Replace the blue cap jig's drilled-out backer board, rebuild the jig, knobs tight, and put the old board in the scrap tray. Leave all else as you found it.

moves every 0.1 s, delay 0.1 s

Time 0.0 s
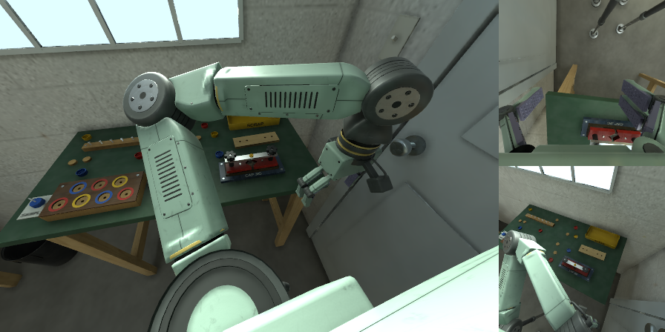C549 R546586304500600500405500468120e458540321

hold
B505500500
B519500500
B534500500
B543500500
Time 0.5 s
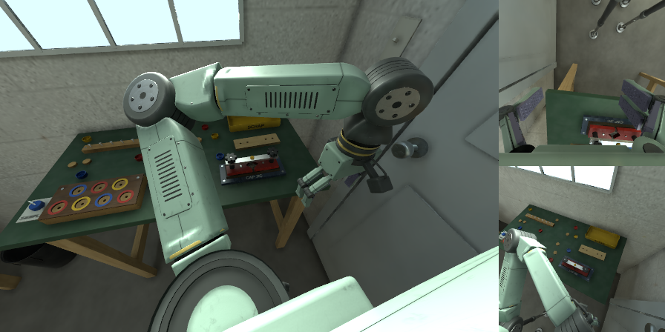C548 R546586304500600501405500468120e459540320

B539500500
B524500500
hold
hold
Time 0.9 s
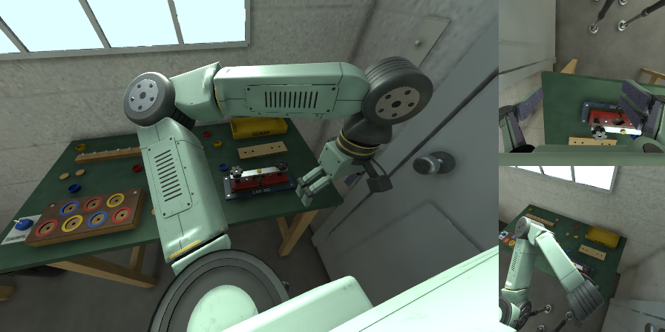C549 R546586304500600500405500468120e459540320

hold
hold
hold
hold
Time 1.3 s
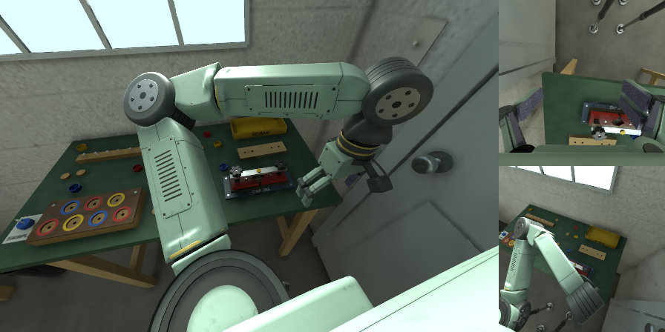C549 R546586304500600500405500468120e458540321

R494495508500505500460
R487490517500510500460
R480486527500515500460
R476486532500519500460e479510493
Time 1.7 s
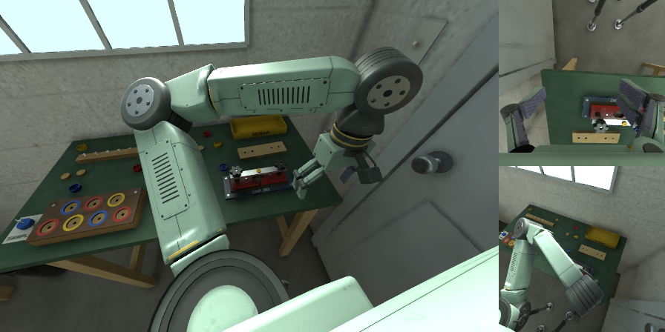C549 R543583308500600500403500477110e456542321

R473488536500522500460e476503487
R473492537500522500460e476496483
R472495538501522501462e479500486
R473498536501521501500e482499487
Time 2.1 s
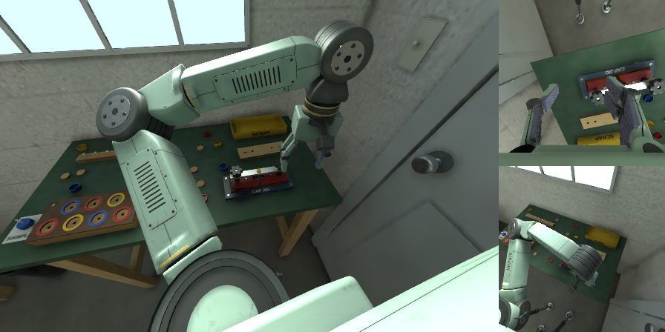C549 R532579324501600499400501508074e447545316

R478500529500518500500e486502491
R484500522500513500500e491503495
R492500511501507500500
hold
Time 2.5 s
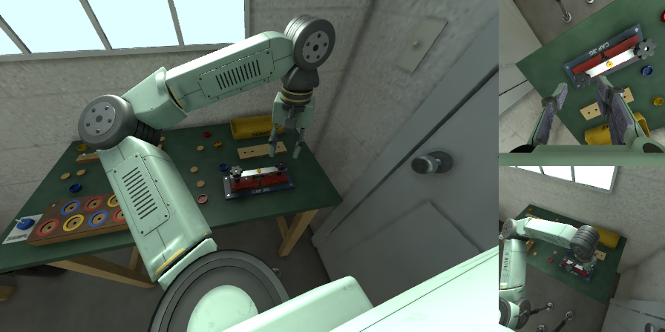C549 R524579335501600499405501530050e441546313

R500500500
hold
hold
hold
R501510499500501500495e498496496
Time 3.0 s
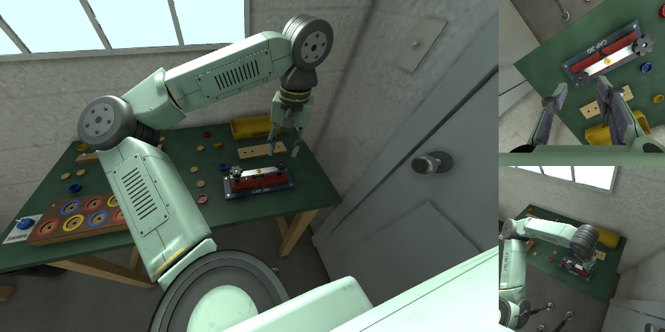C549 R523579335500600500405500531050e440546313

R502520499e496493493
R501526499500501500500e496499496
R501526499
R501522500
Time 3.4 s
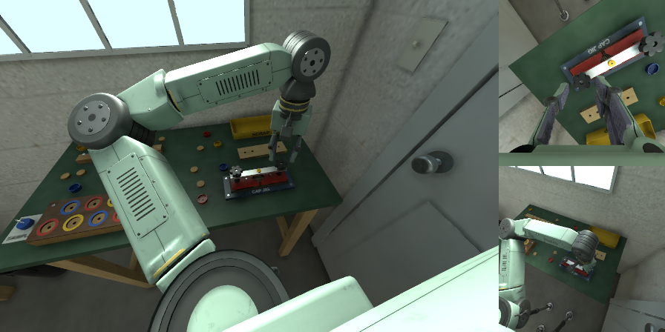C549 R524585335500600500405500532045e439545311

R500517500500500500460
R500509500500500500460
R500504500500500500460
R500501500500500500464
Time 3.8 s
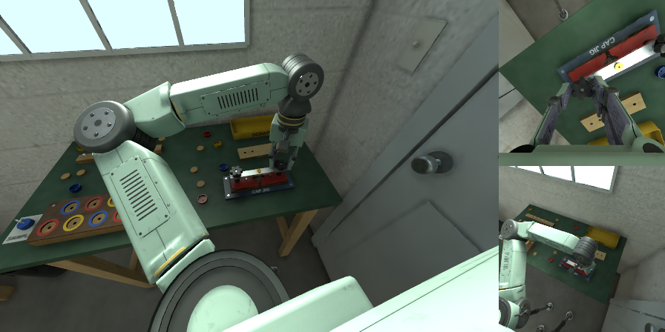C549 R524593335500600500405500533036e438549312

hold
hold
R500501500500477500500
R500501500500454500500
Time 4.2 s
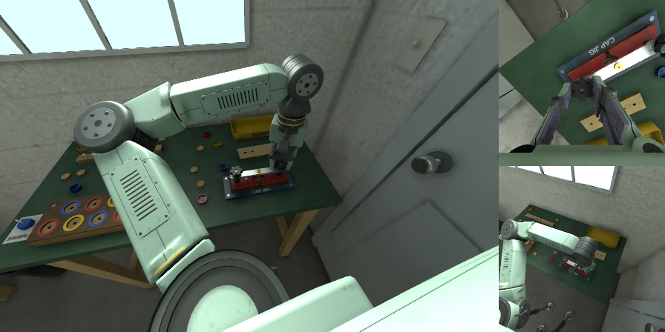C549 R524593335500600500406500533034e438549312

R500501500500441500500e500482491
R500501500500440500500e500489494
R500501500500442500500e500499499
R501501500500441500500e500496498
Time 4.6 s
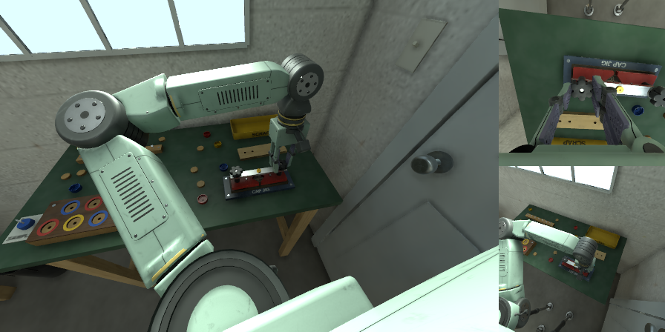C549 R524593335500600500408500461034e438542309

R501501500500441500500e500499500
R501501500500441500500e500498499
R501501500500441500500e500500500
R501501500500441500500e500501501
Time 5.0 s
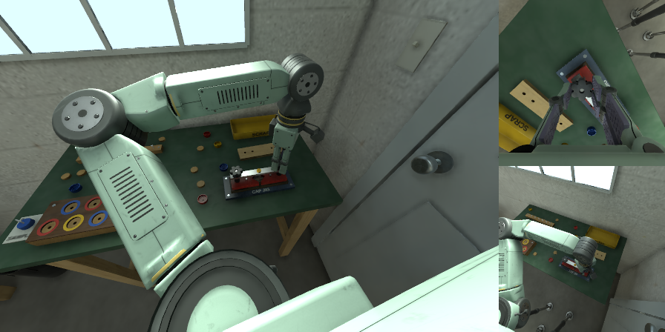C549 R524593335500600500466500406034e438542308

R501501500500442500500e500499500
R501501500500441500500e500502501
R501501500500441500500e501500500
R501501500500440500500e501501501
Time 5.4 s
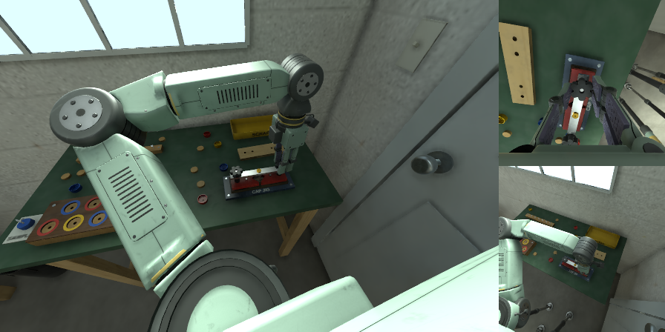C549 R524593335500600500547500412034e438542308

R501501500500440500500e501501501
R501501501500441500500e501499500
R501501501500442501500e501501502
R501501501500441501500e501499501
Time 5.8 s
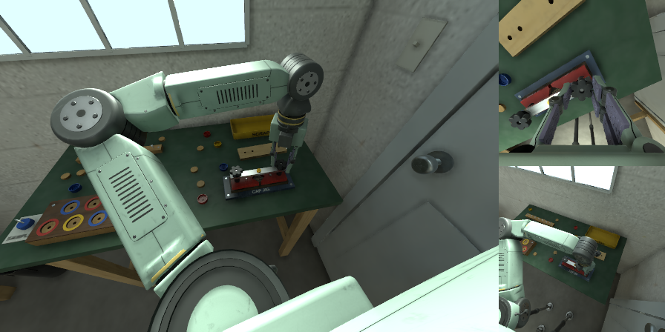C549 R524592334500600500597500477034e438541308

R500501501500441500500e501501501
R500501500500442501500e501501501
R500501501500441501500e501498500
R500501500500444501500e501501502
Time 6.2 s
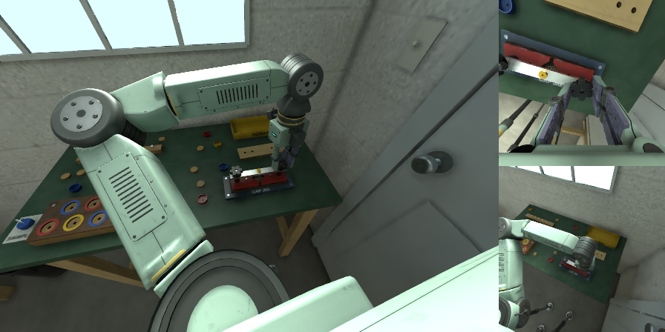C549 R524592335500600500582500557034e438542308

R500501500500459501500e501503503
R500501500500477501511
R500501500500491501500
hold
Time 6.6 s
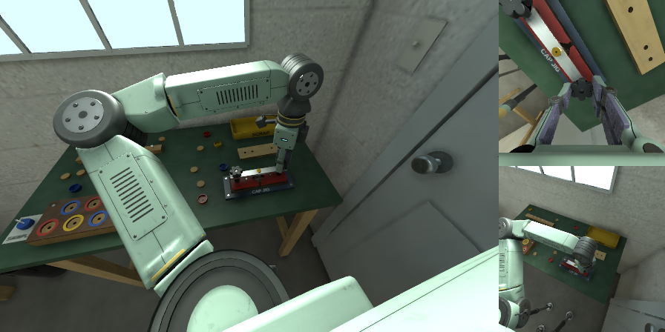C549 R524593334500600500537500593035e438542308

R500500500500500500500
hold
hold
R500500500500524500500
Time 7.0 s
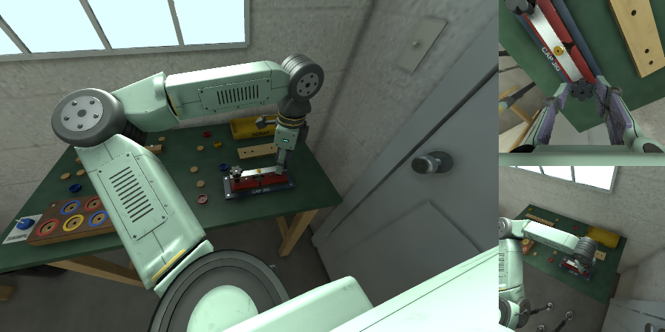C549 R524593334500600500535500594045e438542308

R500500500500549500500
R500500501500560500500e501529514
R500500500500560500500e501514507
R500500500500561500500e502507504
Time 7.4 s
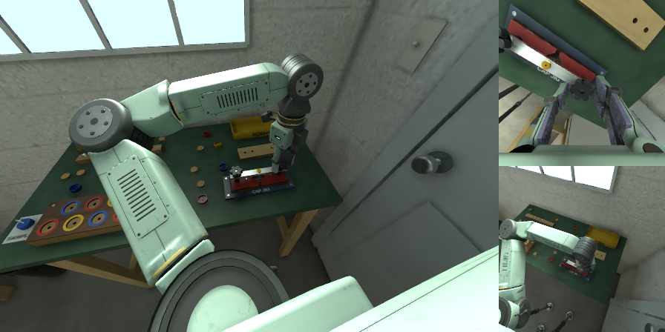C549 R524593335500600500579500562045e438549312

R500500500500561500500e501499500
R501501500500562500500e501499500
R500500500500561500500e500500500
R500500500500561500500e500498499
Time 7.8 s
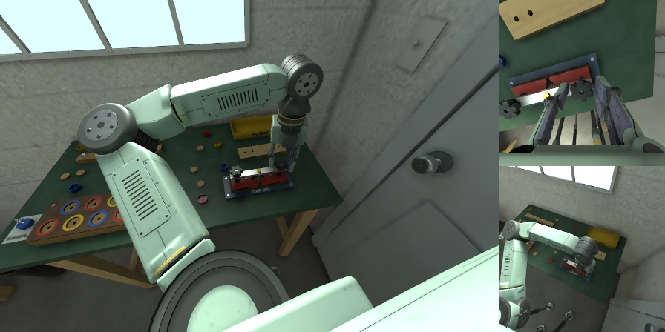C549 R524593335500600500598500480045e438550312

R500500500500561500500e501501501
R500500500500560500500e500498499
R500500500500561500500e500500500
R500500500500562500500e500499500
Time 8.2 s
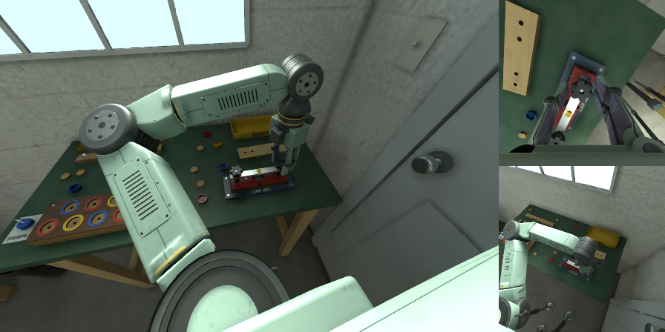C549 R524593334500600500548500412045e438550312

R500500500500561500500e500504502
R500500500500561500500e500503501
R500500500500562500500e500500500
R500500500500562500500e500500500
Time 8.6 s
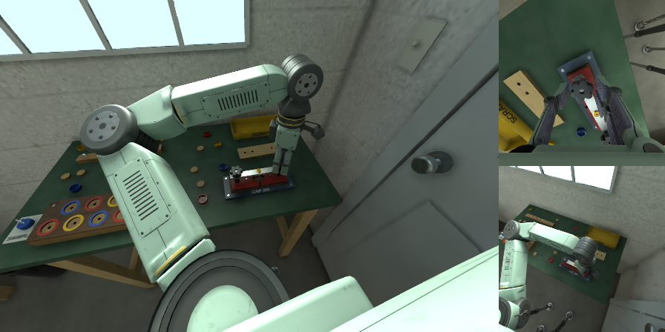C549 R524593335500600500463500407045e438551313

R500500500500561500500e500498499
R500500500500560500500e501502501
R500500500500562500500e501499500
R500500500500561500500e501499500
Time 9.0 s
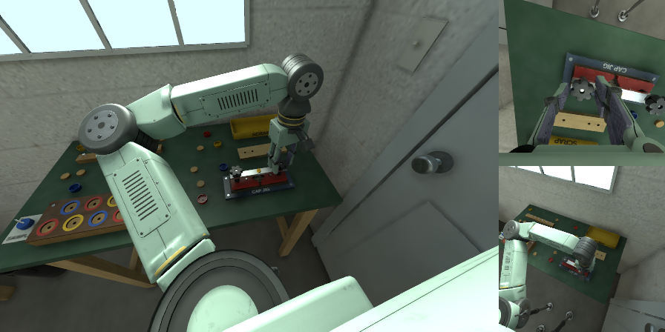C549 R524593335500600500405500470045e438551313

R500500500500561500500e500500500
R500500500500561500500e500502501
R500500500500557500460e500500500
R500500500500538500460
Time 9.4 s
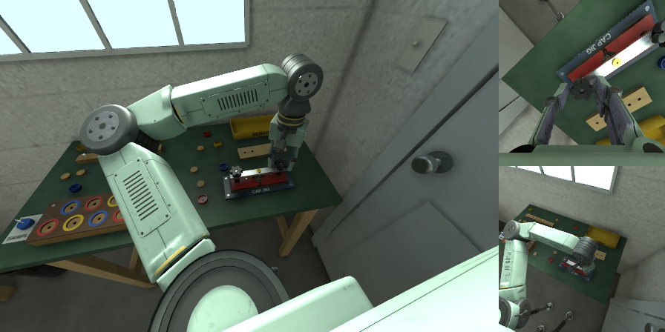C549 R524593335500600500415500553045e438551313

R500500500500517500460
R500500500500504500462
hold
hold
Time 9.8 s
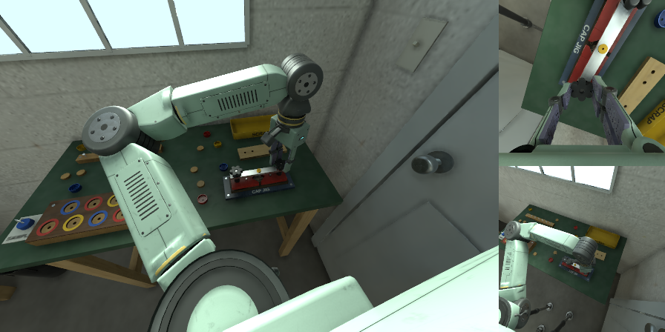C549 R524593335500600500439500579035e438552313

R500500500500476500500
R500500500500452500500
R500500500500441500500e499471486
R500500500500441500500e500479490
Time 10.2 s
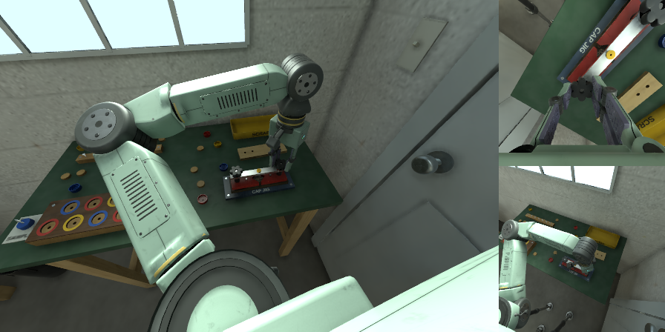C549 R524593335500600500416500555034e438548311

R500500500500439500500e501487494
R500500500500440500500e501499500
R500500500500439500500e501498499
R500500500500439500500e501499500
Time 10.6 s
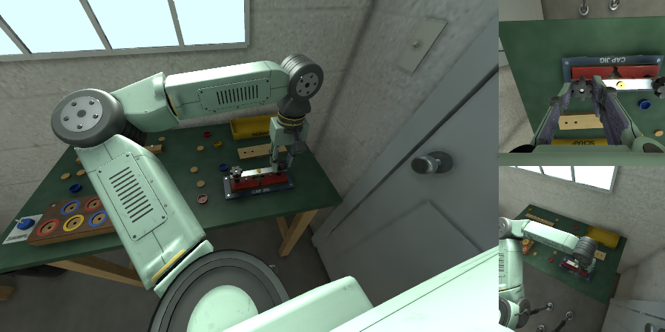C549 R524593335500600500404500473034e438542308

R500500500500439500500e501503502
R500500500500439500500e501499500
R501500500500440500500e501500501
R501500500500440500500e501497499
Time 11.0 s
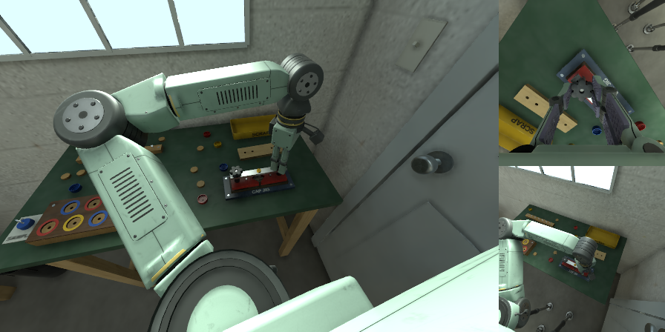C549 R524593334500600500459500409034e438542308

R501500500500439500500e501499500
R500500500500440500500e500504502
R500500500500440500500e500500500
R501500500500439500500e500499500
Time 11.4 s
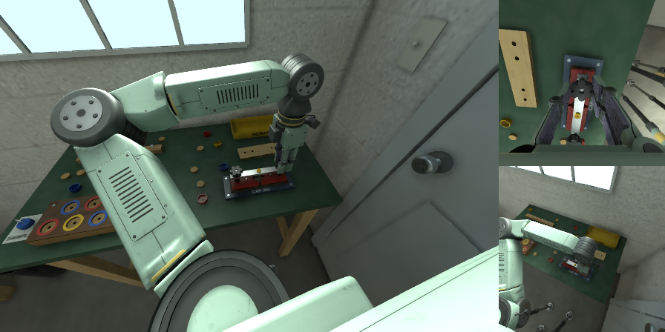C549 R524593334500600500542500409034e438542308

R501500501500438500500e500499500
R501500501500440500500e500499500
R500500501500439500500e500502501
R500500501500440500500e500500500
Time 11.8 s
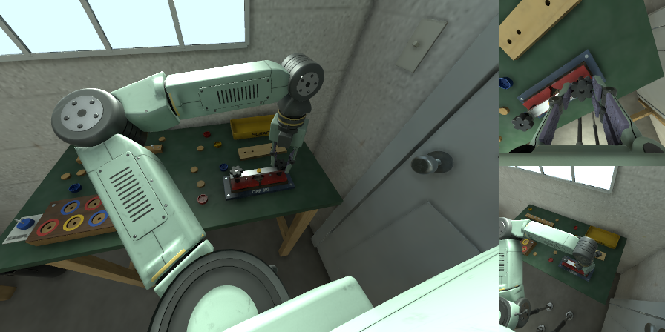C549 R524593334500600500596500473034e438541308

R500500501500439500500e500500500
R500500501500439500500e500504502
R500500501500438500500e500500500
R500500501500443500500e500502501
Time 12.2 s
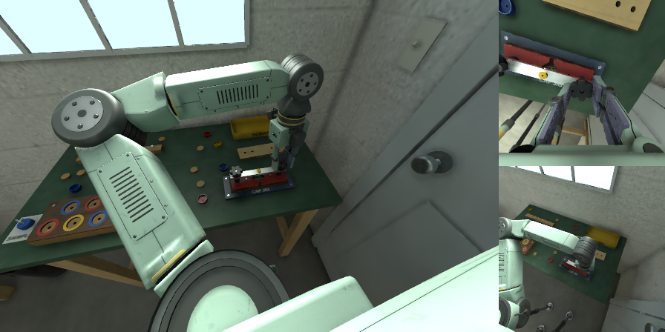C549 R524593334500600500583500556034e438542309

R500500501500458500500
R500500500500478500511
hold
R500500500500498500500
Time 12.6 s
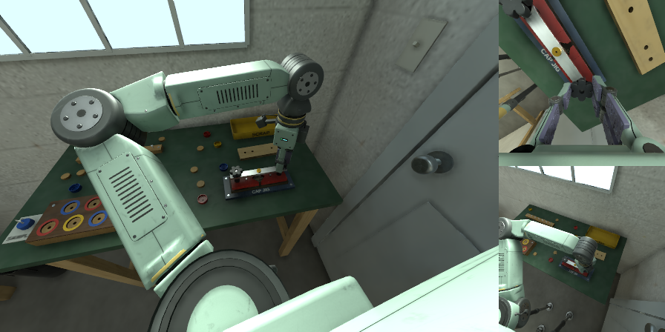C549 R524592334500600500537500593034e438541308

hold
hold
hold
R500500500500524500500e500515508
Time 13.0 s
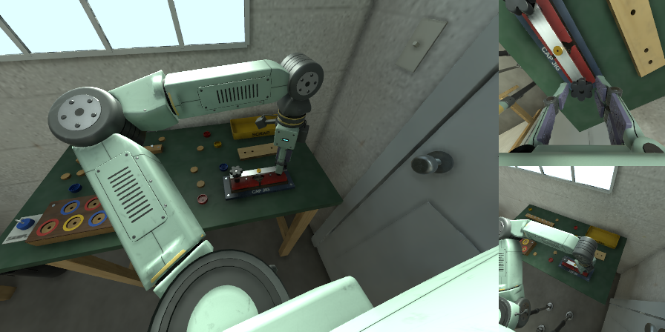C549 R524592334500600500535500594045e438541308

R500500500500548500500
R500500501500559500500
R500500500500561501500e501513507
R500500500500561500500e502507504
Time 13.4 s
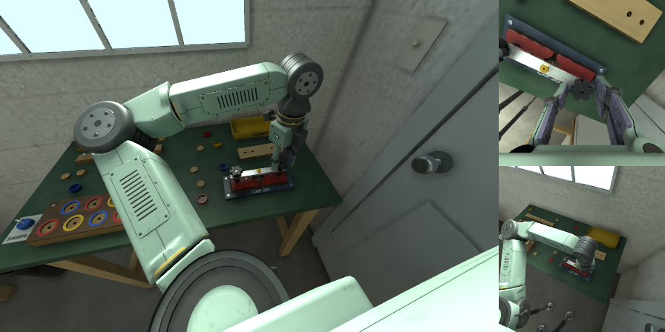C549 R524592335500600500585500553045e438549312

R500500500500561500500e500500500
R500500500500561500500e500498499
R500500500500562500500e500499500
R500500500500561500500e500498499
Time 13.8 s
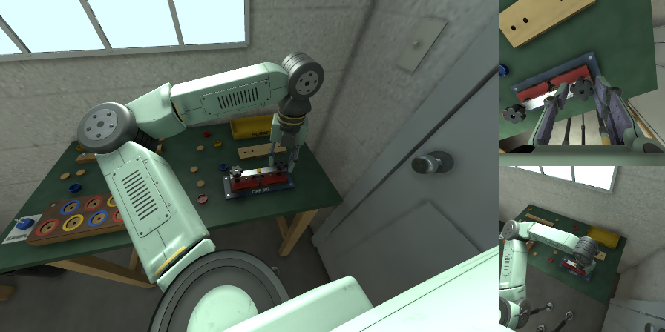C549 R524592335500600500595500469045e438549312

R500500500500561500500e500502501
R500500500500561500500e499499499
R500500500500562500500e499501500
R500500500500561500500e501499500
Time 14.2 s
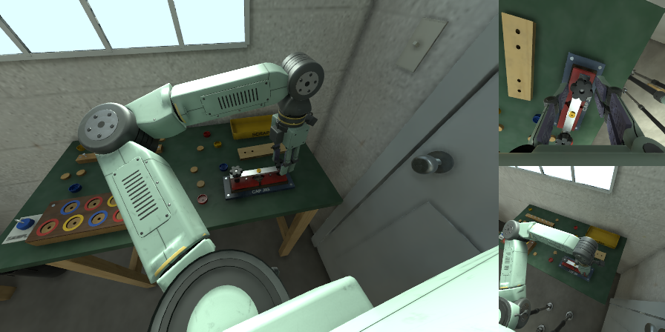C549 R524592335500600500537500407045e438550312

R500500500500561500500e500505502
R500500500500562500500e500502501
R500501500499561500500e500499500
R500500500499562500500e500502501
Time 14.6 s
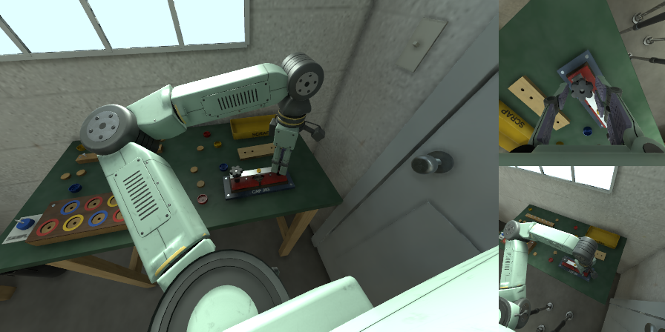C549 R524592334500600500453500412045e438551313

R500500500500561500500e500498499
R500500500500562500500e500501500
R500500500500561500500e500498499
R500500500500561500500e501499500
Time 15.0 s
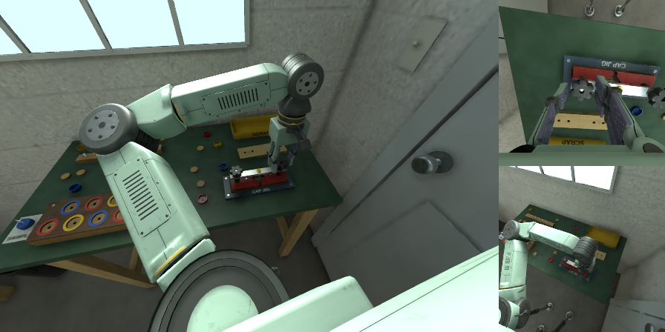C549 R524592335500600500402500479045e438550313

R500500500500562500500e500500500
R500500500500562500500e500498499
R500500500500556500460e500500500
R500500500500537500460
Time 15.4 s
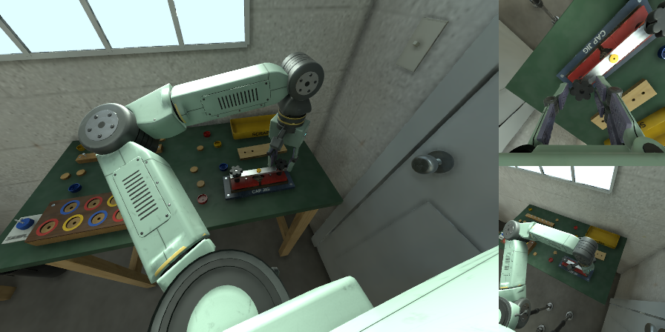C549 R524592335500600500421500562045e438550312

R500500500500517500460
R500500500500505500460
R500500500500501500464
hold
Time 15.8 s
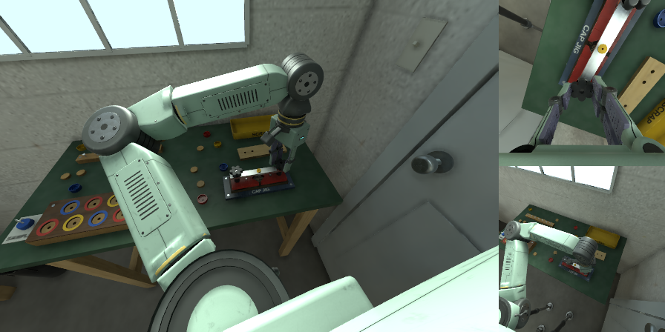C549 R524592334500600500439500579035e438551313

hold
hold
hold
R500500500500476500500
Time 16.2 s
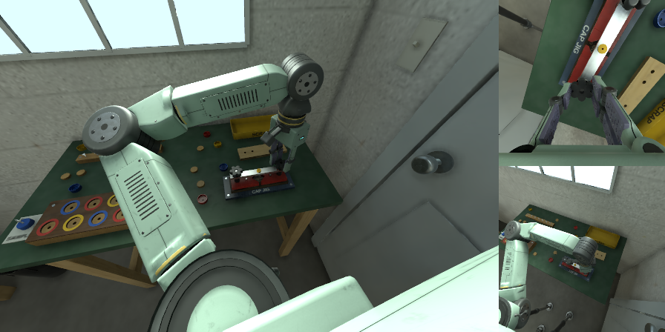C549 R524592335500600500439500579034e438551313

R500500500500452500500
R500500500500441500500e499471486
R500500500500439500500e500479490
R500500500500438500500e500488494
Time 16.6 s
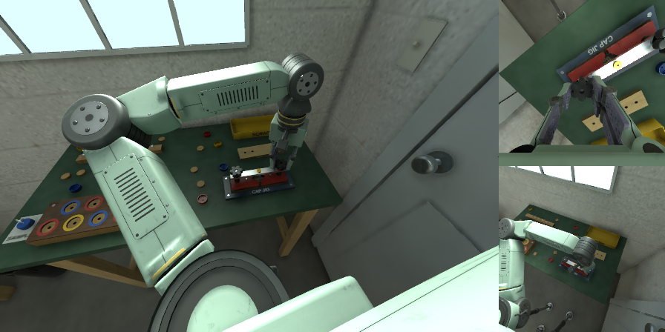C549 R524593335500600500404500527034e438545310

R500500500500438500500e500499499
R500500500500439500500e501497498
R500500500500439500500e501499500
R500500500500439500500e500503502
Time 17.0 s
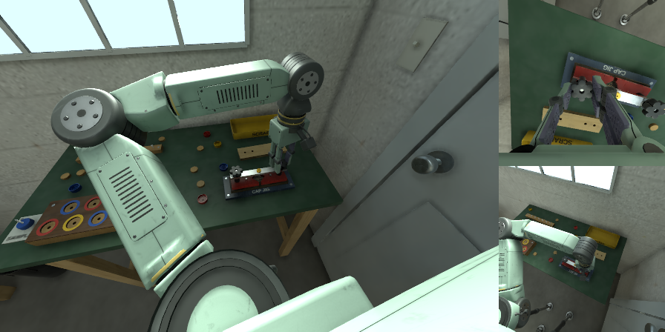C549 R524592334500600500417500444034e438542308

R500500500500440500500e501500500
R500500500500440500500e501500500
R500500500500440500500e501498499
R500500500500439500500e501498500
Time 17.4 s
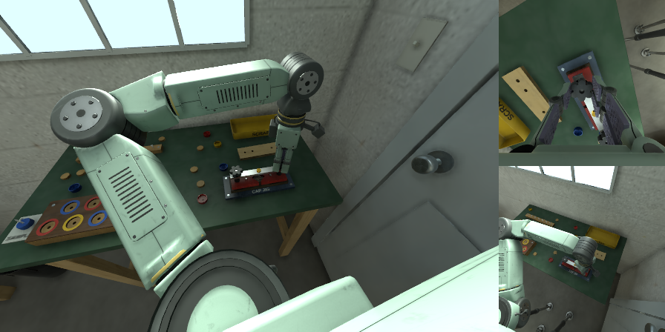C549 R524592335500600500490500401034e438542308

R500500500500440500500e501503502
R500500500500439500500e501500501
R500500500500440500500e501499500
R500500500500438500500e501499500
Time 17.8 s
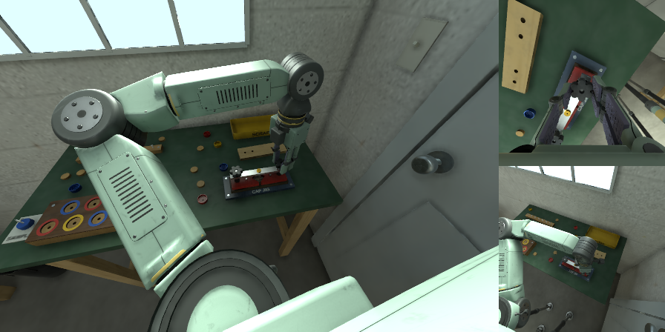C549 R524592334500600500569500428034e438542308

R500500501500440500500e501499500
R500500501500440500500e501501501
R500500501500440500500e501499500
R500500501500439500500e501499500
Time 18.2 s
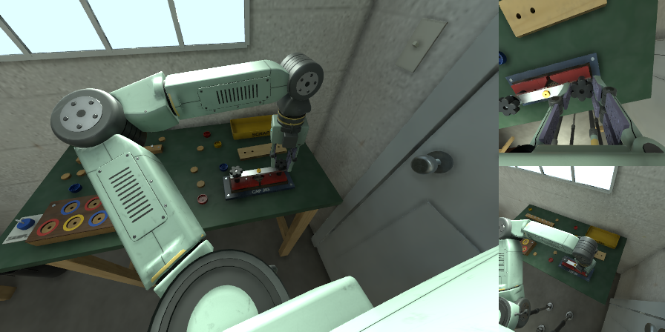C549 R524592335500600500600500505034e438542308

R500500501500439501500e501503503
R500500501500439500500e501501501
R500500501500442500500e501501501
R500500500500459501500
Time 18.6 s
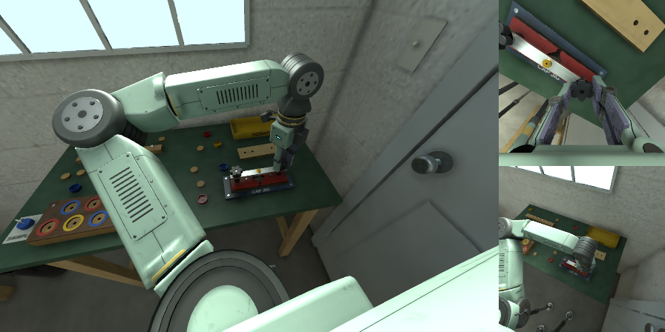C549 R524592334500600500561500579034e438542308

R500500500500477500511e501498499
R500500500500491500500
hold
hold
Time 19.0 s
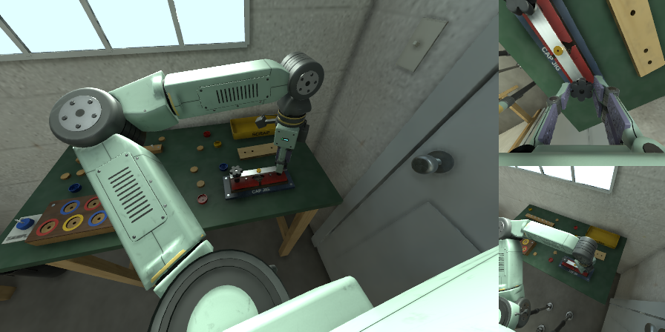C549 R524592334500600500535500594043e438541308

R500500500
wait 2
R500500500500524500500
R500500500500549500500
R500500500500561500500e501529515
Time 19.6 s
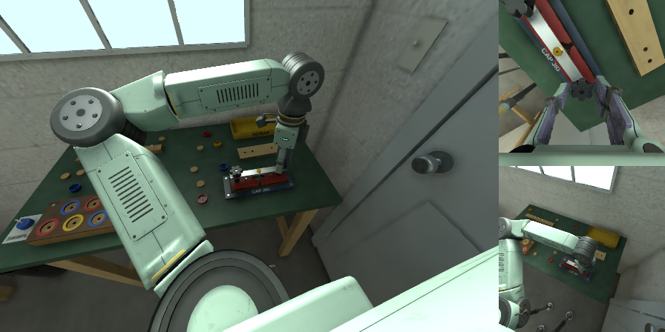C549 R524592335500600500545500589045e438542309

R500500500500561500500e503516509
R500500500500562500500e502507504
R500500500500562500500e502498500
R500500500500561500500e501498500
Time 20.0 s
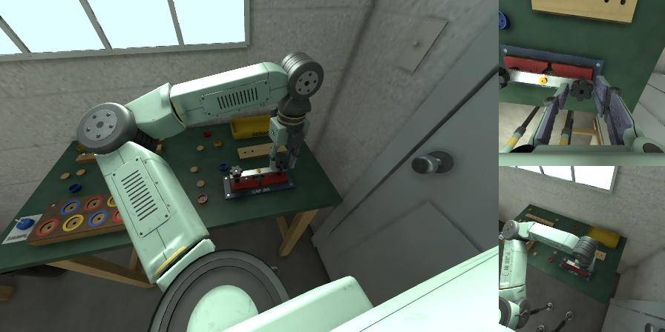C549 R524592335500600500597500523045e438550312

R500500500500560500500e500500500
R500500500500561500500e500498499
R500500500500562500500e500502501
R500500500500562500500e500500500
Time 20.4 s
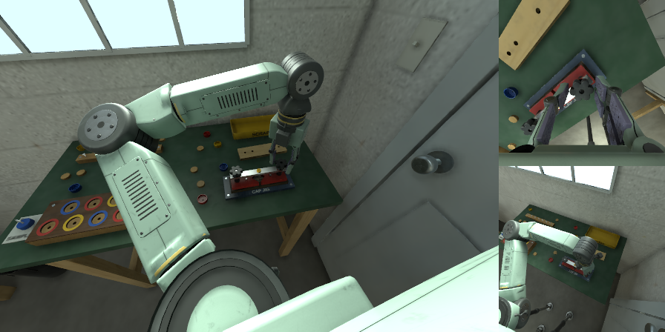C549 R524592334500600500580500441045e438550312

R500501500500562500500e500501500
R500500500500562500500e499499499
R500500500500560500500e500498499
R500500500500561500500e500501501
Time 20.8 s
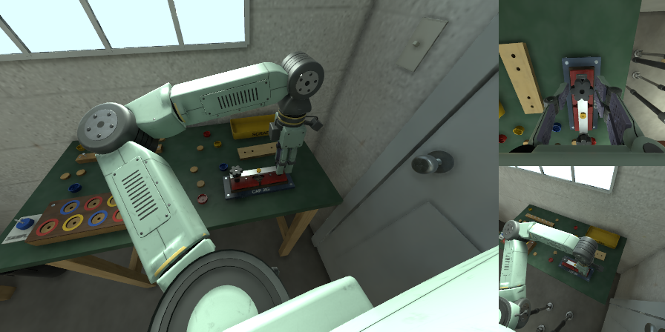C549 R524592335500600500505500400045e438550312

R500500500500561500500e500499500
R500500500500562500500e500502501
R500500500500560500500e500499499
R500500500500562500500e501500500
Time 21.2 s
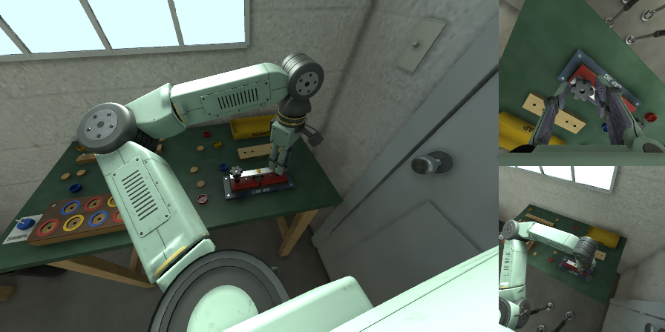C549 R524592335500600500427500431045e438550312

R500500500500561500500e500500500
R500500500500562500500e501499500
R500500500500562500500e501501501
R500500500500561500500e501501501
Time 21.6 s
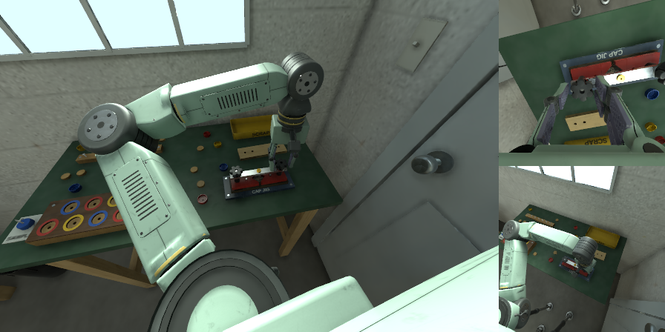C549 R524592335500600500401500512045e438550312

R500500500500557500460e501504502
R500500500500538500460
R500500500500517500460
R500500500500504500463
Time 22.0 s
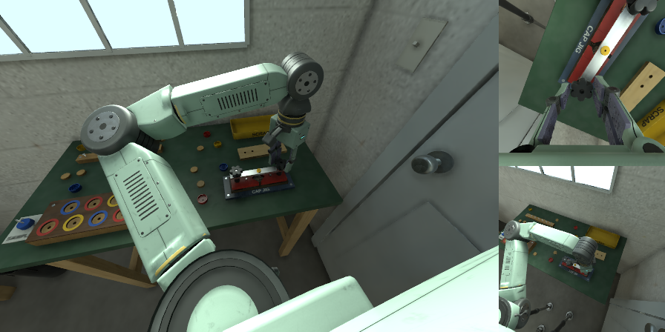C549 R524592335500600500436500577037e438551313

hold
hold
hold
hold
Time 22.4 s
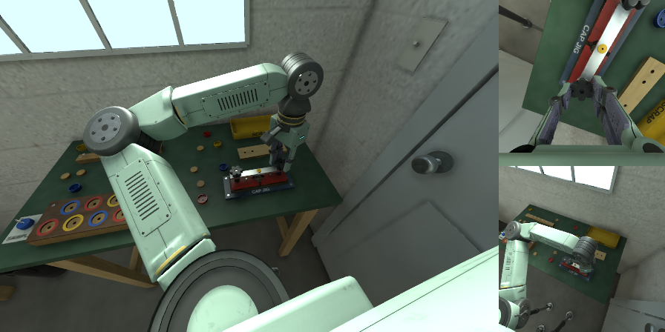C549 R524592335500600500439500579034e438552313

R500500500500476500500
R500500500500452500500
R500500500500440501500e499470486
R500500500500439500500e500473487
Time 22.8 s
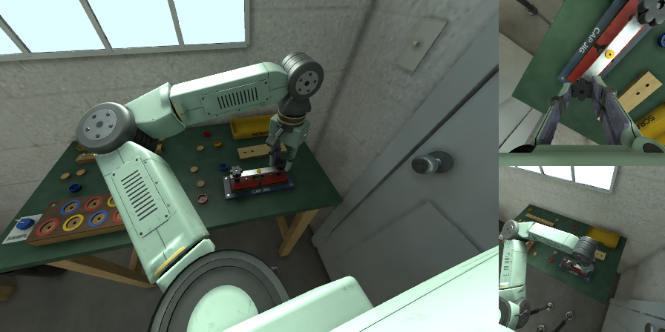C549 R524592335500600500417500556034e438548312

R500500500500439500500e500486493
R500500500500440500500e501501501
R500500500500439500500e501500500
R500500500500439500500e501500500
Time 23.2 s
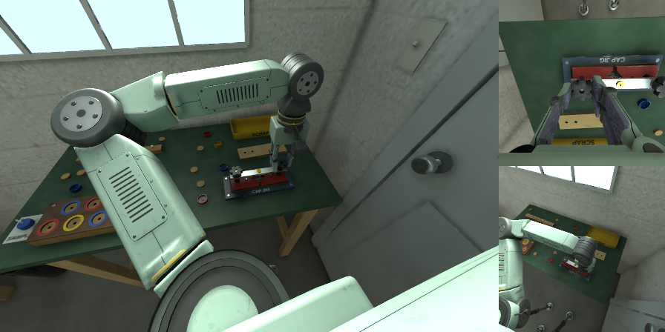C549 R524592335500600500404500473034e438542308

R500500500500439500500e501499500
R500500500500440500500e501499500
R500500500500441500500e501502502
R500500500500439500500e501500501
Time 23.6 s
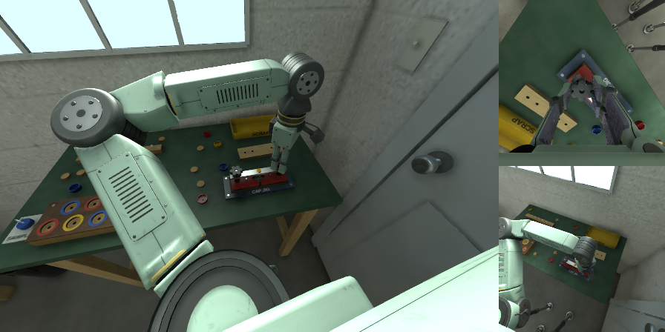C549 R524592334500600500458500409034e438541308

R500500500500438500500e501499500
R500500500500440500500e501499500
R500500500500440500500e500500500
R500500500500439500500e500501501
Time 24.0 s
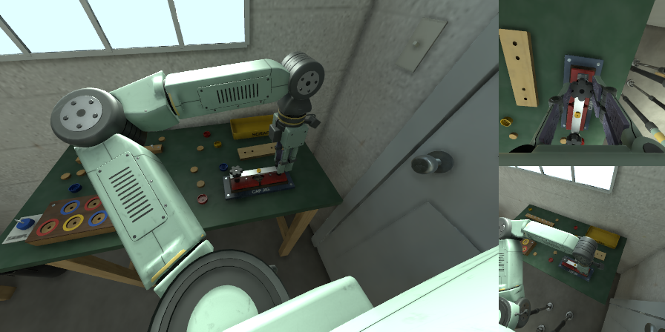C549 R524592334500600500542500409034e438541308

R500500501500440500500e500500500
R500500501500440500500e500499499
R500500501500440500500e500503501
R500500501500440500500e500500500
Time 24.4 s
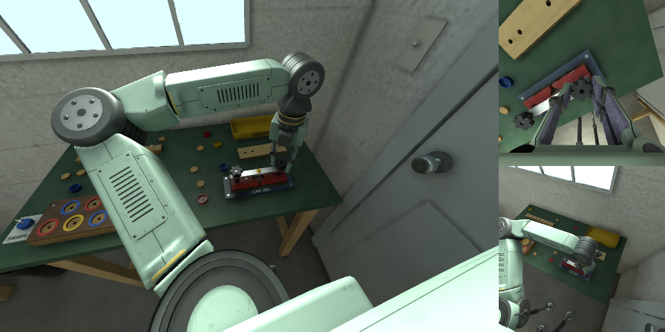C549 R524592334500600500596500474034e438541308

R500500501500440500500e500499500
R500500501501440500500e499499499
R500500501501440500500e500499499
R500500501500443500500e500502501
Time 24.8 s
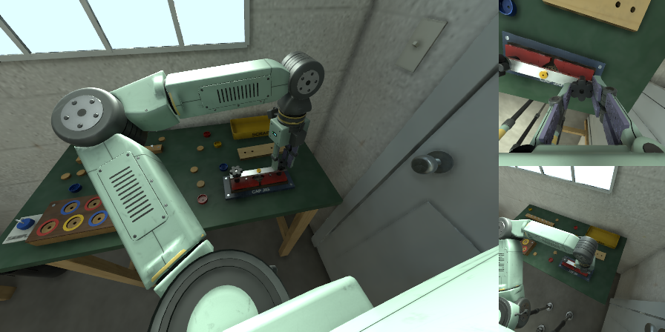C549 R524592334500600500583500556034e438541308

R500500500500458500500e500502501
R500500500501477500510
R500500500500491500500
hold
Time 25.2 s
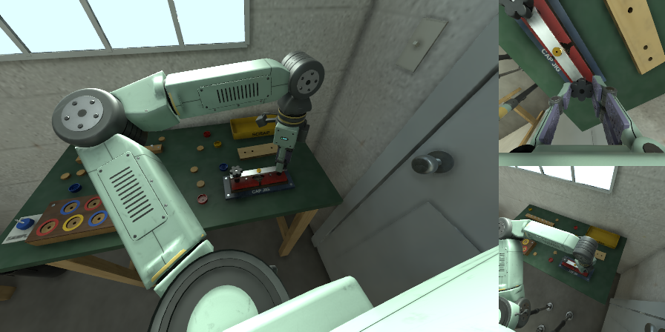C549 R524592334500600500537500593036e438541308

R500500500500500500500
hold
hold
R500500500500524500500
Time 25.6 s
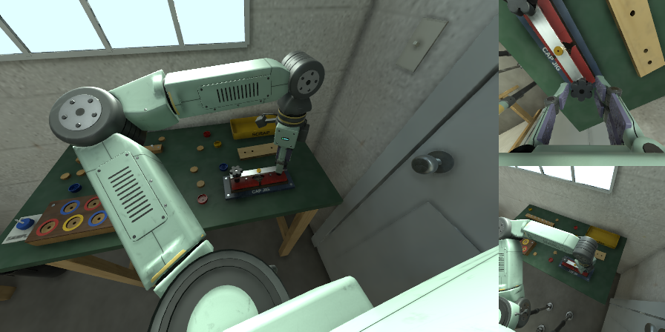C549 R524592334500600500535500594045e438541308

R500500500500549500500
R500501501500560500500e501529515
R500500500500561500500e501516508
R500500500500560500500e501508504
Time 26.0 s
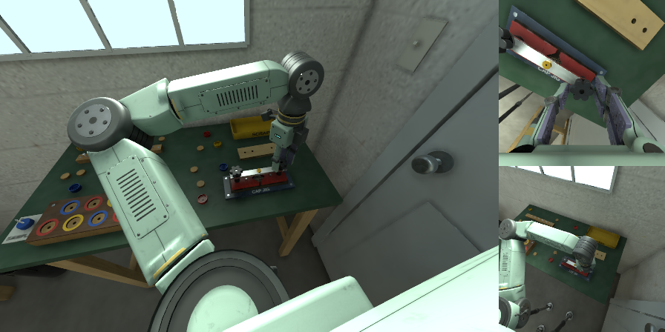C549 R524592335500600500579500561044e438548312

R500500500500561500500e500500500
R500500500500560500500e500497499
R500500500500561500500e500499500
R500500500500561500500e500499500
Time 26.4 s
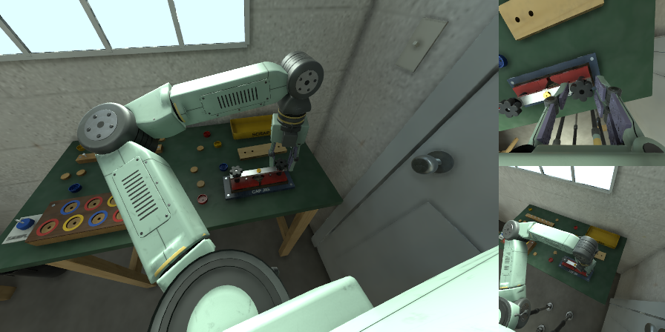C549 R524592335500600500598500480044e438549312

R500500500500561500500e500503501
R500500500500561500500e500499499
R500500500500560500500e500500500
R500500500500561500500e500499500
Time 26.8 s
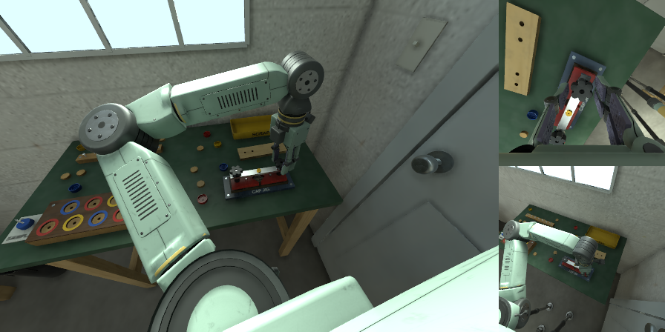C549 R524592334500600500547500412044e438550312

R500500500500562500500e500499500
R500500500500561500500e500502501
R500500500500561500500e500499499
R500500500500561500500e500501500
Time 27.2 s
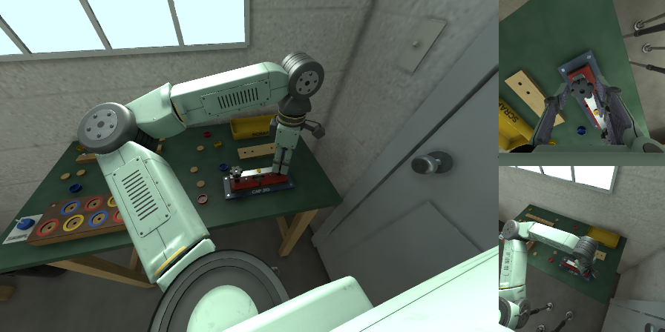C549 R524592335500600500463500407044e438550313

R500500500500560500500e499499499
R500500500500560500500e500499500
R500500500500562500500e500500500
R500500500500562500500e500498499
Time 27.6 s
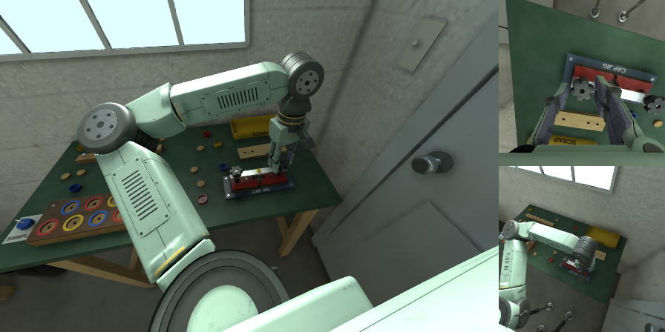C549 R524592335500600500405500468044e438550312

R500500500500562500500e501502501
R500500500500560500500e501499500
R500500500500557500460e501504502
R500500500500539500460
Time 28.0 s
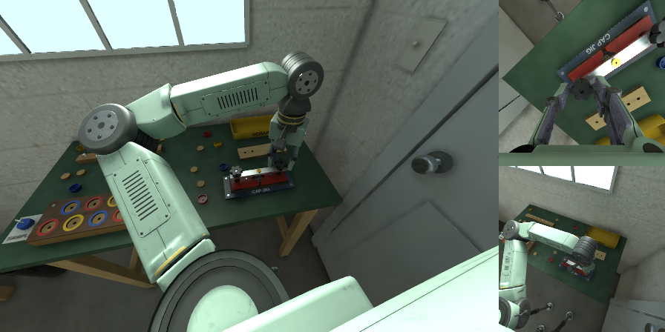C549 R524592335500600500415500553044e438550312

R500500500500517500460
R500500500500504500460
hold
hold
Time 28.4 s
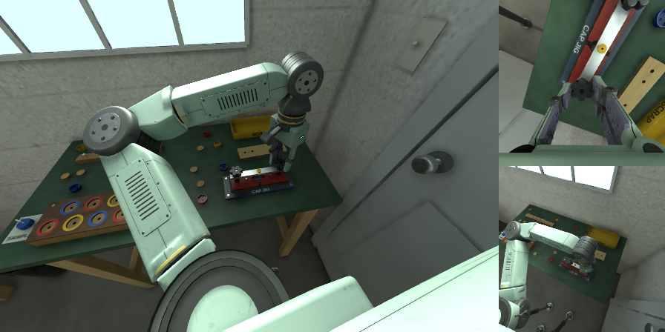C549 R524592335500600500439500579035e438552313

hold
hold
R500500500500477500500
R500500500500454500500
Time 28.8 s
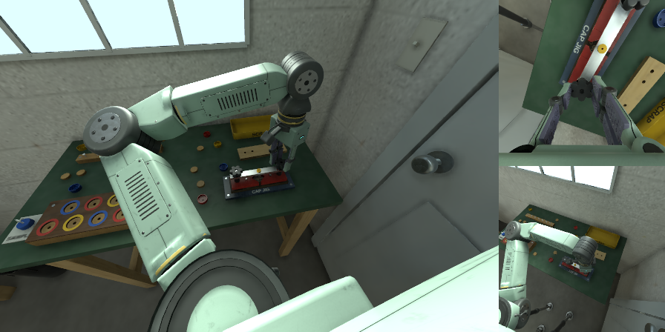C549 R524592335500600500439500579034e438552313

R500500500500443501500
R500500500500443500500
R500500500500443500500e500484492
R500500500500443500500e501491496
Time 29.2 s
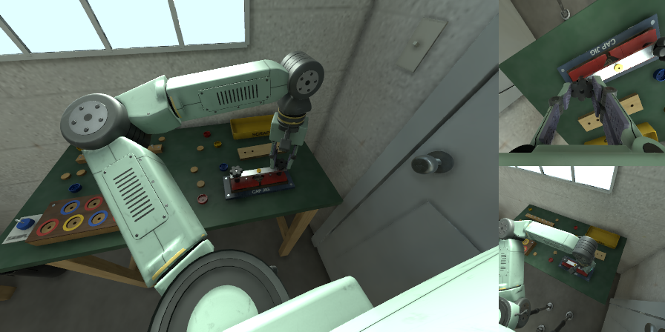C549 R524592335500600500402500518034e438543309

R500500500500442500500e501498499
R500500500500442500500e501502501
R500500500500442500500e501499500
R500500500500443500500e501501501
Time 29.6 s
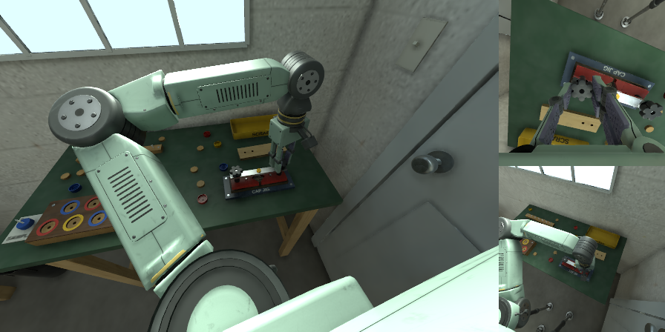C549 R524592335500600500420500440034e438541308

R500500500500443500500e501499500
R500500500500442500500e501501501
R501500500500442500500e500501501
R501500500500441500500e501499500
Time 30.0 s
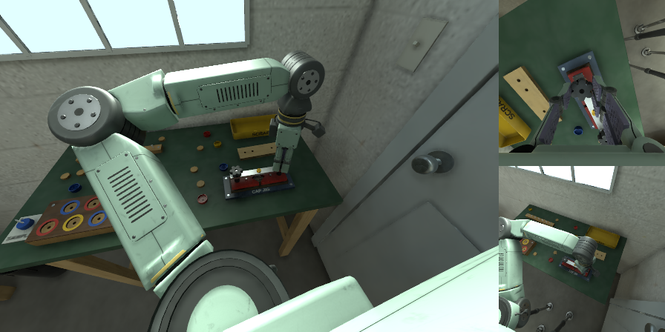C549 R524592334500600500488500401034e438541308

R501500500500442500500e500501501
R500500500500443500500e500499500
R500500501500442500500e500500500
R500500501500442500500e500501501
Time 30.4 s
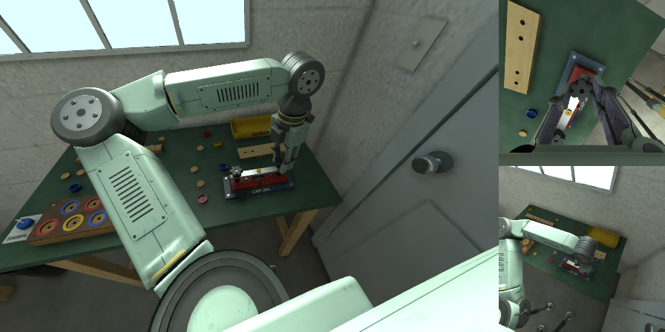C549 R524592334500600500566500425034e438541308

R500500501500442500500e500500500
R500500501500443500500e500501501
R500500501500441500500e500499499
R500500501500443500500e500500500
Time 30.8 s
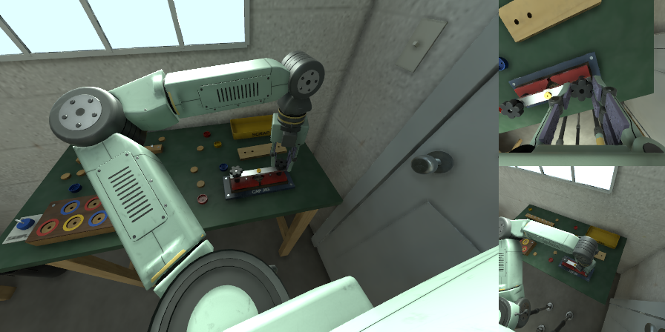C549 R524592334500600500600500498034e438541308

R500500501500443500500e500502501
R500500501501443500500e500498499
R500498501501441500500e501500500
R500497501500446500500e501495498
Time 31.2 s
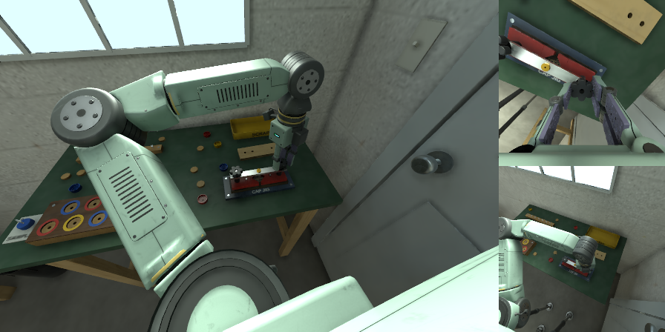C549 R524592334500600500570500571034e438541308

R500497500500465500500
hold
hold
R500500500500500500500
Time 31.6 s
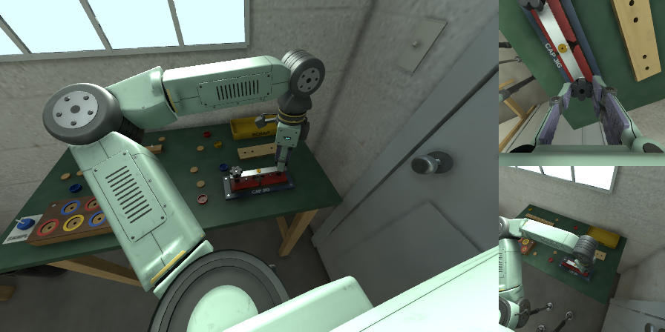C549 R524591335500600500526500597034e438539307

R500500500
R500498500
R500489501500502500500
R502480503500506500500
R509480511500520500500
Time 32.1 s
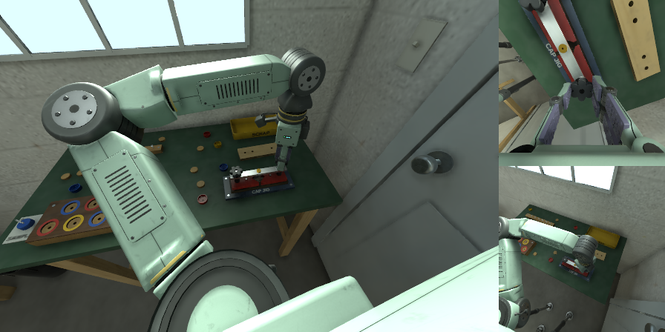C549 R524589335500600500526500596034e438539307

R516486519500535501500e521511523
R521493525500545501500e525519529
R522498525500548500500e526520528
R522500526500550500500e526519525
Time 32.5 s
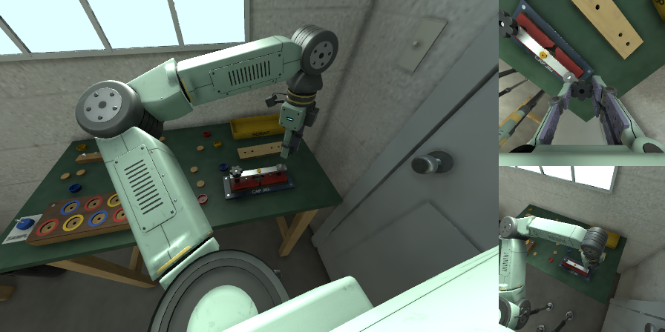C549 R529583341500600500564501577034e446541314

R522501526501549500500e526513520
R522501526501549500500e525501513
R522500525501549499500e526500512
R521501526501549499500
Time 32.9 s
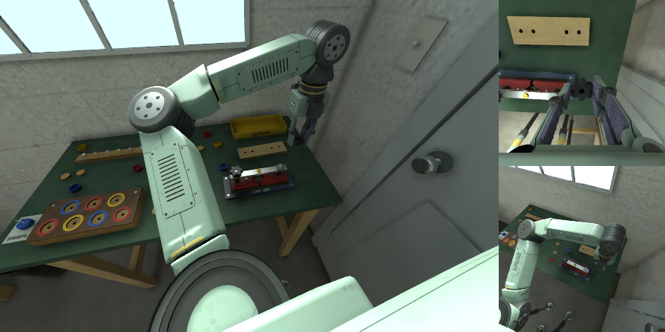C549 R539583352499600499599501516034e457547323

R521506525500548500500e525502510
R519517522500542500500e520503508
R515528518501534499500
R508536511501521499500
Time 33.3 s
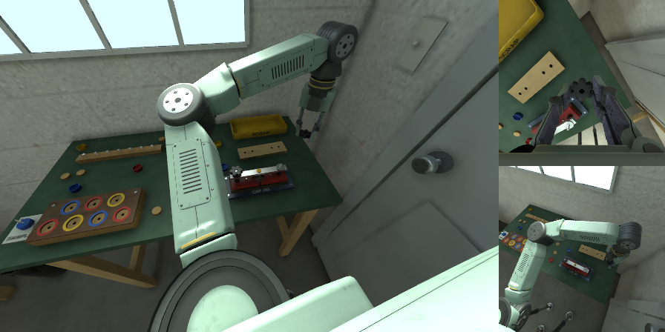C549 R547586362499600499588500452034e468548328

R503539505501509500500
R501538500501503500500
R500536500
R500529500
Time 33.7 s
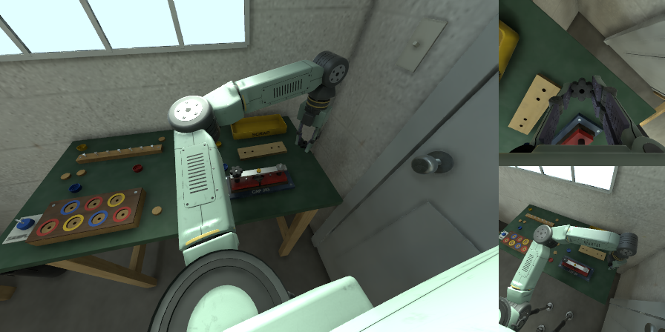C549 R550601365499600500576501435034e468556330

R500520500
R500511500
R500504500500500500512
hold
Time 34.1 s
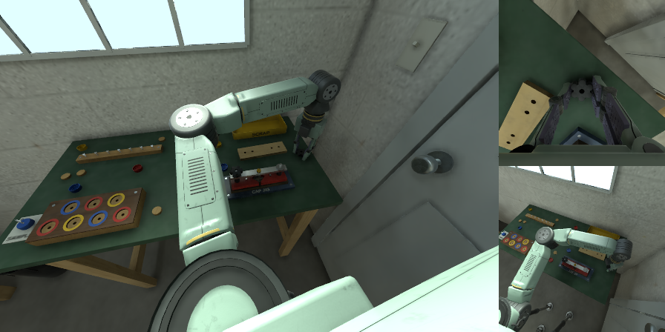C549 R550610365500600500576501435034e467560331

R500501500
hold
hold
hold
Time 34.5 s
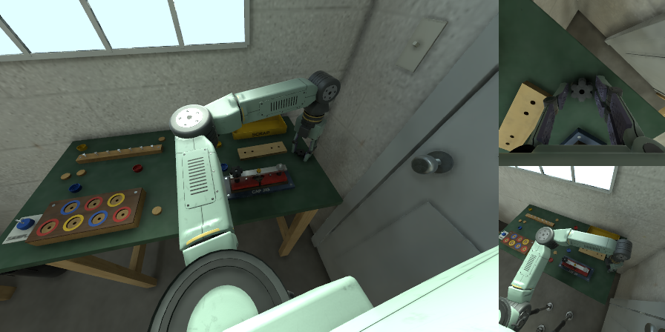C549 R550611365500600500576500435046e467561331

R500486500
R500472500
R500460500
R499459499499501500500
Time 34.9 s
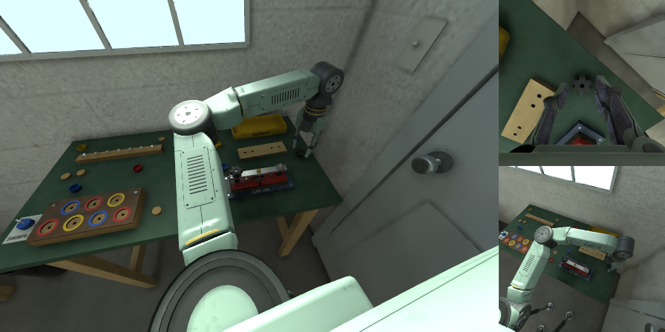C549 R550603365500600500576500435046e468558330

R494456496500508500500
R487460492500517500500
R477470486500530500500e480483487
R468483480500542500500e469490485
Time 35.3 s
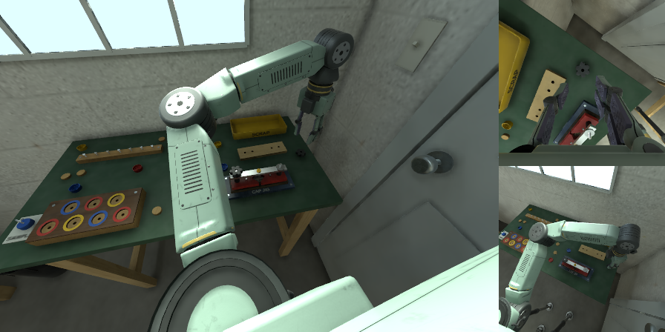C549 R546586363500600500564500423046e467550328

R463493477500548500500e463499484
R462498476499550500500e461500481
R462501477499550501500e462496477
R462500476499551501500e463498476
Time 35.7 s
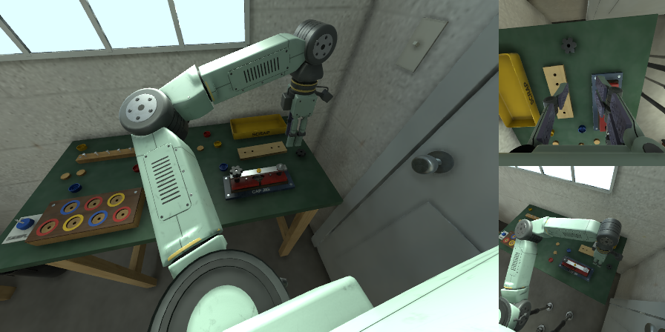C549 R531583354501600501502501400046e453547321

R462500476499551501500e464500475
R462501476499550500500e465501473
R462501476499550500500e465499469
R462501476499550500500e467500467
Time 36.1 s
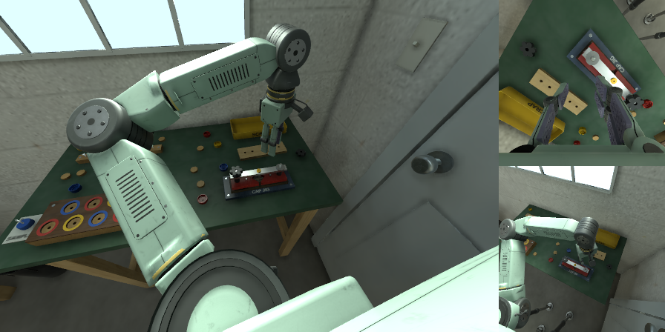C549 R515583344500600500435501424046e438547310

R463500477500549501500e470502467
R463501477500550501500e471501464
R463501477499549500500e472498460
R466504478499545500500e476498460
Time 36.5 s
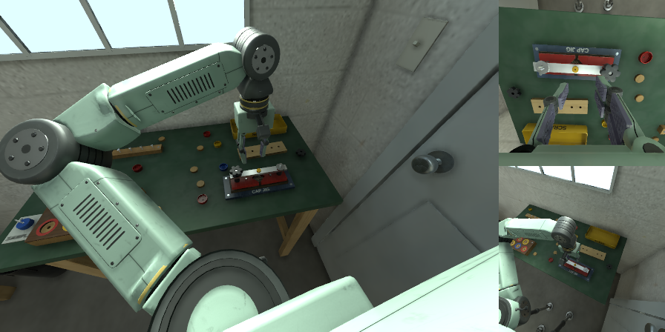C549 R500583334500600501401500484046e424547296

R473512483499537501500e480507470
R481520488499526501500e486509479
R490521494499514500500e492501484
R496518498500505500460e496497489
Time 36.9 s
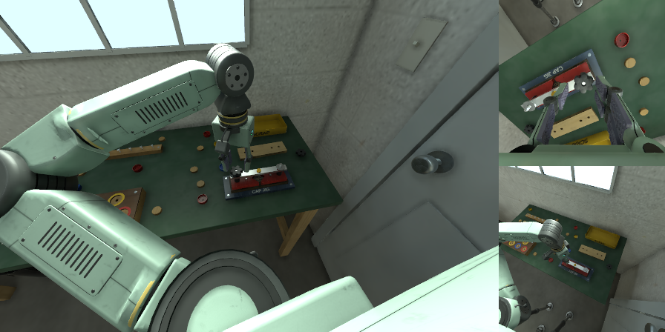C549 R490589328500600500405500530046e415549283

R500511500500501501460
R501505500500500500460
R500501500500500500460
R500500500500500500464
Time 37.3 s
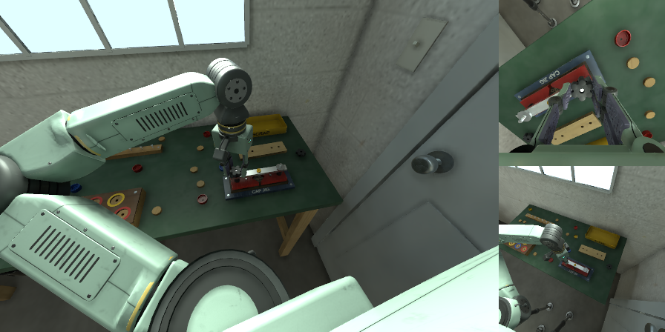C549 R489593328500600500405500532035e414548280

hold
hold
hold
hold
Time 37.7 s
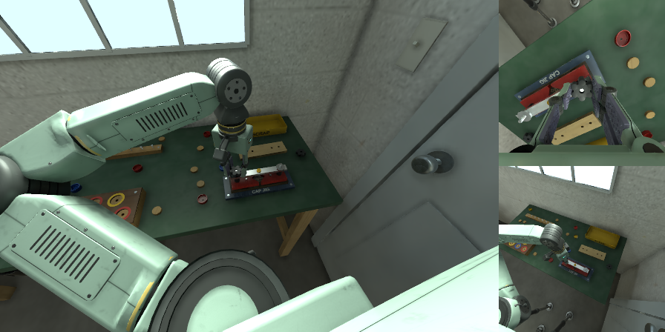C549 R489593328500600500405500532034e414549280

R500500500500477500500
R500500500500454500500
R500500500500442500500e504479489
R500500500500443500500e502490494
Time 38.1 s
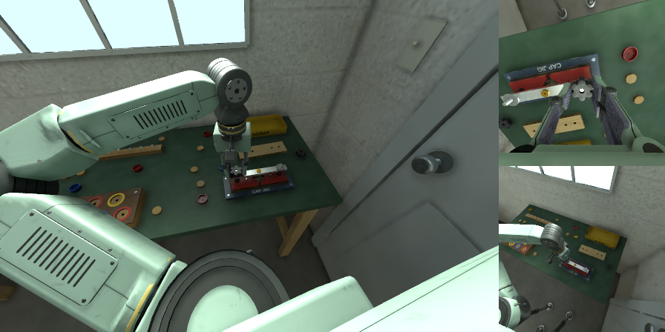C549 R489593328500600500400500491034e415544278

R500500500500443500500e501497499
R500500500500443500500e500500500
R500500500500443500500e500500500
R501500500500443500500e499501500
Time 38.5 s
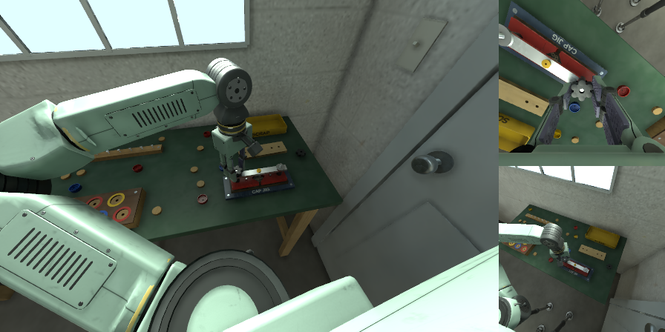C549 R489593328500600500437500422034e415542277

R501500500500442500500e500500501
R501500500500443500500e500500500
R501500500500442500500e500500500
R501500500500442500500e500500500
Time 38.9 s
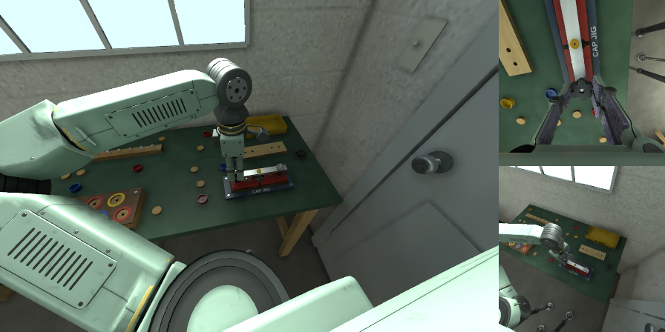C549 R489593328500600500514500401034e416541277

R501500500500442500500e500500501
R501500500500443500500e500500501
R501500500500443500500e500500501
R500500501500443500500e500500500
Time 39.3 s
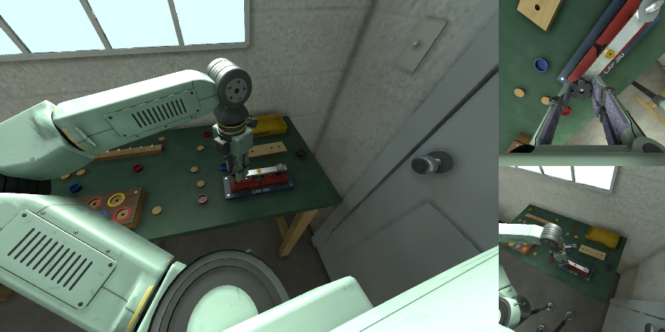C549 R489593328500600500582500443034e415542277

R500500501500442500500e501500501
R500500501500443500500e501500501
R500500501500443500500e501500501
R500500501500443500500e501500501
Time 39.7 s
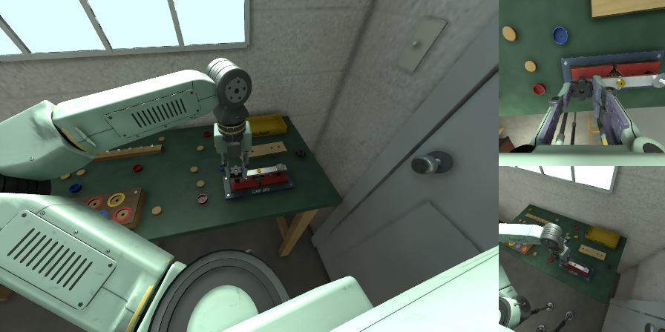C549 R489593328500600500598500522034e415542277

R500500501500443500500e500501501
R500500501500443500500e501499501
R500500501500443500500e500501501
R500500500500446500500
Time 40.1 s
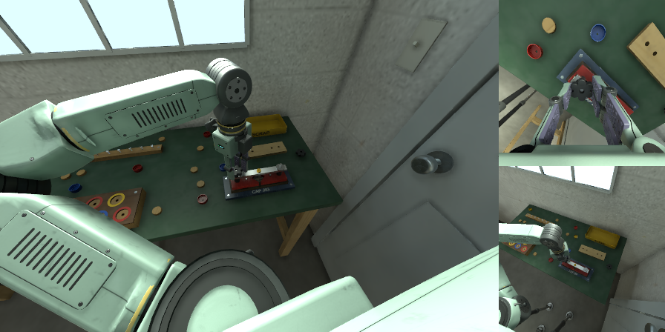C549 R490593328500600500551500586034e415542277

R500500500500461500500e503488493
R500500500500478500511e501498499
R500500500500491500500
hold
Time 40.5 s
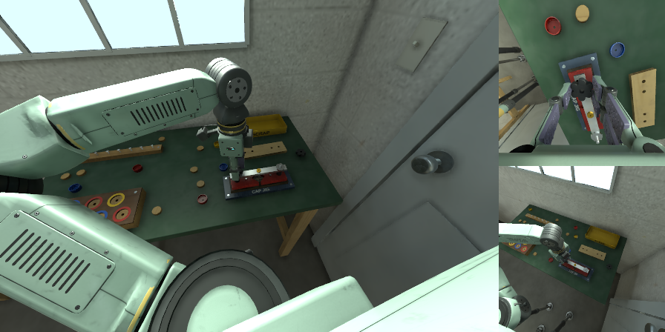C549 R490592328500600500505500600037e416539275

hold
hold
hold
R500500500500524500500
R500500500500549500500e494528516
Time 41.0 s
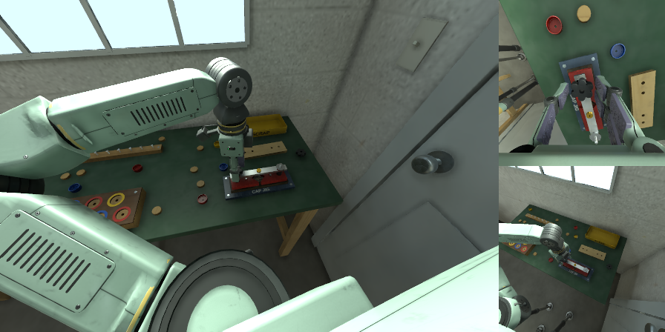C549 R490592328500600500505500600045e416539275

R499501500500561500500
R500501500500561500500e498519511
R500500500500561500500e500506504
R500499500500561501500e501500502
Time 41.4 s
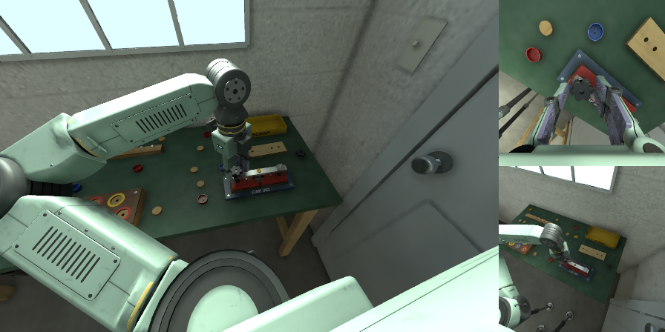C549 R489593328500600500572500569045e414550281

R500500500500561500500e501498500
R500500500500561500500e501496498
R500500500500561500500e500502501
R500500500500561500500e500503502
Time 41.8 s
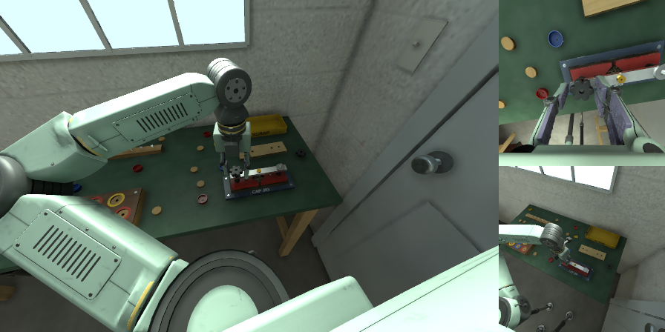C549 R489593328500600500599500489045e414549281

R500500500500560500500e500501501
R500500500500560500500e500500500
R500500500500561500500e500499499
R500500500500562500500e500498498
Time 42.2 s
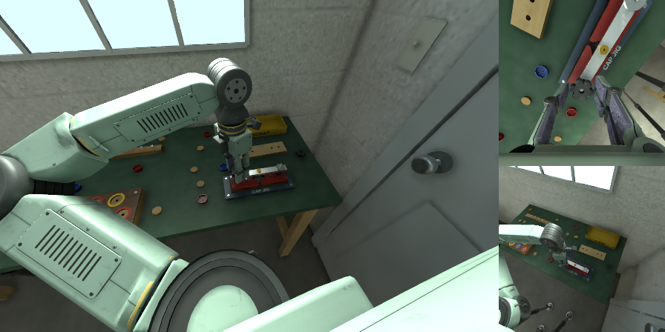C549 R489593328500600500556500417045e414550282

R500500500500560500500e500500500
R500500500500560500500e500500500
R500500500500562500500e500502501
R500500500499561500500e500503502
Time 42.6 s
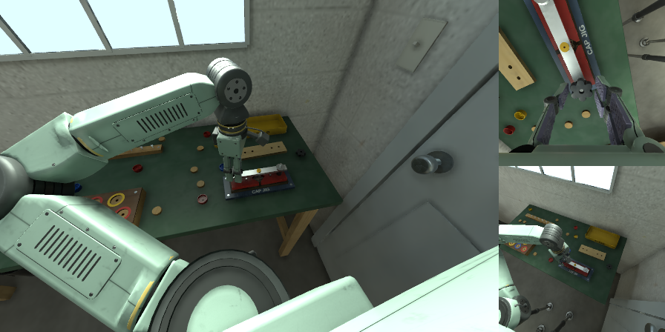C549 R489593328500600500471500404045e414550281

R500500500499562500500e500500501
R500500500500561500500e500497498
R500500500500561500500e500498499
R500500500500561500500e500500500
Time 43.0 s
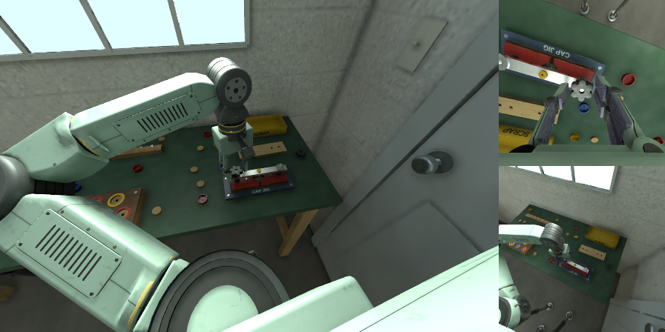C549 R489593328500600500408500461045e414550281

R500500500500562500500e500502501
R500500500500557500460e500502501
R500500500500537500460
R500500500500515500460
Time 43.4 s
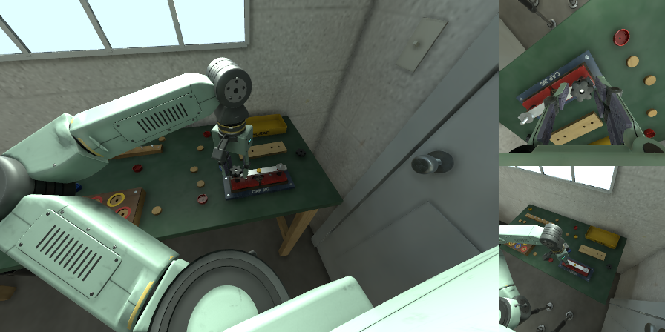C549 R489592328500600500410500545045e414551282

R500500500500504500460
R500500500500501500465
hold
hold
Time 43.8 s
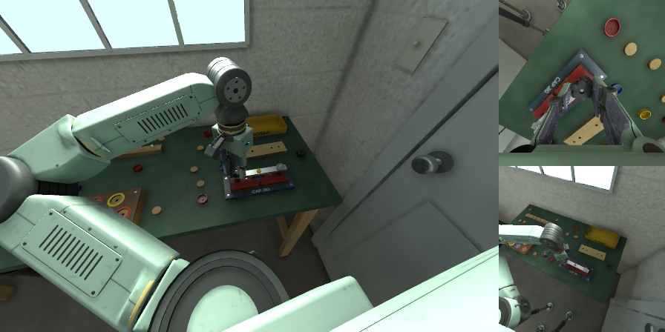C549 R489593328500600500418500557035e414552282

hold
hold
R500500500500476500500
R500500500500452500500e503474486
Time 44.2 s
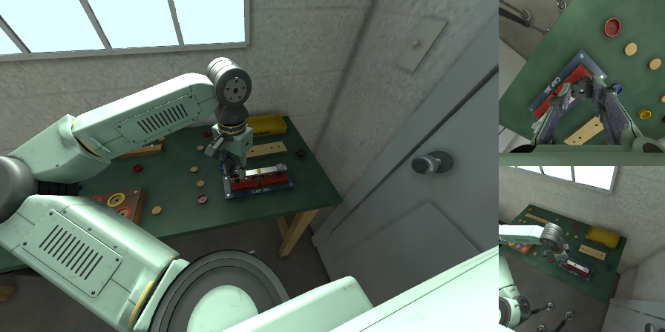C549 R489593328500600500418500557034e414552282

R500500500500439500500
R500500500500440500500e504480489
R500500500500439500500e502491495
R500500500500440500500e501495498
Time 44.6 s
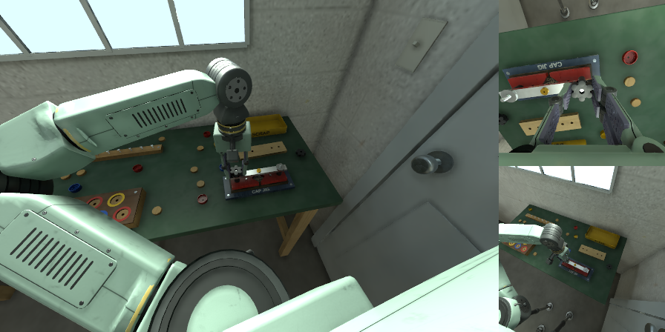C549 R489593328500600500401500485034e415542277

R500500500500440500500e500499500
R500500500500439500500e500502501
R500500500500440500500e501499500
R500500500500441500500e500499499
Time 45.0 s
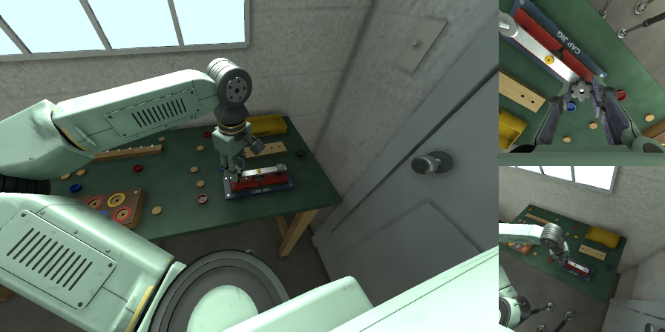C549 R489593328500600500448500414034e416541277

R500500500500440500500e500501501
R500500500500439500500e500500500
R500500500500439500500e500500500
R500500500500439500500e499504502
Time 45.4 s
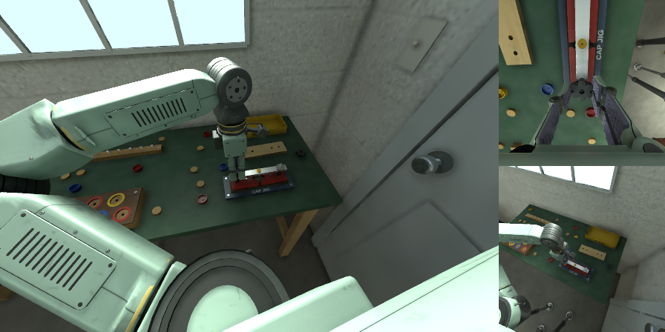C549 R490593328500600500530500405034e416541276

R500500500500439500500e499505503
R500500500500440500500e500500500
R500500500500439500500e501497499
R500500500500440500500e500500500
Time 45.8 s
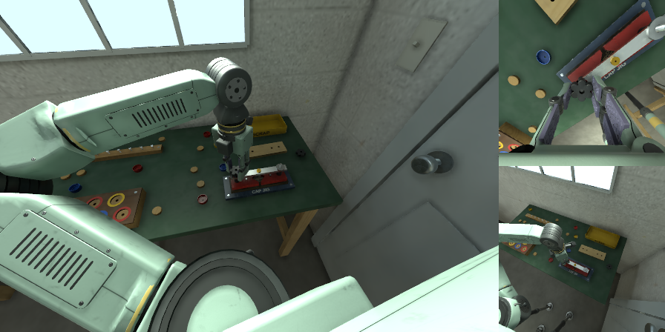C549 R489593328500600500592500462034e415542277

R500500500500440500500e500501501
R500500500500440500500e501498499
R500500500500438500500e500500500
R500500500500440500500e500502501
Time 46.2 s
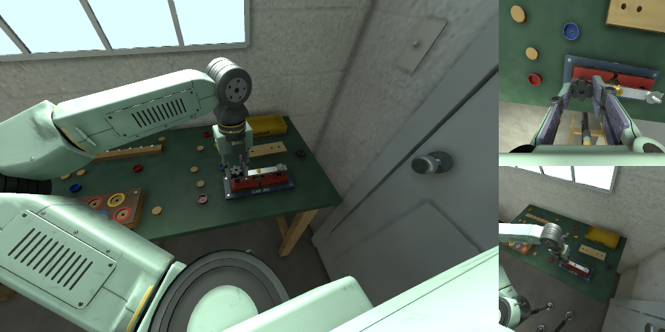C549 R489593328500600500589500545034e416542277

R500500500500439500500e501499500
R500500500500443500500e501500501
R500500500500458500500
R500500500500478500511e501497499
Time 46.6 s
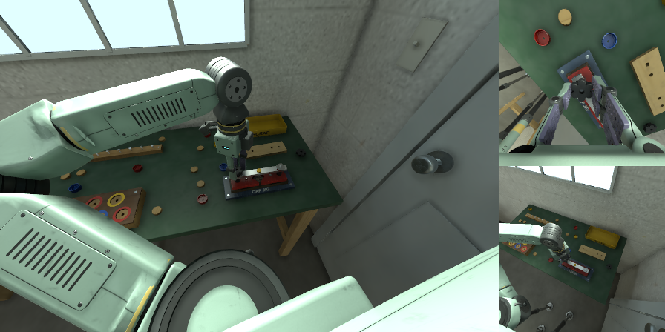C549 R489592328500600500525500597034e415542277

R500500500500492500500
hold
R500500500
hold
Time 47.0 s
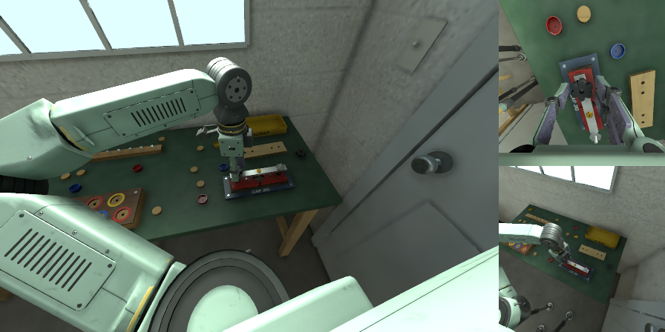C549 R489592328500600500505500600045e416541276

hold
R500500500500524500500
R500500500500548500500
R500500500500560500500
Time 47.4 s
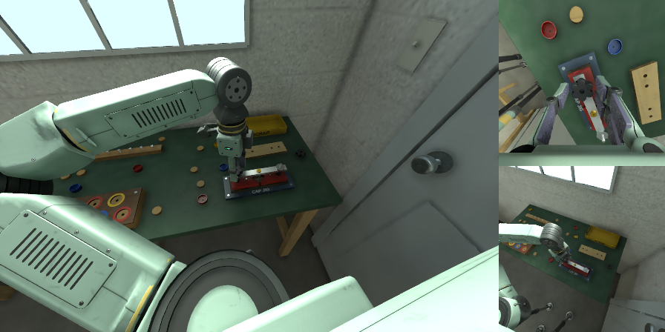C549 R489592328500600500526500597045e415542277

R500500500500562500500e498518510
R500501500500561500500e500505503
R501500500500560500500e501499501
R500500500500561500500e501500501
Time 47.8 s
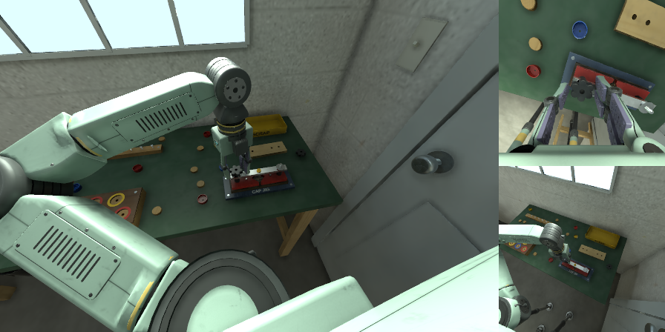C549 R489592328500600500591500542045e414550281

R500500500500560500500e501497499
R500500500500561500500e500503502
R500500500500562500500e500502502
R500500500500562500500e500499500
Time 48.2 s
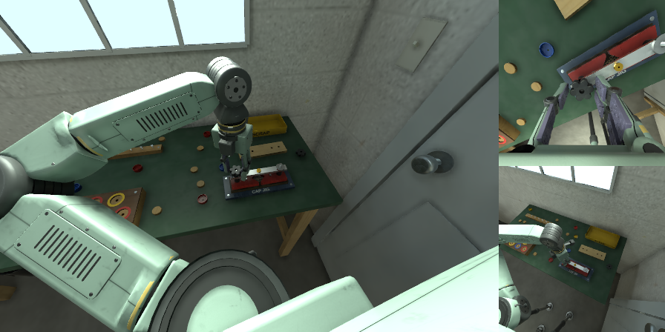C549 R489592328500600500590500457045e414550281

R500500500500560500500e500498499
R500500500500560500500e500501500
R500500500500561500500e500499499
R500500500500562500500e500497498
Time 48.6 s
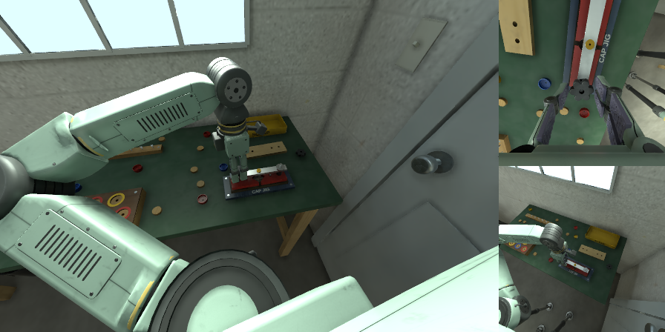C549 R489592328500600500525500403045e414550281

R500500500500561500500e500500500
R500500500500560500500e500499499
R500500500500560500500e500503502
R500500500500561500500e500503502
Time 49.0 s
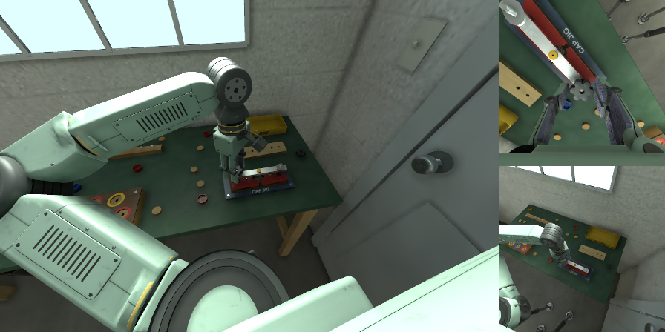C549 R489592328500600500442500418045e414550281

R500500500499561500500e500499500
R500500500500561500500e501497499
R500500500500561500500e500501500
R500500500500561500500e500499499
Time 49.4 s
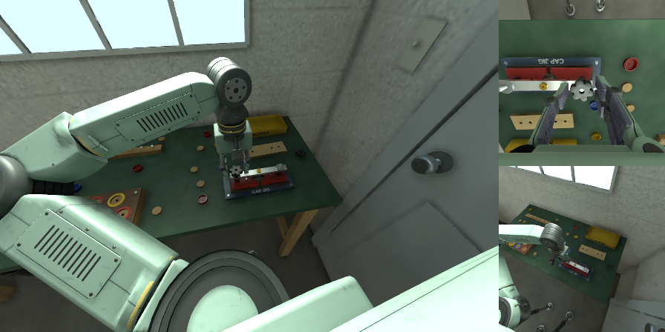C549 R489593328500600500400500493045e414550281

R500500500500557500460e500507504
R500500500500538500460
R500500500500516500460
R500500500500504500462
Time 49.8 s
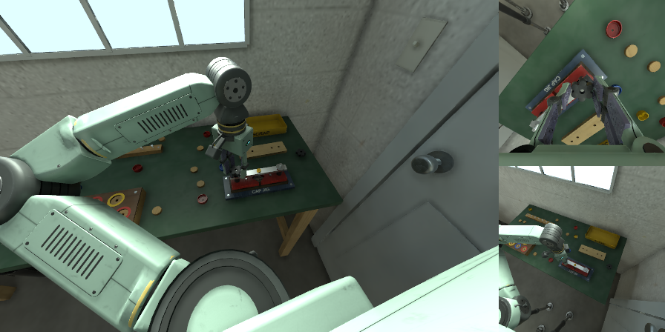C549 R489592328500600500417500555036e414553283

hold
hold
R500500500500476500500e502485493
R500500500500452500500
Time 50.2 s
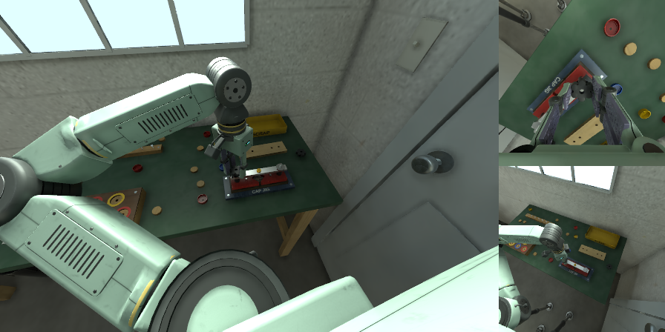C549 R489592328500600500416500555034e414553283

R500500500500440500500
R500500500500440500500e505476488
R500500500500440500500e504485493
R500500500500439500500e502495498
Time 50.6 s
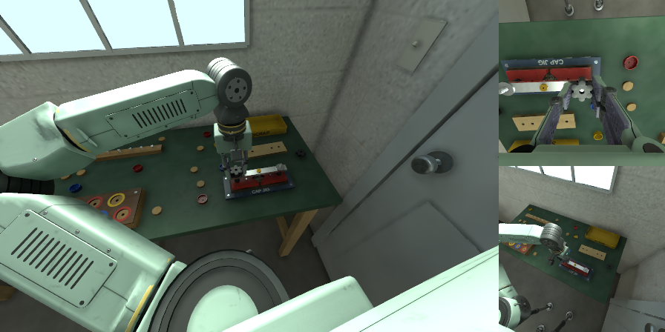C549 R489593328500600500403500474034e415543277

R500500500500440500500e500501501
R500500500500440500500e500500500
R500500500500440500500e501498499
R500500500500440500500e500501501
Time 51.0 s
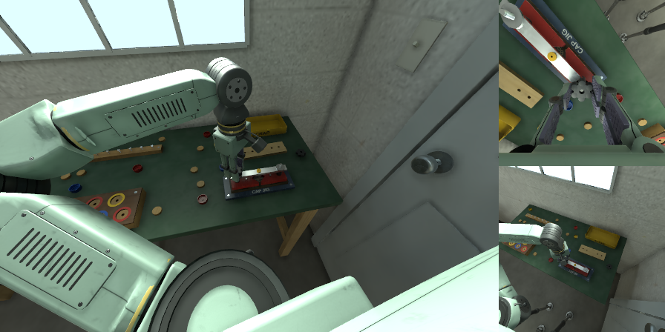C549 R489592328500600500457500410034e416541277

R500500500500440500500e500501501
R500500500500440500500e501498499
R500500500500439500500e500499499
R500500500500440500500e500501501
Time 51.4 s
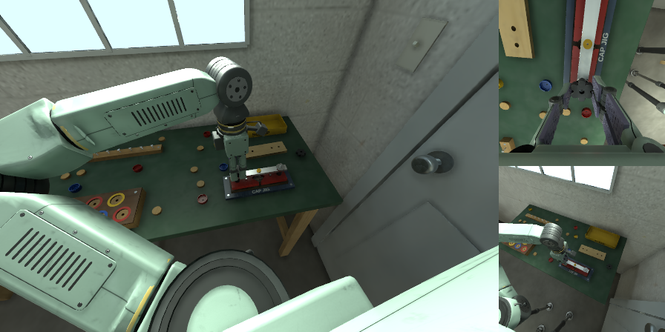C549 R489592328500600500541500409034e416541276

R500500500500439500500e499504502
R500500500500438500500e500501500
R500500500500439500500e500502501
R500500500500440500500e500501501
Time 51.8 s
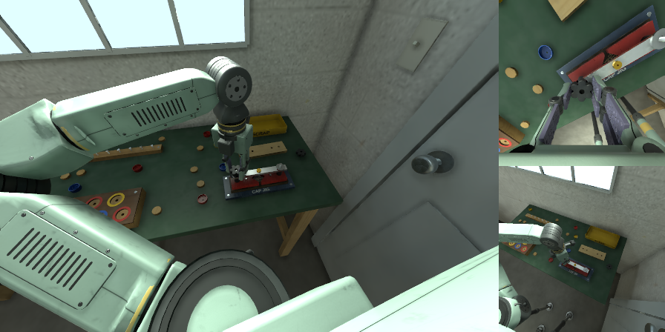C549 R489592328500600500596500472034e416541277

R500500500500440500500e501498500
R500500500500439500500e501498500
R500500500500439500500e500501501
R500500500500440500500e500500500
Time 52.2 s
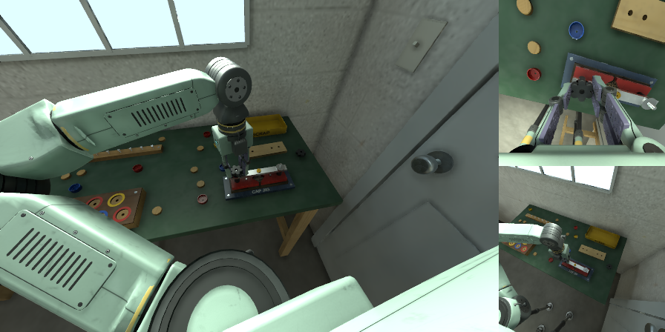C549 R489592328500600500583500555034e416541277

R500500500500440500500e501498499
R500500500500442500500e502496498
R500500500500459500500e500503502
R500500500500478500511
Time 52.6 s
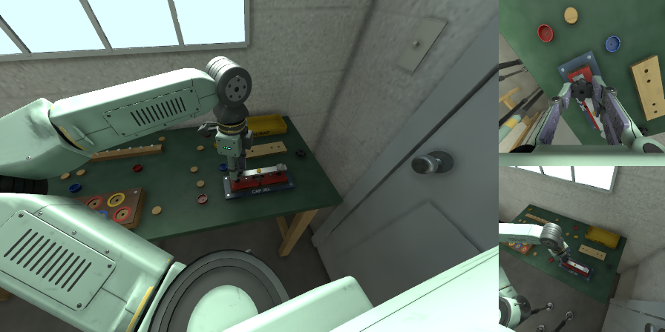C549 R489592328500600500517500599034e416541276

R500500500500491500500
hold
hold
R500500500
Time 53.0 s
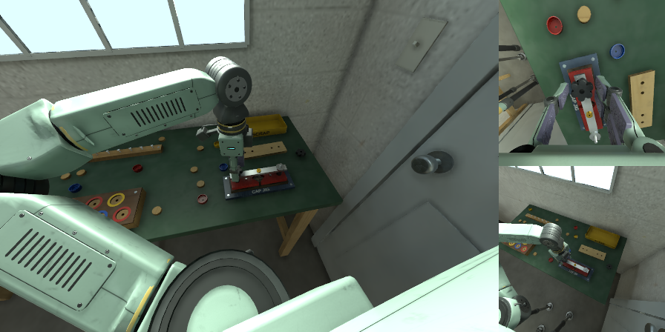C549 R489592328500600500504500600045e416541276

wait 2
R500500500500525500500
R500500500500549500500e495528516
R500500500500561500500e496527515
R500500500500561500500e499515509
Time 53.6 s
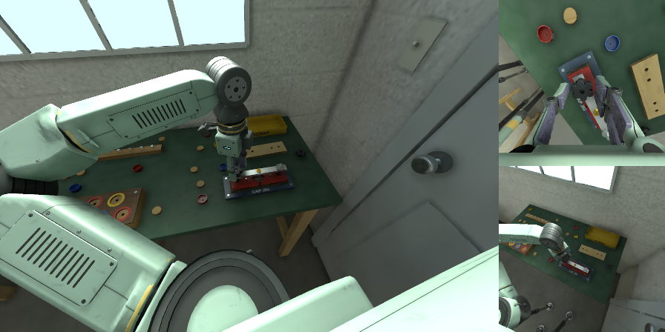C549 R489592328500600500536500593045e414546279

R500500500500562500500e501502502
R501500500500560500500e501497500
R500500500500560500500e501499501
R500500500500560500500e500500500
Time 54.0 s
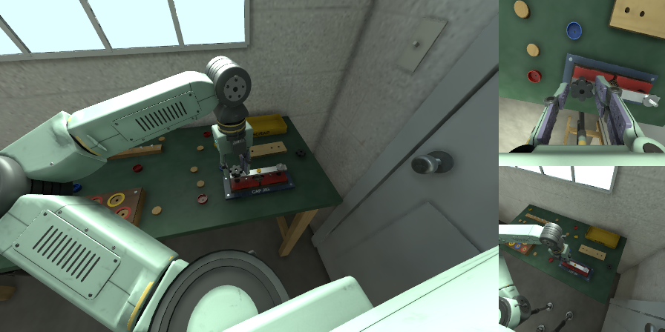C549 R489592328500600500595500531045e414550281

R500500500500562500500e500502501
R500500500500562500500e500503502
R500500500500562500500e500500500
R500500500500561500500e500497498
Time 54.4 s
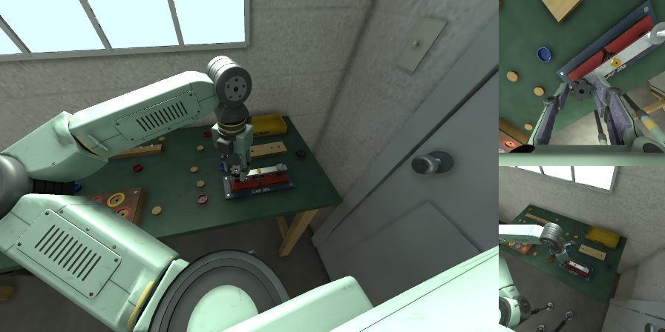C549 R489592328500600500585500447045e414550282

R500500500500561500500e500500500
R500500500500561500500e500500500
R500500500500562500500e500498499
R500500500500562500500e500499499
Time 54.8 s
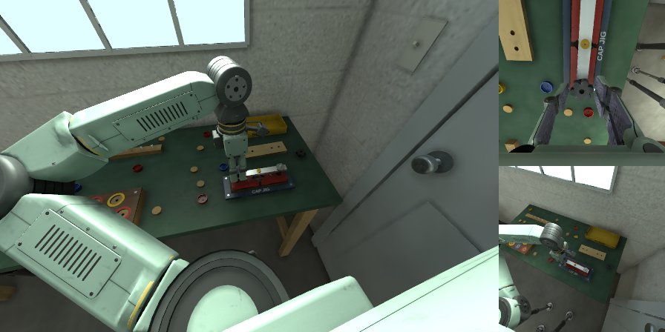C549 R489592328500600500515500401045e414550281

R500500500500561500500e500500500
R500500500500560500500e500498499
R500500500500561500500e500503502
R500500500500562500500e500504502
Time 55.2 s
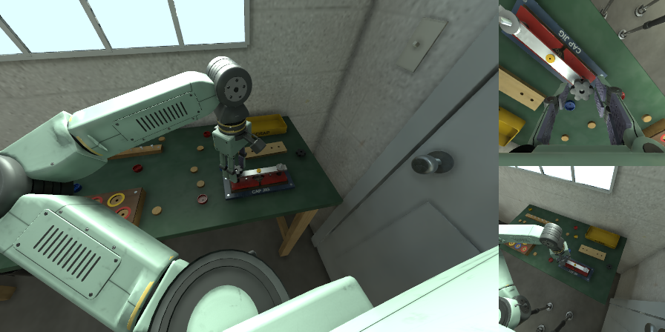C549 R489592328500600500434500425045e414550281

R500500500499562500500e500500500
R500500500500561500500e501498500
R500500500500561500500e500501501
R500500500500556500460
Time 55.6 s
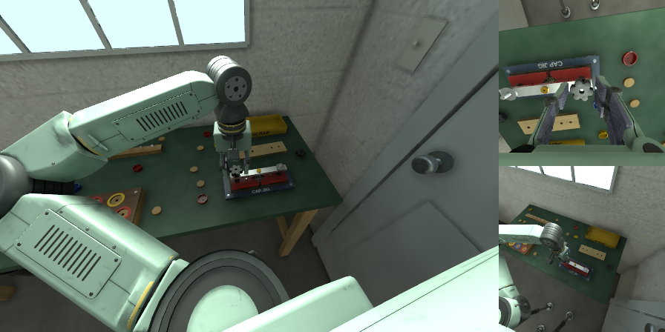C549 R489592328500600500400500504045e414550281

R500500500500538500460e500512507
R500501500500516500460
R500500500500504500460
R500500500500501500464
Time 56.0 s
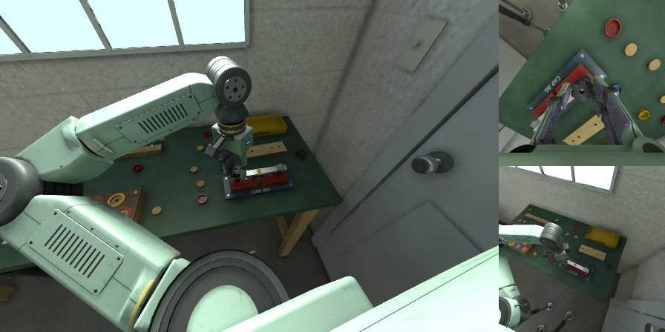C549 R489592328500600500417500556035e414554283

hold
hold
hold
hold
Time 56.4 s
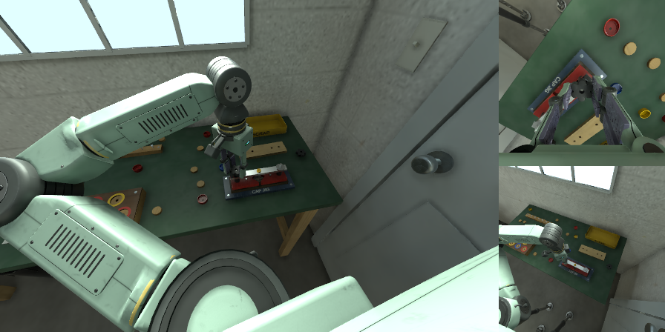C549 R489592328500600500418500557034e414554283

R500500500500476500500
R500500500500452500500
R500500500500441500500e504466481
R500500500500439500500e506469484
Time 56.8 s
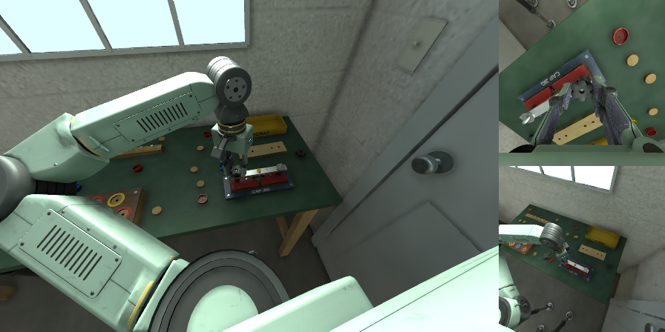C549 R489592328500600500404500528034e414550281

R500500500500440500500e504483491
R500500500500439500500e501497499
R500500500500439500500e500501501
R500500500500440500500e500498499
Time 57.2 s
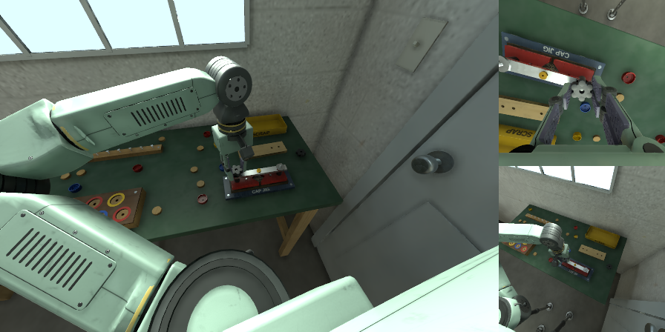C549 R489592328500600500417500444034e416541277

R500500500500440500500e500499499
R500500500500439500500e500501501
R500500500500439500500e501499500
R500500500500440500500e500499499
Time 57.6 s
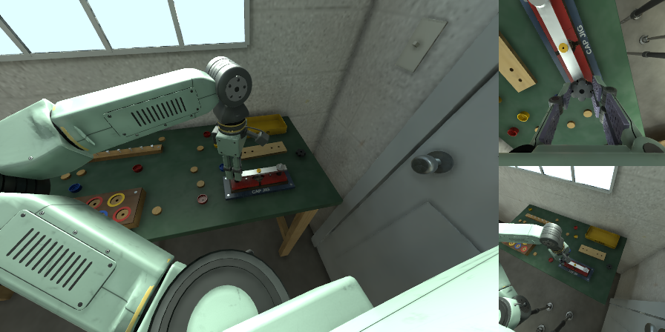C549 R489592328500600500488500401034e416541277

R500500500500439500500e500501501
R500500500500439500500e500500500
R500500500500440500500e501497499
R500500500500439500500e500500500
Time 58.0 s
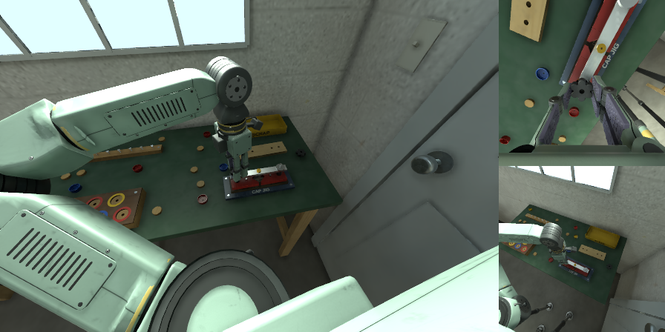C549 R489592328500600500568500426034e416541276

R500500500500440500500e499506503
R500500500500439500500e500503502
R500500500500439500500e500499499
R500500500500438500500e500500500
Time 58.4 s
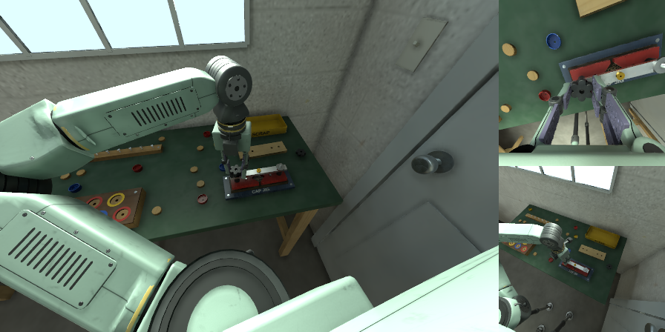C549 R489592328500600500600500503034e416542277

R500500500500439500500e500501501
R500500500500439500500e500498499
R500500500500439500500e500499499
R500500500500443500500e503492496
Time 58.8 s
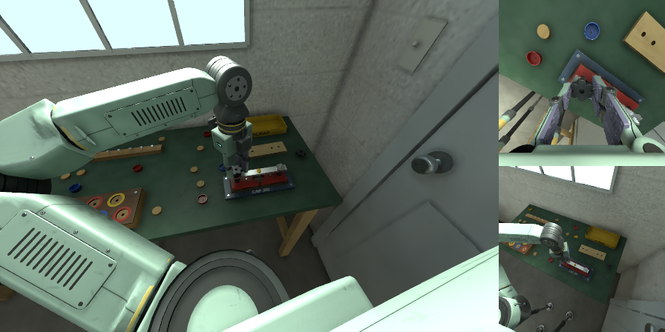C549 R489592328500600500562500579034e416541277

R500500500500459500500
R500500500500477500511
R500500500500492500500
hold
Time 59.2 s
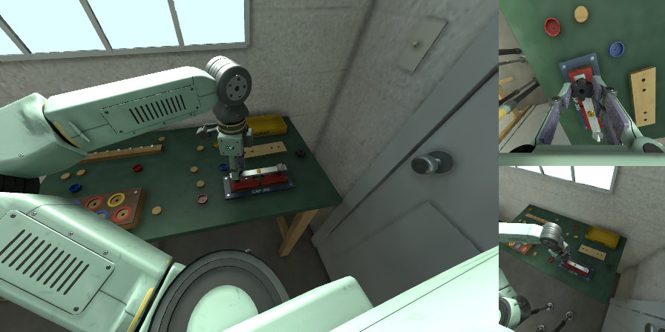C549 R489592328500600500507500600035e417538275

hold
hold
hold
R500500500500524500500
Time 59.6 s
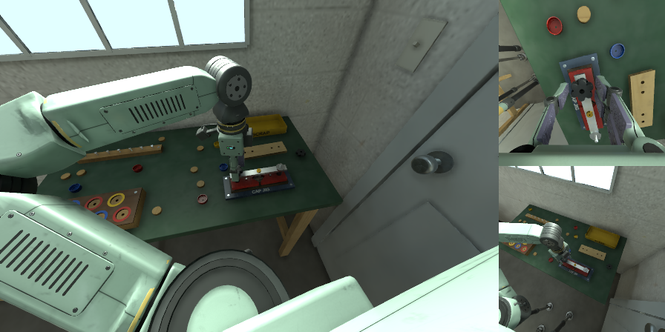C549 R489592328500600500505500600045e417537274

R500500500500548500500e493528516
R500500500500559500500
R500501500500561500500
R500501500500561500500e499516509
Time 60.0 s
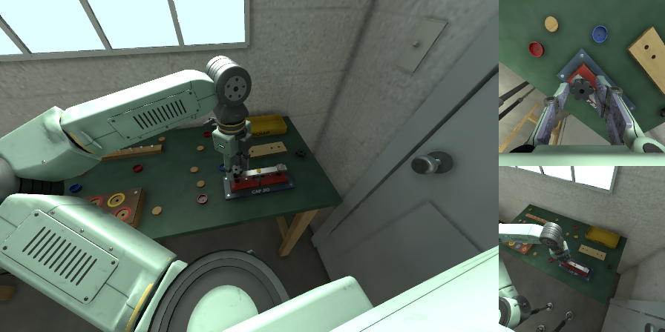C549 R489592328500600500565500576045e415546279

R500500500500561500500e501500501
R500499500500561500500e501496499
R500499500500562500500e500500501
R500501500500560500500e500500500
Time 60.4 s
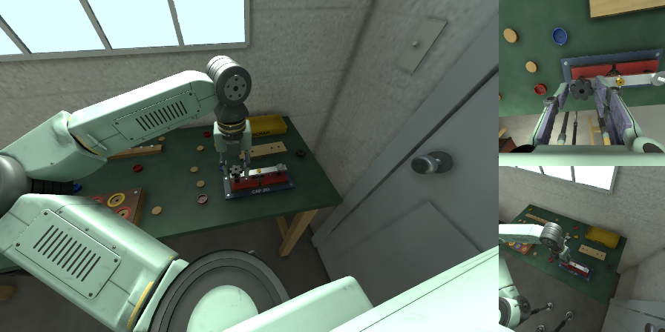C549 R489592328500600500600500500045e414550281

R500500500500561500500e500497498
R500500500500560500500e500500500
R500500500500562500500e500500500
R500500500500562500500e500502501
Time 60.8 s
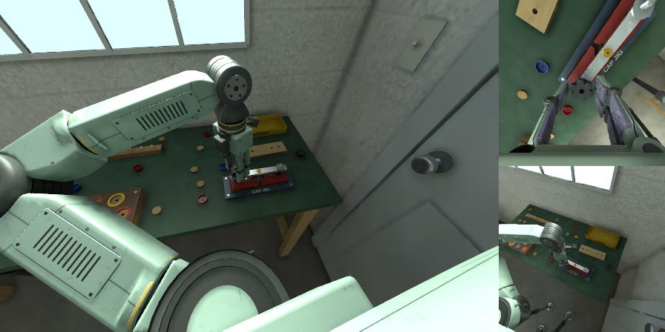C549 R489592328500600500564500423045e414549281

R500500500500562500500e499503501
R500500500500560499500e500501500
R500500500500561500500e500497498
R500500500500560500500e500500500
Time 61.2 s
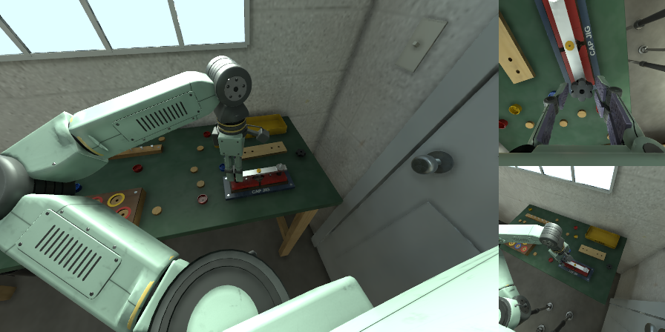C549 R489592328500600500482500402045e414550281

R500500500500562500500e501500501
R500500500500561500500e500499499
R500500500500561500500e500499499
R500500500500561500500e501500501
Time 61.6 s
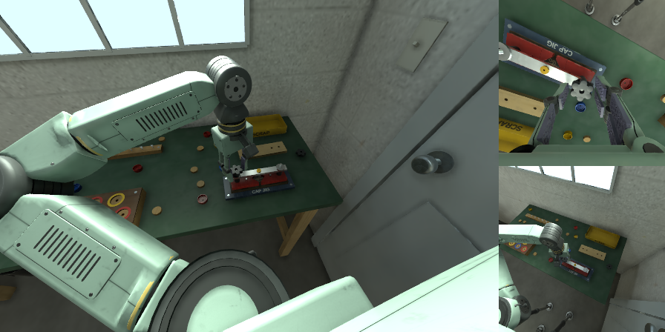C549 R489592328500600500413500450045e414550281

R500500500500562500500e501497499
R500500500500561500500e500506504
R500500500500558500460e500511507
R500500500500538500460
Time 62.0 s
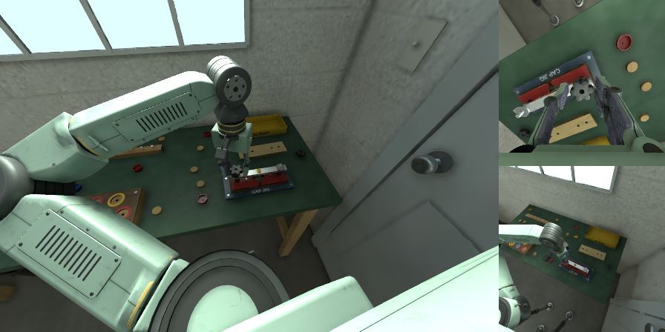C549 R489592328500600500406500535045e414551282

R500500500500517500460
R500500500500504500460e501499500
R500500500500500500464
hold
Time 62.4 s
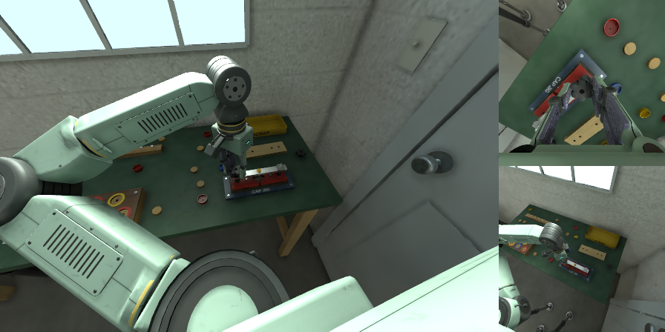C549 R489592328500600500418500557035e414553283

hold
hold
hold
R500500500500477500500
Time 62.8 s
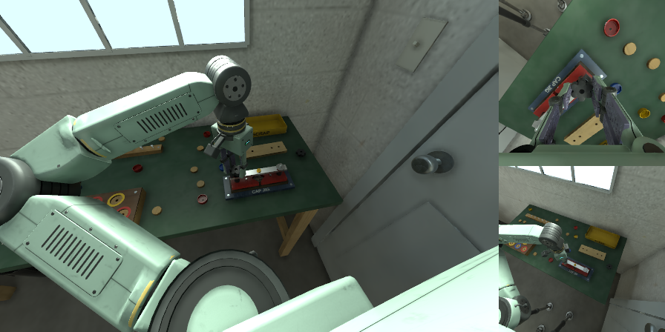C549 R489592328500600500418500557034e414553283

R500500500500453500500
R500500500500442501500e505466483
R500500500499441500500e505475488
R500500500500441500500e503486493
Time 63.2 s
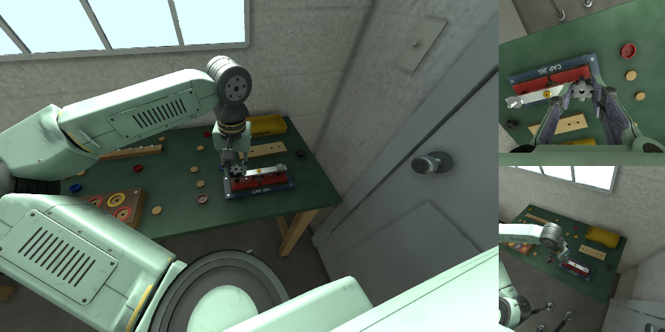C549 R489592328500600500400500496034e415545278

R500500500500442500500e501498499
R500500500500441500500e501498499
R500500500500442500500e502495498
R500500500500442500500e501498500
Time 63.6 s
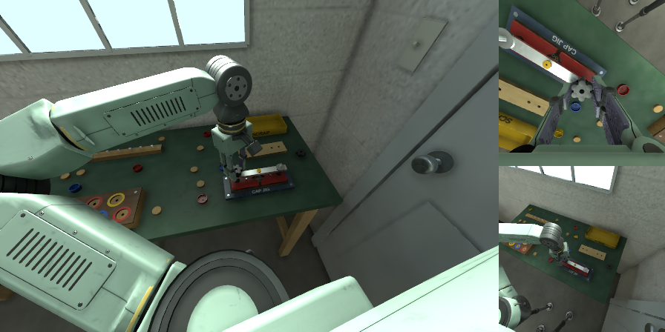C549 R489592328500600500436500423034e416541276

R500500500500441500500e500502502
R500500500500441500500e500500500
R500500500500442500500e501499500
R500500500500440500500e500501501
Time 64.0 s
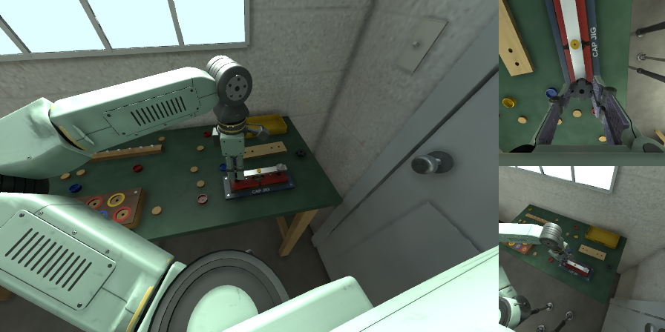C549 R489592328500600500514500401034e416541276

R500500500500440500500e500500500
R500500500500441500500e500498499
R500500500500441500500e500501501
R500500500500441500500e499502501
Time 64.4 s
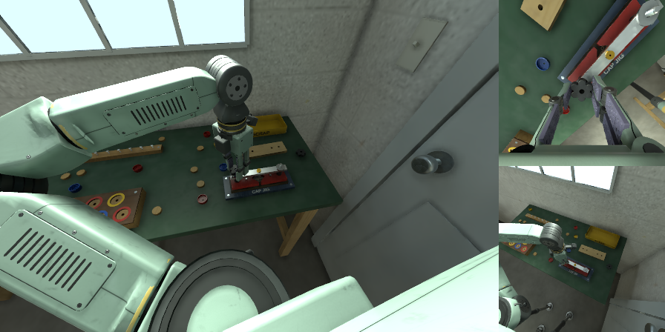C549 R489592328500600500584500445034e416540276

R500500500500441500500e499503501
R500500500500442500500e499501500
R500500500500441500500e500500500
R500500500500440500500e500497497
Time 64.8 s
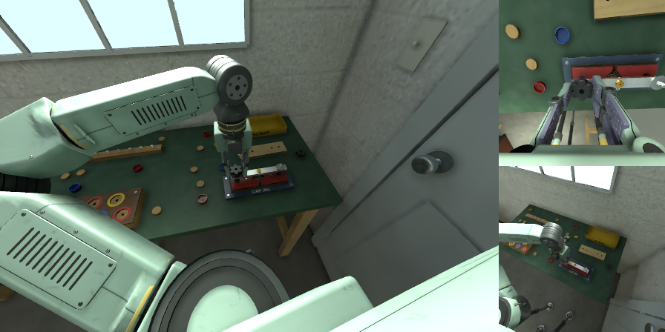C549 R489592328500600500597500526034e416541277

R500500500500441500500e500498498
R500499500501440500500e499501500
R500497500501444500500e501496498
R500497500500465500500
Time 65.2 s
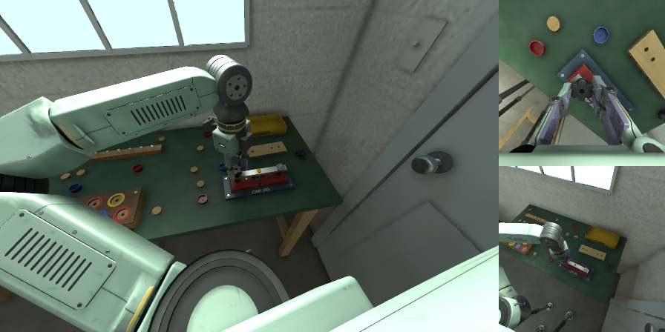C549 R489592328500600500545500589034e416541276

R500498500500485500500
R500500500
hold
R500499500500501500500
R497491503500505500500
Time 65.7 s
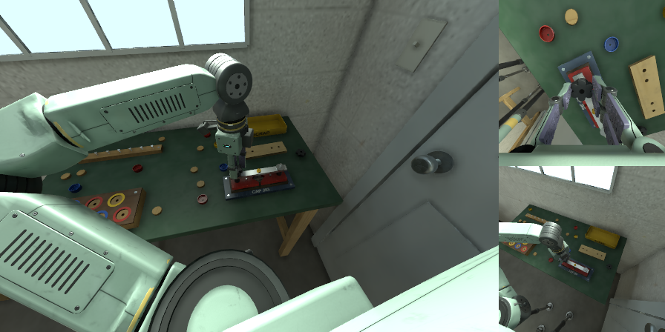C549 R489591328500600500524500597034e416539275

R492483509500510500500
R484484519500520500500
R478491526499529500500
R471497534500539500500
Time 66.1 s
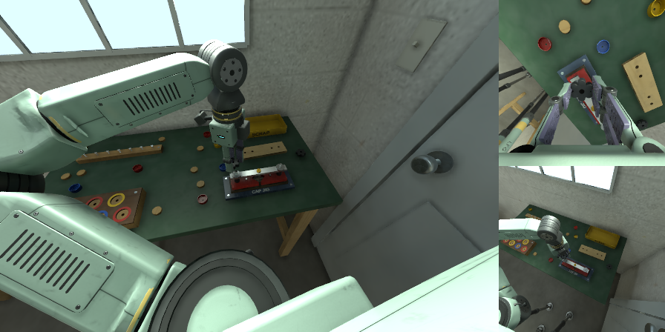C549 R486586331500600500539500592034e416540276

R466499539501545501500e498517512
R464501541501547501500e500512510
R465503540501547501500e503502508
R470512535501541500500e502507509
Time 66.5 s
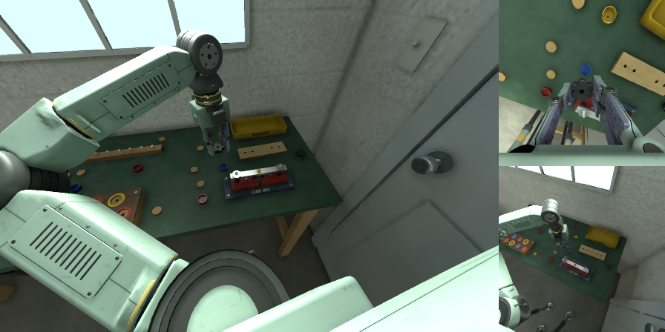C549 R473585347500600499584500554034e415548282

R475522529501533501500e500508506
R484532519501522501500e499506502
R492537510501511501500e497507498
R497538503501504500500
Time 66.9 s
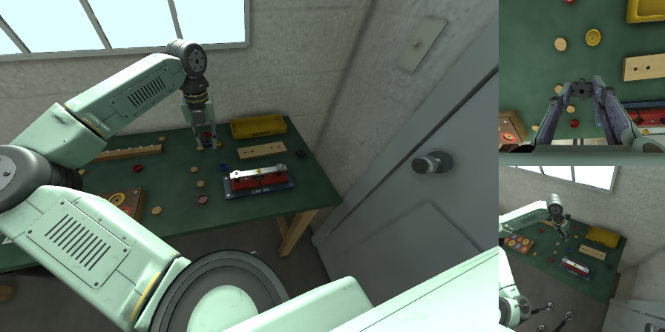C549 R463593359500600499600500509034e416550284

R499537501
R500528500
R500520500
R500511500
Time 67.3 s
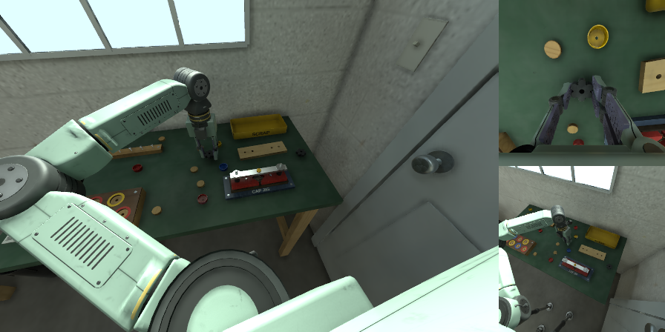C549 R462607360500600500600500506034e414556284

R500505500500500500512
hold
hold
hold
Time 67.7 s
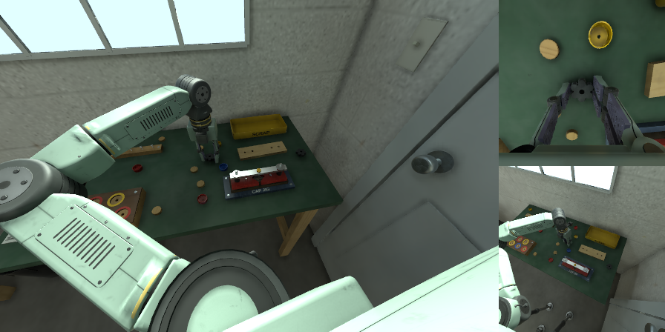C549 R462610360500600500600500506042e413557284

hold
hold
R500486500
R500472500
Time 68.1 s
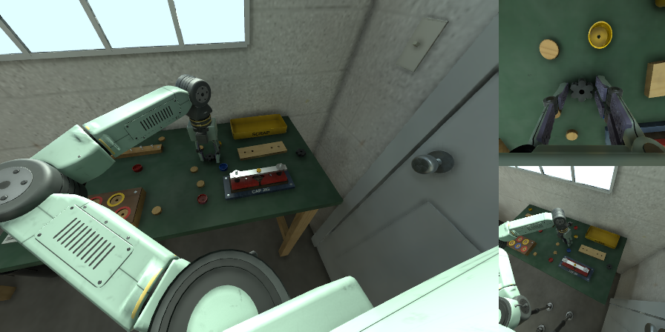C549 R462610359500600500600500506046e413557284

R501461499500501500500
R503458498500503500484
R510458494500509500500
R520464488500518500500
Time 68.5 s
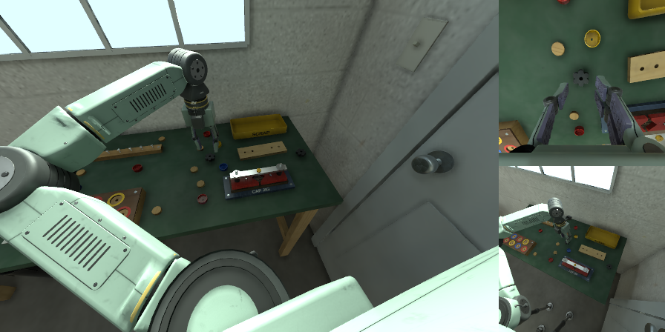C549 R463594359500600500600500502044e415550284

R532476480500529500500
R542489474499538500500
R547497471499543500500
R548500470499545500500e507500513
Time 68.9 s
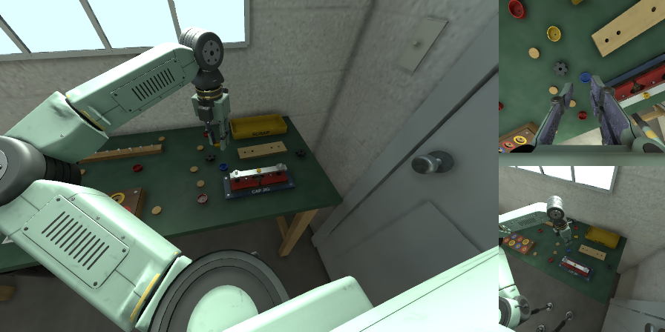C549 R477585350500600500591500459030e417546285

R547501470500544500500e509494512
R546501470500542500500e511497516
R543502473499539499500
R537505477499534499500
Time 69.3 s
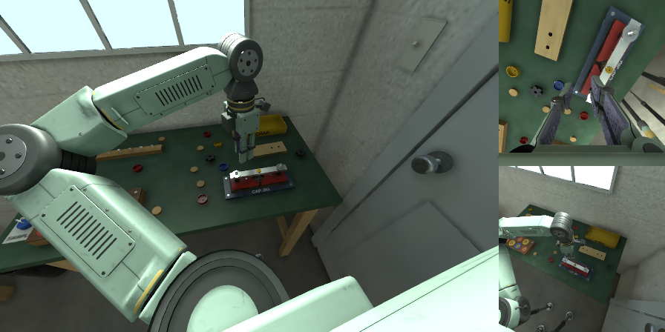C549 R497585337499600501550501413030e421545291

R526514484499524499500
R517522489499516500500
R509525495499508500500
R503519499500502499470
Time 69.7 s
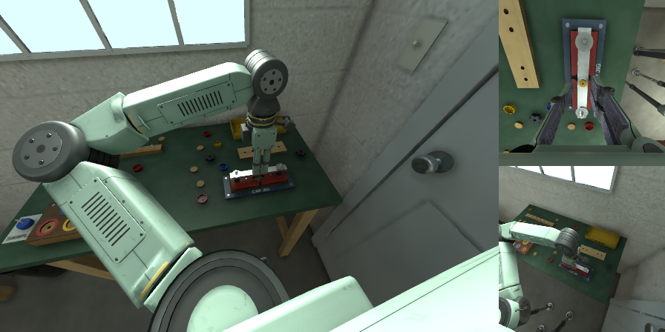C549 R506592331499600500520500402030e425550298

R500512500500500499500
R499505500
hold
hold
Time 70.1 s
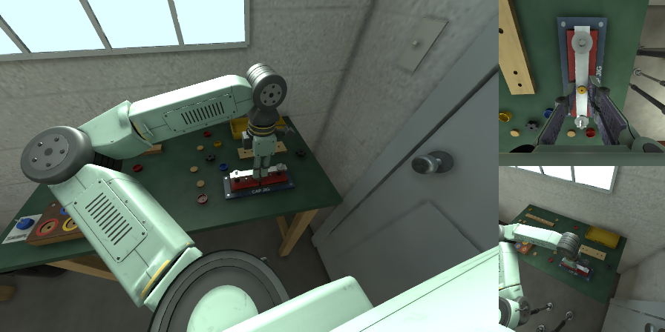C549 R507596331500600500519500402020e424552299

R500490500
R501480499
R504474495
R509476489
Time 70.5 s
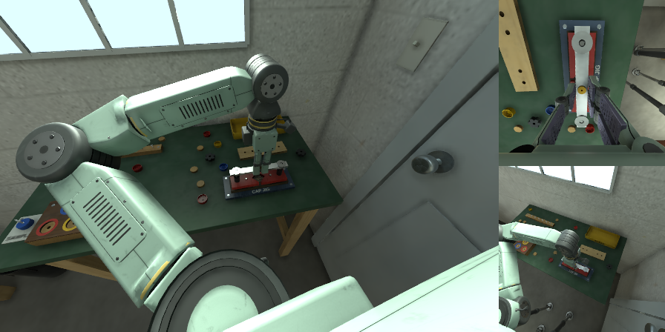C549 R507591331500600500519500402020e425551299

R516483480
R520492476
R521501475
R521506474
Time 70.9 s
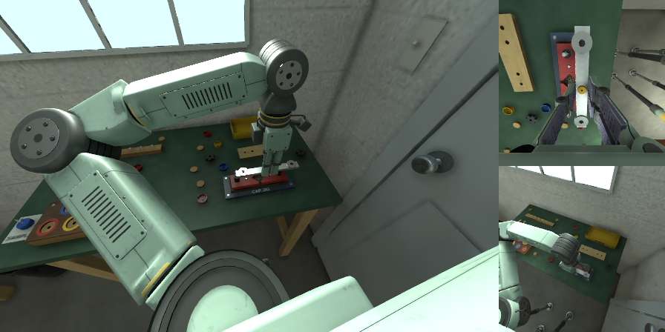C549 R513585323500600500520500402019e428545300

R519515478
R514523483
R509531489
R504533495
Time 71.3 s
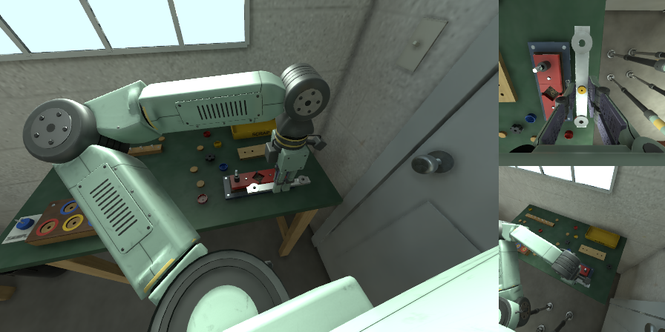C549 R520593314499600500520500402019e431543303

R501534498
R500533499
R500527500
R500519500
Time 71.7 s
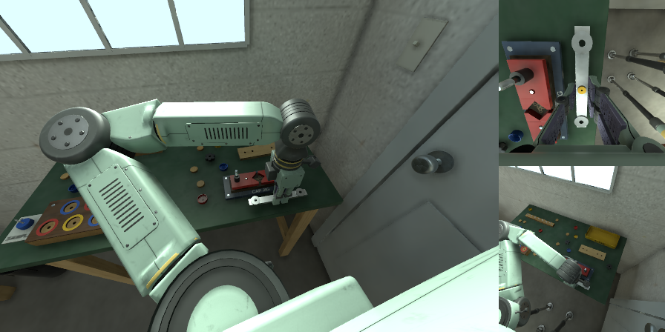C549 R521607313500600500520500402019e431548305

R500510500
R500504500500500500511
hold
hold
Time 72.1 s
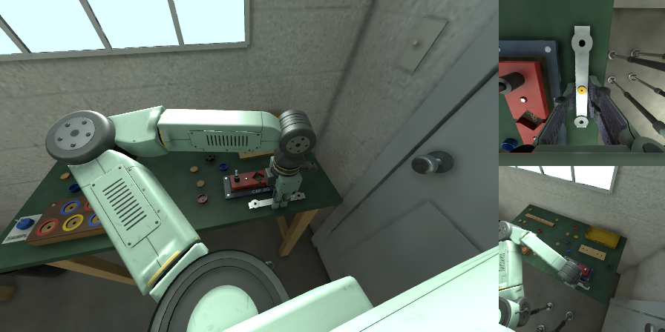C549 R521611313500600500520500402023e431550306

hold
hold
hold
R500486500
R500471500
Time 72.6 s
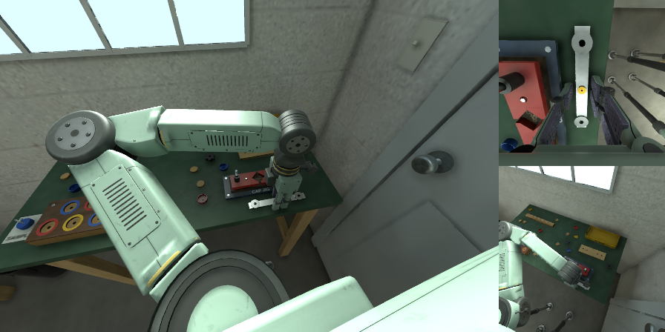C549 R521610313500600500520500402031e431550305

R500459501
R499455504500500500530
R498456513
R497464524
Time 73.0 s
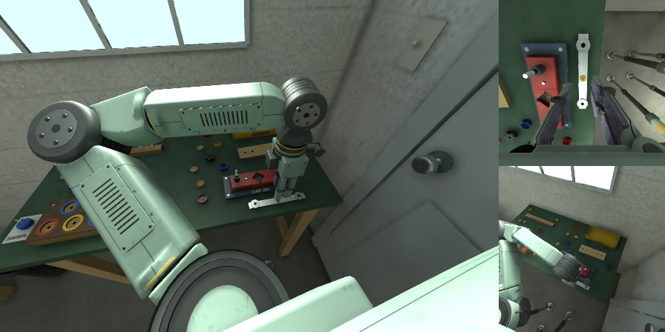C549 R521593315500600500519500402035e431544303

R495479536
R494494542
R495511535
R497524523
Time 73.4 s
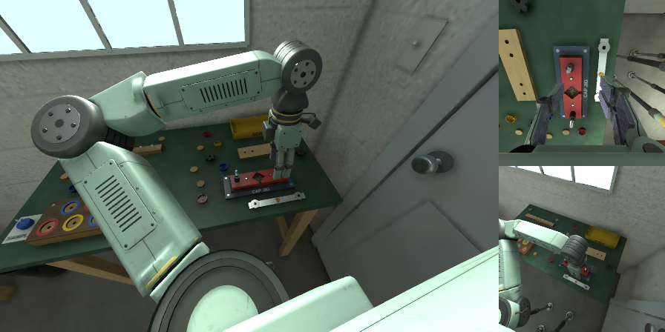C549 R519586329500600499520499402061e433542304

R498534512e497519507
R499536504
R500532500
R500522500501500500460
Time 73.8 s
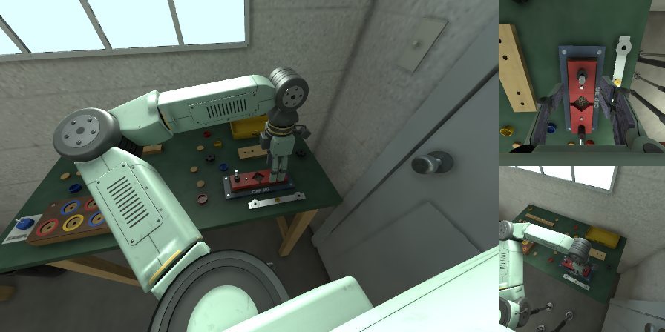C549 R518600333500600499520499402061e433549307

R500513500500500500460
R500505500500500500460
R500501500500500500460
R500500500500500500460
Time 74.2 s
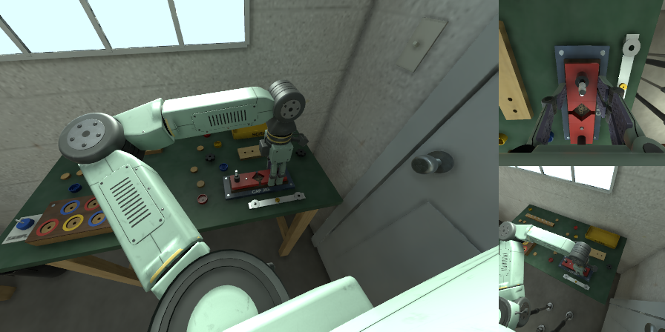C549 R518605333500600500519500402050e432552308

R500500500500500500490
R500500500500500500490
R500500500500500500490
hold
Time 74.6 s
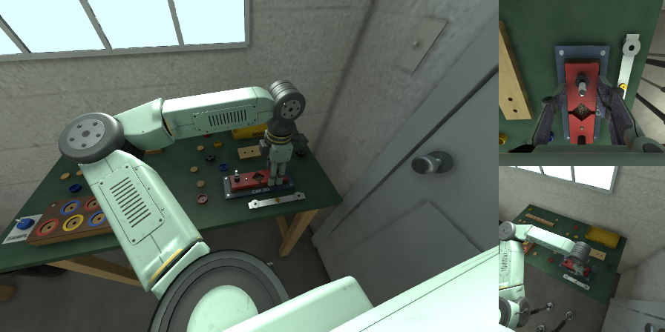C549 R518605333500600500520500402049e432552308

hold
R500489500
R500478500
R500471500
R500471499
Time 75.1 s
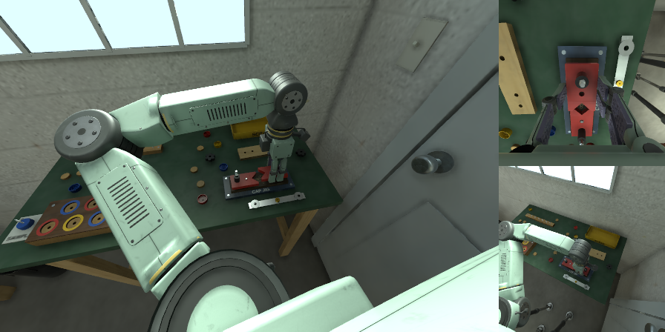C549 R518599333500600500520500402049e432550307

R503470499
R508472499
R519480497
R529488494
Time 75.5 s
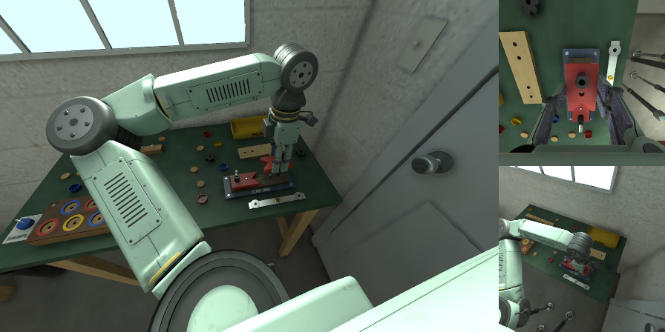C549 R520587333500600500520500402049e435544307

R535496493
R537499492
R537500492
R536500493e530502520
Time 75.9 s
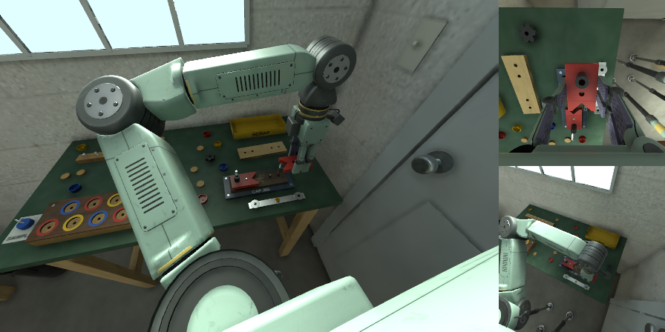C549 R535585330499600500519500402049e446539313

R537502492e532511524
R537504493e533508521
R532512494e528503514
R527521494
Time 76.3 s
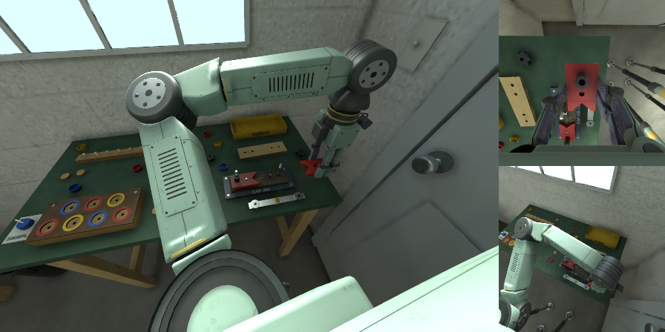C549 R550586327499600499520500402049e459540321

R517530496
R509535498
R503536499
R500536500
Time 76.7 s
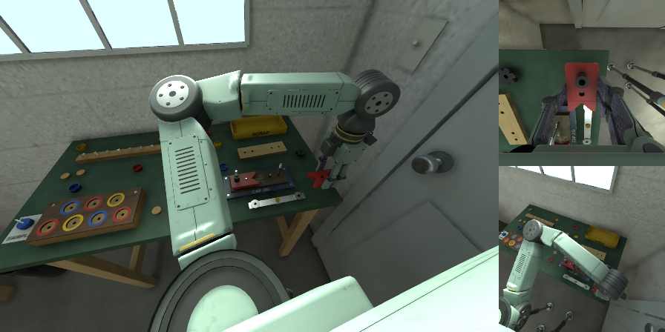C549 R556599325499600500520500402049e466543325

R499529500
R500521500
R500511500
R500505500500500500512
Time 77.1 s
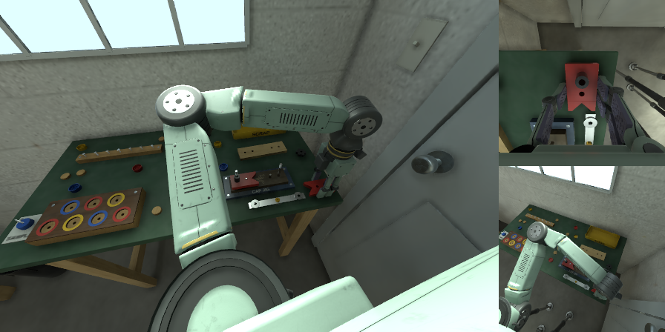C549 R556610325500600500519500402049e466548327

hold
hold
hold
hold
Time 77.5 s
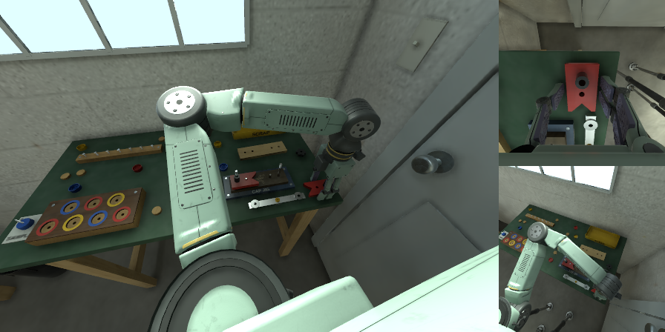C549 R556611325500600500520500402061e466549327

hold
R500487500
R500473500
R500461500
R497458500
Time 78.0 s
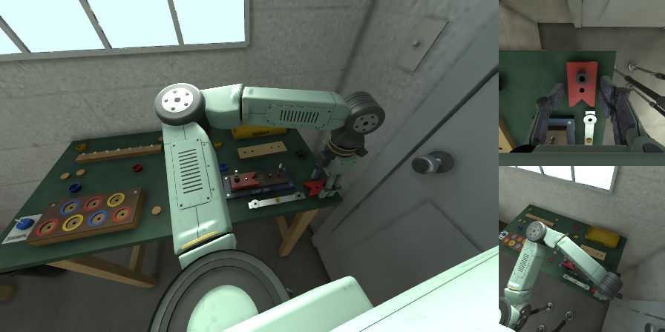C549 R556605325500600500520500402061e466546326

R490457501
R479463501
R465476502
R453488502e458507483
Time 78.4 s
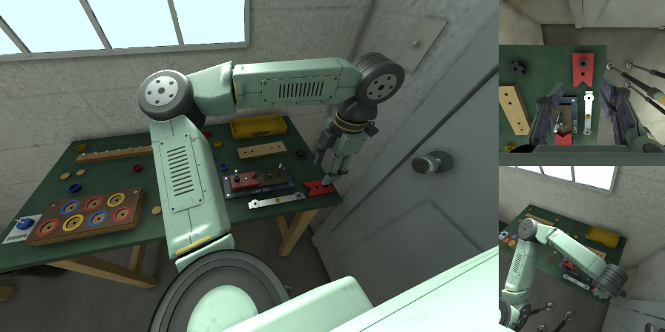C549 R552588325500600500519500402061e462540322

R447497503
R445500503
R445501503
R445500503
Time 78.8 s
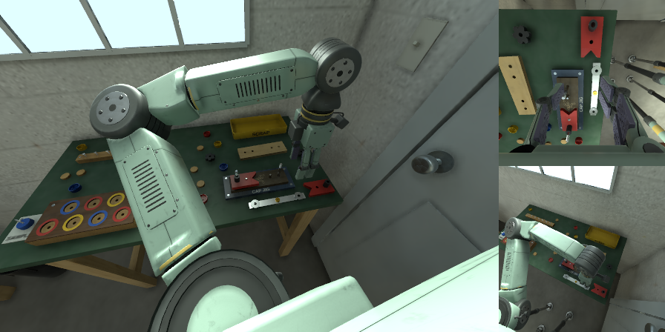C549 R531585327500600500519500402061e444544314

R444500503e458503460
R446501503e461501457
R452503502e468502461
R460506502e476498464
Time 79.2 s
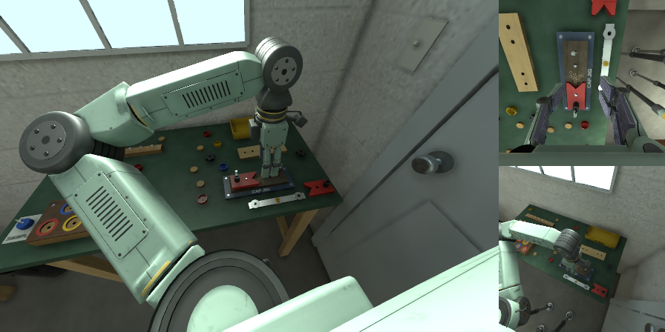C549 R508585328500600500520500402061e426547299

R471516502e482500472
R483526501e487510485
R492533500e491518496
R498534500
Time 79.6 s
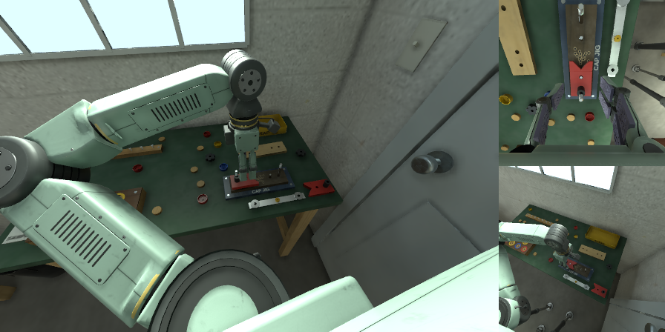C549 R496592329500600500520500402061e418549288

R500529500
R500520500501500500460
R500511500501500500460
R500505500500500500460
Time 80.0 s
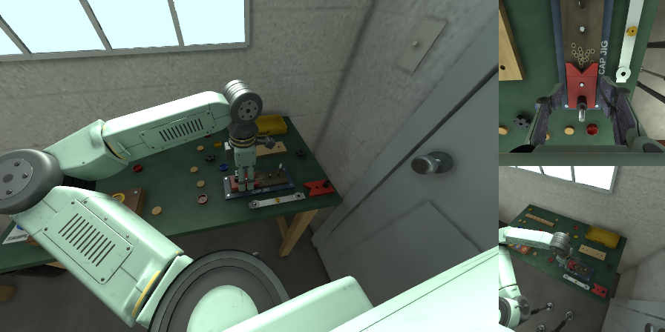C549 R495604329500600500519500402061e416555288

R500501500500500500460
R500500500500500500460
R500500500500500500490
R500500500500500500490
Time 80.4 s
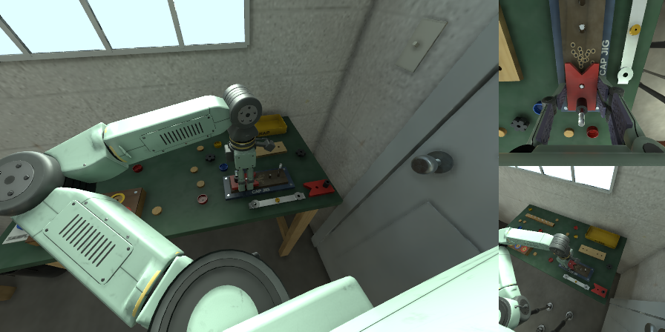C549 R495605329500600500519500402049e416556288

R500500500500500500490
hold
hold
R500489500
R500478500
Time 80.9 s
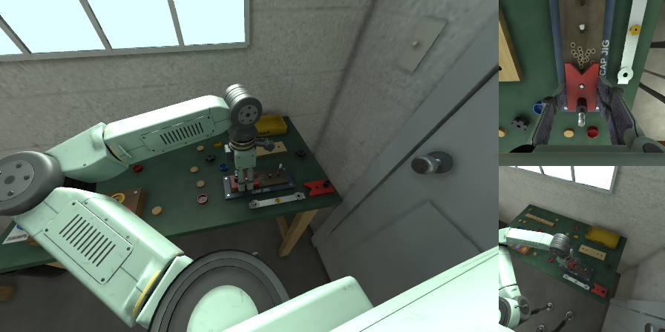C549 R495605329500600500519500402049e416556288

R500471500
R501470500
R504470501
R509472503
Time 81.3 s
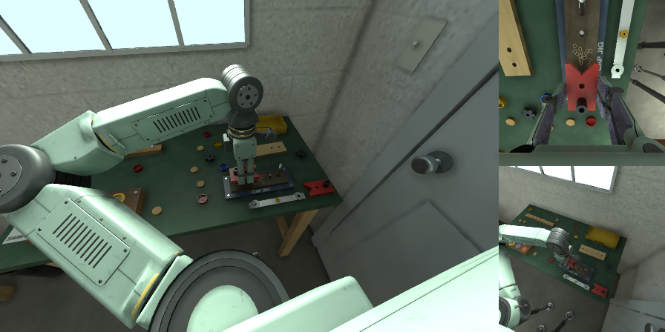C549 R495594329500600500519500402049e417551287

R520480507
R530489509
R535495511
R536499511
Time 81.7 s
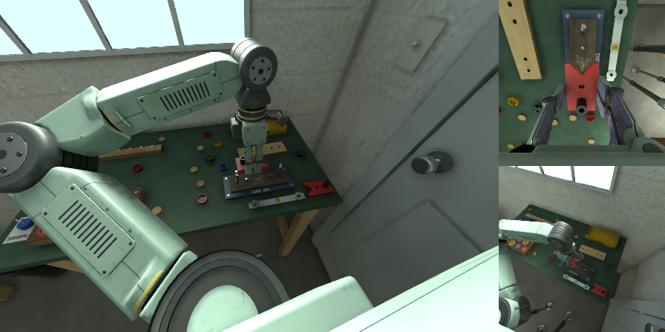C549 R502586331500600500519500402049e423544293

R537500512
R536500512
R536500511
R537500511
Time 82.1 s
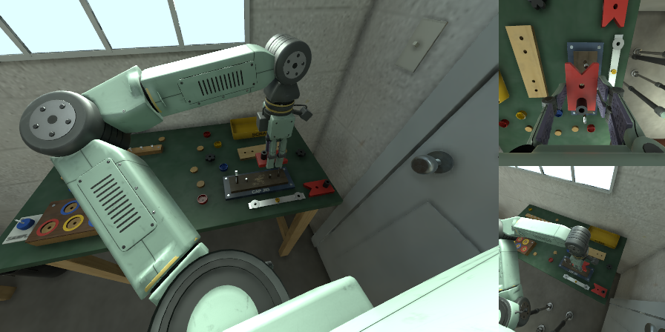C549 R517585336499600500519500402049e435540304

R536500511e530500524
R536500511e531511528
R536502511e531511526
R536504511e532504521
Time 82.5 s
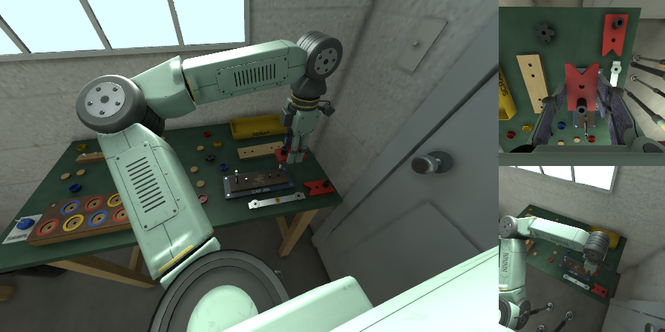C549 R532585340499600500519500402049e448539314

R532511510e527503516
R527520508
R518530506
R509535503
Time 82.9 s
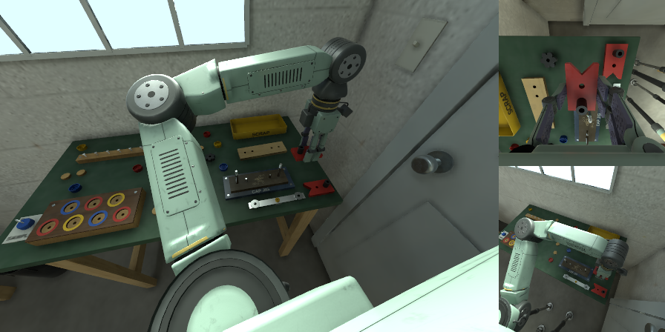C549 R546590344499600500519500402049e460542322

R503537501
R501536500
R500530500
R500521500
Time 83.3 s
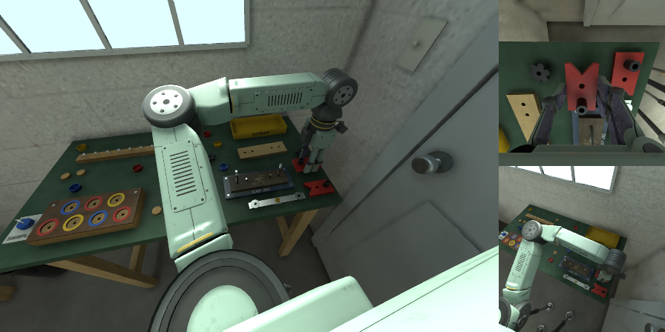C549 R549605345500600500519500402049e461548325

R499511500
R499505500500500500512
hold
hold
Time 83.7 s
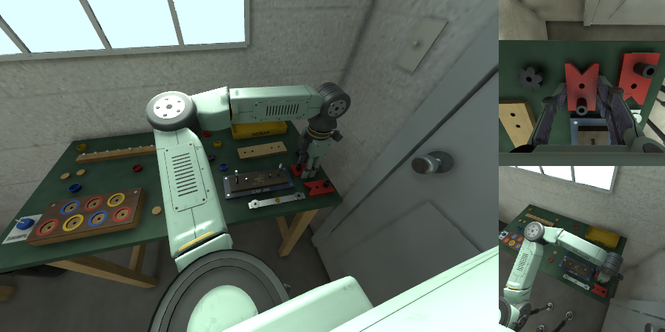C549 R548611345500600500519500402050e460551326

hold
hold
hold
R500487500
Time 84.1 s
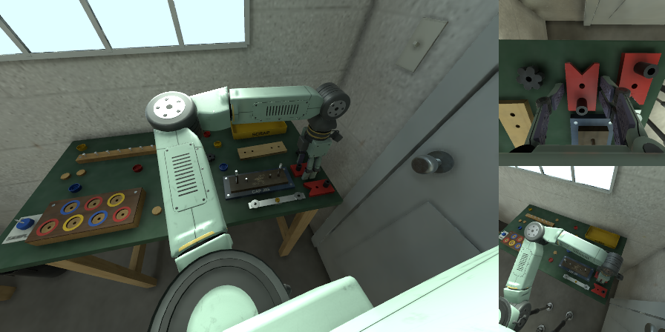C549 R548611345500600500519500402061e460551326

R500473500
R500462499
R498459499500500500506
R491458497
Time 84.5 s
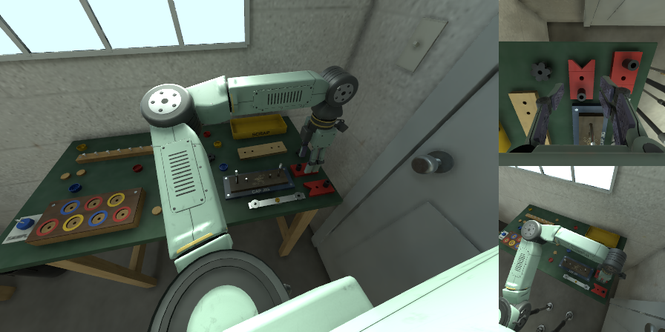C549 R548599345500600500519500402061e461547325

R481463494
R467475489
R456487485
R450496483
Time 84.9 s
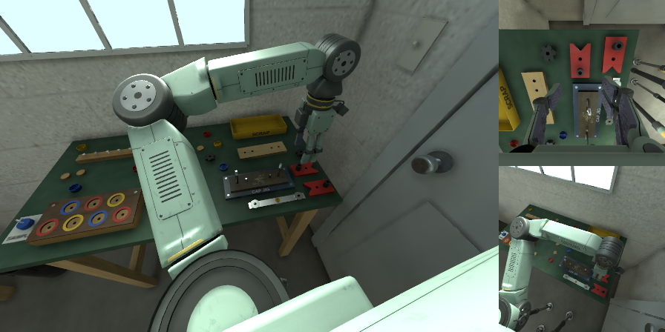C549 R538586342500600500519500402067e455540319

R449499483
R449501483
R452502484
R459507486
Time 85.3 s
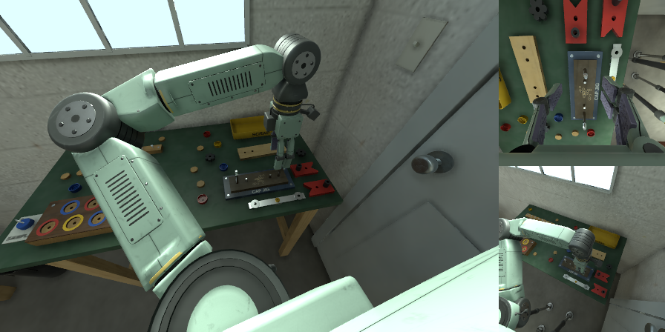C549 R518585335500600501519501402067e436543307

R469513489
R482524494e483520490
R492533498
R499538500
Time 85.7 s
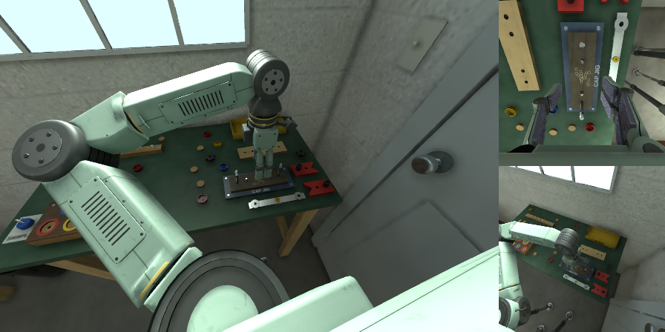C549 R507592331500600500519500402067e425549299

R500536500
R500527500
R500520499500500500460
R500511500500500500460
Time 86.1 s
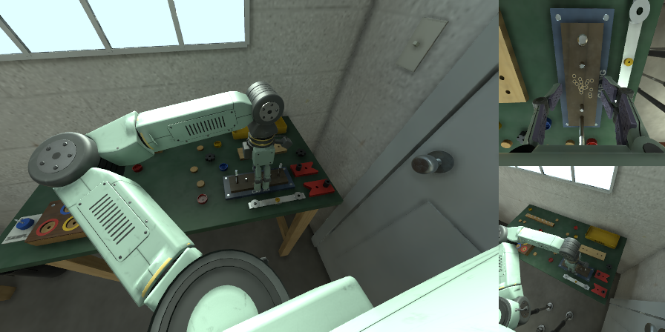C549 R507605331500600500519500402067e423556299

R500505500500500500460
R500501500500500500460
R500501500500500500490
R500501500500500500490
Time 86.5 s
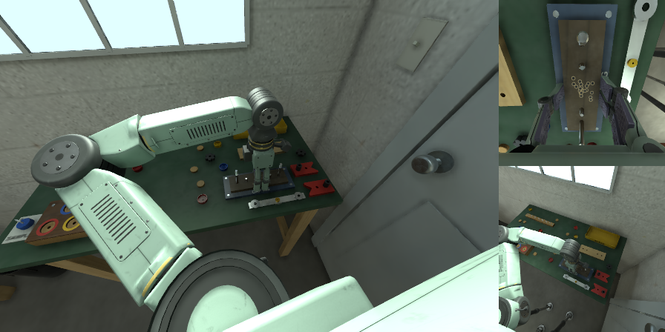C549 R507607331500600500519500402057e423557299

R500501500500500500490
hold
hold
R500490500
R500480500
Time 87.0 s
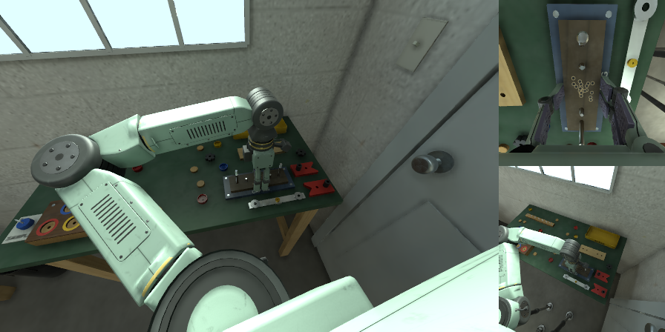C549 R507607331500600500519500402057e423557299

R500473500
R500471500
R500470500
R500472501
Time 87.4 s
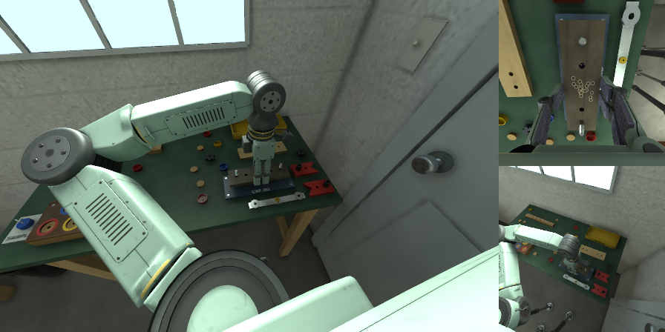C549 R507597331500600500519500402057e424552299

R501474508
R501478517
R500485532
R501493541
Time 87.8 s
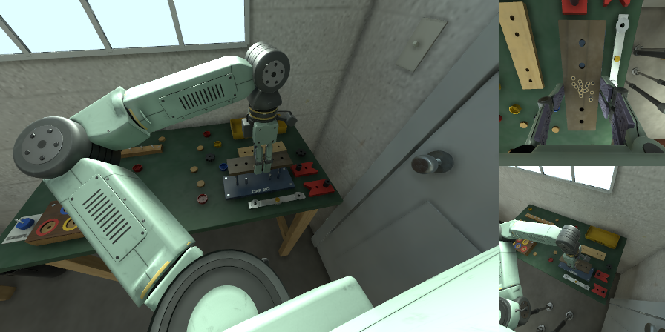C549 R507587334500600500519500402057e426548300

R501498550
R502500554
R501500556
R501501556
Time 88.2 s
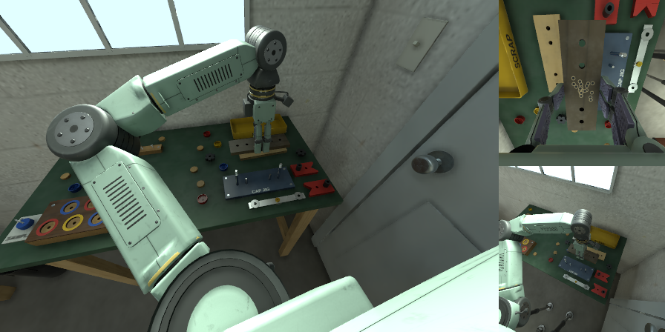C549 R507585353500600499519499402057e434547307

R501500557
R502501557
R502501556
R501501556
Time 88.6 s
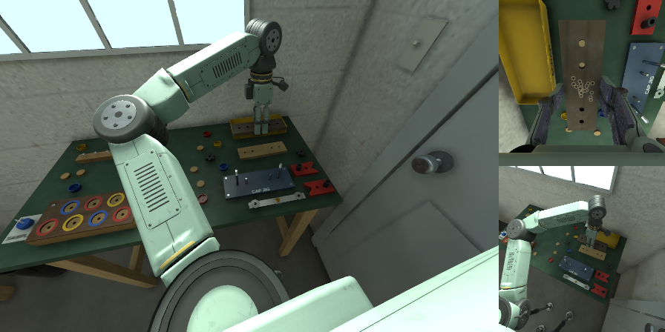C549 R508585377500600498519498402057e446548317

R501502557
R501506554
R501518545
R501528532
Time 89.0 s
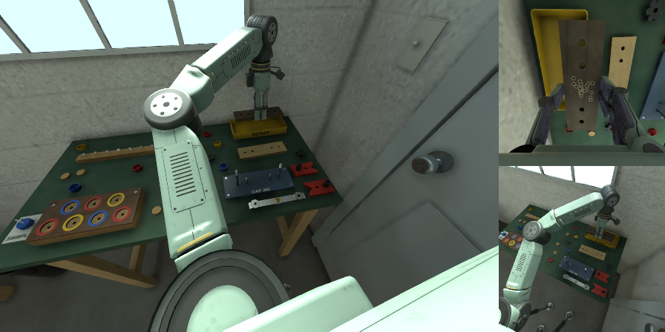C549 R509586399500600498519498402057e463549326

R500531518
R500528508
R500518502
hold
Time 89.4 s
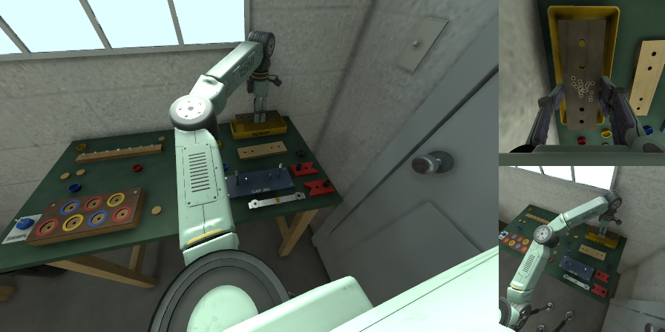C549 R509597408499600500519500402057e469555330

hold
hold
R500507499
R500515497
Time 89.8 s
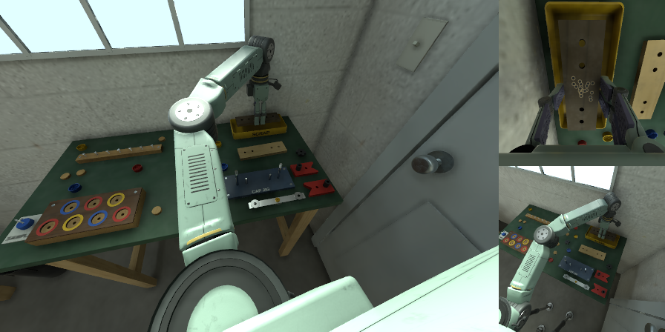C549 R509599408500600500519500402057e468556330

R500520497
R500519498
R500516500
R500512500
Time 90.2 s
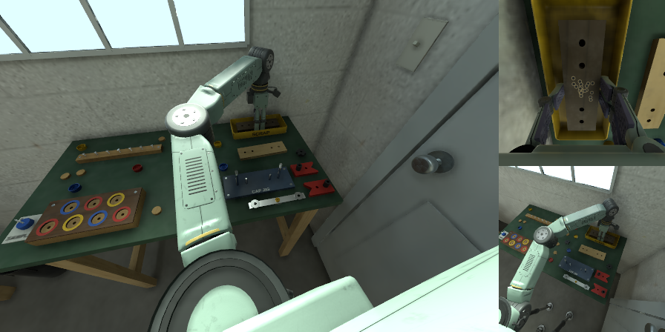C549 R509607407500600500519500402057e465559330

R500507500
R500504500500500500510
R500501500500500499508
hold
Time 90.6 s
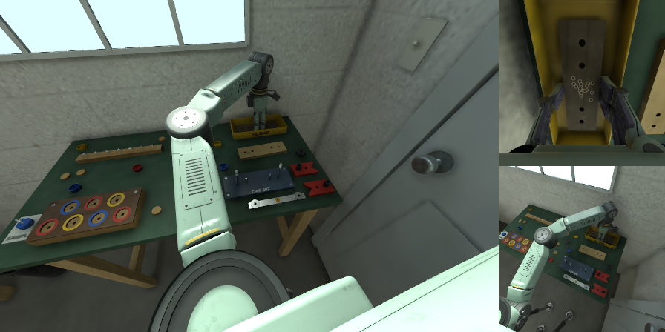C549 R509610407500600500519500402059e465561330

hold
hold
hold
R500487500
R500473499500500501504
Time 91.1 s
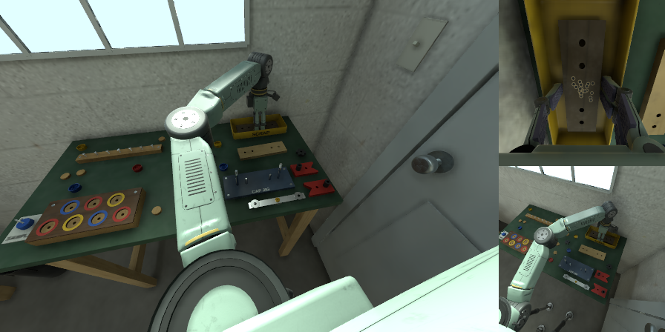C549 R509609407500600500519500402065e464561330

R501466493
R502470483500500500500
R502481470500499500500
R503492459500498500500
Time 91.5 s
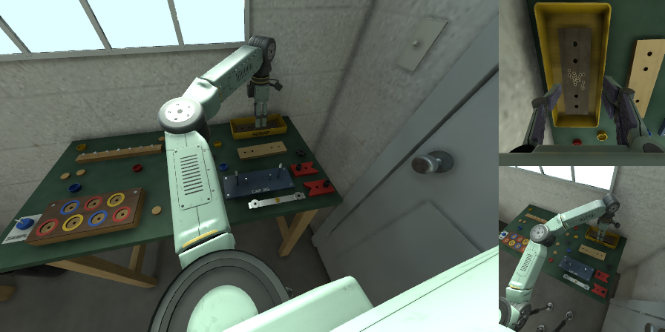C549 R510597403500600500520500402069e464555328

R505498450
R505500446499498500500e465501482
R505502448
R504505456499499499500
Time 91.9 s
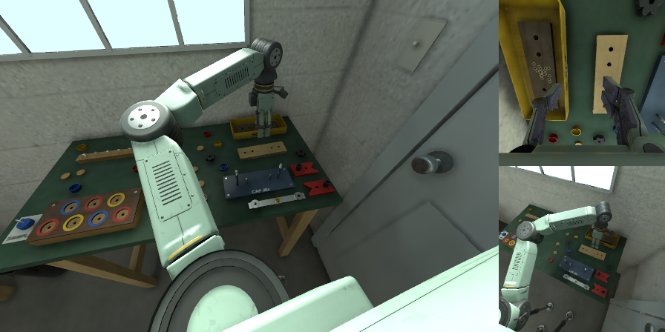C549 R511596382499600501522501402069e449554321

R503511468499499499500
R502514481
R502511491
R501505497
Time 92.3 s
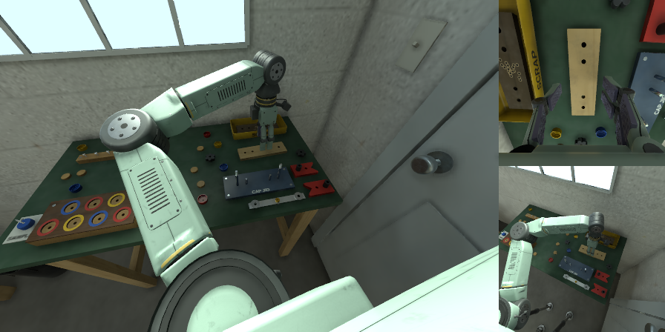C549 R512601371500600501523501403069e441555317

hold
hold
R500511500
R500522499
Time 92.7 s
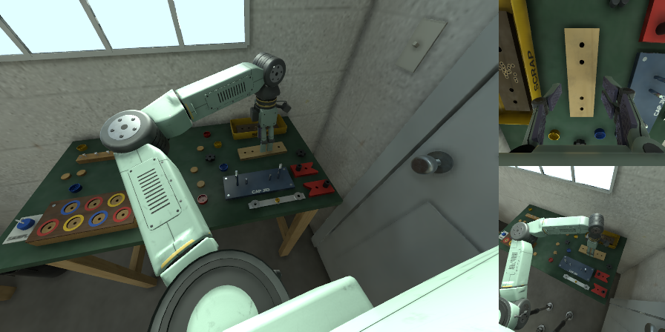C549 R512601370500600500523500403069e441556317

R499525499
R500520500500500500460
R500511500500500500460
R500505500500500500460
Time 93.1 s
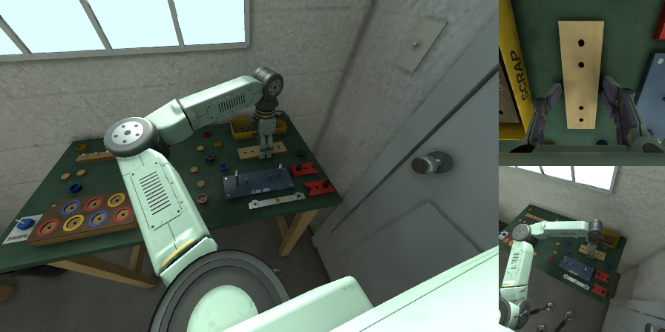C549 R512610370500600500523500403068e440560317

R500501501500500500460
R500501500500500500460
R500501500500500500490
R500501500500500500490
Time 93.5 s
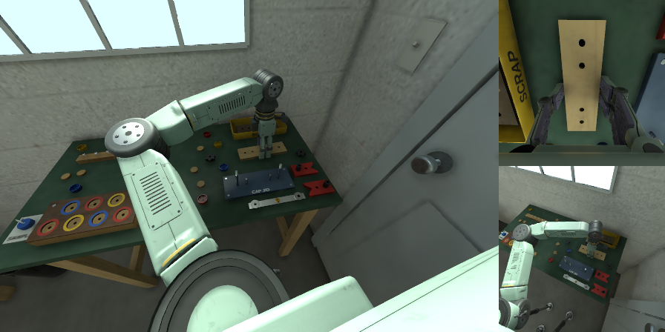C549 R512611370500600500523500403057e440561317

R500501500500500500490
hold
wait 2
R500488500
R500474500
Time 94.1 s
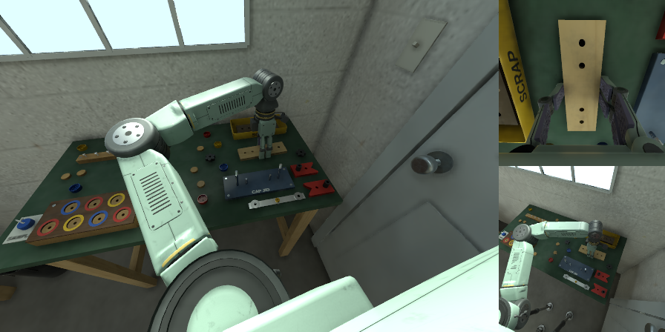C549 R512611370500600500523500403057e440561317

R500461500
R500457497
R499457490
R498462481
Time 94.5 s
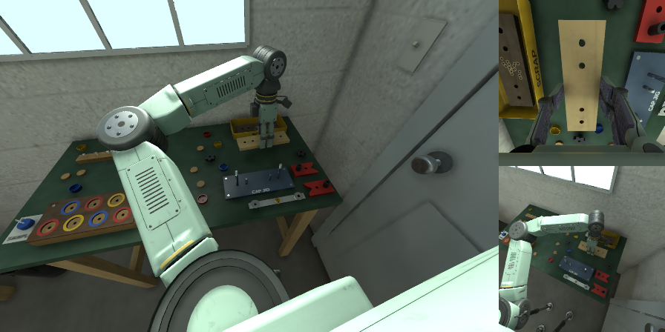C549 R512595369500600500523500403057e441554316

R495474467500501500500
R493486455
R492495448499502500500
R492499447e477502478
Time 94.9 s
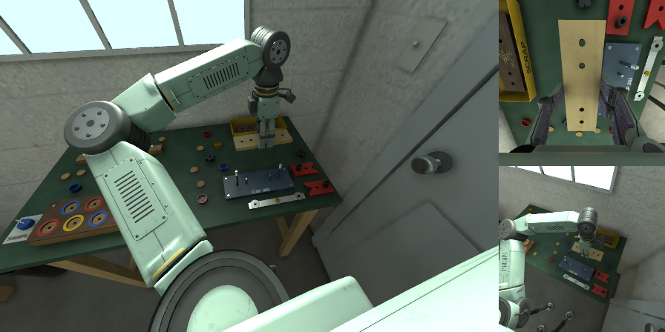C549 R510585354500600501522501402057e436548310

R493502452e481504481
R494503459499501500500
R496506468
R497509477499501500500
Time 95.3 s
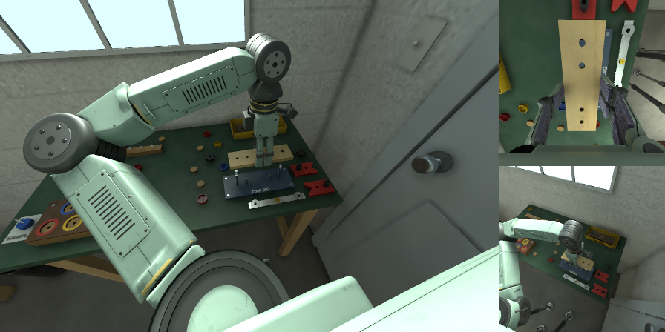C549 R507586335500600501520501402057e428548301

R498508488
hold
hold
hold
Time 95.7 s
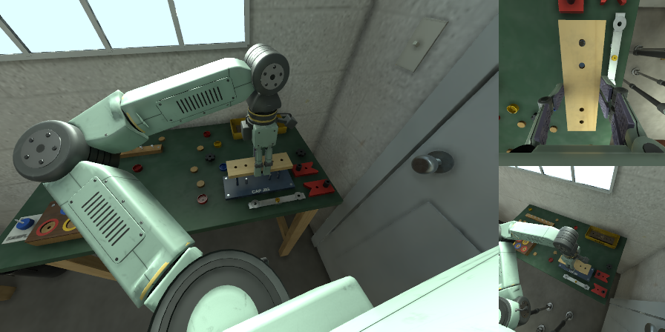C549 R506588331500600500520500402057e425549298

R501501500
R501503500
R500505500
R500506501
R500506501
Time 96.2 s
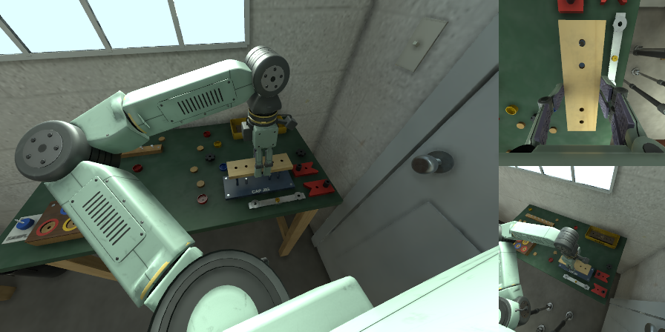C549 R507589331500600500520500402057e425550299

R500506500
R500506499
R500506500
R500505500
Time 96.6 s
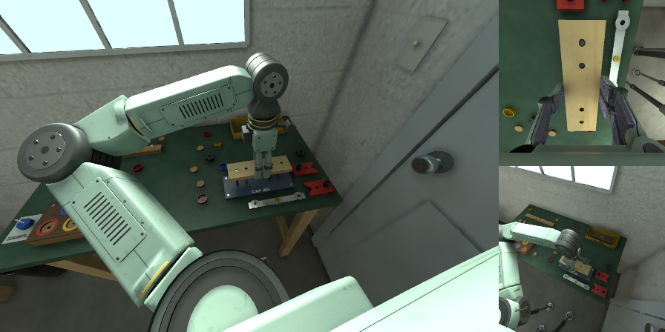C549 R507592331500600500520500402057e425551299

R500505500
R500506500
R500506500
R500505500
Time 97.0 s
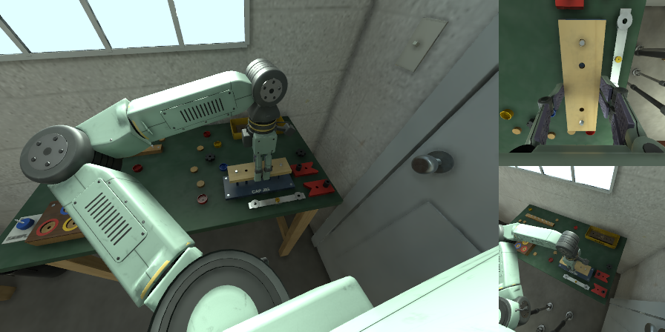C549 R507594331500600500520500402057e424552299

R500505500
R500506500
R500506500
R500506500
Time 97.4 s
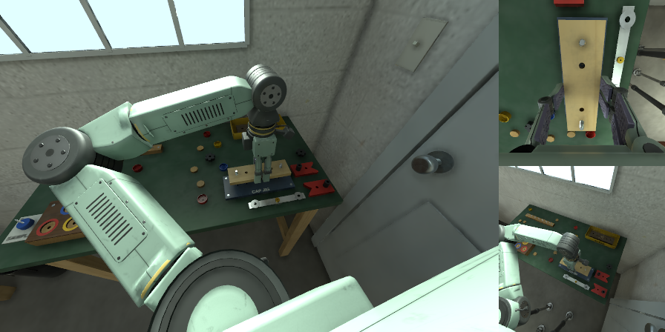C549 R507597331500600500520500402057e424553299

R500505500
R500506500
R500506500
R500506500
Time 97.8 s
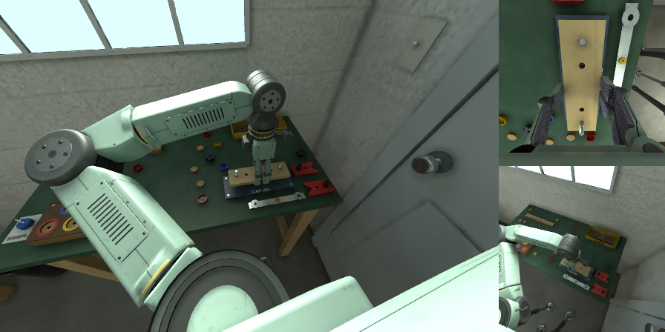C549 R507599331500600500520500402057e424554299

R500505500
R500505500
R500506500
R500506500
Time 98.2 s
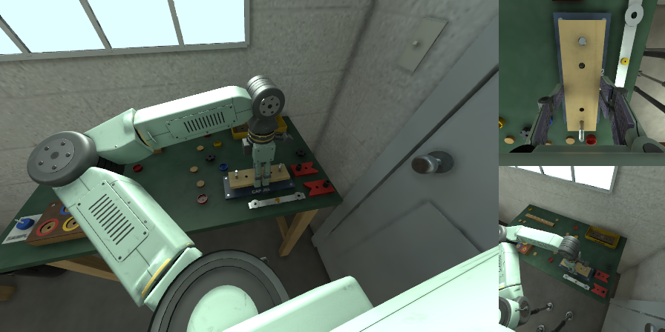C549 R507602331500600500520500402057e423556299

R500506500
R500505500
R500505500
R500506500
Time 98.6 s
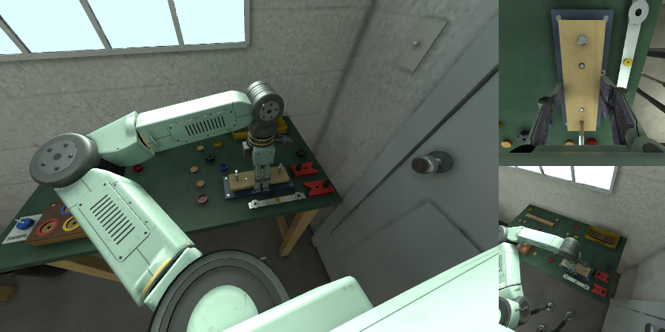C549 R507604331500600500520500402057e423557299

R500506500
R500505500
R500503500
R500502500
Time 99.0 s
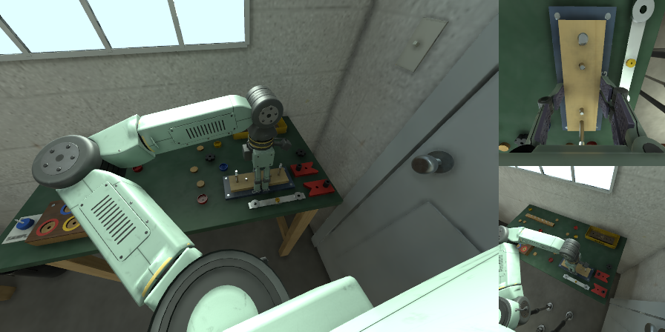C549 R507607331500600500520500402057e423558299

R500502500
R500502500500500500512
hold
hold
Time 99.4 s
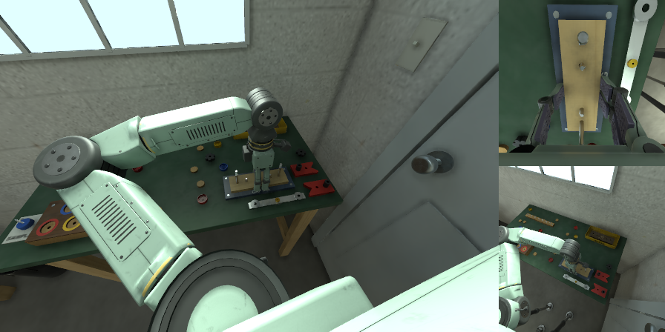C549 R507608331500600500520500402057e423558300

hold
hold
hold
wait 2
R500486500
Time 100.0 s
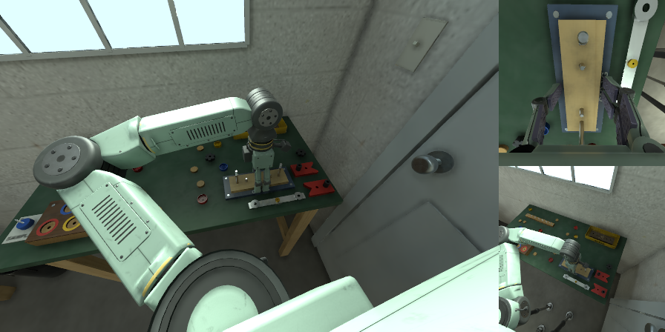C549 R507608331500600500520500402069e423558300

R500471500
R500459499
R501458500500500500492
R509464503
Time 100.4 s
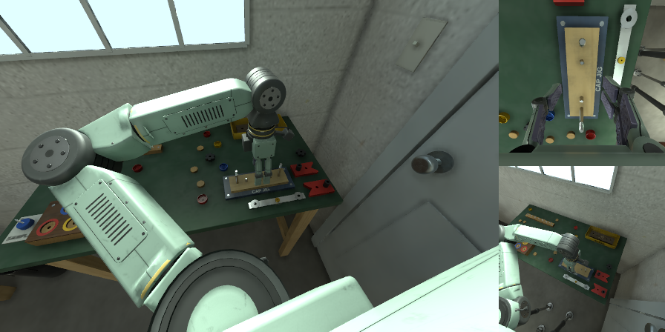C549 R507595331500600500520500402069e424553299

R520473507
R533485512
R543494515
R550499517
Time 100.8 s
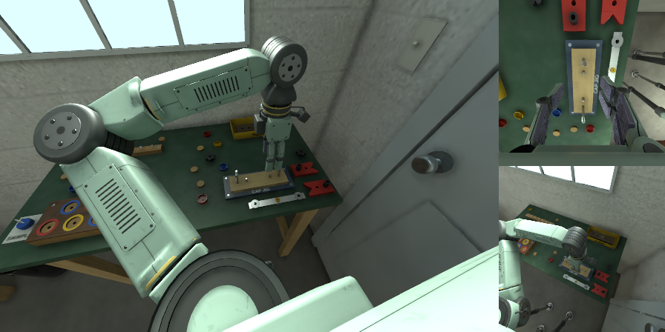C549 R517585335500600500520500402061e431545304

R553500518500500500500
R554503518
R551508517
R541520514e535508522
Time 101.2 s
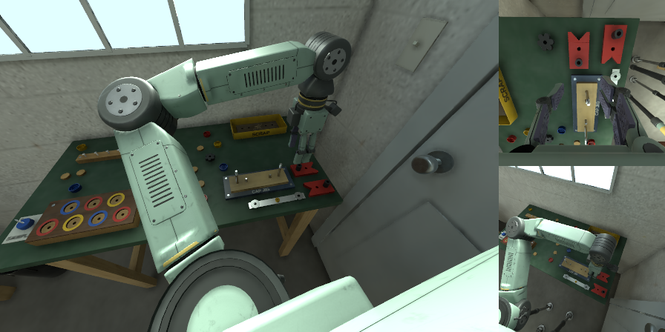C549 R538586342499600499520499402061e450541317

R528531510
R514534506
R505529502
R500517500
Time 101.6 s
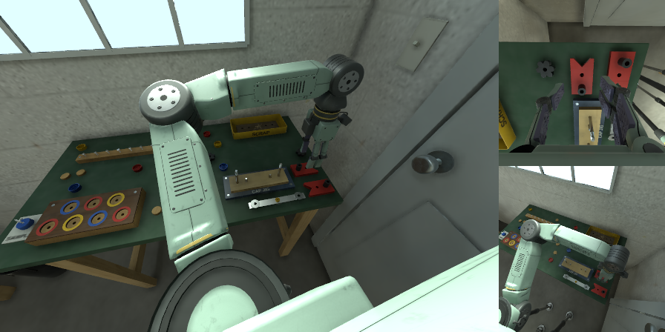C549 R549597345499600499520500402061e461545324

R499507500
hold
hold
R500511500
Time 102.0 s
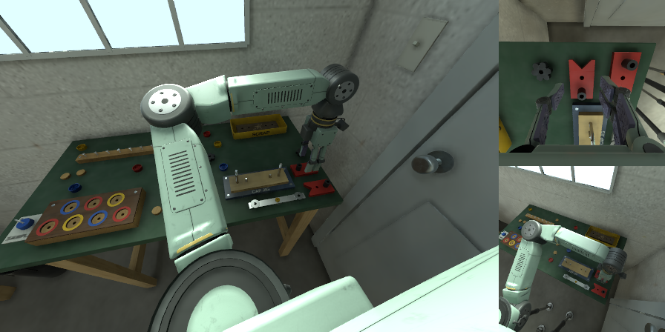C549 R548600345500600500520500402061e461547325

R501522500
R501525500
R500519500500500500460
R499511500500500500460
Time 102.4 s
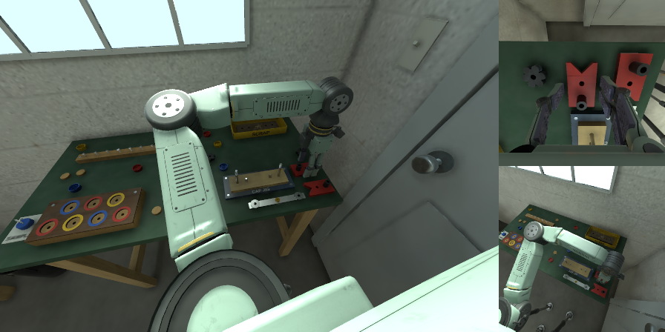C549 R549608345500600500520500402061e461550325

R500505499500500500460
R500501500500500500460
R500501500500500500490
R500501500500500500490
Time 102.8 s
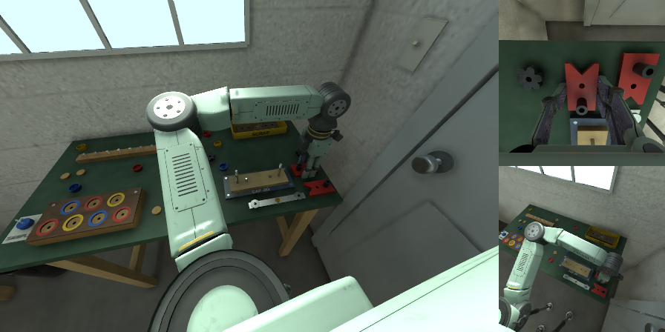C549 R549610345500600500520500402050e460551326

R500501500500500500490
hold
hold
R500489500
R500476500
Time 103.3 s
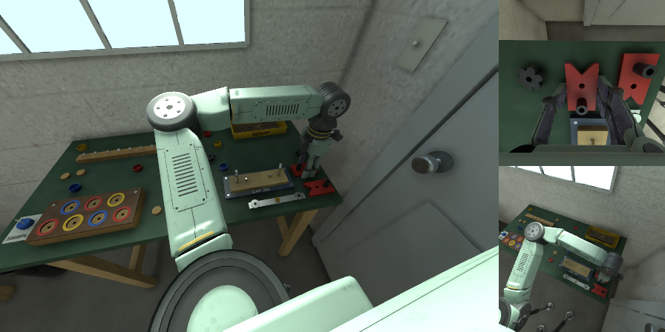C549 R549610345500600500520500402049e460551326

R500467500
R499465500
R497464499
R493465498
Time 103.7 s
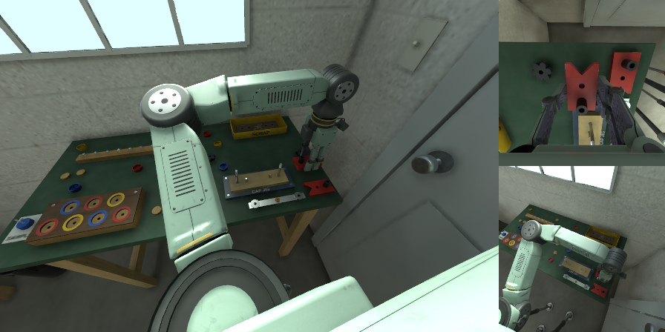C549 R548599345500600500520500402049e461546324

R485471495
R477478493
R471487491
R468494490
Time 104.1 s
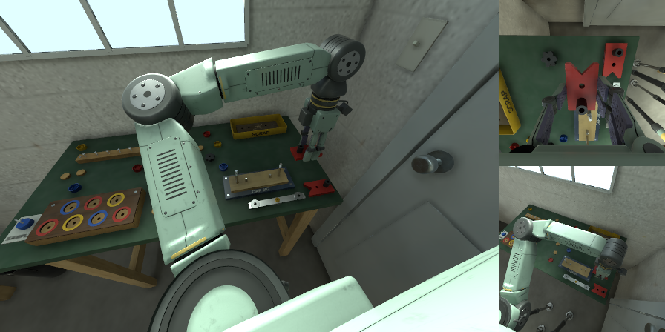C549 R543586343500600500520500402049e456541320

R466499489
R465500490
R465500490
R466500489
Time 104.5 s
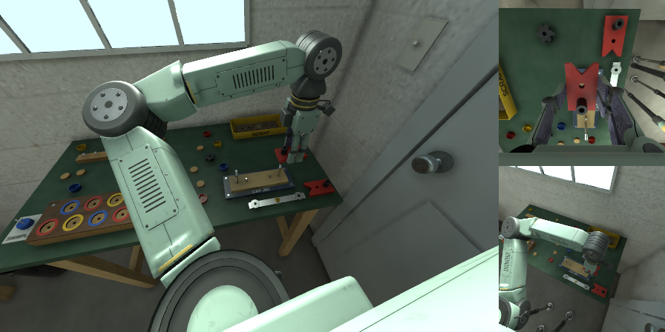C549 R529585339500600500520500402049e444542313

R466500489
R466500489
R466500490e474512479
R466500490
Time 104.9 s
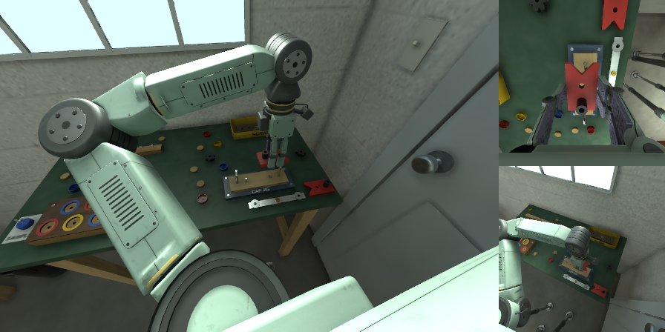C549 R515585335500600500520500402049e432544304

R466501490e476506473
R467502490e478495466
R473506491e482496470
R480509493
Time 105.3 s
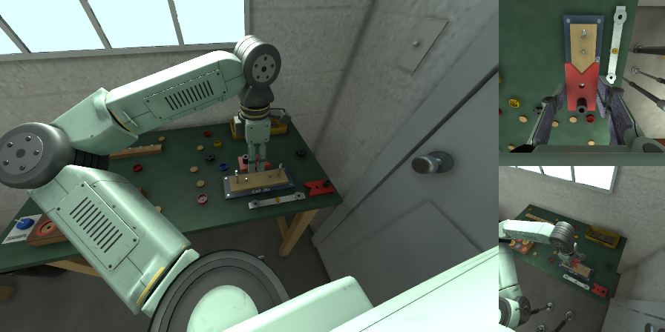C549 R501585331500600500520500402049e422547293

R489507497
hold
R500500500
hold
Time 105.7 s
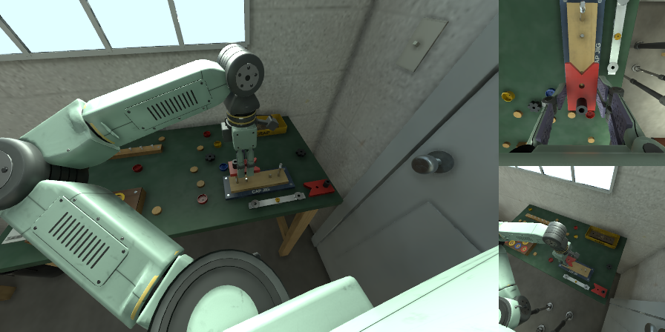C549 R495588329500600500520500402049e418548287

hold
R500502500
R500505500
R500506500
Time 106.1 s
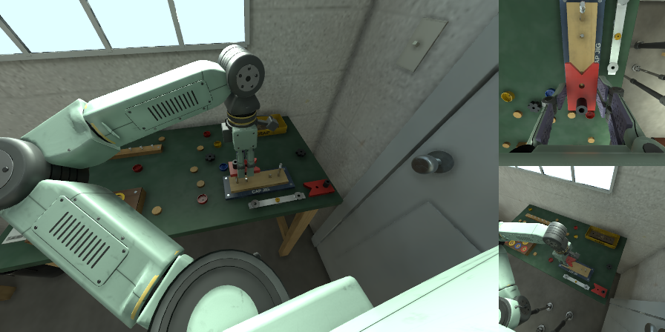C549 R495588329500600500520500402049e418548287

R500506500
R500506500
R500506500
R500505500
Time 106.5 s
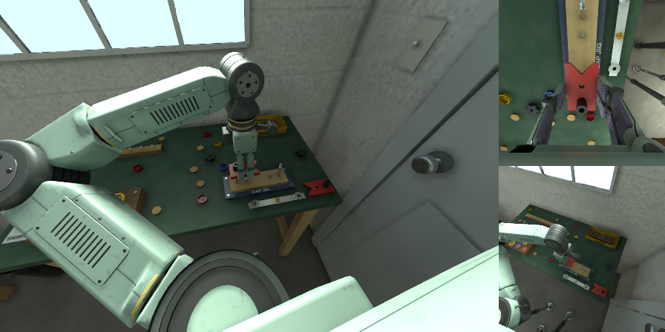C549 R495591329500600500520500402049e417550287

R500505500
R500506500
R500506500
R500506500
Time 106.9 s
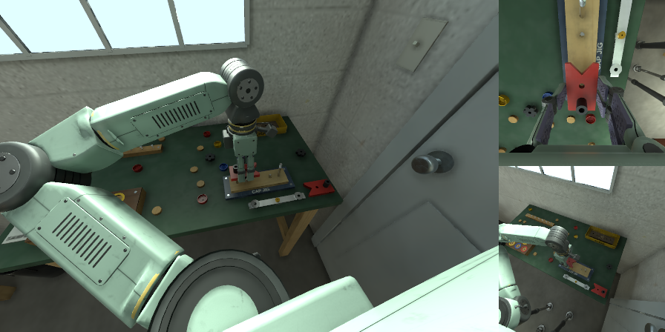C549 R495594329500600500520500402049e417551287

R500500500
hold
hold
hold
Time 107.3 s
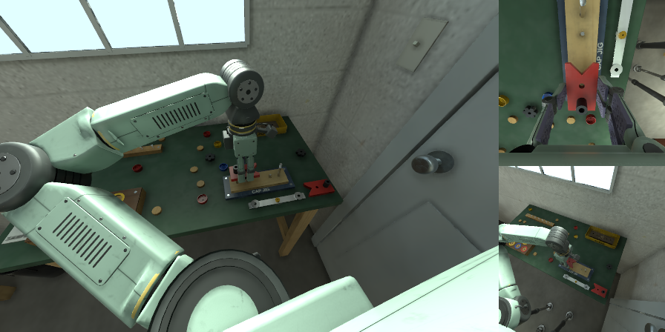C549 R495594329500600500520500402049e417551287

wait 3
R500500499
R500499499
R500501499
R500503500
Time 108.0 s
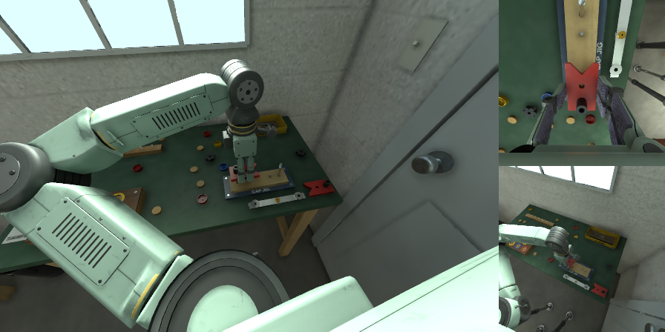C549 R495594329500600500520500402049e417551287

R501506500
R500500500
hold
hold
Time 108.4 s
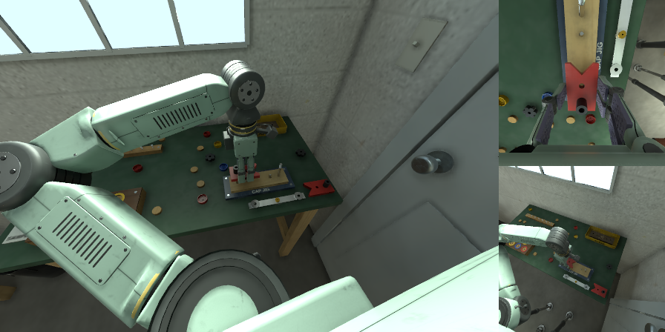C549 R495594329499600500520500402049e417550287

hold
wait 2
R500501500
hold
R499501500
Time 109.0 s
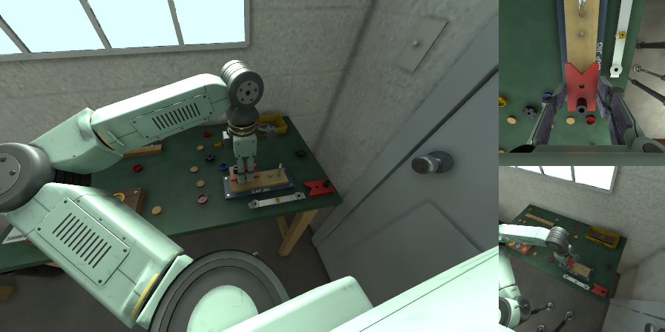C549 R495594329500600500520500402049e417551287

hold
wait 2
R500501500
R500504499
R501506499
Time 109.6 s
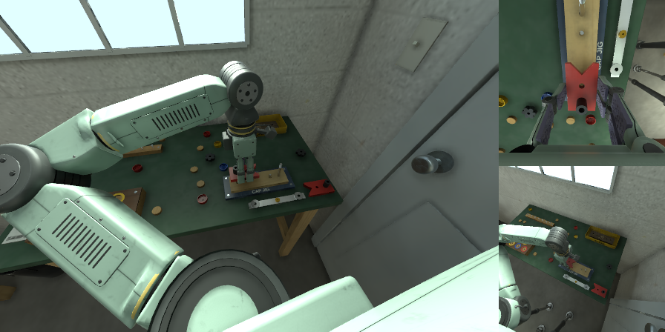C549 R495594329500600500520500402049e417551287

R501506500
R501506500
R500506500
R500506500
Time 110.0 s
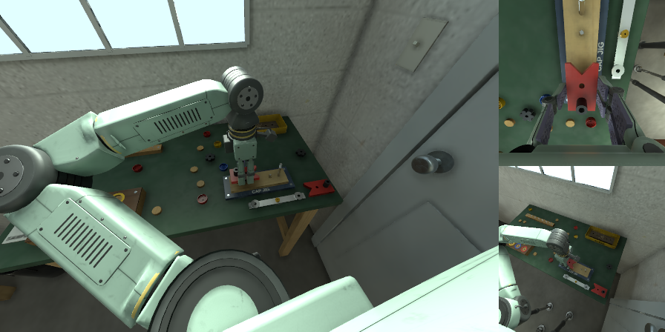C549 R495597329500600500520500402049e416552287

R500506500
R500505500
R500505500
R500506500
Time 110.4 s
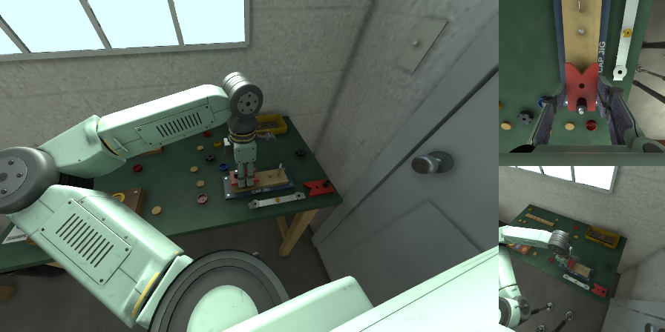C549 R495599329500600500520500402049e416553287

R500506500
R500506500
R500506500
R500506500
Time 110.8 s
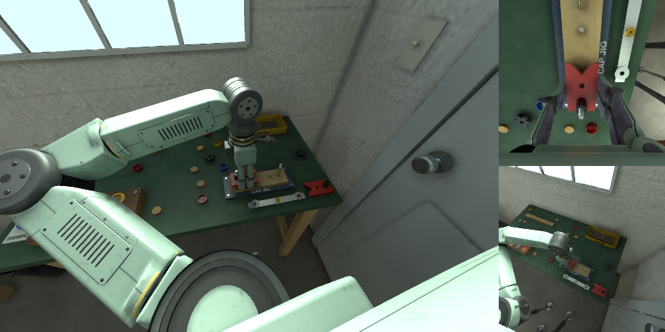C549 R495602329500600500520500402049e416555288

R500505499
R500504499
R500503500
R500502500500500500512
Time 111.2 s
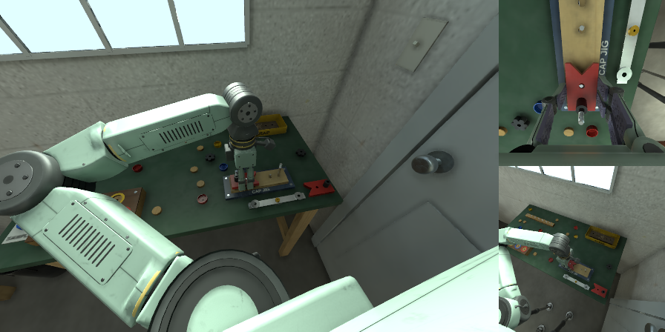C549 R495604329500600500520500402049e416556287

R500501500
hold
hold
hold
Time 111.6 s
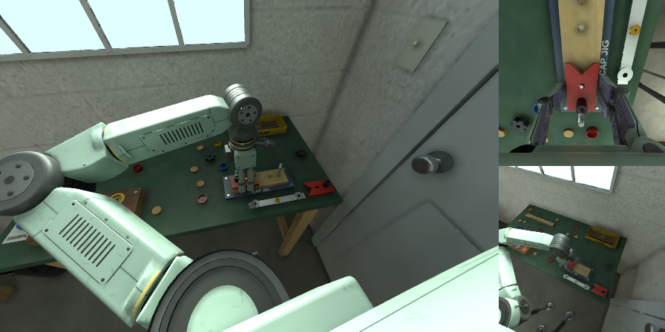C549 R495605329500600500520500402061e416556287

hold
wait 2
R500486500
R500471500
R501459500
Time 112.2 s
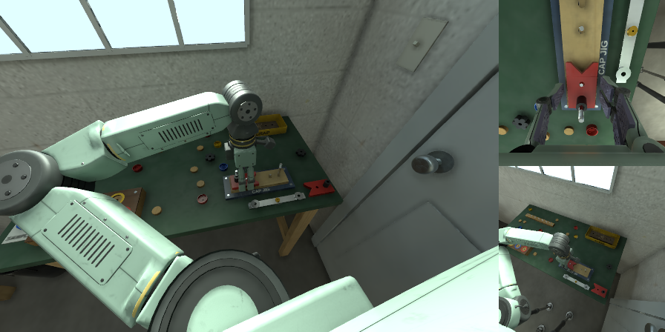C549 R495601329500600500520500402061e416555287

R505459499
R516468499
R530483499
R543493498
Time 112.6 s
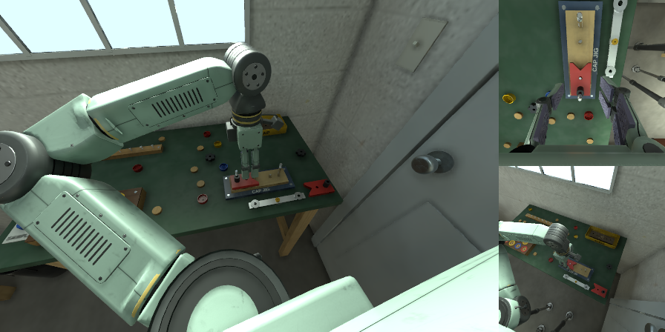C549 R500586328500600500520500402061e419547289

R552498498
R557500497e539485537
R559500497e543497543
R559500497e546500541
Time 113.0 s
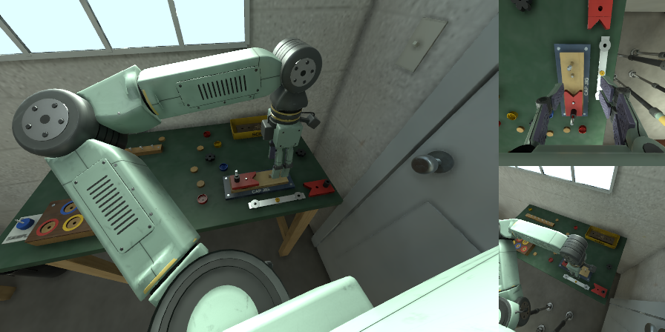C549 R521585327499600500520500402061e433539302

R558501497e548497535
R558503497e551504535
R554507497e547507530
R542520498e537509522
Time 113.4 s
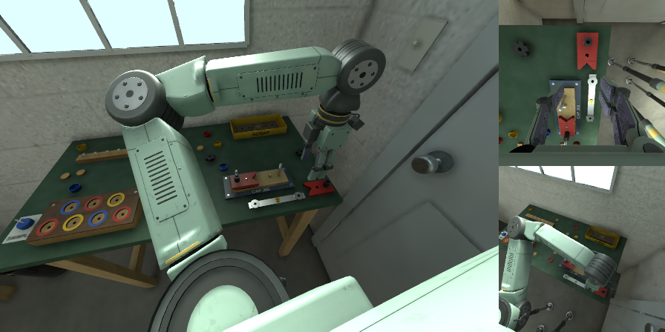C549 R545586326499600500520500402061e454539318

R530530499
R515533500
R506529500
R500518500
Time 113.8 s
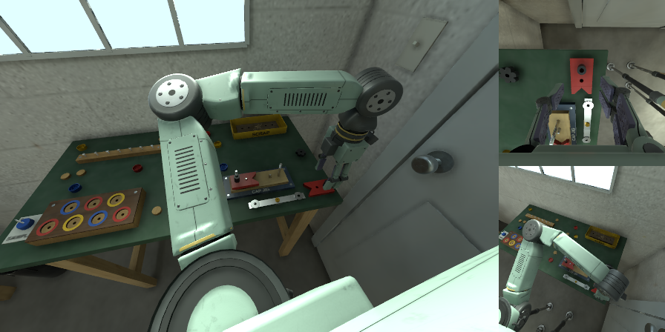C549 R556597325499600500520500402061e466542325

hold
R499501500
hold
R500502500
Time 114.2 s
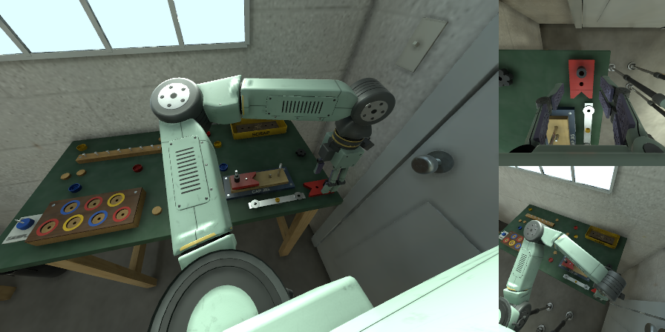C549 R556601325500600500520500402061e466544326

R500511500
R500521500
R500524500
R500520501500500500460
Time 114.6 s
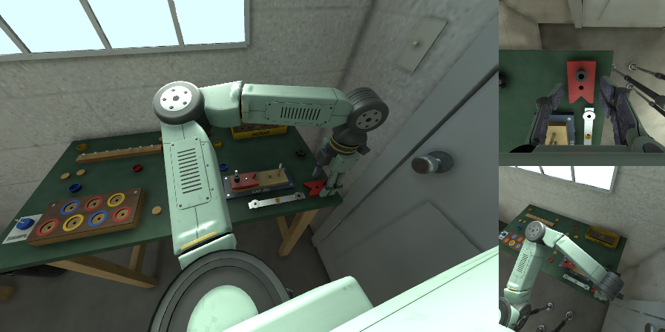C549 R556606325500600500520500402061e466546326

R500512500500500500460
R500505500500500500460
R500500500500500499460
R500500500500500499460
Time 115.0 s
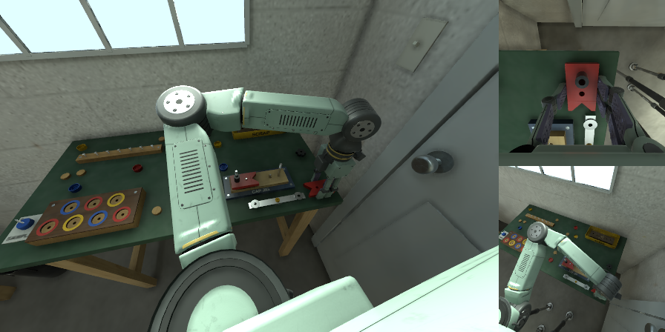C549 R556611325500600500520500402050e466549327

R500500500500500500490
R500500500500500500490
R500500500500500500490
hold
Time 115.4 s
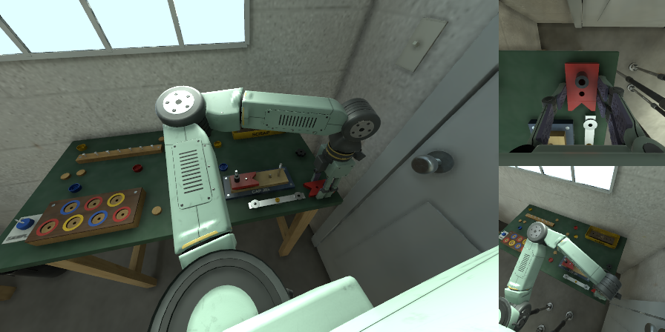C549 R556611325500600500520500402049e466549327

hold
R500488500
R500477500
R500469500
R500466500
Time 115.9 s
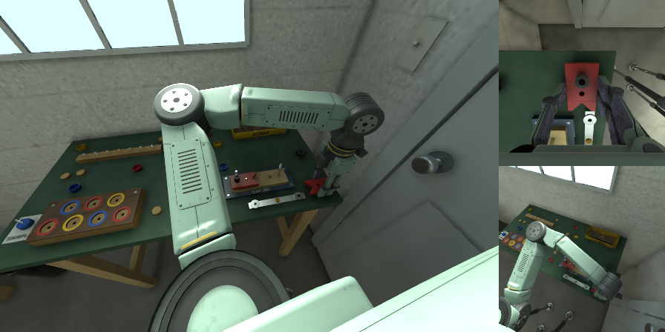C549 R556606325500600500520500402049e465547326

R497466501
R493467501
R486471503
R479477505
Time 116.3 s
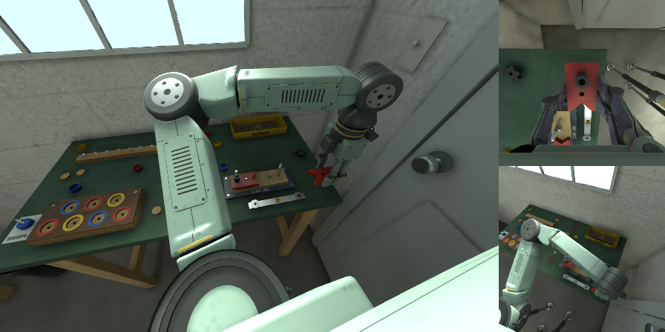C549 R555592325501600500519500402049e465541324

R472485506
R468493506
R467499507
R466500508
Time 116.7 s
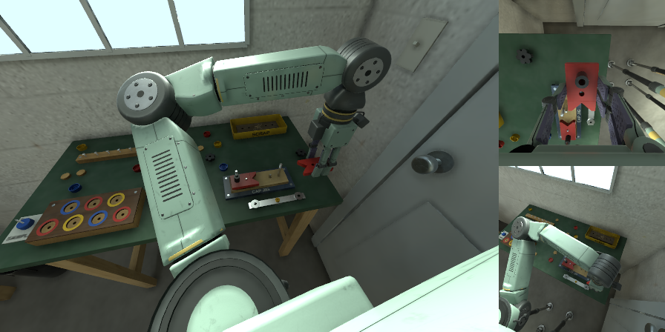C549 R544585327501600500519500402049e455540319

R466500507
R467500507e474512488
R467501507
R468503507
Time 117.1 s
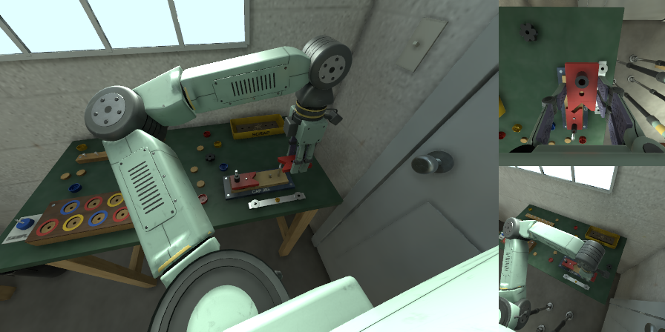C549 R530585331501600500520500402049e443544314

R474506505
R481509504
R490507502
R496503501
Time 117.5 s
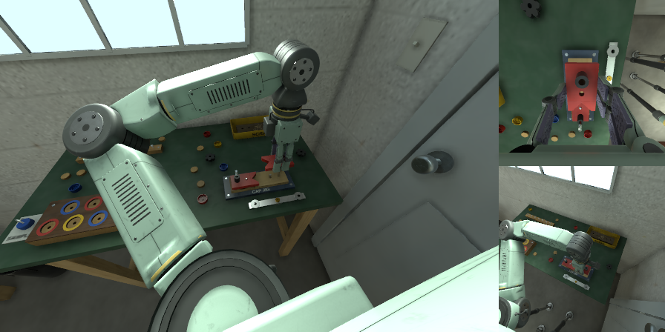C549 R519587333501600500520500402049e435549309

hold
hold
R500501500
R500503500
R500505500
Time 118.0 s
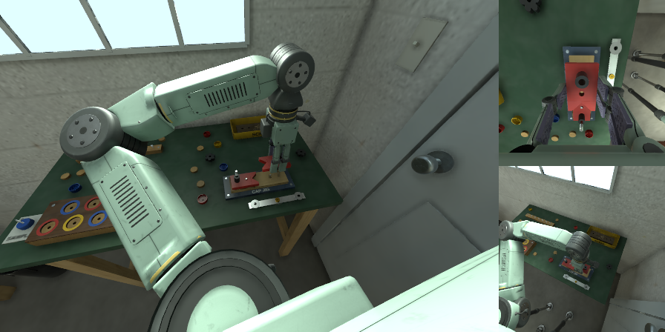C549 R518588333500600500519500402049e434549308

R500506500
R500506500
R500506500
R500506500
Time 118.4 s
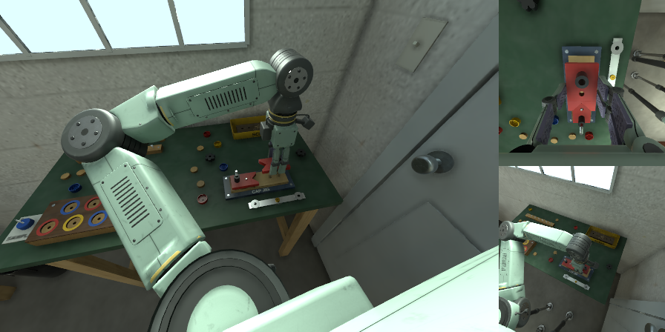C549 R518591333500600500519500402049e434550309

R500506500
R500506500
R500506500
R500506500
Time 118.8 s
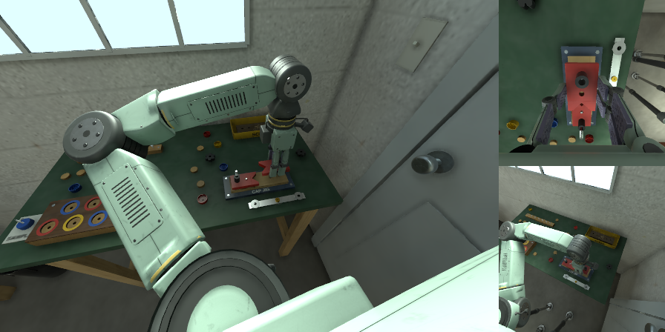C549 R518593333500600500520500402049e433552309

R500505500
R500505500
R500506500
R500506500
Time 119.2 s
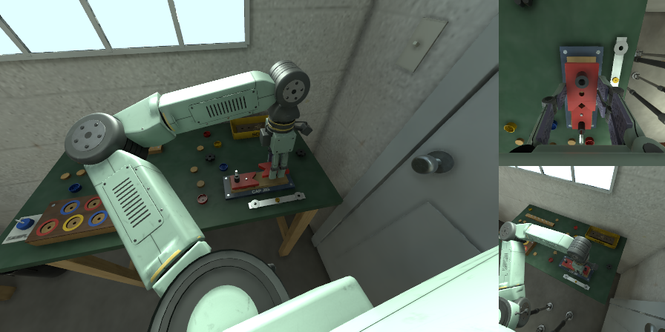C549 R518596333500600500519500402049e433553309

R500506500
R500506500
R500506500
R500505500
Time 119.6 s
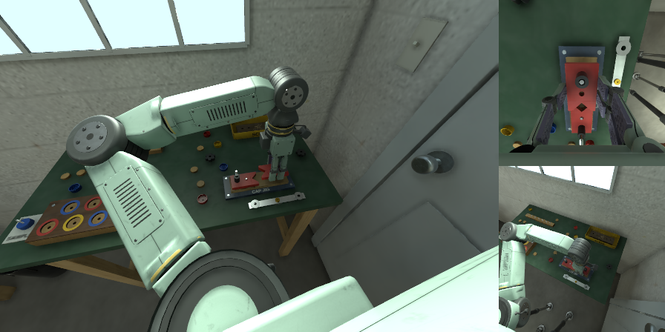C549 R518598333500600500520500402049e433554309

R500506500
R500506500
R500506500
R500505500
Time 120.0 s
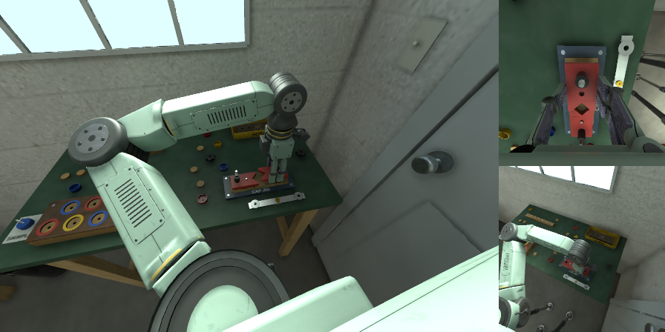C549 R518601333500600500519500402049e432555309

R500506500
R500506500
R500506500
R500504500
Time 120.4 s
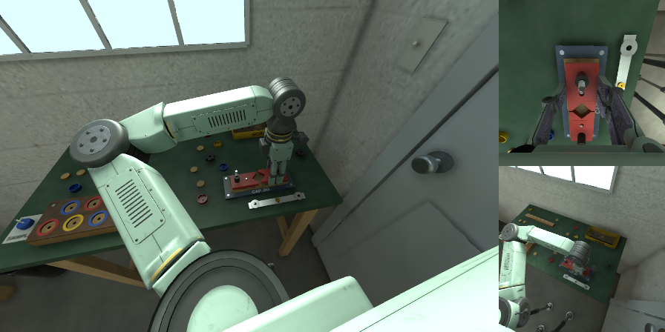C549 R518603333500600500520500402049e432556309

R500503500
R500502500500500500512
hold
hold
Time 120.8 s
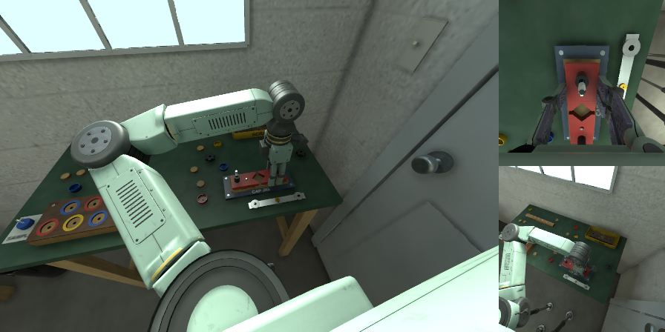C549 R518605333500600500520500402050e432557309

hold
hold
hold
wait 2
R500487500
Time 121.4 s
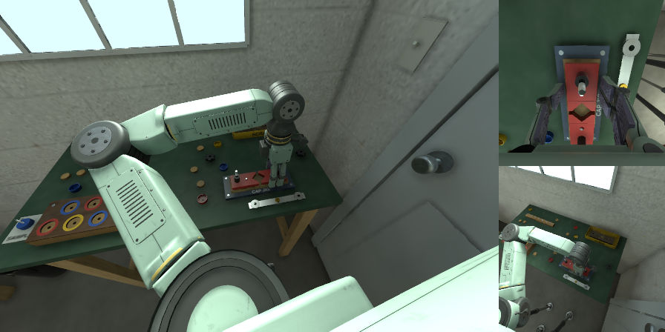C549 R518605333500600500520500402061e432557309

R500473500
R500462499
R500460497500500500470
R501468488
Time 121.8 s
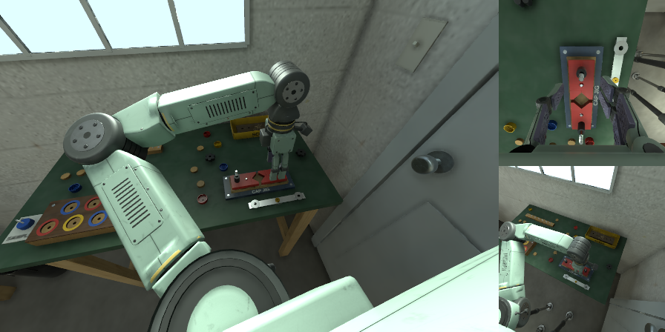C549 R518593333500600500520500402061e433552309

R503480477
R505494465
R506505459
R505519465
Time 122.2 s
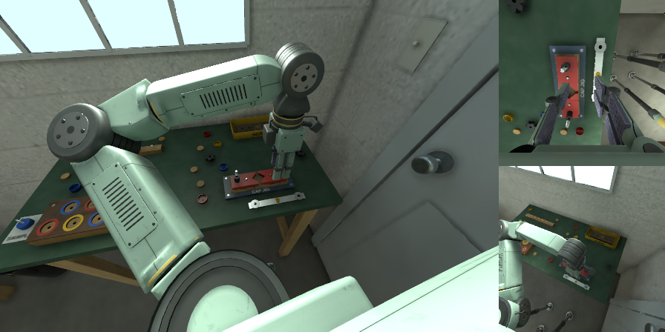C549 R520586322500600500520500402038e433547306

R503530476
R502533488e497515504
R501528495
R500516499
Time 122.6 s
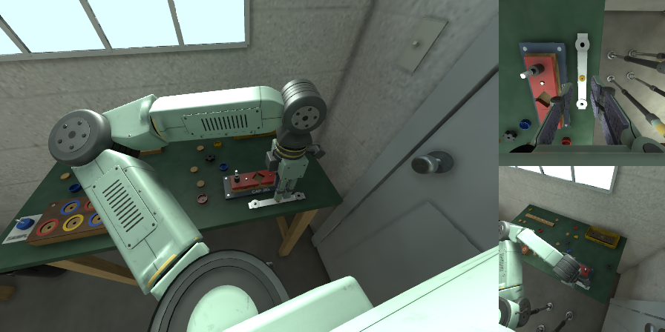C549 R521598313500600500520500402031e432549306

hold
hold
hold
R500511500
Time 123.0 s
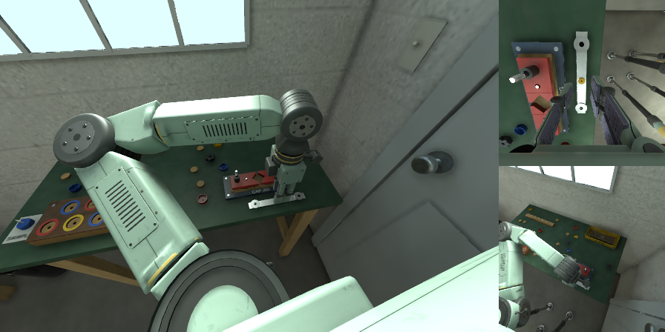C549 R521601313500600500520500402031e431551307

R500522500
R500526500
R500519500500500500469
R500512500
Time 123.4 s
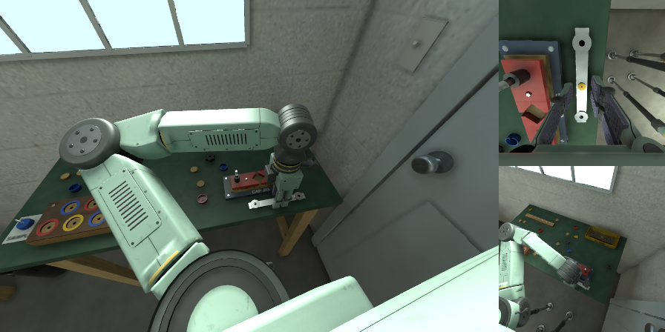C549 R521609313500600500520500402031e431554307

hold
hold
R500500500
hold
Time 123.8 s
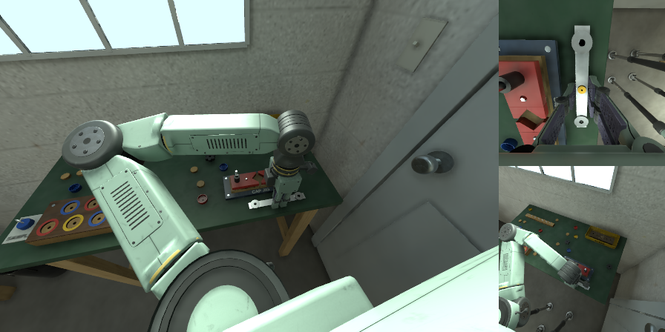C549 R521611313500600500520500402020e431556308

hold
hold
hold
R500489500
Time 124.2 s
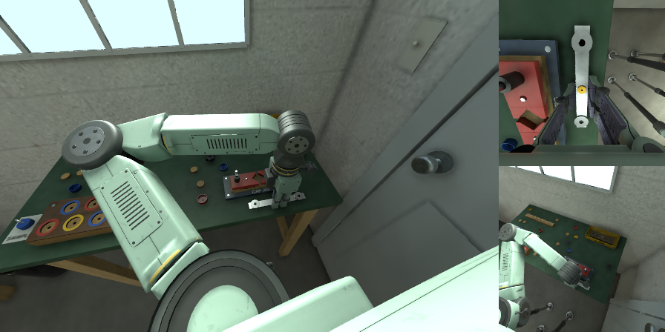C549 R521611313500600500520500402019e431556308

R500478500
R500470500
R500467500
R499467502
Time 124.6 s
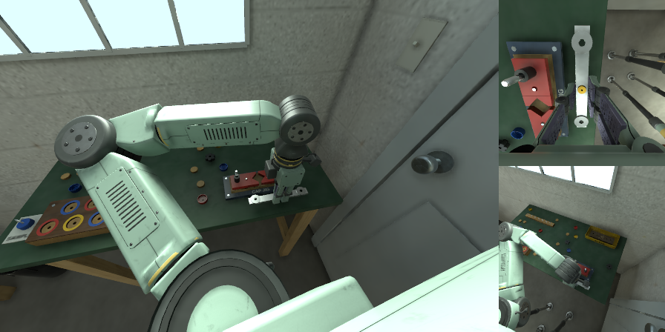C549 R521602313500600500520500402019e431552307

R497467504
R492470509
R488476515
R484484520
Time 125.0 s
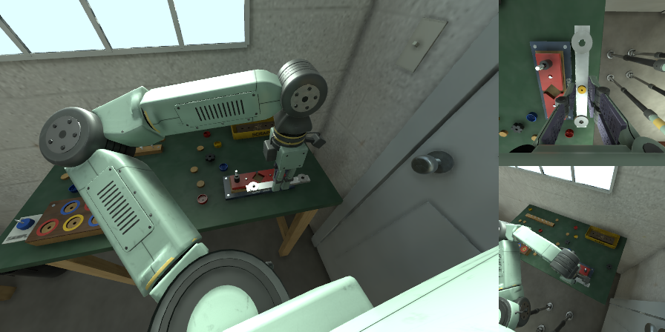C549 R518589316500600500519500402019e431547305

R481491524e491499489
R480498525e490494485
R481502524e491496487
R484506520e493504493
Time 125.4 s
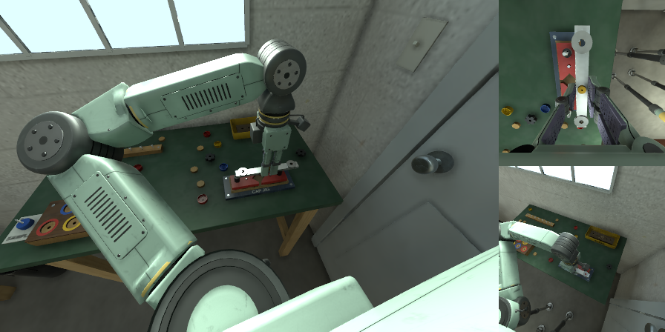C549 R511585326500600499520499402019e428546300

R487509515
R493506508
R498502503
hold
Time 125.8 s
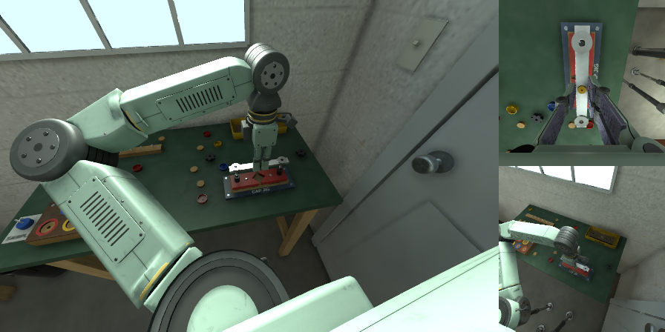C549 R507588331500600500519500402019e425548298

hold
R500501500
R500503500
R500505500
R500506499
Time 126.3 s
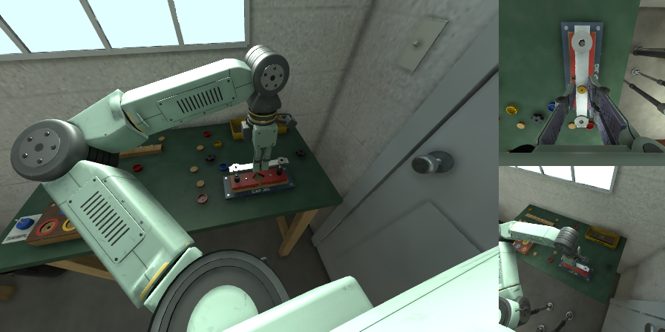C549 R507589331500600500520500402019e425549298

R500506499
R500505500
R500505500
R500506500
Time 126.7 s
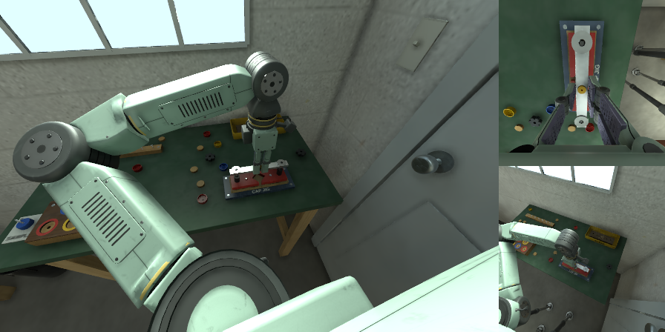C549 R507591331500600500520500402019e425550298

R500506500
R500506500
R500505500
R500505500
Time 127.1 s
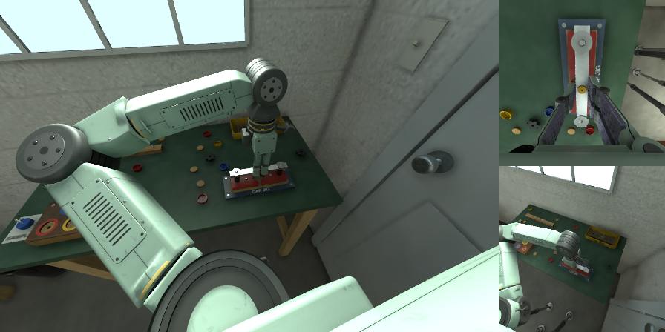C549 R507594331500600500520500402019e424551298

R500504500
R500503500
R500502500
hold
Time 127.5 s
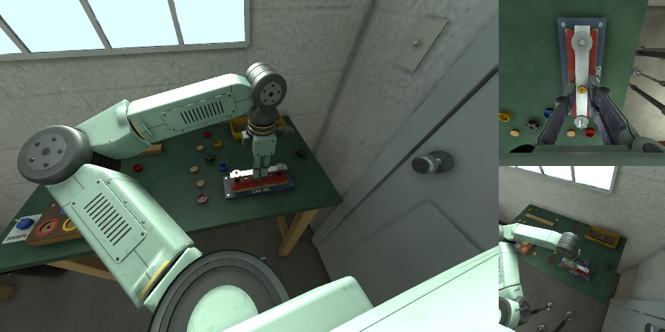C549 R507596331500600500520500402019e424552299

R500501500500500500511
hold
hold
hold
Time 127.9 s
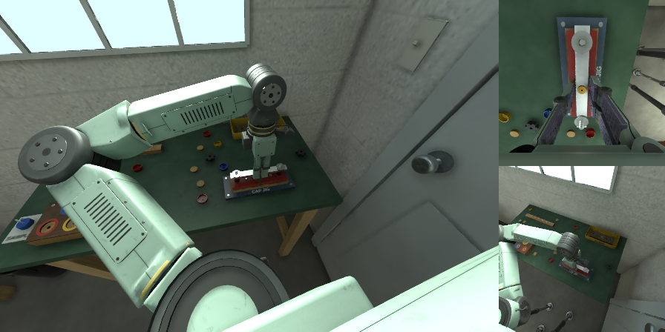C549 R507596331500600500520500402028e424552299

hold
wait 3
R511499502500500500507
R522499505
R530498507
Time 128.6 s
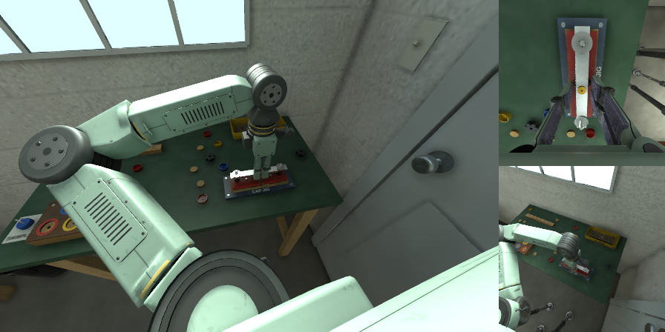C549 R508596331500600500520500402031e425552300

R531498507
R529498506
R524498505
R513499503
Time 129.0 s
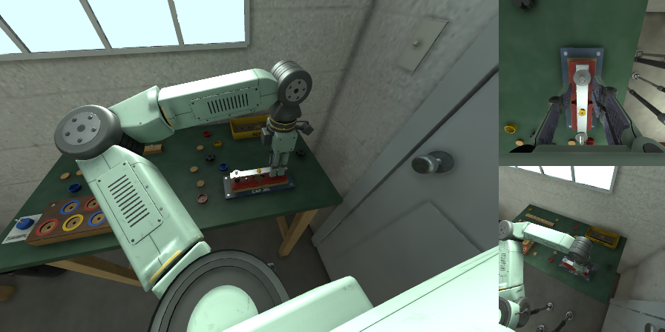C549 R520595334500600500519500402038e435548309

hold
R501500500
R500500500500500500462
hold
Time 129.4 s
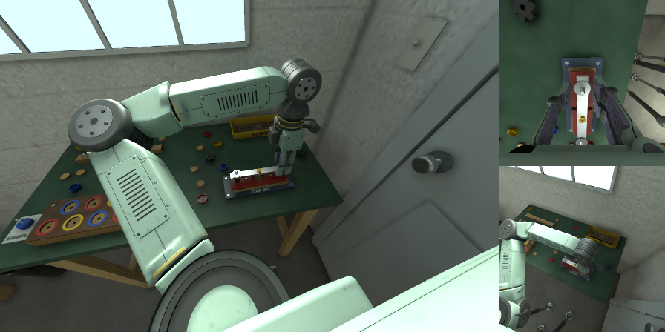C549 R524595335500600500520500402038e438547311

R500501500
hold
hold
hold
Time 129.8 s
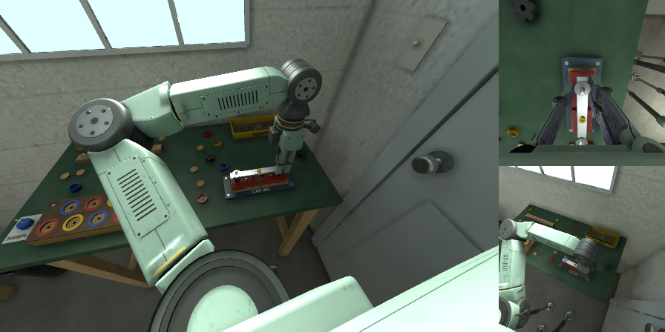C549 R524595335500600500520500402026e438547311

hold
hold
hold
R499500500
R499501500
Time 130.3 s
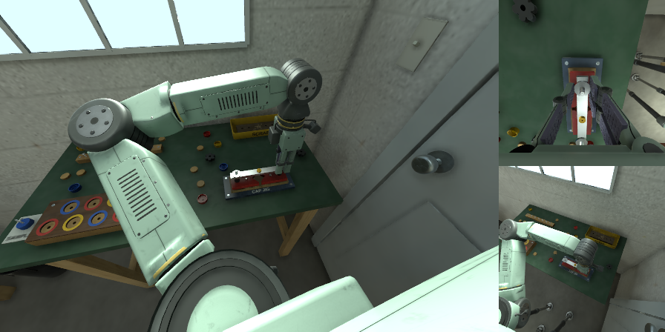C549 R524595335500600500520500402025e438547311

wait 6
R501501500
hold
R500501500500500500512
hold
hold
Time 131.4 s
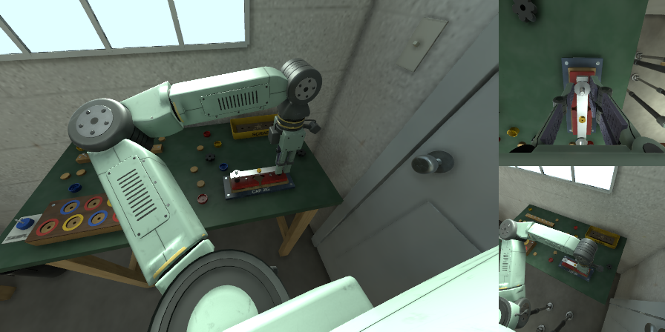C549 R524595335500600500520500402026e438547311

hold
R500500500
hold
hold
R490500498
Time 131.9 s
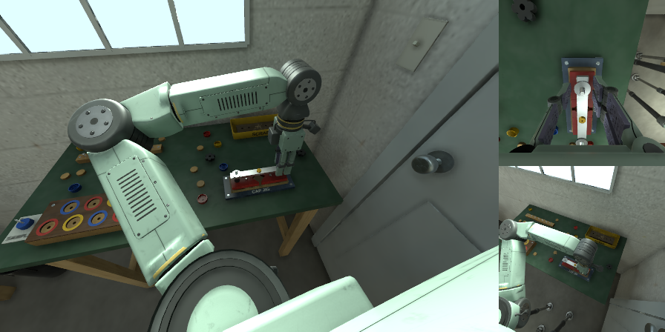C549 R524595335500600500520500402037e438547311

R480500496
R473500494
R471500494
R471499494
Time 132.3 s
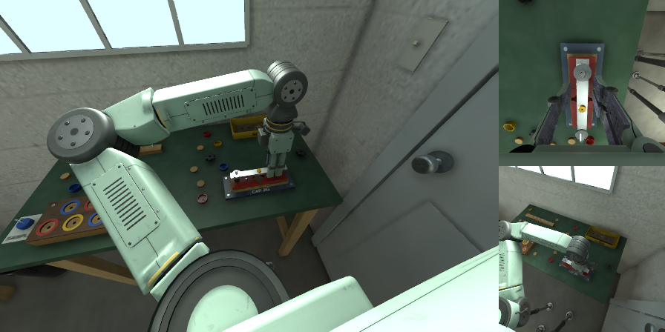C549 R515595333500600500520500402037e432549306

R470499494
R471500494
R470500494e480501473
R470500494e482493468
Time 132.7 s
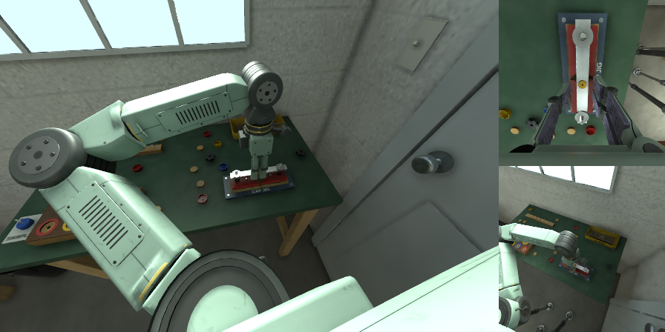C549 R503595330500600500520500402037e423552297

R471499494e483495469
R474500494
R479500496500500500463
R488501498
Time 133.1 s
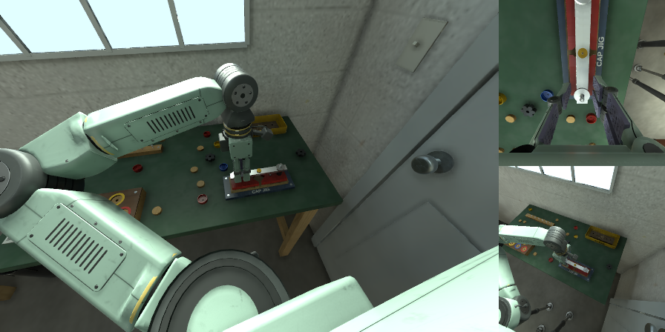C549 R492595328500600500520500402037e415551285

hold
hold
hold
hold
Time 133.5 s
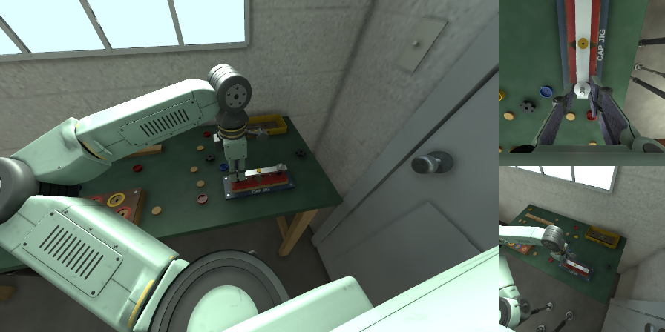C549 R490595328500600500520500402026e414552282

hold
hold
hold
R499500500
R499501500
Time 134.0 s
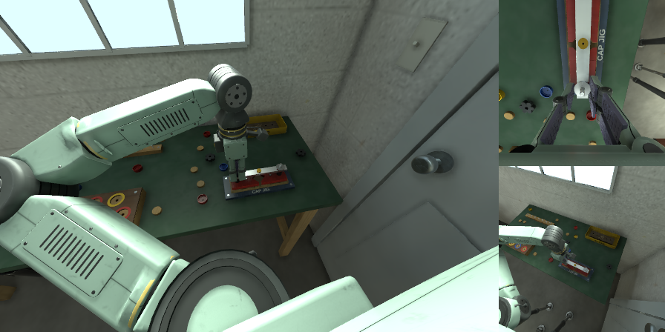C549 R490595328500600500520500402025e414552282

hold
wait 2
R500501499
hold
hold
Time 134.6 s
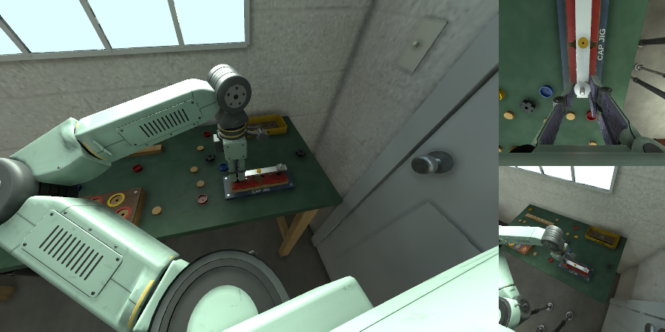C549 R489595328500600500520500402025e414552282

R500501500
hold
R500501500500500500512
hold
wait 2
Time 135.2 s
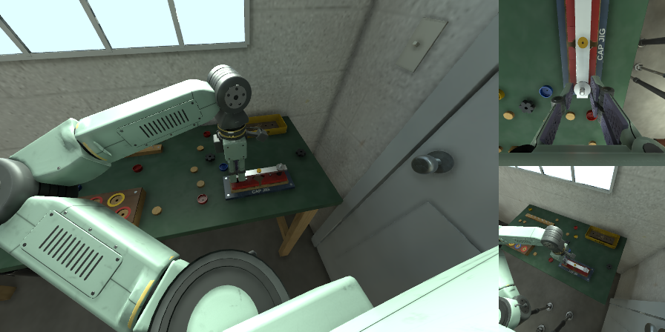C549 R489596328500600500520500402032e414553282

hold
hold
R500487500
R499475502500498500509
R492474509500488500500
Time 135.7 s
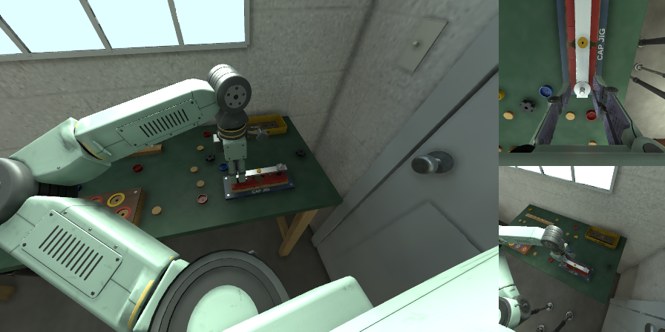C549 R489594328500600500520500402037e414552282

R484482518499477500500
R476491528500466500500
R471496534500457500500
R467499537500452500500
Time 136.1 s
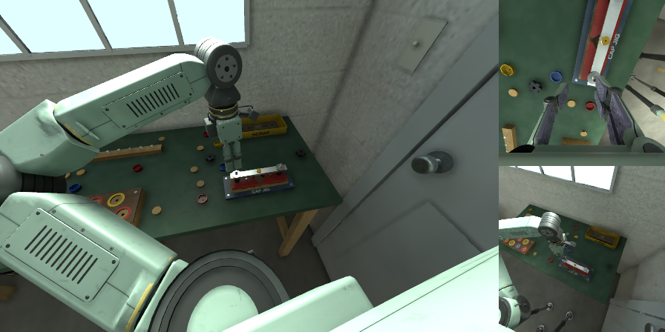C549 R484586334500600500547500412046e415545279

R466500538500452500500
R466504538501452501500
R469509536501454501500e504499507
R475520529501463501500e498515511
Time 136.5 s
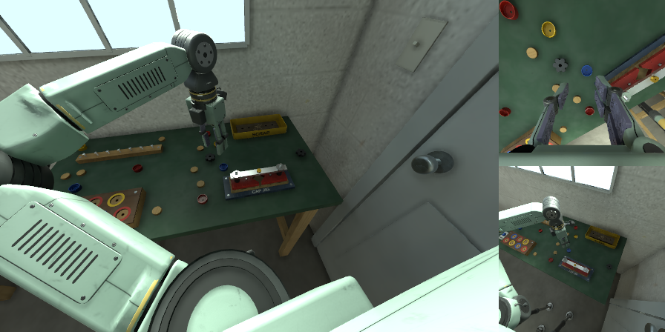C549 R470586350501600499592499462046e417539278

R483531520501475500500e495521510
R492533510501487500500
R497528503
R499516500500499501500
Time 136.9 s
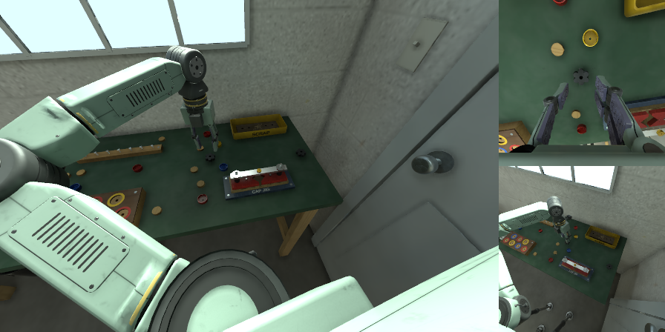C549 R462596359501600500600499501046e416545282

hold
hold
hold
R500512500500497500500
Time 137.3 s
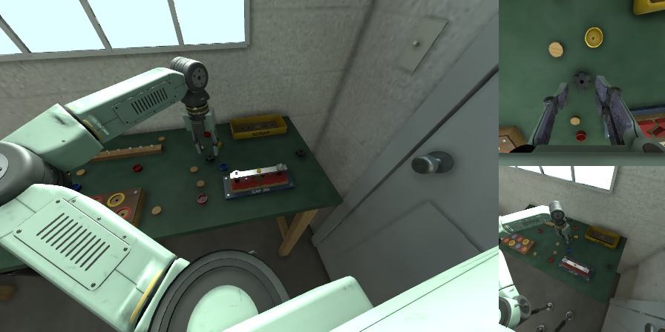C549 R462600359500600500600500502046e416547282

R500523501500495500500
R500525501500496500500
R500518500501498500460
R500511500501500500460
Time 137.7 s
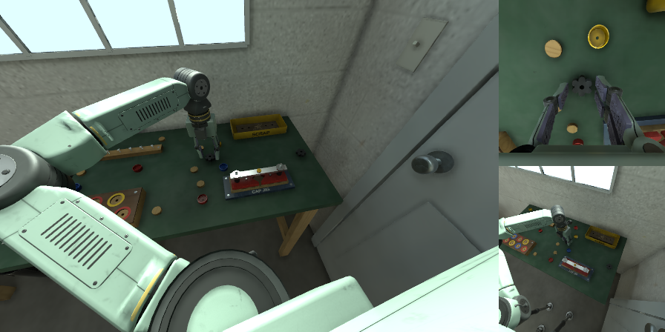C549 R462607359500600499600500507046e415550283

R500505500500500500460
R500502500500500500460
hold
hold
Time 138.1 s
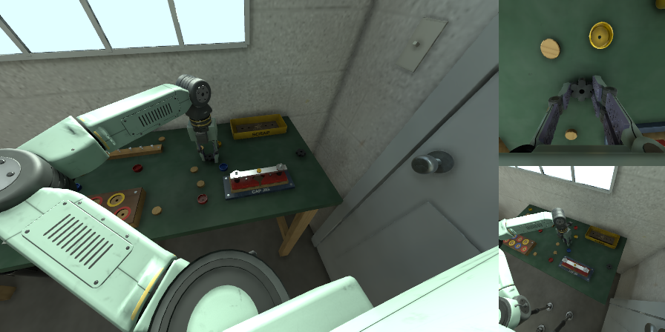C549 R462610360500600500600500507035e415551283

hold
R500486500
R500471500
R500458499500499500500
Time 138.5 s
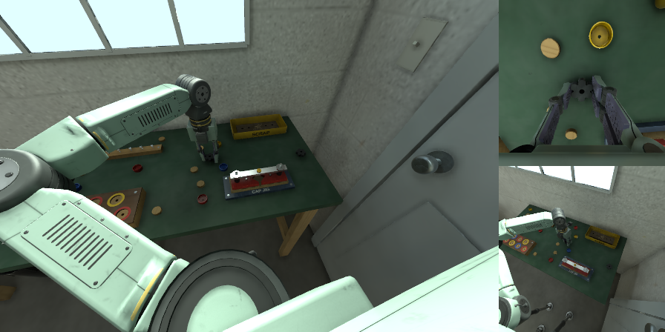C549 R462609359500600500600500507034e415550282

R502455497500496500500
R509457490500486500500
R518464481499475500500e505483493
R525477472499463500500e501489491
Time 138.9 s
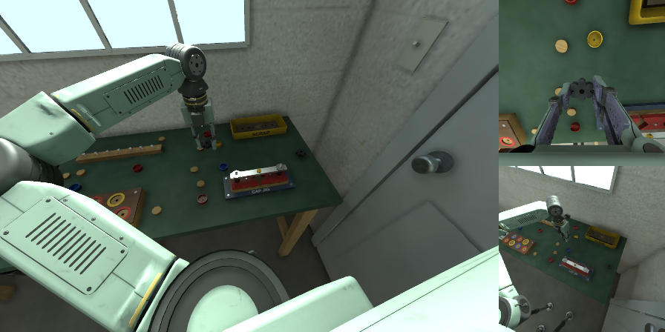C549 R464591358500600501599500516035e417541280

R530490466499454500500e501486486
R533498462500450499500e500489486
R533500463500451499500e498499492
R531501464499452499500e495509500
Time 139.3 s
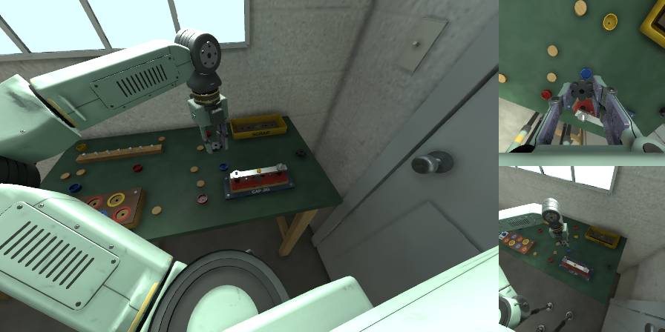C549 R475585344499600501572500569034e418535275

R529503466499454499500e496513505
R525506472499462499500e498507504
R519510480499472499500e501498499
R511508489499484500500e502494498
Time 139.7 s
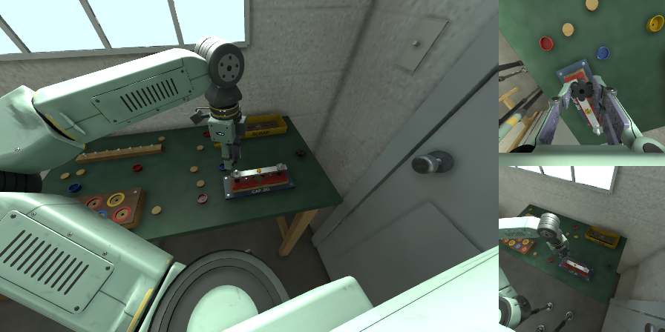C549 R487586331500600501518499598034e417538275

R504504495
R500501499500499499500
hold
R500500500
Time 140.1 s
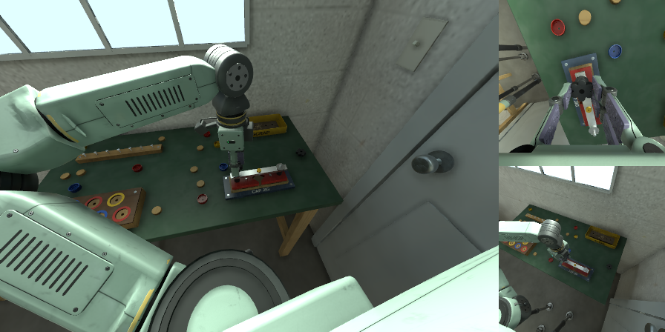C549 R489588327500600500503500600034e417537274

hold
hold
hold
R500503500
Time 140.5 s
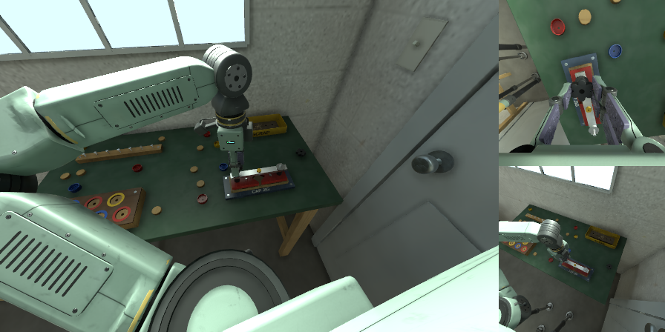C549 R490588327500600500503500600034e417537274

R500505500
R500506500
R500506500
R500506500
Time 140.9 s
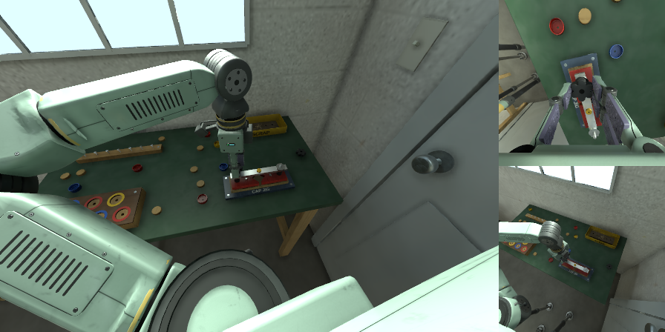C549 R489590327500600500503500600034e417537274

R500505500
R500503500
R500502500
hold
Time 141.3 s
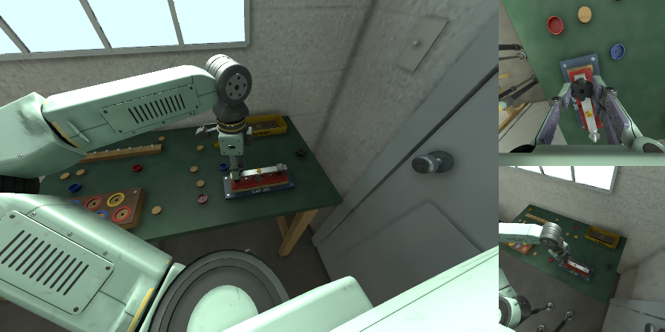C549 R489591328500600500503500600034e416538275

hold
R500501500500524500500
R500501500500548500500
R500500500500559500500e494533519
R500500500500559500500e496524514
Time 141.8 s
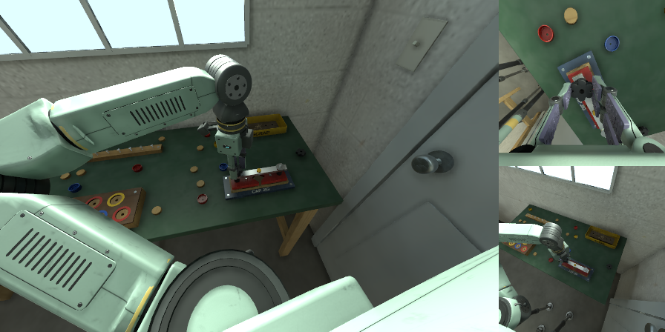C549 R489591328500600500535500594034e415543277

R500500500500560500500e498513507
R500500500500560500500e500503502
R500500500500559500500e500502501
R500500500500560500500e500503502
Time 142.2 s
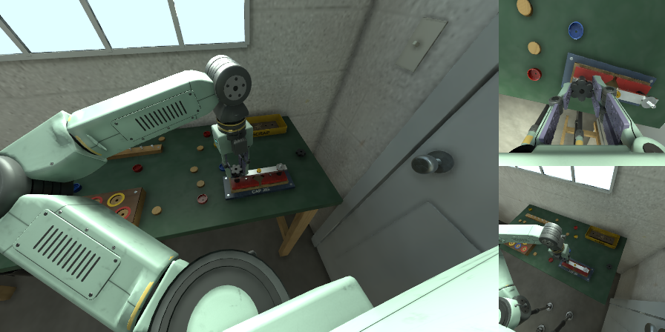C549 R489592328500600500594500535034e414550281

R500500500500559500500e500499500
R500500500500561500500e500496498
R500500500500560500500e500500500
R500500500500560500500e500500500
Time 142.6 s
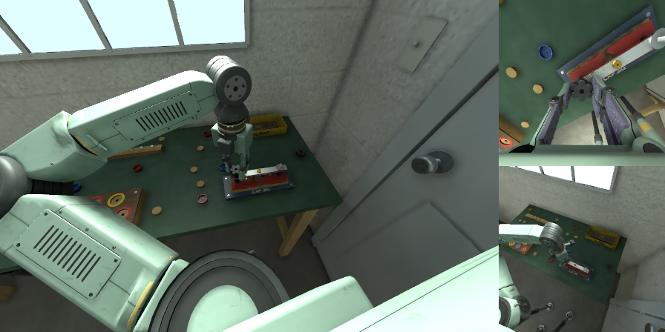C549 R489592328500600500588500452034e414550281

R500500500500560500500e500497498
R500500500500560500500e500502501
R500499500500560500500e500502501
R500499500500560500500e500500500
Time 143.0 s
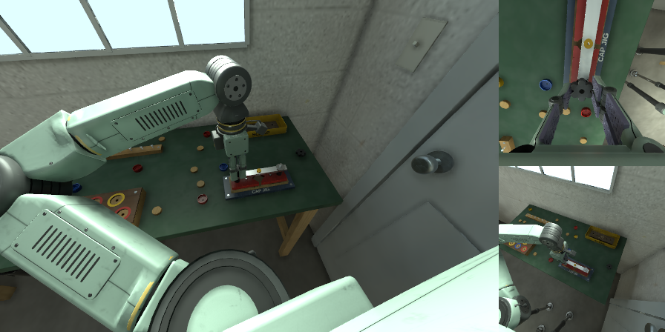C549 R489592328500600500521500402034e414550281

R500499500500560500500e500500500
R500499500500560500500e500500500
R500499500500560500500e500496498
R500499500500560500500e500498499
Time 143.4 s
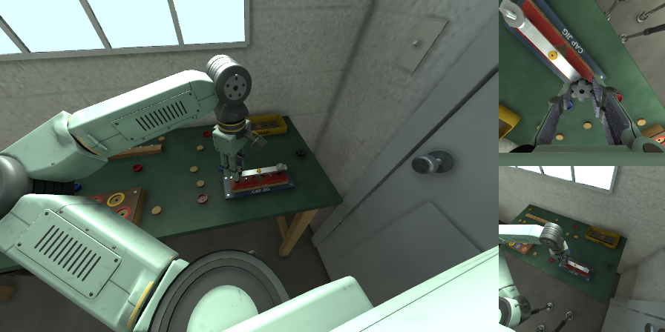C549 R489592328500600500440500420034e414550281

R500499500500561500500e500501501
R500499500500561500500e500501501
R500499500500561500500e500502502
R500499500500557500500e500499499
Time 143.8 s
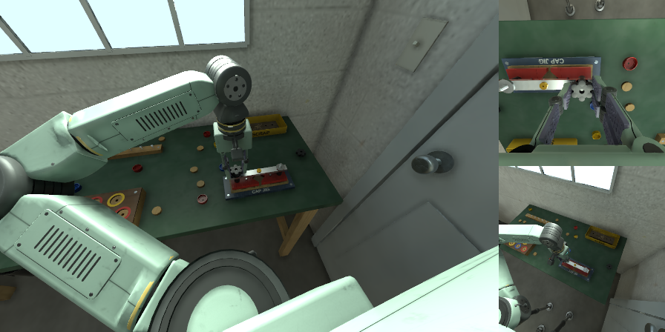C549 R489592328500600500400500493034e414550281

R500499500500541500500
R500499500500522500511e500501501
R500499500500510500500
hold
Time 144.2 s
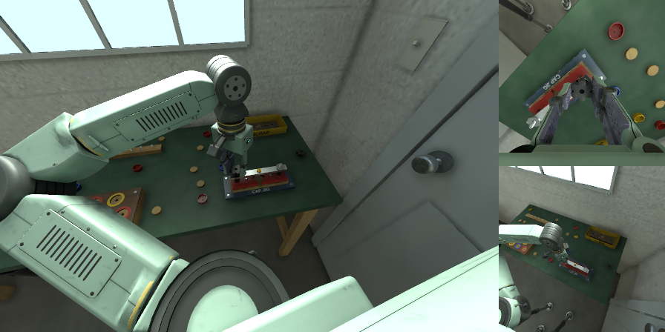C549 R489592328500600500414500551035e414551282

hold
hold
hold
R500500499500475500500
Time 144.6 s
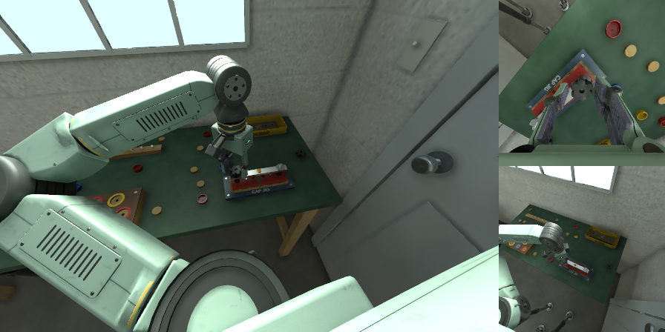C549 R489592328500600500415500553045e414551282

R500501500500451500500
R500501500500439500500
R500500500500439500500e504481489
R500500500500438500500e501494496
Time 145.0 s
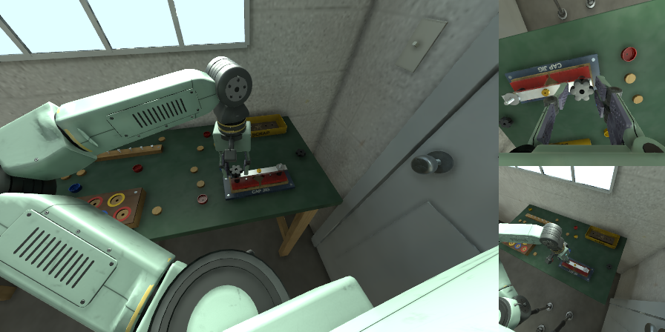C549 R489592328500600500400500490045e415543278

R500500500500439500500e500499499
R500500500500440500500e500498498
R500500500500438500500e500500500
R500500500500439500500e499501500
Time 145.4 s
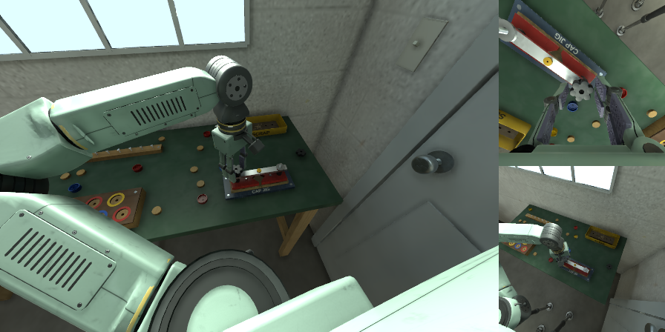C549 R489592328500600500443500418045e416541276

R500500500500438500500e499502501
R500500500500438500500e500501500
R500500500500438500500e499503501
R500500500500440500500e500501500
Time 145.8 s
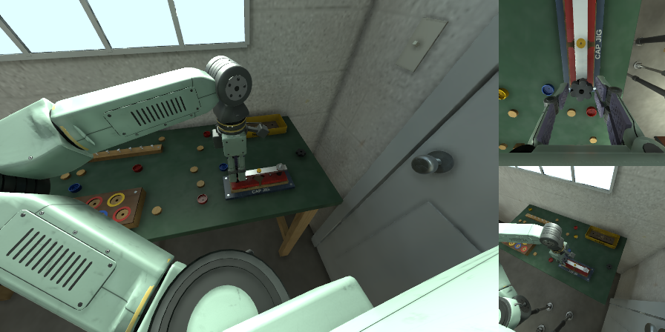C549 R489592328500600500527500404045e416541277

R500500500500439500500e501497499
R500500500500440500500e501499500
R500500500500438500500e500501501
R500500500500439500500e501498499
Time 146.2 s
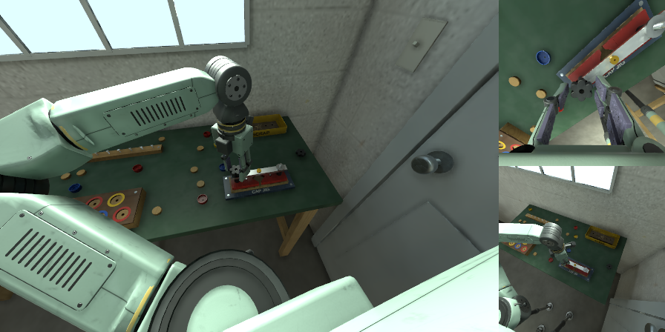C549 R489592328500600500591500459045e416541276

R500500500500438501500e501498500
R500500500500439501500e499503502
R500500500500439500500e499504502
R500500500500439500500e500499499
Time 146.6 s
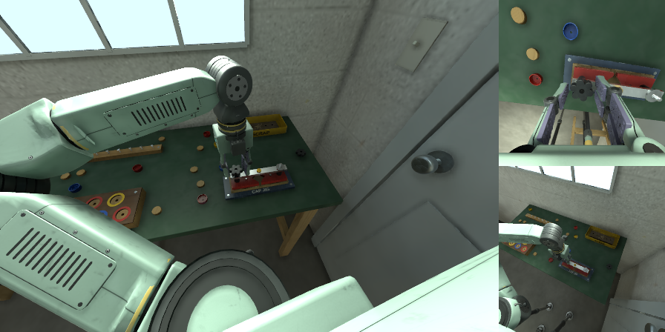C549 R489592328500600500590500544045e416541277

R500500500500439500500e500498499
R500500500500439500500e500501501
R500500500500442500460e501496498
R500500500500461500460
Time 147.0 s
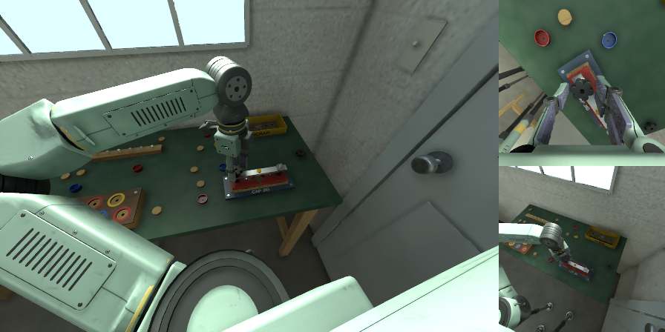C549 R489592328500600500524500597045e416541276

R500499500500484500460
R500500500500496500500
hold
R500500500500500500460
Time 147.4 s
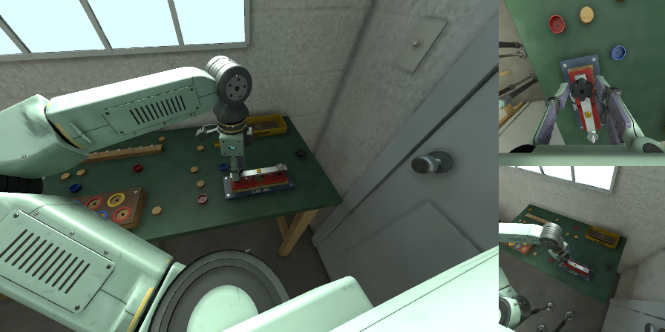C549 R489592328500600500500500600040e416539275

R500500500500500500463
hold
hold
R500500500500524500500
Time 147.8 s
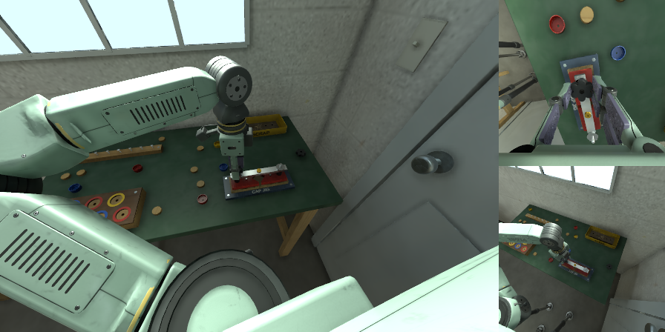C549 R489592328500600500500500600034e416539275

R500500500500548500500e494529516
R500500500500561500500
R500500500500561500500e497520511
R500500500500560500500e499506503
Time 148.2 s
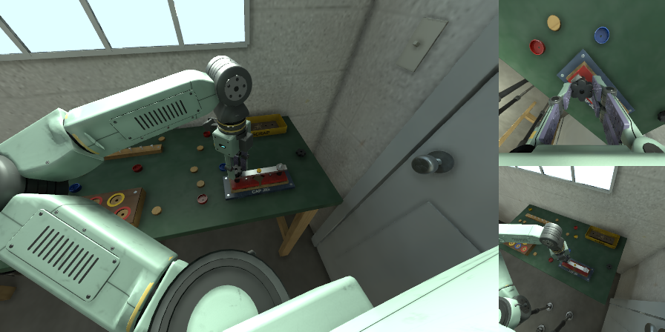C549 R489592328500600500561500579034e415548280

R500499500500560500500e500503502
R500499500500560500500e500502501
R500499500500561500500e500502501
R500499500500560500500e500500500
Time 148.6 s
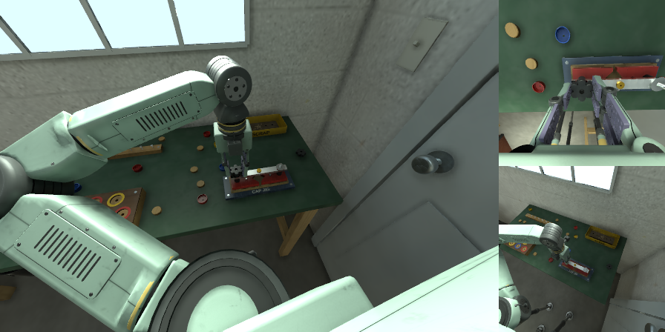C549 R489592328500600500600500506034e414550281

R500499500500560500500e500498499
R500499500500562500500e500497498
R500499500500562500500e500500500
R500499500500561500500e500498499
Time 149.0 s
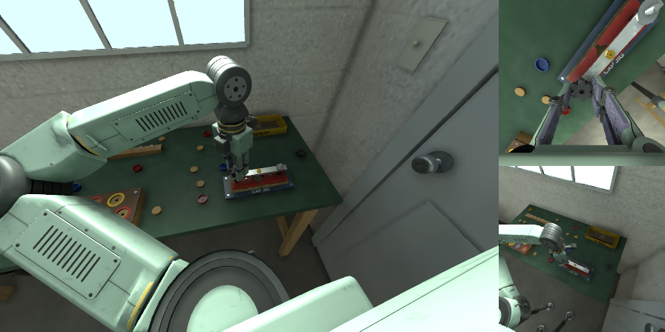C549 R489592328500600500569500427034e414550281

R500499500500559500500e501496499
R500499500500560500500e500503502
R500499500500561500500e500503502
R500499500500561500500e501499500
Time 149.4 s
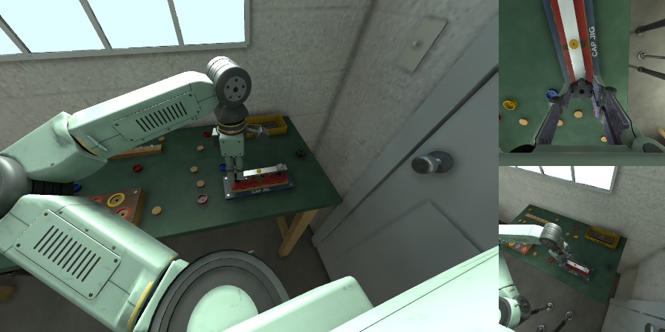C549 R489592328500600500490500401034e414550281

R500498500500560500500e500499500
R500498500500560500500e501498500
R500498500500560500500e501496499
R500498500500560500500e501498500
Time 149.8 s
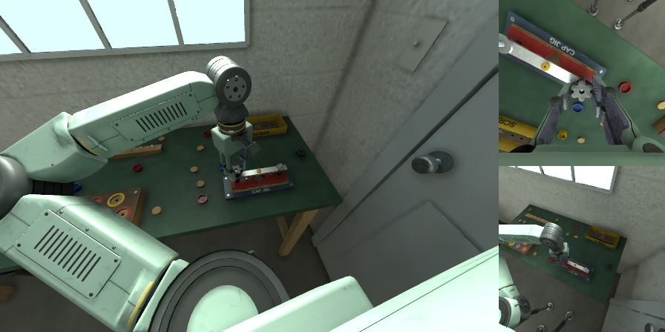C549 R489592328500600500418500443034e414550281

R500498500500560500500e500499500
R500498500500561500500e501496499
R500498500500557500500e500502502
R500498500500540500500
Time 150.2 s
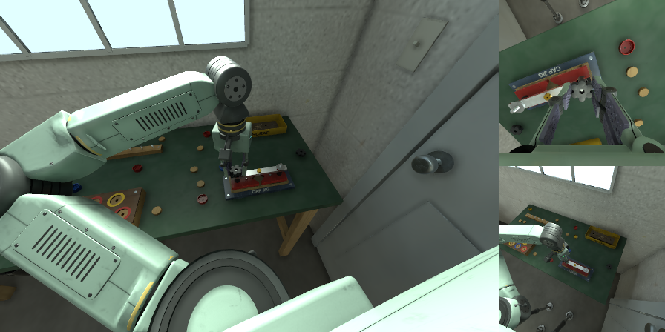C549 R489592328500600500403500526034e414549281

R500498500500522500511
hold
hold
R500498500500500500500
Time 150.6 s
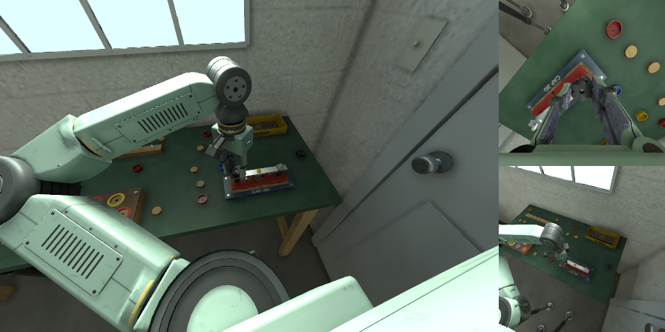C549 R489592328500600500415500553034e414553283

hold
hold
hold
hold
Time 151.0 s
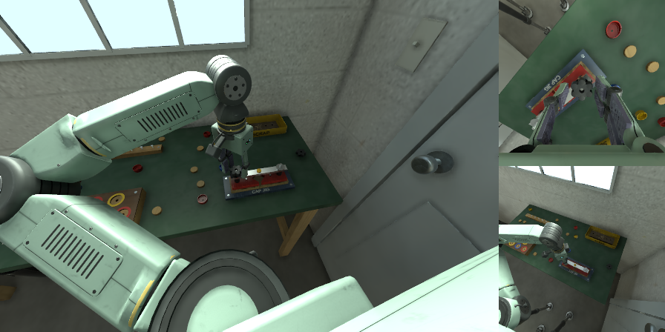C549 R489592328500600500415500553045e414552283

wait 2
R500501500500476500500
R500502500500452500500e502474484
R500501499500440500500
R500500499500439500500e503480488
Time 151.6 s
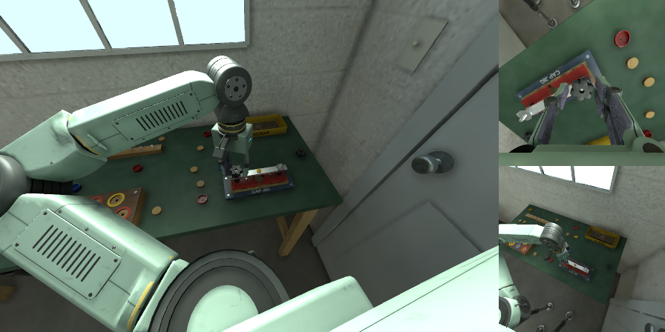C549 R489592328500600500402500522045e415547280

R500500500500439500500e501493496
R500500501500439500500e500497498
R500500500500439500500e500500499
R500499500501438500500e499502500
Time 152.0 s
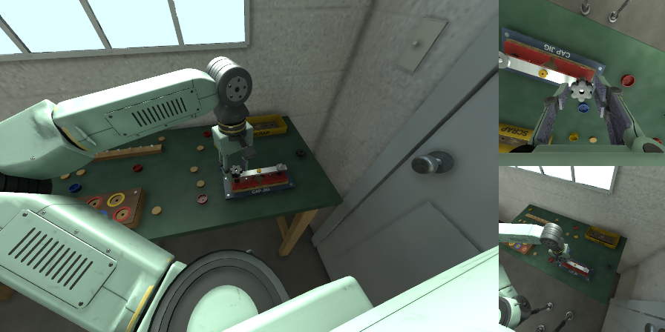C549 R489592328500600500420500440045e416541277

R500500500500439500500e500499499
R500500500500440500500e500498499
R500500500500439500500e500501500
R500500500500439500500e500499499
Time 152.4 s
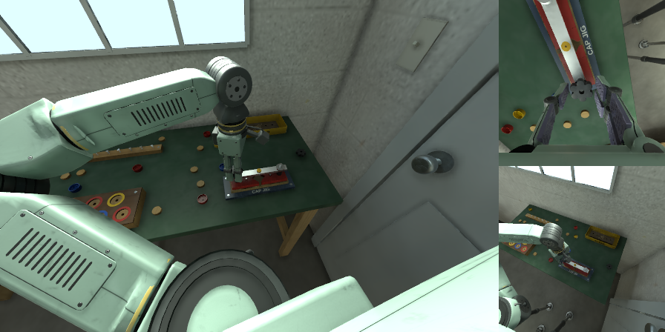C549 R489592328500600500495500400045e416541276

R500500500500439500500e501496498
R500500500500439500500e500500500
R500500500500438500500e498506503
R500500500500439500500e499503502
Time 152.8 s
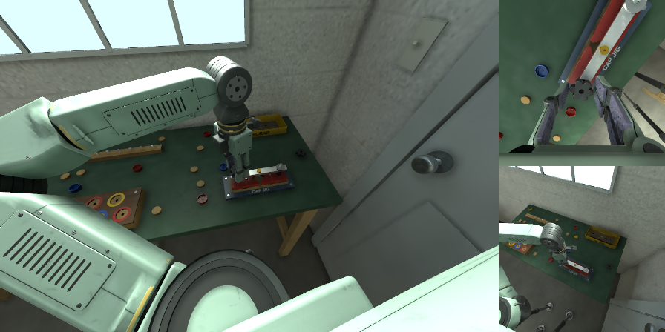C549 R489592328500600500573500432045e416541276

R500500500500440500500e500498499
R500500500500439500500e500500500
R500500500500439500500e500501500
R500500500500438500500e501498499
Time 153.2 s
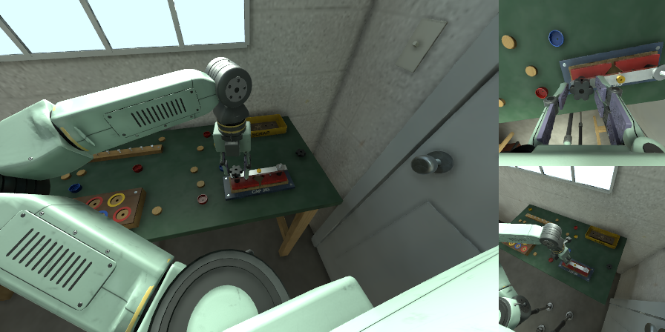C549 R489592328500600500599500512045e415542277

R500500500500439500500e501498499
R500500500500440500500e500501501
R499500500500439500500e501497498
R500500500500443500460e501498499
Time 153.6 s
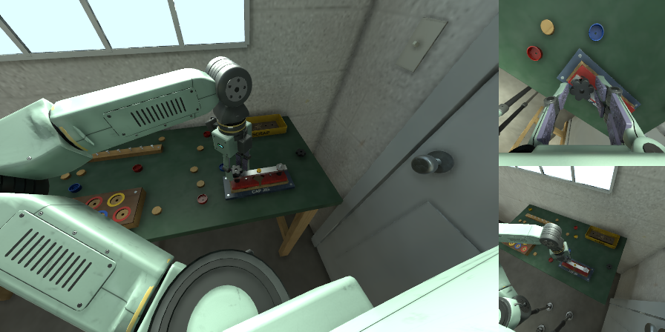C549 R489592328500600500554500584045e416541276

R500500500500463500460e500501501
R500500500500484500460
R500500500500496500460
hold
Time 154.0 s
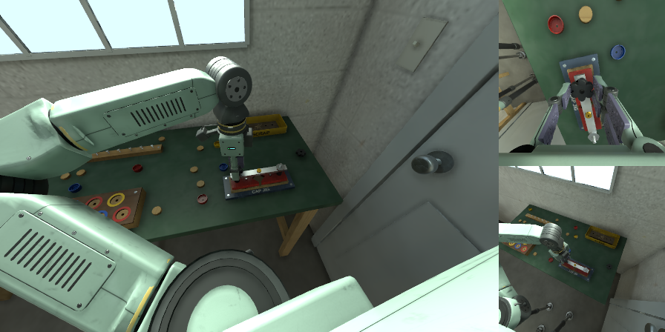C549 R489592328500600500501500600035e416541276

R500500500
hold
hold
hold
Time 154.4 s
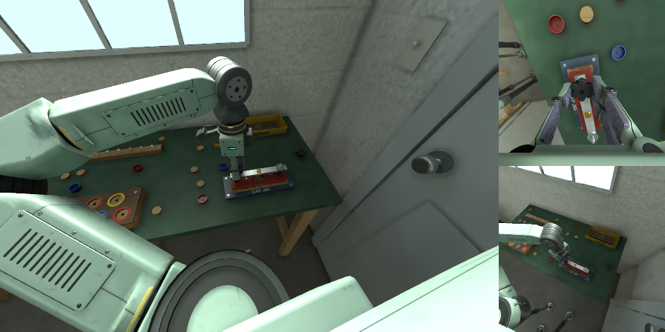C549 R489592328500600500500500600034e416541276

hold
R500500500500524500500
R500500500500548500500e495528516
R500500500500559500500
R500500500500560500500e498518510
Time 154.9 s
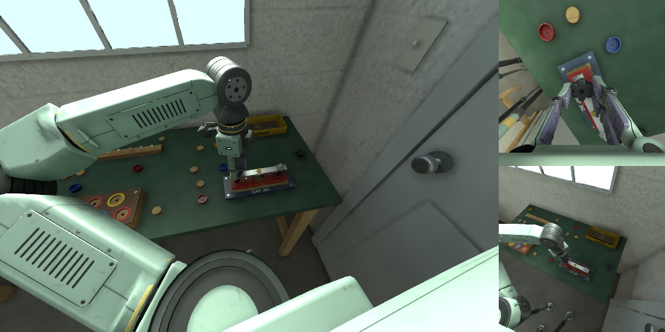C549 R489592328500600500532500595034e415546279

R500500500500560500500e500501500
R500499500500559500500e501497499
R500499500500561500500e500499500
R500499500500562500500e501497499
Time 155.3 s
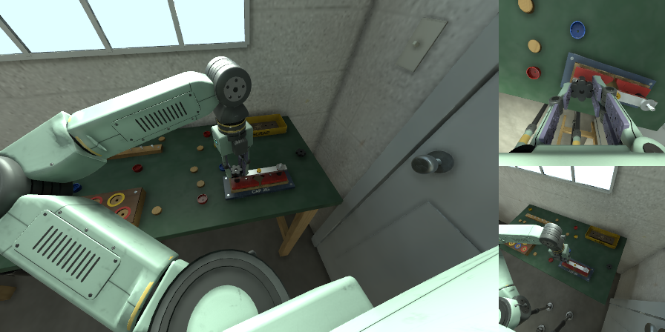C549 R489592328500600500592500538034e414550281

R500499500500561500500e501497499
R500499500500560500500e500502501
R500499500500560500500e500501501
R500499500500560500500e500501501
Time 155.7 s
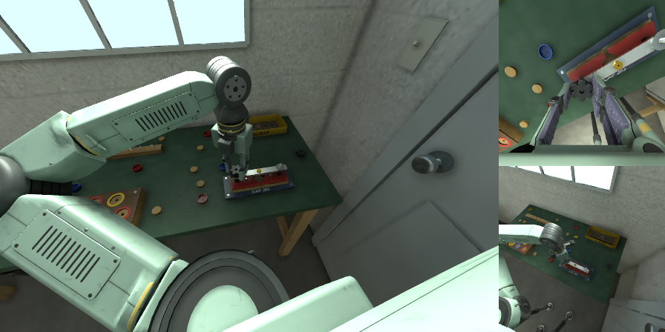C549 R489592328500600500589500454034e414550281

R500499500500560500500e500501501
R500499500500561500500e500497499
R500499500500560500500e500496498
R500499500500560500500e500500500
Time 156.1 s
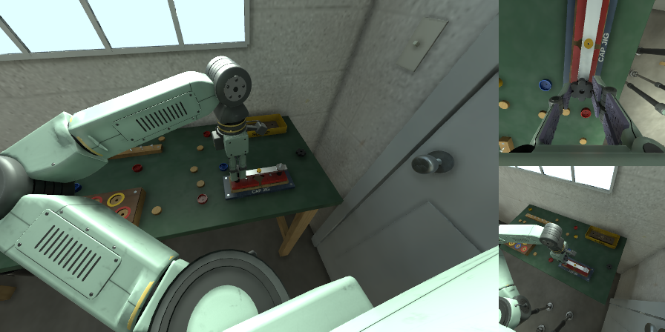C549 R489592328500600500522500402034e414550281

R500499500500561500500e500500500
R500498500500561500500e500502502
R500498500500561500500e500502502
R500498500500560500500e500498499
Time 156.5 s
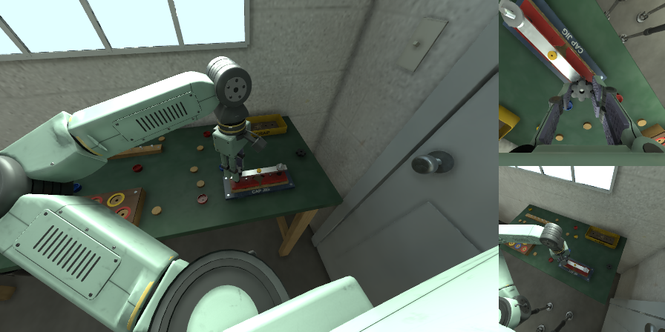C549 R489592328500600500440500420034e414550281

R500498500500561500500e500497498
R500498500500560500500e500500500
R500498500500561500500e500498499
R500498500500557500500e500504503
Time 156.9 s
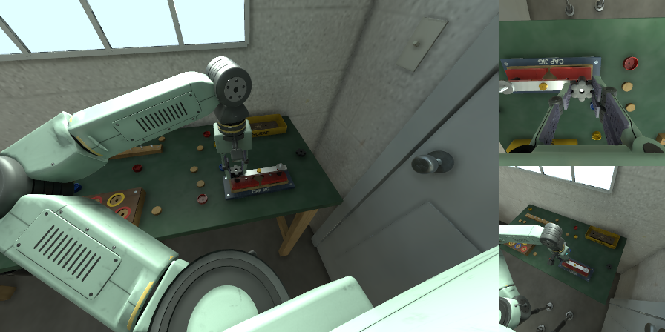C549 R489592328500600500400500494034e414550281

R500498500500541500500
R500498500500523500511
R500498500500508500500
hold
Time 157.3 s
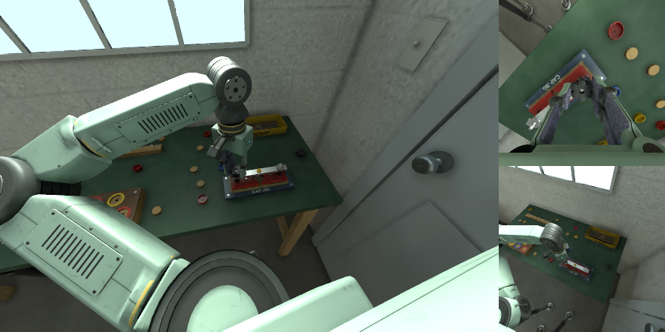C549 R489592328500600500414500551035e414553283

hold
hold
R500500499
hold
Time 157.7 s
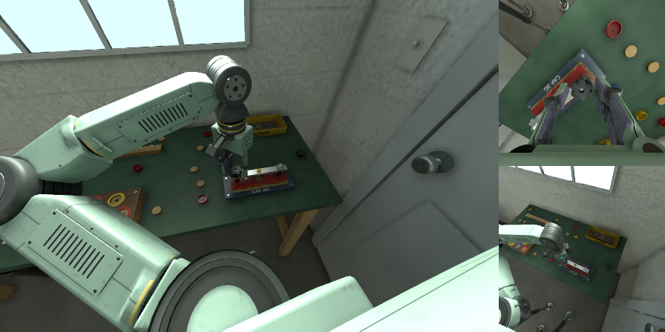C549 R489592328500600500415500552045e414553283

hold
hold
R500501500500476500500
R500502500500452500500
R500501500500440500500e504468482
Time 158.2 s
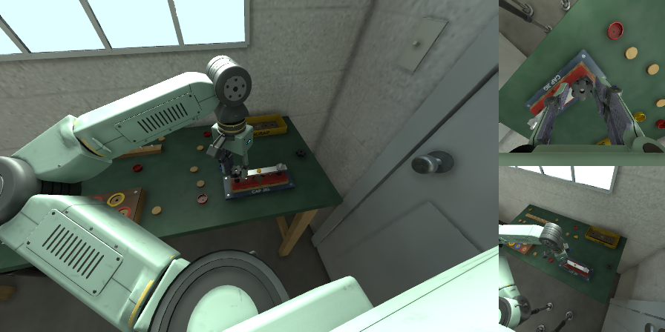C549 R489592327500600500409500542045e414552282

R500500500500439500500e505470483
R500500500500439500500e503483490
R500500500500439500500e500497498
R500500500500438500500e499501500
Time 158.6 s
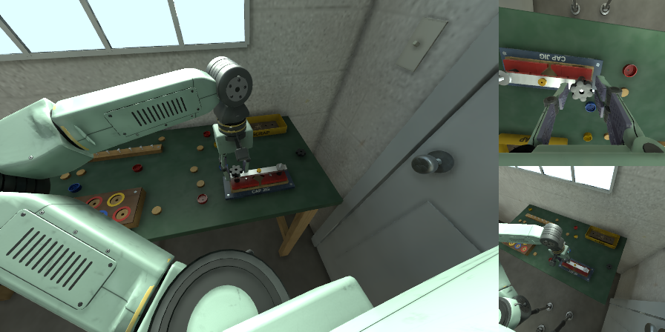C549 R489592328500600500409500459045e416541276

R500500500501439500500e499502500
R500500500501440500500e499502500
R500500500500439500500e498504501
R500500501500440500500e499502501
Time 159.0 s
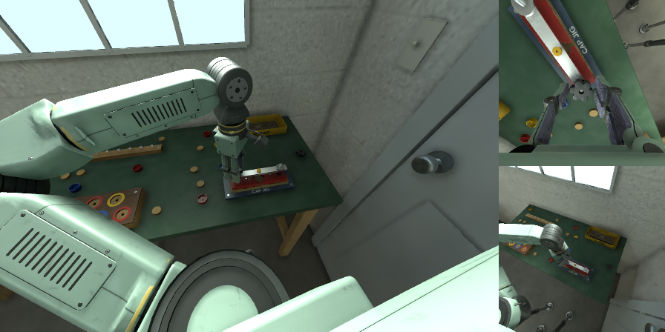C549 R489592327500600500474500403045e416541277

R500500501500439500500e501497499
R500500500500439500500e500499499
R500500499500439500500e499501500
R500500500500440500500e500499499
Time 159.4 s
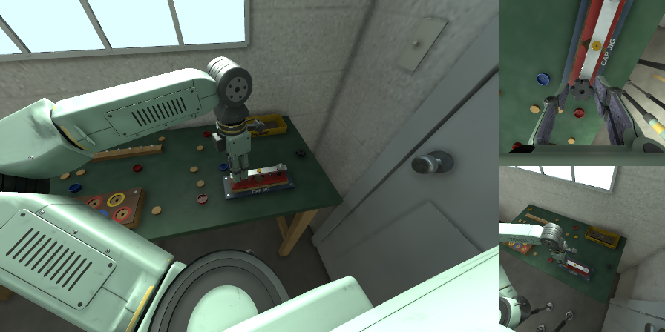C549 R489592328500600500558500418045e416541277

R500500500500439500500e500498499
R500500500500439500500e500501500
R500500500500440500500e500499499
R500500500500440500500e500500500
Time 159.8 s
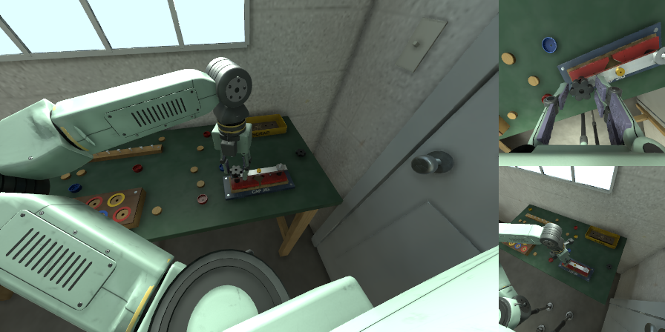C549 R489592328500600500600500491045e416541276

R500499500500438500500e499502501
R500500500500438500500e499505502
R500500500500439500500e500500500
R500500500500439500500e501497499
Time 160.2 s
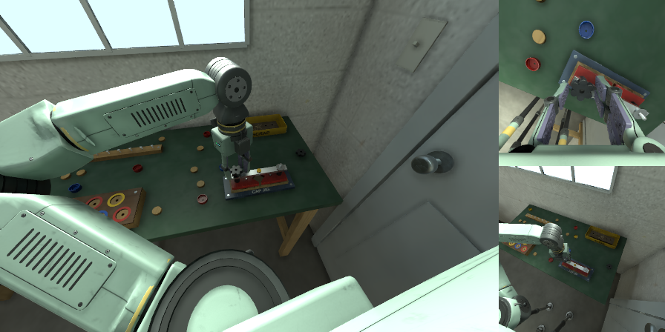C549 R489592328500600500571500571045e415542277

R500500500500443500460
R500500500500463500460e504487493
R500500500500483500460
R500500500500496500460
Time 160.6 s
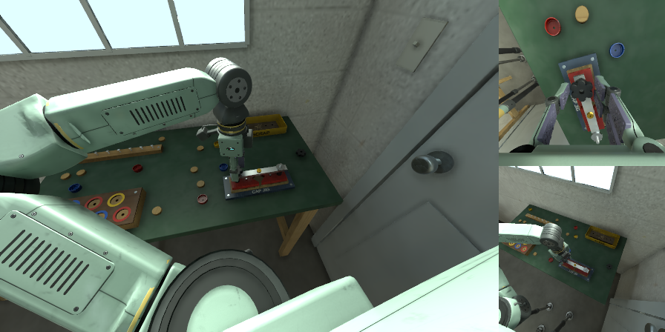C549 R489592328500600500504500600039e416538274

hold
hold
hold
hold
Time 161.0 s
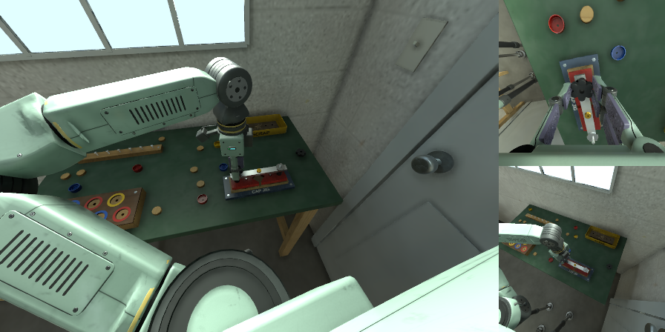C549 R489592328500600500500500600034e416538274

R500500500500524500500
R500500500500548500500
R500500500500560500500e493535519
R500500500500560500500e495530516
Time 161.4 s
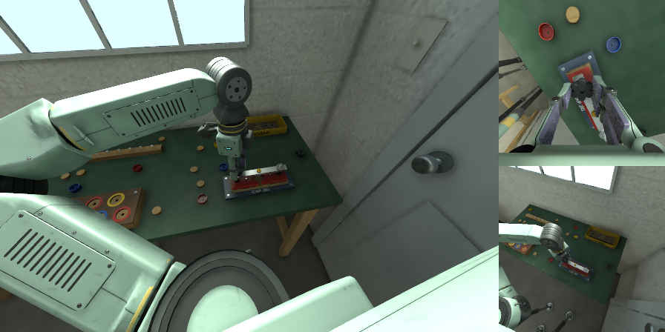C549 R490592328500600500532500595034e415542277

R500500500500560500500e498515508
R500500500500561500500e500501501
R500500500500561500500e500503502
R500500500500560500500e500503502
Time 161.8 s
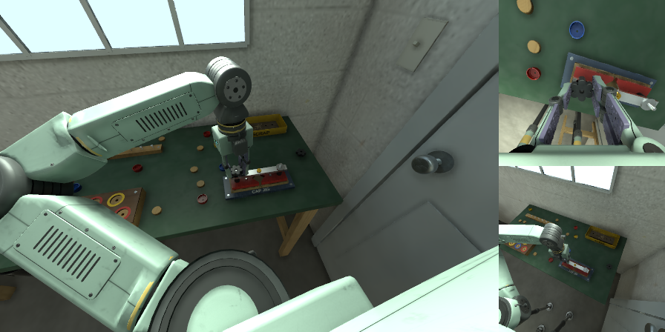C549 R489592328500600500593500536034e414550281

R500500500500560500500e501497499
R500499500500561500500e500498499
R500499500500560500500e500501501
R500499500500560500500e501497499
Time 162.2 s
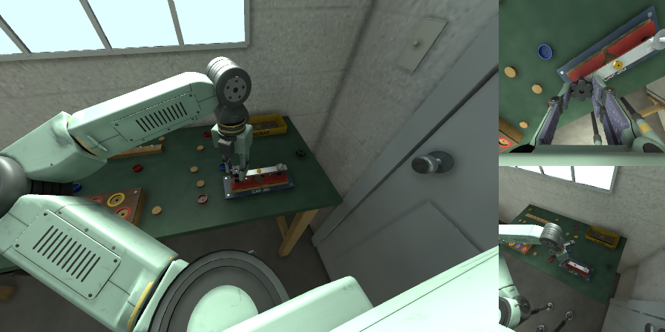C549 R489592328500600500589500453034e414550281

R500499500500560500500e501495498
R500499500500560500500e500501501
R500499500500561500500e500501501
R500499500500561500500e500501501
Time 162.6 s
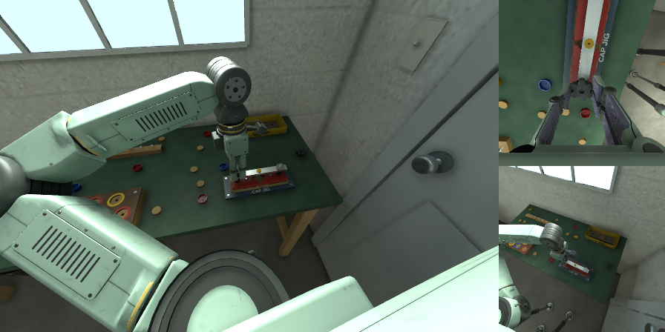C549 R489592328500600500523500403034e414550281

R500499500500560500500e500501501
R500499500500560500500e500498499
R500499500500560500500e500497498
R500499500500560500500e500500500
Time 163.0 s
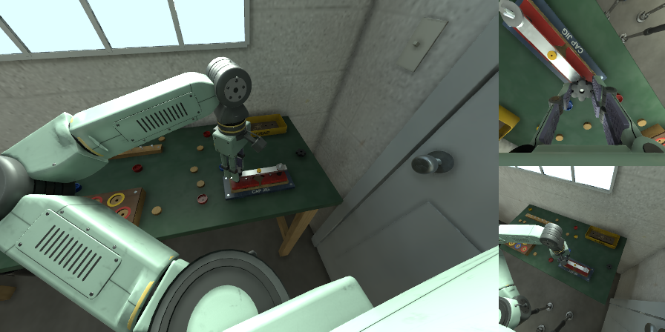C549 R489592328500600500440500420034e414550281

R500499499500560500500e500498499
R500498499500561500500e500501501
R500498499500561500500e500503502
R500498499500558500500e499511506
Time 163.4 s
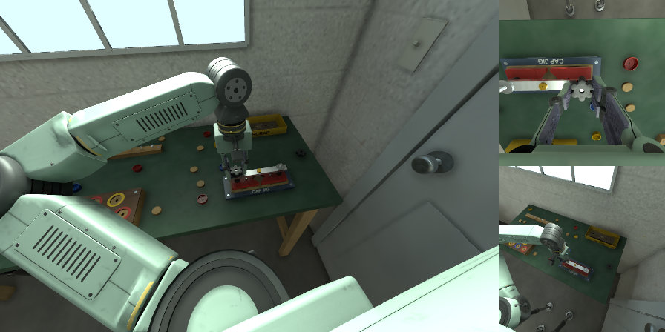C549 R489593328500600500400500493034e414550281

R500498499500541500500e500504502
R500498500500521500511e501493497
R500498500500509500500
hold
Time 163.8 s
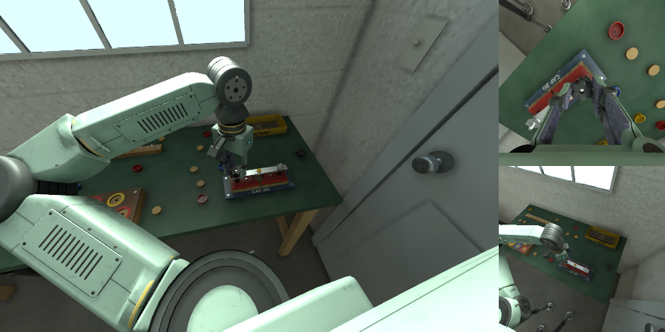C549 R490592328500600500414500551036e414551282

hold
hold
R500500499
hold
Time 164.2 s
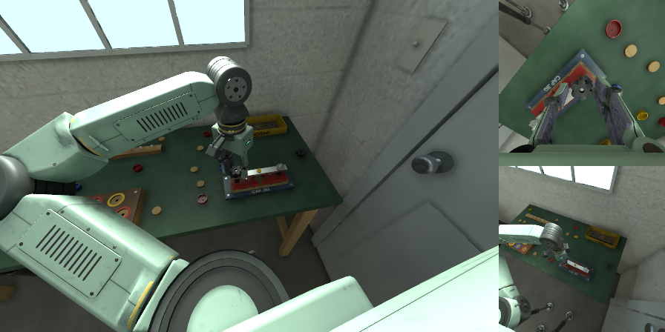C549 R489592328500600500415500553045e414551282

hold
hold
R500501500500475500500e502484491
R500502500500451500500
R500501500500440500500e504475486
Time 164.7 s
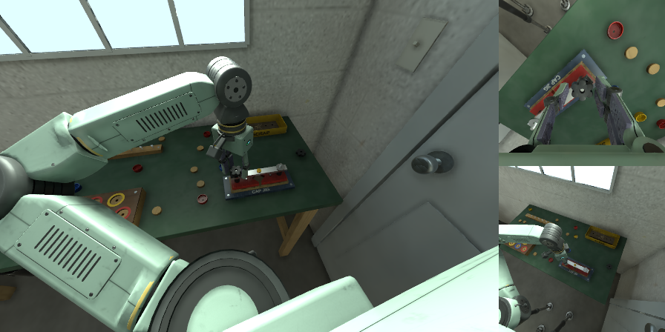C549 R490592327500600500409500542045e414548280

R500500500500439500500e503485492
R500500500500439500500e500497498
R500500500500438500500e499502500
R500500500500439500500e499499498
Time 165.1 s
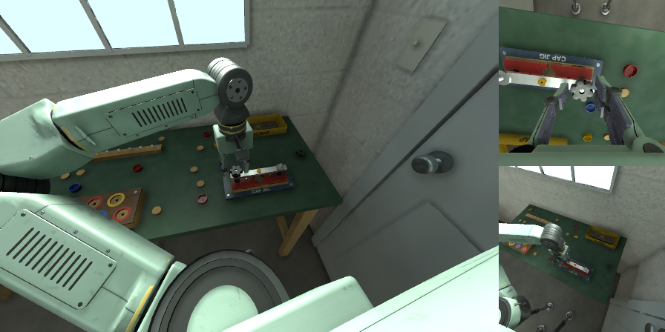C549 R489593327500600500409500459045e416541277

R500500501500439500500e500498499
R500500500500440500500e499501500
R500500500500440500500e498506502
R500500500500439500500e499502500
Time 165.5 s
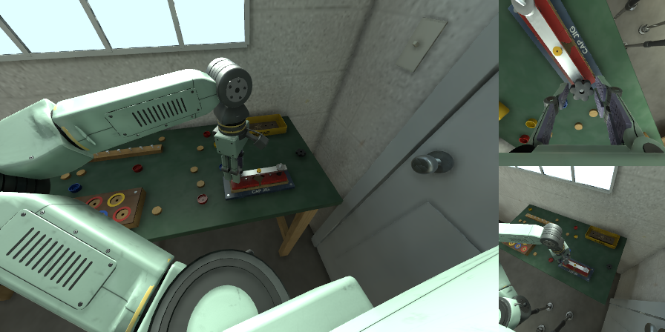C549 R489593328500600500474500404045e416541277

R500500500500438500500e500500500
R500500500500440500500e499501500
R500500500500440500500e500500500
R500500500500440500500e501498499
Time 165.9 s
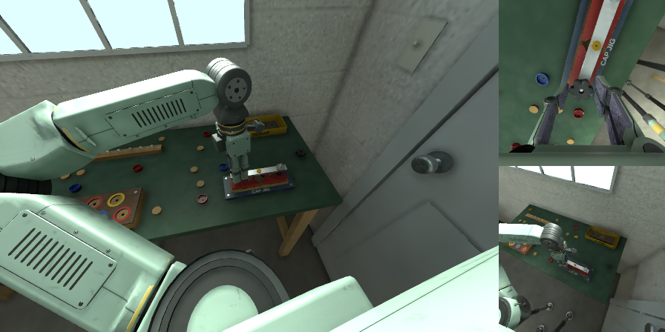C549 R489593328500600500557500418045e415542277

R500500500500439501500e500500500
R500500500500439501500e499501500
R500500500500438500500e500498499
R500500500500439500500e500498499
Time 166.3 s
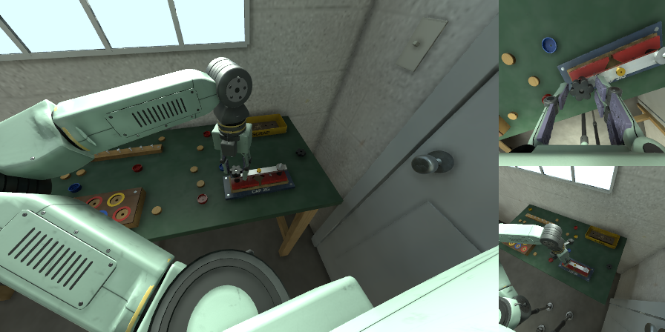C549 R489592328500600500600500491045e416542277

R500500500500438500500e500500500
R500500500500439500500e500499499
R500500500500439500500e500499499
R500500500500439500500e500501500
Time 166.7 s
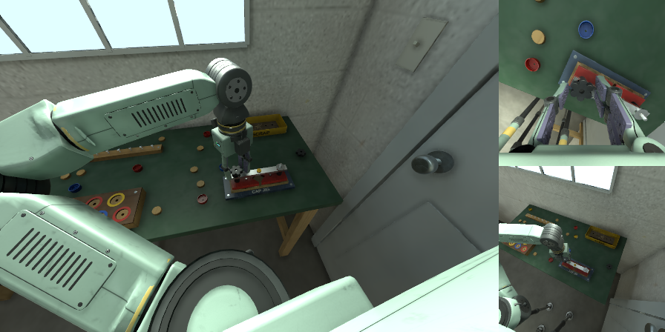C549 R490593328500600500571500570045e416541276

R500500500500442500460e501496498
R500500500500461500460
R500500500500483500460
R500500500500496500460
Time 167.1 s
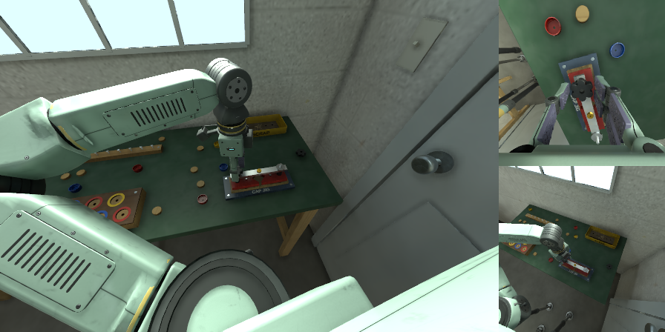C549 R489593328500600500503500600040e416539275

hold
hold
hold
hold
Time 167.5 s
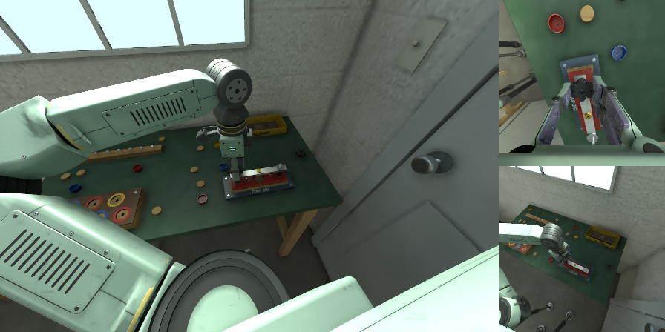C549 R489593328500600500500500600034e416539275

R500500500500524500500
R500500500500547500500e494528515
R500500500500558500500
R500499500500560500500e497523513
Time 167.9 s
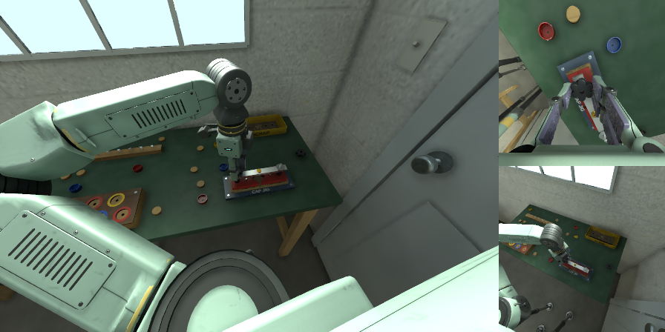C549 R489593328500600500531500595034e415544278

R500499500500559500500e499512507
R500499500500559500500e500501501
R500499500500559500500e501498500
R500499500500558500500e500501501
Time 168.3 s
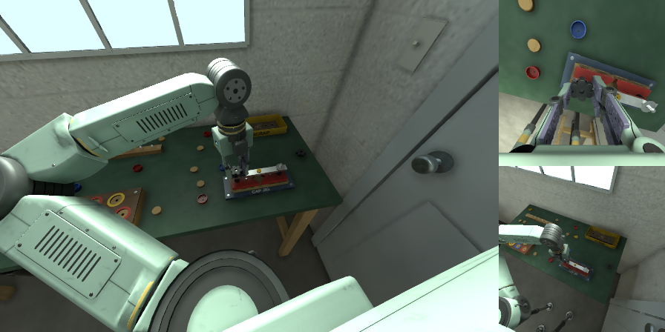C549 R489593328500600500592500539034e414550281

R500499500500559500500e500500500
R500499500500559500500e500501501
R500499500500558500500e500501501
R500499500500558500500e501497499
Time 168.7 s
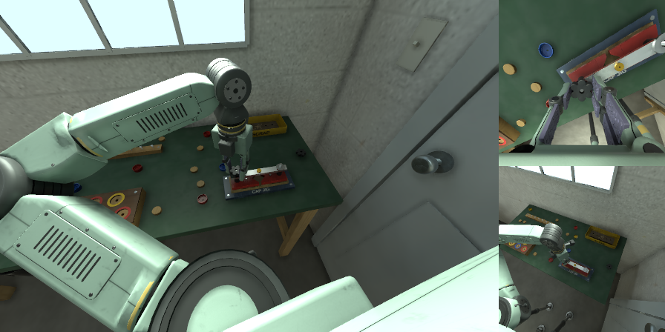C549 R489593328500600500591500458034e414550281

R500499500500559500500e501495498
R500499500500559500500e500501501
R500499500500559500500e500501501
R500498500500560500500e500501501
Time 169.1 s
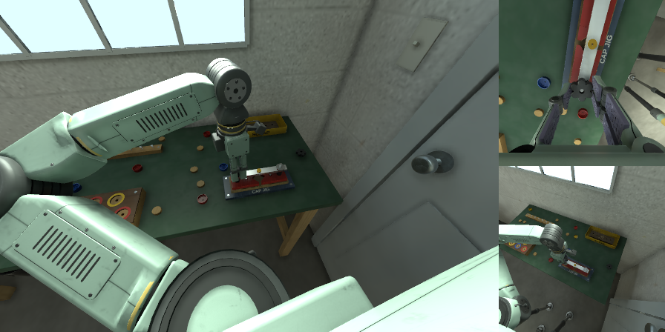C549 R489593328500600500529500404034e414550281

R500498500500559500500e500499500
R500498500500558500500e501496499
R500498500500559500500e500501501
R500498500500559500500e500501501
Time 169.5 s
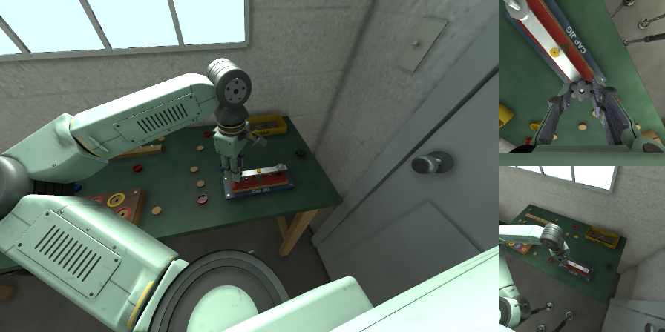C549 R489593328500600500448500415034e414550281

R500499499500558500500e500499499
R500500499500554500500e500501500
R500500499500545500500e500504502
R500500499500534500500e501496498
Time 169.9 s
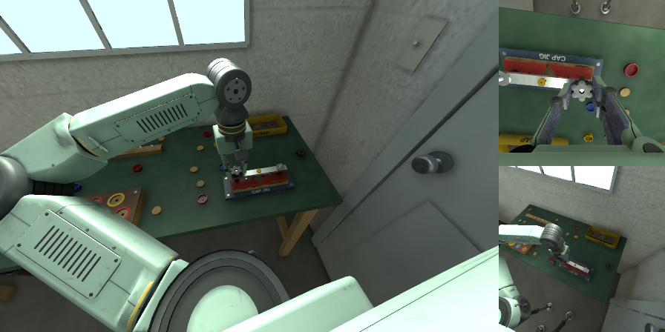C549 R489593328500600500402500479034e414551281

R500500499500520500500
hold
hold
hold
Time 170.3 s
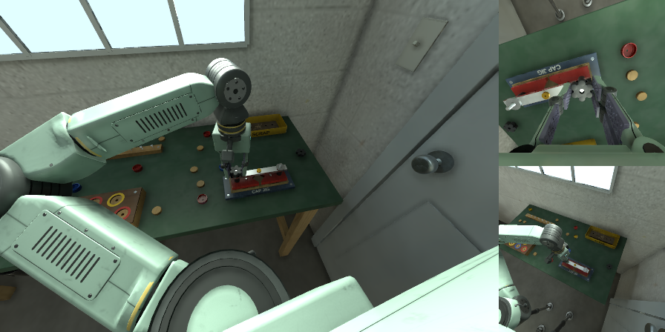C549 R489593328500600500400500509034e414550281

R500500499499502500513
hold
hold
R500500500500501500500
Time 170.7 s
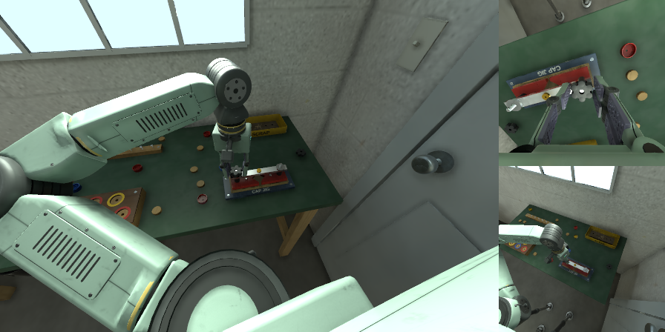C549 R489593327500600500401500510043e414550281

hold
hold
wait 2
R501486501500499500500
R503474502500497500500e506482500
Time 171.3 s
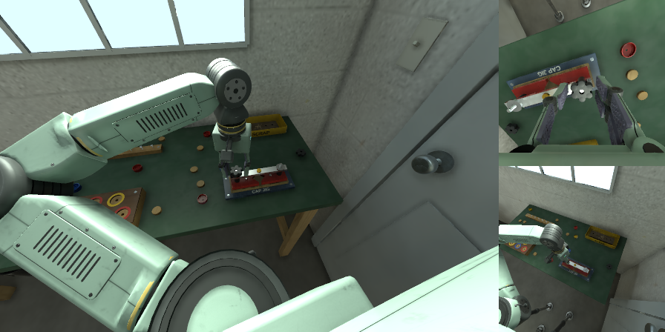C549 R489593327500600500401500511047e414550281

R512474508500486500500
R522484514500473500500
R533492521500461500500e525478527
R538497524500454500500e528492539
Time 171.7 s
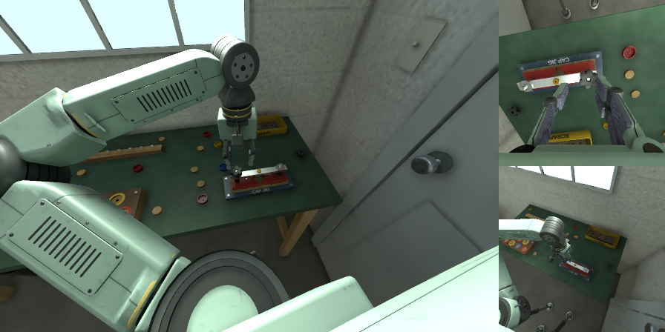C549 R494584331500600500400500491047e419541284

R541500526501451500500e530500543
R542501527501449500500e533499540
R542500526501449500500e535499537
R542500527501449500500e536503537
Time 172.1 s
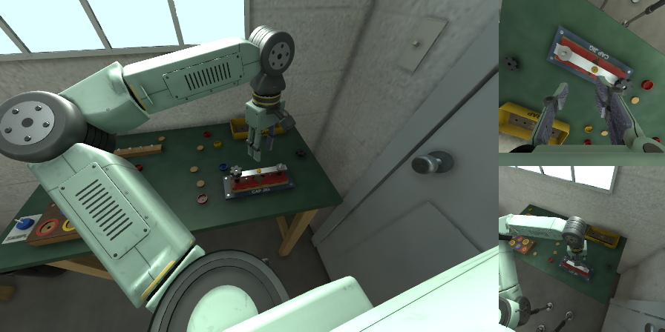C549 R511583341500600500429499430047e432538300

R542500527501449499500e537502533
R542501527501448499500e538502530
R542500527501448500500e540500526
R541501527501450500500e541504525
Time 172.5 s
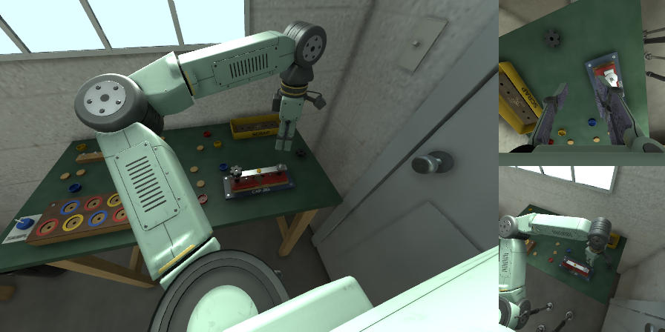C549 R529583352500600500494500400047e448538314

R541506526501450500500e541502521
R538514524501453499500
R527526517501467499500
R516535511501480499500
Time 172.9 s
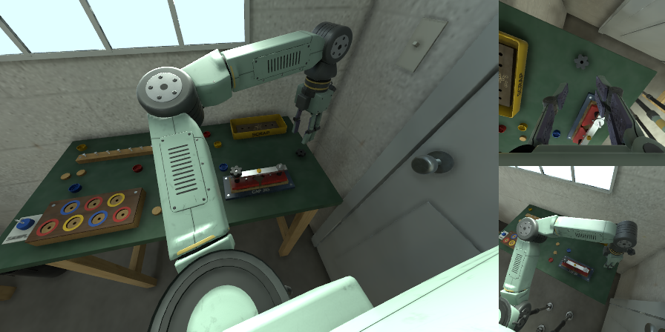C549 R545586362499600500560500420047e466539323

R506535505500490500500
R501529502
R500517500
hold
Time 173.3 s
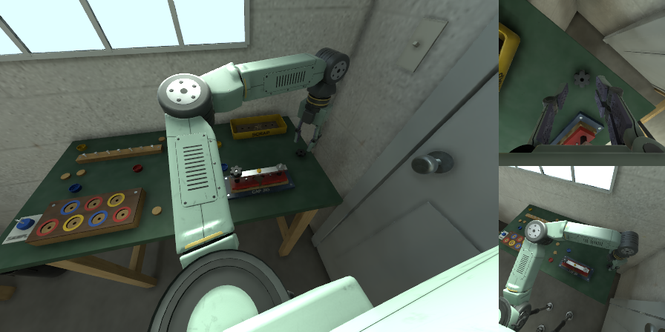C549 R550599365499600499574500433047e469543326

hold
hold
R500511500500499500500
R500522499500498500500
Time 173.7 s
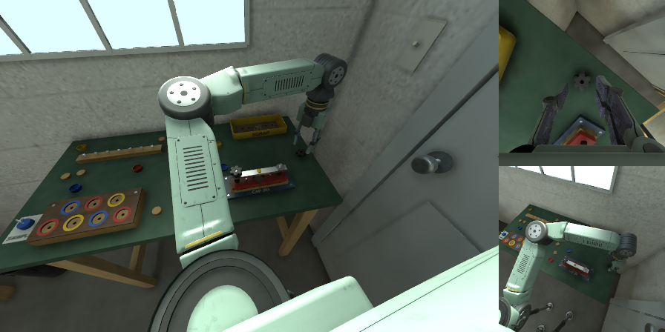C549 R550601365500600500574500433047e469544326

R500526499
R500519500501499499460
R500511500501500499460
R500505500500500500460
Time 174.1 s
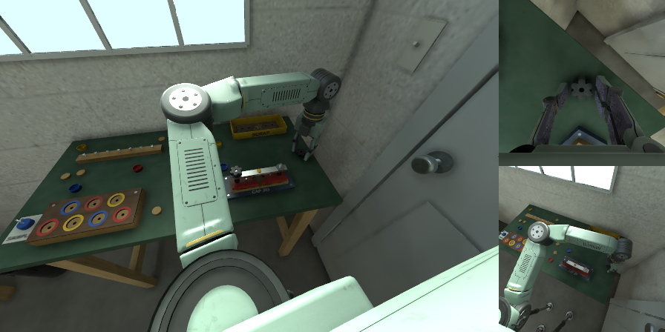C549 R550610365500600500576500435045e468548327

R500501501500500500460
R500500500500500500465
hold
R500500500
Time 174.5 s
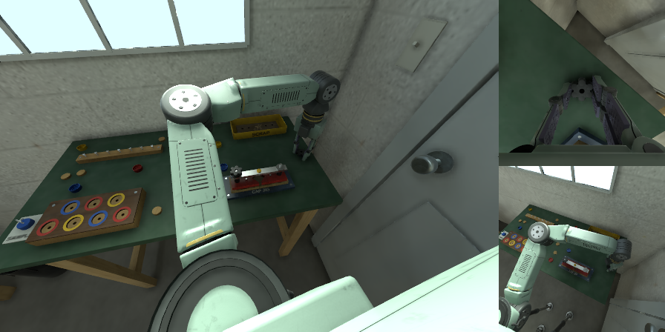C549 R550611365500600500576500434034e467548327

hold
hold
R500487500
R500474500
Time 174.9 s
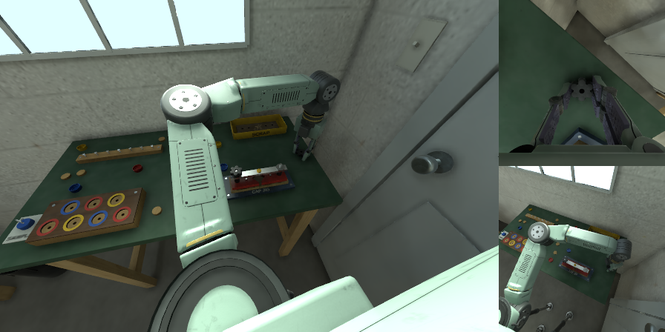C549 R550610365500600500576500434034e467548327

R500462500
R500458499500499500500e504490497
R497456496500493500500e501493497
R493459492500484500500e496488493
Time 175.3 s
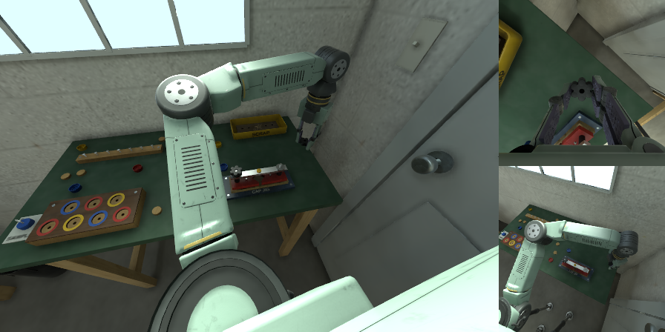C549 R550594365500600500577500436034e468543326

R486469484499471501500e489486490
R481481477499459501500e480492489
R478492474500452500500e474495487
R478498474500451500500e473500488
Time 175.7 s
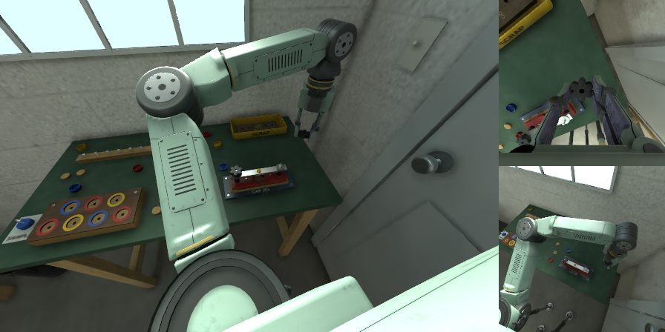C549 R543583358500600501597500477034e464539322

R478500474499452500500e474496485
R478501474499452500500e474501487
R478501473499451500500e474498484
R478501473499450500500e475504486
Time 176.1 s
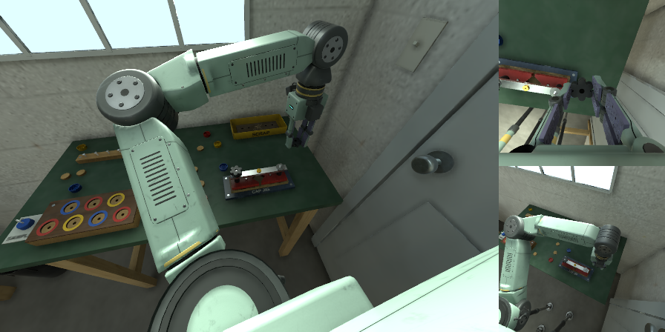C549 R534583347500600501589500545034e452538316

R479502474499452500500e476499482
R479505475499454500500e477494478
R485511482499466500500e482500486
R491515488500478500500e487512497
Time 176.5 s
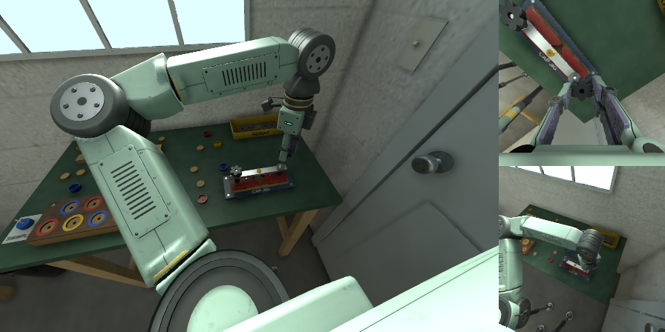C549 R525584336500600500543500590034e442537309

R496512496500490500500e494513503
hold
hold
hold
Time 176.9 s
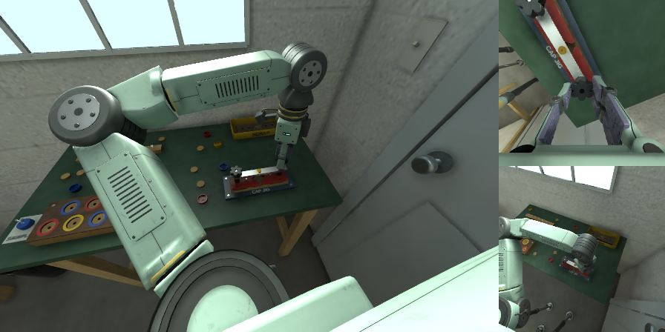C549 R524588334500600500531500595034e438540308

R500501500
R500503500
R501504500
R501505500
R500506500
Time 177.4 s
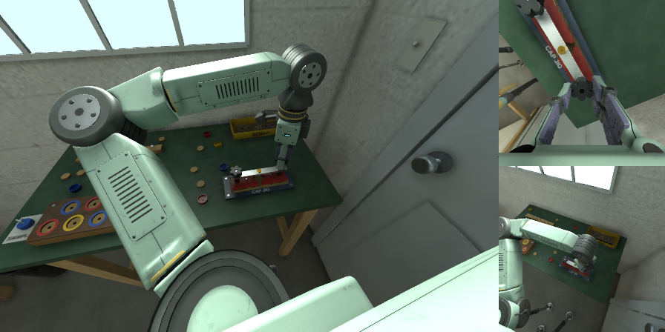C549 R524589334500600500531500595034e438541308

R500506500
R500505500
R500503500
R500502500
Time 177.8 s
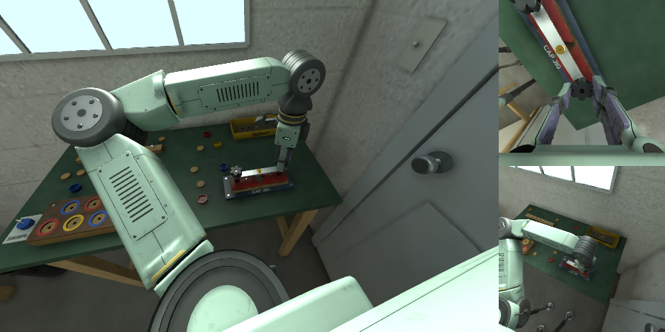C549 R524591334500600500531500595034e438542308

R500501500
hold
hold
R500500500500524500500
R500500500500547500500e500524512
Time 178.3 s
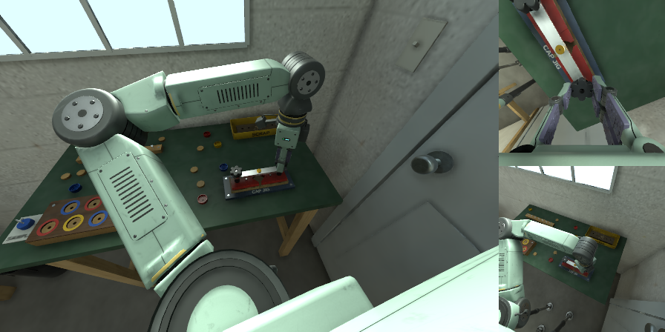C549 R524592334500600500531500595034e438542308

R500500500500559500500
R500500500500559500500e501515507
R500500500500560500500e501506503
R500500501500560500500e500498499
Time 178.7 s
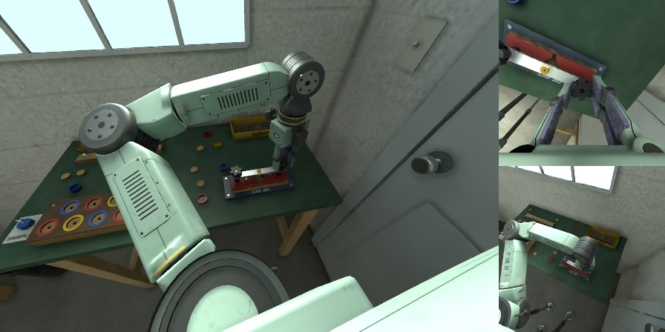C549 R524592334500600500587500549034e438550313

R500500501500560500500e500498499
R501500501500560500500e501501501
R501500501500561500500e501498500
R501500501500559500500e501500501
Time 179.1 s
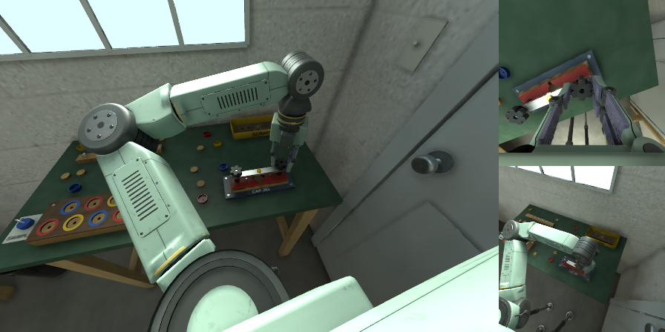C549 R524592334500600500594500465034e438550313

R501500501500560500500e501496499
R501499500500561500500e501501501
R502499500500560500500e500499500
R502499500500561500500e501497500
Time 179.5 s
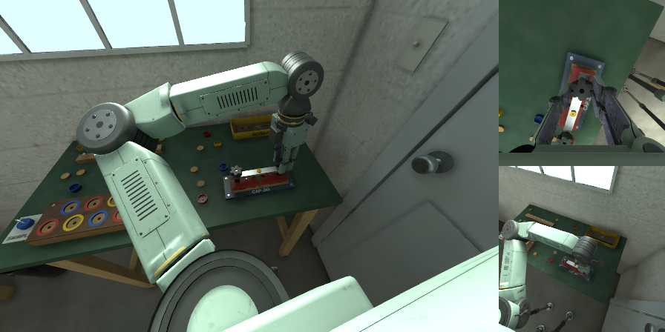C549 R524592334500600500536500407034e438550312

R502499500500560500500e501499501
R502499500500561500500e501498500
R502499499500560500500e501500501
R502499499500560500500e501498500
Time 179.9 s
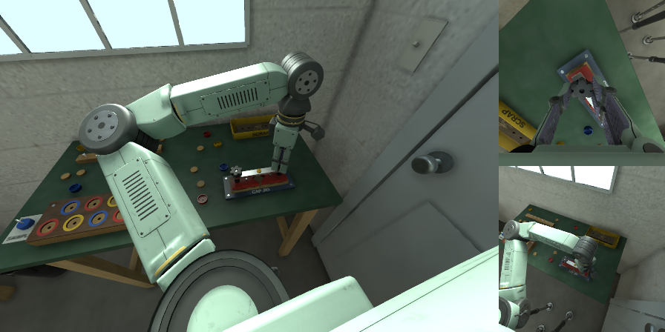C549 R524592334500600500452500412034e438550312

R502499499500559500500e501498500
R501499499500561500500e501499500
R501499499500561500500e500497499
R501499499500560500500e501500501
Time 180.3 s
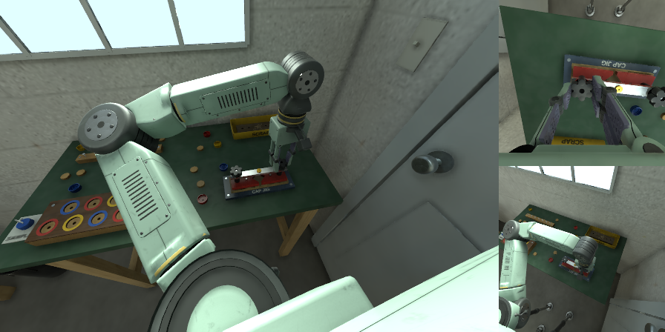C549 R524592335500600500402500479034e438550312

R501499499500561500500e500497499
R501498499500557500500
R500498499500541500500e501507503
R500498499500523500511
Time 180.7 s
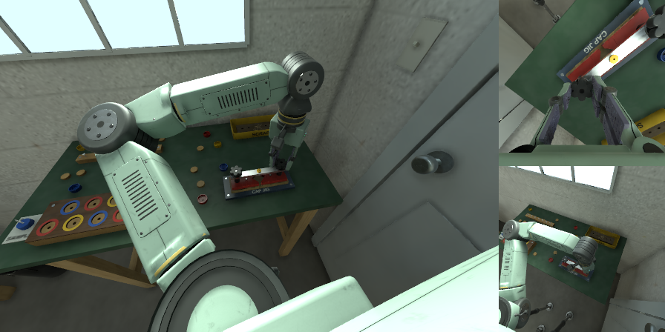C549 R524592335500600500419500559034e438551313

R500498499500508500500
hold
R500501500
hold
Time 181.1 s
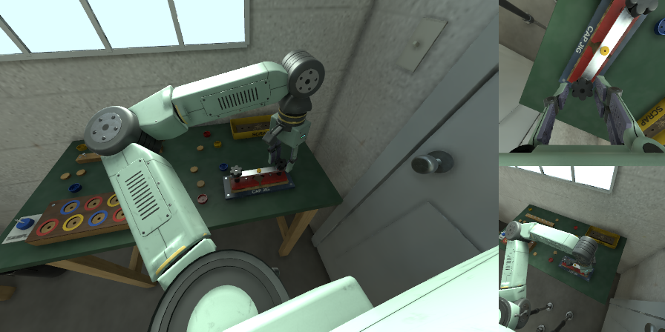C549 R524591334500600500433500574045e439552313

hold
hold
R500501500500476500500
R499501500500452500500
R499501500500441500500
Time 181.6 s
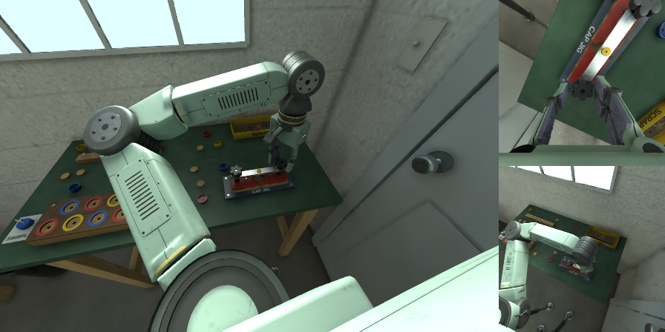C549 R524592334500600500424500565045e438551313

R500500500500439500500
R500500500500438500500e500484492
R500500500500439500500e499497498
R500500500500439499500e499500499
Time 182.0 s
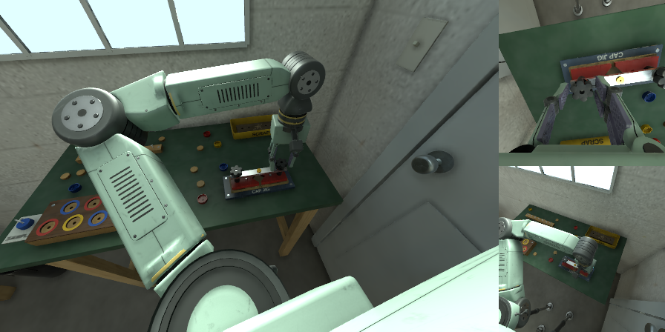C549 R524592334499600500401499485045e438541308

R500500501500439500500e499501500
R500499500500439500500e500501501
R500500500500439500500e500500500
R500500500500438500500e500500500
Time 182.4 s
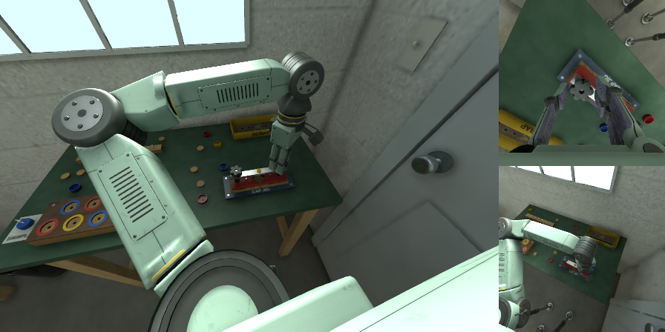C549 R524592334500600500447500415045e438542308

R500500500500438500500e500500500
R500500500500439500500e500501500
R500500500500439500500e500501500
R500500500500439500500e500499499
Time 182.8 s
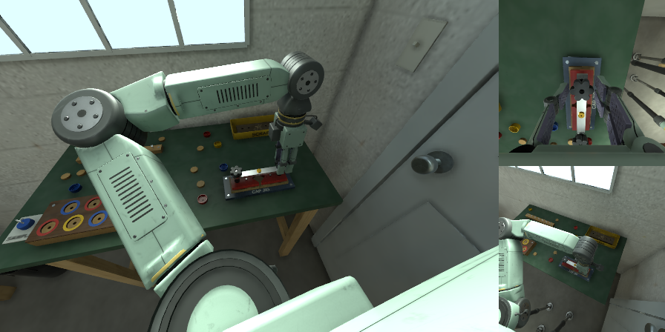C549 R524592334500600500532500405045e438542308

R500500500500438500500e500501501
R500500500500438500500e500500500
R500500500500438500500e500500500
R500500500500438501500e500502501
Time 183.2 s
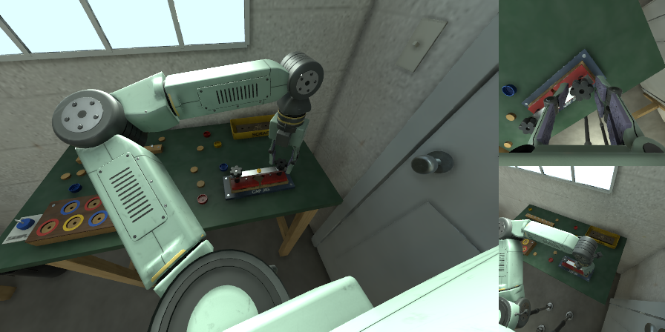C549 R524592334500600500593500463045e438542308

R500500500500438500500e500500500
R500500500500440500500e500498499
R500500500500440500500e500498499
R500500500500438500500e501496498
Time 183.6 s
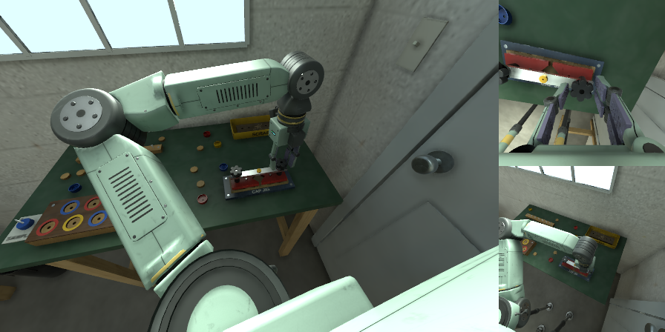C549 R524592334500600500588500548045e438541308

R500500500500442500460e501493496
R500500500500461500460
R500500500500484500460e500499500
R500500500500496500461
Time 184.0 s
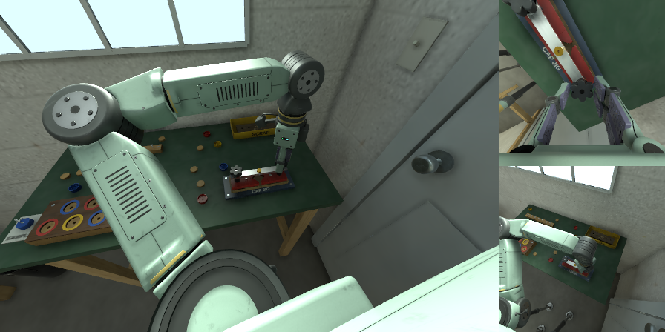C549 R524592334500600500531500595039e438539307

hold
hold
hold
hold
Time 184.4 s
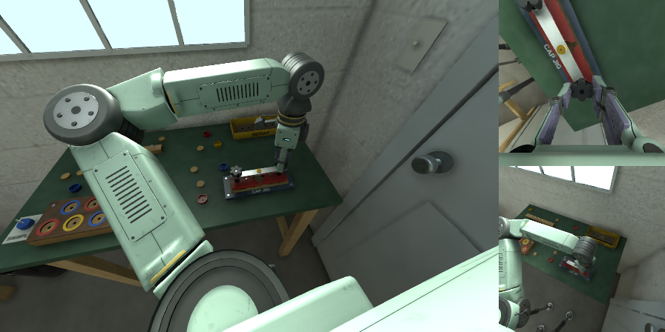C549 R524592334500600500527500596034e438540307

R500500500500525500500
R500500500500549500500
R500500500500560500500e501529515
R500500500500561500500e501524512
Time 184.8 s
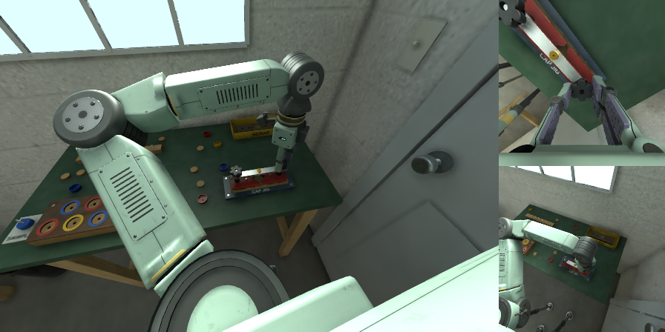C549 R524592334500600500557500582034e438544309

R500500500500561500500e501510505
R500499500500560500500e500500500
R500499500500559500500e501502501
R500499500500560500500e501499500
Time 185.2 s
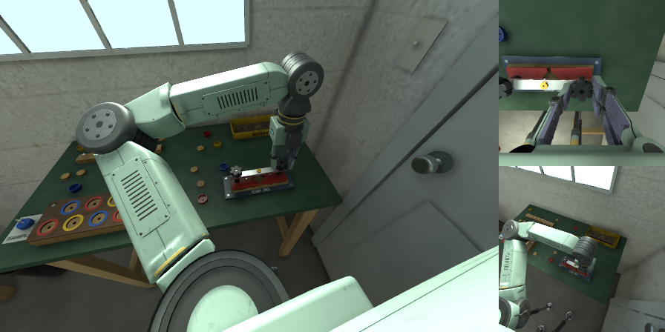C549 R524592334500600500600500510034e438549312

R500499500500561500500e501501501
R500499500500560500500e500498499
R500499500500561500500e501499500
R500499500500560500500e500499500
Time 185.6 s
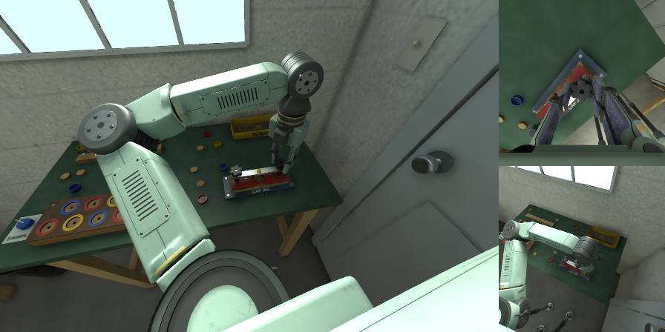C549 R524592334500600500572500431034e438550312

R500499500500560500500e500497499
R500499500500560500500e500502501
R500499500500561500500e501501501
R500499500500561500500e501504502
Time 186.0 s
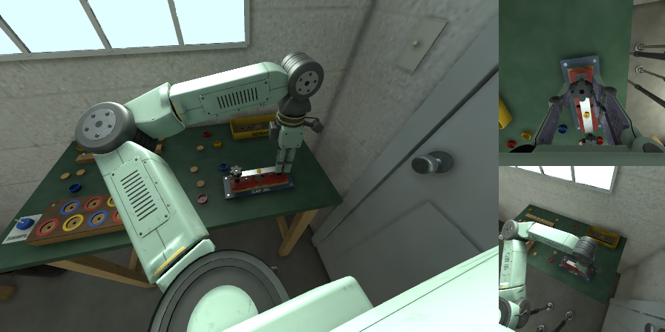C549 R524592334500600500494500400034e438550312

R500499500500560500500e500499500
R500498500500561500500e501500501
R500498500500560500500e500497499
R500498500500561500500e500498499
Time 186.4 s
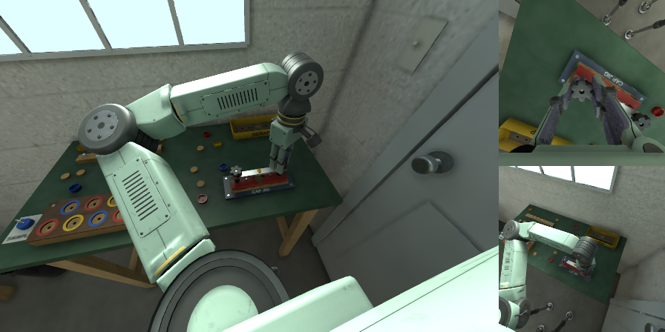C549 R524592334500600500421500439034e438550312

R500498500500561500500e501501501
R500498500500561500500e500497499
R500498500500561500500e500499500
R500498500500557500500e500497499
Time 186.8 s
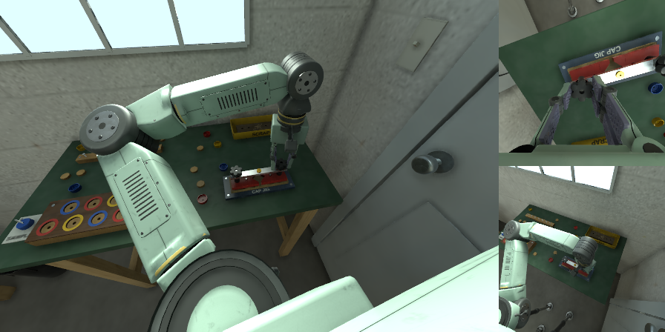C549 R524592334500600500402500522034e438550312

R500498500500541500500
R500498500500522500511
R500498500500509500500
hold
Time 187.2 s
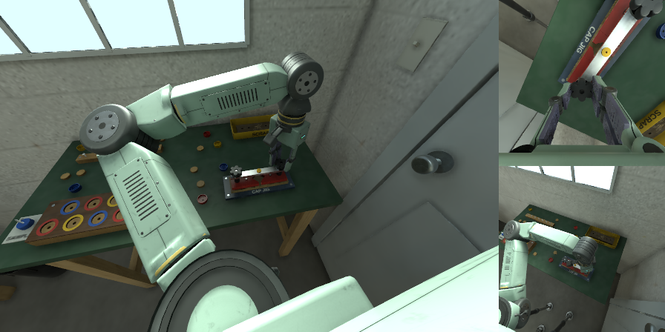C549 R524592334500600500431500573037e438551313

hold
hold
hold
R500501500500476500500e499486493
R500502500500451500500
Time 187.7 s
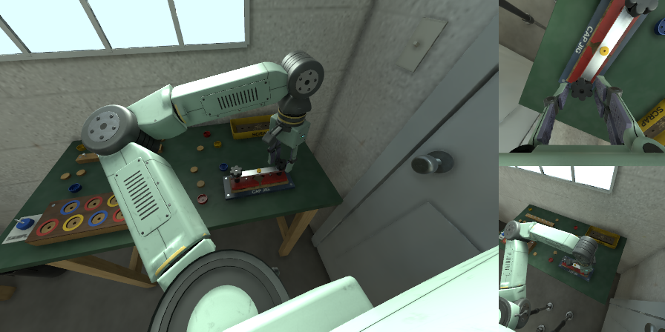C549 R524592334500600500433500574045e438551313

R500501500500440500500
R500500500500439500500e498486492
R500500500500439500500e500491495
R500500500500439500500e499498498
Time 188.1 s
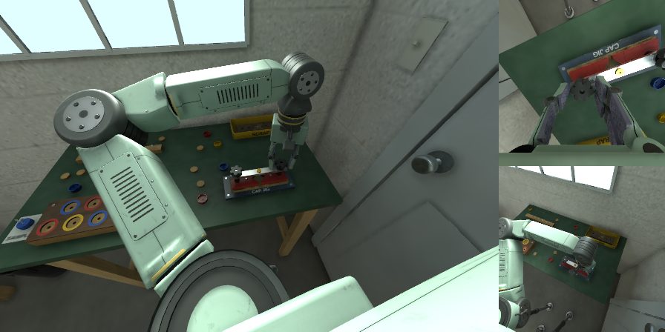C549 R524592334500600500400500507045e438542309

R500500500500439500500e499503501
R500500500500438500500e499500500
R500500500500439500500e500500500
R500499500500439500500e500503501
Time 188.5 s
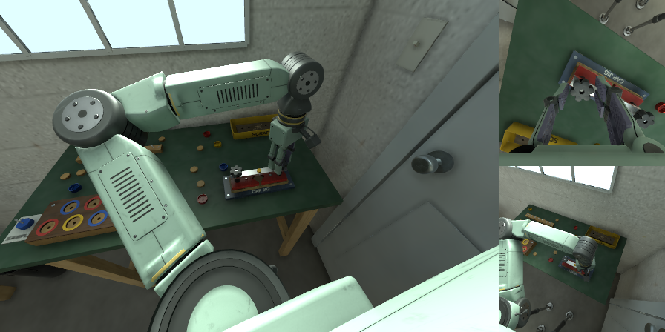C549 R524592334500600500431500428045e438542308

R500500500500439500500e500500500
R500500500500440500500e500500500
R500500500500438500500e500496498
R500500500500438500500e500499499
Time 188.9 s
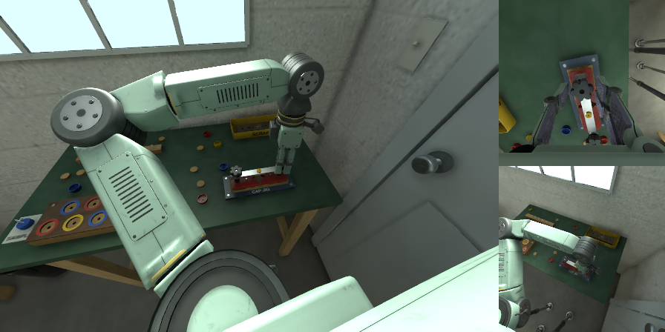C549 R524592334500600500510500400045e438542308

R499500500500439500500e500504502
R500500500500439500500e500500500
R500500500500438500500e501499500
R500500500500440501500e501502502
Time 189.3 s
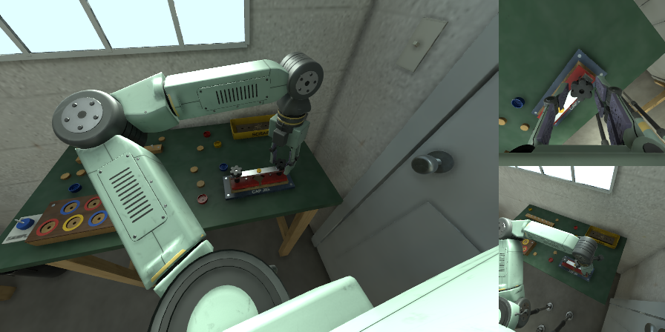C549 R524592334500600500583500445045e438542308

R500500500500438500500e500500500
R500500500500438500500e500500500
R500500500500439500500e500501500
R500500500500439500500e500500500
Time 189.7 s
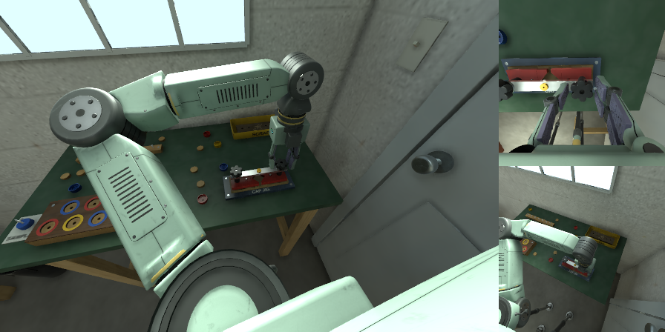C549 R524592334500600500596500528045e438542308

R500500500500440500500e500500500
R500500500500443500460e500496498
R500500500500462500460
R500500500500482500460
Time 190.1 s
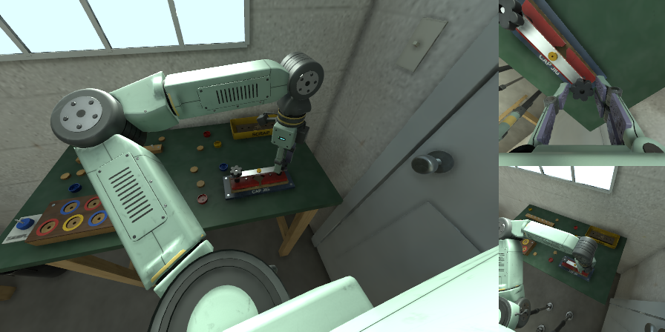C549 R524592334500600500543500590044e438541308

R500500500500496500462
R500500500
hold
hold
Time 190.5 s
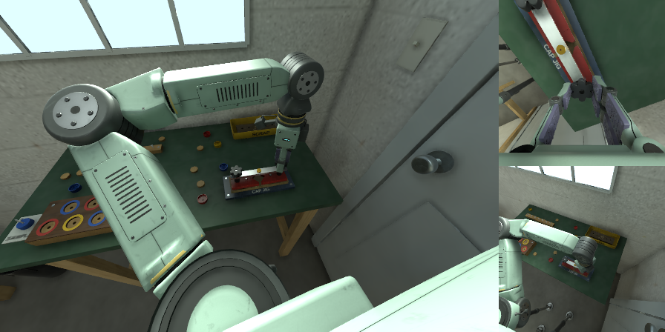C549 R524592334500600500528500596034e438539307

hold
hold
R500500500500524500500e500514508
R500500500500548500500
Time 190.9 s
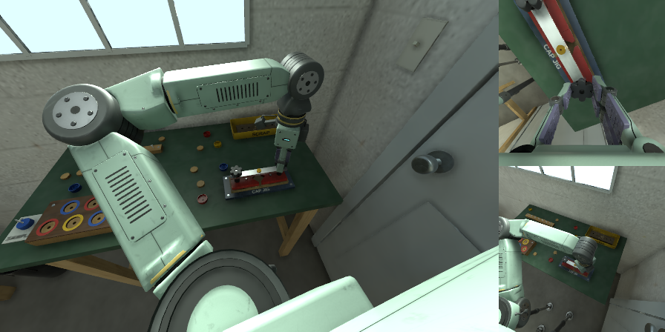C549 R524592334500600500530500595034e438540307

R500500500500559500500
R500500500500560500500
R500500500500561500500e501512506
R500500500500561500500e501499500
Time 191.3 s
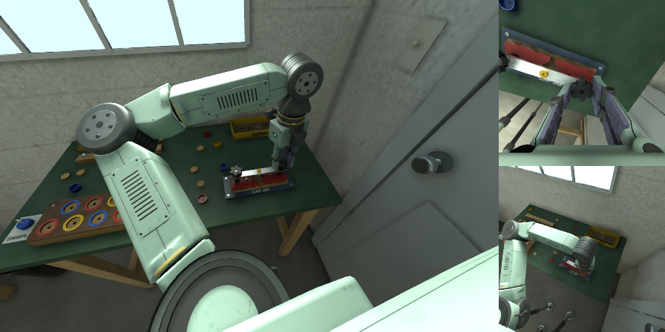C549 R524592334500600500591500541034e438550312

R500499500500560500500e501499500
R500499500500561500500e500498499
R500499500500561500500e501501501
R500499500500559500500e500499500
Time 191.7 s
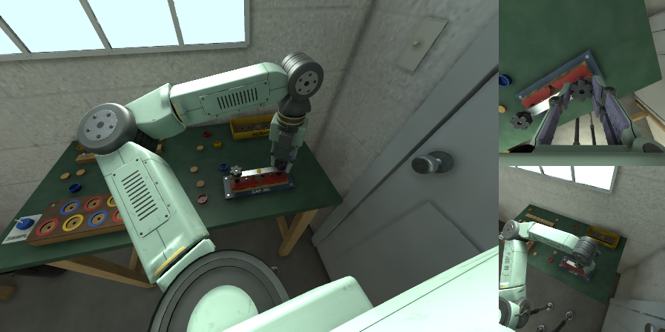C549 R524592334500600500590500457034e438550312

R500499500500560500500e500499500
R500499500500561500500e500500500
R500499500500560500500e500498499
R500499500500561500500e500500500
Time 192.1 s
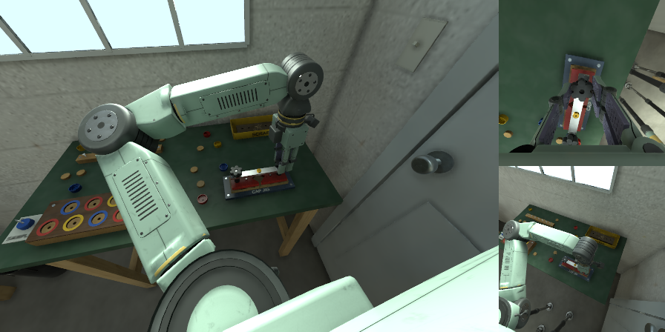C549 R524592334500600500527500404034e438550312

R500499500500561500500e500498499
R500499500500560500500e500500500
R500499500500560500500e500499500
R500498500500561500500e501498500
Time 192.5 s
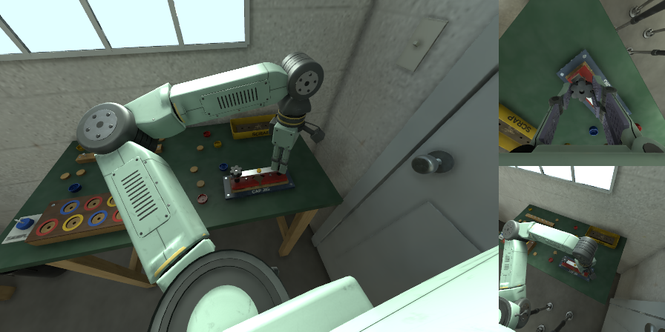C549 R524592334500600500444500417034e438550312

R500498500500560500500e501501501
R500498500500561500500e500498499
R500498500500560500500e501503502
R500498500500560500500e500500500
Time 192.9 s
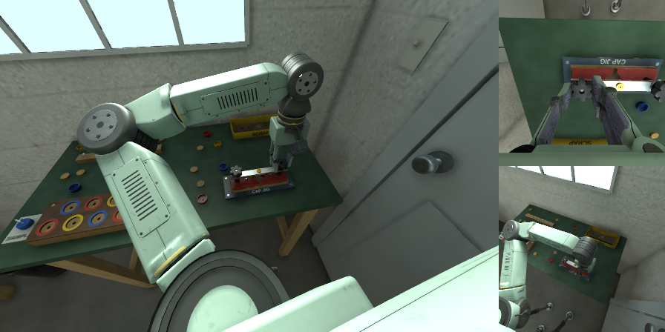C549 R524592334500600500401500489034e438550312

R500498500500560500500e501503502
R500498500500557500500e500497499
R500498500500540500500
R500498500500523500511e500499500
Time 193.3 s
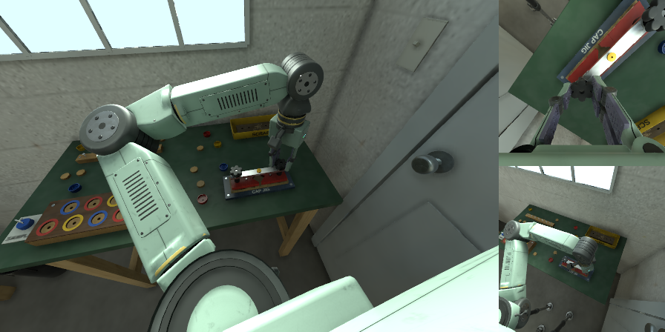C549 R524592334500600500424500565034e438551313

R500498500500509500500
hold
hold
R500500500500500500500
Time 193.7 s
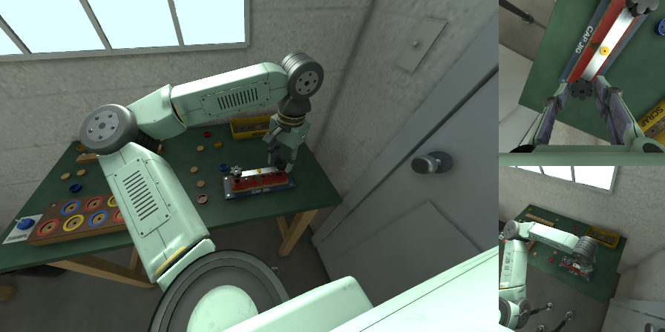C549 R524592334500600500433500574045e438551313

hold
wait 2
R500501500500476500500
R500502500500452500500
R500502500500440500500
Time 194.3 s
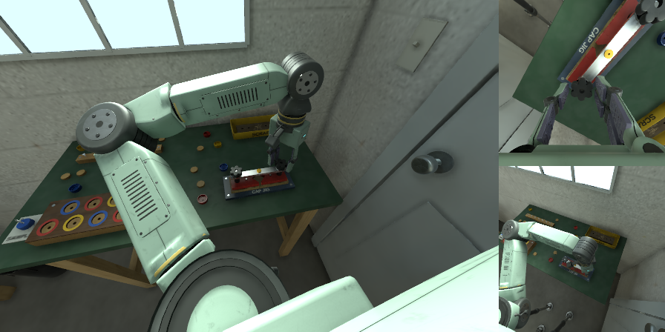C549 R524592334500600500418500558045e438549312

R500501500500439500500e499484491
R500500500500439500500e500490494
R500500500500440500500e500497498
R500499500500439500500e499499499
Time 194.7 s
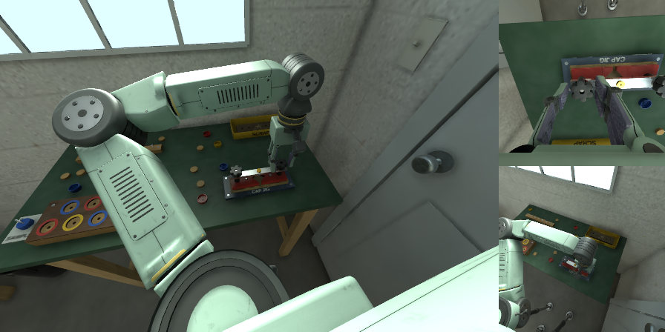C549 R524592334500600500403500475045e438542308

R500500500500438500500e499500500
R500500500500438500500e499503501
R500500500500439500500e499500500
R500500500500439500500e499499499
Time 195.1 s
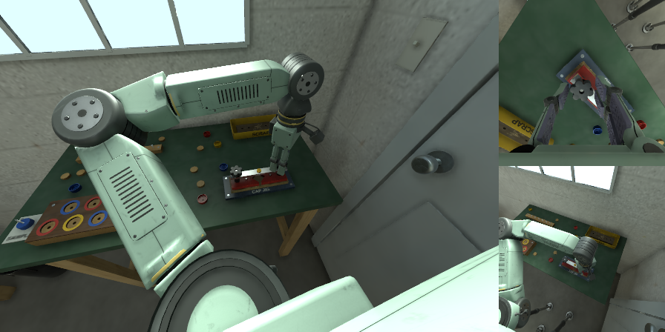C549 R524592334500600500457500409045e438542308

R500500500500439500500e500503501
R500500500500440500500e500500499
R500500500500438500500e500500500
R500499500500438500500e500503502
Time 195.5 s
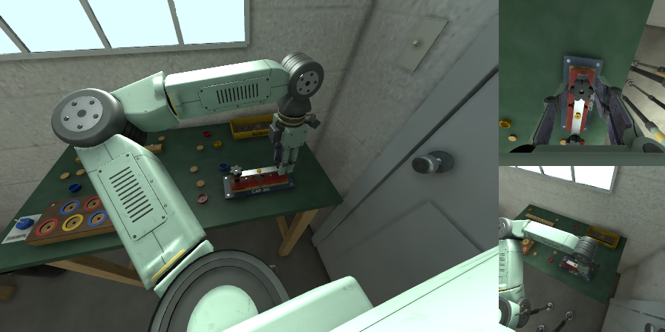C549 R524592334500600500541500409045e438542308

R500500500500438500500e500500500
R500500501500439501500e500499500
R500500500500439501500e500497499
R500500500500438500500e500499499
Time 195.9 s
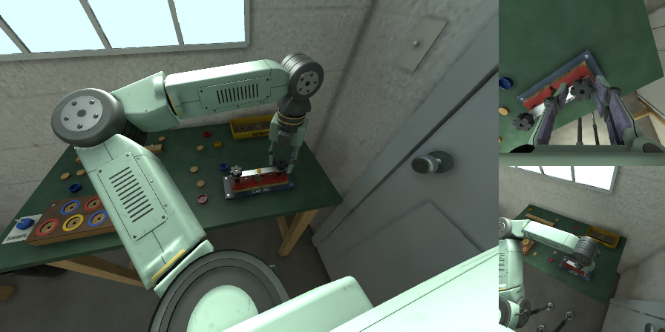C549 R524592335500600500596500474045e438542308

R500500500500438500500e499503501
R500500500500439500500e500499499
R500500500500439500500e501499500
R500500500500438500500e500498499
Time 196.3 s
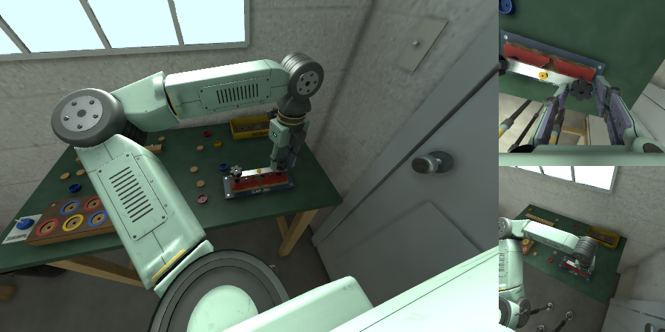C549 R524592335500600500582500557045e438542308

R500500500500442500460e500499500
R500500500500462500460
R500500499500484500460
R500500499500496500460
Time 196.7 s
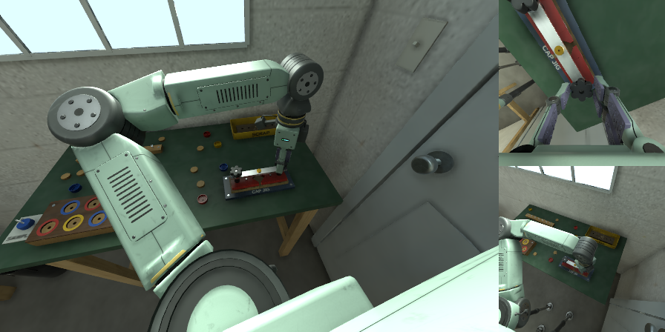C549 R524592335500600500529500596037e438541308

hold
hold
hold
hold
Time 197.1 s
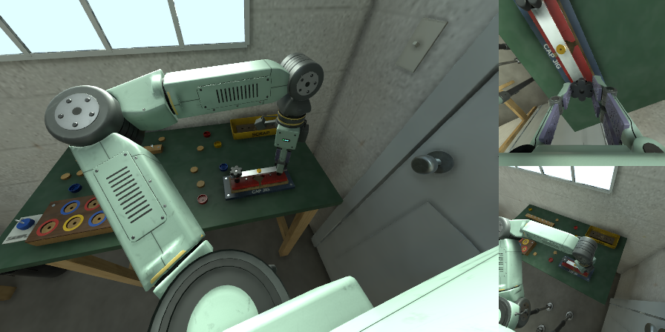C549 R524592334500600500528500596035e438540307

R500500500500524500500e500514507
R500500500500548500500
R500500500500560500500
R500500500500561500500e501518509
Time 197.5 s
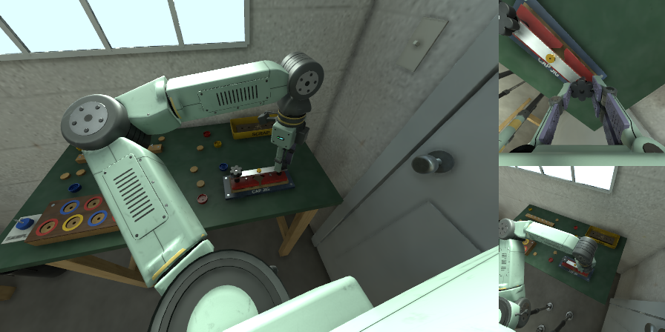C549 R524592334500600500565500576034e438545310

R500500500500560500500e501511506
R500500500500560500500e501500501
R500500500500560500500e501501501
R500500500500561500500e500498499
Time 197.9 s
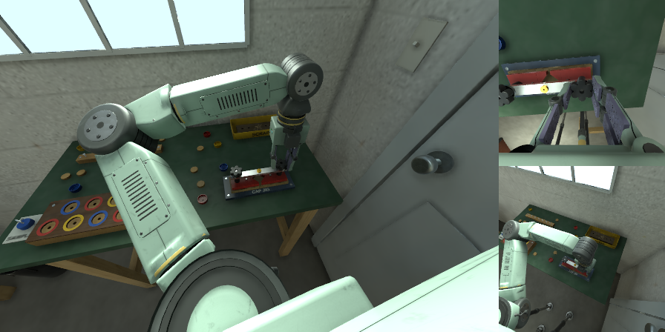C549 R524593334500600500600500499034e438550312

R500500500500560500500e501503502
R500500500500559500500e501501501
R500499500500561500500e500500500
R500499500500560500500e500500500
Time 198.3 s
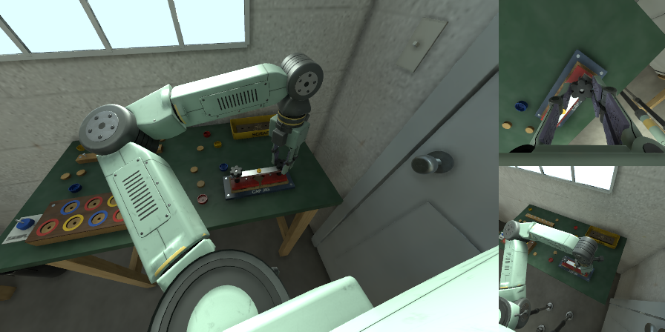C549 R524592334500600500565500424034e438550313

R500499500500561500500e500498499
R500499500500562500500e500502501
R500499500500560500500e500497499
R500499500500561500500e500499500
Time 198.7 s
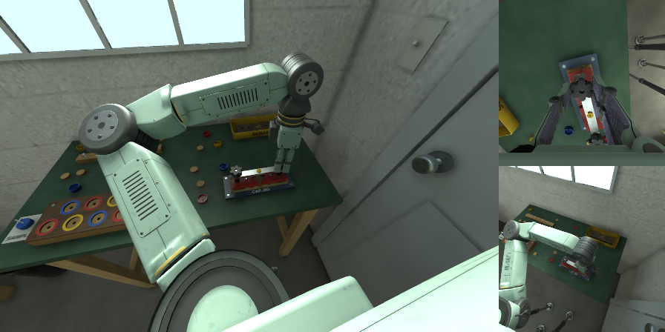C549 R524592334500600500484500401034e438550312

R500499500500561500500e500499500
R500499500500560500500e500498499
R500499500500560500500e500501500
R500499500500560500500e500498499
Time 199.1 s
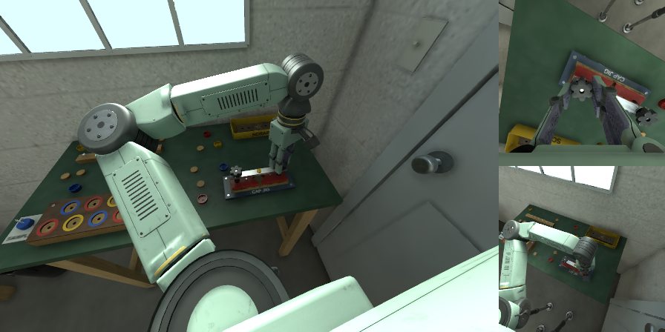C549 R524592334500600500414500448034e438550312

R500499500500561500500e500501501
R500499500500562500500e500497499
R500498500500560500500e500498499
R500498500500556500500e500498499
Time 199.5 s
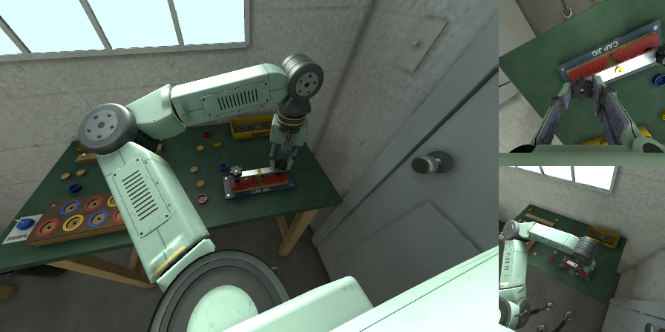C549 R524593334500600500405500532034e438550312

R500498500500541500500
R500498500500523500510
hold
R500498500500502500500
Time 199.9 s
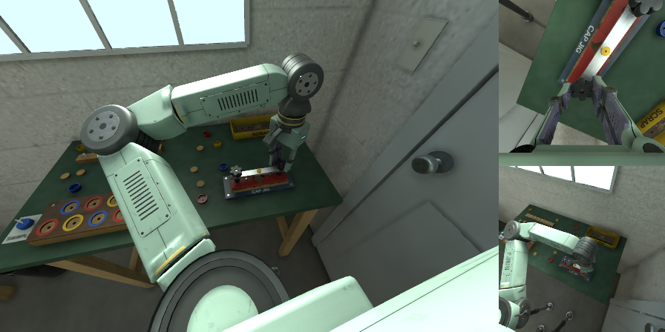C549 R524592334500600500433500574037e438551313

hold
R500501500
hold
hold
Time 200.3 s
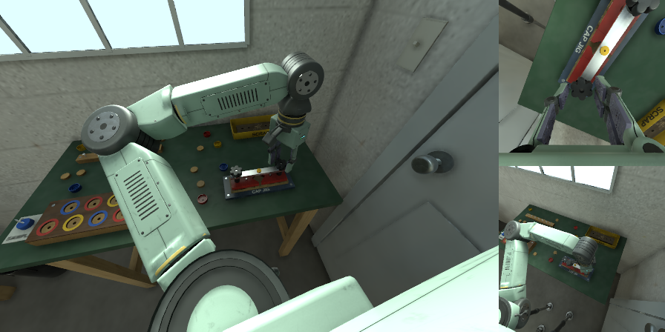C549 R524592335500600500433500574045e438551313

hold
R500501500500476500500
R500502500500452500500e499477489
R500501499500440500500
R500500499500438500500e499481490
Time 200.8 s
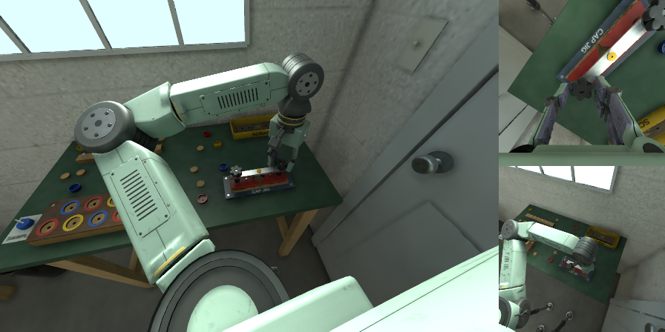C549 R524593335500600500413500549045e438547311

R500500500500439499500e499492495
R500500501500438499500e498501499
R500500500500438500500e500501500
R500500500500440500500e500498499
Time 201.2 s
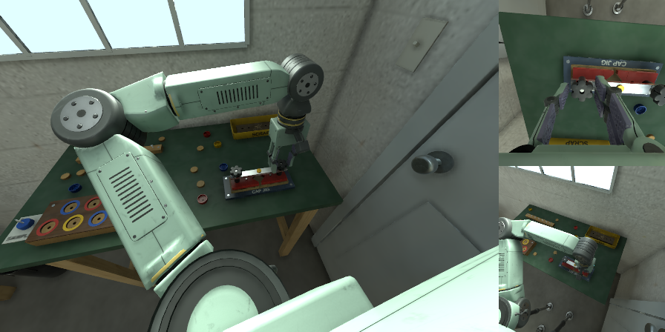C549 R524593334500600500407500464045e438542308

R500500500500439500500e500499500
R500500500500438500500e500500500
R500500500500440500500e500502501
R500500500500440500500e500501500
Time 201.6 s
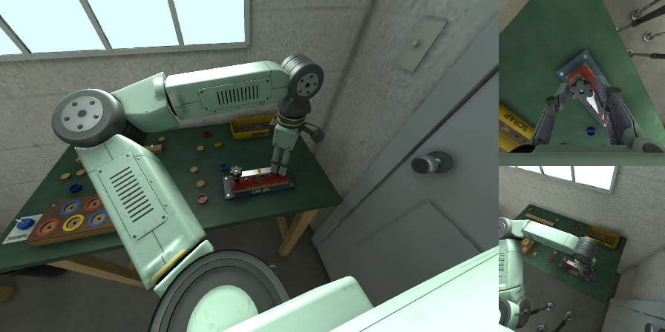C549 R524593334500600500468500405045e438542308

R500500500500439500500e500498499
R500500500500439500500e500501501
R500499500500439500500e499502501
R500500500500439500500e500500500
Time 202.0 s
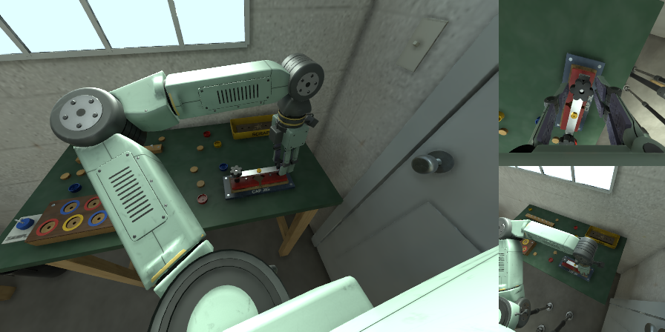C549 R524593334500600500551500414045e438542308

R500500500500439500500e500502501
R500500500500439500500e500500500
R500500500500440500500e500499499
R499500500500439500500e500499499
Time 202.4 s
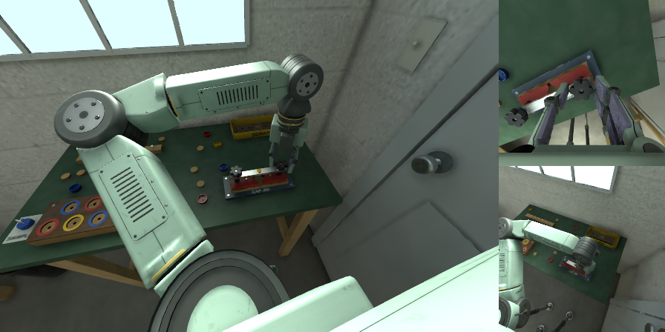C549 R524593334500600500599500485045e438542308

R500500500500438500500e500499499
R500500500500438500500e500501501
R500500500500439500500e501495498
R500500500500443500460e500498499
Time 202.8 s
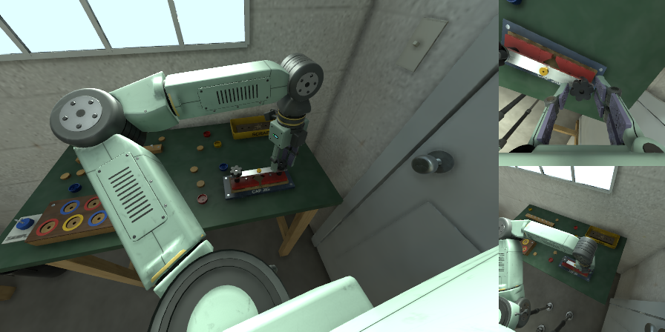C549 R524593334500600500575500566045e438542308

R500500500500462500460
R500500500500484500460e500502501
R500500500500496500460
hold
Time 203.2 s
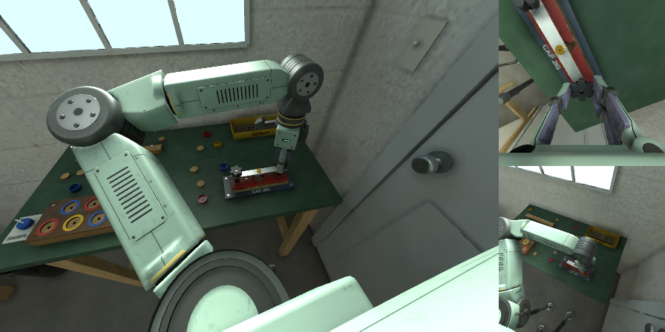C549 R524593334500600500528500596035e438541308

hold
hold
hold
R500500500500524500500
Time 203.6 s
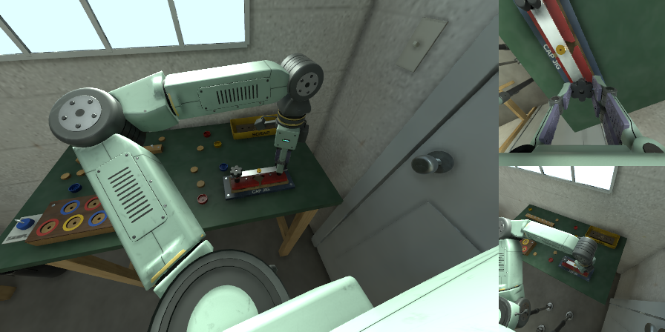C549 R524593334500600500528500596034e438541308

R500500500500547500500
R500500500500558500500e501528514
R500500500500558500500e502518509
R500500500500558500500e502509505
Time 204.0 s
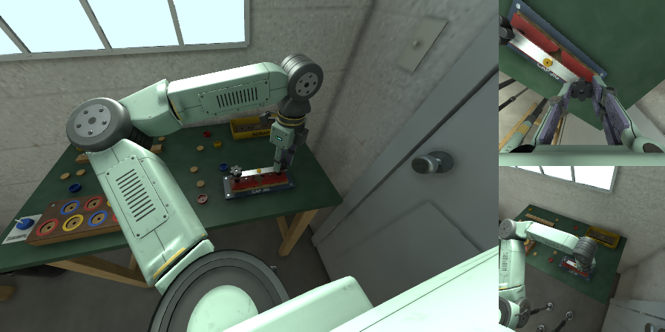C549 R524593334500600500573500569034e438548311

R500500500500560500500e501499500
R500500500500560500500e502502502
R500500500500558500500e501499500
R500499500500559500500e501501501
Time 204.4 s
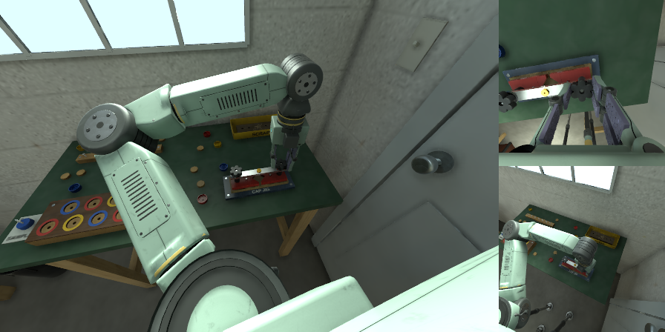C549 R524593335500600500600500492034e438550312

R500499500500560500500e500497499
R500499500500559500500e500497499
R500499500500559500500e500499500
R500499500500559500500e501502501
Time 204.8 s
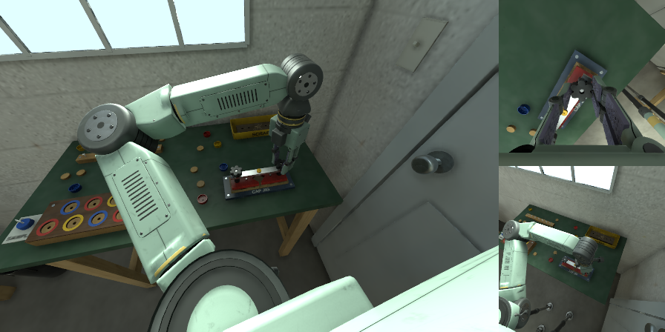C549 R524593334500600500560500420034e438550312

R500499500500559500500e501502501
R500499500500559500500e500498499
R500499500500558500500e499500500
R500499500500558500500e500497499
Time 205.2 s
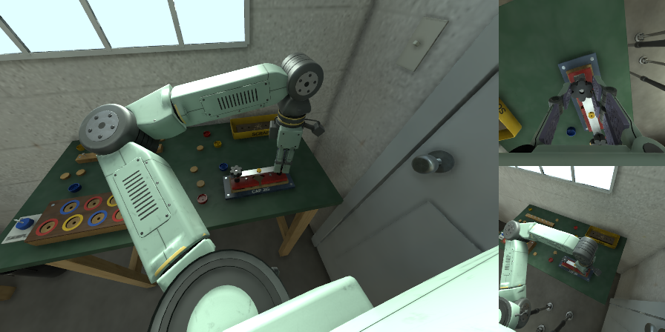C549 R524593334500600500480500402034e438550312

R500499500500559500500e500499500
R500499500500560500500e500498499
R500499500500559500500e500502501
R500499500500558500500e500502501
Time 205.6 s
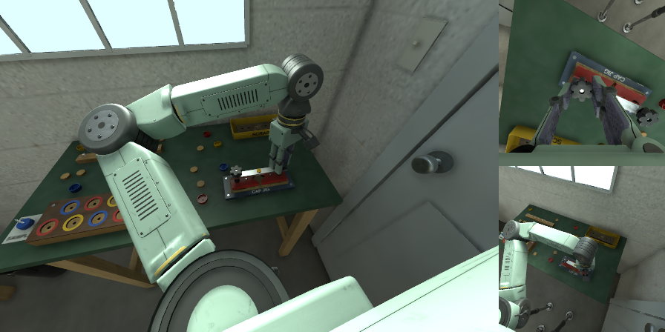C549 R524593334500600500414500449034e438550312

R500500500500556500500e499499499
R500500500500545500500e499495497
R500500500500534500500
R500500500500520500500
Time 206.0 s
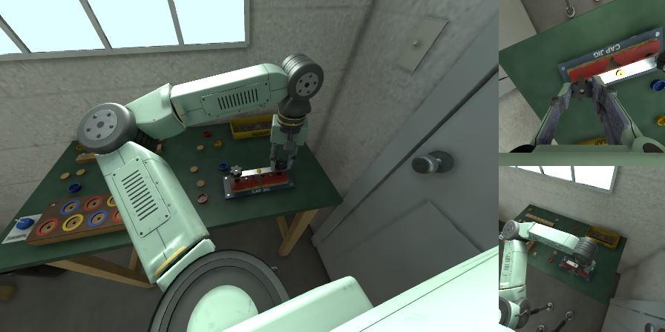C549 R524593334500600500402500521034e438549312

hold
hold
hold
R500500500500502500513
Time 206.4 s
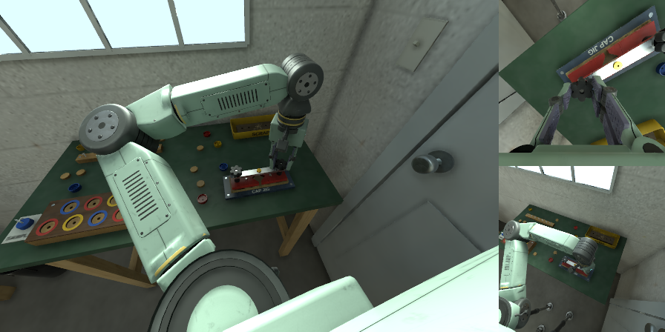C549 R524593334500600500407500537034e438550313

hold
hold
hold
hold
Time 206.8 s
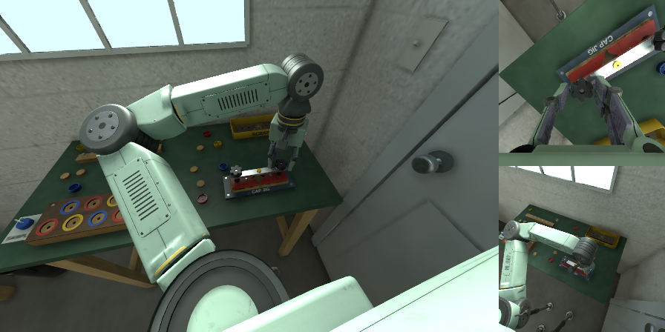C549 R524593334500600500407500538048e438551313

hold
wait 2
R500489500
R500476500
R501466498
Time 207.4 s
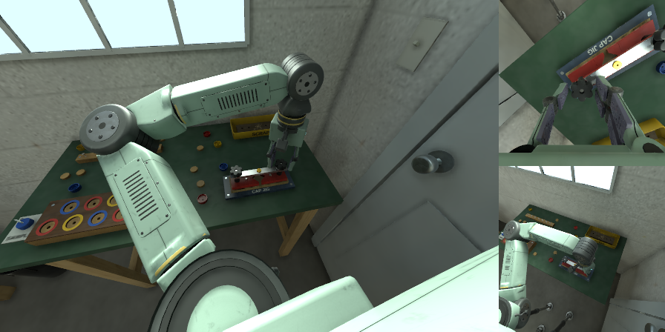C549 R524591334500600500408500538047e438550313

R502464494500500500523e506479496
R504465487e506478495
R507468481e507479495
R507474480
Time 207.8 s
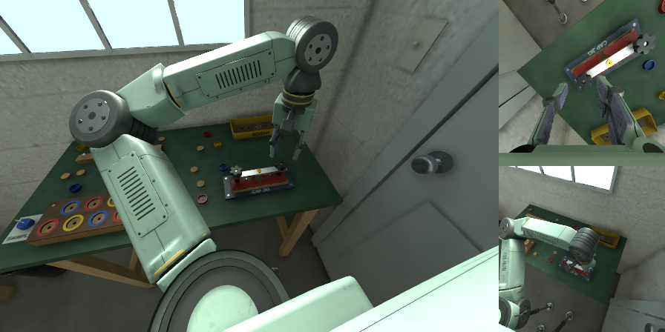C549 R525577332500600500408500538051e441543311

R506482483
R503492490
hold
R500500500
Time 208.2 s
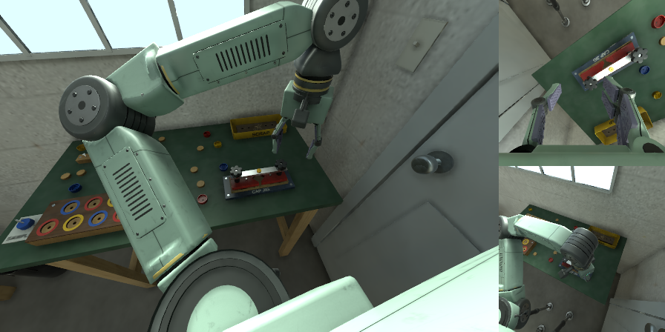C549 R527569325500600500408500538070e443537310

hold
hold
hold
hold
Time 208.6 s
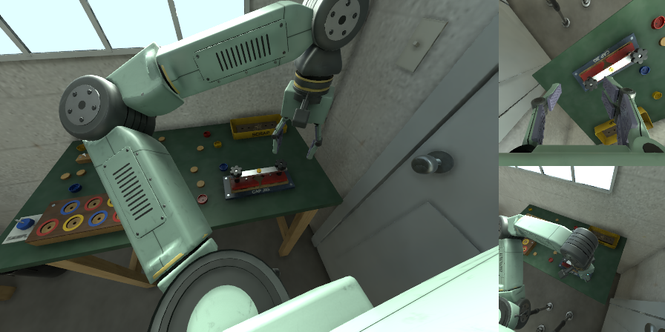C549 R527569325500600500408500538070e443537310

hold
hold
hold
hold
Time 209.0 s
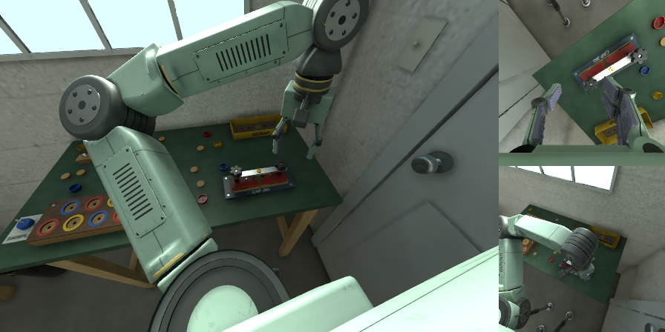C549 R527569325500600500408500538070e443537310

hold
hold
hold
hold
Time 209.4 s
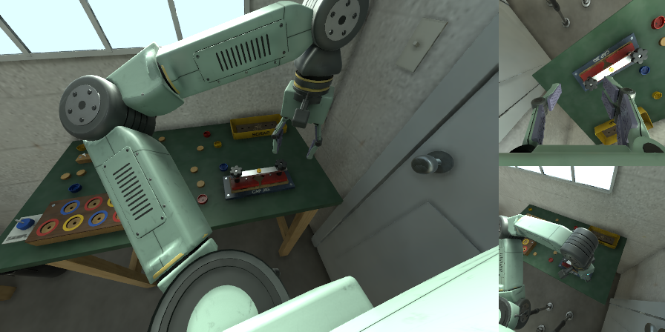C549 R527569325500600500408500538070e443537310

done
